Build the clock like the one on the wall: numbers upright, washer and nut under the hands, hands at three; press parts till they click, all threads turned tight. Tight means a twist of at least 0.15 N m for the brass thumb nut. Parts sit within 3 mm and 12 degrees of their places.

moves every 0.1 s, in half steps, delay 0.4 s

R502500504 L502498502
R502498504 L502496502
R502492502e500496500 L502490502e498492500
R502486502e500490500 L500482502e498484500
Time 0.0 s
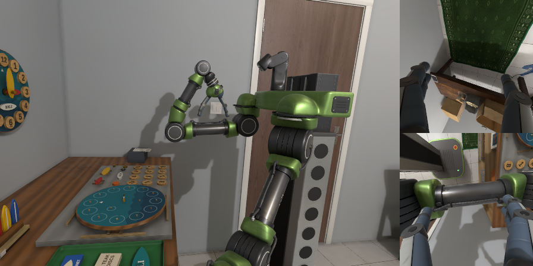C510 R518526532500600500401500484126t500425646i512574647m488574647e469550525 L486640298472588461594533509126t500575645i512426647m488426647e538609382

R502478502e500482500 L500474502e498476500
R502470504e500474500 L500468502e498468500
R502462504e500466500 L502460502e498460500
R502454504e500458500 L502452502e498452500
R502448502e500452500 L502446502e498448500
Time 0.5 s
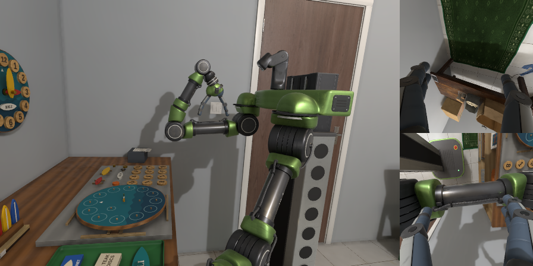C510 R518524532500600500401500484126t500425646i512574647m488574647e469549525 L486638298473588461594533509126t500575645i512426647m488426647e538608381

R502442502e500446500 L502440502e498446498
R502438502e500442500 L502436502e496446499
R502444504e500446500 L502440502e498448498
R502446504e500450500 L500444502e498448498
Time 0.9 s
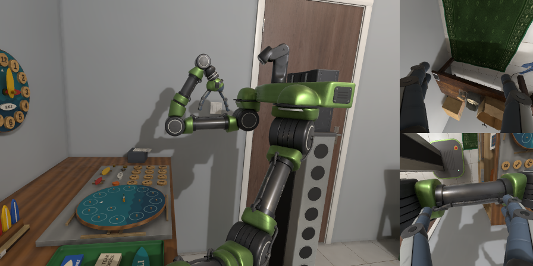C510 R518517532500600500401500484126t500425646i512574647m488574647e469542525 L486631298473588461594533509126t500575645i512426647m488426647e538601381

R502450504e500454500 L500448502e498448498
R502450504e500454500 L500448502e498448500
R502450502e500454500 L502446502e498448500
R502452502e500456500 L502448502e498450500
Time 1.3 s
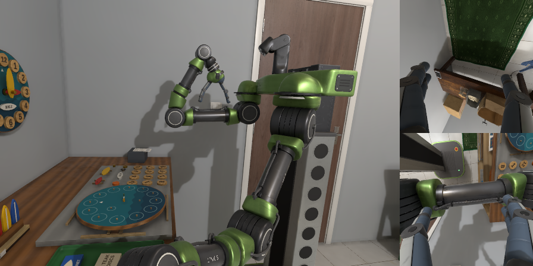C510 R518507532500600500401500484126t500425646i512574647m488574647e469532524 L486620298473588461594533509126t500575645i512426647m488426647e538592381

R502454502e500458500 L502450502e498450500
R502452504e500456500 L502450502e498450500
R501450504e500454502 L500450502e498450500
R502450504e500454502 L501450504e498450500
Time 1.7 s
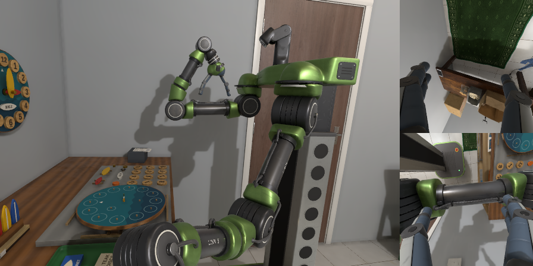C510 R518498532500600500401500484126t500425646i512574647m488574647e469522525 L486611297473588461594533509126t500575645i512426647m488426647e538583381

R502452504e500456500 L502450504e498450500
R502450504e500454500 L502446502e498448500
R502450504e500454500 L502446502e498448498
R502450502e500454500 L502448502e498448498
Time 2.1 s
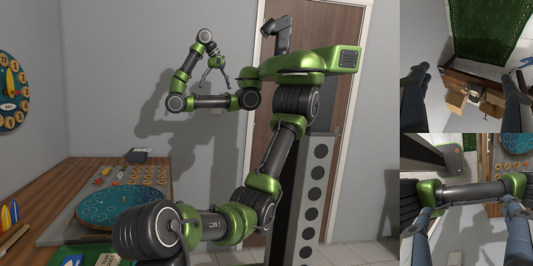C510 R517489532500600500401500484126t500425646i512574647m488574647e469514525 L486603297473588461594533509126t500575645i512426647m488426647e538574381

R502452502e500456500 L502450502e498450500
R502452502e500456500 L502450502e498450500
R502452504e500456500 L500450502e498450500
R502452504e500456500 L500450502e498450500
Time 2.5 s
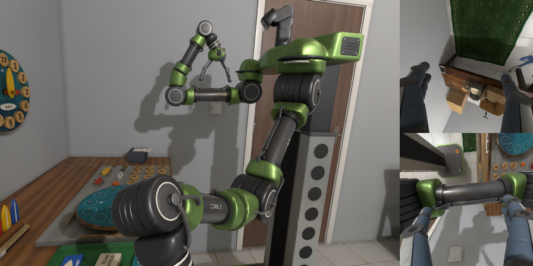C510 R518480532500600500401500484126t500425646i512574647m488574647e469505525 L486594297473588461594533509126t500575645i512426647m488426647e538565381

R502452504e500456500 L501450504e498450500
R502450504e500452500 L502446504e498450500
R502450504e500454500 L502446504e498450500
R502452504e500456500 L502448502e498450498
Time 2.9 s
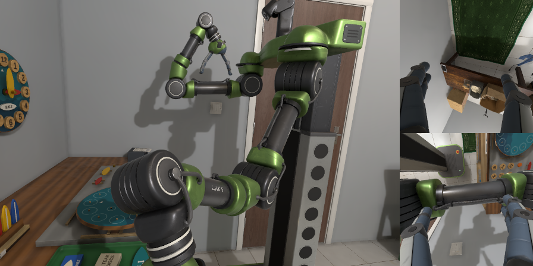C510 R517472532500600500401500484126t500425646i512574647m488574647e469496524 L486585297473588461594533509126t500575645i512426647m488426647e538557381

R502454504e500458500 L502452502e498450500
R502452504e500456500 L502450502e498448500
R502450504e500452500 L502448502e498448500
R502448504e500452500 L502446502e498448498
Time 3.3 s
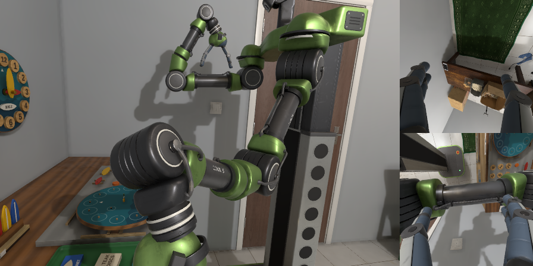C510 R517463532500600500401500484126t500425646i512574647m488574647e469487525 L486576298473588461594533509126t500575645i512426647m488426647e538548381

R502450504e500454500 L502448502e498450498
R502450504e500454500 L502448502e498450500
R502452504e500456500 L502450504e498450500
R502452504e500456500 L501450504e498448500
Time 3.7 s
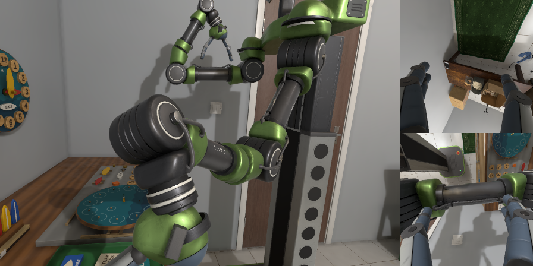C510 R517454532500600500401500484126t500425646i512574647m488574647e469479525 L486568297473588461594533509126t500575645i512426647m488426647e538539381

R502450504e500454500 L501448504e498448500
R502450504e500454498 L502446502e498448498
R502452502e500456498 L502448502e498450498
R504454501e500458498 L502450502e498450500
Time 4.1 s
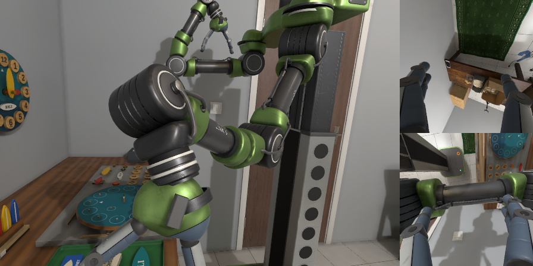C510 R517445532500600500401500484126t500425646i512574647m488574647e469470525 L486559297473588461594533509126t500575645i512426647m488426647e538530381

R504454503e500458500 L502452504e498450500
R502458504e500462502 L502456504e498450502
R502464504e502468502 L502462504e500454502
R502472504e502476500 L502470502e498462500
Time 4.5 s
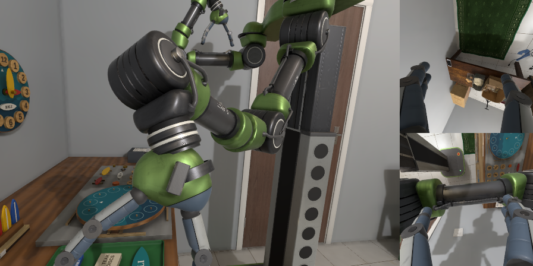C510 R517437532500600500401500484126t500425646i512574647m488574647e469461525 L486550297473588461594533509126t500575645i512426647m488426647e538522381

R502480504 L502478502e498474500
R502488504
hold
hold
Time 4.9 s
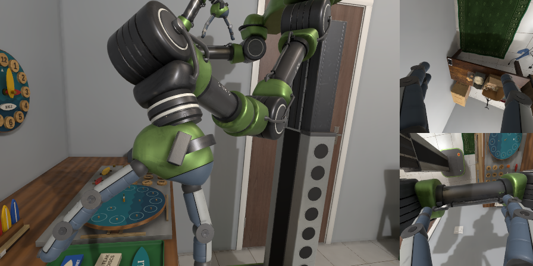C510 R517430532500600500401500484126t500425646i512574647m488574647e469454525 L486543297473588461594533509126t500575645i512426647m488426647e538513381

hold
R502500502498502498500t500501500i500499500m500499500 L501494504
R497506494493508491500t500509500i500491500m500491500 L499498508496500502500
R490516483483516478500t500512500i500488500m500488500 L498500514495500507500
R475530465468532458500t500511500i500489500m500489500 L495506525492500513500
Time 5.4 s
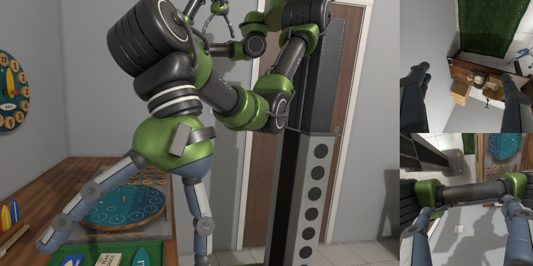C510 R517428532500600500401500484126t500425646i512574647m488574647e469451525 L486541297473588461594533509126t500575645i512426647m488426647e538510381

R460542453456546441500t500510499i500490499m500490499 L492508535490500517500
R441548447449556434500t500511500i500489500m500489500 L494512545488500518500
R431550448445560433500t500511500i500489500m500489500 L494512547490500517500
R423550450443560435500t500512500i500488500m500488500 L496514549492498517500
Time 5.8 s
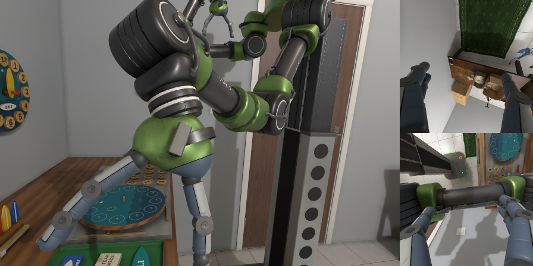C510 R517429530505600496401505488116t500433646i512566647m488566647e469455527 L486542298471587460593535508126t500575645i512426647m488426647e539511383

R419552452443562435500t500511500i500489500m500489500 L499516551494498517500
R413554455441562437500t500511500i500489500m500489500 L501516552494498517500
R412556457442562439500t500502500i500499500m500499500 L501518556496500517500
R410558461442562441500t500509499i500493499m500493499 L504518558498500516500
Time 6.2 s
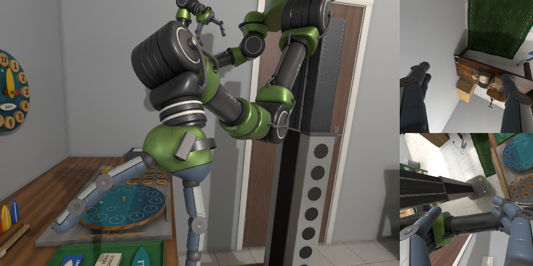C510 R508436520536586463410542511090t500446646i512553647m488553647e477482543 L484544305463581454589545506126t500575645i512426647m488426647e544518390

R411562465444564441500t500503500i500497500m500497500 L504520560500498514500
R413566467444564441500t500505500i500495500m500495500 L506520562502498514500
R417570468446566440500t500509499i500493500m500493500 L507522566502498512500
R422574472450566440500t500522495i500483497m500483497 L509522567504500512500
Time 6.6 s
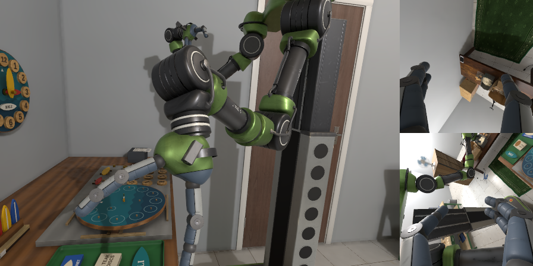C510 R493445510542549424441579518067t500457646i512541647m488541647e498509550 L483547314455575451584554505126t500575645i512426647m488426647e550524399

R426578477454568439500t500505499i500495499m500495499 L511524567504500512500
R433584482459568437500t500493501i500504500m500504500 L511524569506500511500
R440592490467570436500 L514526573507498509500
R449602497475568435500i500506501m500506501 L514526575507498507500
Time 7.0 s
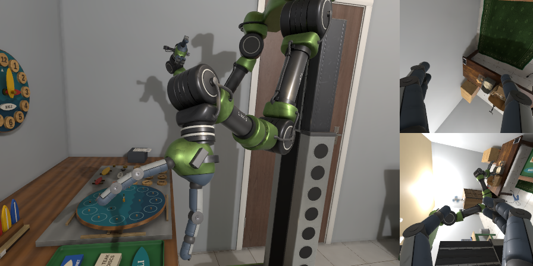C510 R479454504522511403474596505059t500462646i512538647m488538647e526527546 L483550323450571451580560506126t500575645i512426647m488426647e556529408

R458608503481566434500 L514528577509500507500
R469612512489564435500 L516528577509500507500
R478614517495560434500 L516528579511500505500
R487616524502558435500 L519530580511502505500
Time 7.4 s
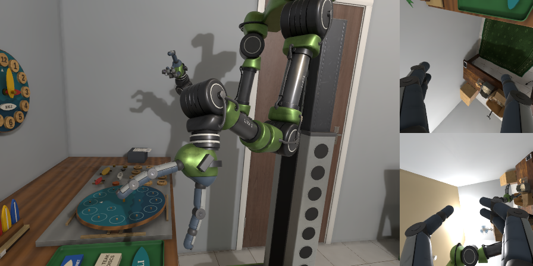C510 R464467500481483403509598481047t500468645i512532646m488532646e556534540 L485554335445569452575565508126t500575645i512426647m488426647e564532417

R496616529506554437500 L521532582512502502500
R503616536512552436500 L523532584512502502500
R507614539514550438500 L523532586512502500500
R512610543516548437500 L525532585512502500500
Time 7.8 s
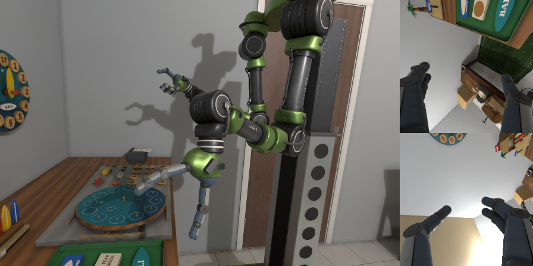C510 R455489502435494424538584461056t500463645i512536646m488536646e581533540 L487560351443569456572568512126t500575645i512426647m488426647e572534424

R514610545516546437500 L527532585512504498500
R518608544516544435500 L527532587514504498500
R520608542516544433500 L530534589514506496500
R523608539513544430500 L532534589514506496500
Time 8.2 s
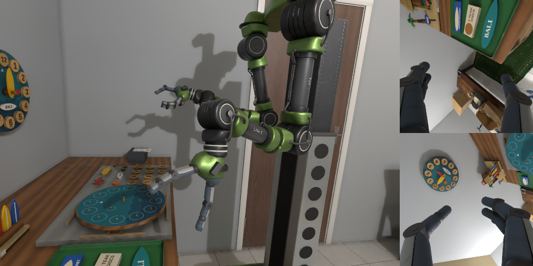C510 R454511508418526449553568450056t500463645i512536646m488536646e591530546 L491566366441571461572568516126t500575645i512426647m488426647e581534431

R527608537513546428500 L534534588513508494500
R532608532508546422500 L536534588515508494500
R536606528506546419500 L536534590515508492500
R540596525501544417500 L537532586513510492500
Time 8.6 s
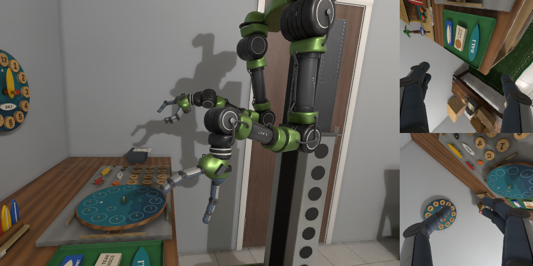C510 R456531516425561476561551439056t500463645i512536646m488536646e587531549 L496572382442575468573566520126t500575645i512426647m488426647e590534436

R539584521498542422500 L534530578511510493500
R534560516496534438500 L528522561509508495500
R528536511496524456500 L522516544505506495500
R517516508497512476500 L513506523504504498500
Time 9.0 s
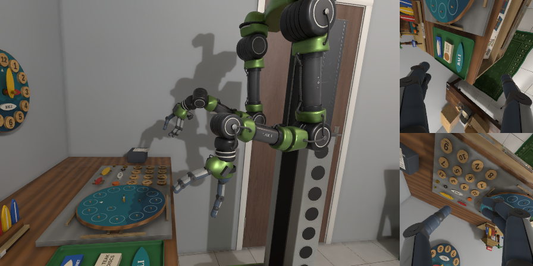C510 R462552523456590497560526425056t500463645i512536646m488536646e572534544 L502579398443579477576561522126t500575645i512426647m488426647e600532438

hold
R504500501499502496500
hold
hold
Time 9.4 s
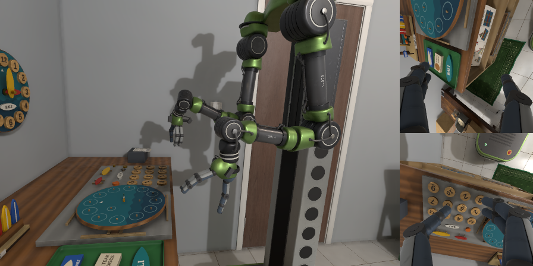C510 R469565526495600500548503412056t500463645i512536646m488536646e558534538 L507583410446582484580557522126t500575645i512426647m488426647e606530438

B500500501
B502498508
B506495521
B511492535
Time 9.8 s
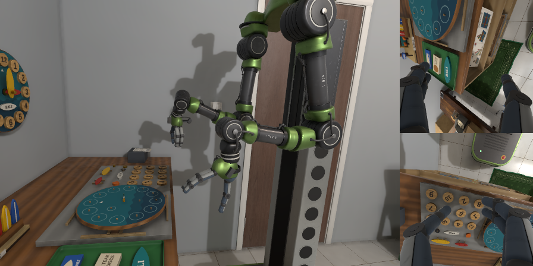C510 R470565526500600500546499411056t500463645i512536646m488536646e556534537 L507583411446583485580556521126t500575645i512426647m488426647e607530438

B515489548
B518487559
B521486567
B522485571
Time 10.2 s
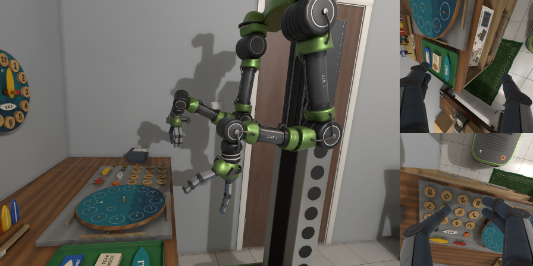C510 R468565523500600500549500413056t500463645i512536646m488536646e553534537 L509583409446583484579556524126t500575645i512426647m488426647e607530439

B522485572
B521485570
B520486565
B518488557
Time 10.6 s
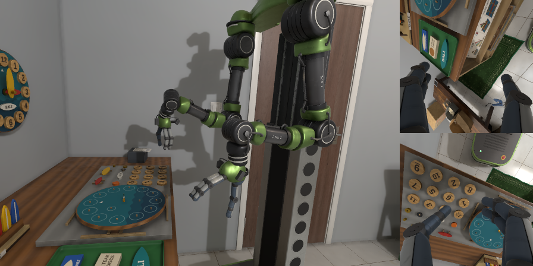C510 R455565506500600500563500422056t500463645i512536646m488536646e537534534 L515583400450583475574556537126t500575645i512426647m488426647e607530446

B514490546
B510493533
B505496519
hold
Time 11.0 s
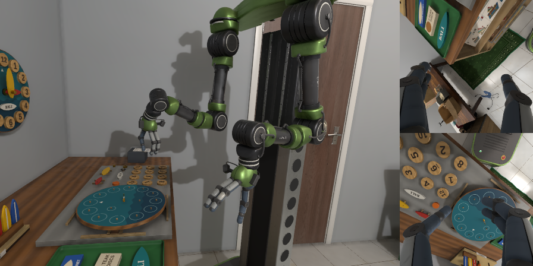C510 R443565481500600500578500437056t500463645i512536646m488536646e518534526 L524584391456583465565556552126t500575645i512426647m488426647e604530455

hold
hold
R500500500
hold
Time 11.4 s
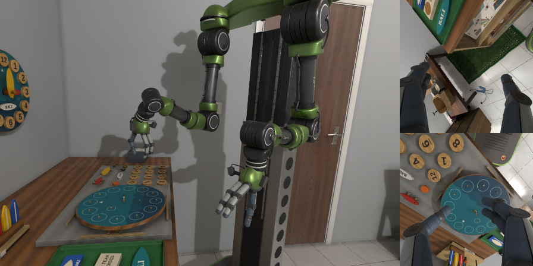C510 R439566468501600500584499446056t500463645i512536646m488536646e509534521 L529584387460583461559556558126t500575645i512426647m488426647e603530459

hold
hold
hold
hold
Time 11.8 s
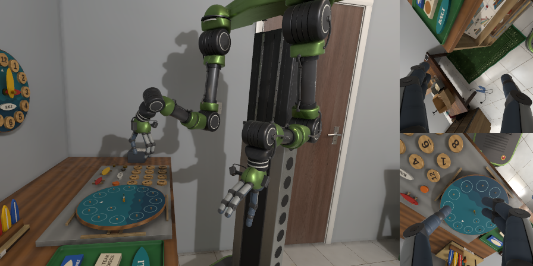C510 R440565468500600500584500446056t500463645i512536646m488536646e510534521 L530583387460583460559556558126t500575645i512426647m488426647e603530459

R502502516500502500500
R501512535
R499540565500506500500
R499570591500510500500
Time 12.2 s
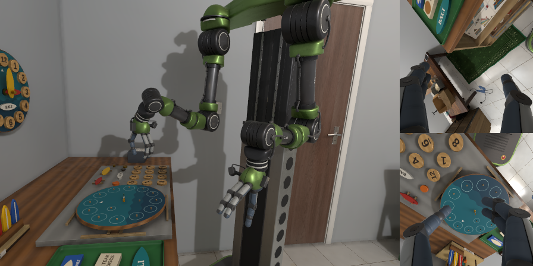C510 R440565468500600500584500446056t500463645i512536646m488536646e509534521 L530584387460583461559556558126t500575645i512426647m488426647e603530459

R500598606500514500500
R500614610499514502500
R500622604501516503500
R500622595501516503500
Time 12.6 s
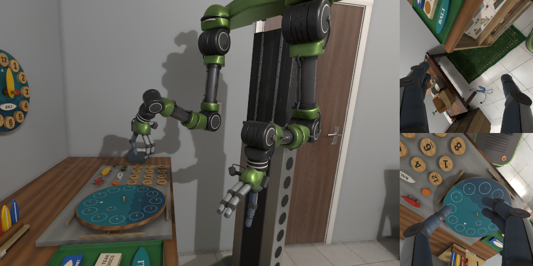C510 R440568473500600500583500445056t500463645i512536646m488536646e512534524 L530584387460583461559556558126t500575645i512426647m488426647e603530459

R500606574501512503500
R501584550499508502500
R502550527
R502522512
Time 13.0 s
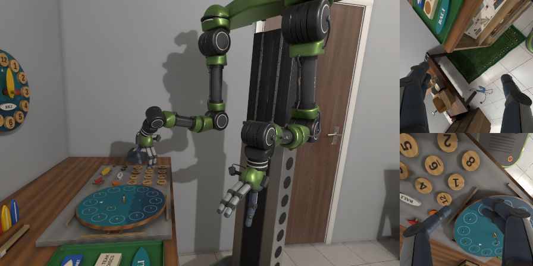C510 R439587492501600500578499438056t500463645i512536646m488536646e522534532 L530583387460583460559556558126t500575645i512426647m488426647e603530459

hold
hold
hold
hold
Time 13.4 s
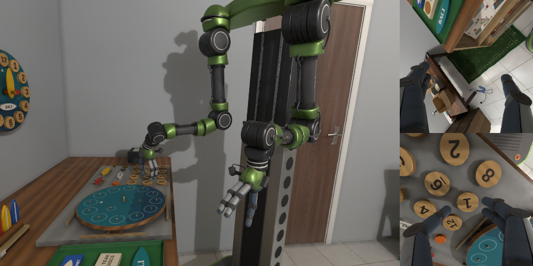C510 R439603502500600499574499433056t500463645i512536646m488536646e526533532 L530583387460583460559556558126t500575645i512426647m488426647e603530459

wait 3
R500502496500502500500
R499508493
R499520493
R500530496500502500500
R503532499
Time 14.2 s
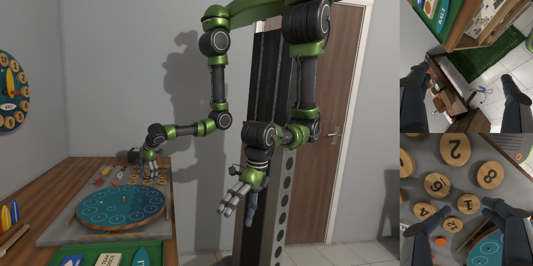C510 R439604503500600499574500433056t500463645i512536646m488536646e527533532 L530583387460583460559556558126t500575645i512426647m488426647e603530459

R502526501
R502514501500500500500
hold
hold
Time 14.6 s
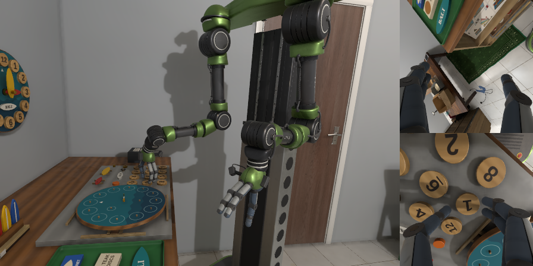C510 R438607502500600500573500432056t500463645i512536646m488536646e525534532 L530583387460583460559556558126t500575645i512426647m488426647e603530459

hold
Rt500504500i500496500m500496500
Rt500505500i500495500m500495500
hold
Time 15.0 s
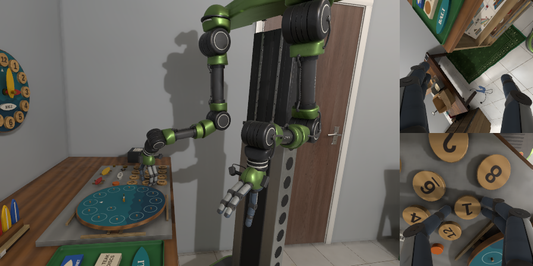C510 R439610502500600500573500432056t500463645i512536646m488536646e524534531 L530583387460583460559556558126t500575645i512426647m488426647e603530459

Rt500505500i500495500m500495500
Rt500505500i500495500m500495500
Rt500505500
Rt500505500i500495500m500495500
Rt500505500i500495500m500495500
Rt500505500i500495500
Rt500501500i500499500m500495500
Rt500502500m500499500
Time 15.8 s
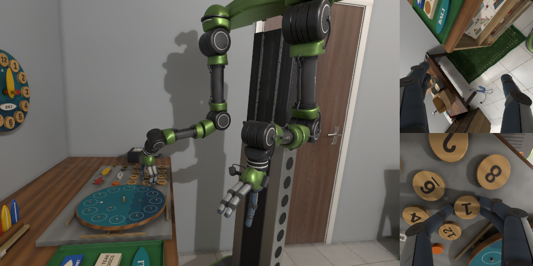C510 R439610502500600500573500432048t500467646i512532646m488532646e524534531 L530583387460583460559556558126t500575645i512426647m488426647e603530459

Rt500506498i500496499m500497499
Rt500509498i500494499m500495499
Rt500510498i500493499m500493499
R501502503i500493499m500493499
R501486503
R498470499
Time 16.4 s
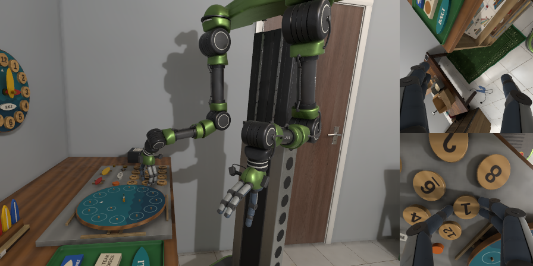C510 R439610502500600500573500432046t500467646i512530647m488530647e524534531 L530583387460583460559556558126t500575645i512426647m488426647e603530459

R487456484500506500500
R474454463500512500500
R450456432500524500500
R431458405500534500500
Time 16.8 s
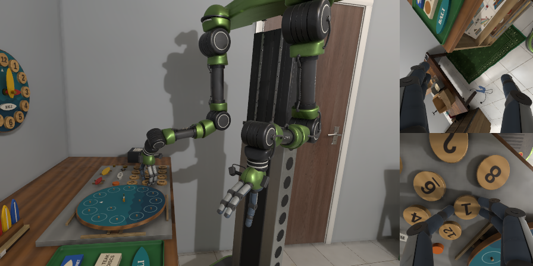C510 R439610502500600500573500432043t500469645i512529646m488530646e524534531 L530584387460583460559556558126t500575645i512426647m488426647e603530459

R416464388500542500500
R412470382500546500500
R412478382500548500500 L500500500
R415482385500550500500
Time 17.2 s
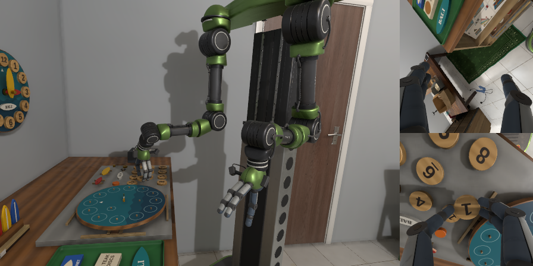C510 R433601494500600500566500425043t500469645i512529646m488530646e519534529 L530583387460583460559556558126t500575645i512426647m488426647e603530459

R420490389500550500500
R426498400500548500500
R443508423500538500500
R461516447500526500500
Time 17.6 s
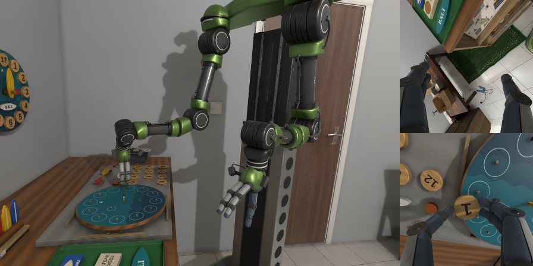C510 R419597475500600500546500411043t500469645i512529646m488530646e496532512 L530584387460583460559556558126t500575645i512426647m488426647e603530459

R482520475
R495518491
R502512501
hold
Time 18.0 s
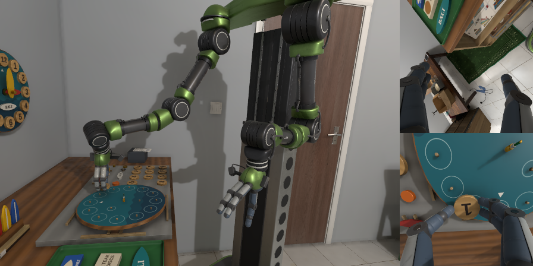C510 R404597455500600500516500401043t500469645i512529646m488530646e473519492 L530584387460583460559556558126t500575645i512426647m488426647e603530459

hold
hold
R503500499
R503502497
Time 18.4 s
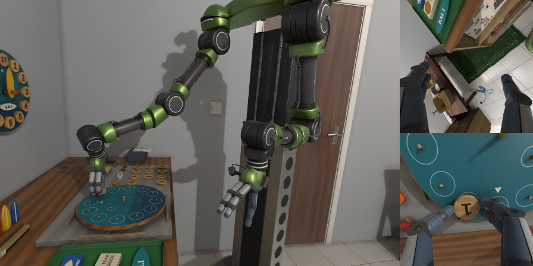C510 R403600453500600500513500401043t500469645i512529646m488530646e467513487 L530583387460583460559556558126t500575645i512426647m488426647e603530459

R503506497
R503510499
R502510501
hold
R502500501
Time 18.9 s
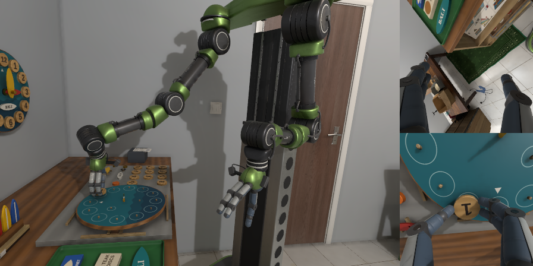C510 R403601453500600500513500401043t500469645i512529646m488530646e467513487 L530584387460583460559556558126t500575645i512426647m488426647e603530459

hold
hold
hold
R502496501t500506499i500495499m500494499
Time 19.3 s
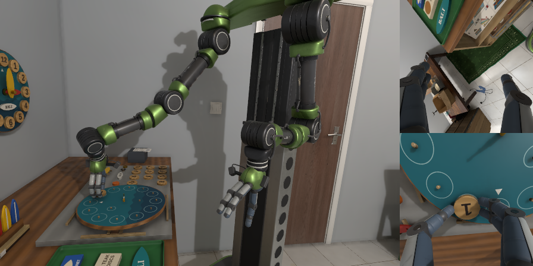C510 R403602453500600500513500401043t500469645i512529646m488530646e466512486 L530584387460583460559556558126t500575645i512426647m488426647e603530459

Rt500502500i500498500m500498500
Rt500499500i500501500m500501500
R501494503t500498500i500502500m500502500
R501484503t500497500i500504500m500504500
R501476507502500501500t500496500i500504500m500505500
R499476530513502501500i500505500m500504500
R494482552523500503500
R493490549
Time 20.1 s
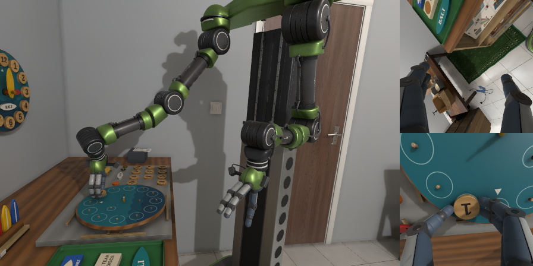C510 R403602452500600500513500401046t500467645i512530647m488531647e466512486 L530584387460583460559556558126t500575645i512426647m488426647e603530459

R497502533510500502500t500499500
R500514515
R502524505
R501530503
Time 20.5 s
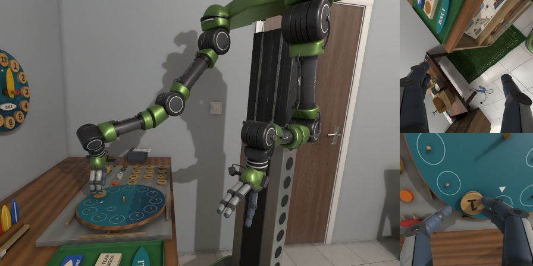C510 R402599455499600504512504401054t500464645i512534647m488535647e467513487 L530584387460583460559556558126t500575645i512426647m488426647e603530459

R503538503
R501536507
Ri500505503m500505503
R502532512m500507503
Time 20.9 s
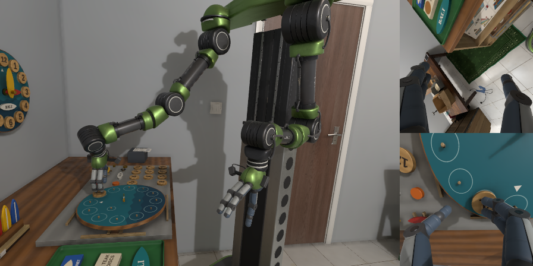C510 R401599460498599510513510401054t500463645i512535646m488535646e467513488 L530583387460583460559556558126t500575645i512426647m488426647e603530459

Ri500508504m500508504
Ri500509504m500509504
R502526512t500501500i500507504m500508504
R502500512i500507505m500509505
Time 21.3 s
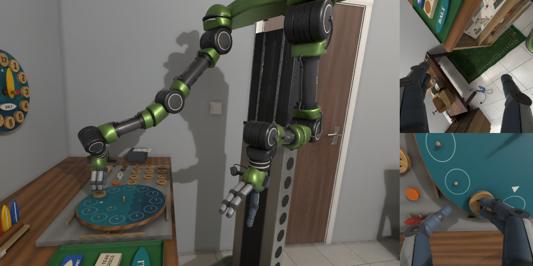C510 R402600459498600508513508401051t500463645i512531644m488531644e465512487 L531584387460583460559556558126t500575645i512426647m488426647e603530459

R504474512507504503500i500508505m500509505
R512466518498514514500i500508504m500509503
R523466523487524531500i500503501m500503501
R543472542475542540500i500496498m500496498
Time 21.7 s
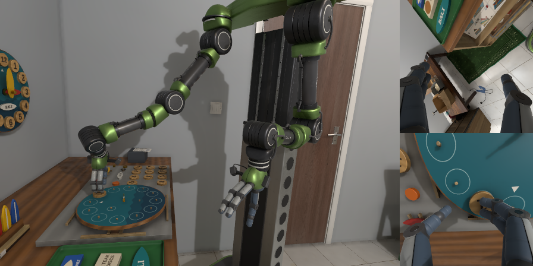C510 R402600460498600507513507401051t500463645i512532644m488531644e466512487 L531583387460583460559556558126t500575645i512426647m488426647e603530459

R564480565469566539500i500494497m500494498
R577488586460586533500m500495498
R581496596454598529500
R581502596452602521500
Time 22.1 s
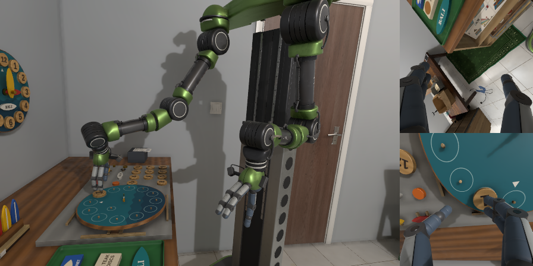C510 R401597462494600507508507401059t500464645i512540649m488540649e474520494 L529584386461583461559556558126t500575645i512426647m488426647e603530459

R580504596453602513500
R580506594455602503500
R582508594456602497500
R582510594458604491500
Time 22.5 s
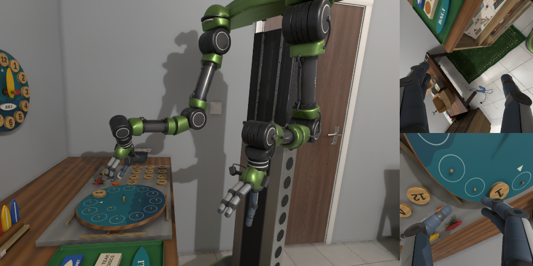C510 R412593473471596494468485406054t500464645i512535647m488535647e495532512 L530583387460583460559556558126t500575645i512426647m488426647e603530459

R580514594461606484500
R577516590465608475500
R576518590469612470500
R574522589472614467500
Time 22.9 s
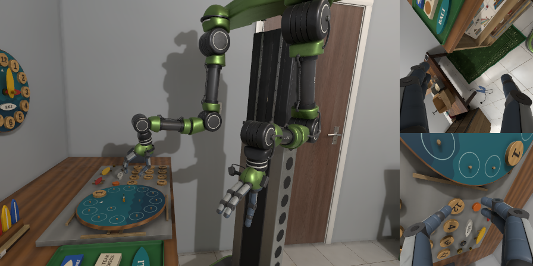C510 R427594492458590490419458459054t500464645i512534647m488535647e515534526 L530583387460583461559556558126t500575645i512426647m488426647e603530459

R571524585475614466500
R561526573483602463500
R544528555491578453500
R525524534497550455500
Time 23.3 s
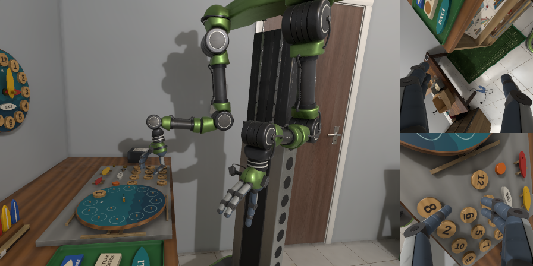C510 R442597509465594495409468528054t500464645i512534647m488535647e530533527 L530583387460583460559556558126t500575645i512426647m488426647e603530459

R510514517499526471500
hold
hold
R502498501
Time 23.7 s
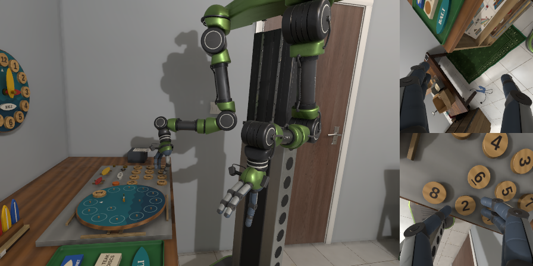C510 R453602522487599499441493580054t500464645i512534647m488535647e534532521 L530583387460583460559556558126t500575645i512426647m488426647e603530459

hold
R499500497t500499500i500502500m500501500
R496506490
R493514484i500501500
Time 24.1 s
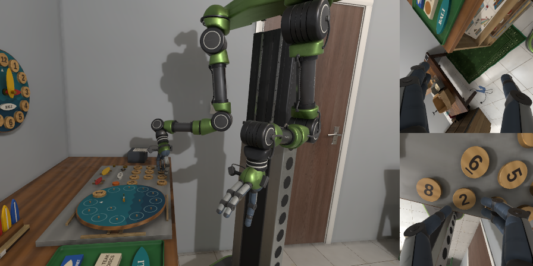C510 R455604524500600499450501587054t500464645i512534647m488535647e529533522 L530583387460583460559556558126t500575645i512426647m488426647e603530459

R496526488
R498530495
R502530501
R502520501
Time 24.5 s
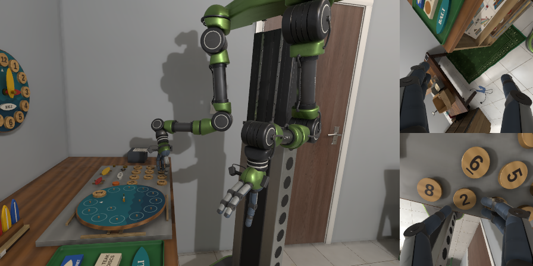C510 R454604524500600500450500586055t500464645i512535647m488535647e529533522 L530583387460583460559556558126t500575645i512426647m488426647e603530459

hold
R502504501
Rm500501500
hold
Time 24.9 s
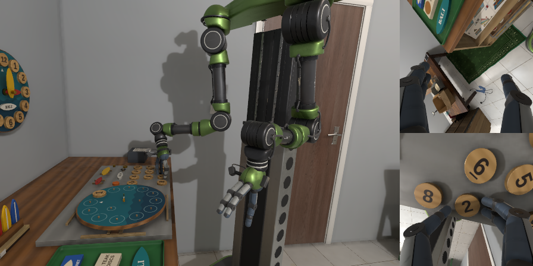C510 R454609522500600500450500586055t500463645i512536647m488535647e527533522 L530583387460583460559556558126t500575645i512426647m488426647e603530459

hold
Rt500505500i500495500m500495500
hold
Rt500505500
Rt500505500i500495500m500495500
Rt500505500i500495500m500495500
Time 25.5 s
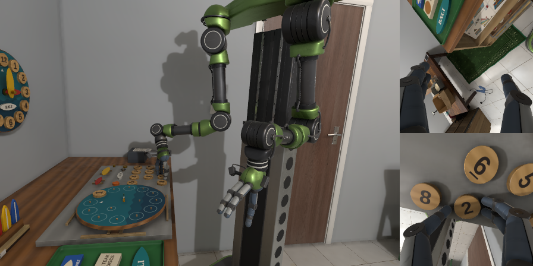C510 R454610522499600500450500586055t500463645i512536646m488535646e527533522 L530584387460583460559556558126t500575645i512426647m488426647e603530459

Rt500505500i500495500m500495500
Rt500502500i500495500m500495500
Rt500500499i500499500m500495500
Rt500504499i500497499m500498499
R503502499501500498500t500508498i500495499m500496499
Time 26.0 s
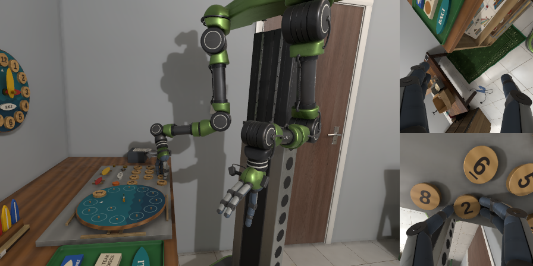C510 R454610522499600500450500586046t500468646i512531647m488532647e527533522 L530583387460583460559556558126t500575645i512426647m488426647e603530459

Rt500511498i500493499m500494499
R503502499t500509498m500493499
R503494499i500492499
R503478499m500492498
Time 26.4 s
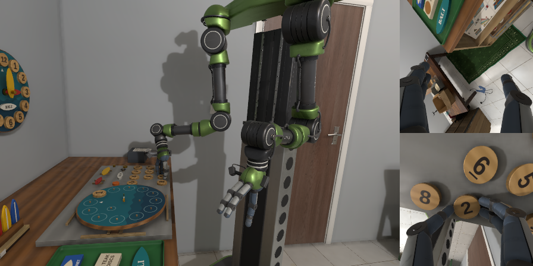C510 R454610522499600500450500586045t500468645i512531647m488530647e527533522 L530583387460583460559556558126t500575645i512426647m488426647e603530459

R497462492
R485456479500502500500
R465458453500506500500
R442462424500514500500
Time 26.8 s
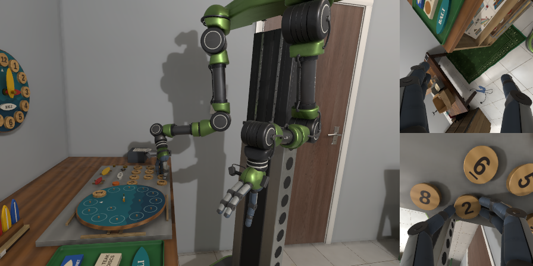C510 R454610522500600501450500586043t500471645i512531647m488531647e527533523 L530583387460583460559556558126t500575645i512426647m488426647e603530459

R426464400499520502500
R418470388497526501500
R417474386497530501500
R417480386498534499500
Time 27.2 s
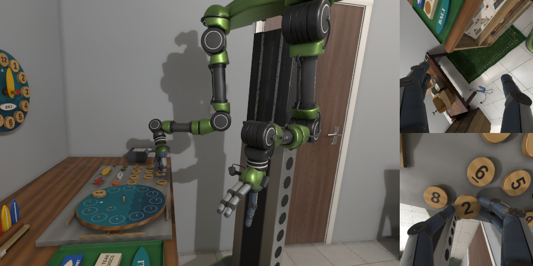C510 R451603519500600501451500587042t500471645i512530647m488530646e527533523 L530583387460583460559556558126t500575645i512426647m488426647e603530459

R417484386499538502500
R418488384497542501500
R421492387497544501500
R423498393497544501500
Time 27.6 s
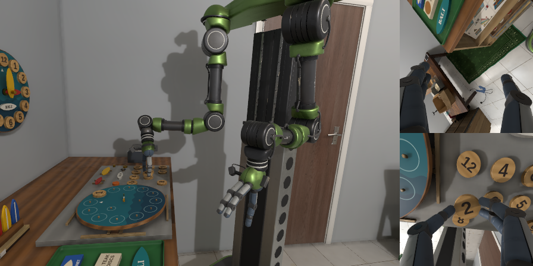C510 R437598500500600501464499593042t500471645i512530647m488530646e517534525 L530583387460583460559556558126t500575645i512426647m488426647e603530459

R434506408499538502500
R450514432499530502500
R469518459499520502500
R485520483
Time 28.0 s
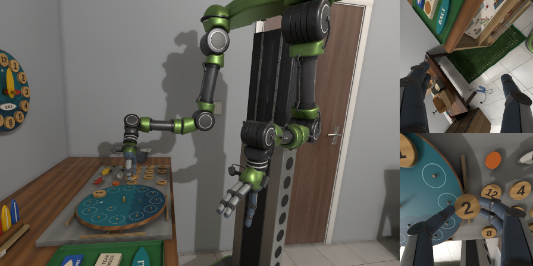C510 R423596479501600501487499599042t500471645i512530647m488530646e503534522 L530584387460583460559556558126t500575645i512426647m488426647e603530459

R495518496
R500510500
hold
hold
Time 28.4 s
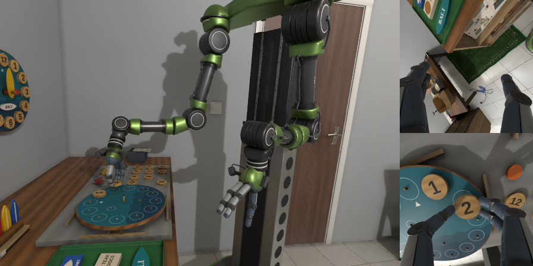C510 R413598466501600501507499600042t500471645i512530647m488530646e493532516 L530584387460583460559556558126t500575645i512426647m488426647e603530459

R502500501499498502500
R500504500
R500508500
R500512500
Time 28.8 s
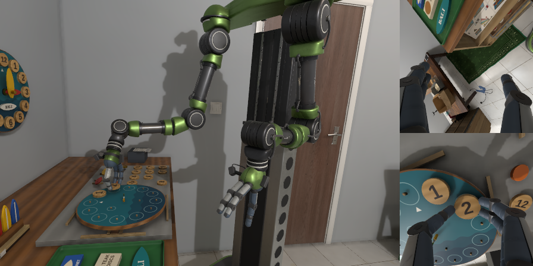C510 R412600465500600500509500600042t500471645i512530647m488530646e492532516 L530583387460583460559556558126t500575645i512426647m488426647e603530459

R502510501
hold
hold
hold
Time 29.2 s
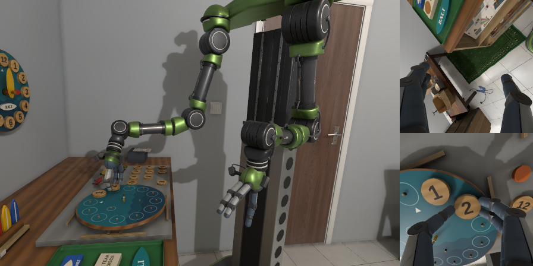C510 R412601465500600500508500600042t500471645i512530647m488530646e492532516 L530584387460583460559556558126t500575645i512426647m488426647e603530459

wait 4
R504498502t500504499i500496499m500497499
R504496502t500501500i500499500m500500501
Rt500499500i500502500m500502500
R502494501t500497500i500503500m500503500
R502486501t500496500i500504500m500504500
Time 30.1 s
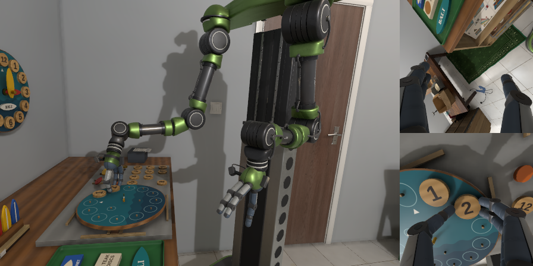C510 R412602465499600500508500600042t500471645i512530647m488530646e492532516 L530584387460583460559556558126t500575645i512426647m488426647e603530459

R501476498498500499500t500494500i500504500m500504500
R499476476487500501500
R497482454478500502500
R497492454480500502500
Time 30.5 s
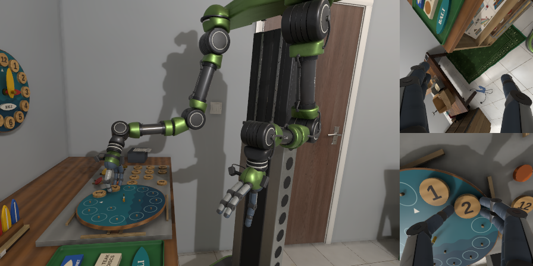C510 R412602465500600500508500600047t500468645i512533647m488533646e492532516 L530584387460583460559556558126t500575645i512426647m488426647e603530459

R498502469
R501514487496500500500
R502522496
R504532500
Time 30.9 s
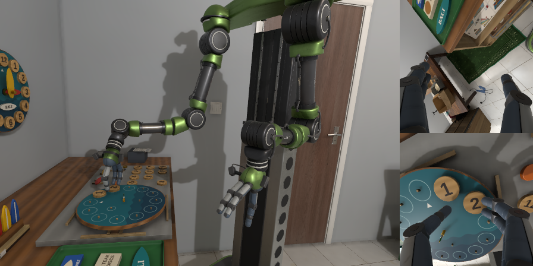C510 R412598460499600492508508599055t500463645i512536647m488536646e492532516 L530583387460583460559556558126t500575645i512426647m488426647e603530459

R504540500
R504540500
Rm500500502
hold
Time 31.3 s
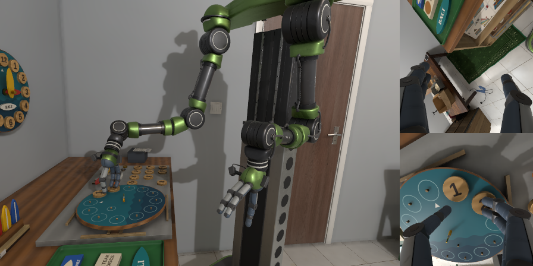C510 R411599457499599489508511599056t500463645i512536646m488536646e491531515 L530583387460583460559556558126t500575645i512426647m488426647e603530459

R504536500i500500503m500501503
hold
R504530500m500501504
R504504500i500501504
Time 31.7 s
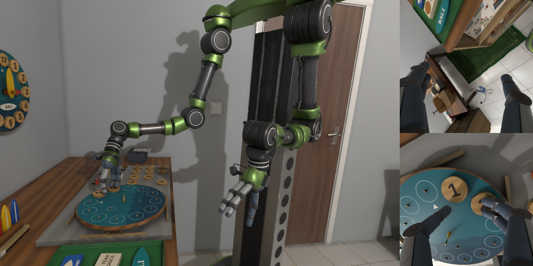C510 R411600457498600491508509599055t500463645i512536645m488536644e490531514 L531583387460583460559556558126t500575645i512426647m488426647e603530459

R504476502492494499500m500501504
R504466517493482501500
R504462538496462505500
R509472573499430513500i500499499m500499499
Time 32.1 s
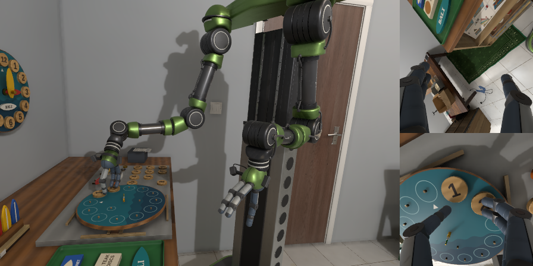C510 R411600457498600492508508599055t500463645i512536646m488536645e490531514 L531583387460583460559556558126t500575645i512426647m488426647e603530459

R513482600500402522500i500499498m500499498
R513492616503386536500
R511500619504382547500
R511504621513382553500
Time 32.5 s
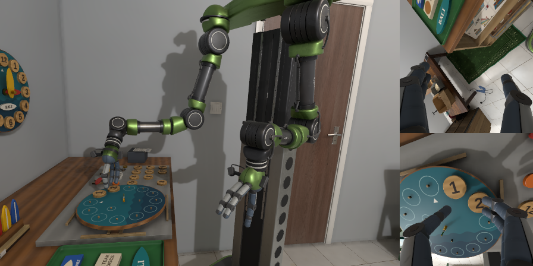C510 R411595460498599490493510599057t500463645i512537649m488537649e491532516 L529584386461583461559556558126t500575645i512426647m488426647e603530459

R511506621524386553500
R513508620535390551500
R513510620544392546500
R511512619552394532500
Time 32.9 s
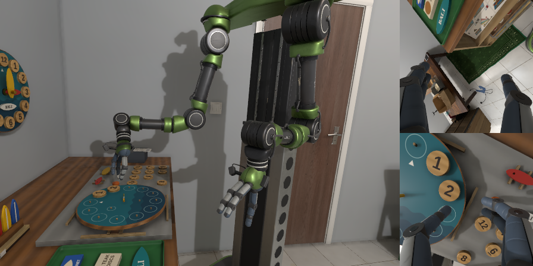C510 R413594481482597485431498572055t500463645i512536647m488536647e493532520 L530583387460583460559556558126t500575645i512426647m488426647e603530459

R507514620559396515500
R504516621561396495500
R502520620557396478500
R502522616549398470500
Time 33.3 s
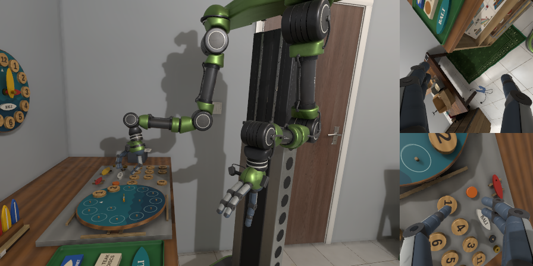C510 R414595502463592485407464510056t500463645i512536647m488536647e503534524 L530583387460583460559556558126t500575645i512426647m488426647e603530459

R502524607539406468500
R502524585523424464500
R501522561512446460500
R499514534506470470500
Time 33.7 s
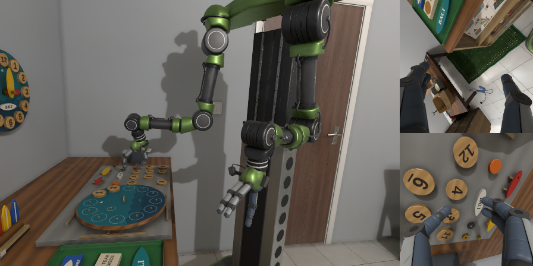C510 R415599523472596494423474442056t500463645i512536647m488536647e503534524 L530583387460583460559556558126t500575645i512426647m488426647e603530459

hold
hold
hold
hold
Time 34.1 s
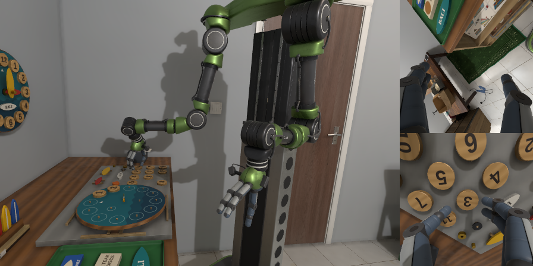C510 R416603537496600499453497412056t500463645i512536647m488536647e496533525 L530583387460583460559556558126t500575645i512426647m488426647e603530459

R501504492
R498510484500502500500
R498520484
R501528492
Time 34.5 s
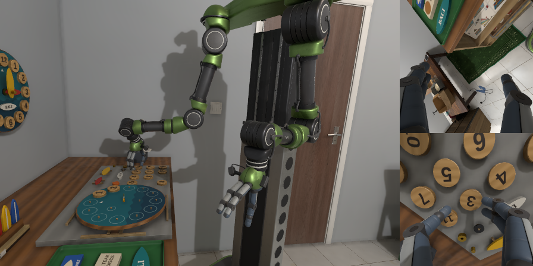C510 R415604538500600500456500410056t500463645i512536647m488536647e493532525 L530583387460583460559556558126t500575645i512426647m488426647e603530459

R503530497
R502524501
R502514501
hold
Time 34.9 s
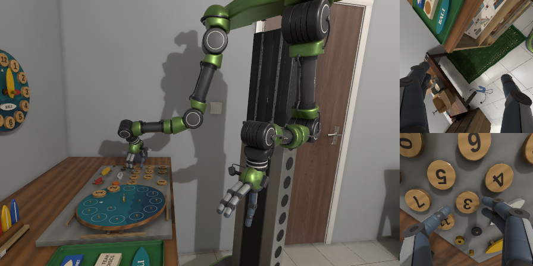C510 R415606536500600500455500411056t500463645i512536647m488536647e492532524 L530583387460583460559556558126t500575645i512426647m488426647e603530459

hold
hold
hold
Rt500505500i500495500m500495500
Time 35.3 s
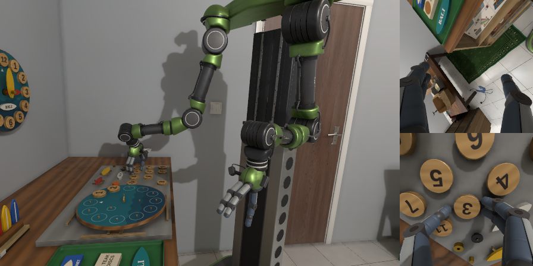C510 R415610536500600500455500411055t500463645i512536647m488536647e491532524 L530583387460583460559556558126t500575645i512426647m488426647e603530459

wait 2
Rt500505500i500495500m500495500
Rt500505500i500495500m500495500
Ri500495500m500495500
Rt500499500i500499500m500495500
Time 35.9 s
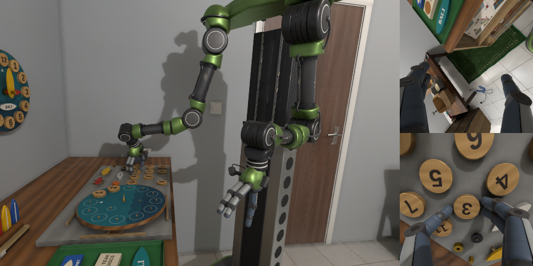C510 R415610535500600500455499411051t500466645i512534647m488534647e491532524 L530584387460583460559556558126t500575645i512426647m488426647e603530459

Rt500500501m500499500
Rt500504499i500497499m500497499
Rt500508499i500494499m500494499
Rt500509498i500492499m500492499
hold
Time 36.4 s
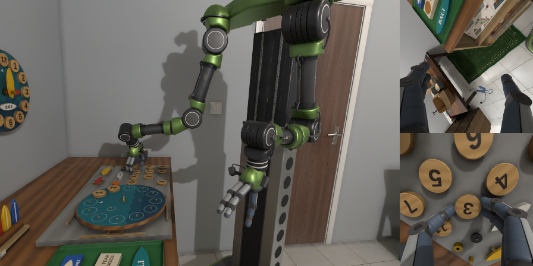C510 R415610535500600499455499411046t500470645i512533647m488533647e491532524 L530584387460583460559556558126t500575645i512426647m488426647e603530459

R502492501t500508498i500492499m500491499
R504476502i500491499
R505460489500496500500
R508454469500488500500
R515454433500472500500
R521456392500458500500
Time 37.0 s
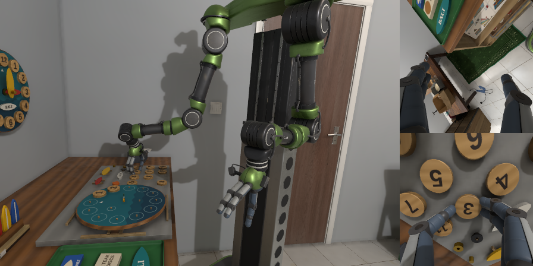C510 R415610536500600500455500411042t500472645i512532647m488532647e491532524 L530584387460583460559556558126t500575645i512426647m488426647e603530459

R525460361500446500500
R528468347500440500500
R529474345500438500500
R529482345498438499500
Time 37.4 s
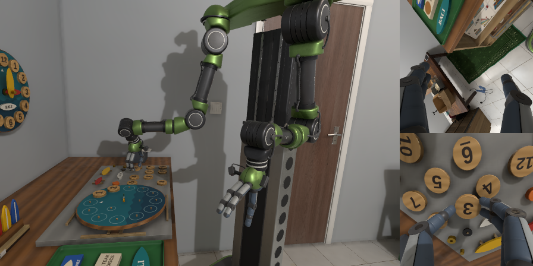C510 R416602528500600500465500406042t500472645i512531647m488531647e494533523 L530583387460583460559556558126t500575645i512426647m488426647e603530459

R529488350498440499500
R526496357498442499500
R524506378498452499500
R518514410498466499500
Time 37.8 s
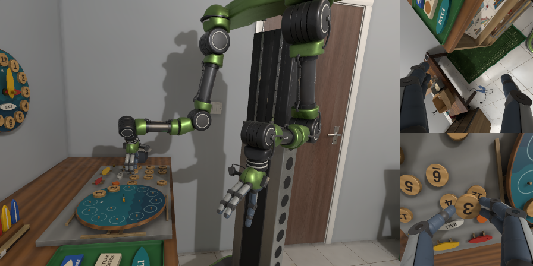C510 R421596501500600501500501400042t500472645i512531647m488531647e499533519 L530584387460583460559556558126t500575645i512426647m488426647e603530459

R509520445497480501500
R504522476
R503518493
hold
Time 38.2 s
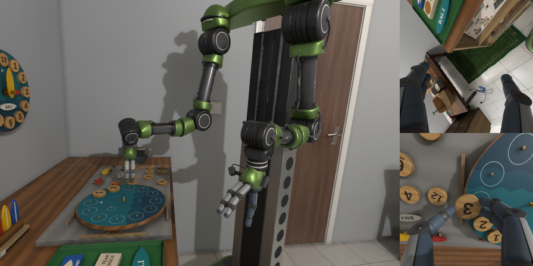C510 R425596477500600501533501406042t500472645i512531647m488531647e499533514 L530584387460583460559556558126t500575645i512426647m488426647e603530459

hold
hold
hold
R498502504
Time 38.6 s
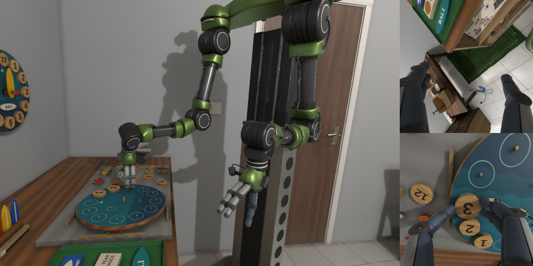C510 R426600472499600500539500408042t500472645i512531647m488531647e498532512 L530584387460583460559556558126t500575645i512426647m488426647e603530459

R498504506
R500510504
R501512503
R502510501
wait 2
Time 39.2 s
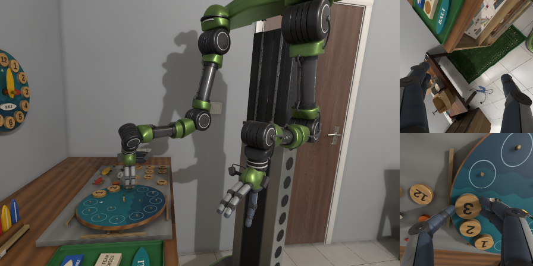C510 R426600472499600500539500408042t500472645i512531647m488531647e498532512 L530584387460583460559556558126t500575645i512426647m488426647e603530459

hold
R501498503t500504499i500496499m500497499
R501496503t500501500i500500501m500500501
Rt500499500i500502500m500502500
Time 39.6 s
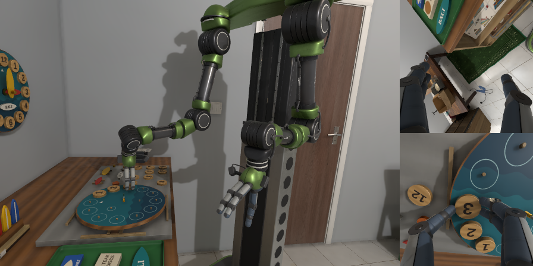C510 R426602472499600500539500408042t500472645i512531647m488531647e498532512 L530584387460583460559556558126t500575645i512426647m488426647e603530459

R502494501t500497500i500503500m500503500
R502486501t500496500i500503500m500503500
R500476504502500501500t500493500i500505500m500505500
R490476524511500505500i500502500m500502500
R482482543520500508500
R482492543518500508500
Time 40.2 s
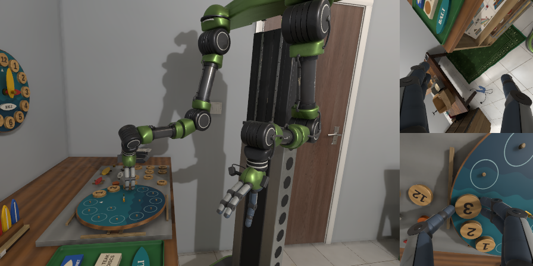C510 R426602472499600500539500408047t500469645i512534647m488534647e498532512 L530584387460583460559556558126t500575645i512426647m488426647e603530459

R489502528
R497514514
R500524504
R501530503
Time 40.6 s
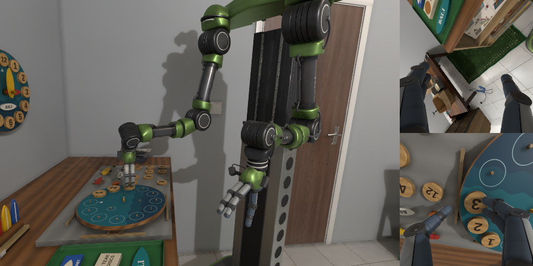C510 R424598477496600507539508408056t500464645i512536647m488537647e498532512 L530584387460583460559556558126t500575645i512426647m488426647e603530459

R501536503
R500536504i500501501
R500536506
R499534508i500504502m500504502
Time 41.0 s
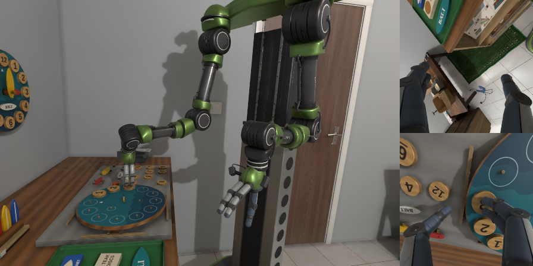C510 R423599479495599509539510408055t500463645i512535646m488536646e498532512 L530583387460583460559556558126t500575645i512426647m488426647e603530459

Ri500505503m500505503
Ri500506503m500506503
R499524508508502501500i500506504m500506504
R499480508i500507504
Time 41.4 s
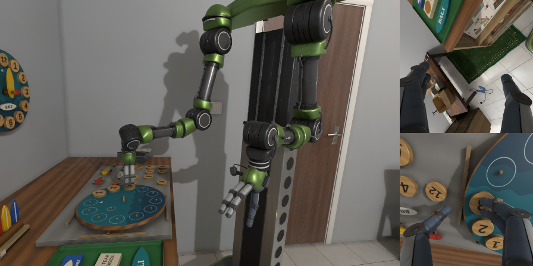C510 R423600478496600507539508408052t500463645i512533644m488533644e497532512 L531584387460583460559556558126t500575645i512426647m488426647e603530459

R498436510508500501500i500507504m500507504
R496414526504494500500
R496420552500486500500i500498499m500498499
R495460597495474496500i500496498m500496498
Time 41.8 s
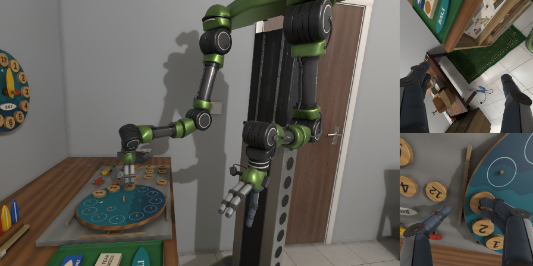C510 R423600479496600507539508408054t500463645i512534645m488534646e498532512 L531584387460583460559556558126t500575645i512426647m488426647e603530459

R488498634492464494500
R483538651490462494500
R481566646492464494500
R484582612493470497500
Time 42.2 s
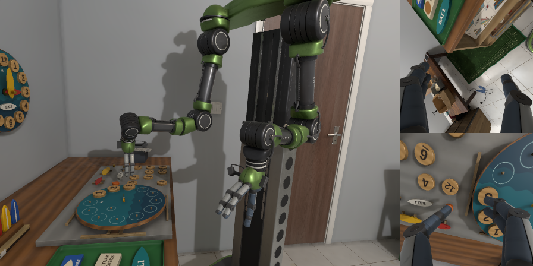C510 R421588485496600508544509411058t500463645i512539648m488539648e500533515 L529584387460583461559556558126t500575645i512426647m488426647e603530459

R490582576496480500500
R497556540497488501500
R501528518
hold
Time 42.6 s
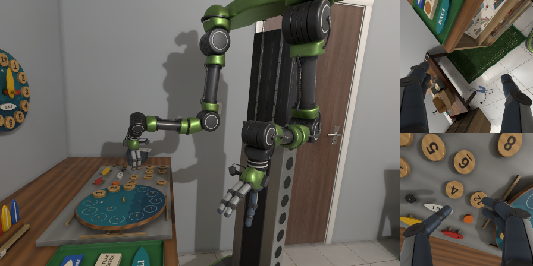C510 R419594510500600501563501422056t500463645i512536646m488536647e510534524 L530583387460583460559556558126t500575645i512426647m488426647e603530459

hold
hold
R501518498
R501534498
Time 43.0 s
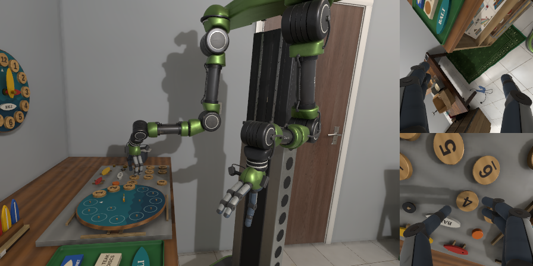C510 R418604517500600500569500427056t500463645i512536646m488536647e513534525 L530583387460583460559556558126t500575645i512426647m488426647e603530459

R501538498
R500530500
R502516501
hold
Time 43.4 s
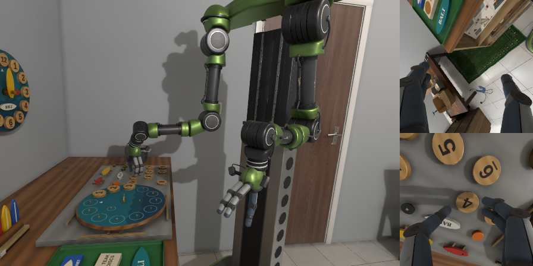C510 R418604517500600500568500427056t500463645i512536646m488536647e513534525 L530583387460583460559556558126t500575645i512426647m488426647e603530459

hold
hold
R502502501t500504500i500496500m500496500
Rt500505500i500495500m500495500
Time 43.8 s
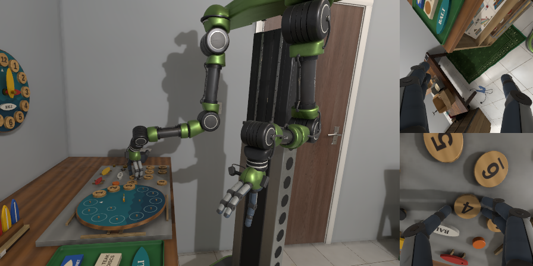C510 R418610517500600500569500427056t500463645i512536646m488536646e511534525 L530583387460583460559556558126t500575645i512426647m488426647e603530459

hold
Rt500505500i500495500m500495500
Rt500505500i500495500m500495500
Rt500505500i500495500m500495500
Rt500505500i500495500m500495500
Rt500501500i500499500m500495500
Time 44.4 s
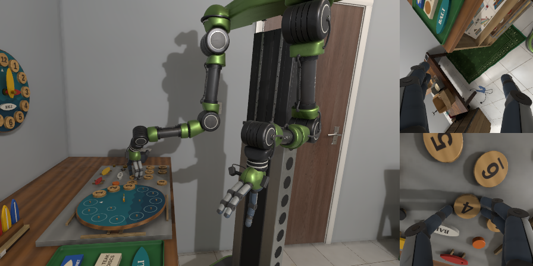C510 R418610517500600500569500427050t500466645i512533646m488534646e511534525 L530584387460583460559556558126t500575645i512426647m488426647e603530459

Rm500499500
Rt500505499i500497499m500498499
Rt500508498i500494499m500495499
Rt500510498i500493499m500494499
R502500501m500494499
R502484501i500493499m500493499
R503468497
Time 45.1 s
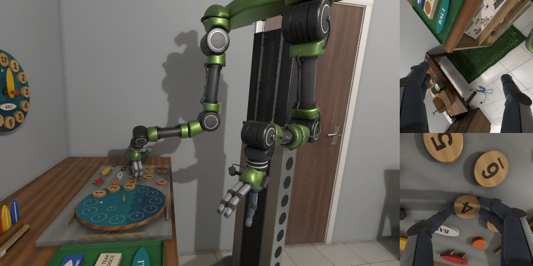C510 R418610517500600500569500427045t500468646i512531647m488530647e511534525 L530584387460583460559556558126t500575645i512426647m488426647e603530459

R513454479500502500500
R525450456500504500500
R545450417500504500500
R563452383500506500500
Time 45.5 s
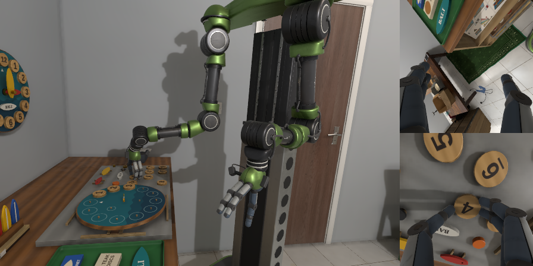C510 R418610517500600500568500427043t500471645i512531646m488530646e511535525 L530584387460583460559556558126t500575645i512426647m488426647e603530459

R572460361500506500500
R574470357
R572484361498504499500
R568496372498504499500
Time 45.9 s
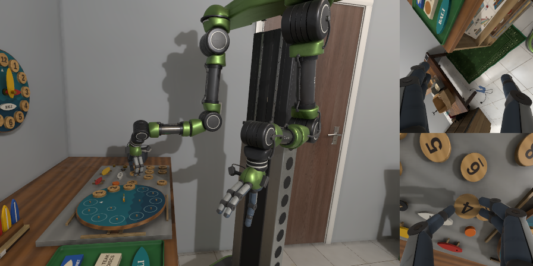C510 R421601510500600500567500426043t500471645i512531646m488530646e514535525 L530583387460583460559556558126t500575645i512426647m488426647e603530459

R552508400
R537518431
R519522465
R510522487
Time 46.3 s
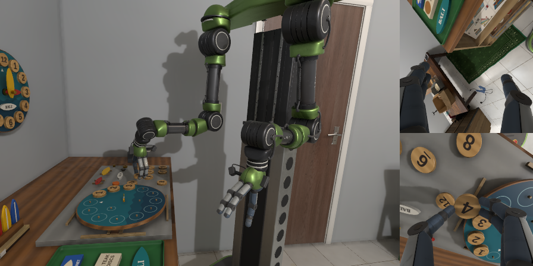C510 R434596485499600500565501424043t500471645i512531646m488530646e513534525 L530584387460583460559556558126t500575645i512426647m488426647e603530459

R503514497
hold
hold
hold
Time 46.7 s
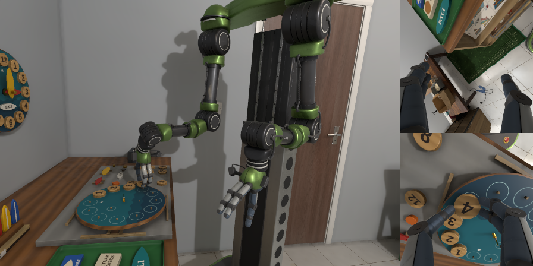C510 R441598471499600500564501423043t500471645i512531646m488530646e510534521 L530584387460583461559556558126t500575645i512426647m488426647e603530459

R501508503500502500500
R501514503
R501514503
hold
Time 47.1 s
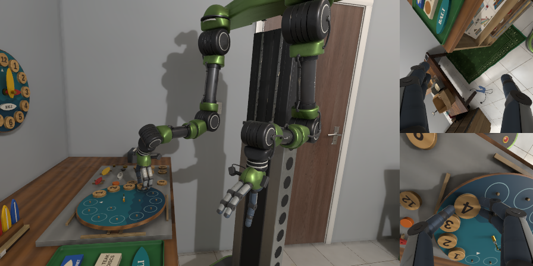C510 R442600470500600500564500423043t500471645i512531646m488530646e510534521 L530584387460583460559556558126t500575645i512426647m488426647e603530459

hold
hold
R502496501t500504499i500496499m500496499
Rt500501500i500499500m500499500
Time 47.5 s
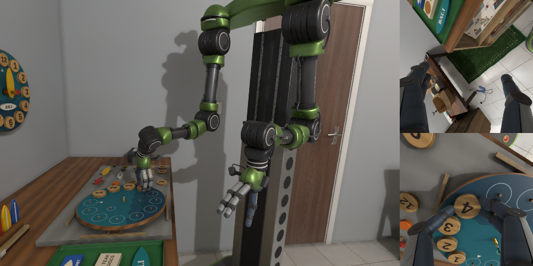C510 R442602470500600500563500423043t500471645i512531646m488530646e509534521 L530584387460583460559556558126t500575645i512426647m488426647e603530459

R502496501t500498500i500502500m500502500
R501496503t500497500i500503500m500503500
R501486503t500496500i500504500m500504500
R498476506502500501500t500495500i500505500m500504500
R485474522510500508500i500503500
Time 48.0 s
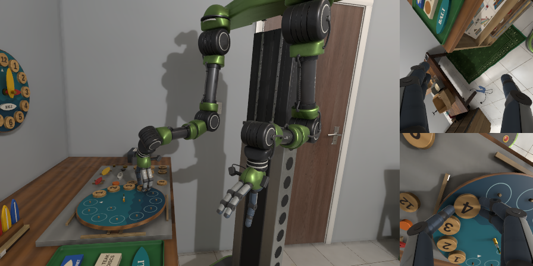C510 R442602470500600500563500423044t500470645i512531647m488530647e509534521 L530584387460583460559556558126t500575645i512426647m488426647e603530459

R471480538518500514500t500497500
R473492539516500513500
R483502525m500501500
R493514512
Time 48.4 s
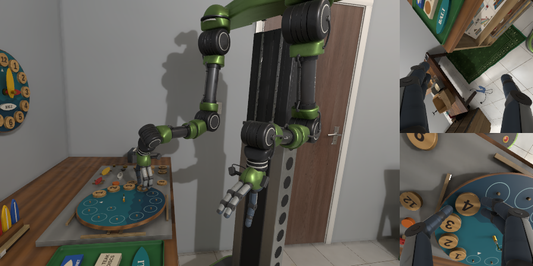C510 R441599471499600501563501423053t500465645i512535647m488534647e510534521 L530584387460583460559556558126t500575645i512426647m488426647e603530459

R498522504
R502528501
R501536503
R500536504
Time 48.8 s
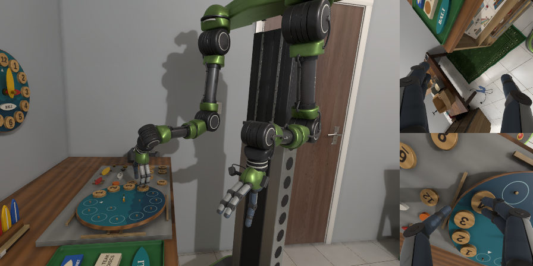C510 R437598476493599509563511423055t500463645i512536647m488535647e510534521 L530584387460583460559556558126t500575645i512426647m488426647e603530459

R498534506m500504502
Ri500504503m500505503
Ri500505504m500506504
Ri500506504m500507504
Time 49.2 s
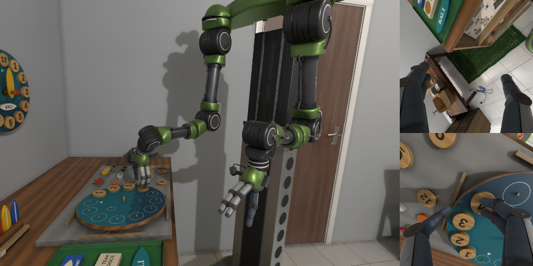C510 R437600476493600507563510423053t500463645i512534644m488533645e509534521 L531583387460583460559556558126t500575645i512426647m488426647e603530459

R498524506i500506505m500508504
R498480506i500507505m500508504
R498436510m500509504
R496416524506496502500i500506502
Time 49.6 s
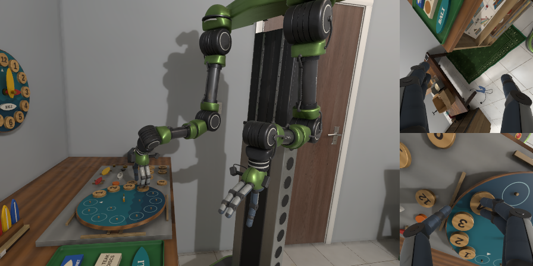C510 R437600476494600506564508423053t500463645i512533644m488532644e509534521 L531584387460583460559556558126t500575645i512426647m488426647e603530459

R498420547502490501500i500499499m500498499
R499450591499482497500i500496498m500496498
R498472625498476495500m500496498
R496496647496474494500m500498499
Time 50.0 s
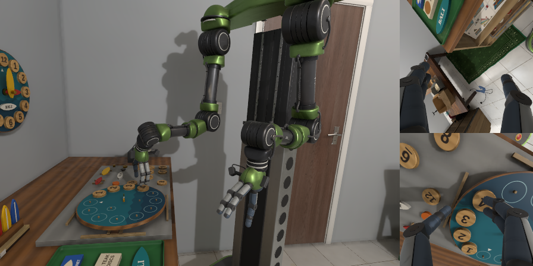C510 R436594477494600508563510423060t500463645i512540649m488540649e510535522 L530584387460583461559556558126t500575645i512426647m488426647e603530459

R492512650496476494500
R491530652495478496500i500500499
R490540650495478496500
R493552644495478496500
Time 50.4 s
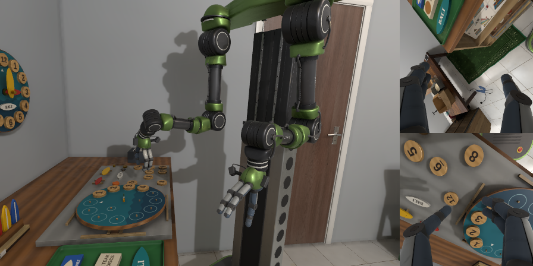C510 R436585493495600506572507431056t500463645i512536647m488537647e518534529 L530583387460583461559556558126t500575645i512426647m488426647e603530459

R493562631496480498500
R496568604498486499500
R498566573498490499500
R497546538
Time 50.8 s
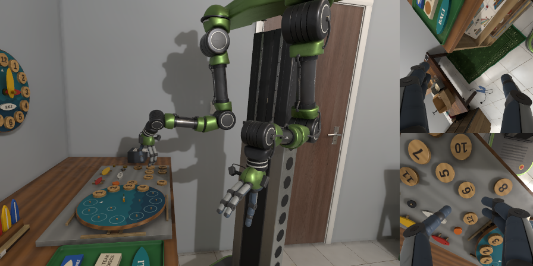C510 R434591520499600502581502442056t500463645i512536646m488536647e531533531 L530583387460583460559556558126t500575645i512426647m488426647e603530459

R499524517
R500506504
hold
hold
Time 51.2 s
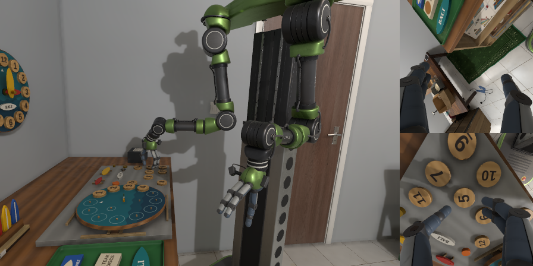C510 R433602538500600500586500449056t500463645i512536646m488536647e533532524 L530583387460583460559556558126t500575645i512426647m488426647e603530459

R501518498
R499534497500498500500
R499538497
R498528499
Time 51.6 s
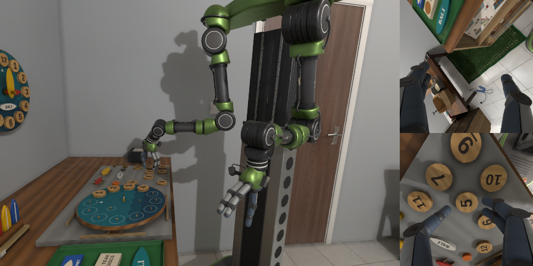C510 R433604539500600500586500449056t500463645i512536646m488536647e533532524 L530583387460583460559556558126t500575645i512426647m488426647e603530459

R500516500
hold
hold
hold
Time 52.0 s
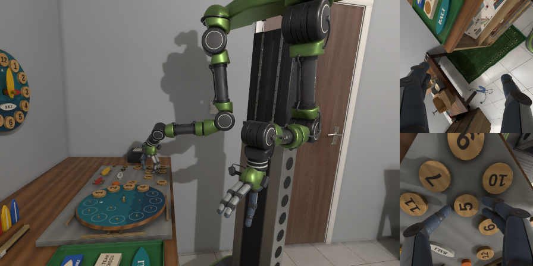C510 R433609538500600500587500450056t500463645i512536646m488536647e532533524 L530583387460583460559556558126t500575645i512426647m488426647e603530459

Rt500505500i500495500m500495500
hold
hold
Rt500505500i500495500m500495500
Rt500505500i500495500m500495500
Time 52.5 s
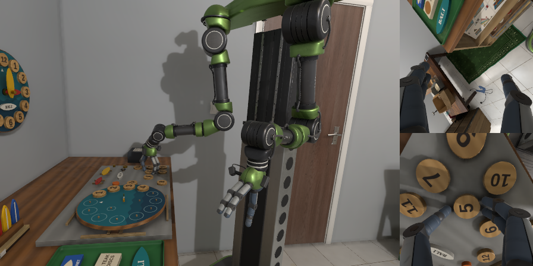C510 R432610538500600500587500450056t500463645i512536646m488536647e531533524 L530583387460583460559556558126t500575645i512426647m488426647e603530459

Rt500505500i500495500m500495500
Rt500499500i500501500m500495500
Ri500501500m500495500
Rm500495500
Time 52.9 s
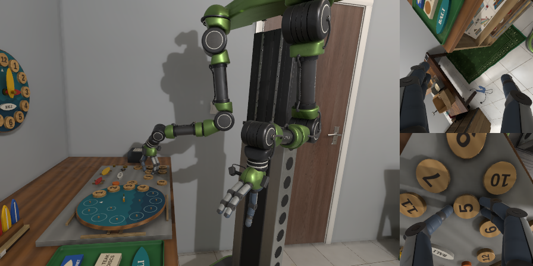C510 R432610538500600500587500450049t500467645i512531646m488534647e531533524 L530583387460583460559556558126t500575645i512426647m488426647e603530459

Rm500495500
Rm500494500
Rt500503499i500498499m500498499
Rt500507499i500495499m500496499
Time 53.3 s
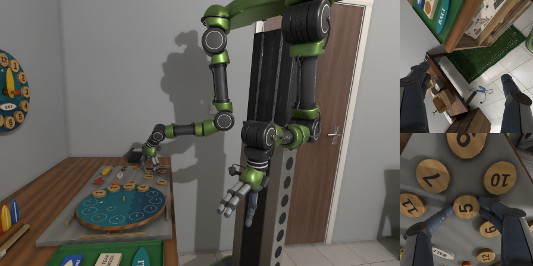C510 R432610538500600500587500450046t500467646i512531647m488530647e531533524 L530583387460583460559556558126t500575645i512426647m488426647e603530459

Rt500510498i500493499m500493498
R499492502m500492498
R501476503i500493499m500491499
R497462486500496500500m500492499
R488456461500490500500
R479458415500478500500
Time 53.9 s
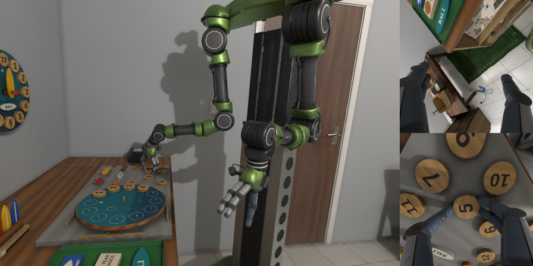C510 R432610538500600500587500450044t500468645i512530646m488530647e531533524 L530584387460583460559556558126t500575645i512426647m488426647e603530459

R472460369499468502500
R476464339499462502500
R490470329500460500500
R509474331498462499500
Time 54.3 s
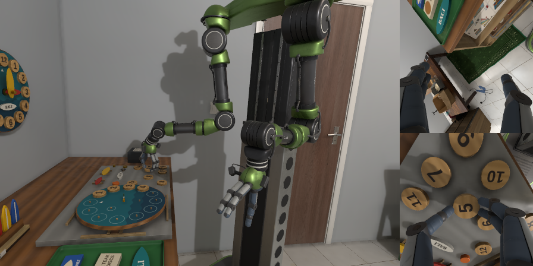C510 R432605536500600500588500452043t500469645i512529646m488528647e532533524 L530583387460583460559556558126t500575645i512426647m488426647e603530459

R530480337498464499500
R551484344498466499500
R572488352498466499500
R589494363498466499500
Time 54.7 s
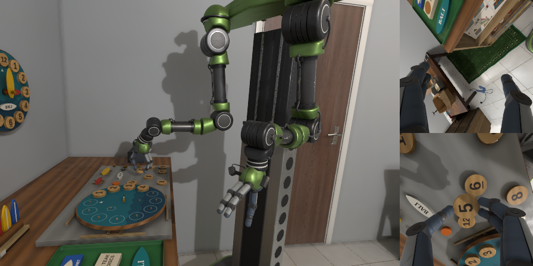C510 R427599510500600501596501472043t500469645i512529646m488528647e527533529 L530583387460583460559556558126t500575645i512426647m488426647e603530459

R600500377498466499500
R597508401498470499500
R578516431496476498500
R551522460498484499500
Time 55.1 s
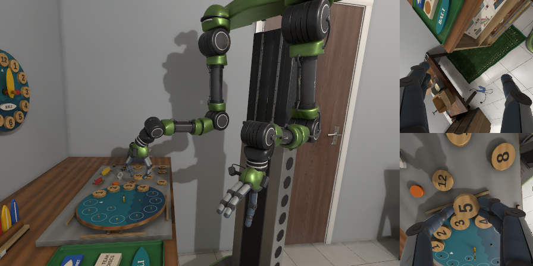C510 R435595482500600501600501493043t500469645i512529646m488528647e522534532 L530584387460583460559556558126t500575645i512426647m488426647e603530459

R527524483
R511518494
R503510499
hold
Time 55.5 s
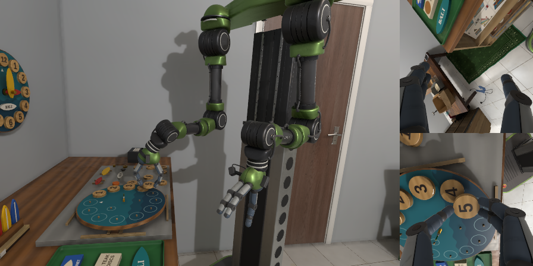C510 R451596463499600501599501512043t500469645i512529646m488528647e520534534 L530584387460583460559556558126t500575645i512426647m488426647e603530459

R501500503498500499500
hold
hold
R504502502500502500500
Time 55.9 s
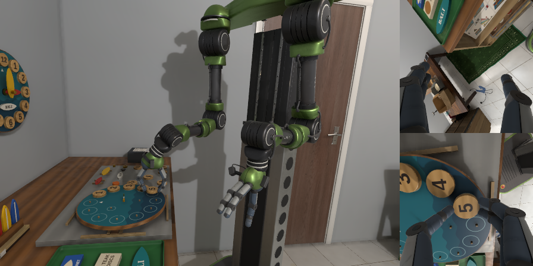C510 R454600460499600500599501515043t500469645i512529646m488528647e519534534 L530584387460583460559556558126t500575645i512426647m488426647e603530459

R506504500500504500500
R506510500500504500500
R504512502
R502510501
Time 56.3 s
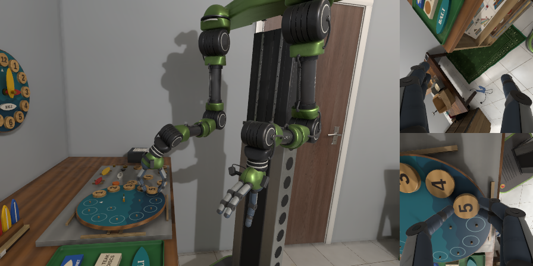C510 R454600460500600500599500515043t500469645i512529646m488528647e520534535 L530584387460583460559556558126t500575645i512426647m488426647e603530459

hold
hold
hold
R501498503t500506499i500494499m500495499
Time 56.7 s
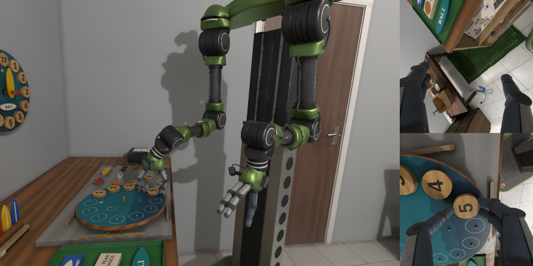C510 R455602460500600500599500513043t500469645i512529646m488528647e519534535 L530584387460583460559556558126t500575645i512426647m488426647e603530459

R501496503t500502500i500498500m500498500
Rt500499500i500501500m500501500
R502494501t500498500i500502500m500502500
R502486501t500497500i500504500m500503500
R496478500t500496500i500505500m500504500
R473476497499500513500m500506500
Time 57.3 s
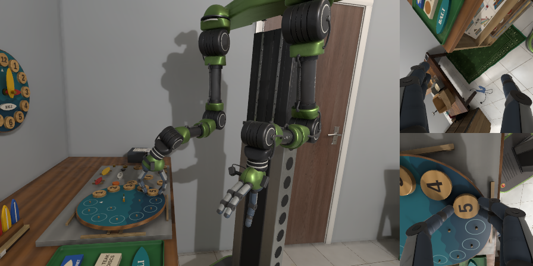C510 R455602460500600500599500513044t500468645i512529647m488529647e519534535 L530584387460583460559556558126t500575645i512426647m488426647e603530459

R450482497497502523500t500498500i500503500
R452492495498500521500
R468502498m500501500
R487514499498500504500
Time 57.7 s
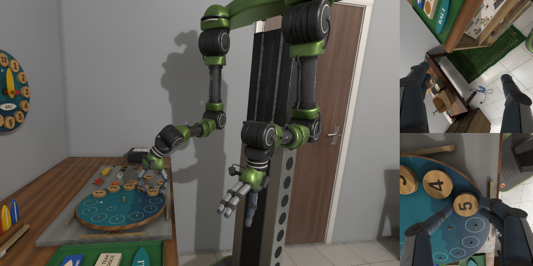C510 R455600460500600500599500513050t500465645i512533647m488531647e520534535 L530584387460583460559556558126t500575645i512426647m488426647e603530459

R497522501
R501530503
R502536501
R499538502i500501501
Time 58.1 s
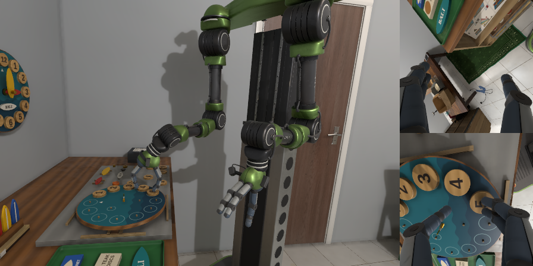C510 R447598460489599499599511513055t500463645i512535647m488536647e519534533 L530584387460583460559556558126t500575645i512426647m488426647e603530459

R497536501
Ri500503503
Ri500504503m500503503
Ri500505504
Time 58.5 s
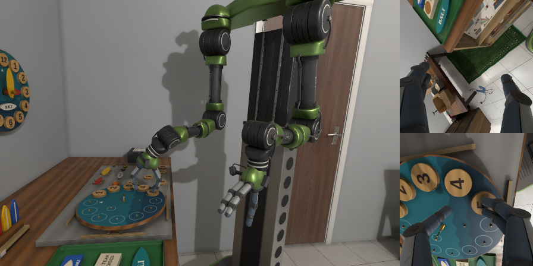C510 R447600460490599498599510513054t500463645i512534645m488535645e519534533 L531583387460583460559556558126t500575645i512426647m488426647e603530459

R497524501m500504504
R497482501i500505504
R496436505500504506500i500506504m500504504
R493416521500510506500m500504502
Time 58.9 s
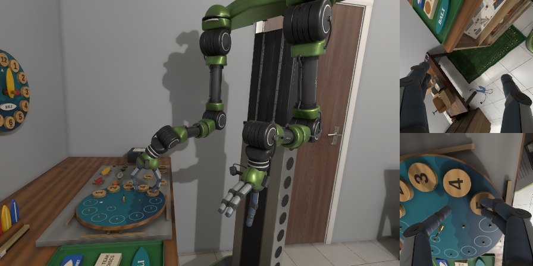C510 R447600460491600498599509514054t500463645i512534644m488534644e518534532 L531583387460583460559556558126t500575645i512426647m488426647e603530459

R494420547497520501500i500499499m500499499
R491450591497540497500i500497498m500498498
R484472628496556494500i500497498m500498498
R477496646496568494500
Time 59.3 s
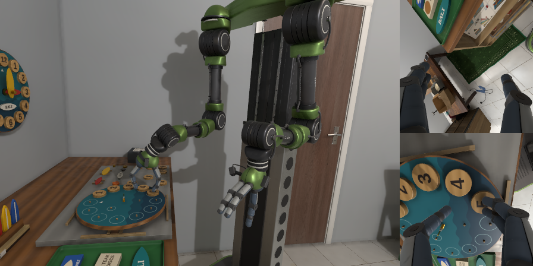C510 R446596460491600499599509513058t500463645i512538648m488538648e519534533 L530584387460583460559556558126t500575645i512426647m488426647e603530459

R474514652497574492500
R474530652497578492500
R475540650499580491500
R477554644501578492500
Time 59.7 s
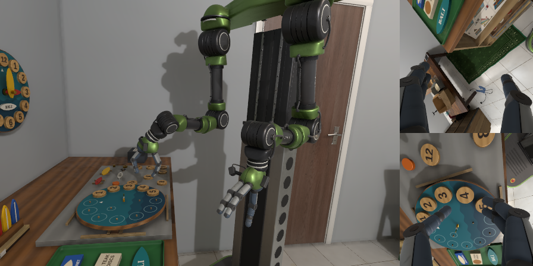C510 R444585473492600498599508492056t500463645i512537647m488536647e524533537 L530583387460583460559556558126t500575645i512426647m488426647e603530459

R479562634500572494500
R484568606502556494500
R489564573502540496500
R493546538
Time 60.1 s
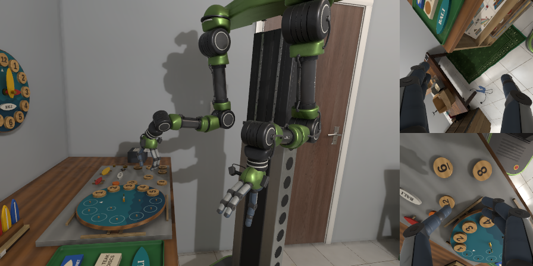C510 R440590500496600498585502448056t500463645i512536647m488536646e531532536 L530583387460583460559556558126t500575645i512426647m488426647e603530459

hold
R500506504502502501500
hold
hold
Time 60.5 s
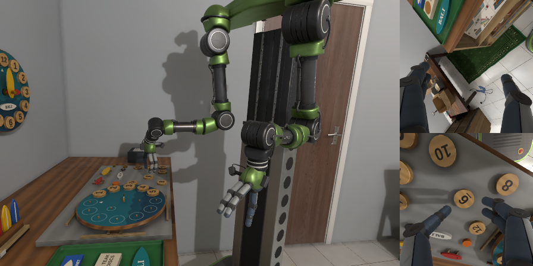C510 R436601520500600499561499421056t500463645i512536647m488536646e529533530 L530583387460583460559556558126t500575645i512426647m488426647e603530459

R500504494
R498510488
R496520488
R499528493
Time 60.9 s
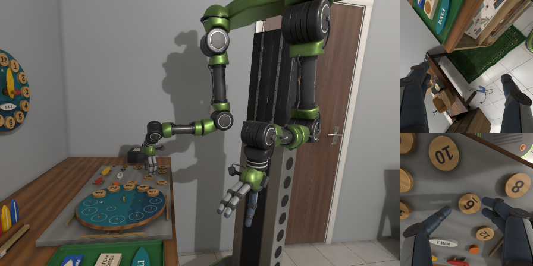C510 R436604522500600500558500418056t500463645i512536647m488536646e528533529 L530583387460583460559556558126t500575645i512426647m488426647e603530459

R501530498
R502524501
R502514501
R502506501
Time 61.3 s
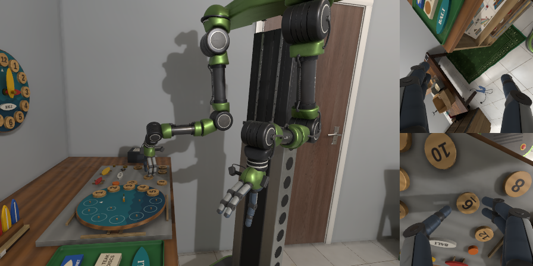C510 R436605520500600500558500418056t500463645i512536647m488536646e527533529 L530583387460583460559556558126t500575645i512426647m488426647e603530459

hold
hold
Rt500505500i500495500m500495500
hold
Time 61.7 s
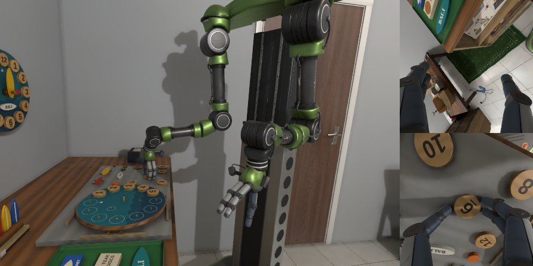C510 R436610520500600500558500418056t500463645i512536647m488536646e526534529 L530583387460583460559556558126t500575645i512426647m488426647e603530459

hold
Rt500505500i500495500m500495500
Rt500505500i500495500m500495500
Ri500495500m500495500
Rt500499500i500495500m500501500
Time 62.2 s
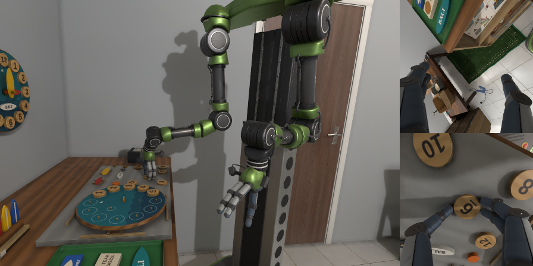C510 R436610520500600500558500418051t500466645i512534647m488534646e526534529 L530584387460583460559556558126t500575645i512426647m488426647e603530459

Rt500503500i500498500m500498500
Rt500506499i500496499m500495499
Rt500510498i500494499m500493499
R502492501
R502476501t500510498i500493499m500492499
R505462489500498500500t500509498
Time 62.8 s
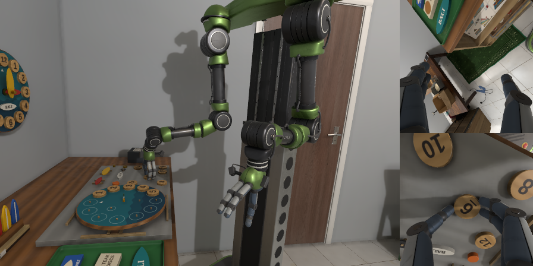C510 R436610520500600500558500418045t500468646i512531647m488531647e526534529 L530584387460583460559556558126t500575645i512426647m488426647e603530459

R510456470500494500500m500492498
R522458436500488500500
R536460398500480500500
R547464370500474500500
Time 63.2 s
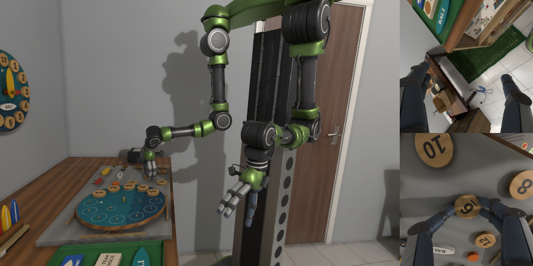C510 R436609520500600500558500418043t500471645i512530647m488530647e527533529 L530584387460583460559556558126t500575645i512426647m488426647e603530459

R550470356500470500500
R551476355498470499500
R552480353498472499500
R552486353498474499500
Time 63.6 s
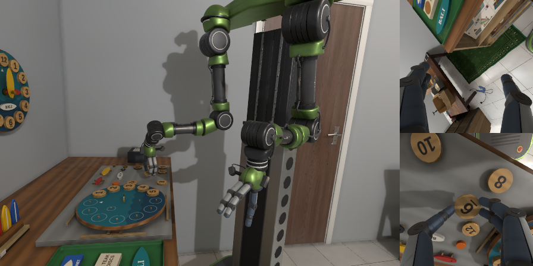C510 R439601510500600500563500422043t500471645i512530647m488530647e528533532 L530583387460583460559556558126t500575645i512426647m488426647e603530459

R550490352498476499500
R550494356498480499500
R548500362499484497500
R542508383499488497500
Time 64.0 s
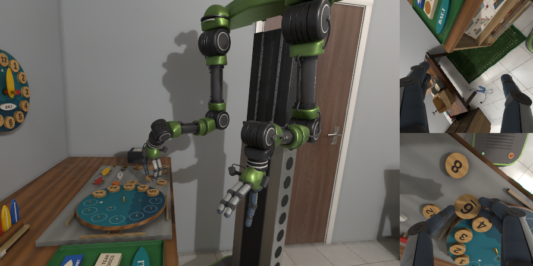C510 R448597484499600501576501435043t500471645i512530647m488530646e522534534 L530583387460583460559556558126t500575645i512426647m488426647e603530459

R531514413498492499500
R519518449
R509520478498498499500
R502516494
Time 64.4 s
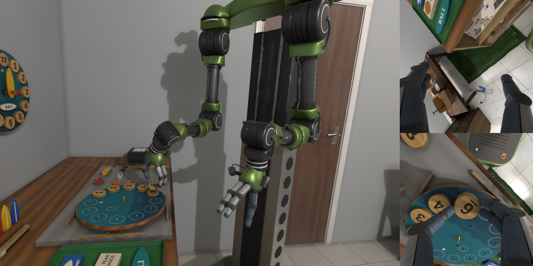C510 R457596459499600501583501445042t500471645i512530647m488530646e513534524 L530584387460583460559556558126t500575645i512426647m488426647e603530459

R502510501
hold
hold
hold
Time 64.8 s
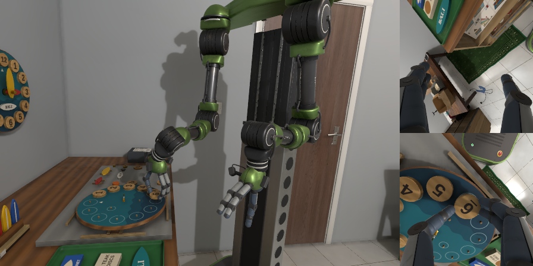C510 R461599447500600500585501448042t500471645i512530647m488530646e510534517 L530584387460583461559556558126t500575645i512426647m488426647e603530459

R501502503500496500500
R501504503500494500500
R503508503
R501512503
R502510501
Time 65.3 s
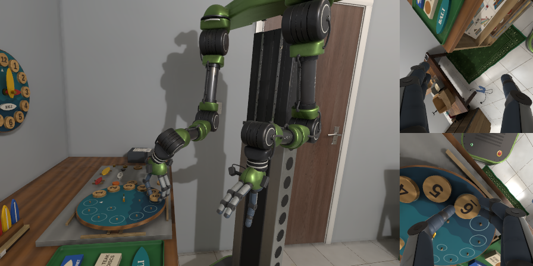C510 R461600446500600500586500448042t500471645i512530647m488530646e510534516 L530584387460583461559556558126t500575645i512426647m488426647e603530459

hold
R502500501
hold
hold
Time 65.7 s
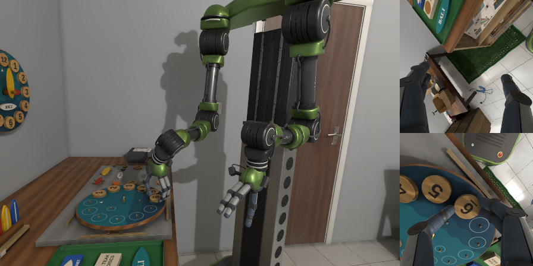C510 R461602447500600500587500450042t500471645i512530647m488530646e510534517 L530584387460583460559556558126t500575645i512426647m488426647e603530459

R501498503t500504499i500496499m500496499
R501496503t500499500i500500501m500499500
Rt500498500i500502500m500501500
R502494501t500498500i500503500m500503500
R502486501t500497500i500504500m500504500
R497476503501500503500t500495500i500505500m500505500
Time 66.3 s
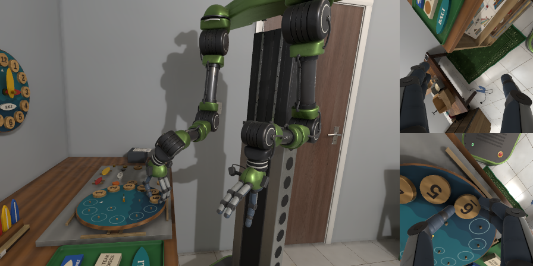C510 R461602446500600500587500450043t500470645i512530647m488530646e510534516 L530584387460583461559556558126t500575645i512426647m488426647e603530459

R479476515506500511500i500503500m500503500
R459482526511500520500
R460492524510500517500
R473502517
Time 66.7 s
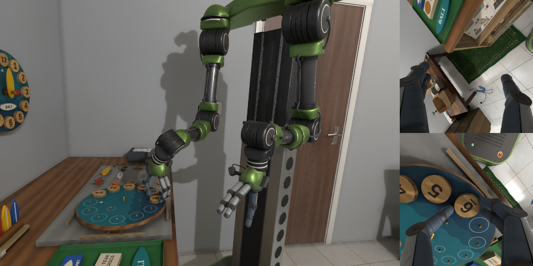C510 R461601446500600500587500450049t500467645i512534647m488533647e510534517 L530584387460583461559556558126t500575645i512426647m488426647e603530459

R490512509
R498522506
R501530503
R501538503
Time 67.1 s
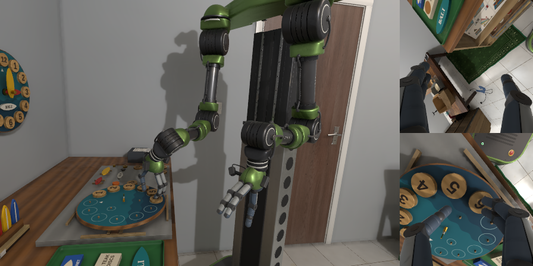C510 R455598450491599505586510451055t500464645i512536647m488535647e510534517 L530584387460583461559556558126t500575645i512426647m488426647e603530459

R498536504501500503500i500501501m500502501
Rm500504502
Ri500504503m500505503
Rm500506503
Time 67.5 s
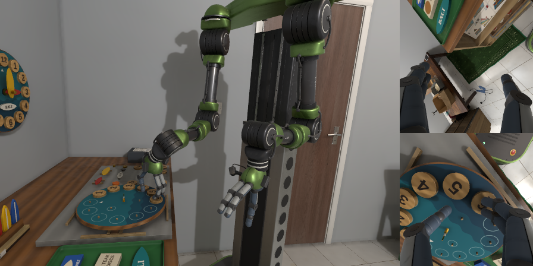C510 R454600450491600505587510451054t500464645i512535645m488534645e509534517 L530583387460583460559556558126t500575645i512426647m488426647e603530459

Ri500505504m500507504
R496526505i500506504m500508504
R496500505m500508504
R494474508i500507504m500509504
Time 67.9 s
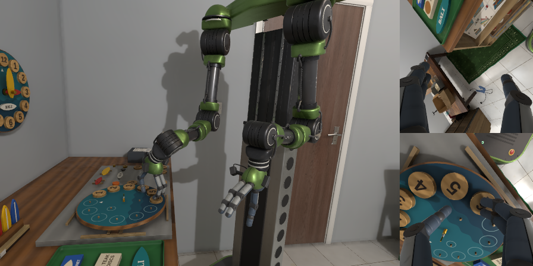C510 R455600450492600504587508451052t500464645i512533644m488532644e509534517 L531583387460583460559556558126t500575645i512426647m488426647e603530459

R488464523i500506503m500509503
R479462545501502503500i500501500m500503500
R462472586500506500500i500497498m500497498
R450482622498508499500i500496498m500495498
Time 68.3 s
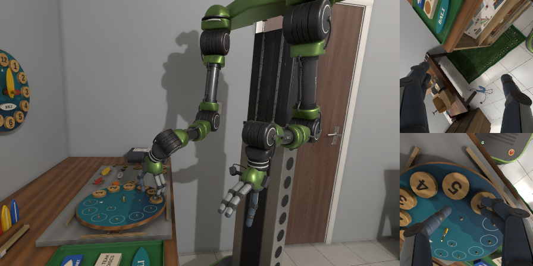C510 R454599450492600504587509451055t500464645i512536647m488535647e509534517 L530584387460583460559556558126t500575645i512426647m488426647e603530459

R442492645496510498500
R442498651496512498500
R448504654497512497500
R452506653499514497500
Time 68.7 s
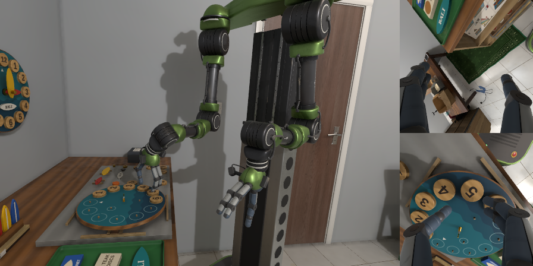C510 R449594460492600505586510449058t500464645i512538647m488539648e511535522 L530584386460583461559556558126t500575645i512426647m488426647e603530459

R459510656499516497500
R465510659498516499500
R471512659496516498500
R477516661497516497500
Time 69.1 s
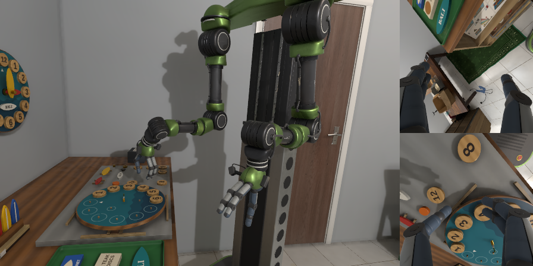C510 R439593487495600503582506443056t500463645i512536647m488537647e520534531 L530583387460583460559556558126t500575645i512426647m488426647e603530459

R481518663499518497500
R485522663499518497500
R491524659499516497500
R496528647499512497500
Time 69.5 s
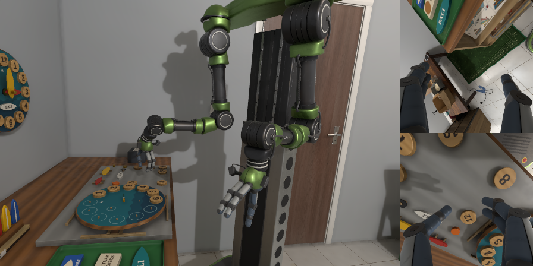C510 R432595515497600501576503435056t500463645i512536647m488537647e528533531 L530583387460583460559556558126t500575645i512426647m488426647e603530459

R500528617501510498500
R501526581
R501518544
hold
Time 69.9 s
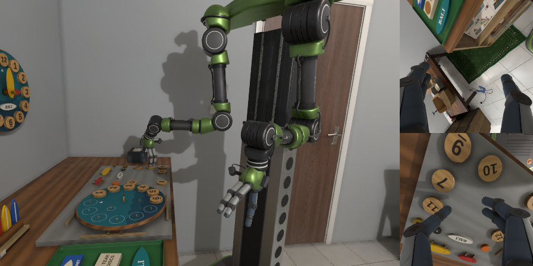C510 R430599543499600499569500428056t500463645i512536647m488537647e528533525 L530583387460583460559556558126t500575645i512426647m488426647e603530459

hold
hold
hold
hold
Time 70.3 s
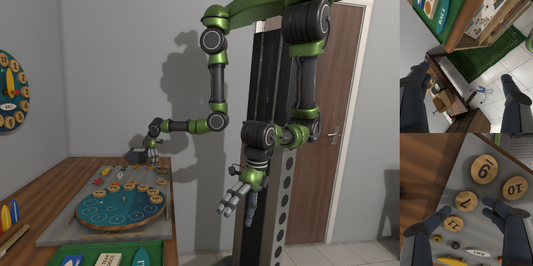C510 R430603557500600499567500426056t500463645i512536647m488537647e524534522 L530583387460583460559556558126t500575645i512426647m488426647e603530459

R498516499500498500500
R498532499
R498538499500498500500
R500530500
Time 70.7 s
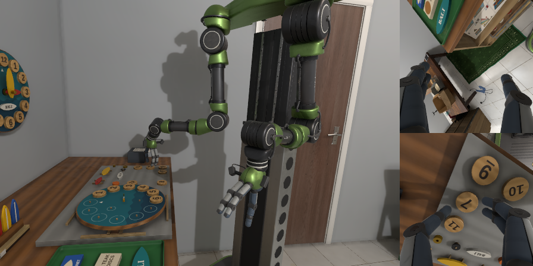C510 R430604557500600500567500426056t500463645i512536647m488537647e524534522 L530583387460583460559556558126t500575645i512426647m488426647e603530459

R500516500
hold
Rm500499500
hold
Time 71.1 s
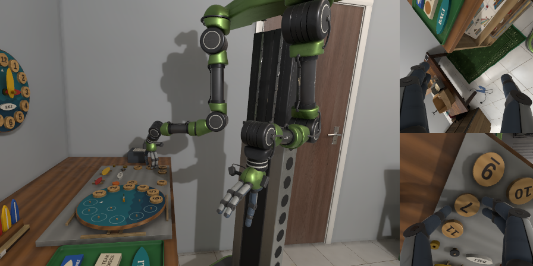C510 R429609557500600500568500426056t500463645i512536647m488537647e523534523 L530583387460583460559556558126t500575645i512426647m488426647e603530459

hold
Rt500505500i500495500m500495500
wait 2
R502502501t500505500i500495500m500495500
Rt500505500i500495500m500495500
Rt500505500i500495500m500495500
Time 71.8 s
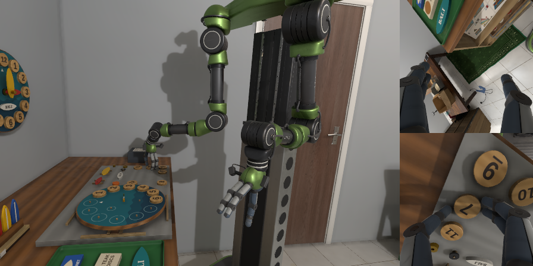C510 R429610557500600500568500426055t500464645i512536647m488537647e522534523 L530583387460583460559556558126t500575645i512426647m488426647e603530459

Rt500499500i500499500m500495500
Rt500499500m500495500
Rt500501500m500499500
Rt500505499i500497499m500497499
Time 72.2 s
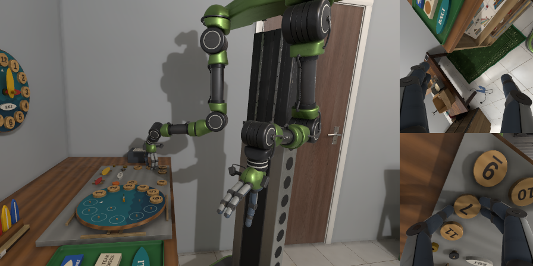C510 R429610557500600500568500426047t500468646i512531647m488534647e522534523 L530584387460583460559556558126t500575645i512426647m488426647e603530459

Rt500509498i500494499m500495499
Rt500511498i500493499m500493499
R502492501i500493499
R502476501t500508498i500492499m500493499
R505462489
R510460465
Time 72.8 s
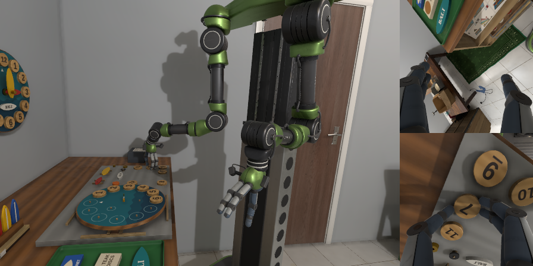C510 R429610557500600500568500426044t500470645i512531647m488531646e522534523 L530584387460583460559556558126t500575645i512426647m488426647e603530459

R519464428500498500500
R528468384
R536472355500494500500
R539476341500492500500
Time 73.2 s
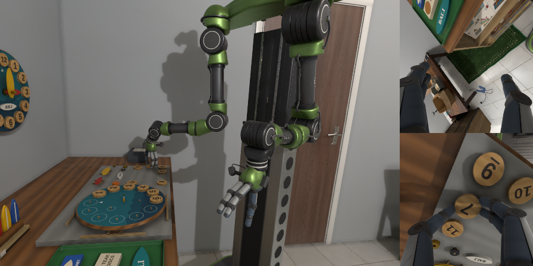C510 R429607557500600500568500426043t500471645i512531647m488531647e523534522 L530583387460583460559556558126t500575645i512426647m488426647e603530459

R541480337498488499500
R539482337497486501500
R539484337498484499500
R540486335498482499500
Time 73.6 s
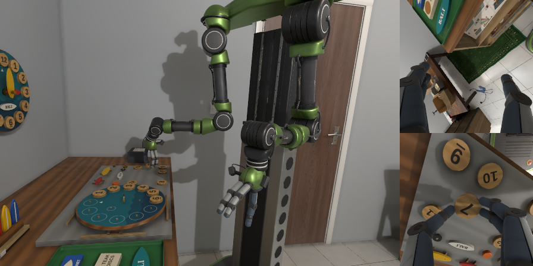C510 R433601539500600501569500427043t500471645i512531647m488531647e531533525 L530583387460583460559556558126t500575645i512426647m488426647e603530459

R538488334498484499500
R538490334496486498500
R539492332496488498500
R541492333
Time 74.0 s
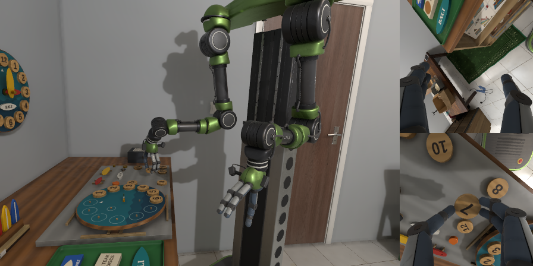C510 R440598510499600501574501433043t500471645i512531647m488531647e532532534 L530583387460583460559556558126t500575645i512426647m488426647e603530459

R541494333
R540496335
R538500338499504497500
R538504345499508497500
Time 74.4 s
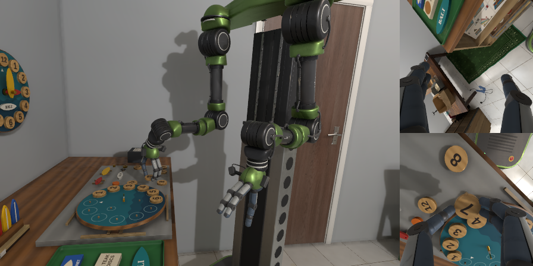C510 R447596480499600501580501440043t500471645i512531647m488531647e520534533 L530583387460583460559556558126t500575645i512426647m488426647e603530459

R532508370498508499500
R524512406498506499500
R514516445498506499500
R506518474
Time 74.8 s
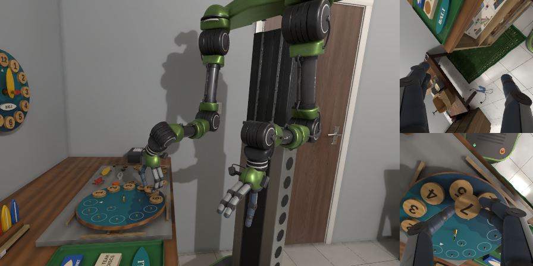C510 R454595451499600500581501441043t500471645i512531647m488531647e509534517 L530584387460583460559556558126t500575645i512426647m488426647e603530459

R503516493
hold
hold
hold
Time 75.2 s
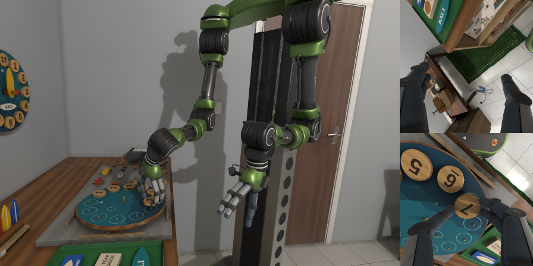C510 R459598432500600500578501437043t500471645i512531647m488531647e504531501 L530584386460583461559556558126t500575645i512426647m488426647e603530459

hold
hold
hold
R498498504
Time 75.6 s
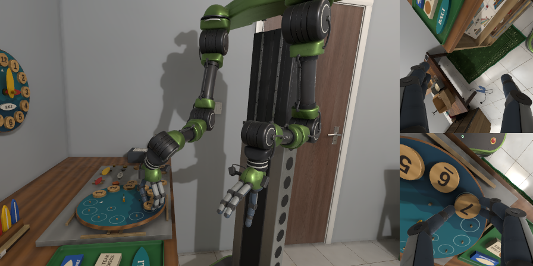C510 R459600430500600500577500437043t500471645i512531647m488531647e503530499 L530584387460583460559556558126t500575645i512426647m488426647e603530459

hold
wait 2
R504502502500502500500
R506506502500506500500
R504510502
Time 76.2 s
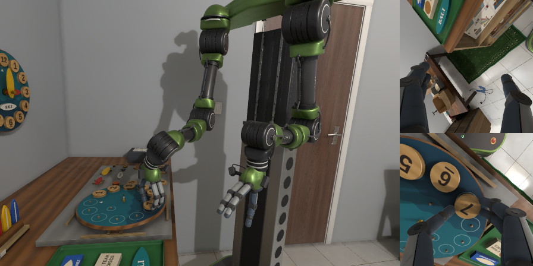C510 R459600431500600500577500437043t500471645i512531647m488531647e503530499 L530584387460583461559556558126t500575645i512426647m488426647e603530459

R501514503
R501510503
hold
hold
Rt500506499i500494499m500494499
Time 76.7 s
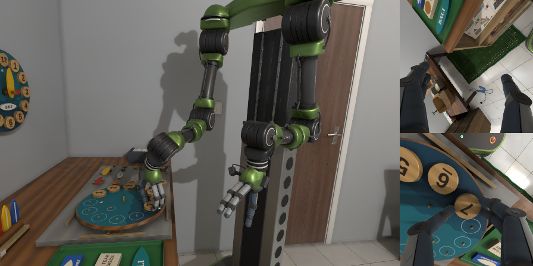C510 R459601431500600500576500435043t500471645i512531647m488531647e503530499 L530584387460583461559556558126t500575645i512426647m488426647e603530459

R501496503t500502500i500498500m500498500
Rt500499500i500501500m500501500
R502494501t500498500i500502500m500502500
R500486500t500497500i500503500m500504500
R498476504501500503500t500496500i500504500m500504500
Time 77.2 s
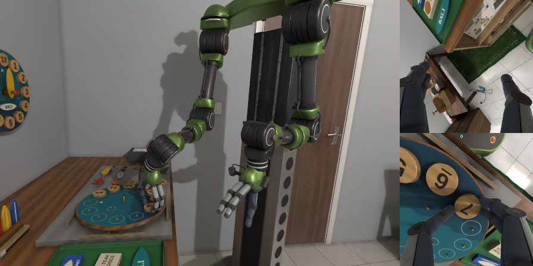C510 R459602431500600500576500435043t500471645i512531647m488531647e503530499 L530584387460583461559556558126t500575645i512426647m488426647e603530459

R481474520509500510500t500495500
R466482536515500517500
R465492533514500514500
R478502521
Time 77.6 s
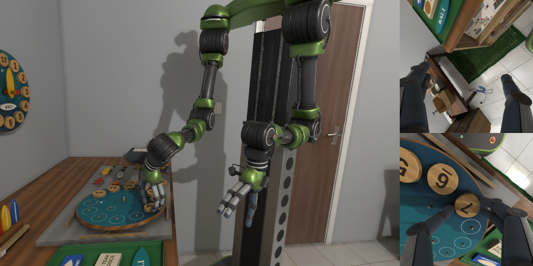C510 R459601431500600500576500435048t500468645i512533647m488533647e503530499 L530584387460583461559556558126t500575645i512426647m488426647e603530459

R492514510503500503500t500499500
R498524506
R501530503
R500538504
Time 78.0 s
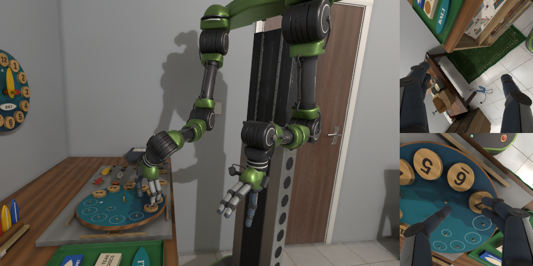C510 R454598435492599507575510435055t500464645i512536647m488535647e503530500 L530584387460583461559556558126t500575645i512426647m488426647e603530459

R498536506m500503501
hold
Ri500505503m500506503
Rm500507503
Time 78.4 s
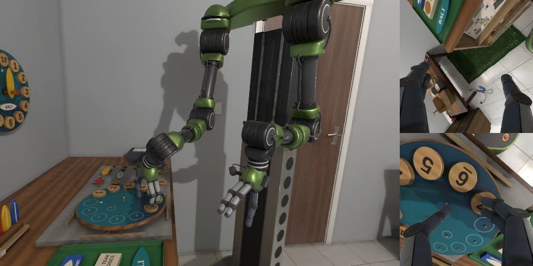C510 R454600436492599506576510435053t500463645i512534645m488533645e503530499 L530583387460583460559556558126t500575645i512426647m488426647e603530459

Ri500506503
R497524507i500507504m500508504
R497480507m500509504
R496436509i500507504m500509504
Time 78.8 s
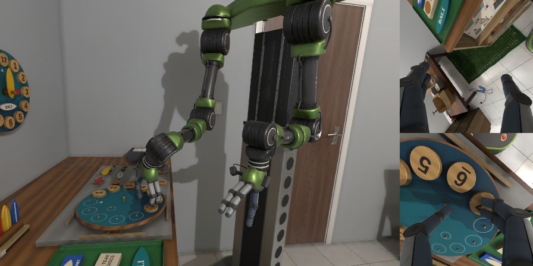C510 R454600435493600505576508435052t500463645i512533644m488532644e503530499 L531583387460583460559556558126t500575645i512426647m488426647e603530459

R500414526503500503500i500506502m500507502
R505420552502498501500i500498499m500498499
R510450601499496497500i500496498m500495498
R512474639497496497500
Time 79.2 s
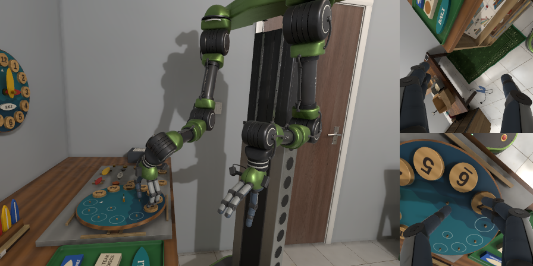C510 R453598436493600506576509435058t500463645i512538648m488538648e503531500 L530584387460583460559556558126t500575645i512426647m488426647e603530459

R508496664495498496500
R508512670496500494500
R507528667496506494500
R508540665496510494500
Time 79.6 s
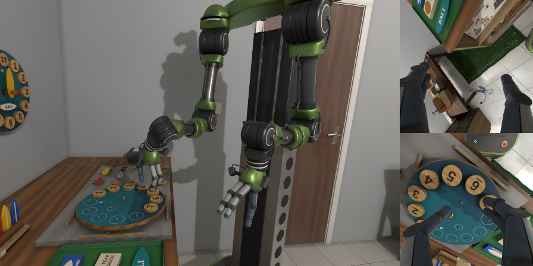C510 R454586447493600506577509436057t500463645i512537647m488537647e506533509 L530584386460583461559556558126t500575645i512426647m488426647e603530459

R511552658495516496500
R512562645495520496500
R510566612497518497500
R507564578498514499500
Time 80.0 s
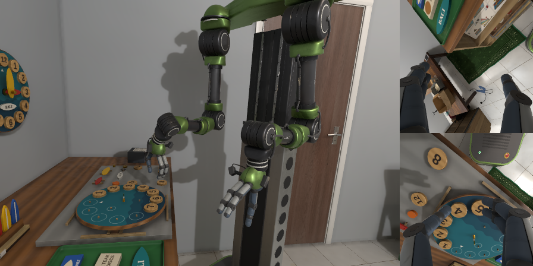C510 R455589477497600503576504435056t500463645i512536646m488536647e518534532 L530583387460583460559556558126t500575645i512426647m488426647e603530459

R503546540500508500500
hold
R498506504
hold
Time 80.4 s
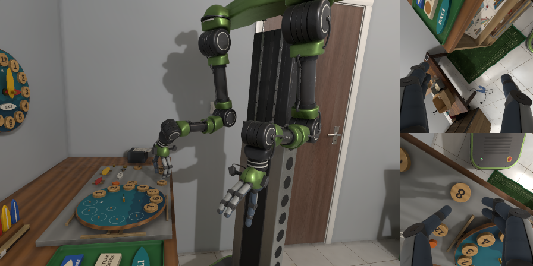C510 R456599501500600499569499427056t500463645i512536646m488536647e533531542 L530583387460583460559556558126t500575645i512426647m488426647e603530459

hold
R502516501
R502534501
R502538501
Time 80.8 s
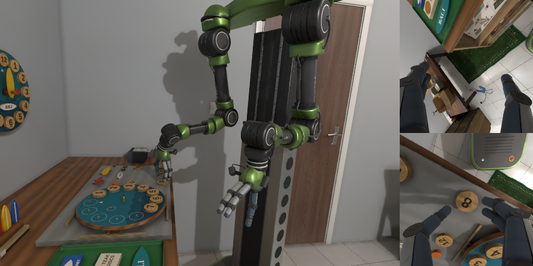C510 R456604504500600499567500426056t500463645i512536646m488536647e536530542 L530583387460583460559556558126t500575645i512426647m488426647e603530459

R500530500
hold
R500506500
hold
hold
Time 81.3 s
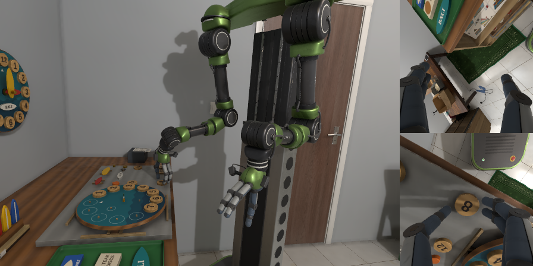C510 R457608504500600500567500426056t500463645i512536646m488536647e535531541 L530583387460583460559556558126t500575645i512426647m488426647e603530459

Rt500505500i500495500m500495500
hold
hold
Rt500505500i500495500m500495500
Rt500505500i500495500m500495500
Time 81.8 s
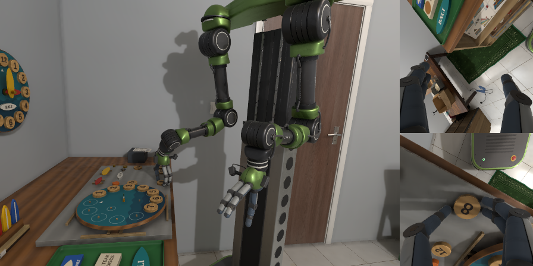C510 R456610504500600499567500426056t500463645i512536646m488536646e535531541 L530583387460583460559556558126t500575645i512426647m488426647e603530459

Ri500495500m500495500
Rt500499500i500501500m500495500
Rt500502500i500498500m500499500
Rt500506499i500495499m500496499
Rt500510498i500493499m500494499
R501490503
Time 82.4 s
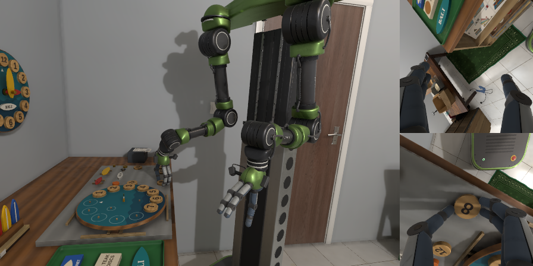C510 R456610504500600499567500426045t500469646i512531647m488531647e535531541 L530583387460583460559556558126t500575645i512426647m488426647e603530459

R502466501t500509498i500492499m500493499
R500450489500498500500i500492498
R498448469500494500500
R496454436500488500500
R492458399500482500500
R491462371500480500500
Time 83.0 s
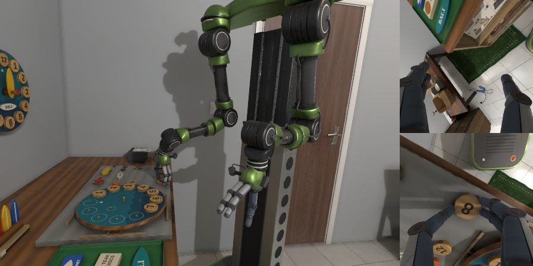C510 R456608504500600500567500426043t500471645i512530647m488531647e535530541 L530584387460583460559556558126t500575645i512426647m488426647e603530459

R490468357500482500500
R489474353500486500500
R491478354
R490482355
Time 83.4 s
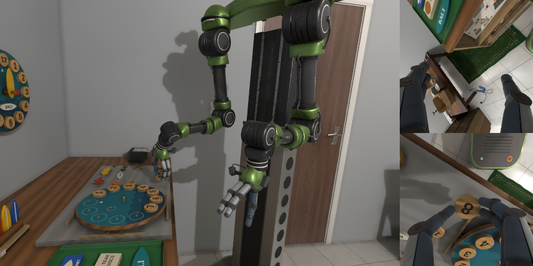C510 R456599494500600500572500430042t500471645i512530646m488530647e530532541 L530583387460583460559556558126t500575645i512426647m488426647e603530459

R490486355
R490490355498502499500
R490494355498504499500
R491498360498508499500
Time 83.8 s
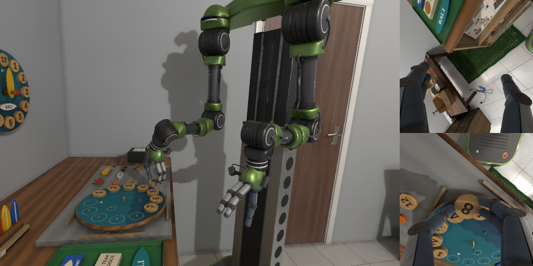C510 R454595468499600500578501437042t500471645i512530646m488530647e516534529 L530584387460583460559556558126t500575645i512426647m488426647e603530459

R492504367498510499500
R494512387500508500500
R497520419500506500500
R497526454498504499500
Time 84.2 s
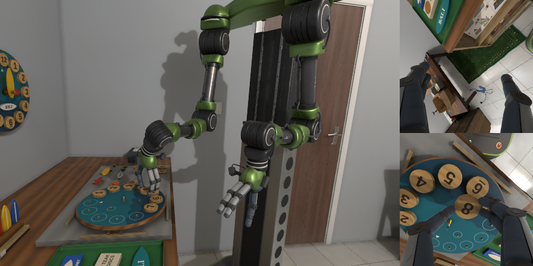C510 R452593442500600500577501436042t500471645i512530646m488530647e505532508 L530584387460583460559556558126t500575645i512426647m488426647e603530459

R499532480
R500528496
hold
hold
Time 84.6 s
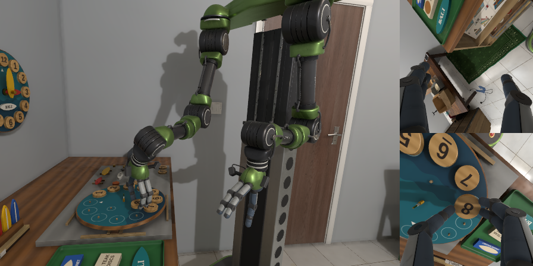C510 R450595421500600501574501433042t500471645i512530646m488530647e497525487 L530584386460583461559556558126t500575645i512426647m488426647e603530459

R501500503
hold
hold
R501508503499502502500
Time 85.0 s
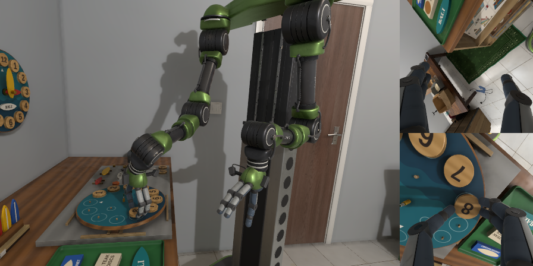C510 R450600418500600500573500432042t500471645i512530646m488530647e496523483 L530584387460583460559556558126t500575645i512426647m488426647e603530459

R500514504
R500514504500502500500
R501506503
hold
hold
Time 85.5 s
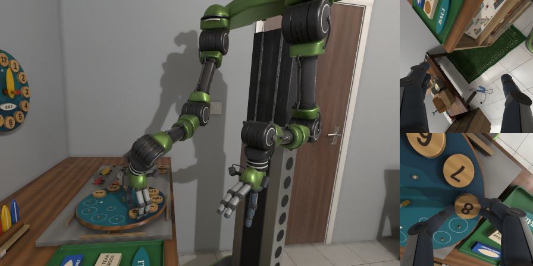C510 R450601418500600500573500431042t500471645i512530646m488530647e496523483 L530584387460583461559556558126t500575645i512426647m488426647e603530459

R501498503t500507499i500494499m500495499
R501496503t500502500i500498500m500498500
Rt500499500i500501500m500501500
R501494503t500498500i500502500m500502500
R501486503t500497500i500503500m500503500
R498476506501500503500t500496500i500504500m500504500
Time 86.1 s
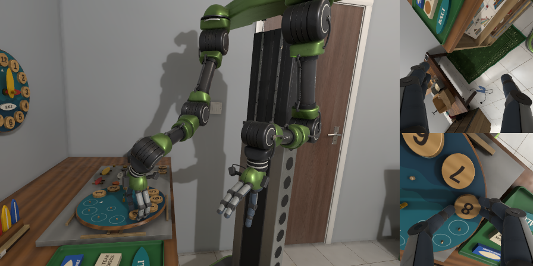C510 R450602418500600500572500431043t500471645i512530646m488530647e495523483 L530584387460583461559556558126t500575645i512426647m488426647e603530459

R482474518509500510500t500495500m500504500
R467480534517500518500
R467492532
R477502523508500508500i500501500
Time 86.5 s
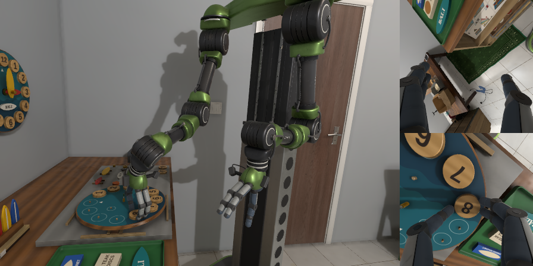C510 R450601418500600500572500431048t500468646i512533647m488533647e496523483 L530584387460583461559556558126t500575645i512426647m488426647e603530459

R491514511t500499500
R498522506
R500530504
R500538504
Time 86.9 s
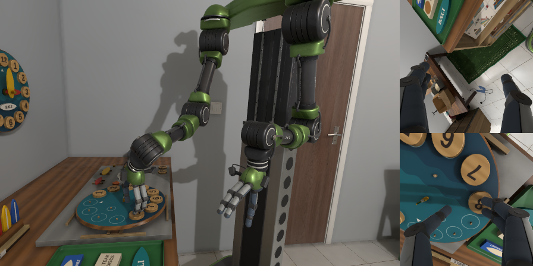C510 R445598423492599507572510431055t500464646i512535647m488536647e496523484 L530584387460583461559556558126t500575645i512426647m488426647e603530459

R500538506i500502501
Ri500504502
Ri500506503m500504503
Ri500507504m500506504
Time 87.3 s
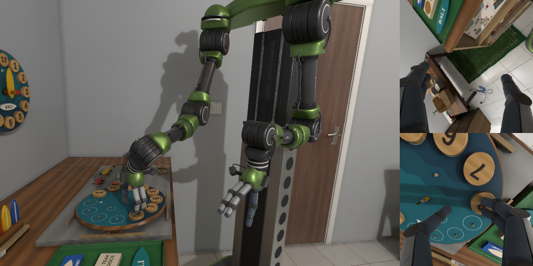C510 R445600423492599506572510432054t500463646i512534645m488534645e495523483 L530583387460583460559556558126t500575645i512426647m488426647e603530459

Ri500508504
R496526509m500507504
R496496509i500509504m500508504
R494464510i500509504
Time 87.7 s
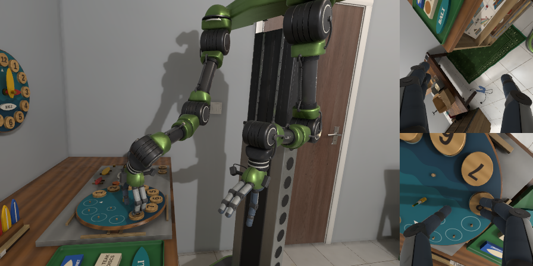C510 R445600423494600505573508432052t500463646i512532644m488532644e495522483 L531583387460583460559556558126t500575645i512426647m488426647e603530459

R486452523507500505500i500509503m500507503
R472450536503496503500i500501500m500501500
R455466572500490500500i500496498m500496498
R438476602499486497500i500495498
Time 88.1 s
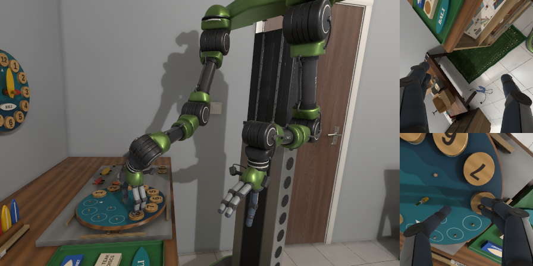C510 R444599424494600506572509431056t500463646i512536647m488537647e495523484 L530584387460583460559556558126t500575645i512426647m488426647e603530459

R434488624499484497500i500496498
R435496631499484497500
R446500638499484497500
R457502640499484497500
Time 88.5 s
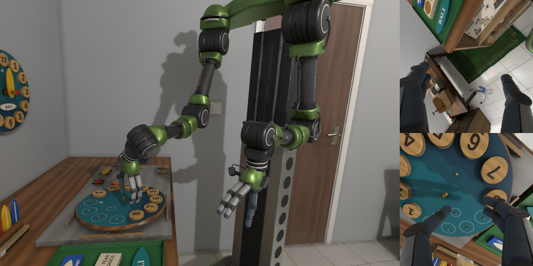C510 R438592431493599507575510434058t500463646i512539648m488538648e496526490 L530584386460583461559556558126t500575645i512426647m488426647e603530459

R472504646499484497500
R482506653499486497500
R494508657498488499500
R505510662498492499500
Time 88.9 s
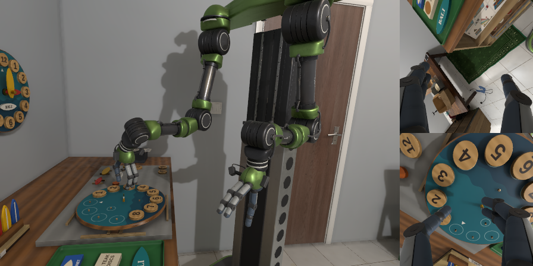C510 R427591455495600505581507442056t500463646i512536646m488536647e499531506 L530583387460583461559556558126t500575645i512426647m488426647e603530459

R516512667498494499500
R525514670
R538516676499502497500
R549516680499506497500
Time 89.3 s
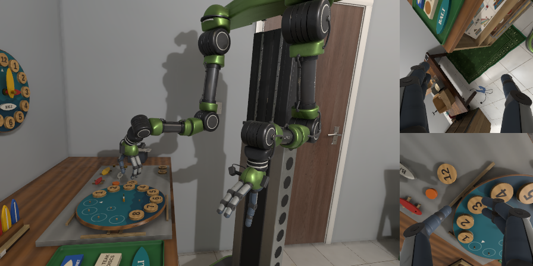C510 R424592482496600503586505449056t500463646i512536646m488536647e509534521 L530583387460583461559556558126t500575645i512426647m488426647e603530459

R559520687499512497500
R569524689498518499500
R577528685498524499500
R577530675501526498500
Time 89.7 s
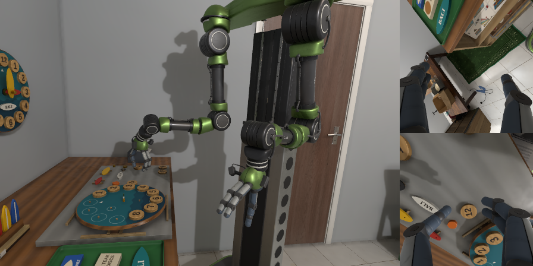C510 R428595513498600501587502450056t500463646i512536646m488536647e525534529 L530583387460583460559556558126t500575645i512426647m488426647e603530459

R564532639501524498500
R548532598501518498500
R526522552
R511510522
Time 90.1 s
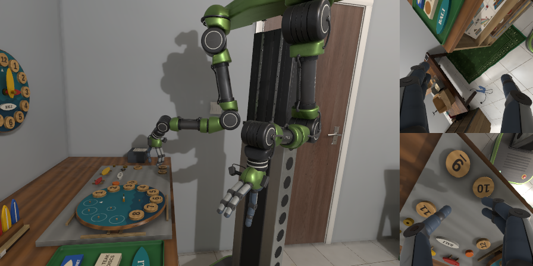C510 R440599546499600499581500441056t500463646i512536646m488536647e538531522 L530583387460583460559556558126t500575645i512426647m488426647e603530459

hold
hold
R502500501
hold
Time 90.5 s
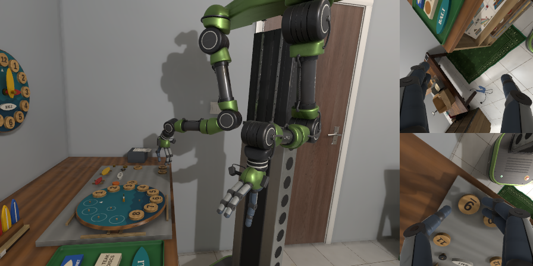C510 R448604563500600499574500433056t500463646i512536646m488536647e537531513 L530583387460583460559556558126t500575645i512426647m488426647e603530459

R500500500
R496504490
R493510480
R494520482
R497530490
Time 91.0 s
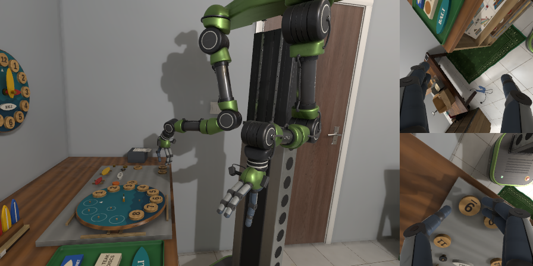C510 R448604563500600500574500433056t500463646i512536646m488536647e537531513 L530583387460583460559556558126t500575645i512426647m488426647e603530459

R501530498
R503526499
R502516501
hold
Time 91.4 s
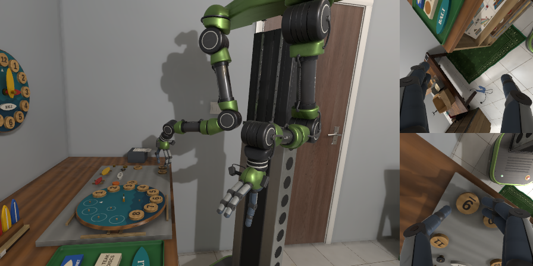C510 R447606560500600500574500433056t500463646i512536646m488536647e537531514 L530583387460583460559556558126t500575645i512426647m488426647e603530459

hold
Rm500499500
hold
Rt500504500i500496500m500496500
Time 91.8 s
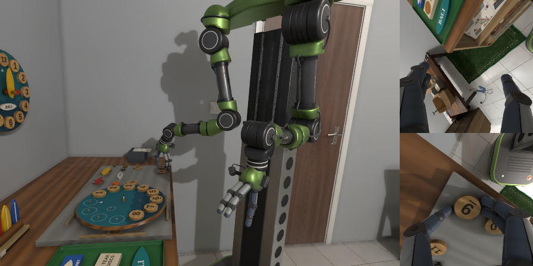C510 R447610560500600500574500433056t500463645i512536646m488537647e536531515 L530583387460583460559556558126t500575645i512426647m488426647e603530459

Rt500505500i500495500m500495500
hold
Rt500505500i500495500m500495500
Rt500505500i500495500m500495500
Rt500505500i500495500m500495500
Rt500505500i500499500m500495500
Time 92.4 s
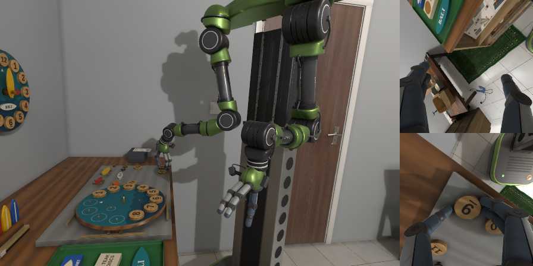C510 R447610560500600500574500433052t500465646i512533646m488536647e536531515 L530584387460583460559556558126t500575645i512426647m488426647e603530459

Rt500501500i500501500m500495500
Rm500495500
Rm500495500
Rm500495500
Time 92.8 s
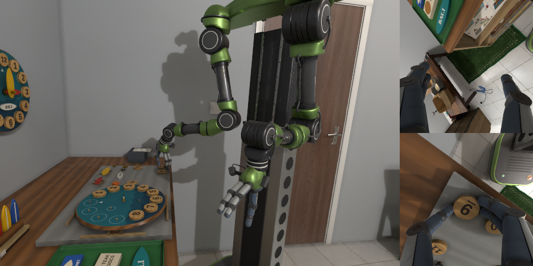C510 R447610560499600500574500433047t500467646i512529647m488533647e536531515 L530583387460583460559556558126t500575645i512426647m488426647e603530459

Rt500501500m500494500
hold
Rt500504499i500498499m500497499
Rt500507498i500495499m500495498
R500504500t500510498i500493499m500492498
R500498500
R503474499
R502446496i500494499
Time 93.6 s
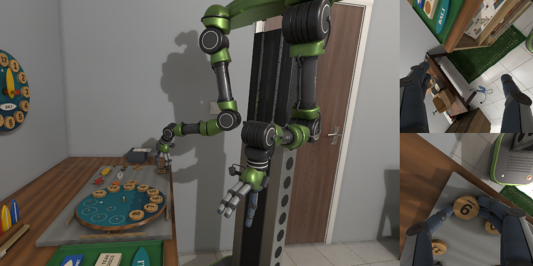C510 R447610560500600500574500433046t500467646i512530646m488530647e536531515 L530584387460583460559556558126t500575645i512426647m488426647e603530459

R498438478498498495500
R493446454496496490500
R477456415495490485500
R462462383498486484500
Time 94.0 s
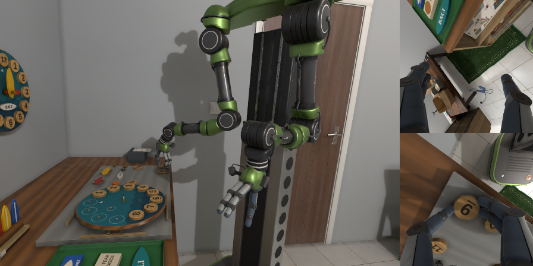C510 R447608560500600500574500433043t500469645i512528646m488529646e537531515 L530583387460583460559556558126t500575645i512426647m488426647e603530459

R464468356500480489500
R474474342502478494500
R483476335503478499500
R491480334502478501500
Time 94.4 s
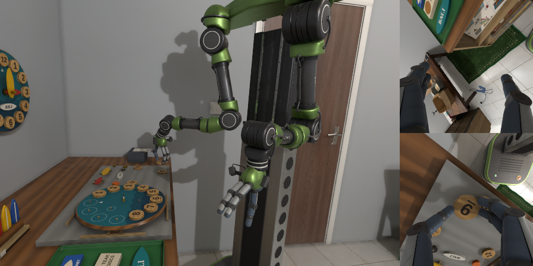C510 R446599553505600498576495435043t500469645i512528646m488529646e538531518 L530583387460583460559556558126t500575645i512426647m488426647e603530459

R504482337500480504500
R516486345498484510500
R513488347496488516500
R503490346494490515500
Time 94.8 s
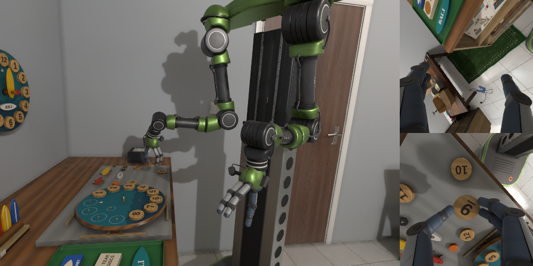C510 R440594522510600502584493446043t500469645i512528646m488529646e535532528 L530583387460583460559556558126t500575645i512426647m488426647e603530459

R493492344494494510500
R489492342
R487494341497504501500
R489496342498508499500
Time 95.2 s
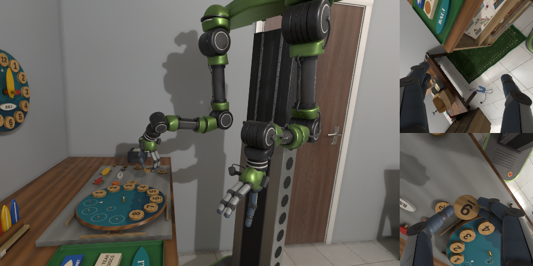C510 R442591494503600502589499455043t500469645i512528646m488529646e528533534 L530583387460583460559556558126t500575645i512426647m488426647e603530459

R489498344498510499500
R490498345498514499500
R490500347498516499500
R490504347498518499500
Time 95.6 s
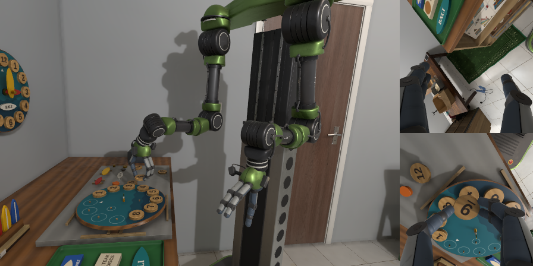C510 R440590466499600501589501455043t500469645i512528646m488529646e514534525 L530583387460583460559556558126t500575645i512426647m488426647e603530459

R489510353497520501500
R491514364499520502500
R492520397500516500500
R496524431500510500500
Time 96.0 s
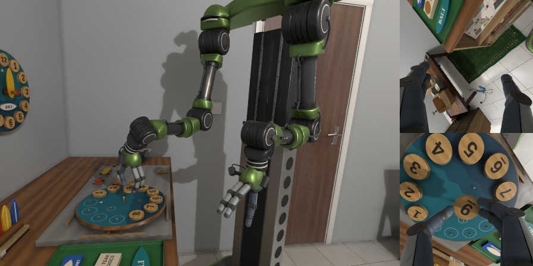C510 R437590438500600501585500448043t500469645i512528646m488529646e500531504 L530584387460583460559556558126t500575645i512426647m488426647e603530459

R498530467498506499500
R500530489
R502528501
R500522504
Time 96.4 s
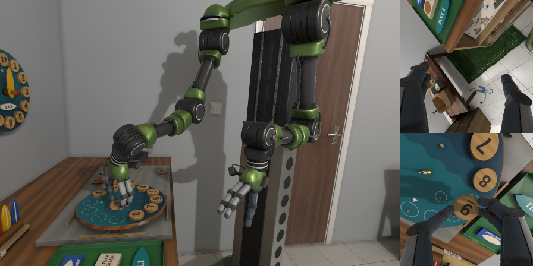C510 R436594415500600501579501438043t500469645i512528646m488529646e490520480 L530584386460583461559556558126t500575645i512426647m488426647e603530459

hold
hold
hold
hold
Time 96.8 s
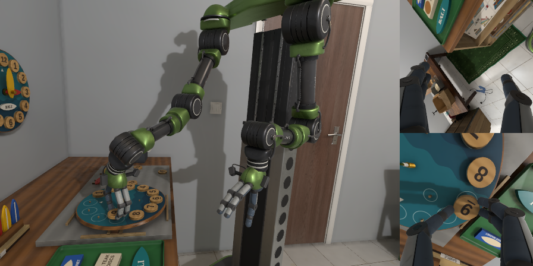C510 R435599412500600500578500437043t500469645i512528646m488529646e487514473 L530584387460583460559556558126t500575645i512426647m488426647e603530459

R504502502500506500500
R506504500500512500500
R506508500500512500500
R504510500
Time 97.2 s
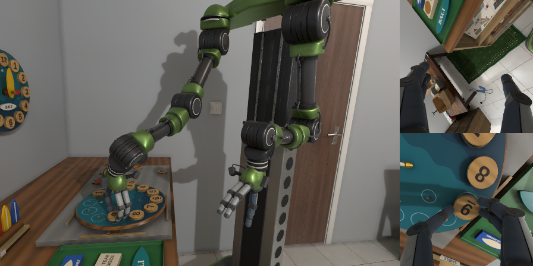C510 R435600412500600500578500437043t500469645i512528646m488529646e486514473 L530584387460583461559556558126t500575645i512426647m488426647e603530459

R504510502
Ri500493498
hold
hold
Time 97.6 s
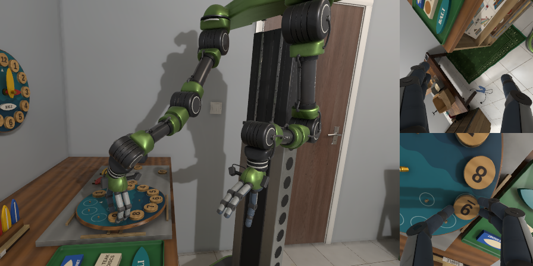C510 R436601412500600500574500433043t500469645i512528646m488529646e486512471 L530584387460583461559556558126t500575645i512426647m488426647e603530459

R501498503t500504499i500497499m500497499
R499496502t500501500i500500501m500500501
Rt500499500i500502500m500502500
R499494502t500497500i500503500m500503500
R501484503t500496500i500504500m500504500
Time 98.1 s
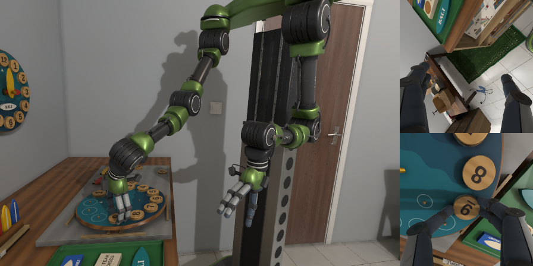C510 R436602411500600500574500432043t500469645i512528646m488529646e485511470 L530584387460583460559556558126t500575645i512426647m488426647e603530459

R498474506501500503500t500495500i500505500m500504500
R481474520507500509500t500497500i500505500
R463482537515500517500m500502500
R464492535514500514500
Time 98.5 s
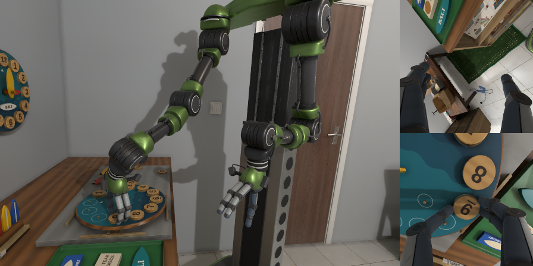C510 R436602411500600500574500432047t500467645i512530646m488531647e485511470 L530584387460583461559556558126t500575645i512426647m488426647e603530459

R476500522m500501500
R489512511503500503500
R498524506
R501530503
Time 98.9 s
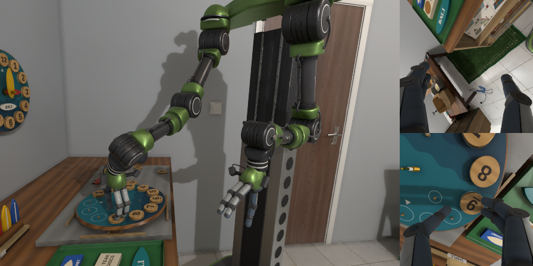C510 R433598414495600504573506432055t500463645i512535646m488535647e486513472 L530584387460583461559556558126t500575645i512426647m488426647e603530459

R502538505i500501501
Rm500503502
Ri500505503m500505503
R498532510m500507503
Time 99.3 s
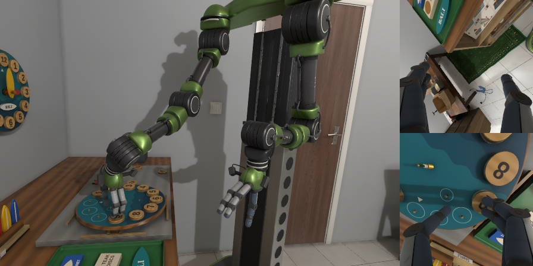C510 R430599417492599508573511433055t500463645i512536646m488535646e484512471 L530584387460583461559556558126t500575645i512426647m488426647e603530459

Ri500508504m500509504
Ri500509504m500510504
R497526512i500510505m500511505
R496498509i500511505m500512505
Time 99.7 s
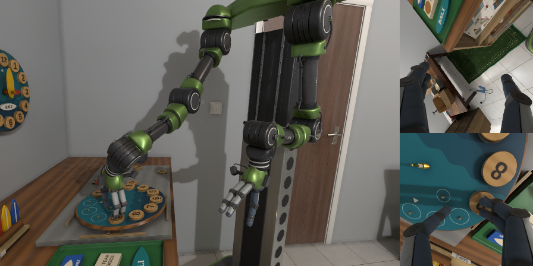C510 R430600416493600506574509433051t500463645i512531644m488531644e483509469 L531583387460583460559556558126t500575645i512426647m488426647e603530459

R498466510i500512505m500513504
R503454523501512507500m500512503
R510450539494524510500i500503500m500504500
R521464576481548514500i500496498m500496498
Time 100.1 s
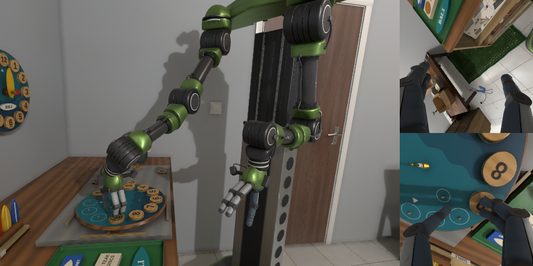C510 R430600416493600505574508433051t500463645i512532644m488531645e483510469 L531583387460583460559556558126t500575645i512426647m488426647e603530459

R526476610469570518500i500494498m500493498
R526486632462586519500i500495498
R525494638459592516500
R524500635455594514500
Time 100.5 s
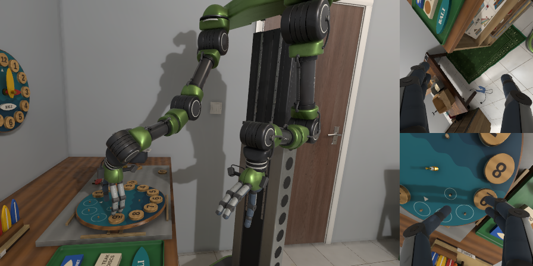C510 R429595418492599506571510430063t500463645i512543649m488543649e487517477 L529584386461583461559556558126t500575645i512426647m488426647e603530459

R527502634451594514500
R527504634452594513500
R529504635454596507500
R527504634458596498500
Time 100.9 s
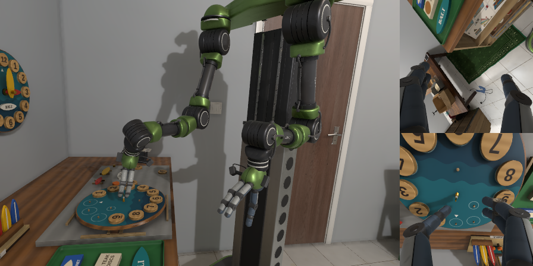C510 R434591439479597491528497404057t500463645i512536647m488537647e497529499 L530583387460583460559556558126t500575645i512426647m488426647e603530459

R526506632463598491500
R523508628467600484500
R523512628469602481500
R523512628470606479500
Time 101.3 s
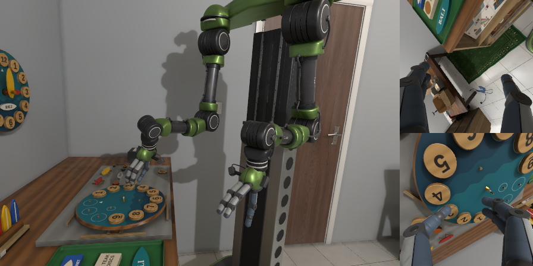C510 R437591463464591479473468409056t500463645i512536647m488537647e511534523 L530583387460583461559556558126t500575645i512426647m488426647e603530459

R523514628470610479500
R524514627472614478500
R523516628474618474500
R523518628476622475500
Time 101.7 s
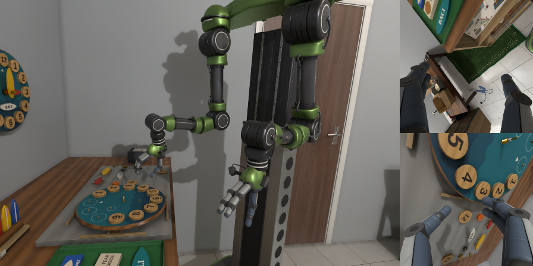C510 R441593486459590483425456451056t500463645i512536647m488537647e525534532 L530583387460583460559556558126t500575645i512426647m488426647e603530459

R521520628476626475500
R521526623478626474500
R519528618481620473500
R513528594486598466500
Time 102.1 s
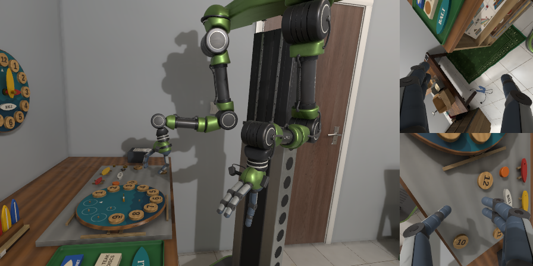C510 R446595509464593494408466520056t500463645i512536647m488537647e535532528 L530583387460583460559556558126t500575645i512426647m488426647e603530459

R509528568488570461500
R504520538492538466500
R501510518
R500502504500504494500
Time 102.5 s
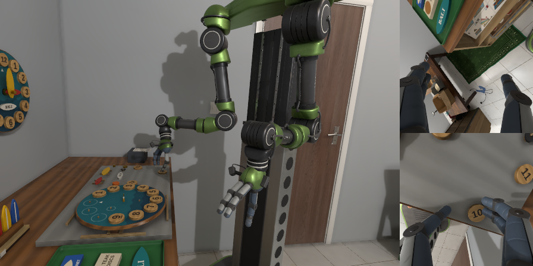C510 R449600532479598502446487583056t500463645i512536647m488537647e533532519 L530583387460583460559556558126t500575645i512426647m488426647e603530459

R502498501
R502498501500500500500
hold
hold
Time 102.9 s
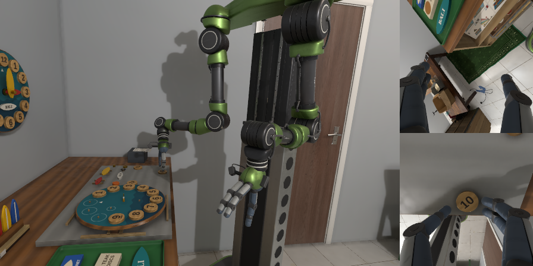C510 R451604541499600500474500597056t500463645i512536647m488537647e523534520 L530583387460583460559556558126t500575645i512426647m488426647e603530459

R500514500
R500532500500502500500
R501538498
R502532501
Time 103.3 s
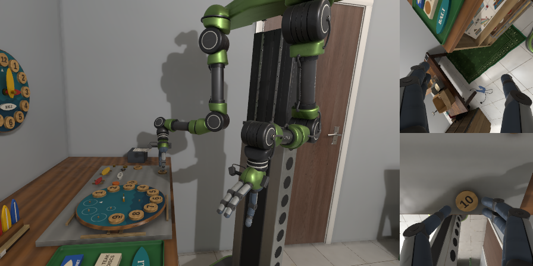C510 R451604541500600500475500597056t500463645i512536647m488537647e523534521 L530583387460583460559556558126t500575645i512426647m488426647e603530459

R502518501
hold
hold
Rt500502500i500498500m500497500
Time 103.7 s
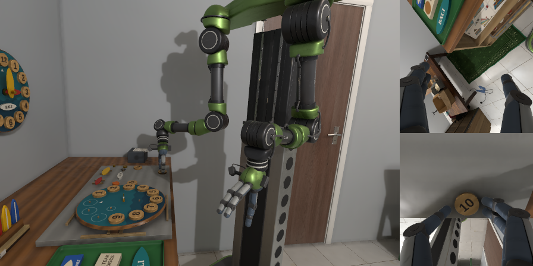C510 R451608541500600500475500597056t500463645i512536647m488537647e522534521 L530583387460583460559556558126t500575645i512426647m488426647e603530459

Rt500505500i500495500m500495500
hold
Rt500505500i500495500m500495500
Rt500505500i500495500m500495500
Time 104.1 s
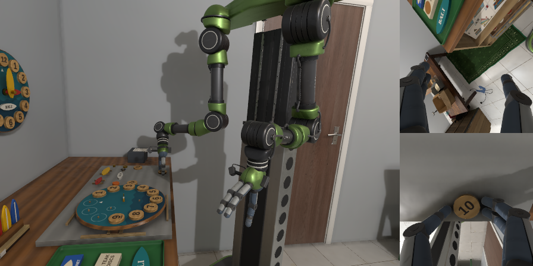C510 R451610541500600500475500597056t500463645i512536646m488536647e521534521 L530583387460583460559556558126t500575645i512426647m488426647e603530459

Rt500505500i500495500
Rt500505500i500495500m500499500
Rt500501500i500498500m500499500
Rt500504499i500495499m500497499
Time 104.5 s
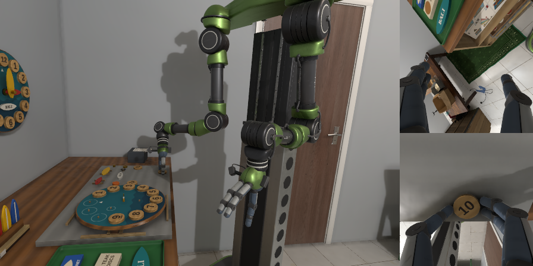C510 R451610541500600500475500597049t500468645i512533647m488535647e521534521 L530583387460583460559556558126t500575645i512426647m488426647e603530459

Rt500507498i500492498m500494499
Rt500508498m500494499
R503480499t500508498i500490498m500494499
R502450496m500494499
R497436481500500506500
R493442460501500513500i500491499
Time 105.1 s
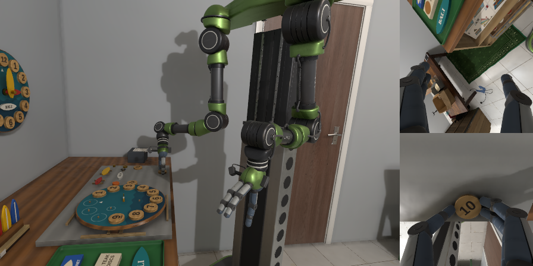C510 R451610541500600500475500597044t500471645i512532646m488532646e522534521 L530583387460583460559556558126t500575645i512426647m488426647e603530459

R484454422502498512500
R475458388498496504500
R468464362498498495500
R465470354497502492500
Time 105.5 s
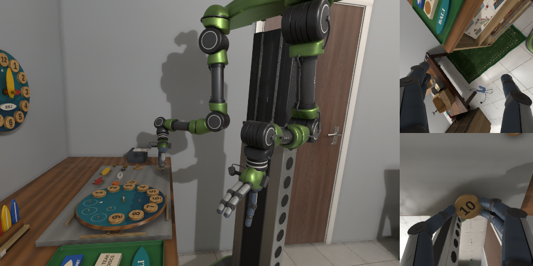C510 R450604540499600500475500597043t500472645i512531646m488531646e523534520 L530583387460583460559556558126t500575645i512426647m488426647e603530459

R462476350499506493500
R464480351498510495500
R465482349497514497500
R465484349496518498500
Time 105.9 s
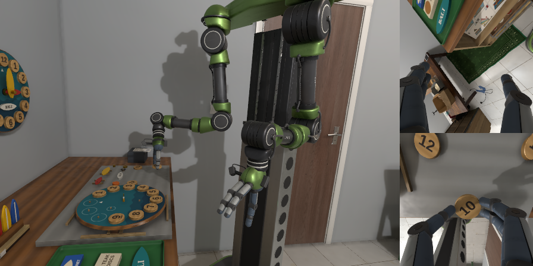C510 R446595519496600501474498597043t500472645i512531647m488531646e528533522 L530583387460583460559556558126t500575645i512426647m488426647e603530459

R465486349497522501500
R465488349497526501500
R465492349497532501500
R465492349497534501500
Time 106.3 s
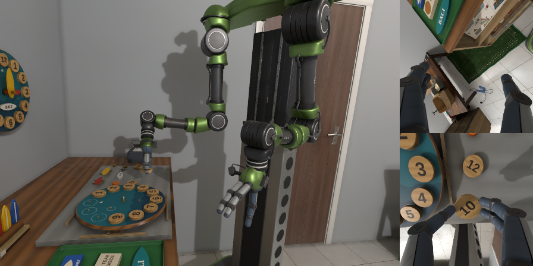C510 R439592493500600501480499598043t500472645i512531647m488531646e522534526 L530583387460583460559556558126t500575645i512426647m488426647e603530459

R465496349497538501500
R465496349497540501500
R464500351497542501500
R464502351499544502500
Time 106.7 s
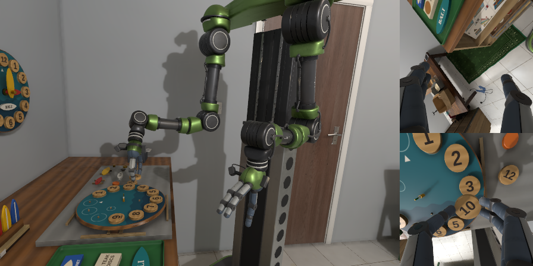C510 R433590466500600501497499600043t500472645i512531647m488531646e510534524 L530584387460583460559556558126t500575645i512426647m488426647e603530459

R464508356499544502500
R468514363499542502500
R473520392497534501500
R482524423497526501500
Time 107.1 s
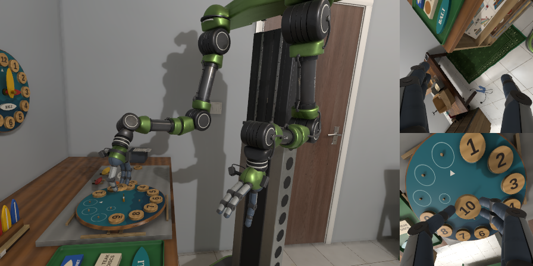C510 R426590439500600500521499598043t500472645i512531647m488531646e498532513 L530584387460583460559556558126t500575645i512426647m488426647e603530459

R488528461
R495532485
R498530499499502502500
R499524502
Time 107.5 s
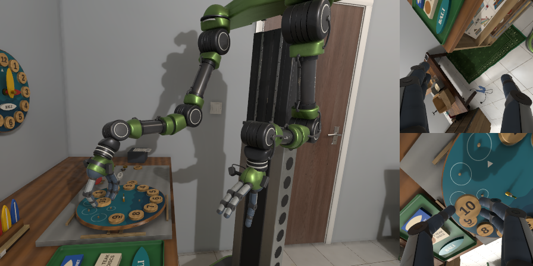C510 R421593416501600500543499590043t500472645i512531647m488531646e487526497 L530584387460583460559556558126t500575645i512426647m488426647e603530459

R500514500
hold
hold
R501498503
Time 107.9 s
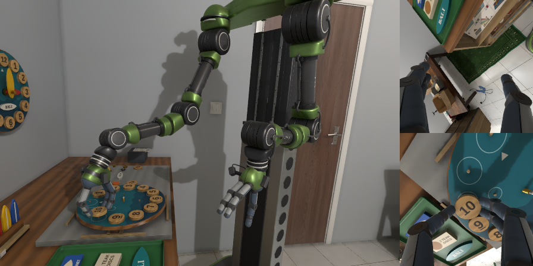C510 R420599413500600500547500588043t500472645i512531647m488531646e484523492 L530584387460583460559556558126t500575645i512426647m488426647e603530459

hold
hold
R501504503
R499512502
R500512500500502500500
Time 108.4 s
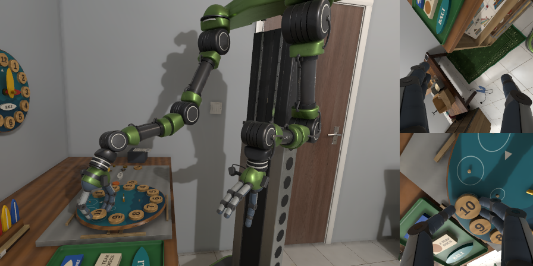C510 R420600412500600500548500588043t500472645i512531647m488531646e484523491 L530584387460583461559556558126t500575645i512426647m488426647e603530459

hold
hold
hold
R501496503t500506499i500492498m500495499
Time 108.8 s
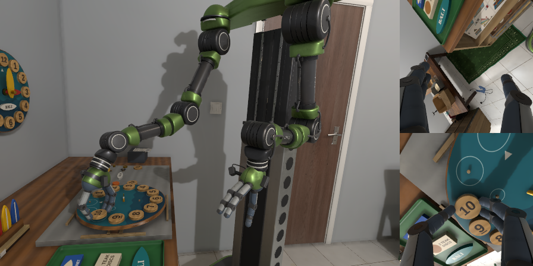C510 R420601413500600500548500588043t500472645i512531647m488531646e483523491 L530584387460583460559556558126t500575645i512426647m488426647e603530459

Rt500503500i500497500m500498500
R501496503t500499500i500501500m500501500
R501494503t500498500i500502500m500502500
R501486503t500497500i500503500m500503500
R499476497497500501500t500496500i500504500m500504500
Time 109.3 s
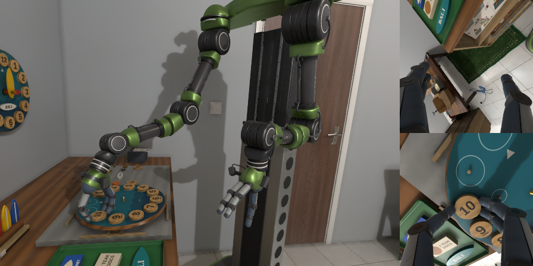C510 R420602412500600500548500588043t500471645i512531647m488531646e483523491 L530584387460583460559556558126t500575645i512426647m488426647e603530459

R489474478489500506500t500495500m500504500
R480480459480500511500t500495500m500502500
R479492461483500510500
R487502475
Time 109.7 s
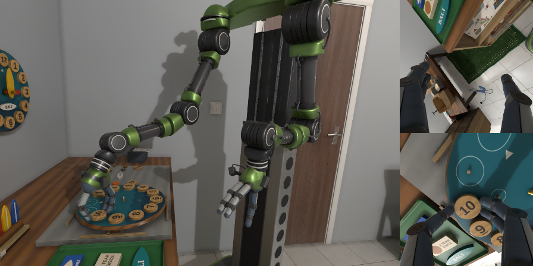C510 R420601413500600500548500588047t500469645i512533647m488533646e483523491 L530584387460583461559556558126t500575645i512426647m488426647e603530459

R496514490
R501522498497500501500
R502528501
R503536503
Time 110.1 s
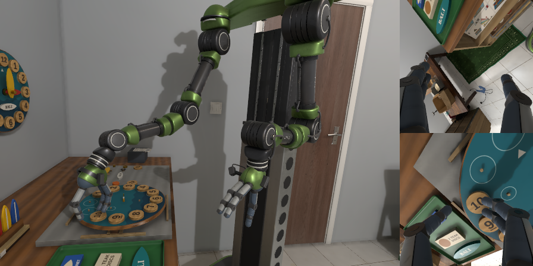C510 R417598407495600492548510587055t500464645i512536647m488536646e483522490 L530584387460583460559556558126t500575645i512426647m488426647e603530459

R503536503i500498501m500499501
R503536503
Ri500498502
Rm500500502
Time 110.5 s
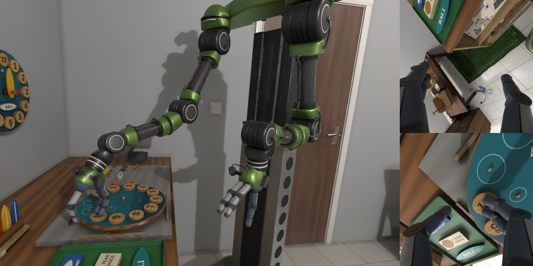C510 R416599405494599490548511587057t500463645i512538646m488537646e482521489 L530583387460583460559556558126t500575645i512426647m488426647e603530459

Ri500497503m500499503
R505528504
R505502504m500499503
R503476508495498502500i500496503m500499503
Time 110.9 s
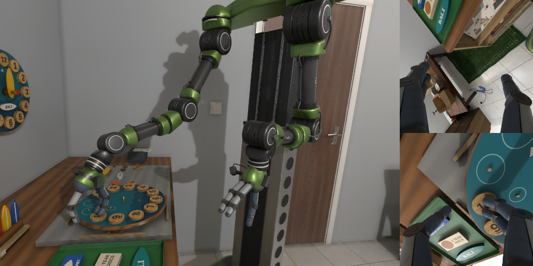C510 R416599405495600492548510587057t500463645i512537645m488536645e480520487 L531583387460583460559556558126t500575645i512426647m488426647e603530459

R502466522495496502500m500501502
R499462549497492503500i500499500m500501500
R502472594499488502500i500501498
R502480631502484501500i500502498m500500498
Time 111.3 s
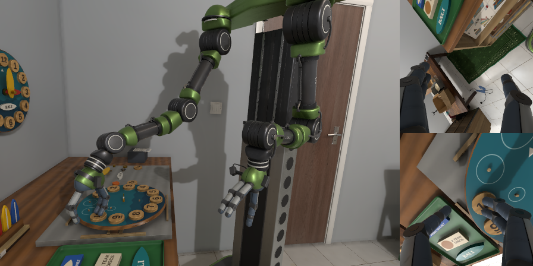C510 R416599405495600492548509587056t500463645i512537646m488536646e481520488 L531583387460583460559556558126t500575645i512426647m488426647e603530459

R500490653503482499500
R496496656504482500500
R494500656504484500500
R497502654504486500500
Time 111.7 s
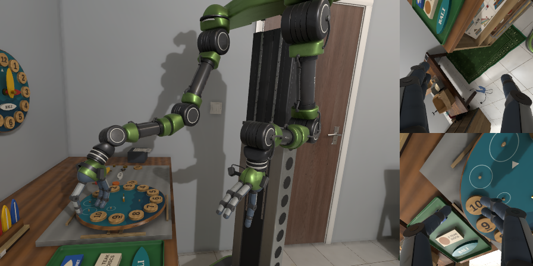C510 R415594413495599491544511589054t500463645i512534648m488536648e486526496 L530584386460583461559556558126t500575645i512426647m488426647e603530459

R496504656504488500500
R498504657505490498500
R498504657505492498500
R499506655503494497500
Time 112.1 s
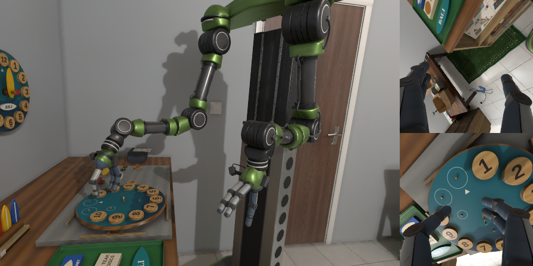C510 R415593441495600492535509593055t500463645i512536647m488535646e494531511 L530583387460583460559556558126t500575645i512426647m488426647e603530459

R497508654503496497500
R497510654505498498500
R496510656
R498512657
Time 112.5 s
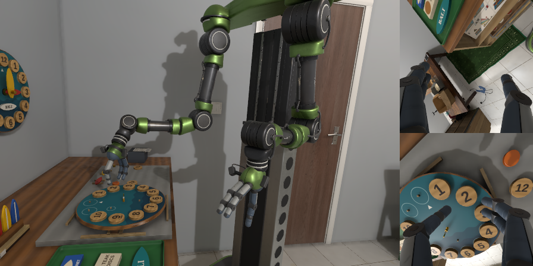C510 R414594469496600494528507596055t500463645i512536647m488536646e502534521 L530583387460583461559556558126t500575645i512426647m488426647e603530459

R498512657505502498500
R498514657
R495516658505504498500
R496518656505504498500
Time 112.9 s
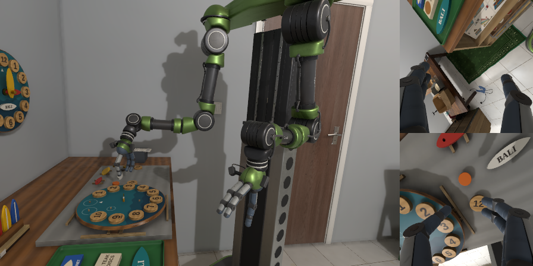C510 R413595496498600495526505596055t500463645i512536647m488536646e505534524 L530583387460583461559556558126t500575645i512426647m488426647e603530459

R497520650
R496522637505502498500
R497524607
R500522574
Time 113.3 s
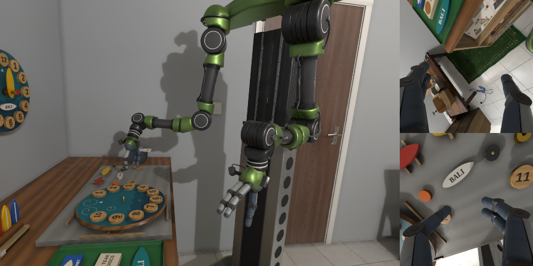C510 R413598524498600496527504596055t500463645i512536647m488536646e503534527 L530583387460583460559556558126t500575645i512426647m488426647e603530459

R501514539
R499504517503500499500
hold
hold
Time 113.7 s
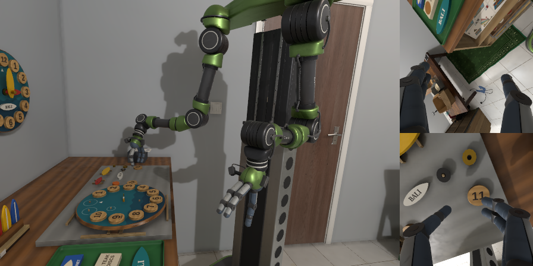C510 R412602549499600498529502596055t500463645i512536647m488536646e496533533 L530583387460583460559556558126t500575645i512426647m488426647e603530459

R503498499
hold
hold
hold
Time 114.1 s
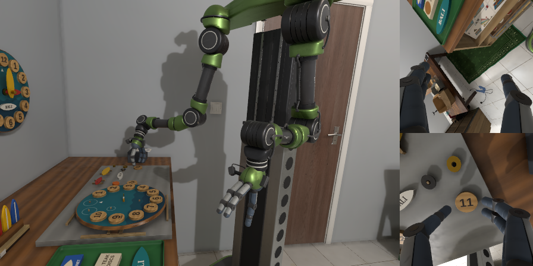C510 R412604554500600499529501596055t500463645i512536647m488536646e494532535 L530583387460583460559556558126t500575645i512426647m488426647e603530459

R503498497
hold
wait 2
R504518502
R504534500
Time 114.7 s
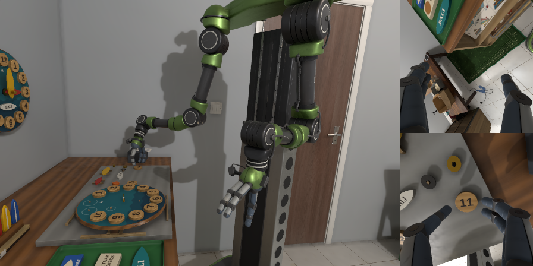C510 R412604554500600500529501596055t500463645i512536647m488536646e494532534 L530583387460583460559556558126t500575645i512426647m488426647e603530459

R502538501
R500528500
R500514500
hold
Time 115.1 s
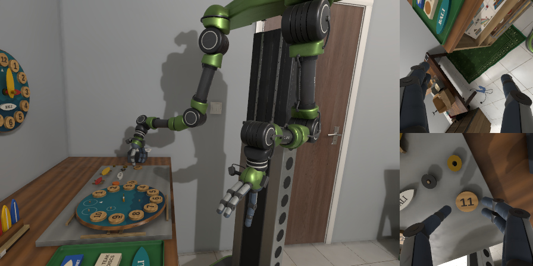C510 R412604554500600499529501596055t500463645i512536647m488536646e494532534 L530583387460583460559556558126t500575645i512426647m488426647e603530459

R503502499
hold
R503502499500500500500
Rt500504500i500496500m500496500
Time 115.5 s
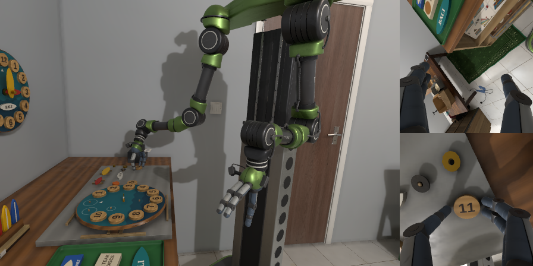C510 R412610554500600500529500596055t500463645i512536646m488536646e492532535 L530583387460583460559556558126t500575645i512426647m488426647e603530459

Rt500505500i500495500m500495500
hold
Rt500505500i500495500m500495500
Rt500505500i500495500m500495500
Rt500505500
Rt500505500i500495500m500495500
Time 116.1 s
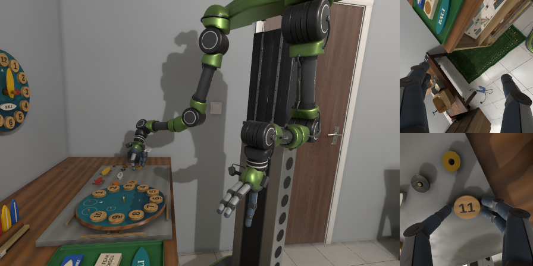C510 R412610554500600500529500596053t500464645i512535646m488534646e493532535 L530583387460583460559556558126t500575645i512426647m488426647e603530459

Rt500501500i500495500m500500501
Rt500502500i500499500m500499500
Rt500505498i500497499m500496499
Rt500509498i500495499m500494499
Rt500510498i500494499m500493499
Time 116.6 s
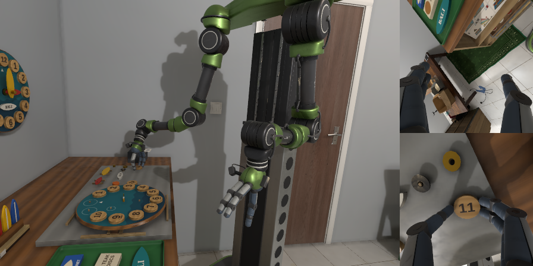C510 R412610554500600500529500596046t500468646i512531647m488531647e493532535 L530583387460583460559556558126t500575645i512426647m488426647e603530459

R503498499i500493499m500493499
R503484499m500492499
R503468497
R502460479500498500500
R502462453500494500500
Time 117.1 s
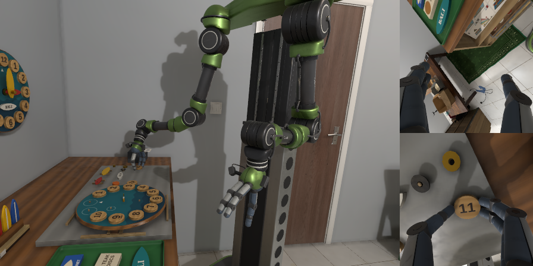C510 R412610554500600500529500596043t500470645i512530646m488531646e493532535 L530583387460583460559556558126t500575645i512426647m488426647e603530459

R500468411500488500500
R497470376500482500500
R496474353500480500500
R498478348500478500500
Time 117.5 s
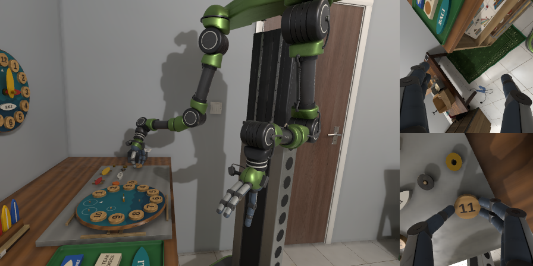C510 R412606553500600500529500596043t500470645i512530646m488530647e494532534 L530583387460583460559556558126t500575645i512426647m488426647e603530459

R498480348497478501500
R498482348497478501500
R496486347497480501500
R496486347497480501500
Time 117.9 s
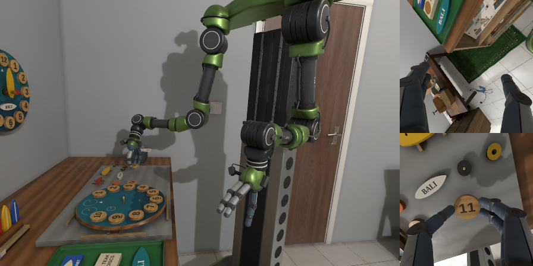C510 R411601533500600501520499598043t500470645i512530646m488530647e498533529 L530583387460583460559556558126t500575645i512426647m488426647e603530459

R496488347498482499500
R496488347498484499500
R497490345500486500500
R496492347499486502500
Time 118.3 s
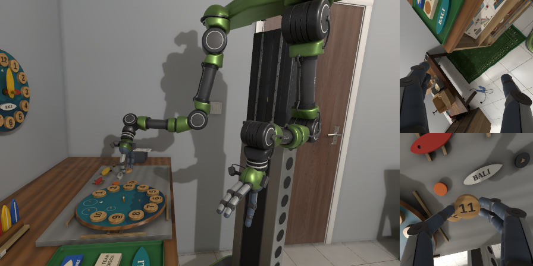C510 R410598506500600501506499600043t500470645i512530646m488530647e498533525 L530583387460583460559556558126t500575645i512426647m488426647e603530459

R496494347497488501500
R496494347497490501500
R494496346
R495498349497496501500
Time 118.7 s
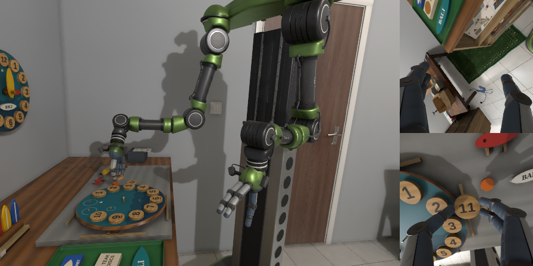C510 R410596478500600501496499600043t500470645i512530646m488530647e491532519 L530584387460583460559556558126t500575645i512426647m488426647e603530459

R495502355497496501500
R497506367
R497510397
R500514431
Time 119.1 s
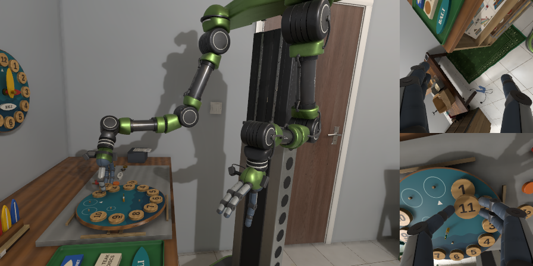C510 R409595451500600501489499599043t500470645i512530646m488530647e482528508 L530583387460583460559556558126t500575645i512426647m488426647e603530459

R501516466
R501516487
R501512498
hold
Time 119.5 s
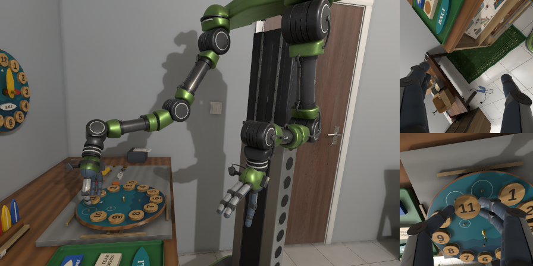C510 R408597426500600500488500599043t500470645i512530646m488530647e472519494 L530584387460583460559556558126t500575645i512426647m488426647e603530459

hold
hold
hold
hold
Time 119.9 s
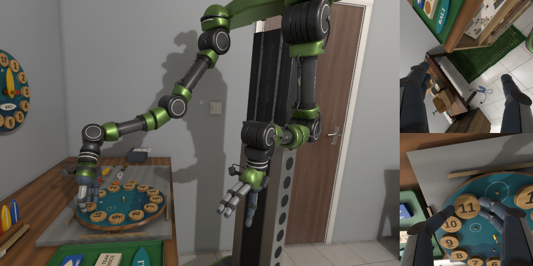C510 R407600422500600500488500599043t500470645i512530646m488530647e470516490 L530584387460583460559556558126t500575645i512426647m488426647e603530459

hold
R501498503
hold
R501498503
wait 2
R503500503500504500500
R503502503500508500500
R503506503
R502510501
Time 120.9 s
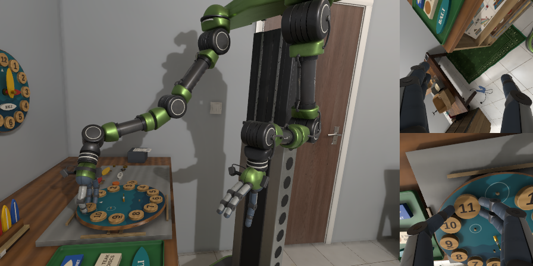C510 R407600422500600500488500599043t500470645i512530646m488530647e470516490 L530584387460583460559556558126t500575645i512426647m488426647e603530459

R502508501
hold
hold
hold
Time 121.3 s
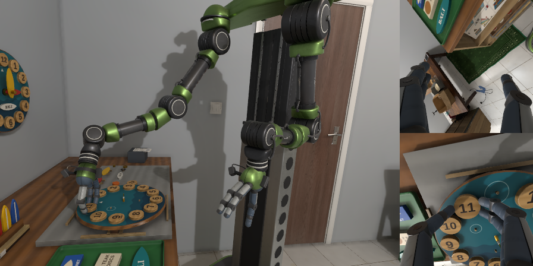C510 R407601422500600500491500600043t500470645i512530646m488530647e470517491 L530584387460583460559556558126t500575645i512426647m488426647e603530459

R501496503t500506499i500495499m500494499
R501494503t500502500i500498500m500498500
Rt500499500i500501500m500501500
R502494501t500498500i500502500m500502500
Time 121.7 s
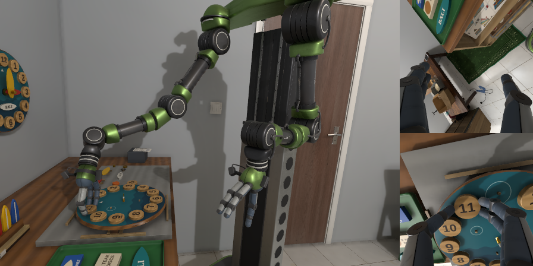C510 R407602422500600500491500600043t500470645i512530646m488530647e470516490 L530584387460583460559556558126t500575645i512426647m488426647e603530459

R502486501t500497500i500504500m500504500
R503478497498500499500t500496500i500505500m500505500
R504476476487500499500t500496500i500504500m500504500
R506480453477500497500i500502500
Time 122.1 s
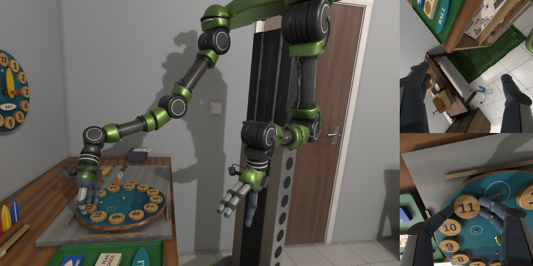C510 R407602422500600500491500600046t500468645i512531647m488531647e470516491 L530584387460583460559556558126t500575645i512426647m488426647e603530459

R505490452479500498500t500498500
R504500469
R503514488
R503522499
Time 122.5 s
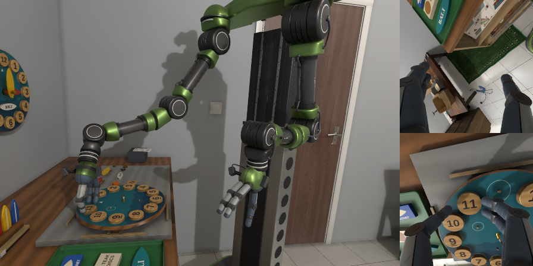C510 R408599419500600496491504600054t500465645i512535647m488535647e471517491 L530584387460583460559556558126t500575645i512426647m488426647e603530459

R502528501
R503538503
R503538503
hold
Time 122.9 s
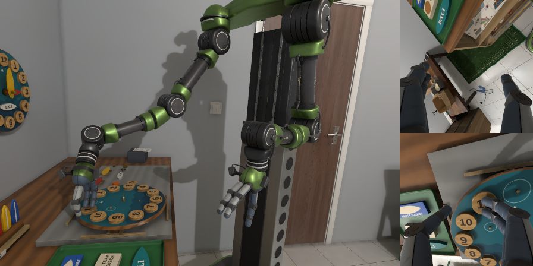C510 R408599414501599489491511599055t500463645i512536646m488536646e469515489 L530584387460583460559556558126t500575645i512426647m488426647e603530459

Ri500501502
Ri500501503m500500503
Ri500501503
R503526503m500500504
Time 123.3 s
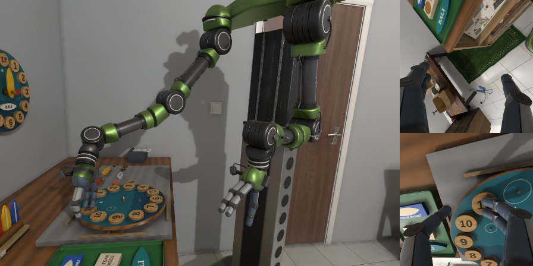C510 R408600414500600490492509599055t500463645i512535645m488536645e466512487 L531583387460583460559556558126t500575645i512426647m488426647e603530459

R503496503i500501504
R504464506492494499500
R504452517494482500500
R506450533496462505500i500500499m500499500
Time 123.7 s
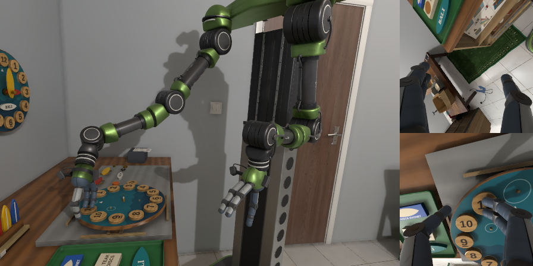C510 R408600414500600492492508599056t500463645i512536645m488536645e466512486 L531583387460583460559556558126t500575645i512426647m488426647e603530459

R513464557499430508500i500499498m500499498
R518476577499402513500
R516486587498386516500
R515494590498380521500
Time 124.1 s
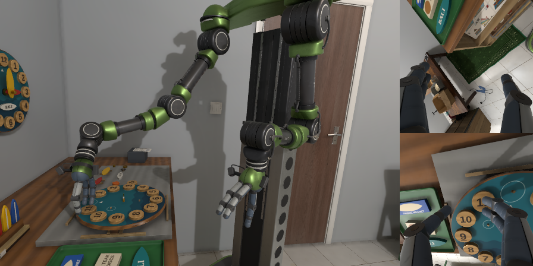C510 R408595414501599490486510598056t500463645i512537649m488537648e470516490 L529584386461583461559556558126t500575645i512426647m488426647e603530459

R514500592495380533500
R516502593492380544500
R521502595496382552500
R522504593503384555500
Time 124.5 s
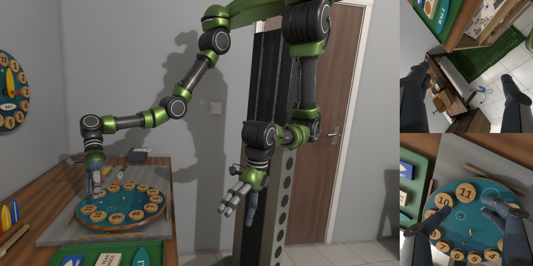C510 R410590428498599489433507574055t500463645i512536647m488535647e469518494 L530583387460583460559556558126t500575645i512426647m488426647e603530460

R522506593515388554500
R518508592524390551500
R517510591533392546500
R515510590541394536500
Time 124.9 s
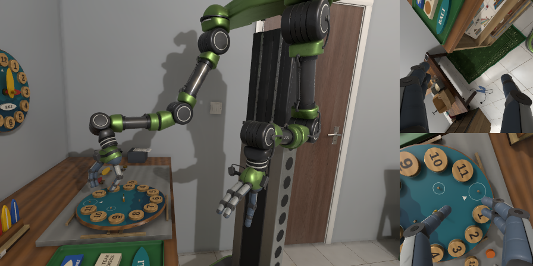C510 R412591444482596478402484510055t500463645i512536647m488536647e477524502 L530583387460583461559556558126t500575645i512426647m488426647e603530459

R513512590548392520500
R511512589555392503500
R511512589554392494500
R510516591547392491500
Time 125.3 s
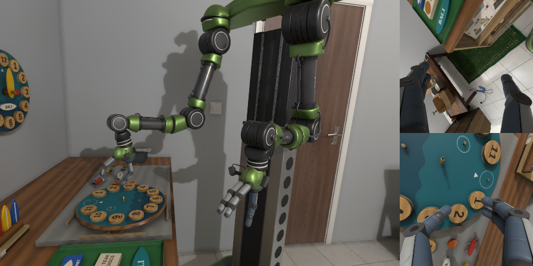C510 R415592460470592473427460445055t500463645i512536647m488536646e491531511 L530583387460583460559556558126t500575645i512426647m488426647e603530459

R510518591540390486500
R510520591533390483500
R512524587526394485500
R512528581518404488500
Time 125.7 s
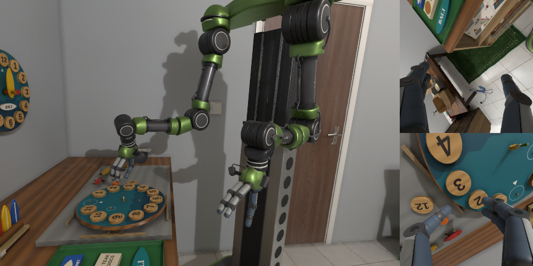C510 R418595475482597485481482404055t500463645i512536647m488536646e496532514 L530583387460583460559556558126t500575645i512426647m488426647e603530459

R511528563511426494500
R508526542505448498500
R504518521502472501500
hold
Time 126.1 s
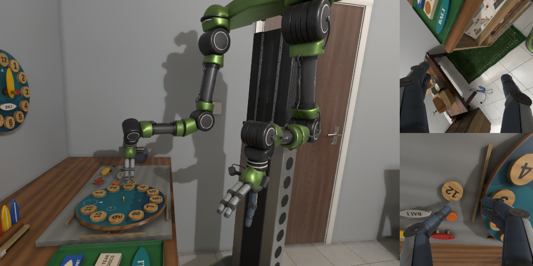C510 R420598489496600495538497407055t500463645i512536647m488536646e503534519 L530583387460583460559556558126t500575645i512426647m488426647e603530459

R501502503
hold
hold
R502518501500500500500
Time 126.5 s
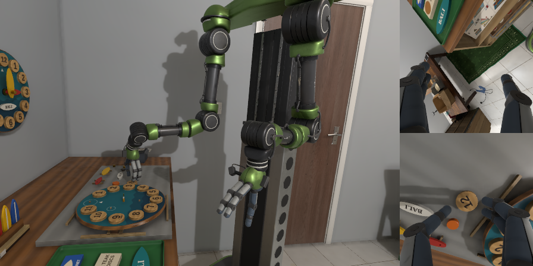C510 R421603499500600500569500428055t500463645i512536647m488536646e510534523 L530583387460583460559556558126t500575645i512426647m488426647e603530459

R503534499
R503538499
R502528501
R500516500
hold
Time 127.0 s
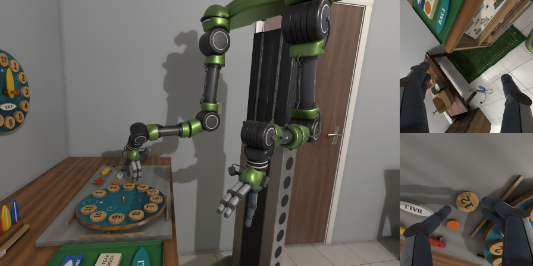C510 R421604499500600500570500428055t500463645i512536647m488536646e510534523 L530584387460583460559556558126t500575645i512426647m488426647e603530459

hold
hold
Rm500501500
Rt500504500i500496500m500496500
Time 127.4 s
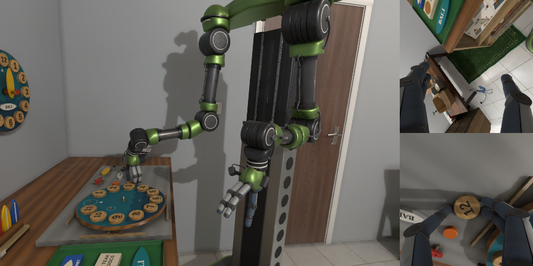C510 R421610499500600500570500428056t500463645i512536647m488536646e509534523 L530584387460583460559556558126t500575645i512426647m488426647e603530459

Rt500505500i500495500m500495500
hold
Rt500505500i500495500m500495500
Rt500505500i500495500m500495500
Rt500505500i500495500m500495500
Rt500500499i500495500m500501500
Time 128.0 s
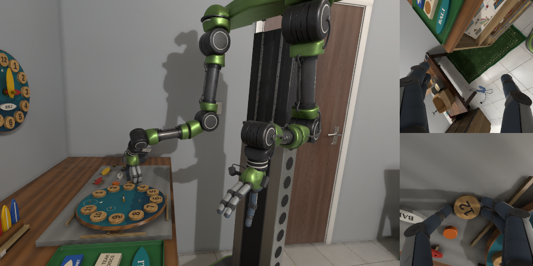C510 R421610498500600500570500428052t500465646i512535647m488534646e509534523 L530584387460583460559556558126t500575645i512426647m488426647e603530459

Rt500499500i500495500
Rt500502500i500499500m500498500
Rt500507499i500497499m500496499
Rt500510498i500495499m500493499
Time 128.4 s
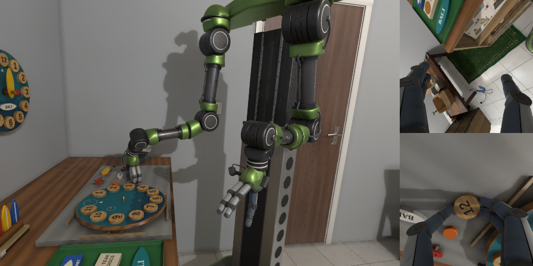C510 R421610498500600500570500428046t500468646i512532647m488531647e509534523 L530584387460583460559556558126t500575645i512426647m488426647e603530459

Rt500511498i500493499m500492499
R502498501t500509498i500493499
R502478501
R501456498500498500500m500492498
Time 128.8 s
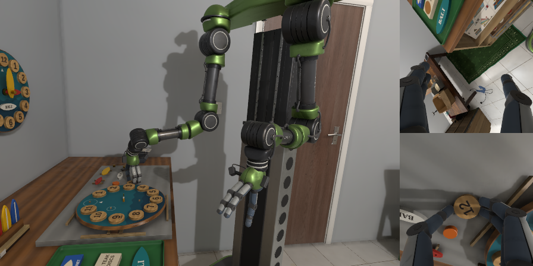C510 R421610498500600500570500428045t500469645i512531647m488531647e509534523 L530584387460583460559556558126t500575645i512426647m488426647e603530459

R495442481500492500500
R488442456500484500500
R472446415500474500500
R461450380500466500500
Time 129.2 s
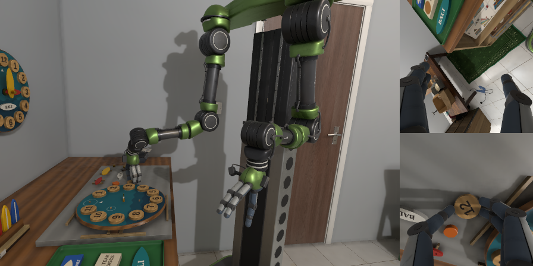C510 R421608498500600500570500428043t500470645i512531647m488531647e509534523 L530584387460583460559556558126t500575645i512426647m488426647e603530459

R455460358500460500500
R453468351500460500500
R451478350500462500500
R453484351500464500500
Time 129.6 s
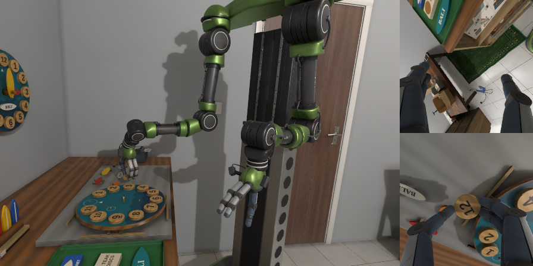C510 R417598488500600500577500437043t500470645i512530647m488530646e507534522 L530583387460583460559556558126t500575645i512426647m488426647e603530459

R456494359498468499500
R460504371497472501500
R469516401497480501500
R478524433497486501500
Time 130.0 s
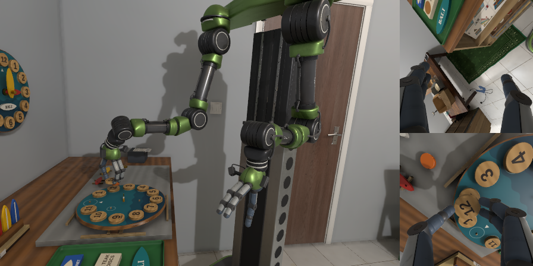C510 R409593462500600501590500457043t500470645i512530647m488530646e494531510 L530584387460583460559556558126t500575645i512426647m488426647e603530459

R490530466
R496532488
R501524498
hold
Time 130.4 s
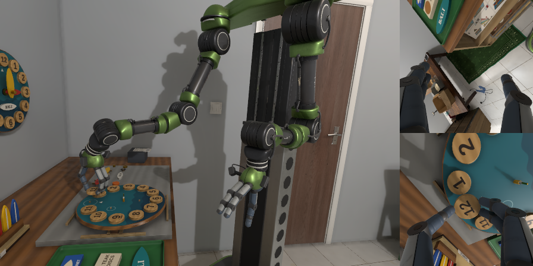C510 R402595440500600501596500472043t500470645i512530647m488530646e481524495 L530584387460583460559556558126t500575645i512426647m488426647e603530459

hold
hold
hold
R500502500500502500500
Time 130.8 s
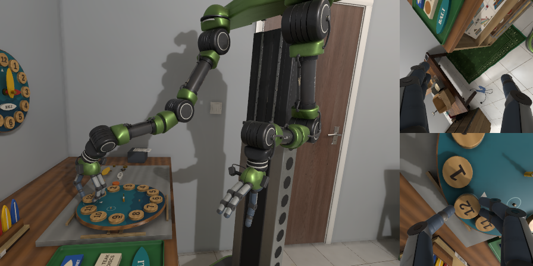C510 R401600437500600500597500474043t500470645i512530647m488530646e478520491 L530583387460583460559556558126t500575645i512426647m488426647e603530459

R500508500
R502512501
R503510503
hold
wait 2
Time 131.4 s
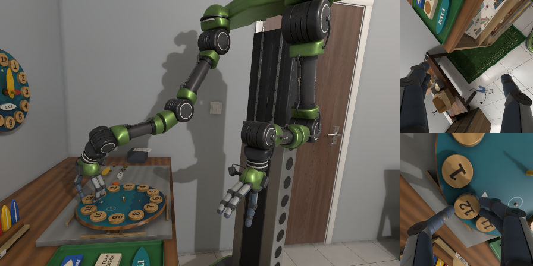C510 R400601437500600500596500473043t500470645i512530647m488530646e477520490 L530584387460583460559556558126t500575645i512426647m488426647e603530459

R502496501t500504499i500496499m500496499
Rt500501500i500500501m500499500
R502496501t500499500i500502500m500502500
R501494503t500497500i500503500m500503500
R501486503t500496500i500504500m500504500
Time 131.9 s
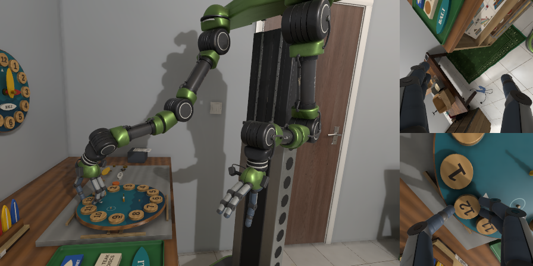C510 R401602437500600500596500473043t500470645i512530647m488530646e477520490 L530584387460583460559556558126t500575645i512426647m488426647e603530459

R497476503501500503500t500495500i500504500m500504500
R475474507504500512500
R455480514506500522500
R456490512505500519500
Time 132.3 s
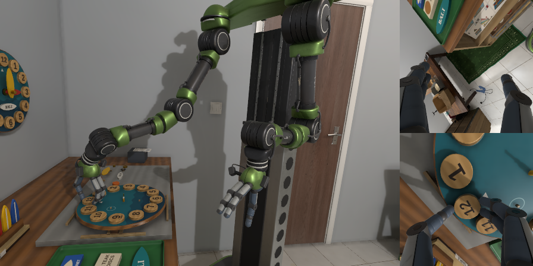C510 R401602437500600500596500473046t500469645i512532647m488532647e477520490 L530584387460583460559556558126t500575645i512426647m488426647e603530459

R472502510t500499500
R489514506
R498522504
R501528503
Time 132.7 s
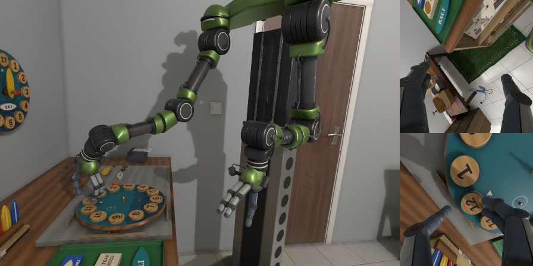C510 R397598438494600502596506473055t500464645i512536647m488536647e477520490 L530584387460583460559556558126t500575645i512426647m488426647e603530459

R501536503
R501536503i500500501m500500501
R499536502501502503500
R498534504
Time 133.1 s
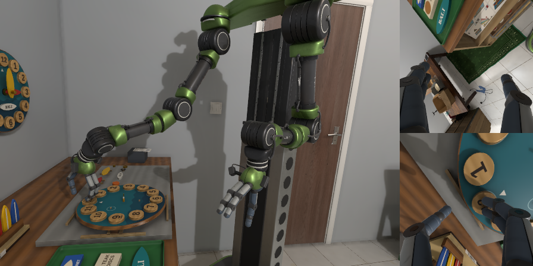C510 R393599439490599503596511473056t500463645i512536646m488536646e475519489 L530583387460583460559556558126t500575645i512426647m488426647e603530459

Ri500501503m500502503
Ri500501503
R498524504t500504500i500497502m500497502
R498482504t500505500i500496502m500496502
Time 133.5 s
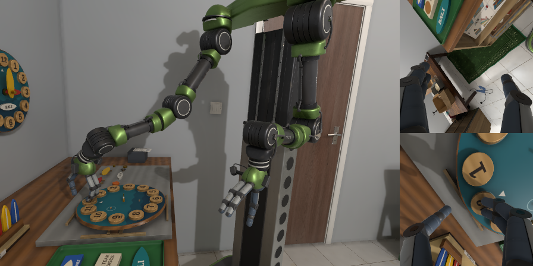C510 R393600439491600502596509474055t500463645i512535645m488535645e473517488 L531583387460583460559556558126t500575645i512426647m488426647e603530459

R500436506502504505500
R502414522502516505500t500505500i500496500m500496500
R511418546497530503500t500505500i500495500m500495500
R521446585494556500500t500501500i500498500m500498500
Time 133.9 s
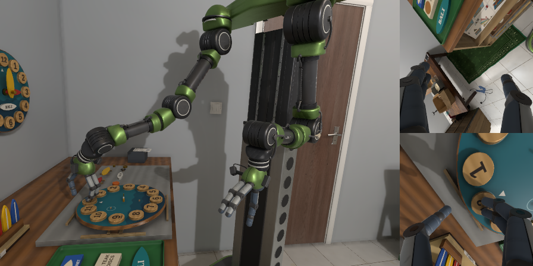C510 R393600439492600502596508474054t500464645i512535645m488535645e473517488 L531583387460583460559556558126t500575645i512426647m488426647e603530459

R526470615492578499500t500504499i500496499m500496499
R526494632491594496500t500501500i500499500m500499500
R523514639492600494500t500505499i500497499m500497499
R521530638492602492500t500501500i500500501m500499500
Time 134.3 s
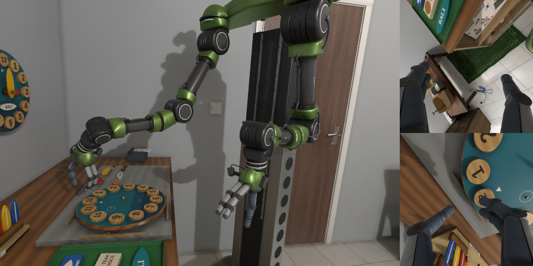C510 R392589442490599503593510466044t500470645i512531646m488530646e478522492 L529584386461583461559556558126t500575645i512426647m488426647e603530459

R523542639495604491500t500504500i500497500m500497500
R523552633497600492500t500498501i500500501m500500501
R524560625499594493500
R519566596498574495500
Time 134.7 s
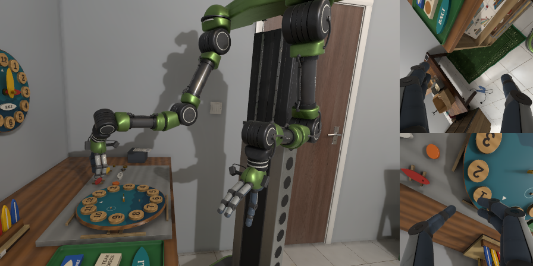C510 R397586463493600501564505423038t500472645i512528646m488528646e481526501 L530583387460583460559556558126t500575645i512426647m488426647e603530459

R514562566500550496500
R507542535501526498500
R505520515
hold
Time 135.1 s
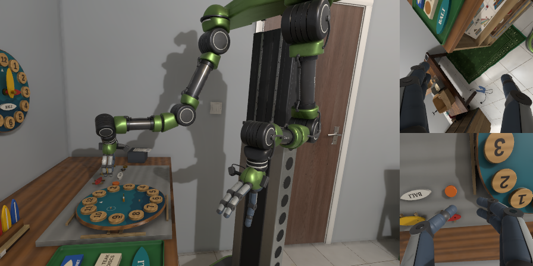C510 R401595487498600500508500400037t500473645i512527647m488527647e480527508 L530583387460583461559556558126t500575645i512426647m488426647e603530459

R503498499500500500500
hold
R500502500
R501518498
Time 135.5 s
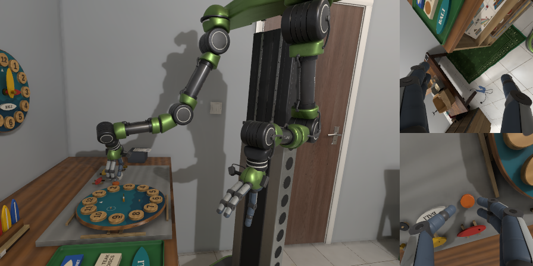C510 R402603496500600500485500401038t500472646i512527647m488527647e477526510 L530583387460583460559556558126t500575645i512426647m488426647e603530459

R501532498
R503536499
R503528499
R502516501
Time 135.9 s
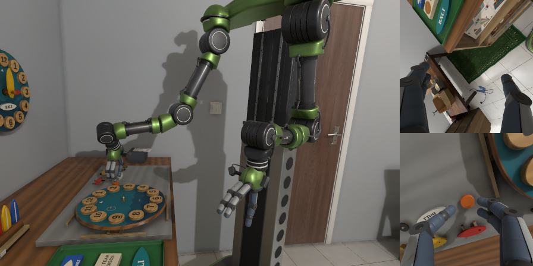C510 R402604496500600500485500401038t500472646i512527647m488527647e477526510 L530583387460583460559556558126t500575645i512426647m488426647e603530459

hold
hold
hold
hold
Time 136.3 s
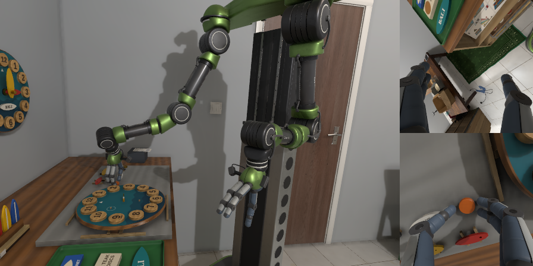C510 R402609495500600500485500401038t500472646i512527647m488527647e475525509 L530584387460583460559556558126t500575645i512426647m488426647e603530459

Rt500505500i500495500m500496500
Rm500495500
Rt500505500i500494500m500495500
Rt500505500i500494500m500495500
Rt500505500m500495500
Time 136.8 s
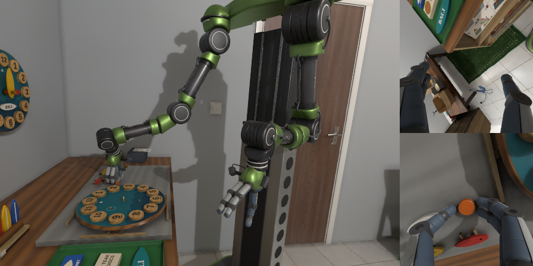C510 R402610495500600500485500401038t500472646i512527647m488527647e475525509 L530584387460583460559556558126t500575645i512426647m488426647e603530459

Rt500505500i500493500m500495500
Rt500500499i500493499m500499499
Rt500499499i500493499m500500499
R503502503i500492499
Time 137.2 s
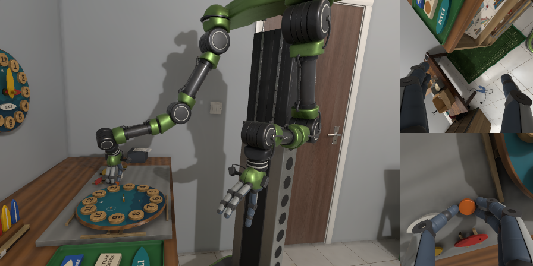C510 R402610495500600500485500401029t500477646i512525647m488522647e475525509 L530584387460583460559556558126t500575645i512426647m488426647e603530459

hold
hold
Rt500501500i500497499m500499500
Rt500504499i500495498m500497499
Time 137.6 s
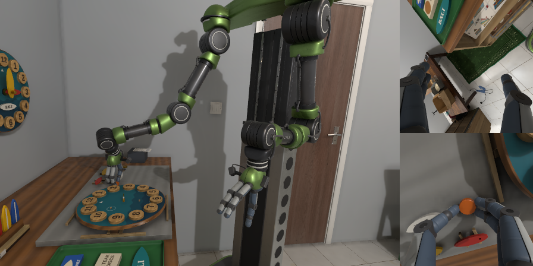C510 R402610495500600500485500401027t500478646i512523647m488522647e475525509 L530584387460583460559556558126t500575645i512426647m488426647e603530459

Rt500508497i500492497m500494498
R503498503t500507498
R503478503m500495499
R504456500498502504500
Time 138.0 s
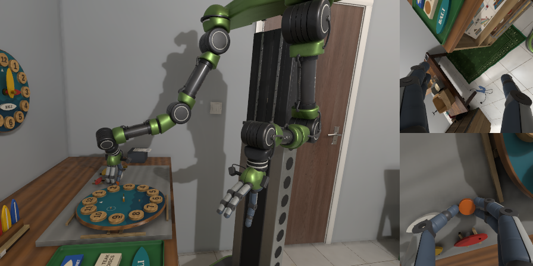C510 R402610495500600500485500401027t500477645i512522648m488521647e475525509 L530584387460583460559556558126t500575645i512426647m488426647e603530459

R509444482492514518500
R520446461486532533500
R533450425477558536500
R542454394466580529500
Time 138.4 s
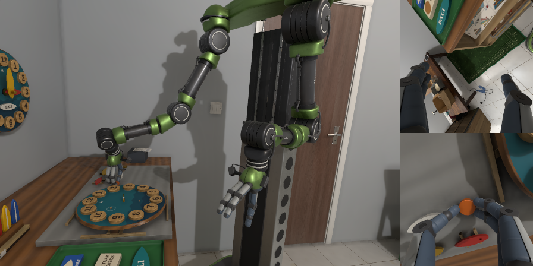C510 R402610495500600500485500401024t500479645i512521647m488520646e475525509 L530584387460583460559556558126t500575645i512426647m488426647e603530459

R545462374455592520500
R549472366447596513500
R547478366449596498500
R547482366457596478500
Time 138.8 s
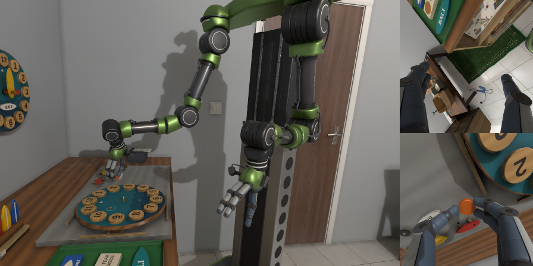C510 R404600489484598494468489406024t500479645i512520647m488520646e485529512 L530583387460583460559556558126t500575645i512426647m488426647e603530459

R543486364469598459500
R543492364482598449500
R540498367493598448500
R538506377502592453500
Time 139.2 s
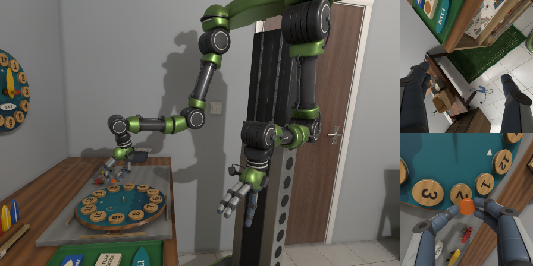C510 R412594465466592481426462445024t500479645i512520647m488520646e491531512 L530584387460583460559556558126t500575645i512426647m488426647e603530459

R529516404512574460500
R521524433518552466500
R510528465515528478500
R505530487
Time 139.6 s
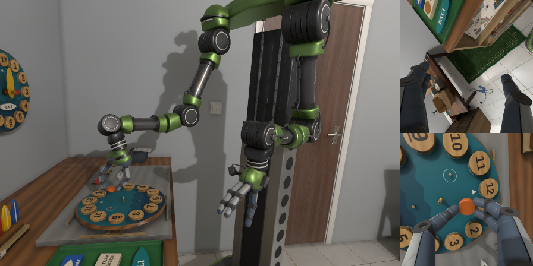C510 R420593441480597485402481503024t500479645i512520647m488520646e482526502 L530584387460583460559556558126t500575645i512426647m488426647e603530459

R503522499502504496500
hold
hold
hold
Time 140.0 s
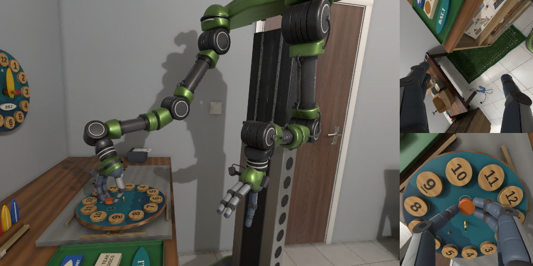C510 R424597427498600499407499538024t500479645i512520647m488520646e472517489 L530584387460583460559556558126t500575645i512426647m488426647e603530459

R501502503
R503506503
R503510503
R503512503
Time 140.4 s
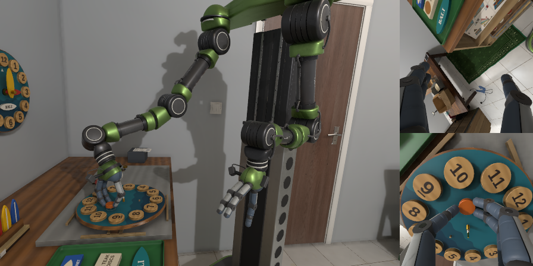C510 R424600427500600500408500539024t500479645i512520647m488520646e470515488 L530583387460583460559556558126t500575645i512426647m488426647e603530459

hold
R501504503
hold
hold
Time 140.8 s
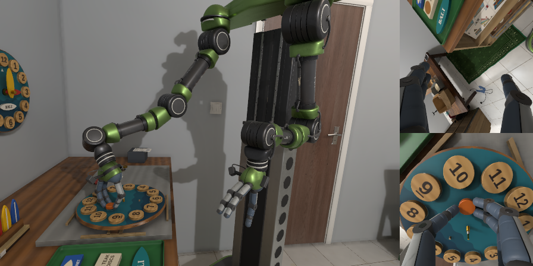C510 R425601427500600500408500539024t500479645i512520647m488520646e470515488 L530584387460583461559556558126t500575645i512426647m488426647e603530459

Rt500507498i500494499
Rt500505498i500496499m500497499
R502496501t500502500i500499500m500499500
Rt500499500i500501500m500501500
R502496501t500498500i500502500m500502500
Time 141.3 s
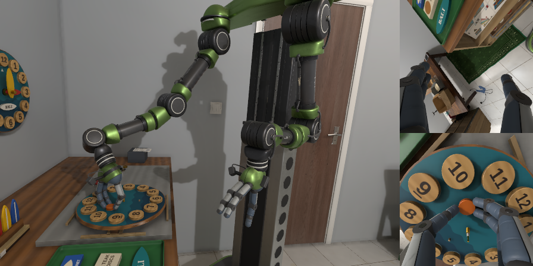C510 R425602428500600500408500539024t500479645i512520647m488520646e469515487 L530584387460583460559556558126t500575645i512426647m488426647e603530459

R502494501t500497500i500503500m500504500
R502486501t500496500i500504500m500505500
R504476500i500505500
R519476495496500490500t500497500m500503500
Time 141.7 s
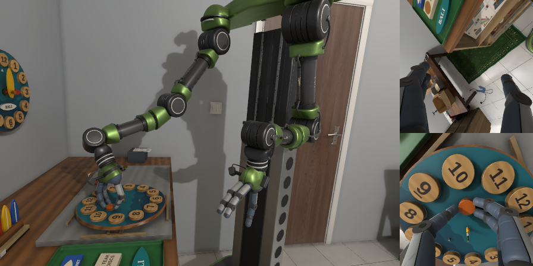C510 R425602428500600500408500539026t500478645i512521647m488520646e469515487 L530584387460583460559556558126t500575645i512426647m488426647e603530459

R533482488491500479500
R533494488491500481500m500501500
R521502491
R510514497
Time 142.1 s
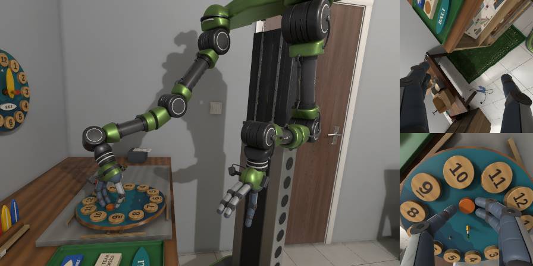C510 R425600427500600500408500539034t500474645i512525647m488525646e470515488 L530584387460583460559556558126t500575645i512426647m488426647e603530459

R504522500
R502528501
R504536502
Rm500503501
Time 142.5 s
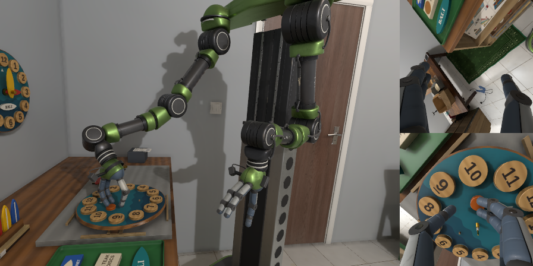C510 R430598425510599495409511539037t500472645i512527647m488526646e470515488 L530584387460583460559556558126t500575645i512426647m488426647e603530459

R508532501500498496500m500505503
Ri500505503
R511530500i500507504m500508505
Ri500508505m500509505
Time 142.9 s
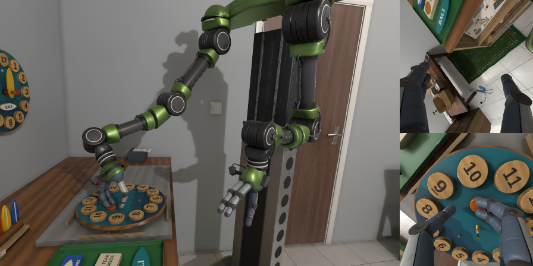C510 R429600425508600495409510540034t500472645i512524644m488524644e468513486 L530583387460583460559556558126t500575645i512426647m488426647e603530459

Rm500510505
R511526500i500507504m500508504
R497504497500500500500t500501500i500505504m500506504 L497502497
Ri500504503m500505503
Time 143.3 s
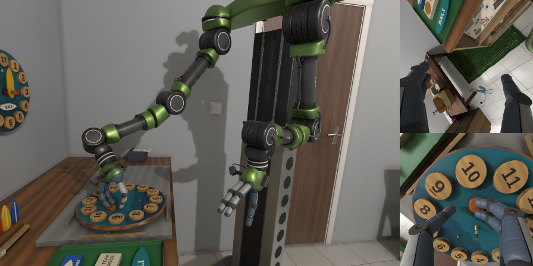C510 R429600425508600496409509540033t500472645i512523643m488522643e467512486 L530583387460583460559556558126t500575645i512426647m488426647e603530459

Rt500499500i500504502
hold
hold
R501488503i500506502m500506502
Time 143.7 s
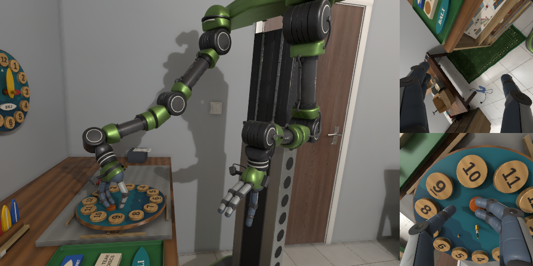C510 R429600425507600497409508540034t500473645i512524645m488523645e468513486 L530584387460583460559556558126t500575645i512426647m488426647e603530459

R500474506499502497500
R492466525501516498500i500505501m500505501
R485468552503534499500i500501500m500501500
R473478597506564500500i500499499m500499499
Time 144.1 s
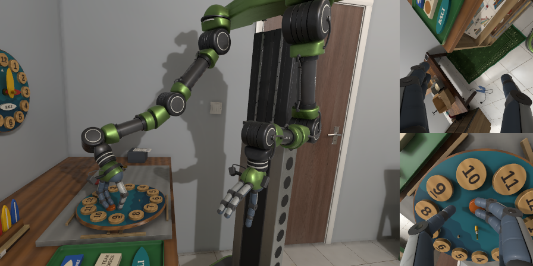C510 R428600424507600497409508540035t500472645i512524645m488523645e468513486 L530584387460583460559556558126t500575645i512426647m488426647e603530459

R462488634506592500500
R455496657509610499500i500499500m500499500
R452502664509616499500
R451508661508618501500
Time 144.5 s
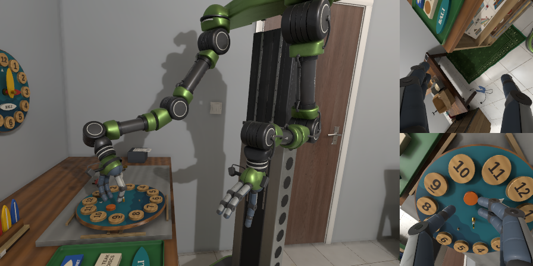C510 R426595430508600497415508551040t500472645i512529647m488529647e472518491 L530584386460583461559556558126t500575645i512426647m488426647e603530459

R451512661508620501500
R451516661508622501500
R451518661508624501500
R451522661507624503500
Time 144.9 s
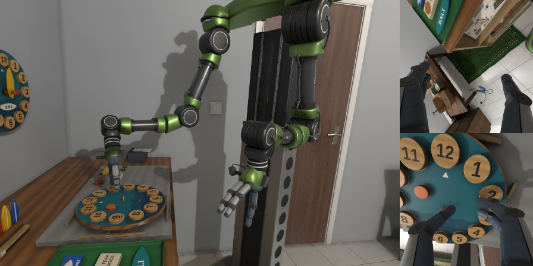C510 R418594457506600497465505593039t500472645i512528647m488528647e484529510 L530583387460583460559556558126t500575645i512426647m488426647e603530460

R451524661509624504500
R451528655509618504500
R455532641507608503500
R465532611505582504500
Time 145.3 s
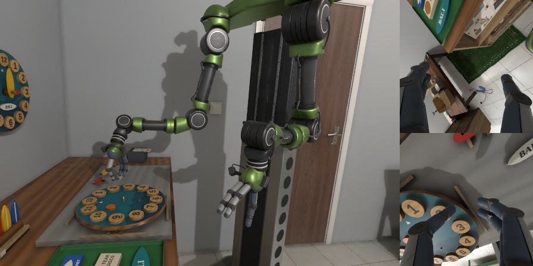C510 R409597486505600497539501592039t500472645i512528647m488528647e496533521 L530584387460583461559556558126t500575645i512426647m488426647e603530459

R475530576505556504500
R488520540504530502500
R495510517504514502500
hold
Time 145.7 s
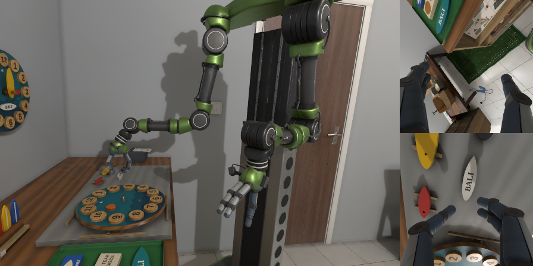C510 R400602513503600498590499545039t500472645i512528647m488528647e500534524 L530584387460583460559556558126t500575645i512426647m488426647e603530459

hold
hold
R504508500
R506518500501500503500
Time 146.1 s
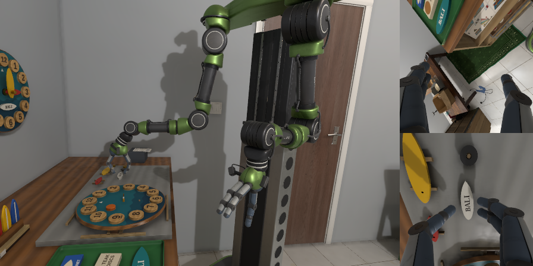C510 R397606520501600499596499527039t500472645i512528647m488528647e499533525 L530584387460583460559556558126t500575645i512426647m488426647e603530459

R506524500
R504522500
R502514501
R502506501
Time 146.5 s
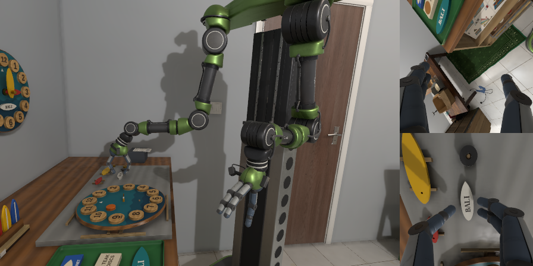C510 R398606520501600499596499527039t500472645i512528647m488528647e499533525 L530584387460583460559556558126t500575645i512426647m488426647e603530459

hold
hold
Rt500504500i500495500m500495500
hold
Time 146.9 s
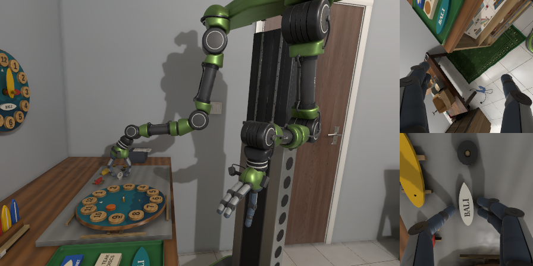C510 R398610520500600500596500526039t500472645i512528647m488528647e499533525 L530584387460583460559556558126t500575645i512426647m488426647e603530459

Rt500504500i500495500m500495500
Rt500504501i500494500m500494500
Rt500504501i500494500m500494500
Rt500505500i500495500
Rt500506500i500494500m500493500
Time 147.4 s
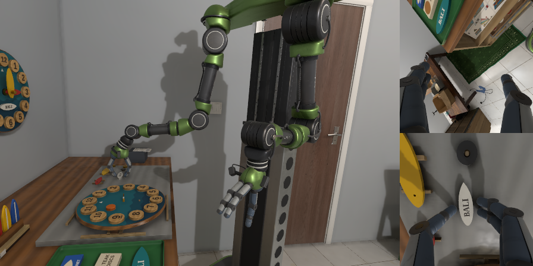C510 R398610520500600500596500526036t500474645i512527647m488527647e499533525 L530584387460583460559556558126t500575645i512426647m488426647e603530459

Rt500506500i500494500m500494500
Rt500501500i500499500m500493500
Rm500493499
Rt500505498i500496498m500497498
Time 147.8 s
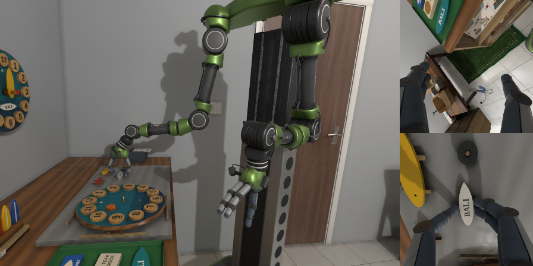C510 R398610520500600500596500526026t500478646i512520647m488522647e499533525 L530584387460583460559556558126t500575645i512426647m488426647e603530459

Rt500510497i500493498m500496498
R502494501t500511497m500495498
R504476502t500510497
R506464496500492500500
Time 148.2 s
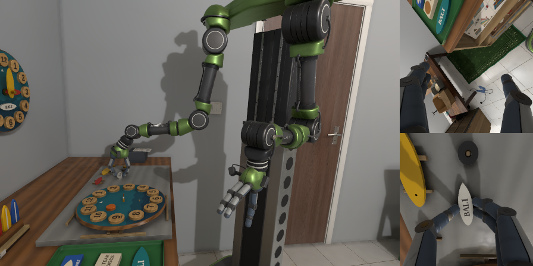C510 R398610520500600500596500527023t500479646i512519647m488519648e499533525 L530584387460583460559556558126t500575645i512426647m488426647e603530459

R509464489500476500500i500493498m500494498
R518472477500448500500
R525476465500418500500
R529480456500396500500
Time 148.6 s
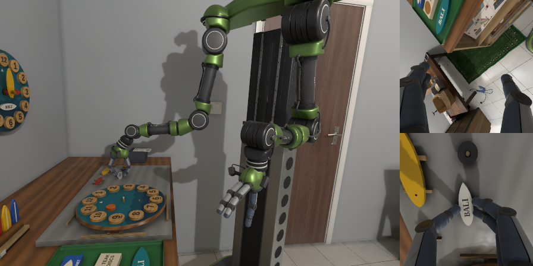C510 R398609520500600500596500526021t500481646i512518647m488519647e500534525 L530584387460583460559556558126t500575645i512426647m488426647e603530459

R531482450500386500500
R532484448498382499500
R534484449498380499500
R534486449499380502500
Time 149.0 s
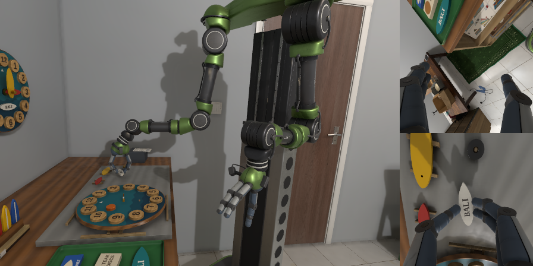C510 R401603516500600500586500552020t500481646i512518647m488519647e501534525 L530584387460583460559556558126t500575645i512426647m488426647e603530459

R534488449498380504500
R534488449500380511500
R536488450501380520500
R538490451502380527500
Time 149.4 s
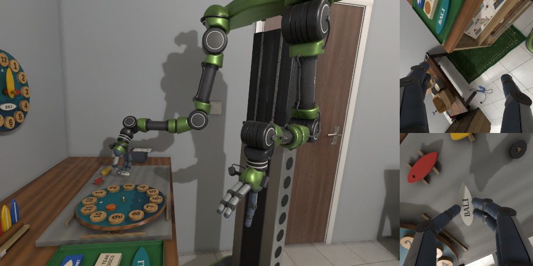C510 R406601508499600501531499595020t500481646i512518647m488519647e498533525 L530584387460583460559556558126t500575645i512426647m488426647e603530459

R538490451503380529500
R538492449508382534500
R536492450512382539500
R536494450516384541500
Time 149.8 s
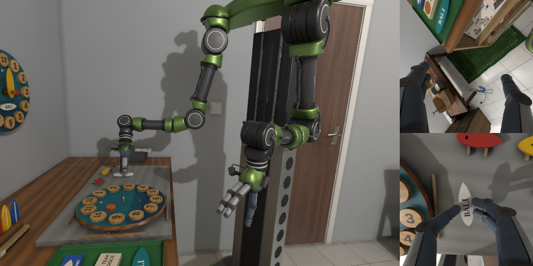C510 R412599498492600499458498591020t500481646i512518647m488519647e494533523 L530584387460583460559556558126t500575645i512426647m488426647e603530459

R536494450519384538500
R536494450524386531500
R536494450531386526500
R533494451535388519500
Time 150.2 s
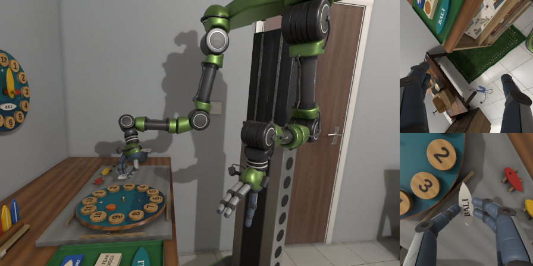C510 R418597489474596491410480539020t500481646i512518647m488519647e500533522 L530584387460583460559556558126t500575645i512426647m488426647e603530459

R531494450537388515500
R531494450540386508500
R532494448541386500500
R530494448544384494500
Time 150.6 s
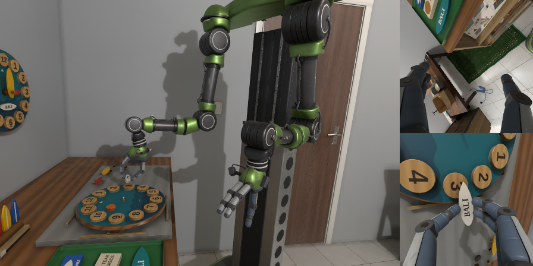C510 R423596480464591482414460469020t500481646i512518647m488519647e506534522 L530584387460583460559556558126t500575645i512426647m488426647e603530459

R530496448541384491500
R530496448538382487500
R531498450535382484500
R531498450530380484500
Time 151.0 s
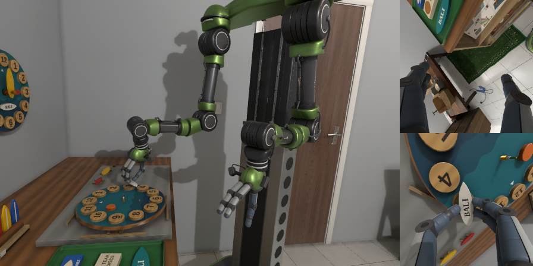C510 R429596471472594481460470413020t500481646i512518647m488519647e506534519 L530584387460583460559556558126t500575645i512426647m488426647e603530459

R533500451524380488500i500492497
R533500451516380492500
R533502451510380496500
R532504453505382498500
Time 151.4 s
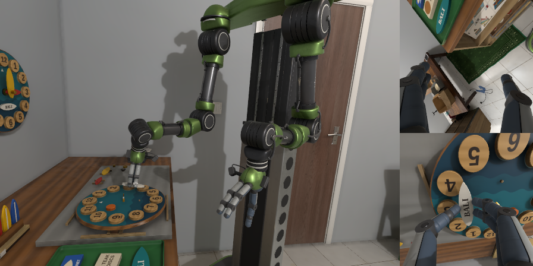C510 R435595461489599490529494404020t500481646i512518647m488519647e503533514 L530584387460583460559556558126t500575645i512426647m488426647e603530459

R532506455501388498500
R526508463500406500500
R518512473498430499500
R511514485498458499500
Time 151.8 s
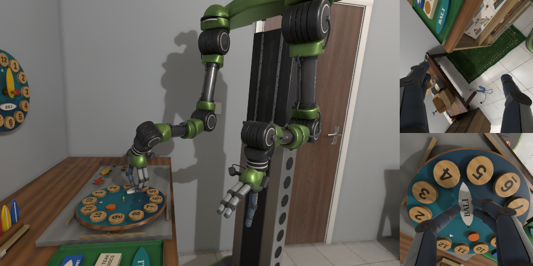C510 R440596453499600499581500441020t500481646i512518647m488519647e506534514 L530584387460583460559556558126t500575645i512426647m488426647e603530459

R507518494498480499500
R504516500
hold
hold
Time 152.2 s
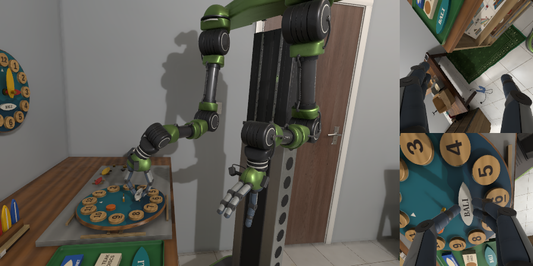C510 R445597445500600501600500507020t500481646i512518647m488519647e509534518 L530584387460583460559556558126t500575645i512426647m488426647e603530459

hold
hold
R500500500500502500500
R498502499500504500500
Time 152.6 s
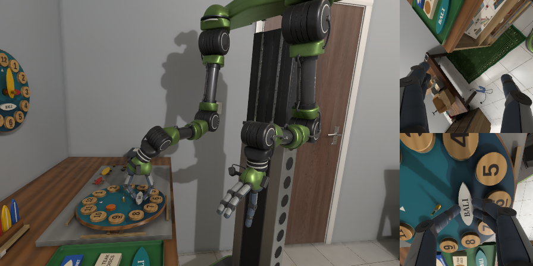C510 R446600444500600500599500516020t500481646i512518647m488519647e509534519 L530584387460583461559556558126t500575645i512426647m488426647e603530459

R498508499
R500512500
hold
R501504503
hold
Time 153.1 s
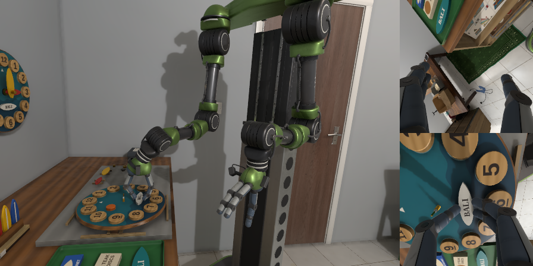C510 R446601444500600500599500515020t500481646i512518647m488519647e509534519 L530584387460583461559556558126t500575645i512426647m488426647e603530459

hold
hold
hold
hold
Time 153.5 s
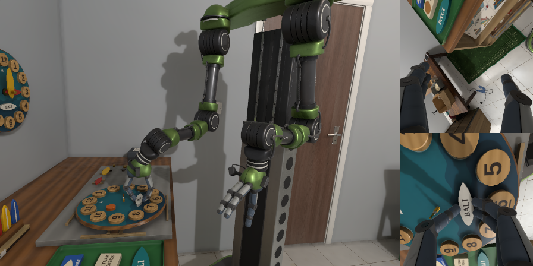C510 R445602443500600500599500514020t500481646i512518647m488519647e509534518 L530584387460583460559556558126t500575645i512426647m488426647e603530459

R501502503
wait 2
R501498503t500506498i500494498m500496499
R501496503t500502500i500498500m500498500
Rt500499500i500501500m500501500
R499496502t500498500i500502500m500502500
R502488501t500497500i500503500m500503500
R498478499499494502500t500496500i500504500m500504500
R486478492495456511500t500494500i500506500m500505500
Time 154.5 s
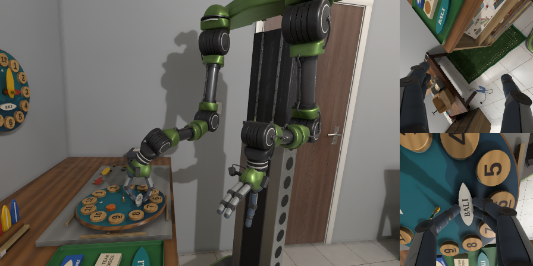C510 R445602444500600500599500514022t500480646i512519647m488519647e509534518 L530584387460583461559556558126t500575645i512426647m488426647e603530459

R472484484492418520500m500504499
R474494485492424520500t500498499i500503499
R480500490
R491512496
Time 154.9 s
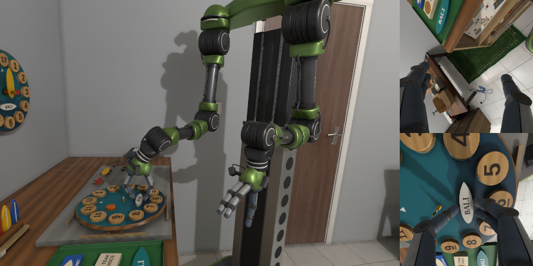C510 R445600443499600500599501517029t500477646i512522647m488523647e509534518 L530584387460583461559556558126t500575645i512426647m488426647e603530459

R498524499
R502530501
R502536501500500500500i500499501m500499501
R502538501
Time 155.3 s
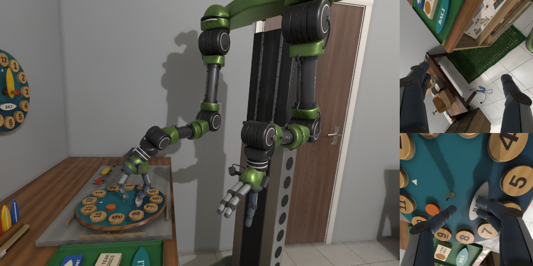C510 R441599441491599494585511552035t500474645i512526646m488526646e511534522 L530584387460583460559556558126t500575645i512426647m488426647e603530459

Rm500500503
Ri500502503
R496534498i500503504m500503504
Ri500504505m500504505
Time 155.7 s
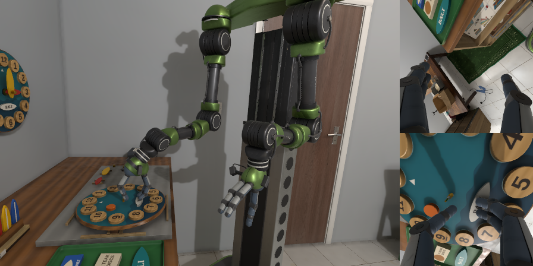C510 R441600441491599494584511553034t500474645i512524644m488525644e511534522 L531583387460583460559556558126t500575645i512426647m488426647e603530459

R496530498t500501500i500502504m500502504
R496500498t500502500i500502502m500502502
R496468500t500506499i500499501m500499501
R487452516497506503500t500507499i500498500m500498500
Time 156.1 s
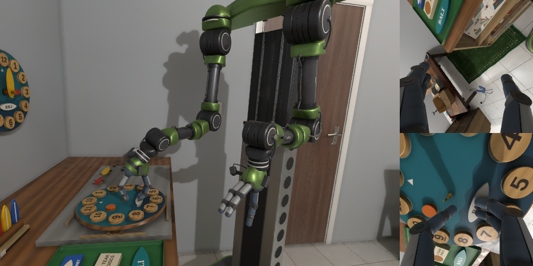C510 R441600441491599495584510553032t500474645i512523644m488523644e511534521 L531583387460583460559556558126t500575645i512426647m488426647e603530459

R481448542497512501500t500499501i500500501m500500501
R467464586498522499500
R452474621499532497500
R439486643500538496500t500498500i500501500m500501500
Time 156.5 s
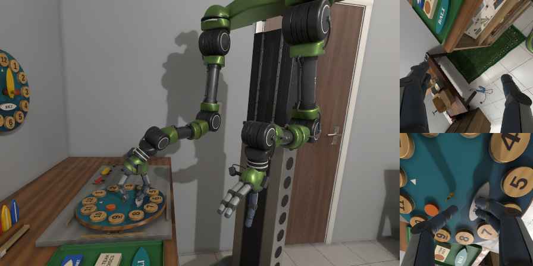C510 R440598441491599495584510553029t500477645i512523646m488523646e511535522 L530584387460583460559556558126t500575645i512426647m488426647e603530459

R433496648500542494500
R431504647500544494500
R431506647500544494500
R434508650502544494500
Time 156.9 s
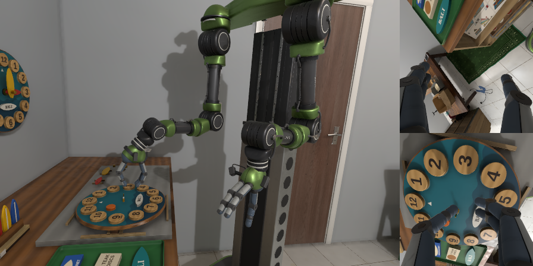C510 R433591456492599495591510540031t500475646i512524647m488524647e515535526 L530583387460583460559556558126t500575645i512426647m488426647e603530459

R434512650502544496500
R434514650502544496500
R432516649503544497500
R432520649504542495500
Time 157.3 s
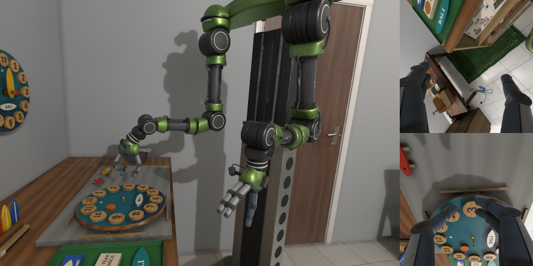C510 R421592482495600496599506514032t500475645i512524647m488524647e518534528 L530584387460583461559556558126t500575645i512426647m488426647e603530459

R432524649504540495500
R434530644504536495500
R441532633503532497500
R454534606503524497500
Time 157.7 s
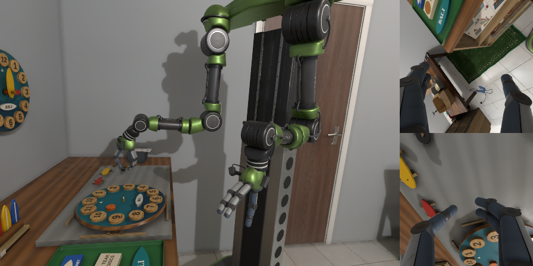C510 R409595509497600497599503488032t500475645i512524647m488524647e514534525 L530584387460583460559556558126t500575645i512426647m488426647e603530459

R467532575503518499500
R483522541
hold
R500500504 L503500499
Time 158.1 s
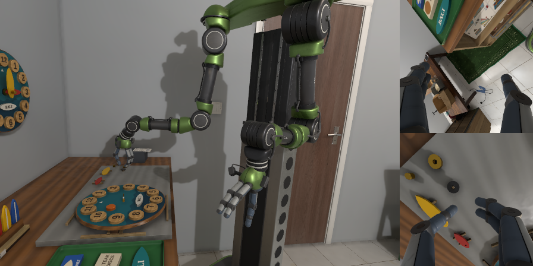C510 R397600534500600499594500467032t500475645i512524647m488524647e502534525 L530584387460583461559556558126t500575645i512426647m488426647e603530459

hold
hold
hold
hold
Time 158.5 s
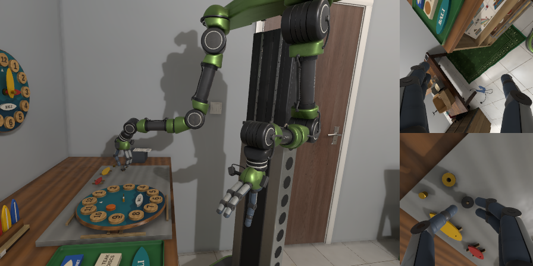C510 R394604541500600499592500461032t500475645i512524647m488524647e495533527 L530584387460583460559556558126t500575645i512426647m488426647e603530459

R503498499
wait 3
R503516499
R504532500
R504536500
R503528499
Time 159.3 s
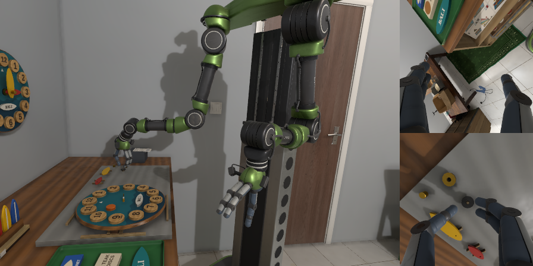C510 R394604541500600500592500461032t500475645i512524647m488524647e495533527 L530584387460583460559556558126t500575645i512426647m488426647e603530459

hold
hold
hold
Rt500504500i500496500m500496500
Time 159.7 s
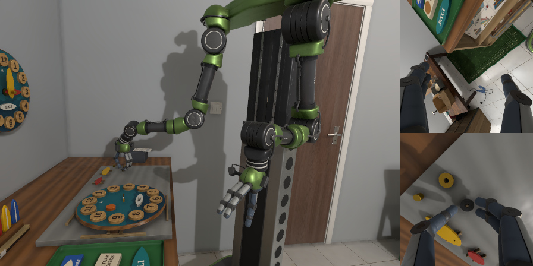C510 R394608541500600500592500461032t500475645i512524647m488524647e495533527 L530584387460583460559556558126t500575645i512426647m488426647e603530459

Rt500505500i500495500m500495500
Rm500495500
R502502501t500505500i500494500m500495500
Rt500505500i500494500m500495500
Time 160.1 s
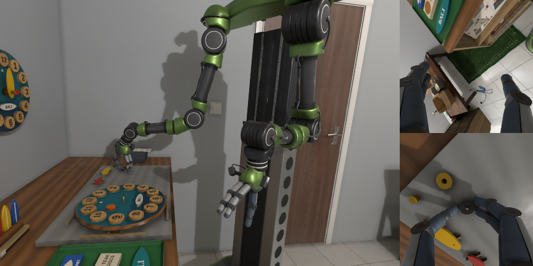C510 R394610541500600500592500461032t500475645i512524647m488524647e494532527 L530584387460583460559556558126t500575645i512426647m488426647e603530459

Rt500505500m500495500
Rt500499500i500493499m500498500
Ri500492499m500500499
hold
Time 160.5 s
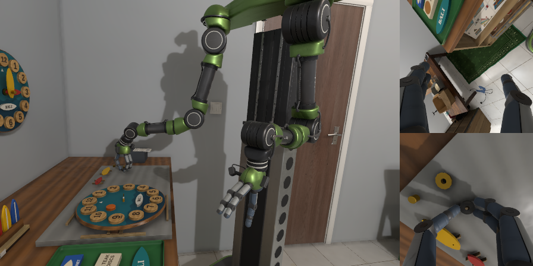C510 R395610541500600500592500461024t500480645i512522647m488519647e494532527 L530584387460583460559556558126t500575645i512426647m488426647e603530459

hold
R499502502i500492499
hold
Ri500492499m500501501
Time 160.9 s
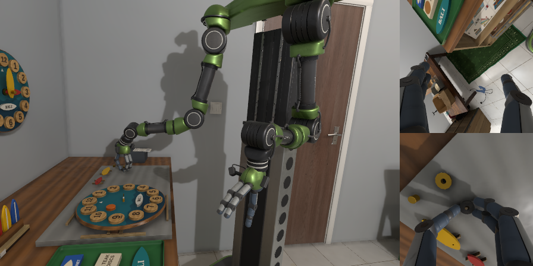C510 R395610541500600500592500461022t500480646i512522648m488517647e494532527 L530584387460583460559556558126t500575645i512426647m488426647e603530459

Rt500503499i500495498m500499500
Rt500506498i500493497m500496499
Rt500506498
R499498502i500494498
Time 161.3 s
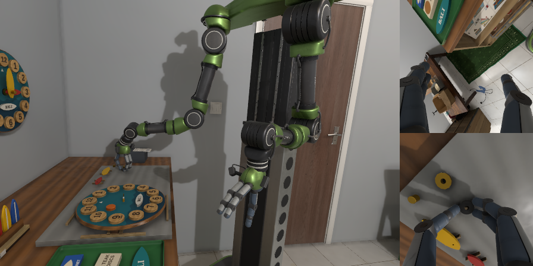C510 R395610541500600500592499461022t500479646i512519648m488517646e494532527 L530584387460583460559556558126t500575645i512426647m488426647e603530459

R502484501
R503466497
R508458480
R518458456500502500500
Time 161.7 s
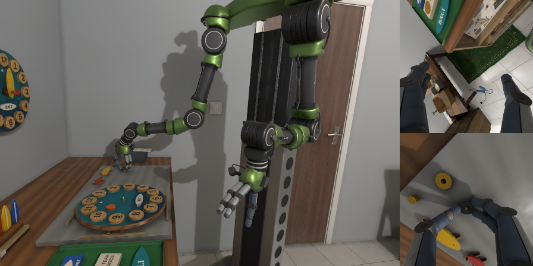C510 R395610541500600500592500461019t500481645i512519647m488516646e494533527 L530584387460583460559556558126t500575645i512426647m488426647e603530459

R532460416
R544460382500504500500
R553464360
R556468354
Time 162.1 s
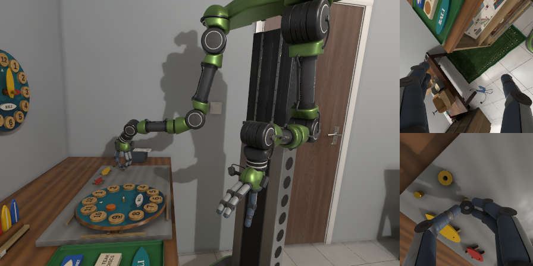C510 R395605539500600500592500461019t500481645i512518647m488516646e496533527 L530584387460583460559556558126t500575645i512426647m488426647e603530459

R556472354500500500500
R556476354500498500500
R556478354
R556480354498496499500
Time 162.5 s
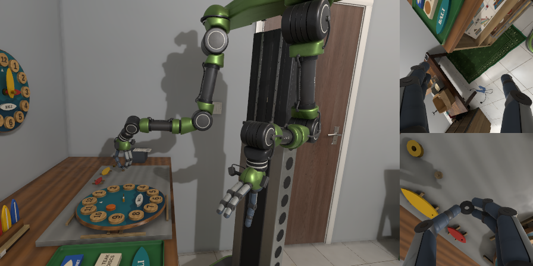C510 R403598518500600500591500460019t500481645i512518647m488516646e503534524 L530584387460583460559556558126t500575645i512426647m488426647e603530459

R554482353
R554484353
R554488353498498499500
R555490356
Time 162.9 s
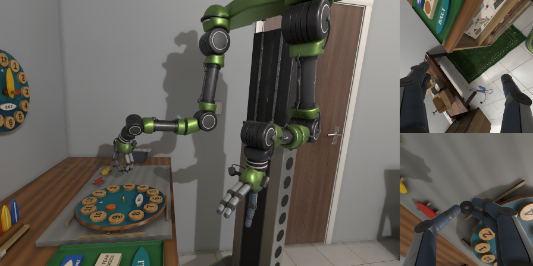C510 R412594492499600501592501460019t500481645i512518647m488516646e507534522 L530584387460583460559556558126t500575645i512426647m488426647e603530459

R553496362
R548500373
R537506400499502497500
R526512433
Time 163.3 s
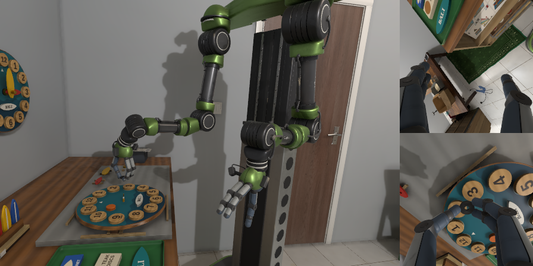C510 R422592465499600500592501462019t500481645i512518647m488516646e504534517 L530584387460583460559556558126t500575645i512426647m488426647e603530459

R514516465
R507518488
R503512499
R501506503
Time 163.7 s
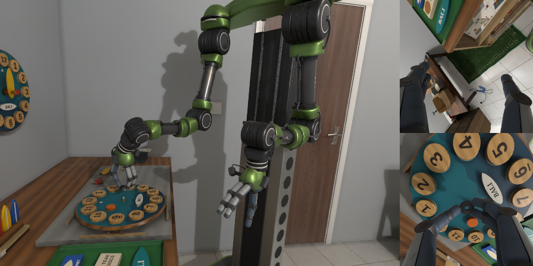C510 R429592446499600500592501462019t500481645i512518647m488516646e499532507 L530584387460583460559556558126t500575645i512426647m488426647e603530459

hold
hold
hold
hold
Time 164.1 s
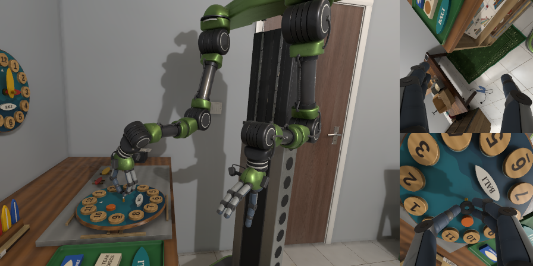C510 R431595441500600500592500461019t500481645i512518647m488516646e498531504 L530584387460583460559556558126t500575645i512426647m488426647e603530459

hold
R500498504
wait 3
R500514500
R500526500499500502500
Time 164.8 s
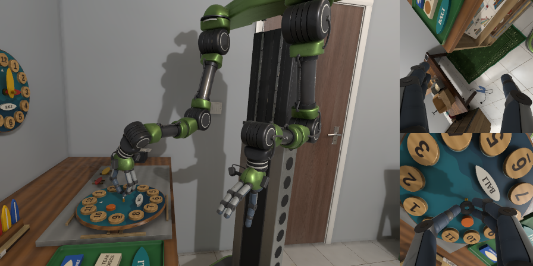C510 R431595441500600500592500461019t500481645i512518647m488516646e498531504 L530584387460583460559556558126t500575645i512426647m488426647e603530459

R502530501
R502522501
R502512501
hold
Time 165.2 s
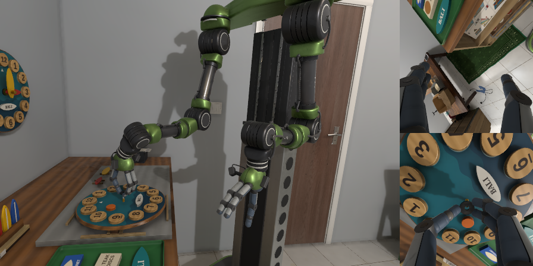C510 R431597441500600500592500461019t500481645i512518647m488516646e498531504 L530584387460583460559556558126t500575645i512426647m488426647e603530459

hold
hold
R501500503
hold
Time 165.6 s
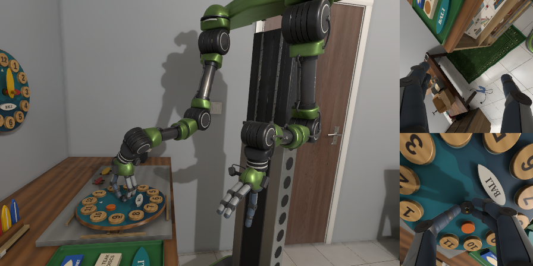C510 R431600441500600500592500461019t500481645i512518647m488516646e497531503 L530584387460583460559556558126t500575645i512426647m488426647e603530459

R501504503
R501506503
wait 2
R502500501
hold
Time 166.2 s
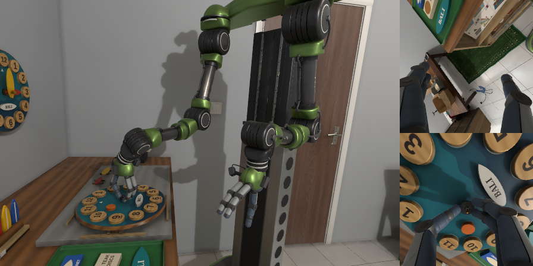C510 R431601441500600500592500461019t500481645i512518647m488516646e497531503 L530584387460583460559556558126t500575645i512426647m488426647e603530459

hold
R502502501
R501504503
R501504503
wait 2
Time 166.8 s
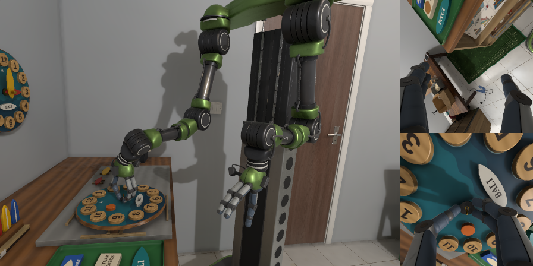C510 R431602441500600500592500461019t500481645i512518647m488516646e497531503 L530584387460583460559556558126t500575645i512426647m488426647e603530459

Ri500495499m500496498
hold
Rt500503499i500496499m500497499
R502498501t500501500i500499500m500499500
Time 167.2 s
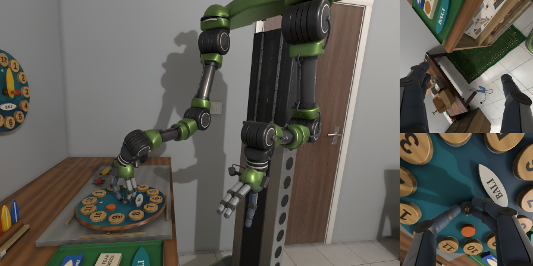C510 R431602441500600500592500461019t500481645i512518647m488516646e497531503 L530584387460583460559556558126t500575645i512426647m488426647e603530459

Rt500499500i500501500m500501501
Rt500498500i500502500m500503501
Rt500497500i500504500m500504500
Rt500496500i500505500m500505500
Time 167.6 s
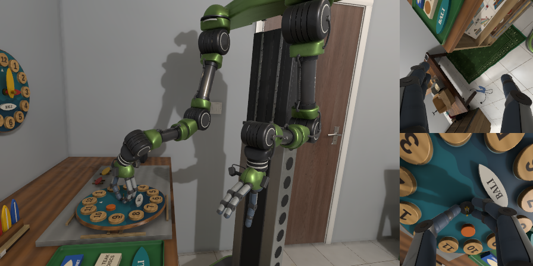C510 R431602441500600500592500461019t500481645i512518647m488516646e497531503 L530584387460583460559556558126t500575645i512426647m488426647e603530459

Rt500493500i500508500m500509500
Rt500494500m500508500
hold
Rt500498500
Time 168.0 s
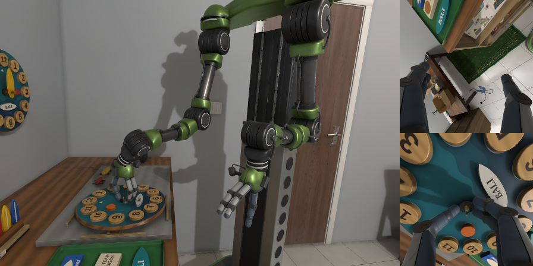C510 R431602441500600500592500461025t500478645i512521647m488519646e497531503 L530584387460583460559556558126t500575645i512426647m488426647e603530459

hold
hold
R501492503
R501462503
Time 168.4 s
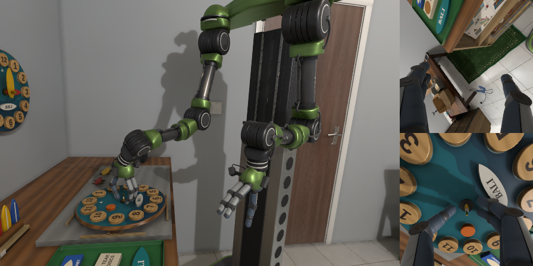C510 R431602441500600500592500461039t500472645i512528647m488527646e497531503 L530584387460583460559556558126t500575645i512426647m488426647e603530459

R501434503
R502440501
R502466501
hold
hold
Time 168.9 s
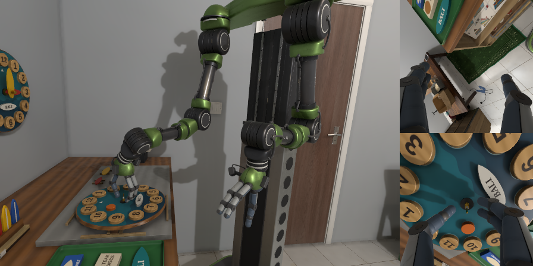C510 R431599441500600500592500461039t500471645i512528647m488527646e498531504 L530584387460583461559556558126t500575645i512426647m488426647e603530459

hold
hold
R501488503e499488497 L501488503e500490500
R501474503e499472497 L501472503e500474500
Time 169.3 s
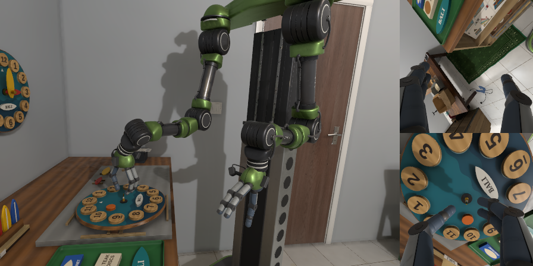C510 R431593441500600500592500461039t500471645i512528647m488528646e498531504 L530584387460583460559556558126t500575645i512426647m488426647e603530459

R502460501e499458497 L501458503e500460500
R502458501e499456497 L502458501e498456499
R502466501e499464497 L502468501e498466499
hold
hold
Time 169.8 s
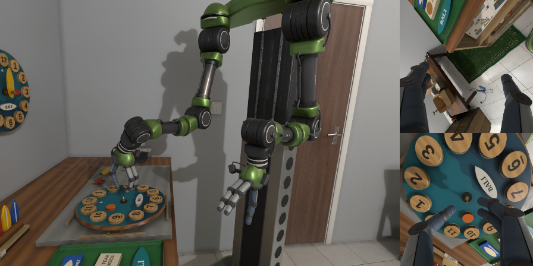C510 R431590441500600500592500461039t500471645i512528647m488528646e498529504 L530581387460583460559556558126t500575645i512426647m488426647e603528459

hold
hold
Rt500495502i500504501m500505502
Rt500481504i500518503m500519504
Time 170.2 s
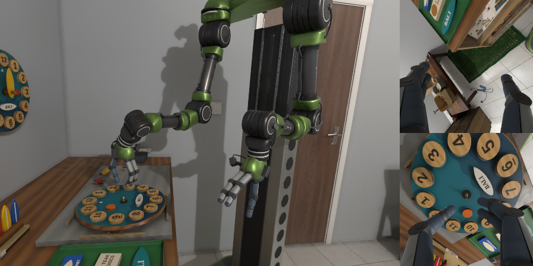C510 R431585441500600500592500461039t500471645i512528647m488528646e498523504 L530576387460583461559556558126t500575645i512426647m488426647e603522459

R501498503t500468503i500529502m500534503
Rt500462499i500539499m500537499
Ri500527497m500528496
Rt500483496i500519496m500517496
hold
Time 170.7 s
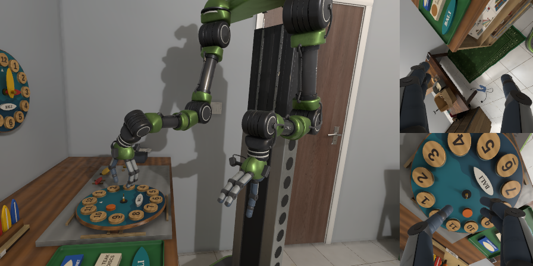C510 R431585441500600500592500461060t500461649i512538649m488538650e498523504 L530576387460583461559556558126t500575645i512426647m488426647e603522459

Ri500505499
R501498503t500501500i500498500m500498500
R497494518t500511500i500488500m500489500
R490490541t500512500m500488500
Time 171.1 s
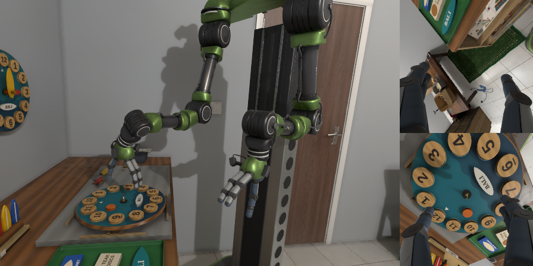C510 R431585441500600500592500461126t500427646i512571647m488572647e498523504 L530576387460583460559556558126t500575645i512426647m488426647e603522459

R475494581t500511499i500489499m500489499 L501498503
R463500617t500510499i500489499m500489499
R455508641500502500500t500511500i500488500m500489500
R452514649500504500500t500512500i500487500m500488500
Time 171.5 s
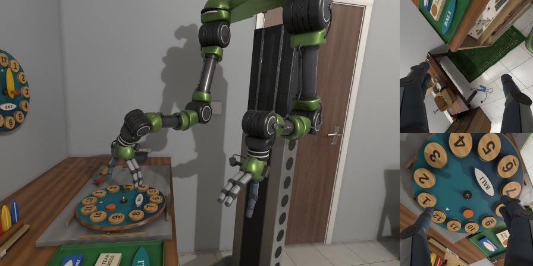C510 R430585443500600500592500461117t500432646i512566647m488567647e498523505 L530576386460583461559556558126t500575645i512426647m488426647e603522459

R453518651502506501500t500512499i500487497m500487498
R453522651502506501500t500512494i500488492m500488493
R454524650502506501500t500512489i500487486m500487488
R452526649502506501500t500513485i500488487m500488486
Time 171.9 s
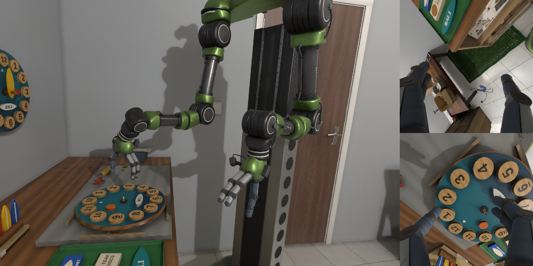C510 R423585463500600499592500461090t500445646i512552646m488553646e502525514 L530576387460583461559556558126t500575645i512426647m488426647e603522459

R452526649502506501500t500512489i500489491m500489490
R453528651502508501500t500510494i500496497m500497495
R453530651t500503498i500496499m500497499
R451532651501504503500t500501499i500499500m500499500
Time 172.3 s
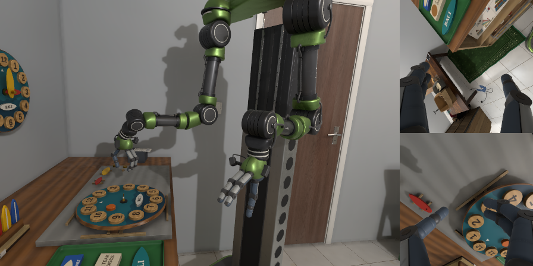C510 R414589490501600500590499457058t500461638i512535636m488536638e507526521 L530576387460583461559556558126t500575645i512426647m488426647e603522459

R452534649t500502498i500497499m500497499
R452538649502502501500t500501500i500499500m500499500
R454540643t500503499i500498499m500498499
R455540635502500501500t500503499i500498499m500498499
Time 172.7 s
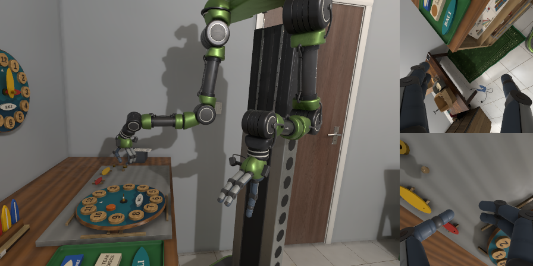C510 R406594517501600500589499454040t500471630i512528631m488529631e506526523 L530576387460583461559556558126t500575645i512426647m488426647e603522459

R464538608t500500501i500500501m500499500
R474534578499498502500t500499501i500500501m500499501
R489522543i500501501
hold
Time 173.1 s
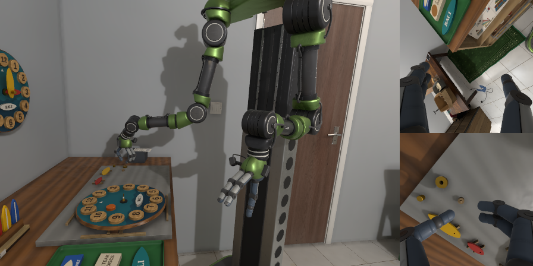C510 R397601543501600500588499453037t500473629i512526630m488527630e497525526 L530576387460583461559556558126t500575645i512426647m488426647e603522459

R500500504502500501500
hold
hold
R503498499
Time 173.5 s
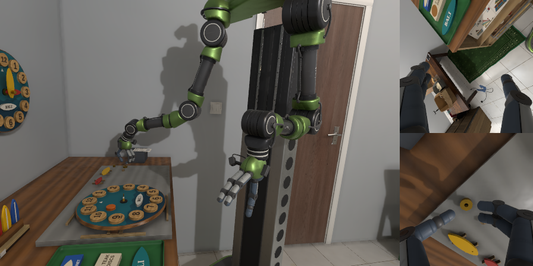C510 R392607556500600499589499454036t500473629i512526631m488526631e488523531 L530576387460583460559556558126t500575645i512426647m488426647e603522459

hold
hold
R505498498
hold
hold
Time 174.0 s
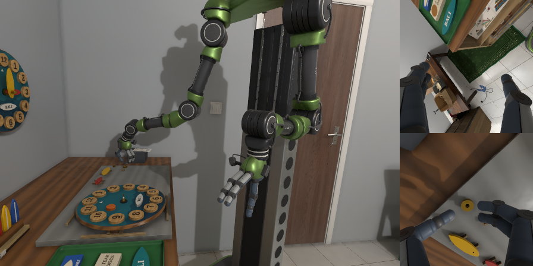C510 R392607556500600500589500454036t500473629i512526631m488526631e487523531 L530576387460583460559556558126t500575645i512426647m488426647e603522459

hold
R501516498500498500500
R500532500
R500536500
R500528500
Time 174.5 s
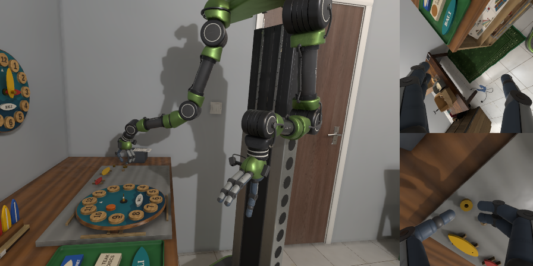C510 R392607556500600500589500454036t500473629i512526631m488526631e488523531 L530576387460583460559556558126t500575645i512426647m488426647e603522459

R500514500
hold
hold
R504498500
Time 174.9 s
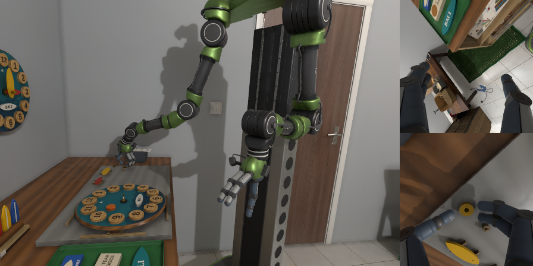C510 R392612556500600500589500454036t500473629i512526631m488526631e485522531 L530576387460583460559556558126t500575645i512426647m488426647e603522459

hold
Rt500504500i500496500m500496500
Rt500512500i500488500m500488500
Rt500507500i500494500m500494500
Rt500502499i500498499m500498499
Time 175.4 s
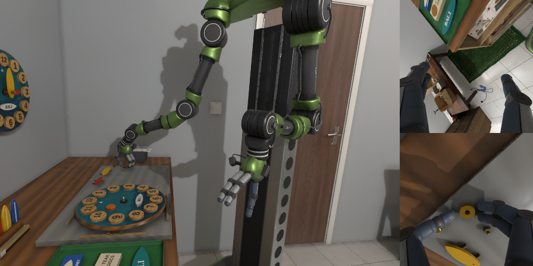C510 R392614556500600500589500454036t500473629i512526631m488526631e484522531 L530576387460583460559556558126t500575645i512426647m488426647e603522459

Rt500504498i500496498m500496498
hold
R503496499i500496499m500496499
R502482501m500498500
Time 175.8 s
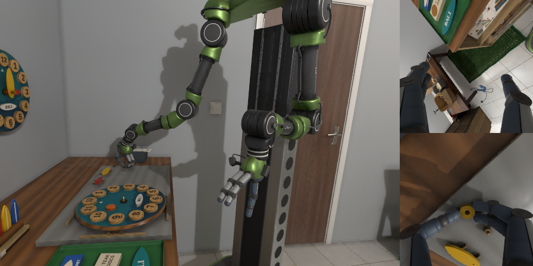C510 R392614556500600500589500454021t500481629i512519631m488518631e484522531 L530576387460583460559556558126t500575645i512426647m488426647e603522459

R503466497500498500500
R508456480499494502500
R517458453500490500500i500497499m500497499
R531460413500482500500t500503499
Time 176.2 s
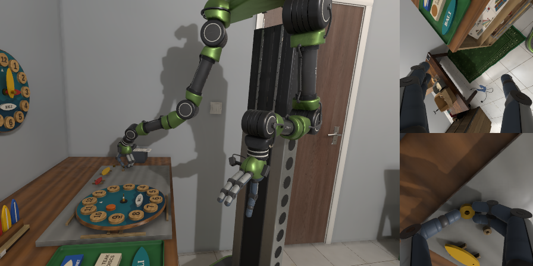C510 R392614556500600500589500454018t500482628i512517630m488517630e484522531 L530576387460583460559556558126t500575645i512426647m488426647e603522459

R543462379500474500500
R552464359500466500500
R553468351500462500500t500504498i500496498m500497498
R553470351500460500500m500496498
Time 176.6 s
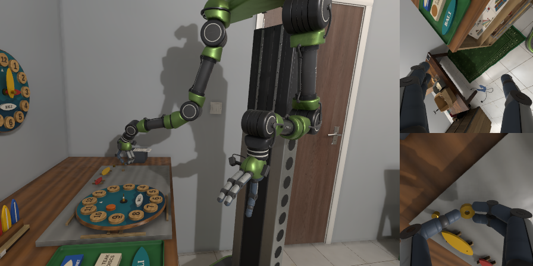C510 R394607551500600500591500458018t500482628i512517630m488517630e489523530 L530576387460583460559556558126t500575645i512426647m488426647e603522459

R553474351498460499500t500505498
R552476353498460499500
R553480351498458499500
R551482350498458499500
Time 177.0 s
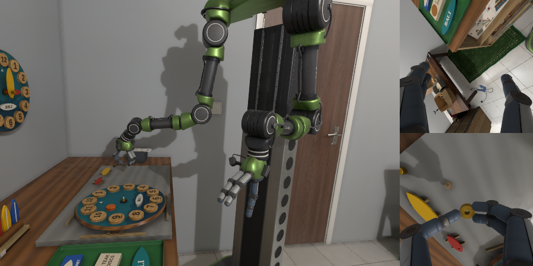C510 R402601526500600501597500478018t500482628i512517630m488517630e502526525 L530576387460583460559556558126t500575645i512426647m488426647e603522459

R551484350496456498500
R551484350496456498500
R551486350498456499500
R551488350498458499500
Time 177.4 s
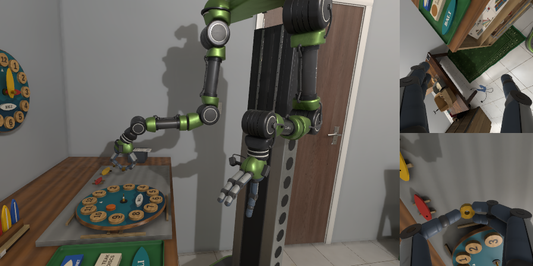C510 R411597499500600502600500503017t500483628i512517630m488517630e510526524 L530576387460583460559556558126t500575645i512426647m488426647e603522459

R551490350498460499500
R549494356498462499500
R546500367498466499500
R536506398498474499500
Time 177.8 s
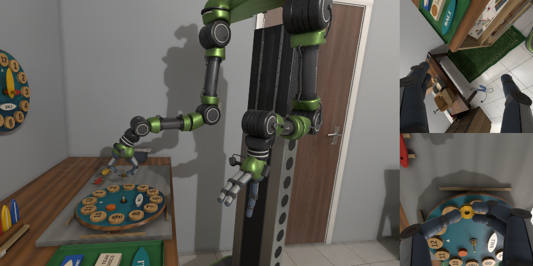C510 R420594472500600501596500529017t500483628i512517630m488517630e510526523 L530576387460583460559556558126t500575645i512426647m488426647e603522459

R524512430498482499500
R513516464
R506518485
hold
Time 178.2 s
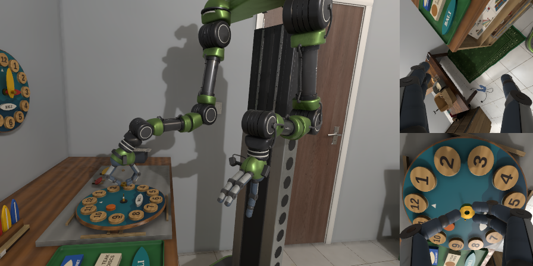C510 R429594448500600501587499550017t500483628i512517630m488517630e505526517 L530576387460583460559556558126t500575645i512426647m488426647e603522459

hold
hold
hold
hold
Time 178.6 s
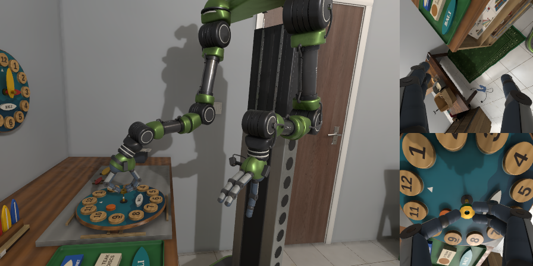C510 R431596441500600501584499555017t500483628i512517630m488517630e503525513 L530576387460583461559556558126t500575645i512426647m488426647e603522459

hold
R498500504
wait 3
R502510501
R502522501497500501500
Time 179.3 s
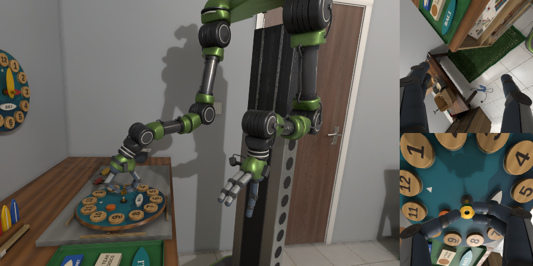C510 R431597441500600501584500555017t500483628i512517630m488517630e503525513 L530576387460583460559556558126t500575645i512426647m488426647e603522459

R502526501
R502520501
R500510500500500500500
hold
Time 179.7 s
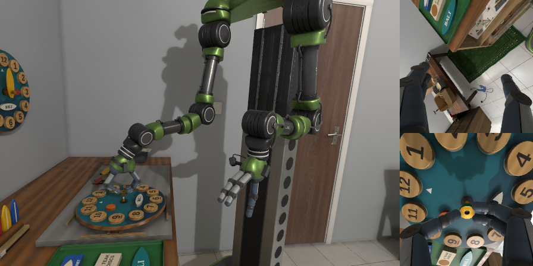C510 R431598441500600500584500555017t500483628i512517630m488517630e502525513 L530576387460583460559556558126t500575645i512426647m488426647e603522459

hold
hold
R503500503
R503502503
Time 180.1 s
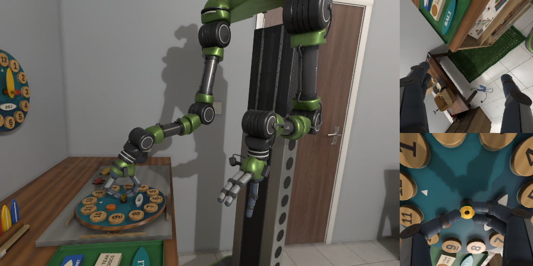C510 R431602441500600500584500555017t500483628i512517630m488517630e502525513 L530576387460583460559556558126t500575645i512426647m488426647e603522459

R503506503
R502508501
R502506501
hold
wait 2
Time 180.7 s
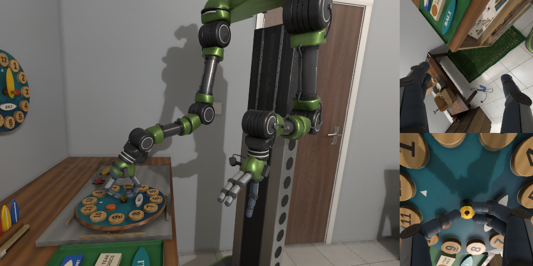C510 R431603441500600500584500555017t500483628i512517630m488517630e502525513 L530576387460583460559556558126t500575645i512426647m488426647e603522459

R501502503
R501506503t500503499m500495498
R500506500500502500500
R502504501500506500500
R502504501500518500500
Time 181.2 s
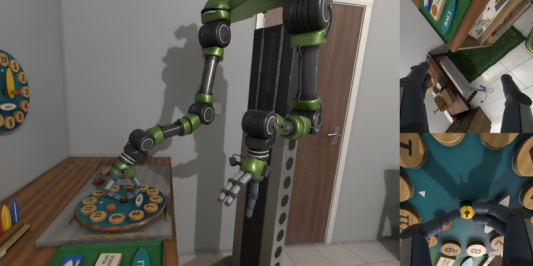C510 R431604441500600500584500555017t500483628i512517630m488517630e502525513 L530576387460583460559556558126t500575645i512426647m488426647e603522459

R502504501500536500500
R501504503500564500500
R501504503500588500500
R501504503500612500500
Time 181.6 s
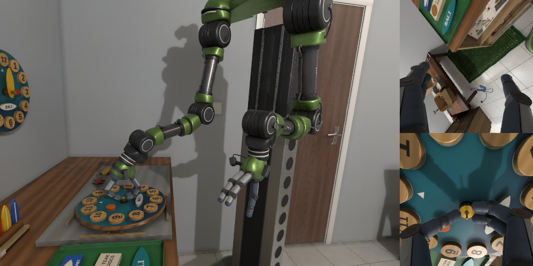C510 R431604441500600500585500553017t500483628i512517630m488516630e502525512 L530576387460583460559556558126t500575645i512426647m488426647e603522459

R499504502502626501500
R499502502501634503500
R499502502501638503500
R501502503502638501500
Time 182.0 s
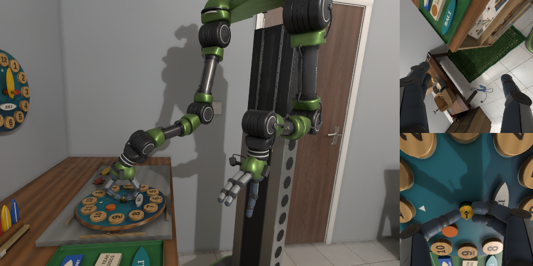C510 R431604441501600500599499515017t500482629i512516629m488516630e500524509 L530576387460583460559556558126t500575645i512426647m488426647e603522459

R501502503502638501500
R501502503503638499500
R501502503503638499500
R503502503501636498500
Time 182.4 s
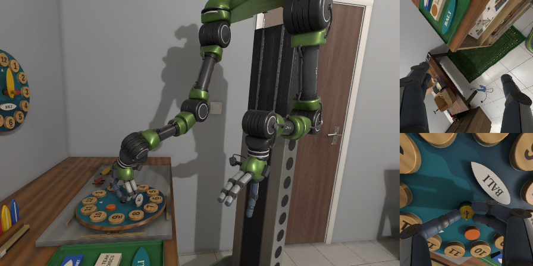C510 R431605441500600499579499439017t500482628i512516629m488516630e494520498 L530576387460583460559556558126t500575645i512426647m488426647e603522459

R503502503501636498500t500505498i500498500
R503502503501638498500
R503502503501638498500
R503502503501638498500
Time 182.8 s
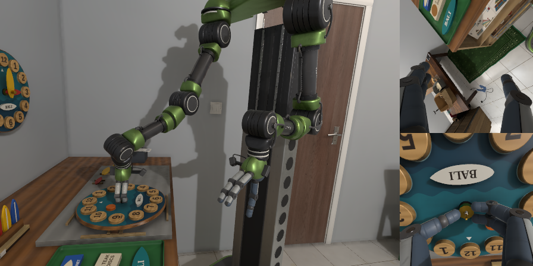C510 R431605441499600499507499400017t500482629i512516629m488515630e482512486 L530576387460583460559556558126t500575645i512426647m488426647e603522459

R504502502501638498500
R504502502499638497500
R504502502498638499500
R504502502498636499500
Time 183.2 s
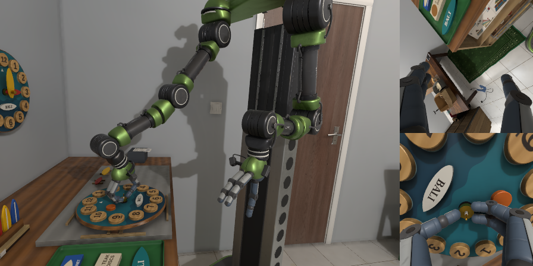C510 R431605441499600499430499428017t500482628i512516629m488515630e472505482 L530576387460583460559556558126t500575645i512426647m488426647e603522459

R504502500498636499500
R503504499498638499500
R503504499498638499500
R503504499498638499500
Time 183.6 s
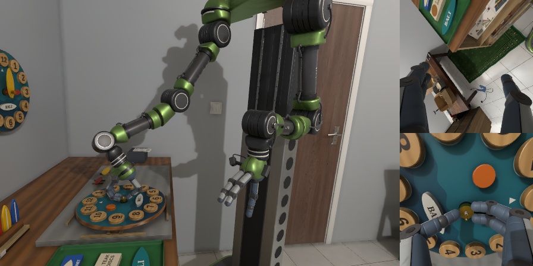C510 R431605441499600500400499504017t500482628i512516630m488516630e473510490 L530576387460583460559556558126t500575645i512426647m488426647e603522459

R502504501498638499500
R502504501497638501500
R502504501497636501500
R502504501497624501500
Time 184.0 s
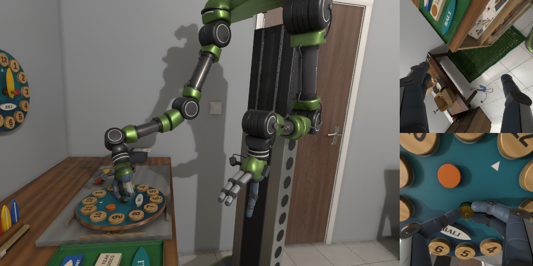C510 R431605441499600501436499577017t500483628i512516630m488516630e483518502 L530576387460583460559556558126t500575645i512426647m488426647e603522459

R502504501497612501500
R502502501499592502500
R500502500499558502500
R500502500499528502500
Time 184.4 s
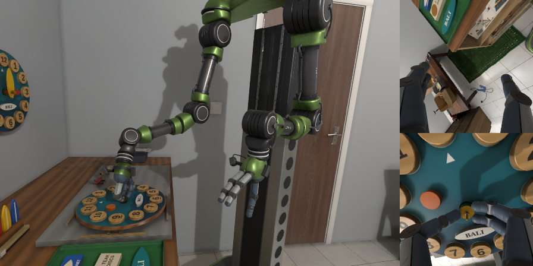C510 R431605441500600501514499599017t500483628i512517630m488516630e495524511 L530576387460583460559556558126t500575645i512426647m488426647e603522459

hold
hold
hold
R500500500500496500500t500502499m500497498
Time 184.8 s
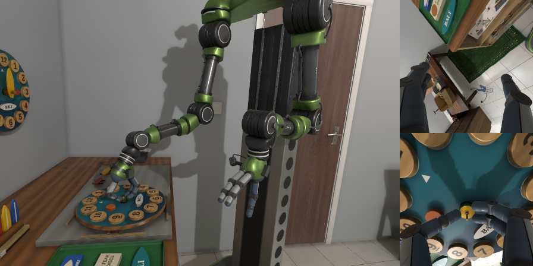C510 R431605441500600500559499581017t500483628i512517630m488516630e501525513 L530576387460583460559556558126t500575645i512426647m488426647e603522459

R500498500500490500500t500501500i500499500m500499500
R499498502500478500500t500499500i500501500m500501500
R499498502500462500500t500497500i500502500m500503500
R501500503500438500500t500496500i500503500m500504500
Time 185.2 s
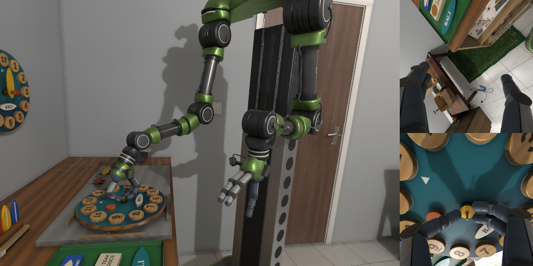C510 R431605441500600500561500579017t500483628i512517630m488517630e501525513 L530576387460583460559556558126t500575645i512426647m488426647e603522459

R504500502498412499500i500503500m500503500
R504498502498392499500
R501496498498378499500
R501498498498370499500m500501500
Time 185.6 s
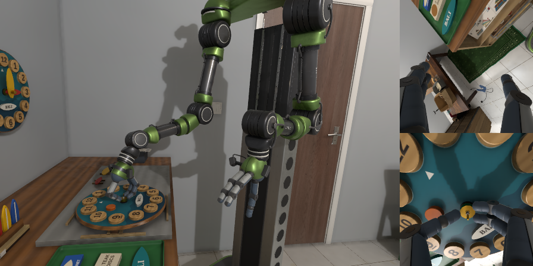C510 R431605441500600501547499588020t500481628i512519630m488518630e500525513 L530576387460583461559556558126t500575645i512426647m488426647e603522459

R501498498498368499500t500499501
R502498501498368499500
R503496503498370499500
R503496503501370498500t500499501
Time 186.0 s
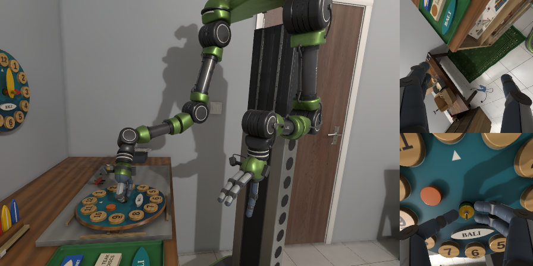C510 R431605441500600501483499598025t500479628i512521630m488521630e494523510 L530576387460583460559556558126t500575645i512426647m488426647e603522459

R503498503501370498500
R501498503501370498500
R503498503501370498500
R501496503502368501500
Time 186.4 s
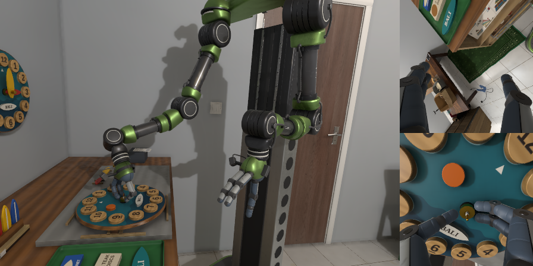C510 R431605441499600500417499555026t500478629i512521630m488521631e482518502 L530576387460583460559556558126t500575645i512426647m488426647e603522459

R503496503502368501500
R503496503502370501500
R501496503501370498500
R501498503501370498500
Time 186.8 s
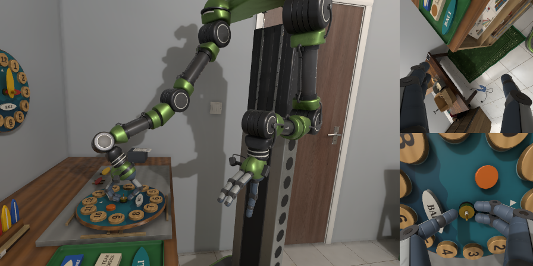C510 R431605442500600499402500478027t500477630i512521630m488521631e472509490 L530576387460583460559556558126t500575645i512426647m488426647e603522459

R501498503502370501500
R501500503502370501500
R499498502501370503500
R499498502500370500500
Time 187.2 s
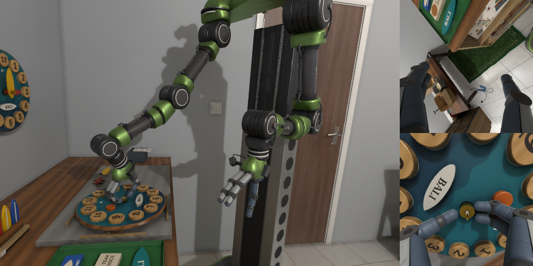C510 R431605442500600499449499414027t500477630i512521630m488521631e473506482 L530576387460583460559556558126t500575645i512426647m488426647e603522459

R501498503500370500500
R499498502500370500500
R501498503501376503500
R499498502501414503500
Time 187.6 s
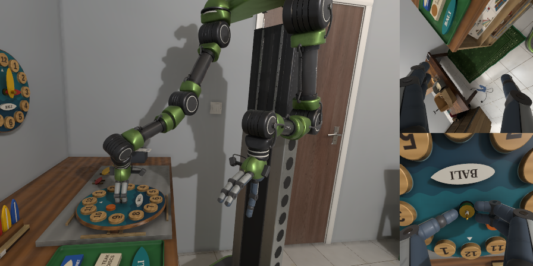C510 R431605441500600499527499404027t500477630i512521630m488521631e482512486 L530576387460583461559556558126t500575645i512426647m488426647e603522459

R501498503499456502500
hold
hold
hold
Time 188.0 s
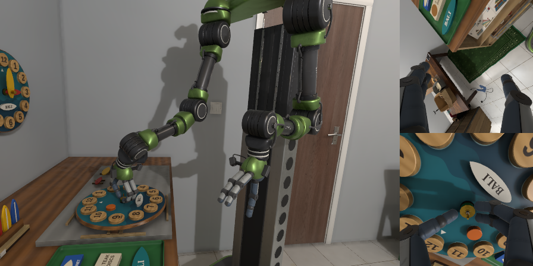C510 R431605442501600500587500450027t500477630i512521630m488521631e493520497 L530576387460583460559556558126t500575645i512426647m488426647e603522459

R502500501499506502500t500505500i500496500m500496500
R502500501499510502500i500495500m500495500
R502500501500520500500t500505500m500495500
R502500501500534500500t500504500i500498500m500495500
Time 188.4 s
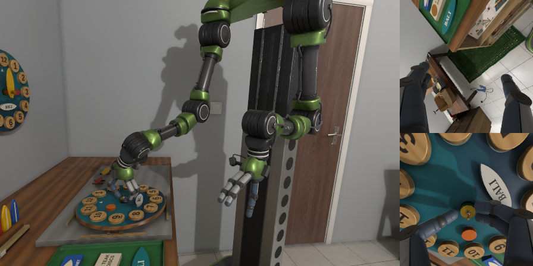C510 R430604442500600500592500460027t500477630i512521630m488521631e495521501 L530576387460583461559556558126t500575645i512426647m488426647e603522459

R501500503500560500500t500506496i500496498m500496498
R501500503500586500500t500513491i500491495m500491495
R503500503500608500500t500514490i500489494m500490494
R503498503500622500500t500512493
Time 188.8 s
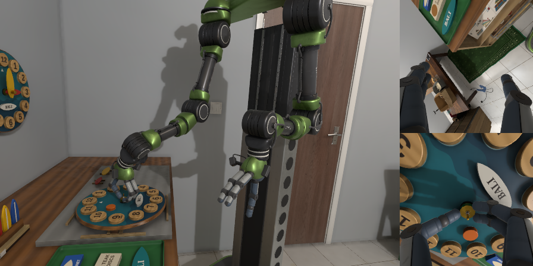C510 R431605441500600500588500453019t500482630i512518631m488518631e495521500 L530576387460583460559556558126t500575645i512426647m488426647e603522459

R504500502500628500500
R504500502501632498500t500510494m500489494
R504500502501632498500t500512494i500487494m500488494
R504500502499632497500t500512493m500487493
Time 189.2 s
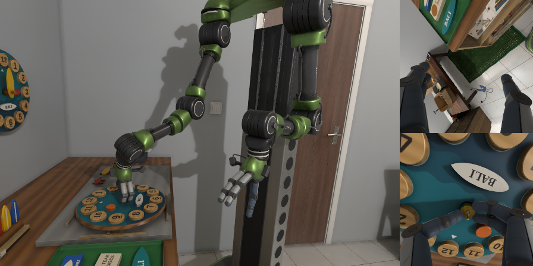C510 R431605442499600499552500414014t500486626i512517630m488517631e489517493 L530576387460583460559556558126t500575645i512426647m488426647e603522459

R504500502498632499500i500487493
R504500500498632499500t500513493i500486493
R503500499500632500500
R503500499499632497500t500514492i500485492m500486492
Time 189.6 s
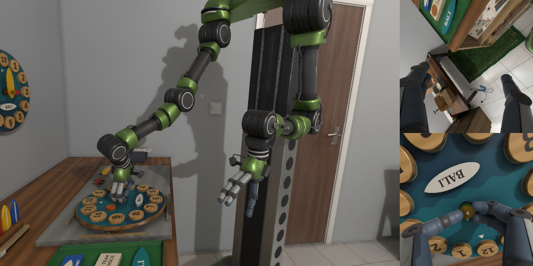C510 R431605442499600500474500404014t500486626i512517630m488517631e478509483 L530576387460583460559556558126t500575645i512426647m488426647e603522459

R503500499498632499500
R503500499498632499500
R501500498498632499500
R501500498498632499500i500486492
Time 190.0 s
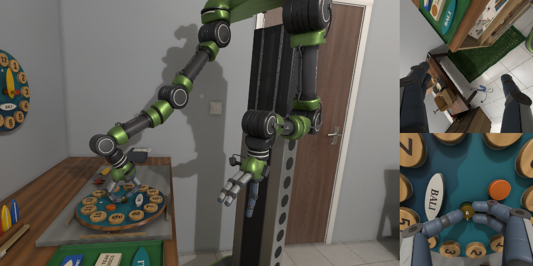C510 R431605441499600500412499453014t500486626i512517631m488517631e471506484 L530576387460583460559556558126t500575645i512426647m488426647e603522459

R501500498497632501500t500513492
R501502498499632502500m500487492
R501502498499634502500
R500502500499634502500
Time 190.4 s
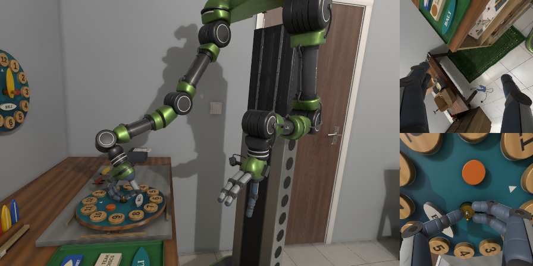C510 R431605441500600500405500531014t500486626i512517631m488517631e475513494 L530576387460583460559556558126t500575645i512426647m488426647e603522459

R500502500499632502500
R500502500499630502500
R499502502498620504500
R499502502498610504500
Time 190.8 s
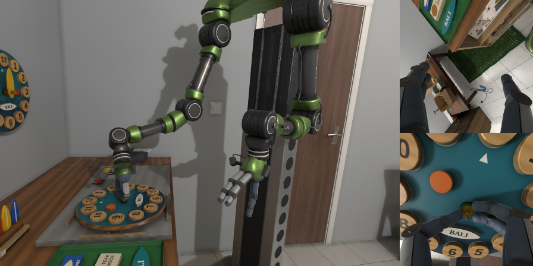C510 R431605441500600501458499591014t500486626i512517631m488517631e487520505 L530576387460583460559556558126t500575645i512426647m488426647e603522459

R499500502498590504500
R500500500498556504500
hold
R500500500499506502500
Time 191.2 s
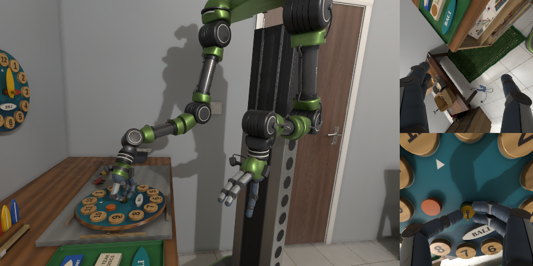C510 R431605441501600501533499594014t500486626i512517631m488517631e497524511 L530576387460583460559556558126t500575645i512426647m488426647e603522459

hold
hold
R500500500499496502500t500508496i500491496m500491496
R500500500499490502500t500501499i500498499m500498499
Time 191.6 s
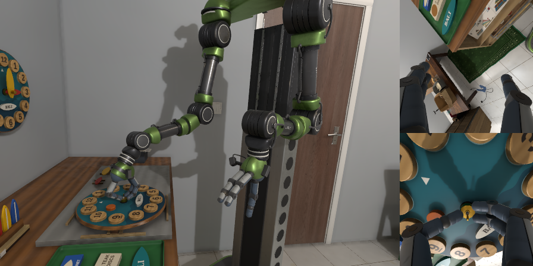C510 R431605441500600500562500579014t500486626i512517631m488517631e501525513 L530576387460583460559556558126t500575645i512426647m488426647e603522459

R500500500500476500500t500499500i500501500m500501500
R500502500500460500500t500497500i500503500m500503500
R502502501500436500500t500496500i500504500m500504500
R502500501499412502500t500496501i500504500m500504500
R502500501499390502500t500496501
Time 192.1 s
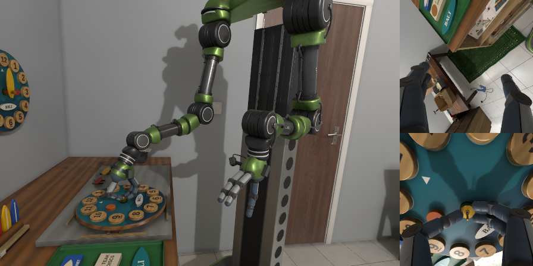C510 R431605441500600500559500581014t500486626i512517631m488517631e501525513 L530576387460583460559556558126t500575645i512426647m488426647e603522459

R502498501498378499500i500501500
R502496501498370499500
R502496501498368499500
R502496501498368499500t500499501
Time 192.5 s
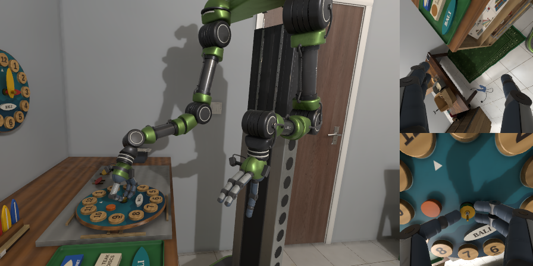C510 R431605441500600501529499596021t500483626i512521631m488520631e498524512 L530576387460583461559556558126t500575645i512426647m488426647e603522459

R502498501500368500500t500498502
R501498503500368500500
R501498503501368498500t500498502
R501496503501368498500
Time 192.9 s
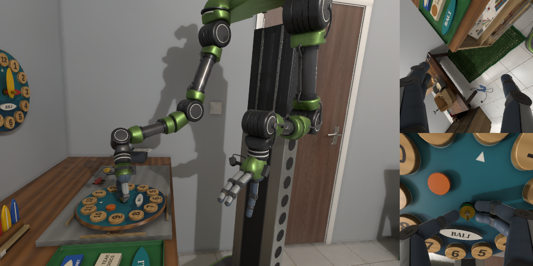C510 R431605441499600500445500584024t500481626i512522631m488522631e488521506 L530576387460583460559556558126t500575645i512426647m488426647e603522459

R503496503503368499500t500498501
R503496503502368501500
R503496503502368501500
R501496503502370501500
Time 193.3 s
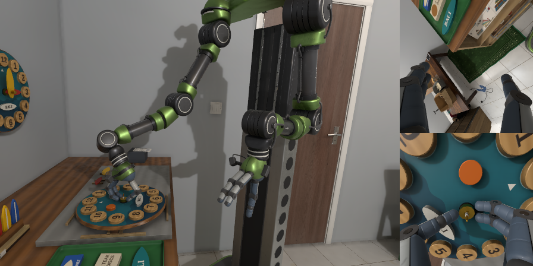C510 R431605441499600499402499517026t500479629i512522631m488522631e476514496 L530576387460583460559556558126t500575645i512426647m488426647e603522459

R501498503502370501500
R499498502502368501500
R501498503502368501500
R501498503502368501500
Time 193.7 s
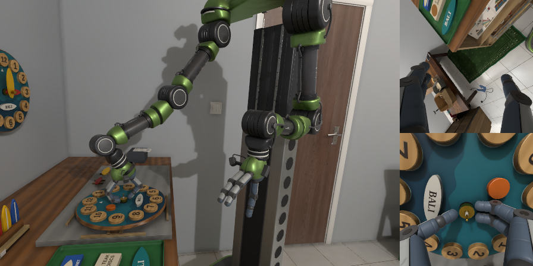C510 R431605442499600499420499440028t500477629i512522631m488522631e471506485 L530576387460583460559556558126t500575645i512426647m488426647e603522459

R501498503502370501500
R499498502502370501500
R499498502500368500500
R499498502500368500500
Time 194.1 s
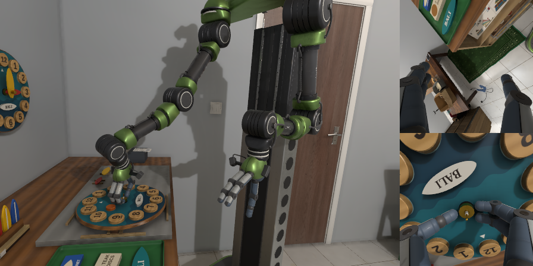C510 R431605441500600499488499401028t500477629i512522631m488522631e477508483 L530576387460583461559556558126t500575645i512426647m488426647e603522459

R501498503499376502500
R501498503501414503500
hold
R500500500499488502500
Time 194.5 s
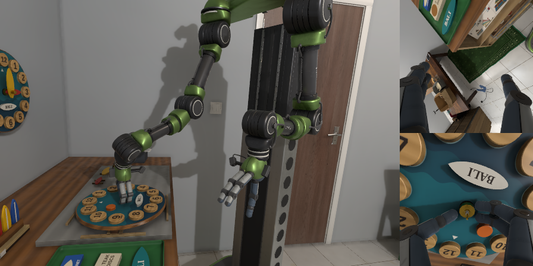C510 R430605441501600499564499423028t500477629i512522631m488522631e488516491 L530576387460583461559556558126t500575645i512426647m488426647e603522459

hold
R502500501
Rt500504501i500495500m500495500
R503498503500504500500t500505501
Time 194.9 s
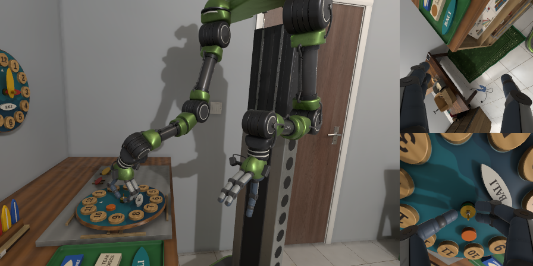C510 R430605442500600500592500462028t500477629i512522631m488522631e495521500 L530576387460583460559556558126t500575645i512426647m488426647e603522459

R503498503500508500500t500505500i500495500m500495500
R503498503500520500500t500501499i500499499m500499499
R501498503500534500500t500505496i500496497m500496497
R501500503498560499500t500513491i500490494m500490494
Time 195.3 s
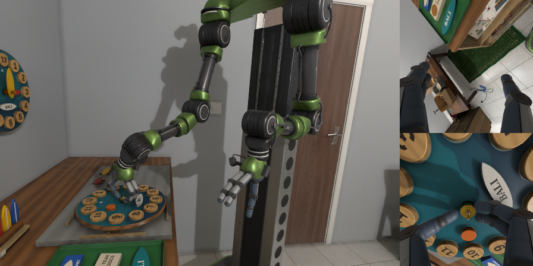C510 R430605441499600500592500462024t500479630i512520631m488520631e495521501 L530576387460583461559556558126t500575645i512426647m488426647e603522459

R501498503498586499500t500519486i500485492m500484491
R502498501500610500500t500516489m500484491
R502498501501622498500t500514493i500484492m500482491
R502498501501630498500t500514492
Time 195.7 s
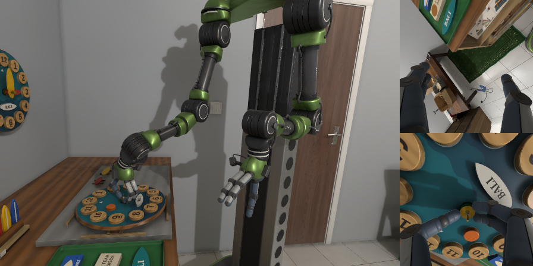C510 R431605442500600500586500449018t500483628i512517630m488518630e495521499 L530576387460583460559556558126t500575645i512426647m488426647e603522459

R502498501500632500500i500484491m500482490
R501500503500634500500
R501500503501634498500
R501500503501634498500t500514493i500485491m500483490
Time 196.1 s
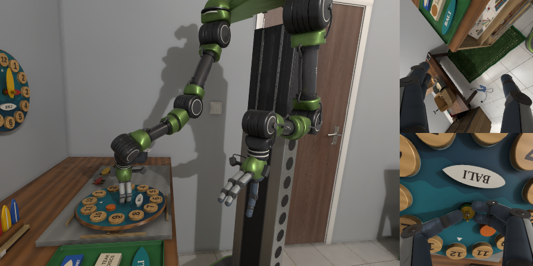C510 R431605442500600499545499411014t500486626i512517630m488518630e487516490 L530576387460583460559556558126t500575645i512426647m488426647e603522459

R501500503501632498500
R503500503501632498500
R503500503498634499500t500513494m500484490
R504500502498634499500
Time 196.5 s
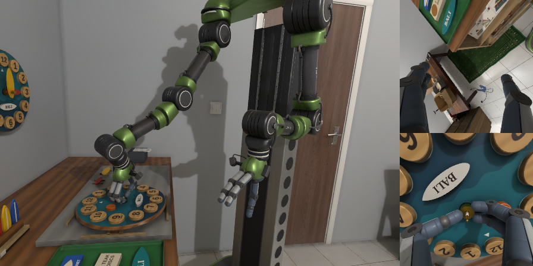C510 R431605441499600499457499410014t500486626i512516630m488517631e476507482 L530576387460583461559556558126t500575645i512426647m488426647e603522459

R504500502498634499500t500512495i500486491
R502500501498634499500
R502502501498634499500t500511495
R502502501500634500500t500510496m500485490
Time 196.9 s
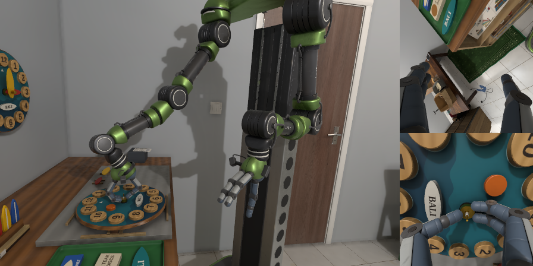C510 R431605441499600500405499470014t500486626i512516631m488517631e471506486 L530576387460583461559556558126t500575645i512426647m488426647e603522459

R502502501500634500500
R502502501499634502500t500509496i500487491
R502502501499634502500t500509497
R502502501499634502500
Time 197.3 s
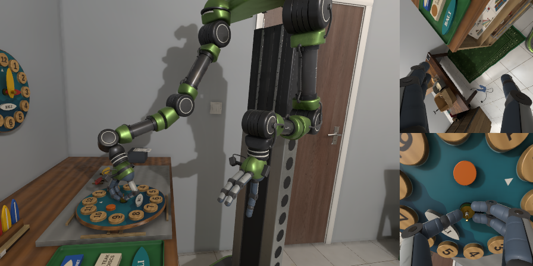C510 R431605441500600500413500549014t500486627i512516631m488517631e478515497 L530576387460583460559556558126t500575645i512426647m488426647e603522459

R502502501499632502500
R504502502499622502500
R504502502499610502500
R502502501499590502500
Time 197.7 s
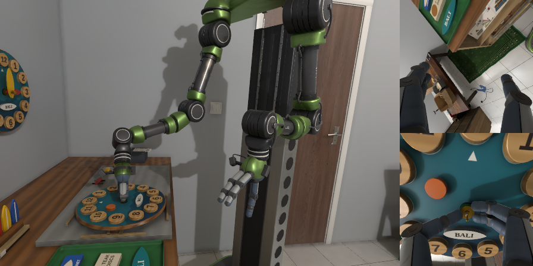C510 R431605441500600501466499594014t500486626i512516631m488517631e490522507 L530576387460583460559556558126t500575645i512426647m488426647e603522459

R503502499499556502500
Rt500508498i500486490
hold
hold
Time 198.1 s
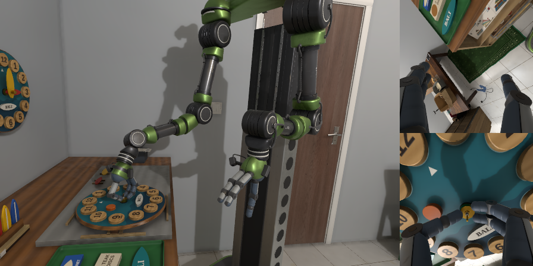C510 R431605441501600500540499591014t500486627i512516631m488517631e499524513 L530576387460583460559556558126t500575645i512426647m488426647e603522459

hold
R503502499500496500500t500504499i500491494m500490494
R503502499500490500500t500501500i500498499m500498499
R503502499500478500500t500499500i500501500m500501500
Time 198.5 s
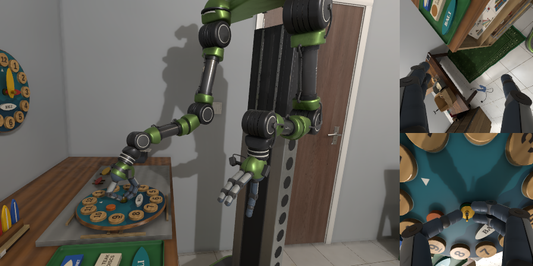C510 R431605441500600499561501579014t500486627i512516631m488517631e501525513 L530576387460583460559556558126t500575645i512426647m488426647e603522459

R503502499503462499500t500497500i500503500m500503500
R504502500503436499500t500495500i500504500m500504500
R504502500500412500500t500495501i500504500m500504500
R504500500500390500500t500496501
R502498501497376501500
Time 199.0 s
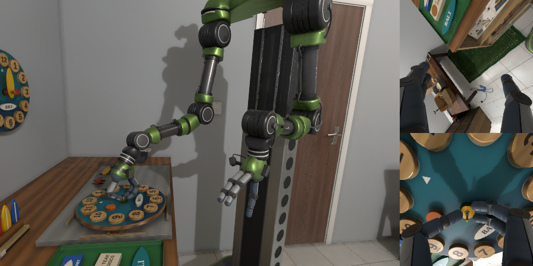C510 R431605441500600499557501582014t500486627i512517631m488518631e501525513 L530576387460583460559556558126t500575645i512426647m488426647e603522459

R502496501498368499500
R500496500498366499500t500499501i500501500
R500496500498366499500t500498502
R502498501498366499500
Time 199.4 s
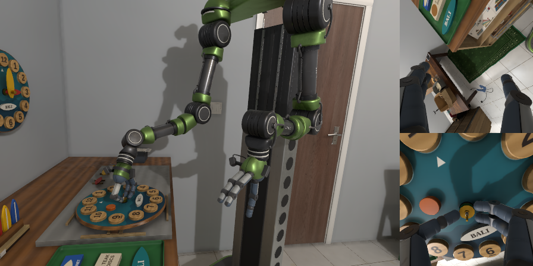C510 R431605441500600501512499599023t500481627i512521631m488522631e497524511 L530576387460583460559556558126t500575645i512426647m488426647e603522459

R501498503501366498500m500500499
R503498503501366498500t500499501
R501496503503366499500
R503496503502366501500
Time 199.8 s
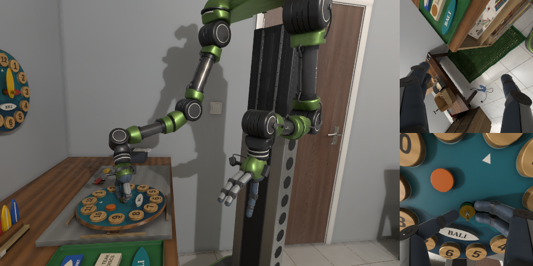C510 R431605441499600500436499577026t500479628i512522631m488522631e485520504 L530576387460583460559556558126t500575645i512426647m488426647e603522459

R501496503502366501500
R503496503501366498500
R501496503501366498500
R501498503502366501500
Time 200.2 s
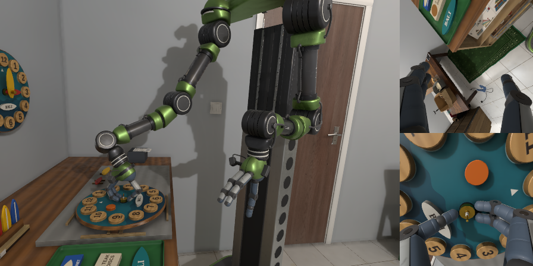C510 R431606441499600499400499505027t500478629i512522631m488522630e474511492 L530576387460583460559556558126t500575645i512426647m488426647e603522459

R501498503502366501500
R501498503502368501500
R501498503502368501500
R499498502499366502500
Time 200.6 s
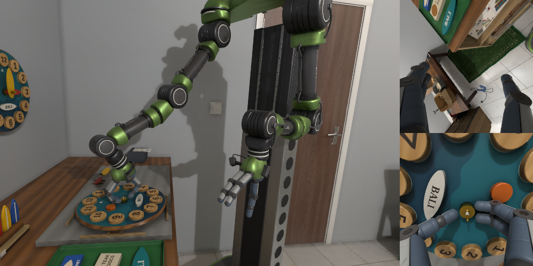C510 R431605442500600499429499429027t500478629i512522631m488522630e471505483 L530576387460583460559556558126t500575645i512426647m488426647e603522459

R499498502499366502500
R501498503499366502500
R501498503501366503500
R501498503501374503500
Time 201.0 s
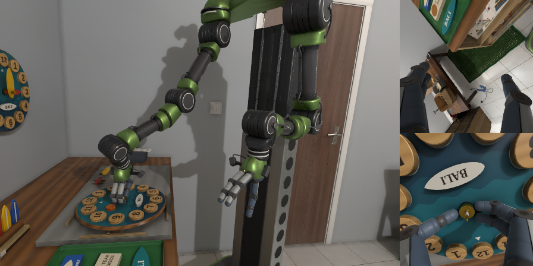C510 R431605441500600499504499400027t500478629i512522631m488522630e480510484 L530576387460583461559556558126t500575645i512426647m488426647e603522459

R499498502501412503500
hold
hold
hold
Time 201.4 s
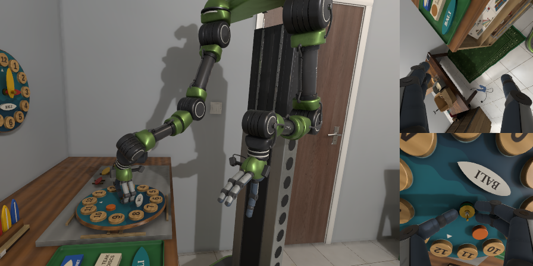C510 R431605441501600499576499435027t500478629i512522631m488522630e492519496 L530576387460583461559556558126t500575645i512426647m488426647e603522459

R502500501
hold
hold
hold
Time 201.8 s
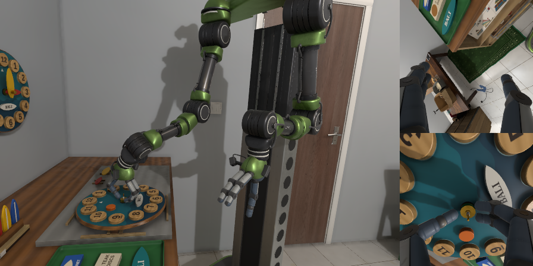C510 R430605442500600500595500469027t500478629i512522631m488522630e496522502 L530576387460583460559556558126t500575645i512426647m488426647e603522459

R504500502
hold
hold
hold
R501498503500504500500t500504500i500495500m500496500
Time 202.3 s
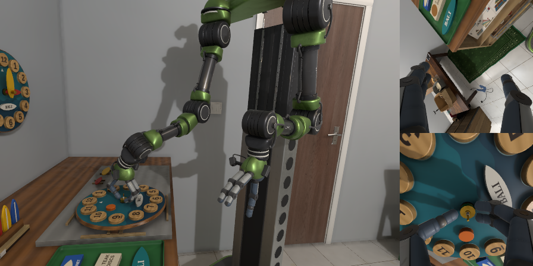C510 R431605441499600500595500469027t500478629i512522631m488522630e496522502 L530576387460583460559556558126t500575645i512426647m488426647e603522459

R501496503500508500500t500505500m500495500
R499496502500520500500t500505500i500495500
R499498502500534500500t500504500i500495500m500495500
R501498503498560499500t500504498i500497499m500498499
R501498503498586499500t500511493i500491495m500492496
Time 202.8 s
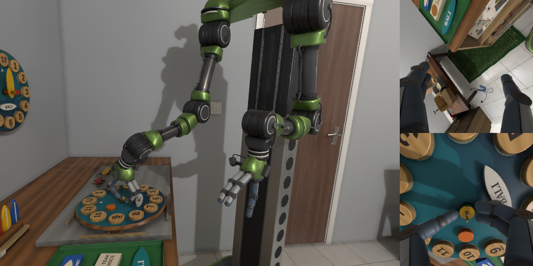C510 R431605441500600500595500468026t500478629i512521631m488522630e496522502 L530576387460583461559556558126t500575645i512426647m488426647e603522459

R501500503500610500500t500518487i500486492m500486492
R502500501501624498500i500486492
R502500501501630498500t500514491m500485492
R502498501501632498500t500514492i500485492
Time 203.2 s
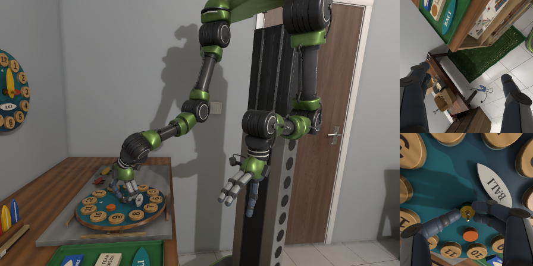C510 R431605442500600499587500450018t500482630i512517631m488518631e494521499 L530576387460583460559556558126t500575645i512426647m488426647e603522459

R502498501503634499500
R502498501501634498500
R502500501501634498500
R502500501500634500500i500486492m500486493
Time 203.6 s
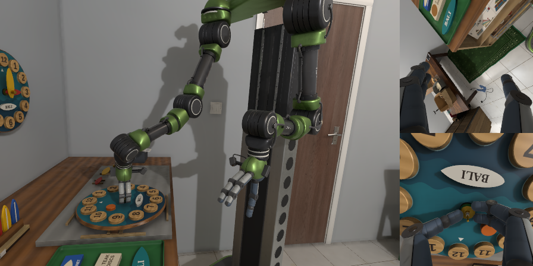C510 R431605442500600499532499405014t500486626i512516631m488518631e485514488 L530576387460583460559556558126t500575645i512426647m488426647e603522459

R502500501500636500500t500513492
R502500501498636499500i500487492
R502500501498636499500t500513493
R502500501498634499500
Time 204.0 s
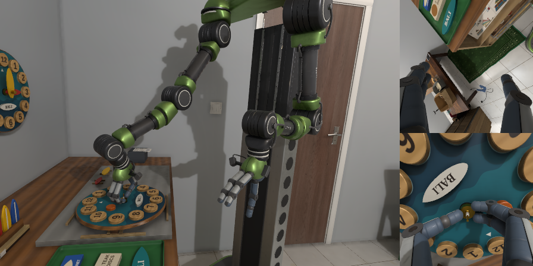C510 R431605441500600499453499412014t500486626i512516631m488518631e474506482 L530576387460583461559556558126t500575645i512426647m488426647e603522459

R502500501498634499500
R502500501498636499500
R502500501498636499500t500512493i500487493m500487493
R502500501497636501500
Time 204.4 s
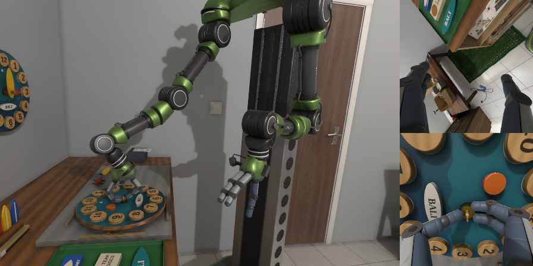C510 R431605441499600500406499466014t500486626i512516631m488518631e472508488 L530576387460583461559556558126t500575645i512426647m488426647e603522459

R501500503497636501500i500488493
R502500501497628501500t500511494
R504500502497590501500
hold
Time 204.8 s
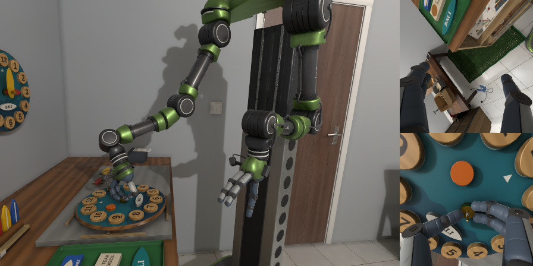C510 R431605441500600501417500555014t500486627i512516631m488518631e480516499 L530576387460583461559556558126t500575645i512426647m488426647e603522459

hold
R502500501499504502500
hold
R502500501500508500500
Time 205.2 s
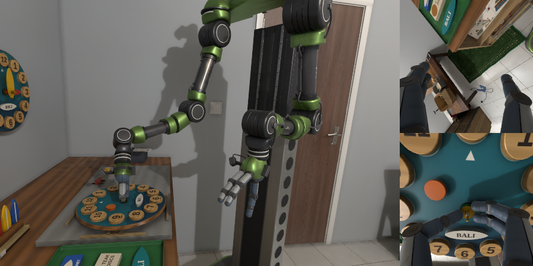C510 R431605441501600500476500597014t500486627i512516631m488518631e492522508 L530576387460583460559556558126t500575645i512426647m488426647e603522459

R502500501500538500500
R502500501502568501500
R504500502499562502500
hold
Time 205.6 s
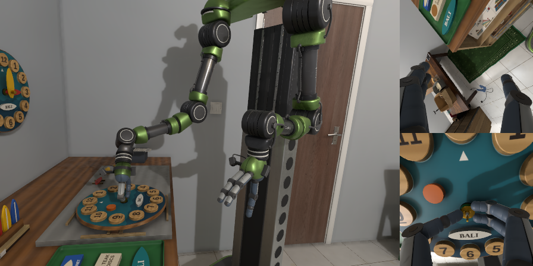C510 R431605441500600499482501598014t500486627i512516631m488518631e493523509 L530576387460583460559556558126t500575645i512426647m488426647e603522459

Rt500510495i500491494
Rm500487493
hold
Rt500507497i500494496m500490495
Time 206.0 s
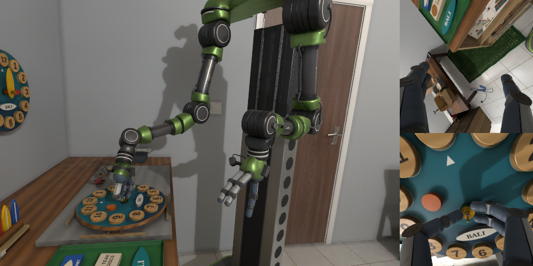C510 R431605441500600500510500599013t500486626i512515631m488519631e496524511 L530576387460583460559556558126t500575645i512426647m488426647e603522459

Rt500502499i500498499m500496499
R506500502503502499500t500499500i500501500m500501500
Rt500498500i500502500m500502500
Rt500496500i500504500m500504500
Rt500495501i500505500m500505500
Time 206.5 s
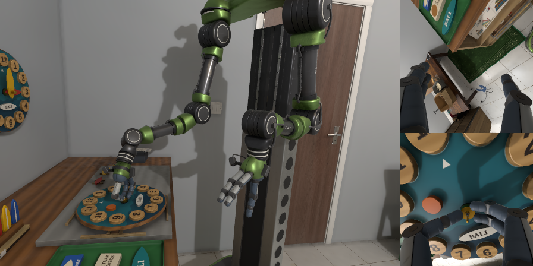C510 R431605441500600499515501599013t500486626i512514631m488519631e497524512 L530576387460583460559556558126t500575645i512426647m488426647e603522459

Rt500492502i500507500m500503500
Rt500492503
Rt500495502m500500499
hold
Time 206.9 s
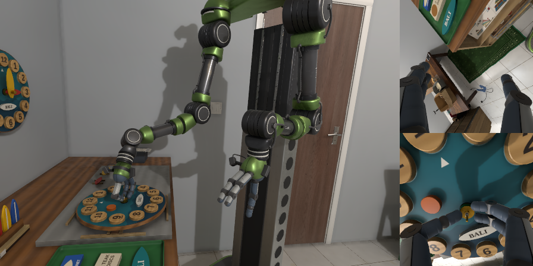C510 R431605441500600500516500599018t500484626i512517631m488521631e497524512 L530576387460583460559556558126t500575645i512426647m488426647e603522459

Rt500500501
hold
R502494501
R502476501
R502458501
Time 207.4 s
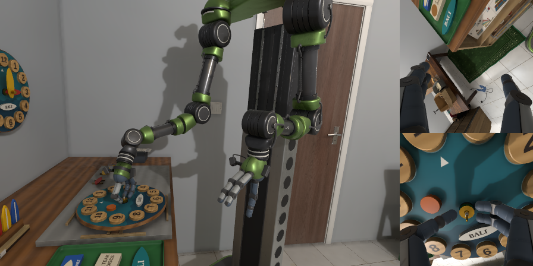C510 R431605441500600500516500599030t500476629i512523631m488523631e497524512 L530576387460583460559556558126t500575645i512426647m488426647e603522459

R501442503
R501440503
R501458503
R502480501
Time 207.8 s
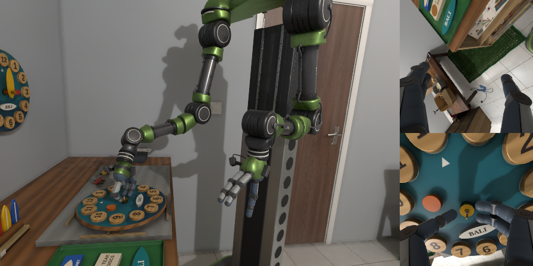C510 R431603441500600500516500599029t500476630i512523631m488523630e498524512 L530576387460583460559556558126t500575645i512426647m488426647e603522459

hold
hold
hold
R501498503
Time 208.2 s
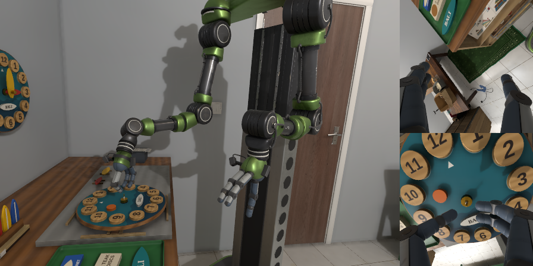C510 R431594441500600500516500599029t500476630i512523631m488523630e499525514 L530576387460583460559556558126t500575645i512426647m488426647e603522459

Rt500494506i500506505m500506506
Rt500477515i500521514m500521515
Rt500460516i500539516m500539516
Rt500459510i500544509m500543509
Rt500473503i500531502
Rt500485499i500516499m500516499
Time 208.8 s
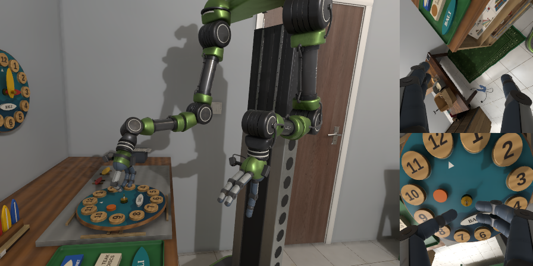C510 R431594441500600500516500599031t500475631i512524632m488524632e499525513 L530576387460583460559556558126t500575645i512426647m488426647e603522459

hold
Rt500496499
R501498503500498500500t500503499i500496500m500495500
R495492507500484500500t500511500i500488500m500488500
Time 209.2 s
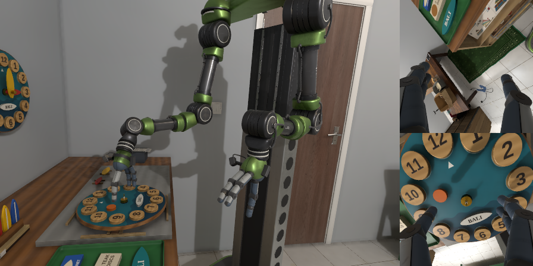C510 R431594441500600500516500599120t500432647i512569647m488568647e499525514 L530576387460583460559556558126t500575645i512426647m488426647e603522459

R489488515500464500500t500512500m500489500
R478486528500434500500t500511499i500490499m500489499
R469488539499406502500t500511500i500490500m500489500
R462490545497390503500t500511500i500489500m500489500
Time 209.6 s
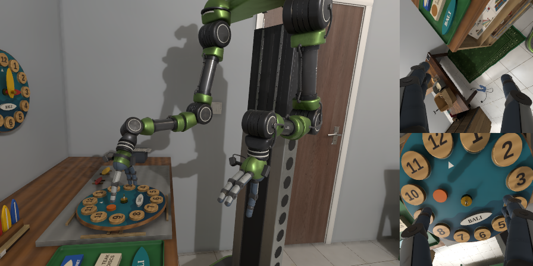C510 R431594441500600500515500599126t500426646i512573647m488573647e499525513 L530576387460583460559556558126t500575645i512426647m488426647e603522459

R461494547496384505500t500512500i500488500m500488500
R463496548496384509500t500512500i500489500m500488500
R465498548496384516500t500511500i500489500m500488500
R466500551497384523500t500510500i500488500m500490500
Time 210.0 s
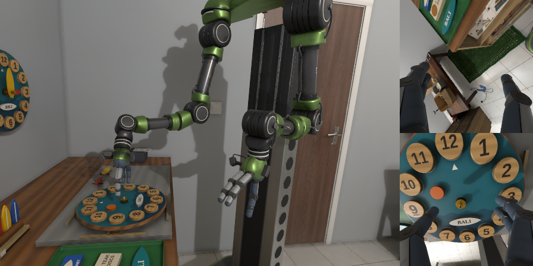C510 R428592445500600500480499598101t500441645i512559647m488558647e494524512 L530576387460583460559556558126t500575645i512426647m488426647e603522459

R467500549499384530500t500508500i500494500m500494500
R467500549503384536500t500502500i500498500
R467502549506386537500t500507499i500495499m500495499
R465504548516386530500t500518496i500485498m500485498
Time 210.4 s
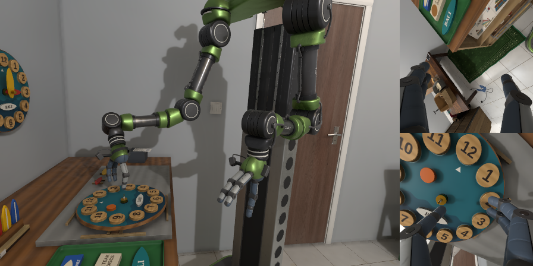C510 R420592454494600496421498561073t500455646i512546647m488544647e484520509 L530576387460583460559556558126t500575645i512426647m488426647e603522459

R464506546525386523500t500505500i500496500m500496500
R460506544531386508500t500495501i500502501m500503501
R460506544536386497500
R459504546536386491500i500504500
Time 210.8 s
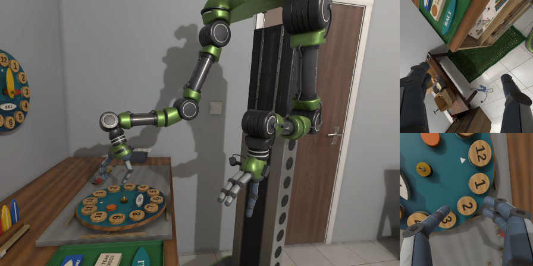C510 R414592462480597487402479495060t500462646i512539647m488538647e483520509 L530576387460583460559556558126t500575645i512426647m488426647e603522459

R462506545532384490500m500502500
R461506547525382487500
R461508547521382485500
R461508547515382489500
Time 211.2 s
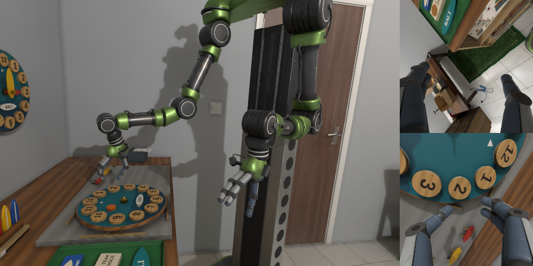C510 R407593471481597488432478430054t500465645i512535647m488535647e479518506 L530576387460583460559556558126t500575645i512426647m488426647e603522459

R461512547509380493500
R461512547506380496500
R461512547503380499500
R463514548499380502500
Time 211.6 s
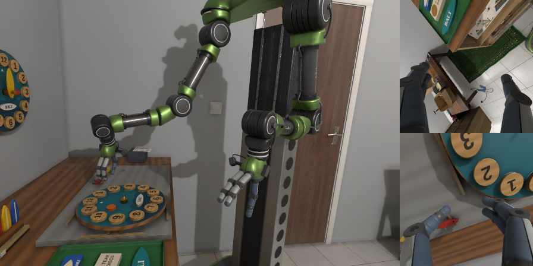C510 R401595478493600495486494401057t500462646i512537647m488537647e475516504 L530576387460583460559556558126t500575645i512426647m488426647e603522459

R463516548498380504500
R465518544498386504500
R466520540497396503500
R472520532496420505500
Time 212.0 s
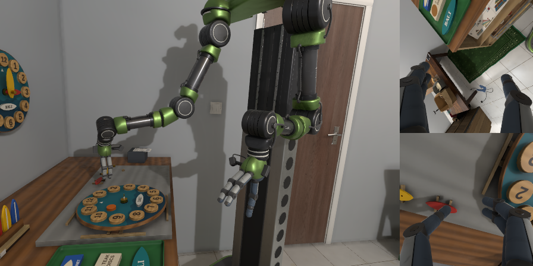C510 R393597488502600500563499423057t500462646i512537647m488537647e479518509 L530576387460583460559556558126t500575645i512426647m488426647e603522459

R479518524498444506500
R488510513500468504500
hold
R501500503
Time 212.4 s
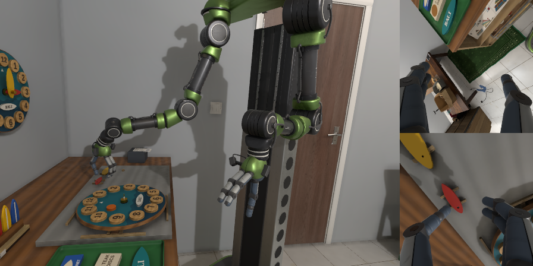C510 R387600495502600500597498475058t500462646i512537647m488537647e483521516 L530576387460583460559556558126t500575645i512426647m488426647e603522459

hold
hold
R504516500498500499500
R505532498
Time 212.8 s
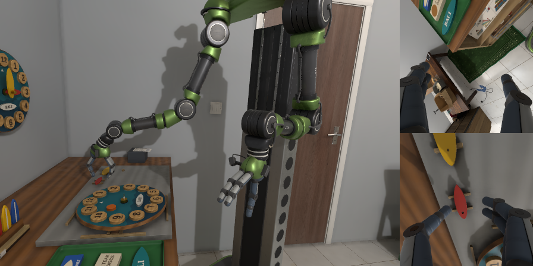C510 R383603499500600500600500508058t500462646i512537647m488537647e481521518 L530576387460583460559556558126t500575645i512426647m488426647e603522459

R503536497
R503526499
R503514499
hold
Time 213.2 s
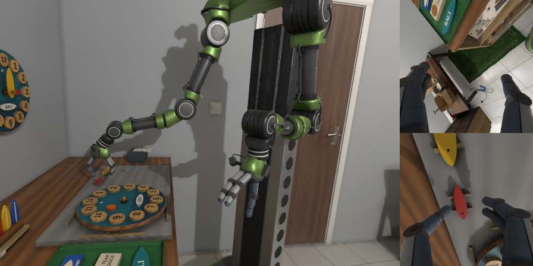C510 R383604499500600500600500508058t500462646i512537647m488537647e481520518 L530576387460583460559556558126t500575645i512426647m488426647e603522459

hold
R502498501
hold
Rt500504500i500496500m500496500
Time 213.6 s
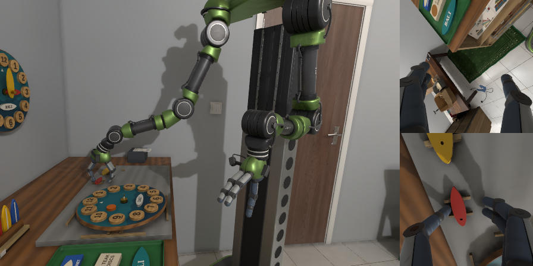C510 R384609498500600499600500508058t500462646i512537647m488537647e479520518 L530576387460583460559556558126t500575645i512426647m488426647e603522459

Rt500505500i500495500m500495500
Rt500505500i500495500m500495500
Rt500505500i500495500m500495500
Rt500505500i500495500m500495500
Rt500505500i500495500m500494500
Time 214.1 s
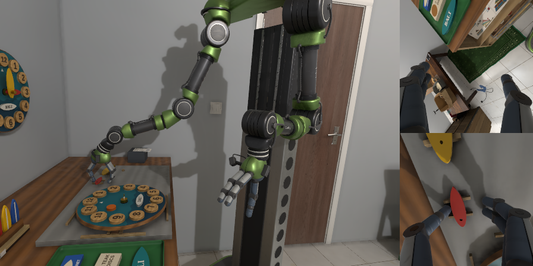C510 R384610498500600499600500508057t500463646i512536647m488536647e479520518 L530576387460583460559556558126t500575645i512426647m488426647e603522459

Rt500506500i500495500m500494500
Rt500506500i500495500m500494500
Rt500506500i500495500m500494500
Rt500506500i500495500m500494500
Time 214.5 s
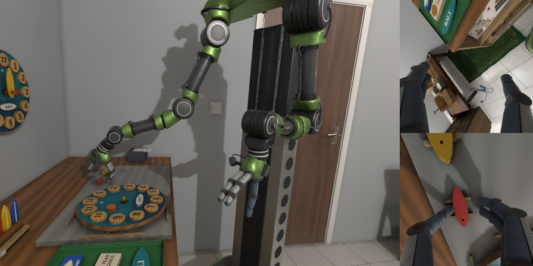C510 R384610498500600499600500508044t500469646i512531647m488530647e479520518 L530576387460583460559556558126t500575645i512426647m488426647e603522459

Rt500506500i500495500m500494500
Rt500506500i500495500m500494500
Rt500506500i500495500m500494500
Rt500501500i500495500m500499500
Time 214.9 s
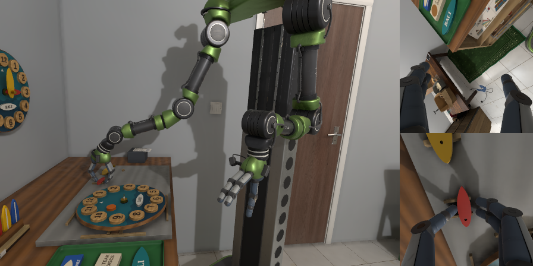C510 R384610498500600499600500508033t500475646i512526647m488524647e479520518 L530576387460583460559556558126t500575645i512426647m488426647e603522459

Rt500503499i500498500m500497499
Rt500507497i500496498m500494497
Rt500511496i500494498m500491497
Rt500511496i500493498m500491497
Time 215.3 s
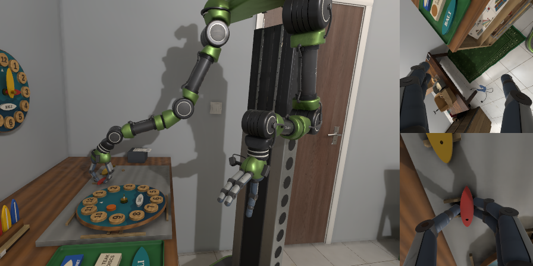C510 R384610498500600499600500508021t500481646i512520647m488519647e479520518 L530576387460583460559556558126t500575645i512426647m488426647e603522459

R502494501i500493498
R502480501
R505464498
R514456486
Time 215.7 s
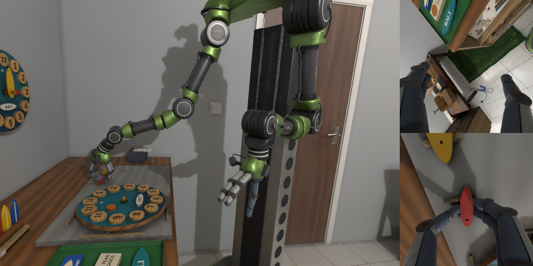C510 R384610498500600499600500508020t500482646i512519647m488518647e479520518 L530576387460583460559556558126t500575645i512426647m488426647e603522459

R530454469
R557454441
R578454415
R592458402500498500500
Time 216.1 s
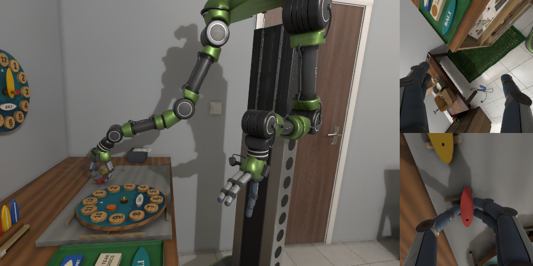C510 R384607498500600499600500508019t500482645i512519647m488518647e480520518 L530576387460583460559556558126t500575645i512426647m488426647e603522459

R594462398
R594468398500496500500
R594474398
R596480399501494498500
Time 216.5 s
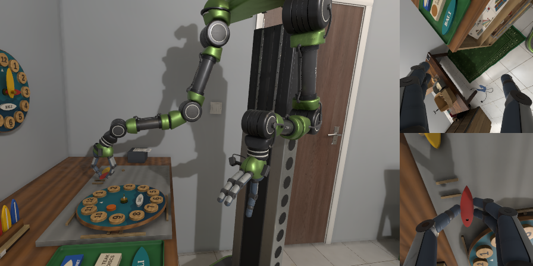C510 R392599489500600499600500508019t500482645i512519647m488518647e490523517 L530576387460583460559556558126t500575645i512426647m488426647e603522459

R594482398
R590488403498494499500
R582494411498494499500
R565506432498494499500
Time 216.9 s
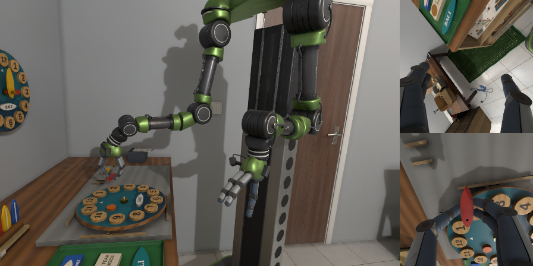C510 R409593471499600500599501510019t500482645i512519647m488518647e500525517 L530576387460583460559556558126t500575645i512426647m488426647e603522459

R546514452
R525520476
R510518491
R503514499
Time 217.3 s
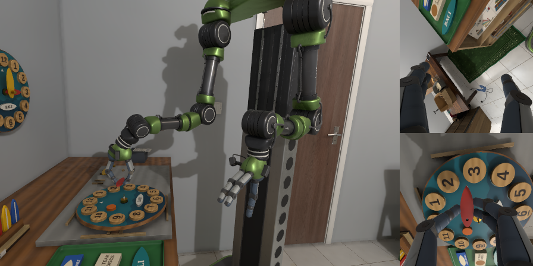C510 R425591453499600500599501514019t500482645i512519647m488518647e504525516 L530576387460583460559556558126t500575645i512426647m488426647e603522459

hold
hold
R501498503
hold
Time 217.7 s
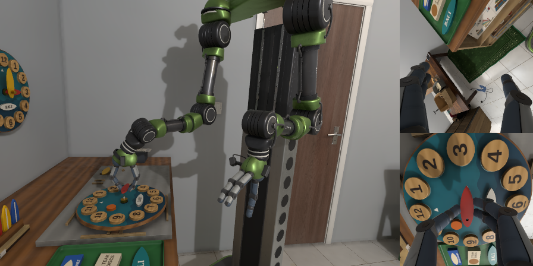C510 R431594447500600500599500515019t500482645i512519647m488518647e504525514 L530576387460583460559556558126t500575645i512426647m488426647e603522459

R501498503500498500500i500492497
R501502503500490500500
R498506504501484498500
R498510504501486498500
R499512502
R502514501
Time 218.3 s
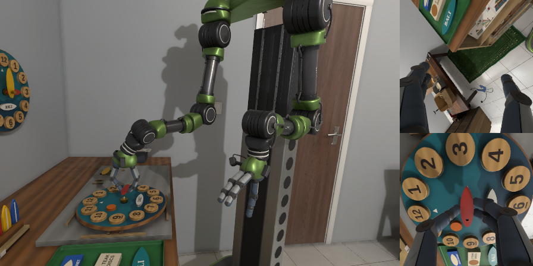C510 R431595447500600499599500516019t500482645i512519647m488518647e504525514 L530576387460583460559556558126t500575645i512426647m488426647e603522459

R502514501
hold
hold
hold
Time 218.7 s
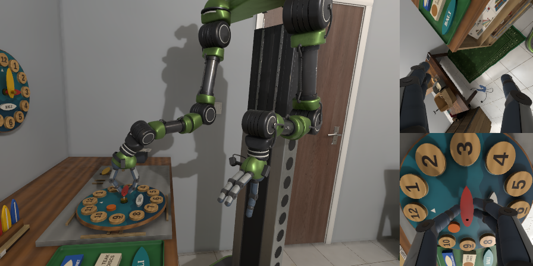C510 R430597447501600500597499523019t500482645i512519646m488518647e504525515 L530576387460583460559556558126t500575645i512426647m488426647e603522459

hold
R501500503
R501502503497502501500
R501506503
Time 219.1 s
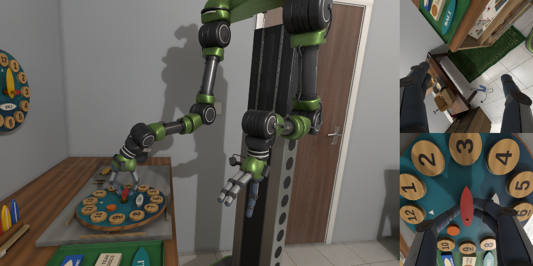C510 R430598447501600500597499523019t500482645i512519646m488518647e504525514 L530576387460583460559556558126t500575645i512426647m488426647e603522459

R502508501
R502506501500500500500
hold
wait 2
Rt500505499i500496499m500495499
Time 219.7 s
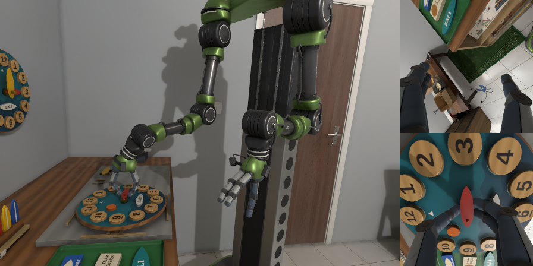C510 R430599447501600499597500522019t500482645i512519646m488518647e504525515 L530576387460583460559556558126t500575645i512426647m488426647e603522459

R502496501t500501500i500499500m500499500
Rt500498500i500502500m500502500
R502492501t500497500i500503500m500503500
R501474503t500496500i500504500m500504500
R496454498499500502500t500492500i500508500m500507500
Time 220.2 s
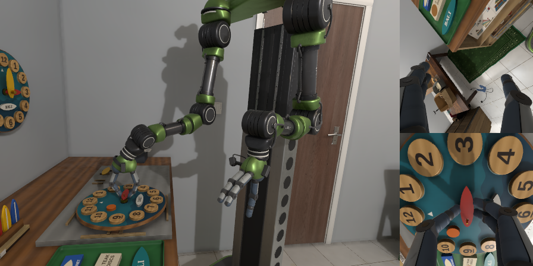C510 R430600447501600499597500522019t500482646i512519646m488518647e504525514 L530576387460583460559556558126t500575645i512426647m488426647e603522459

R476458475499500513500t500485500i500515500m500514500
R457476452497500523500t500485500m500514500
R459502453495500522500m500511499
R474520470
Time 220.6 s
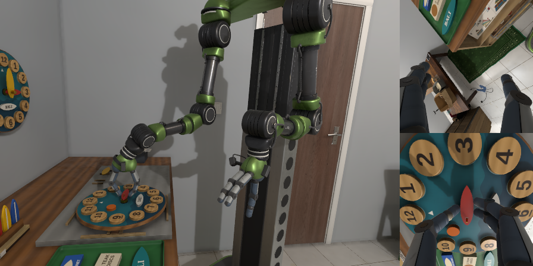C510 R430598447501600499597500522025t500479646i512522647m488521647e504525515 L530576387460583460559556558126t500575645i512426647m488426647e603522459

R489528489i500502500
R499528497m500501500
R501530503
R503538503
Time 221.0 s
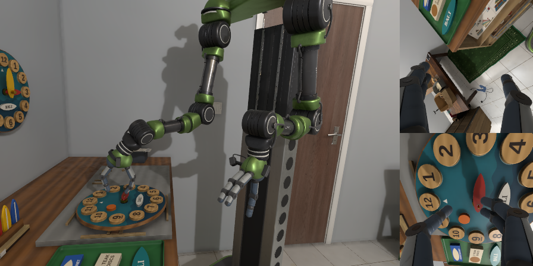C510 R424594441491600498597509522054t500464646i512535647m488535647e501525511 L530576387460583460559556558126t500575645i512426647m488426647e603522459

R503536503
Ri500502502
R498534504
Ri500504503m500503503
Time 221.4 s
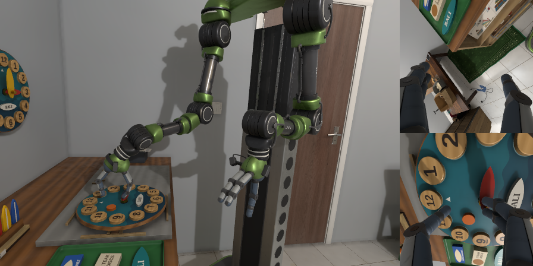C510 R423597439489599497597511522057t500462646i512536646m488537646e500524509 L530576387460583460559556558126t500575645i512426647m488426647e603522459

R498532504500502504500i500504503
Ri500505504m500503504
Rm500503504
R500528504i500505504m500504504
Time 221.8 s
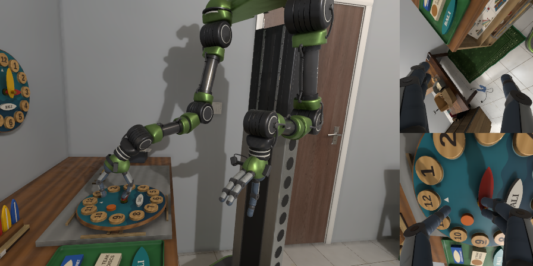C510 R423597439491600497597510523056t500462646i512535644m488535644e499524508 L531576387460583460559556558126t500575645i512426647m488426647e603522459

R500496504
R500466504498506506500i500506503
R497456512498518506500
R492458520494538504500i500501499m500500499
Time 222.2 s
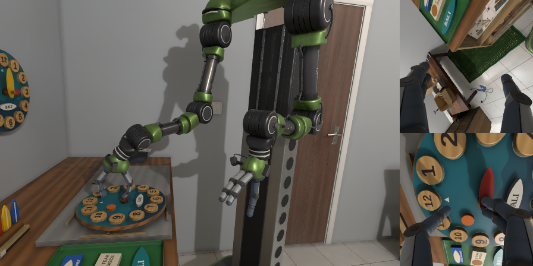C510 R423597439491600498597509523056t500462646i512535645m488536645e499524508 L531575387460583460559556558126t500575645i512426647m488426647e603522459

R488474540494570500500i500497498m500498498
R480484554490598498500
R471490559489616495500
R468496562489622495500
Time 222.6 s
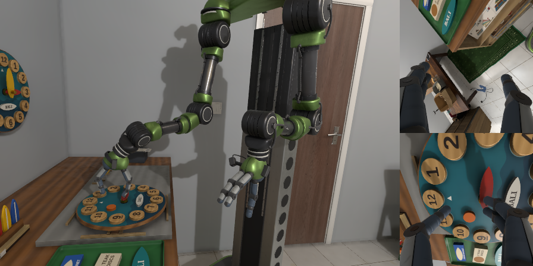C510 R422593439490599497598510519060t500462646i512540649m488539649e500524509 L529576386461583461559556558126t500575645i512426647m488426647e603522459

R466498562489624495500
R470500563489624495500
R472500564488626497500
R472500564487624499500
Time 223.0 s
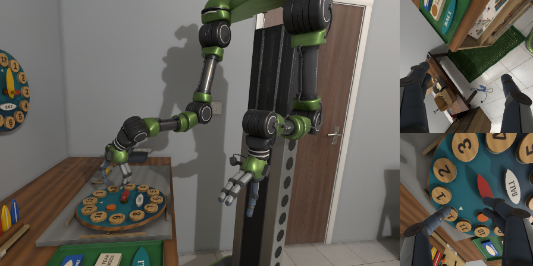C510 R419590447490599497594508467058t500462646i512537647m488537647e498523508 L530575387460583460559556558126t500575645i512426647m488426647e603522459

R472502564481624503500
R472502564475624507500
R473504565473624508500
R472504564471622508500
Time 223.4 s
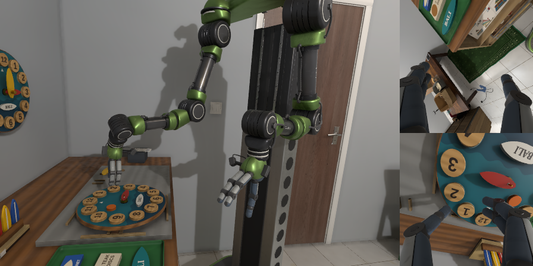C510 R413590458490599496545501411058t500462646i512537647m488537647e489521503 L530576387460583461559556558126t500575645i512426647m488426647e603522459

R473506565469620507500
R472506564467620506500
R472506564470620499500
R472506564475620487500
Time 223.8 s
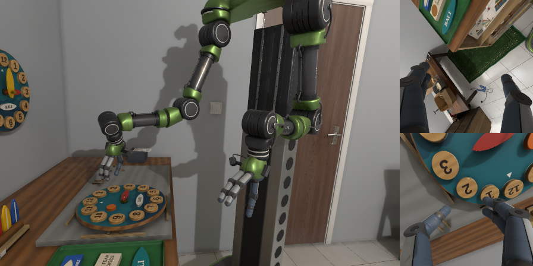C510 R408590469483598492470487405058t500462646i512537647m488537647e483519505 L530576387460583461559556558126t500575645i512426647m488426647e603522459

R470504561479620476500
R469506561482622471500
R469506561484622470500
R468506562487622473500
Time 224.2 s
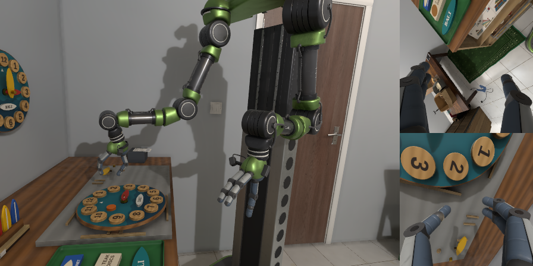C510 R403592479473596489420472446058t500462646i512537647m488537647e481520512 L530576387460583460559556558126t500575645i512426647m488426647e603522459

R470506563490622477500
R472508562493622480500
R472508562493622484500
R472508562496622488500
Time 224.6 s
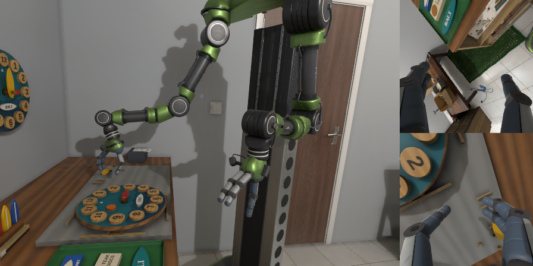C510 R397593490481598495404482519058t500462646i512537647m488537647e472517517 L530576387460583461559556558126t500575645i512426647m488426647e603522459

R472510562497622492500
R473510560497622497500
R473512560496622498500
R473512560498622499500
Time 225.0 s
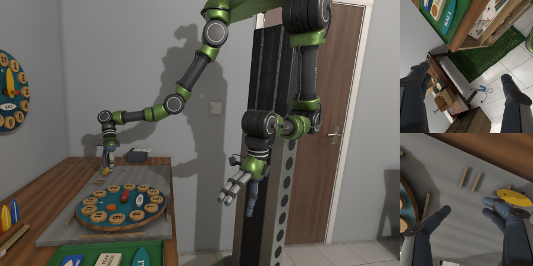C510 R391595503494600499450498587058t500462646i512537647m488537647e468515523 L530576387460583460559556558126t500575645i512426647m488426647e603522459

R473514560501622498500
R472516562501622498500
R474518558501616498500
R474518552502606501500
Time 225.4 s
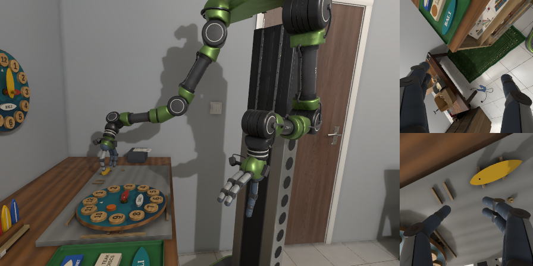C510 R385597514499600499524501597058t500462646i512537647m488537647e474518527 L530576387460583460559556558126t500575645i512426647m488426647e603522459

R480518539504582502500
R487516527504556502500
R494510515502530501500
hold
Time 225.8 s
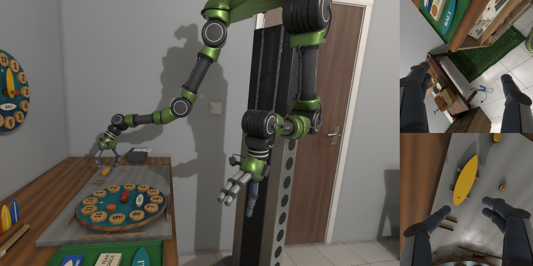C510 R380600525501600499584500554058t500462646i512537647m488537647e477519528 L530576387460583460559556558126t500575645i512426647m488426647e603522459

hold
hold
hold
hold
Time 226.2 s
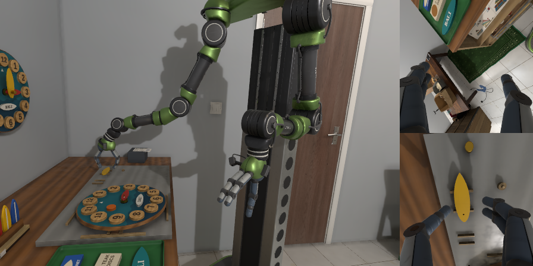C510 R377603531500600499599500517058t500462646i512537647m488537647e476518528 L530576387460583460559556558126t500575645i512426647m488426647e603522459

hold
R504498500
hold
hold
R503496499
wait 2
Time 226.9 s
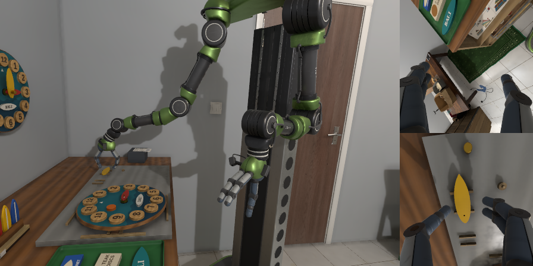C510 R377603531500600499599500515058t500462646i512537647m488537647e476518528 L530576387460583460559556558126t500575645i512426647m488426647e603522459

R501514498
R501530498
R501534498
R503526499
R502514501
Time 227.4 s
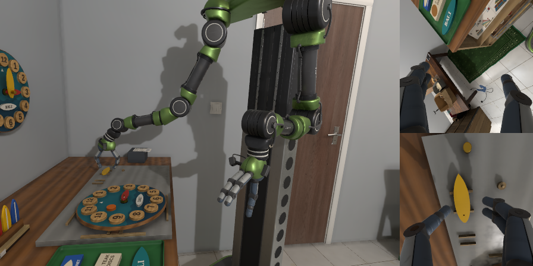C510 R377603531500600499599500516058t500462646i512537647m488537647e476519528 L530576387460583460559556558126t500575645i512426647m488426647e603522459

hold
hold
hold
R503498499t500504500i500496500m500496500
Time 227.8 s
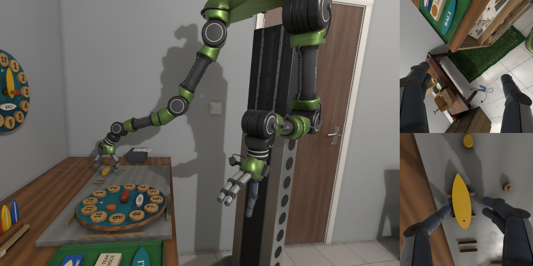C510 R377609531500600499599500515058t500462646i512537647m488537647e473517528 L530576387460583460559556558126t500575645i512426647m488426647e603522459

Rt500505500i500495500m500495500
Rt500506500i500495500m500495500
Rt500506500i500495500m500495500
Rt500506500i500494500m500495500
Rt500506500i500494500m500494500
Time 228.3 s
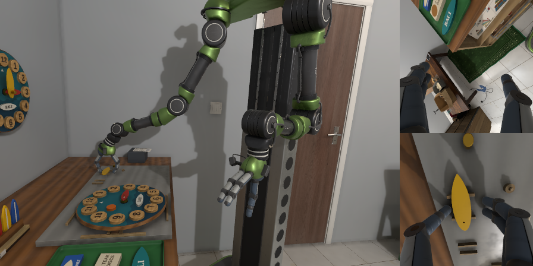C510 R377610531500600499599500516055t500464646i512536647m488536647e473517528 L530576387460583460559556558126t500575645i512426647m488426647e603522459

Rt500506500i500494500m500494500
Rt500506500i500494500m500494500
Rt500506500i500494500m500494500
Rt500506500i500494500m500494500
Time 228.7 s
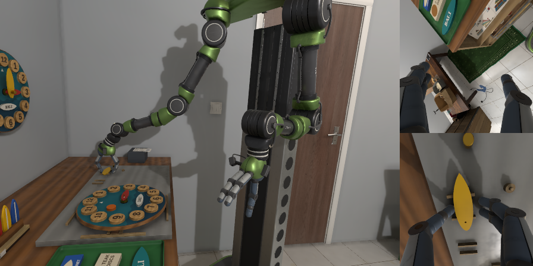C510 R377610531500600499599500516042t500471646i512530647m488530647e473517528 L530576387460583460559556558126t500575645i512426647m488426647e603522459

Rt500502499i500499499m500499499
Rt500506498i500496499m500496499
Rt500509497i500494498m500494498
Rt500511496i500491498m500492498
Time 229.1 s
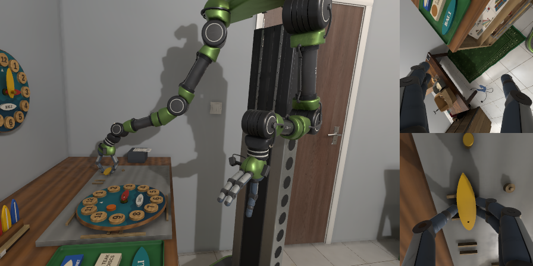C510 R377610531500600499599500516030t500477646i512523647m488524647e473517528 L530576387460583460559556558126t500575645i512426647m488426647e603522459

R502494501
R502480501i500491497m500491497
R503464497502498501500
R512458481502492501500i500490497
R524458458500482500500
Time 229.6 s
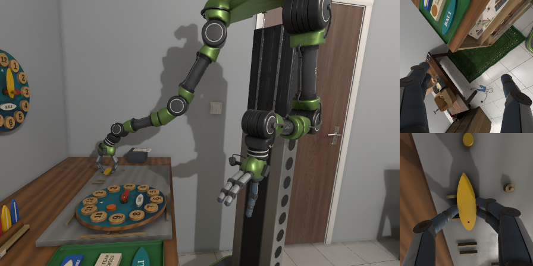C510 R377610531500600499599500516028t500478646i512523647m488524647e473517528 L530576387460583460559556558126t500575645i512426647m488426647e603522459

R543460422500464500500
R558460392500450500500
R568464372500440500500
R572468367498436499500
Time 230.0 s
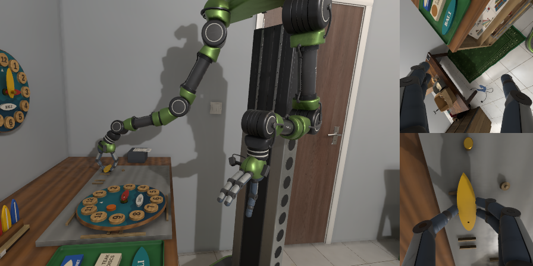C510 R377605530500600500599500517028t500478645i512523647m488523646e476519528 L530576387460583460559556558126t500575645i512426647m488426647e603522459

R573472366498434499500
R570476367498432499500
R570478367498432499500
R570480367498432499500
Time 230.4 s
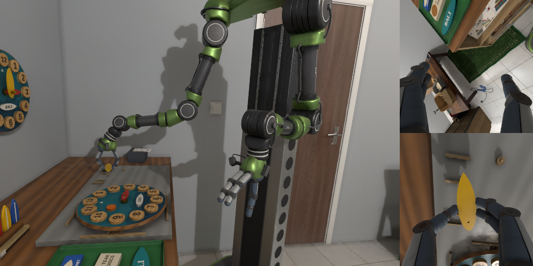C510 R384599516500600501592500538028t500478645i512523647m488523646e486522524 L530576387460583460559556558126t500575645i512426647m488426647e603522459

R571484365498430499500
R571486365498430499500
R571488365498430499500
R570490367498432499500
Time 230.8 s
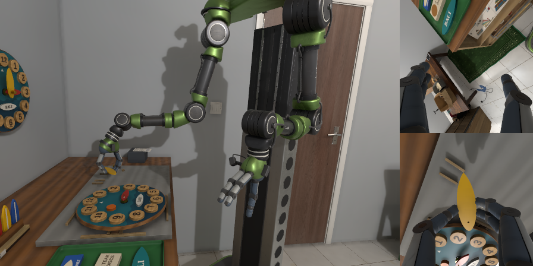C510 R398594489500600501566500575028t500478645i512523647m488523646e494524521 L530576387460583460559556558126t500575645i512426647m488426647e603522459

R565496373498434499500
R561500383499440497500
R546506409499454497500
R534512438498468499500
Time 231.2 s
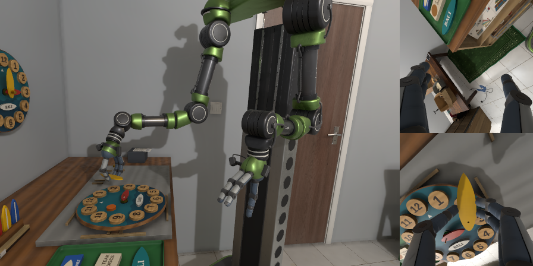C510 R411591465499600501528500596028t500478645i512523647m488523646e495524517 L530576387460583460559556558126t500575645i512426647m488426647e603522459

R519518469
R510518487
R503512499
hold
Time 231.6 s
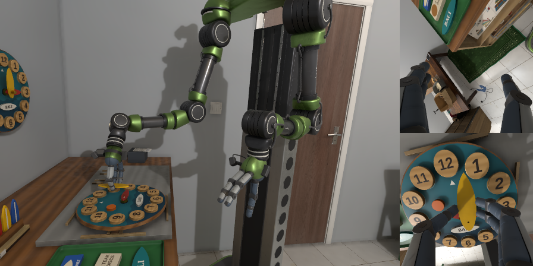C510 R422591444500600501491499600028t500478645i512523647m488523646e491522510 L530576387460583460559556558126t500575645i512426647m488426647e603522459

hold
R500500500
hold
hold
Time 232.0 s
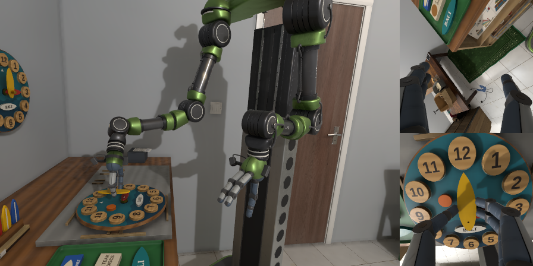C510 R424595440500600500484500599028t500478645i512523647m488523646e490522508 L530576387460583460559556558126t500575645i512426647m488426647e603522459

hold
hold
R501498503
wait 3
R502502501503498499500
R502506501504498500500
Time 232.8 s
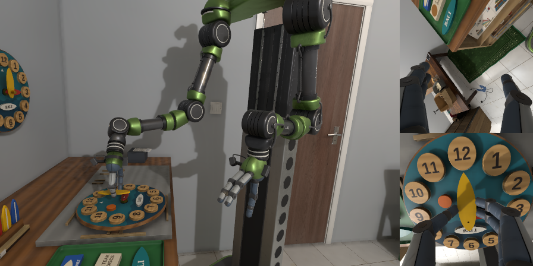C510 R424595440500600500485500599028t500478645i512523647m488523646e489522508 L530576387460583460559556558126t500575645i512426647m488426647e603522459

R502510501
R502510501
R502506501
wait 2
R502498501
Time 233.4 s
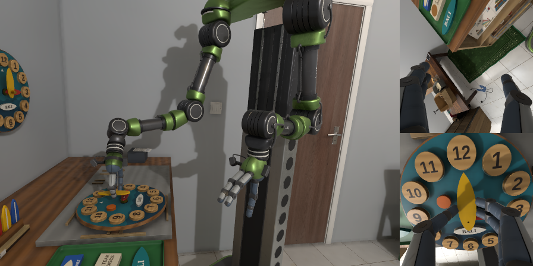C510 R424596440500600502484499599028t500478645i512523647m488523646e489521507 L530576387460583460559556558126t500575645i512426647m488426647e603522459

hold
R503498499
R504500500
R502502501
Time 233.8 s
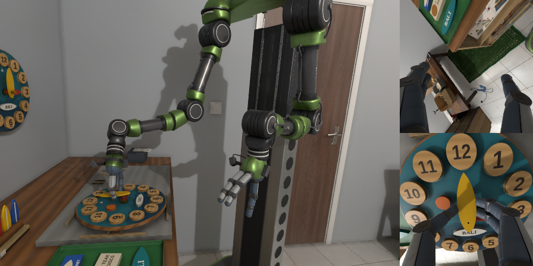C510 R424597440500600502484498599028t500478645i512523647m488523646e489521507 L530576387460583460559556558126t500575645i512426647m488426647e603522459

hold
hold
R502498501
hold
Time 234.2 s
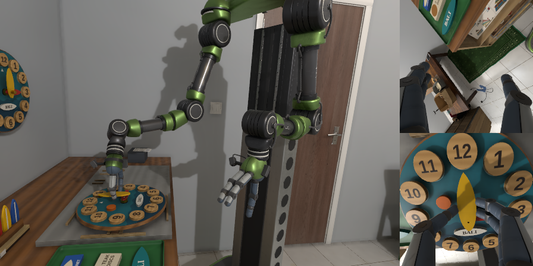C510 R424597439500600502484498599028t500478645i512523647m488523646e489521507 L530576387460583460559556558126t500575645i512426647m488426647e603522459

hold
R501504503
R501510503
R501510503
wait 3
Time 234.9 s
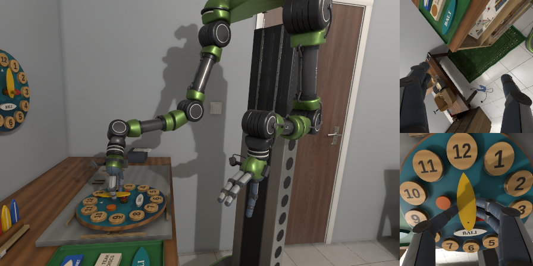C510 R424597439500600502484498599028t500478645i512523647m488523646e489521507 L530576387460583460559556558126t500575645i512426647m488426647e603522459

R502496501t500507498i500493498m500494499
R502494501t500502500i500498500m500498500
Rt500499500i500501500m500501500
R500494500t500498500i500502500m500502500
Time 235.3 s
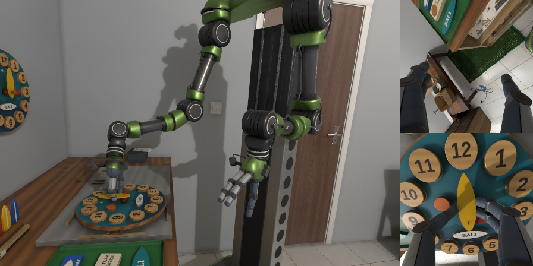C510 R424599440500600502484498599028t500478645i512523647m488523646e488521506 L530576387460583460559556558126t500575645i512426647m488426647e603522459

R500478500t500497500i500503500m500503500
R505462498497500501500t500496500i500504500m500504500
R533466479486500498500t500488500i500511500m500512500
R557482461476500496500t500488500i500511500
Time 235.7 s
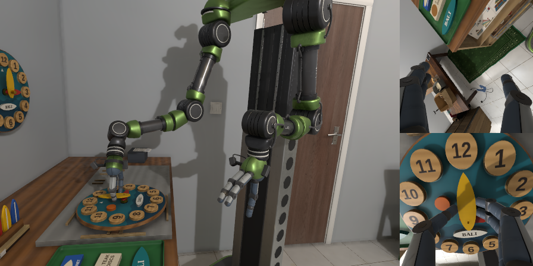C510 R424598440500600502484498599030t500477646i512524647m488524647e488521507 L530576387460583460559556558126t500575645i512426647m488426647e603522459

R555498462478500495500t500490500m500508500
R536508476486500497500
R515518489
R506526496
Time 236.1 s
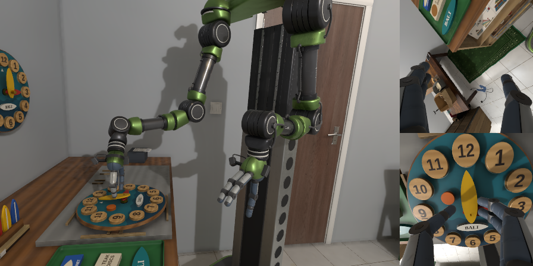C510 R427593437500600497484503599045t500469646i512531647m488531647e490522508 L530576387460583460559556558126t500575645i512426647m488426647e603522459

R500530500
R501536503
R501536503
hold
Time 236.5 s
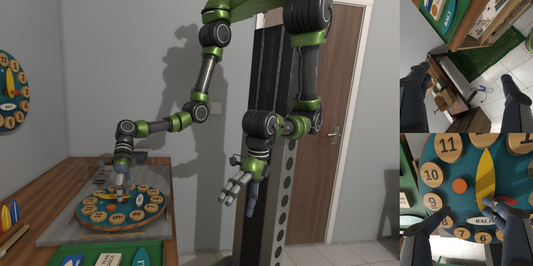C510 R433595432502599489484511598058t500462646i512537647m488537647e494523510 L530576387460583460559556558126t500575645i512426647m488426647e603522459

R502534501m500501502
hold
Ri500501503m500501503
R502528501t500504500i500497503m500497503
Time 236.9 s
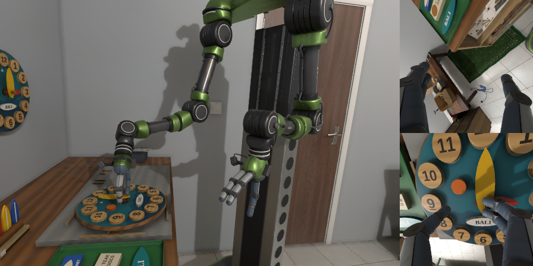C510 R433596433501600491484509598057t500462646i512536645m488536645e493522509 L531575387460583460559556558126t500575645i512426647m488426647e603522459

R502496501t500512500i500489502m500489502
R500464504t500512500
R492454520494504498500t500512500i500488500m500488500
R479454545496512498500t500506500i500493500m500493500
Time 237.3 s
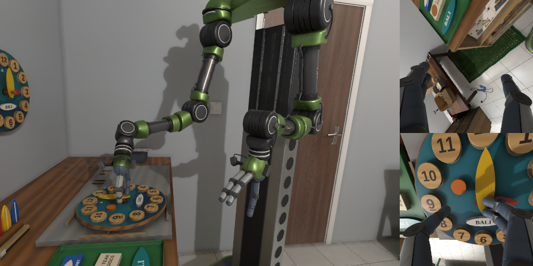C510 R433596432501600492485508598057t500462646i512537645m488537645e493523508 L531576387460583460559556558126t500575645i512426647m488426647e603522459

R466474588501522498500t500506500i500494500m500495500
R451486618501532498500i500495500m500495500
R438496639503538497500t500504499i500498499m500498499
R434502644503540497500t500501500i500498500m500497500
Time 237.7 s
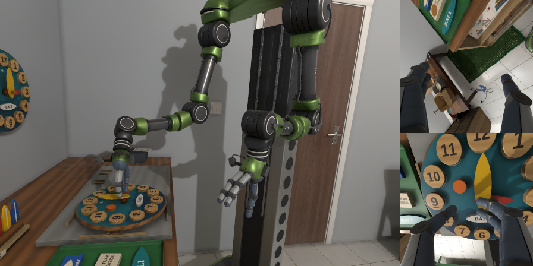C510 R431591434502599490486510598034t500475646i512526647m488526647e495524510 L529576386461583461559556558126t500575645i512426647m488426647e603522459

R432506643505542498500
R433510641505542498500
R435510642507544499500i500499500
R436512645507544499500
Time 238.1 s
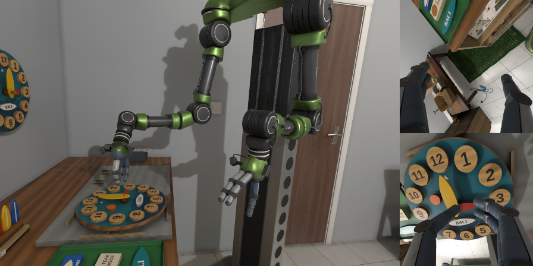C510 R423588455502600490505510599024t500480645i512521646m488521646e498525517 L530575387460583460559556558126t500575645i512426647m488426647e603522459

R436512645507544499500
R436514645505542498500
R434514644505540498500
R432516645506540500500
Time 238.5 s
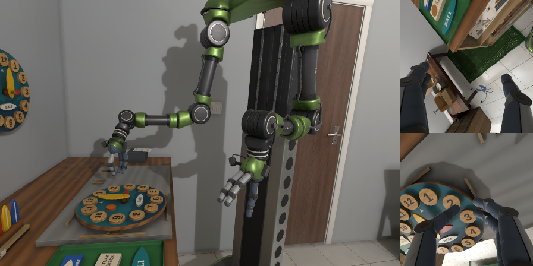C510 R410590480501600492531507595023t500480646i512520647m488519647e499525521 L530576387460583461559556558126t500575645i512426647m488426647e603522459

R434518644506540500500
R434520644506538500500
R434520644506536500500
R435522642506534500500
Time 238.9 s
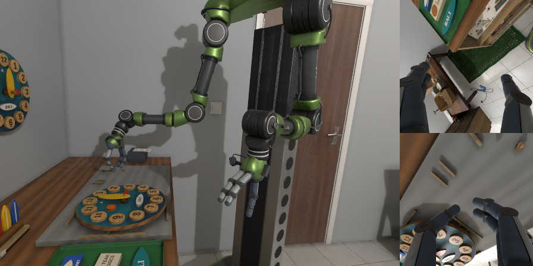C510 R398593506501600494555504584023t500480646i512520647m488519647e494524524 L530576387460583460559556558126t500575645i512426647m488426647e603522459

R439526637506532500500
R445528624504528502500
R458526597504520502500
R471522566504514502500
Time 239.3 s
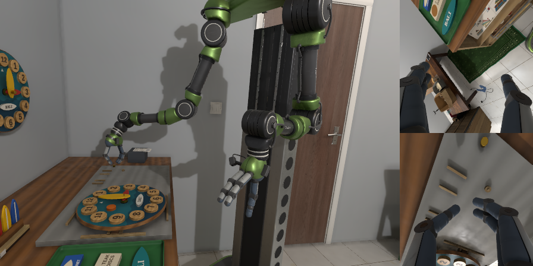C510 R386597532501600497573502569023t500480646i512520647m488519647e483521530 L530576387460583460559556558126t500575645i512426647m488426647e603522459

R488514534
R497504512
hold
hold
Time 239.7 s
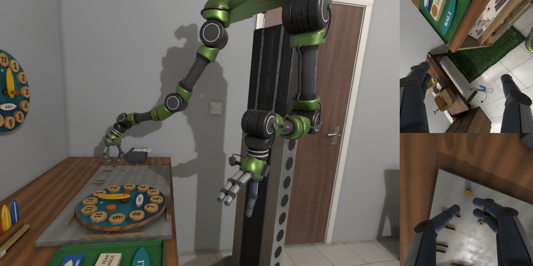C510 R377602553500600499583500556023t500480646i512520647m488519647e469514539 L530576387460583460559556558126t500575645i512426647m488426647e603522459

R503498499
R502502501
R503516499
R503532497
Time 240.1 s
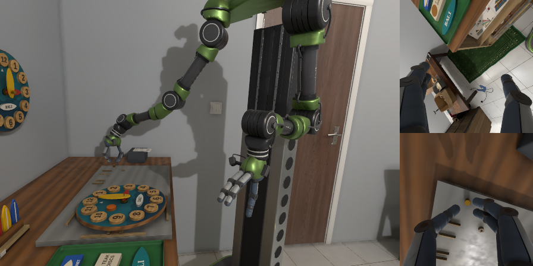C510 R375603556500600500584500555023t500480646i512520647m488519647e465512541 L530576387460583460559556558126t500575645i512426647m488426647e603522459

R503534497
R503526499
hold
R502504501
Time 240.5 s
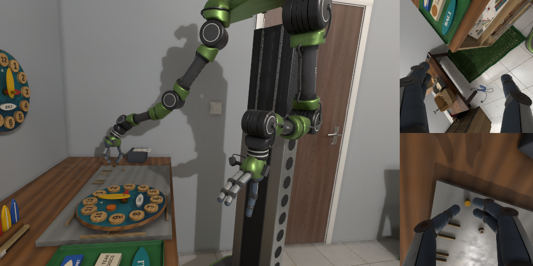C510 R375604556500600500584500555023t500480646i512520647m488519647e464511541 L530576387460583460559556558126t500575645i512426647m488426647e603522459

hold
hold
hold
hold
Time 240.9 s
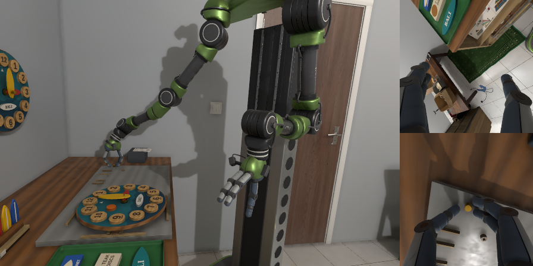C510 R375610555500600500584500555023t500480646i512520647m488519647e460508542 L530576387460583460559556558126t500575645i512426647m488426647e603522459

hold
Rt500506500i500495500m500495500
hold
Ri500495500m500495500
Rt500506500i500495500m500495500
Rt500502499i500499500m500499500
Rt500506498i500496499m500496499
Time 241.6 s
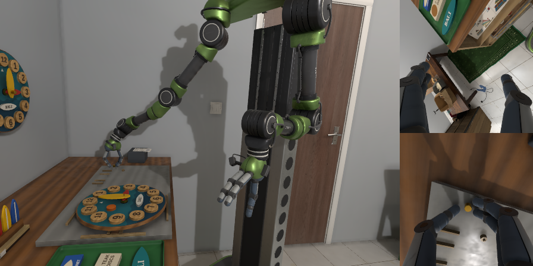C510 R375610555500600500584500555022t500480646i512519647m488519647e460508543 L530576387460583460559556558126t500575645i512426647m488426647e603522459

Rt500509497i500494498m500494498
Rt500510496i500493497m500493497
Rt500507497
Ri500494498m500495498
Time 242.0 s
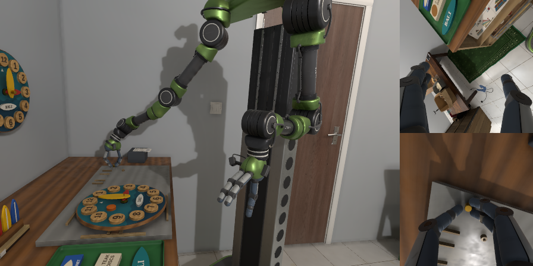C510 R375610555500600500584500555011t500485646i512514647m488513647e460508543 L530576387460583460559556558126t500575645i512426647m488426647e603522459

R503488499
R503472499
R509460489
R519456469
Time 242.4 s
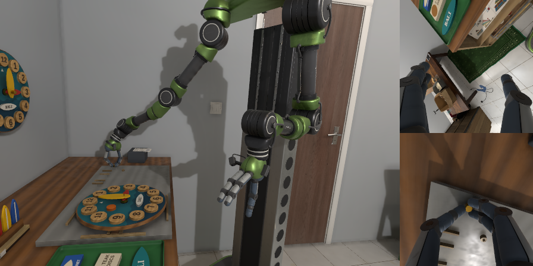C510 R375610555500600500584500555003t500491644i512511646m488510646e460508543 L530576387460583460559556558126t500575645i512426647m488426647e603522459

R536460433500496500500
R554462395500494500500
R566464365500490500500
R574464353500488500500
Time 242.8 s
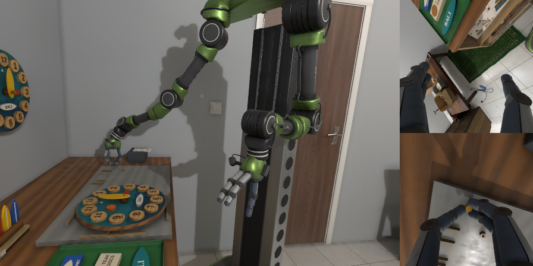C510 R375608555500600500584500555003t500490644i512511646m488510646e463511541 L530576387460583460559556558126t500575645i512426647m488426647e603522459

R574468351500486500500
R574472351498484499500
R574476351498482499500
R574478353498482499500
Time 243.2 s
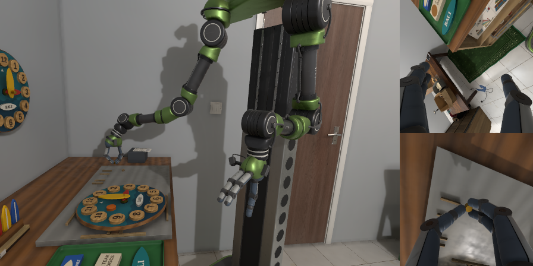C510 R383600539500600500582500557003t500490644i512511646m488510646e479520532 L530576387460583460559556558126t500575645i512426647m488426647e603522459

R574480353498480499500
R574480353498478499500
R574482351500478500500
R574484351498478499500
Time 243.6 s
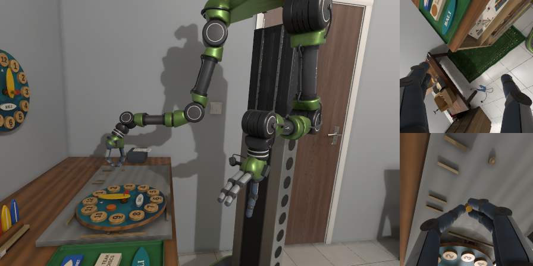C510 R396595512500600500576500565003t500490644i512511646m488510646e495525525 L530576387460583460559556558126t500575645i512426647m488426647e603522459

R574488351498478499500
R574490353498476499500
R572494357497478501500
R567496363497480501500
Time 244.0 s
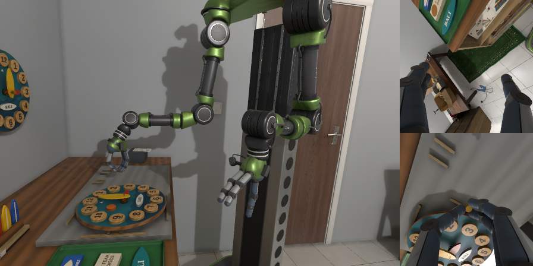C510 R409591485500600501567499574003t500490644i512511646m488510646e504526522 L530576387460583460559556558126t500575645i512426647m488426647e603522459

R558502385498484499500
R542508414498488499500
R528516449
R512518477
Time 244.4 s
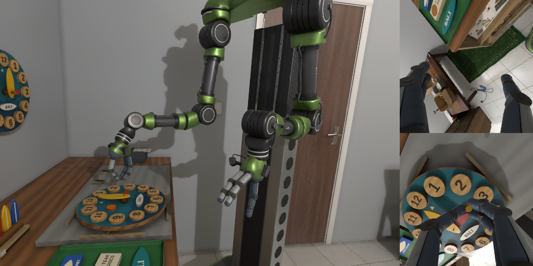C510 R422590459500600501556500583003t500490644i512511646m488510646e505526520 L530576387460583460559556558126t500575645i512426647m488426647e603522459

R504516495
hold
hold
hold
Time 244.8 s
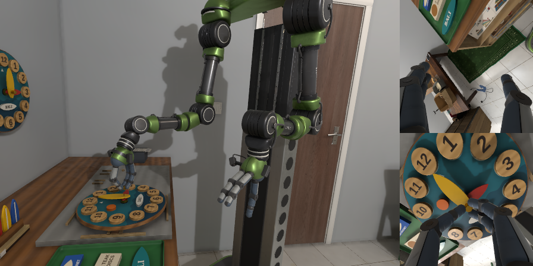C510 R431591441500600500549500587003t500490644i512511646m488510646e502525515 L530576387460583460559556558126t500575645i512426647m488426647e603522459

R502502501
R503506499500498500500
R503508499
R502510501
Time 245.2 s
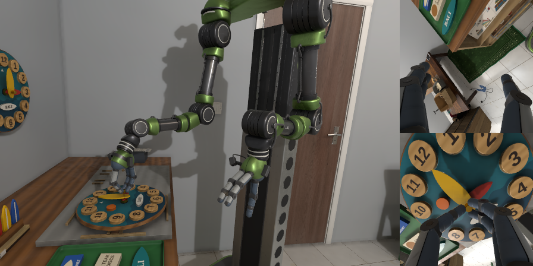C510 R431593440500600500549500587003t500490644i512511646m488510646e502525515 L530576387460583460559556558126t500575645i512426647m488426647e603522459

hold
R500504500
R500500500
hold
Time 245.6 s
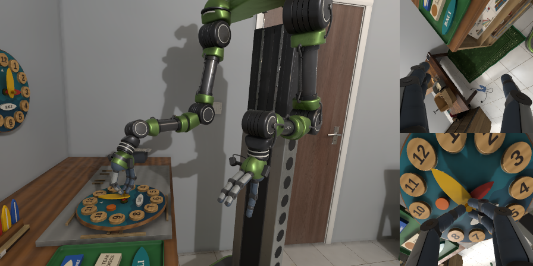C510 R431594440500600500548500588003t500490644i512511646m488510646e502525514 L530576387460583460559556558126t500575645i512426647m488426647e603522459

hold
R502496501t500504499i500495498m500497499
R502494501t500501500i500498500m500499500
Rt500499500i500501500m500501500
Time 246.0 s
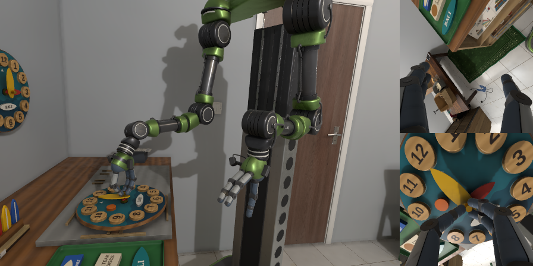C510 R431595440500600500548500588003t500491644i512511646m488510646e502525514 L530576387460583460559556558126t500575645i512426647m488426647e603522459

R501494503t500498500i500502500m500502500
R501484503t500497500i500503500m500503500
R502472505t500496500i500504500m500504500
R511474520t500493500i500507500m500507500
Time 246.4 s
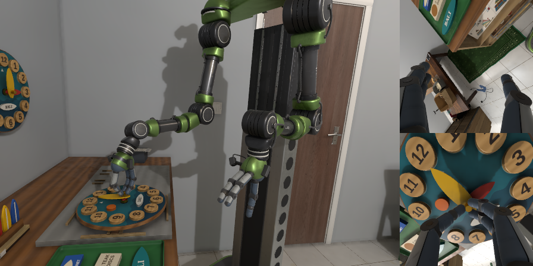C510 R431595440500600500548500588004t500490645i512511646m488511646e502525514 L530576387460583460559556558126t500575645i512426647m488426647e603522459

R520484534i500505500
R520500534t500495501
R514510523m500502501
R507520509t500498501
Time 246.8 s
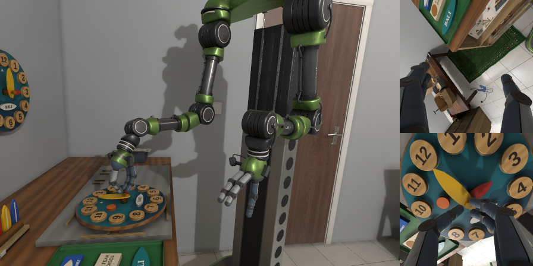C510 R431592440500600500548500588011t500486645i512515646m488514646e502525515 L530576387460583460559556558126t500575645i512426647m488426647e603522459

R503528503
R502532501
R503538503
R504536506t500495502
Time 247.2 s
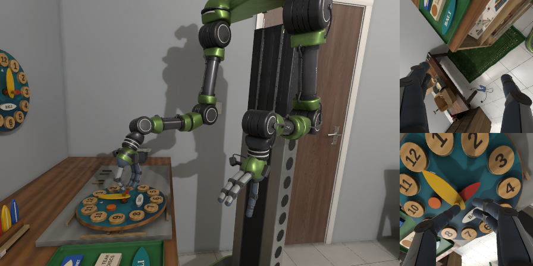C510 R434592445500600500548500588022t500480645i512519646m488519646e506526519 L530576387460583460559556558126t500575645i512426647m488426647e603522459

Rt500493503
R506534511t500491504
Rt500490505
Rt500488506
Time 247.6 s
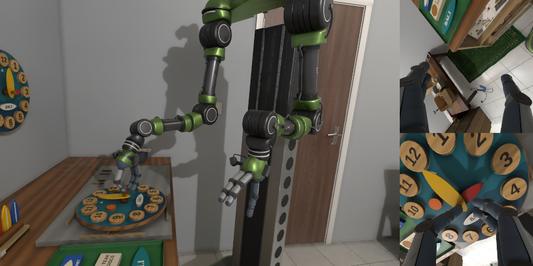C510 R433594444498600498548503588017t500485642i512519646m488519647e506526518 L530576387460583460559556558126t500575645i512426647m488426647e603522459

R506528511t500482506i500506500m500505500
R506510511t500475506i500509500m500509500
R505488509t500473505m500508500
R503466503t500474504
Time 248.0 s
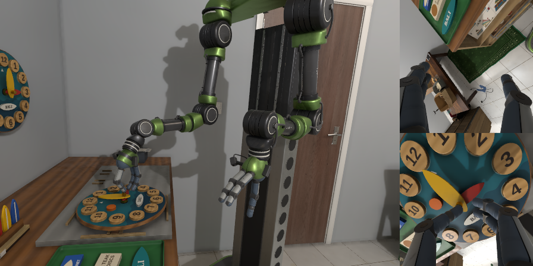C510 R433594444498600497548504588017t500485642i512519646m488519647e506526518 L530576387460583460559556558126t500575645i512426647m488426647e603522459

R499450497t500479502
R499456497t500503499
R504474502t500512498
Rt500514498
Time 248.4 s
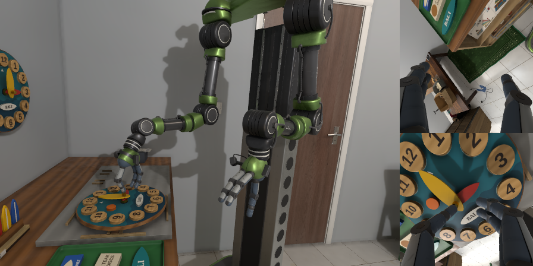C510 R434592446499600499548501588043t500467647i512527646m488527647e507526519 L530576387460583460559556558126t500575645i512426647m488426647e603522459

hold
hold
hold
hold
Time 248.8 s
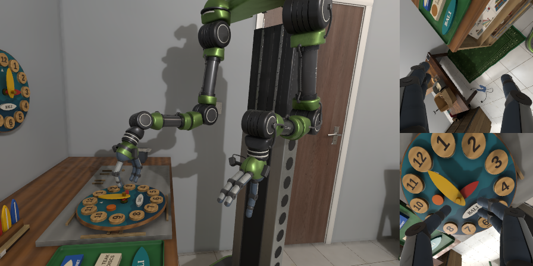C510 R434586445500600500548500588046t500465646i512528646m488528647e507526519 L530576387460583461559556558126t500575645i512426647m488426647e603522459

R500500500
R500500500
R500500500
hold
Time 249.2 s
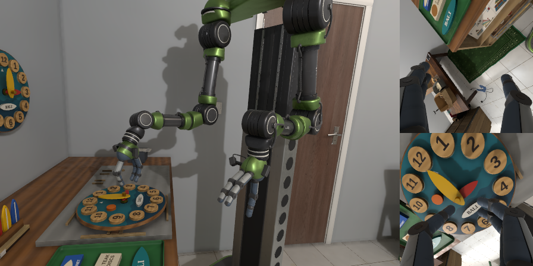C510 R434586446500600500548500588040t500470646i512528646m488528647e507526519 L530576387460583460559556558126t500575645i512426647m488426647e603522459

hold
R515482517t500492500i500509500m500508500
R531462534500502500500t500490500i500510500m500510500
R557446562
R579440587500504500500
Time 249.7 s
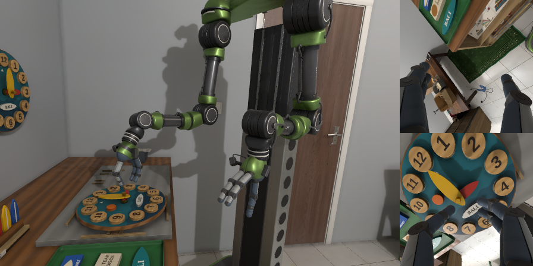C510 R434586445500600500548500588040t500470646i512528646m488528647e506526519 L530576387460583460559556558126t500575645i512426647m488426647e603522459

R593442601
R597448607500504500500
R595456606500504500500
R594464603501504498500
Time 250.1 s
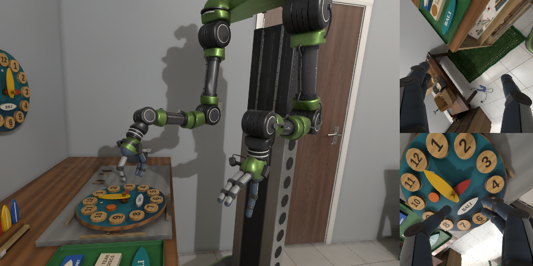C510 R438581450500600500549500587057t500462646i512536646m488536647e512526524 L530576387460583461559556558126t500575645i512426647m488426647e603522459

R589472599503506499500
R584482591
R566496570500504500500
R545506549500504500500
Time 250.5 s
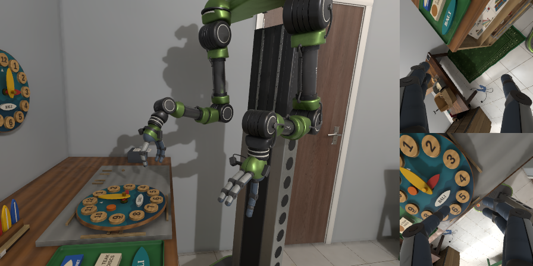C510 R455571469499600499551501586060t500461646i512537646m488538647e530524539 L530576387460583460559556558126t500575645i512426647m488426647e603522459

R522508526
R509506510
hold
hold
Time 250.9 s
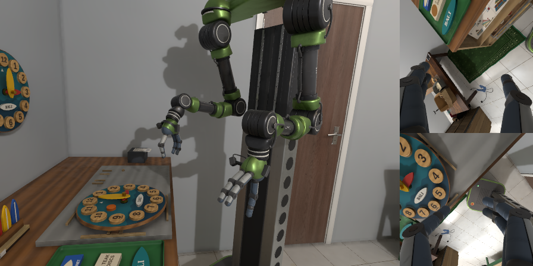C510 R470568485500600500553501585060t500461646i512537646m488538647e549516551 L530576387460583460559556558126t500575645i512426647m488426647e603522459

R500500500
hold
hold
hold
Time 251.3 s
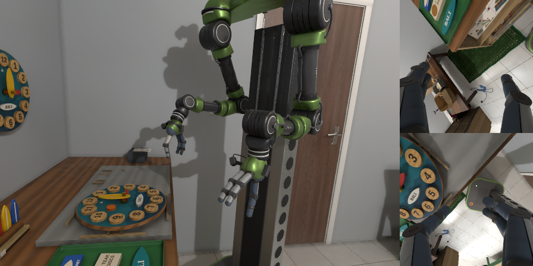C510 R473569488499600500554501584060t500461646i512537646m488538647e553513553 L530576387460583460559556558126t500575645i512426647m488426647e603522459

hold
hold
hold
hold
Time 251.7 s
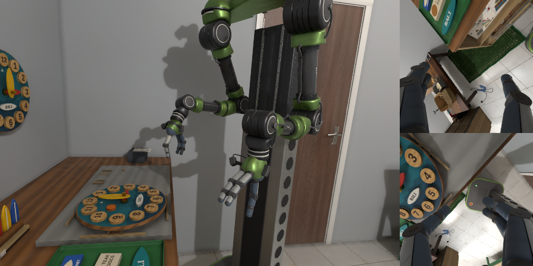C510 R473569488500600500554500584060t500461646i512537646m488538647e553513553 L530576387460583460559556558126t500575645i512426647m488426647e603522459

hold
hold
hold
hold
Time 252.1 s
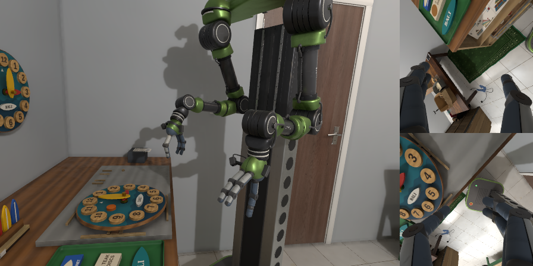C510 R472569488500600500554500584060t500461646i512537646m488538647e553513553 L530576387460583460559556558126t500575645i512426647m488426647e603522459

hold
hold
hold
hold
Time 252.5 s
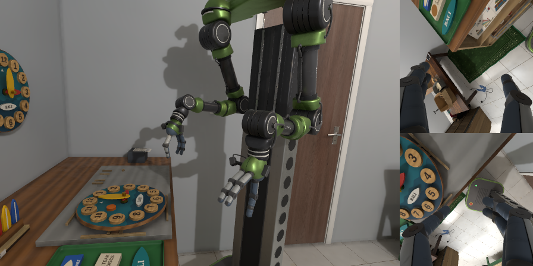C510 R472569488500600500554500584060t500461646i512537646m488538647e553513553 L530576387460583460559556558126t500575645i512426647m488426647e603522459

done
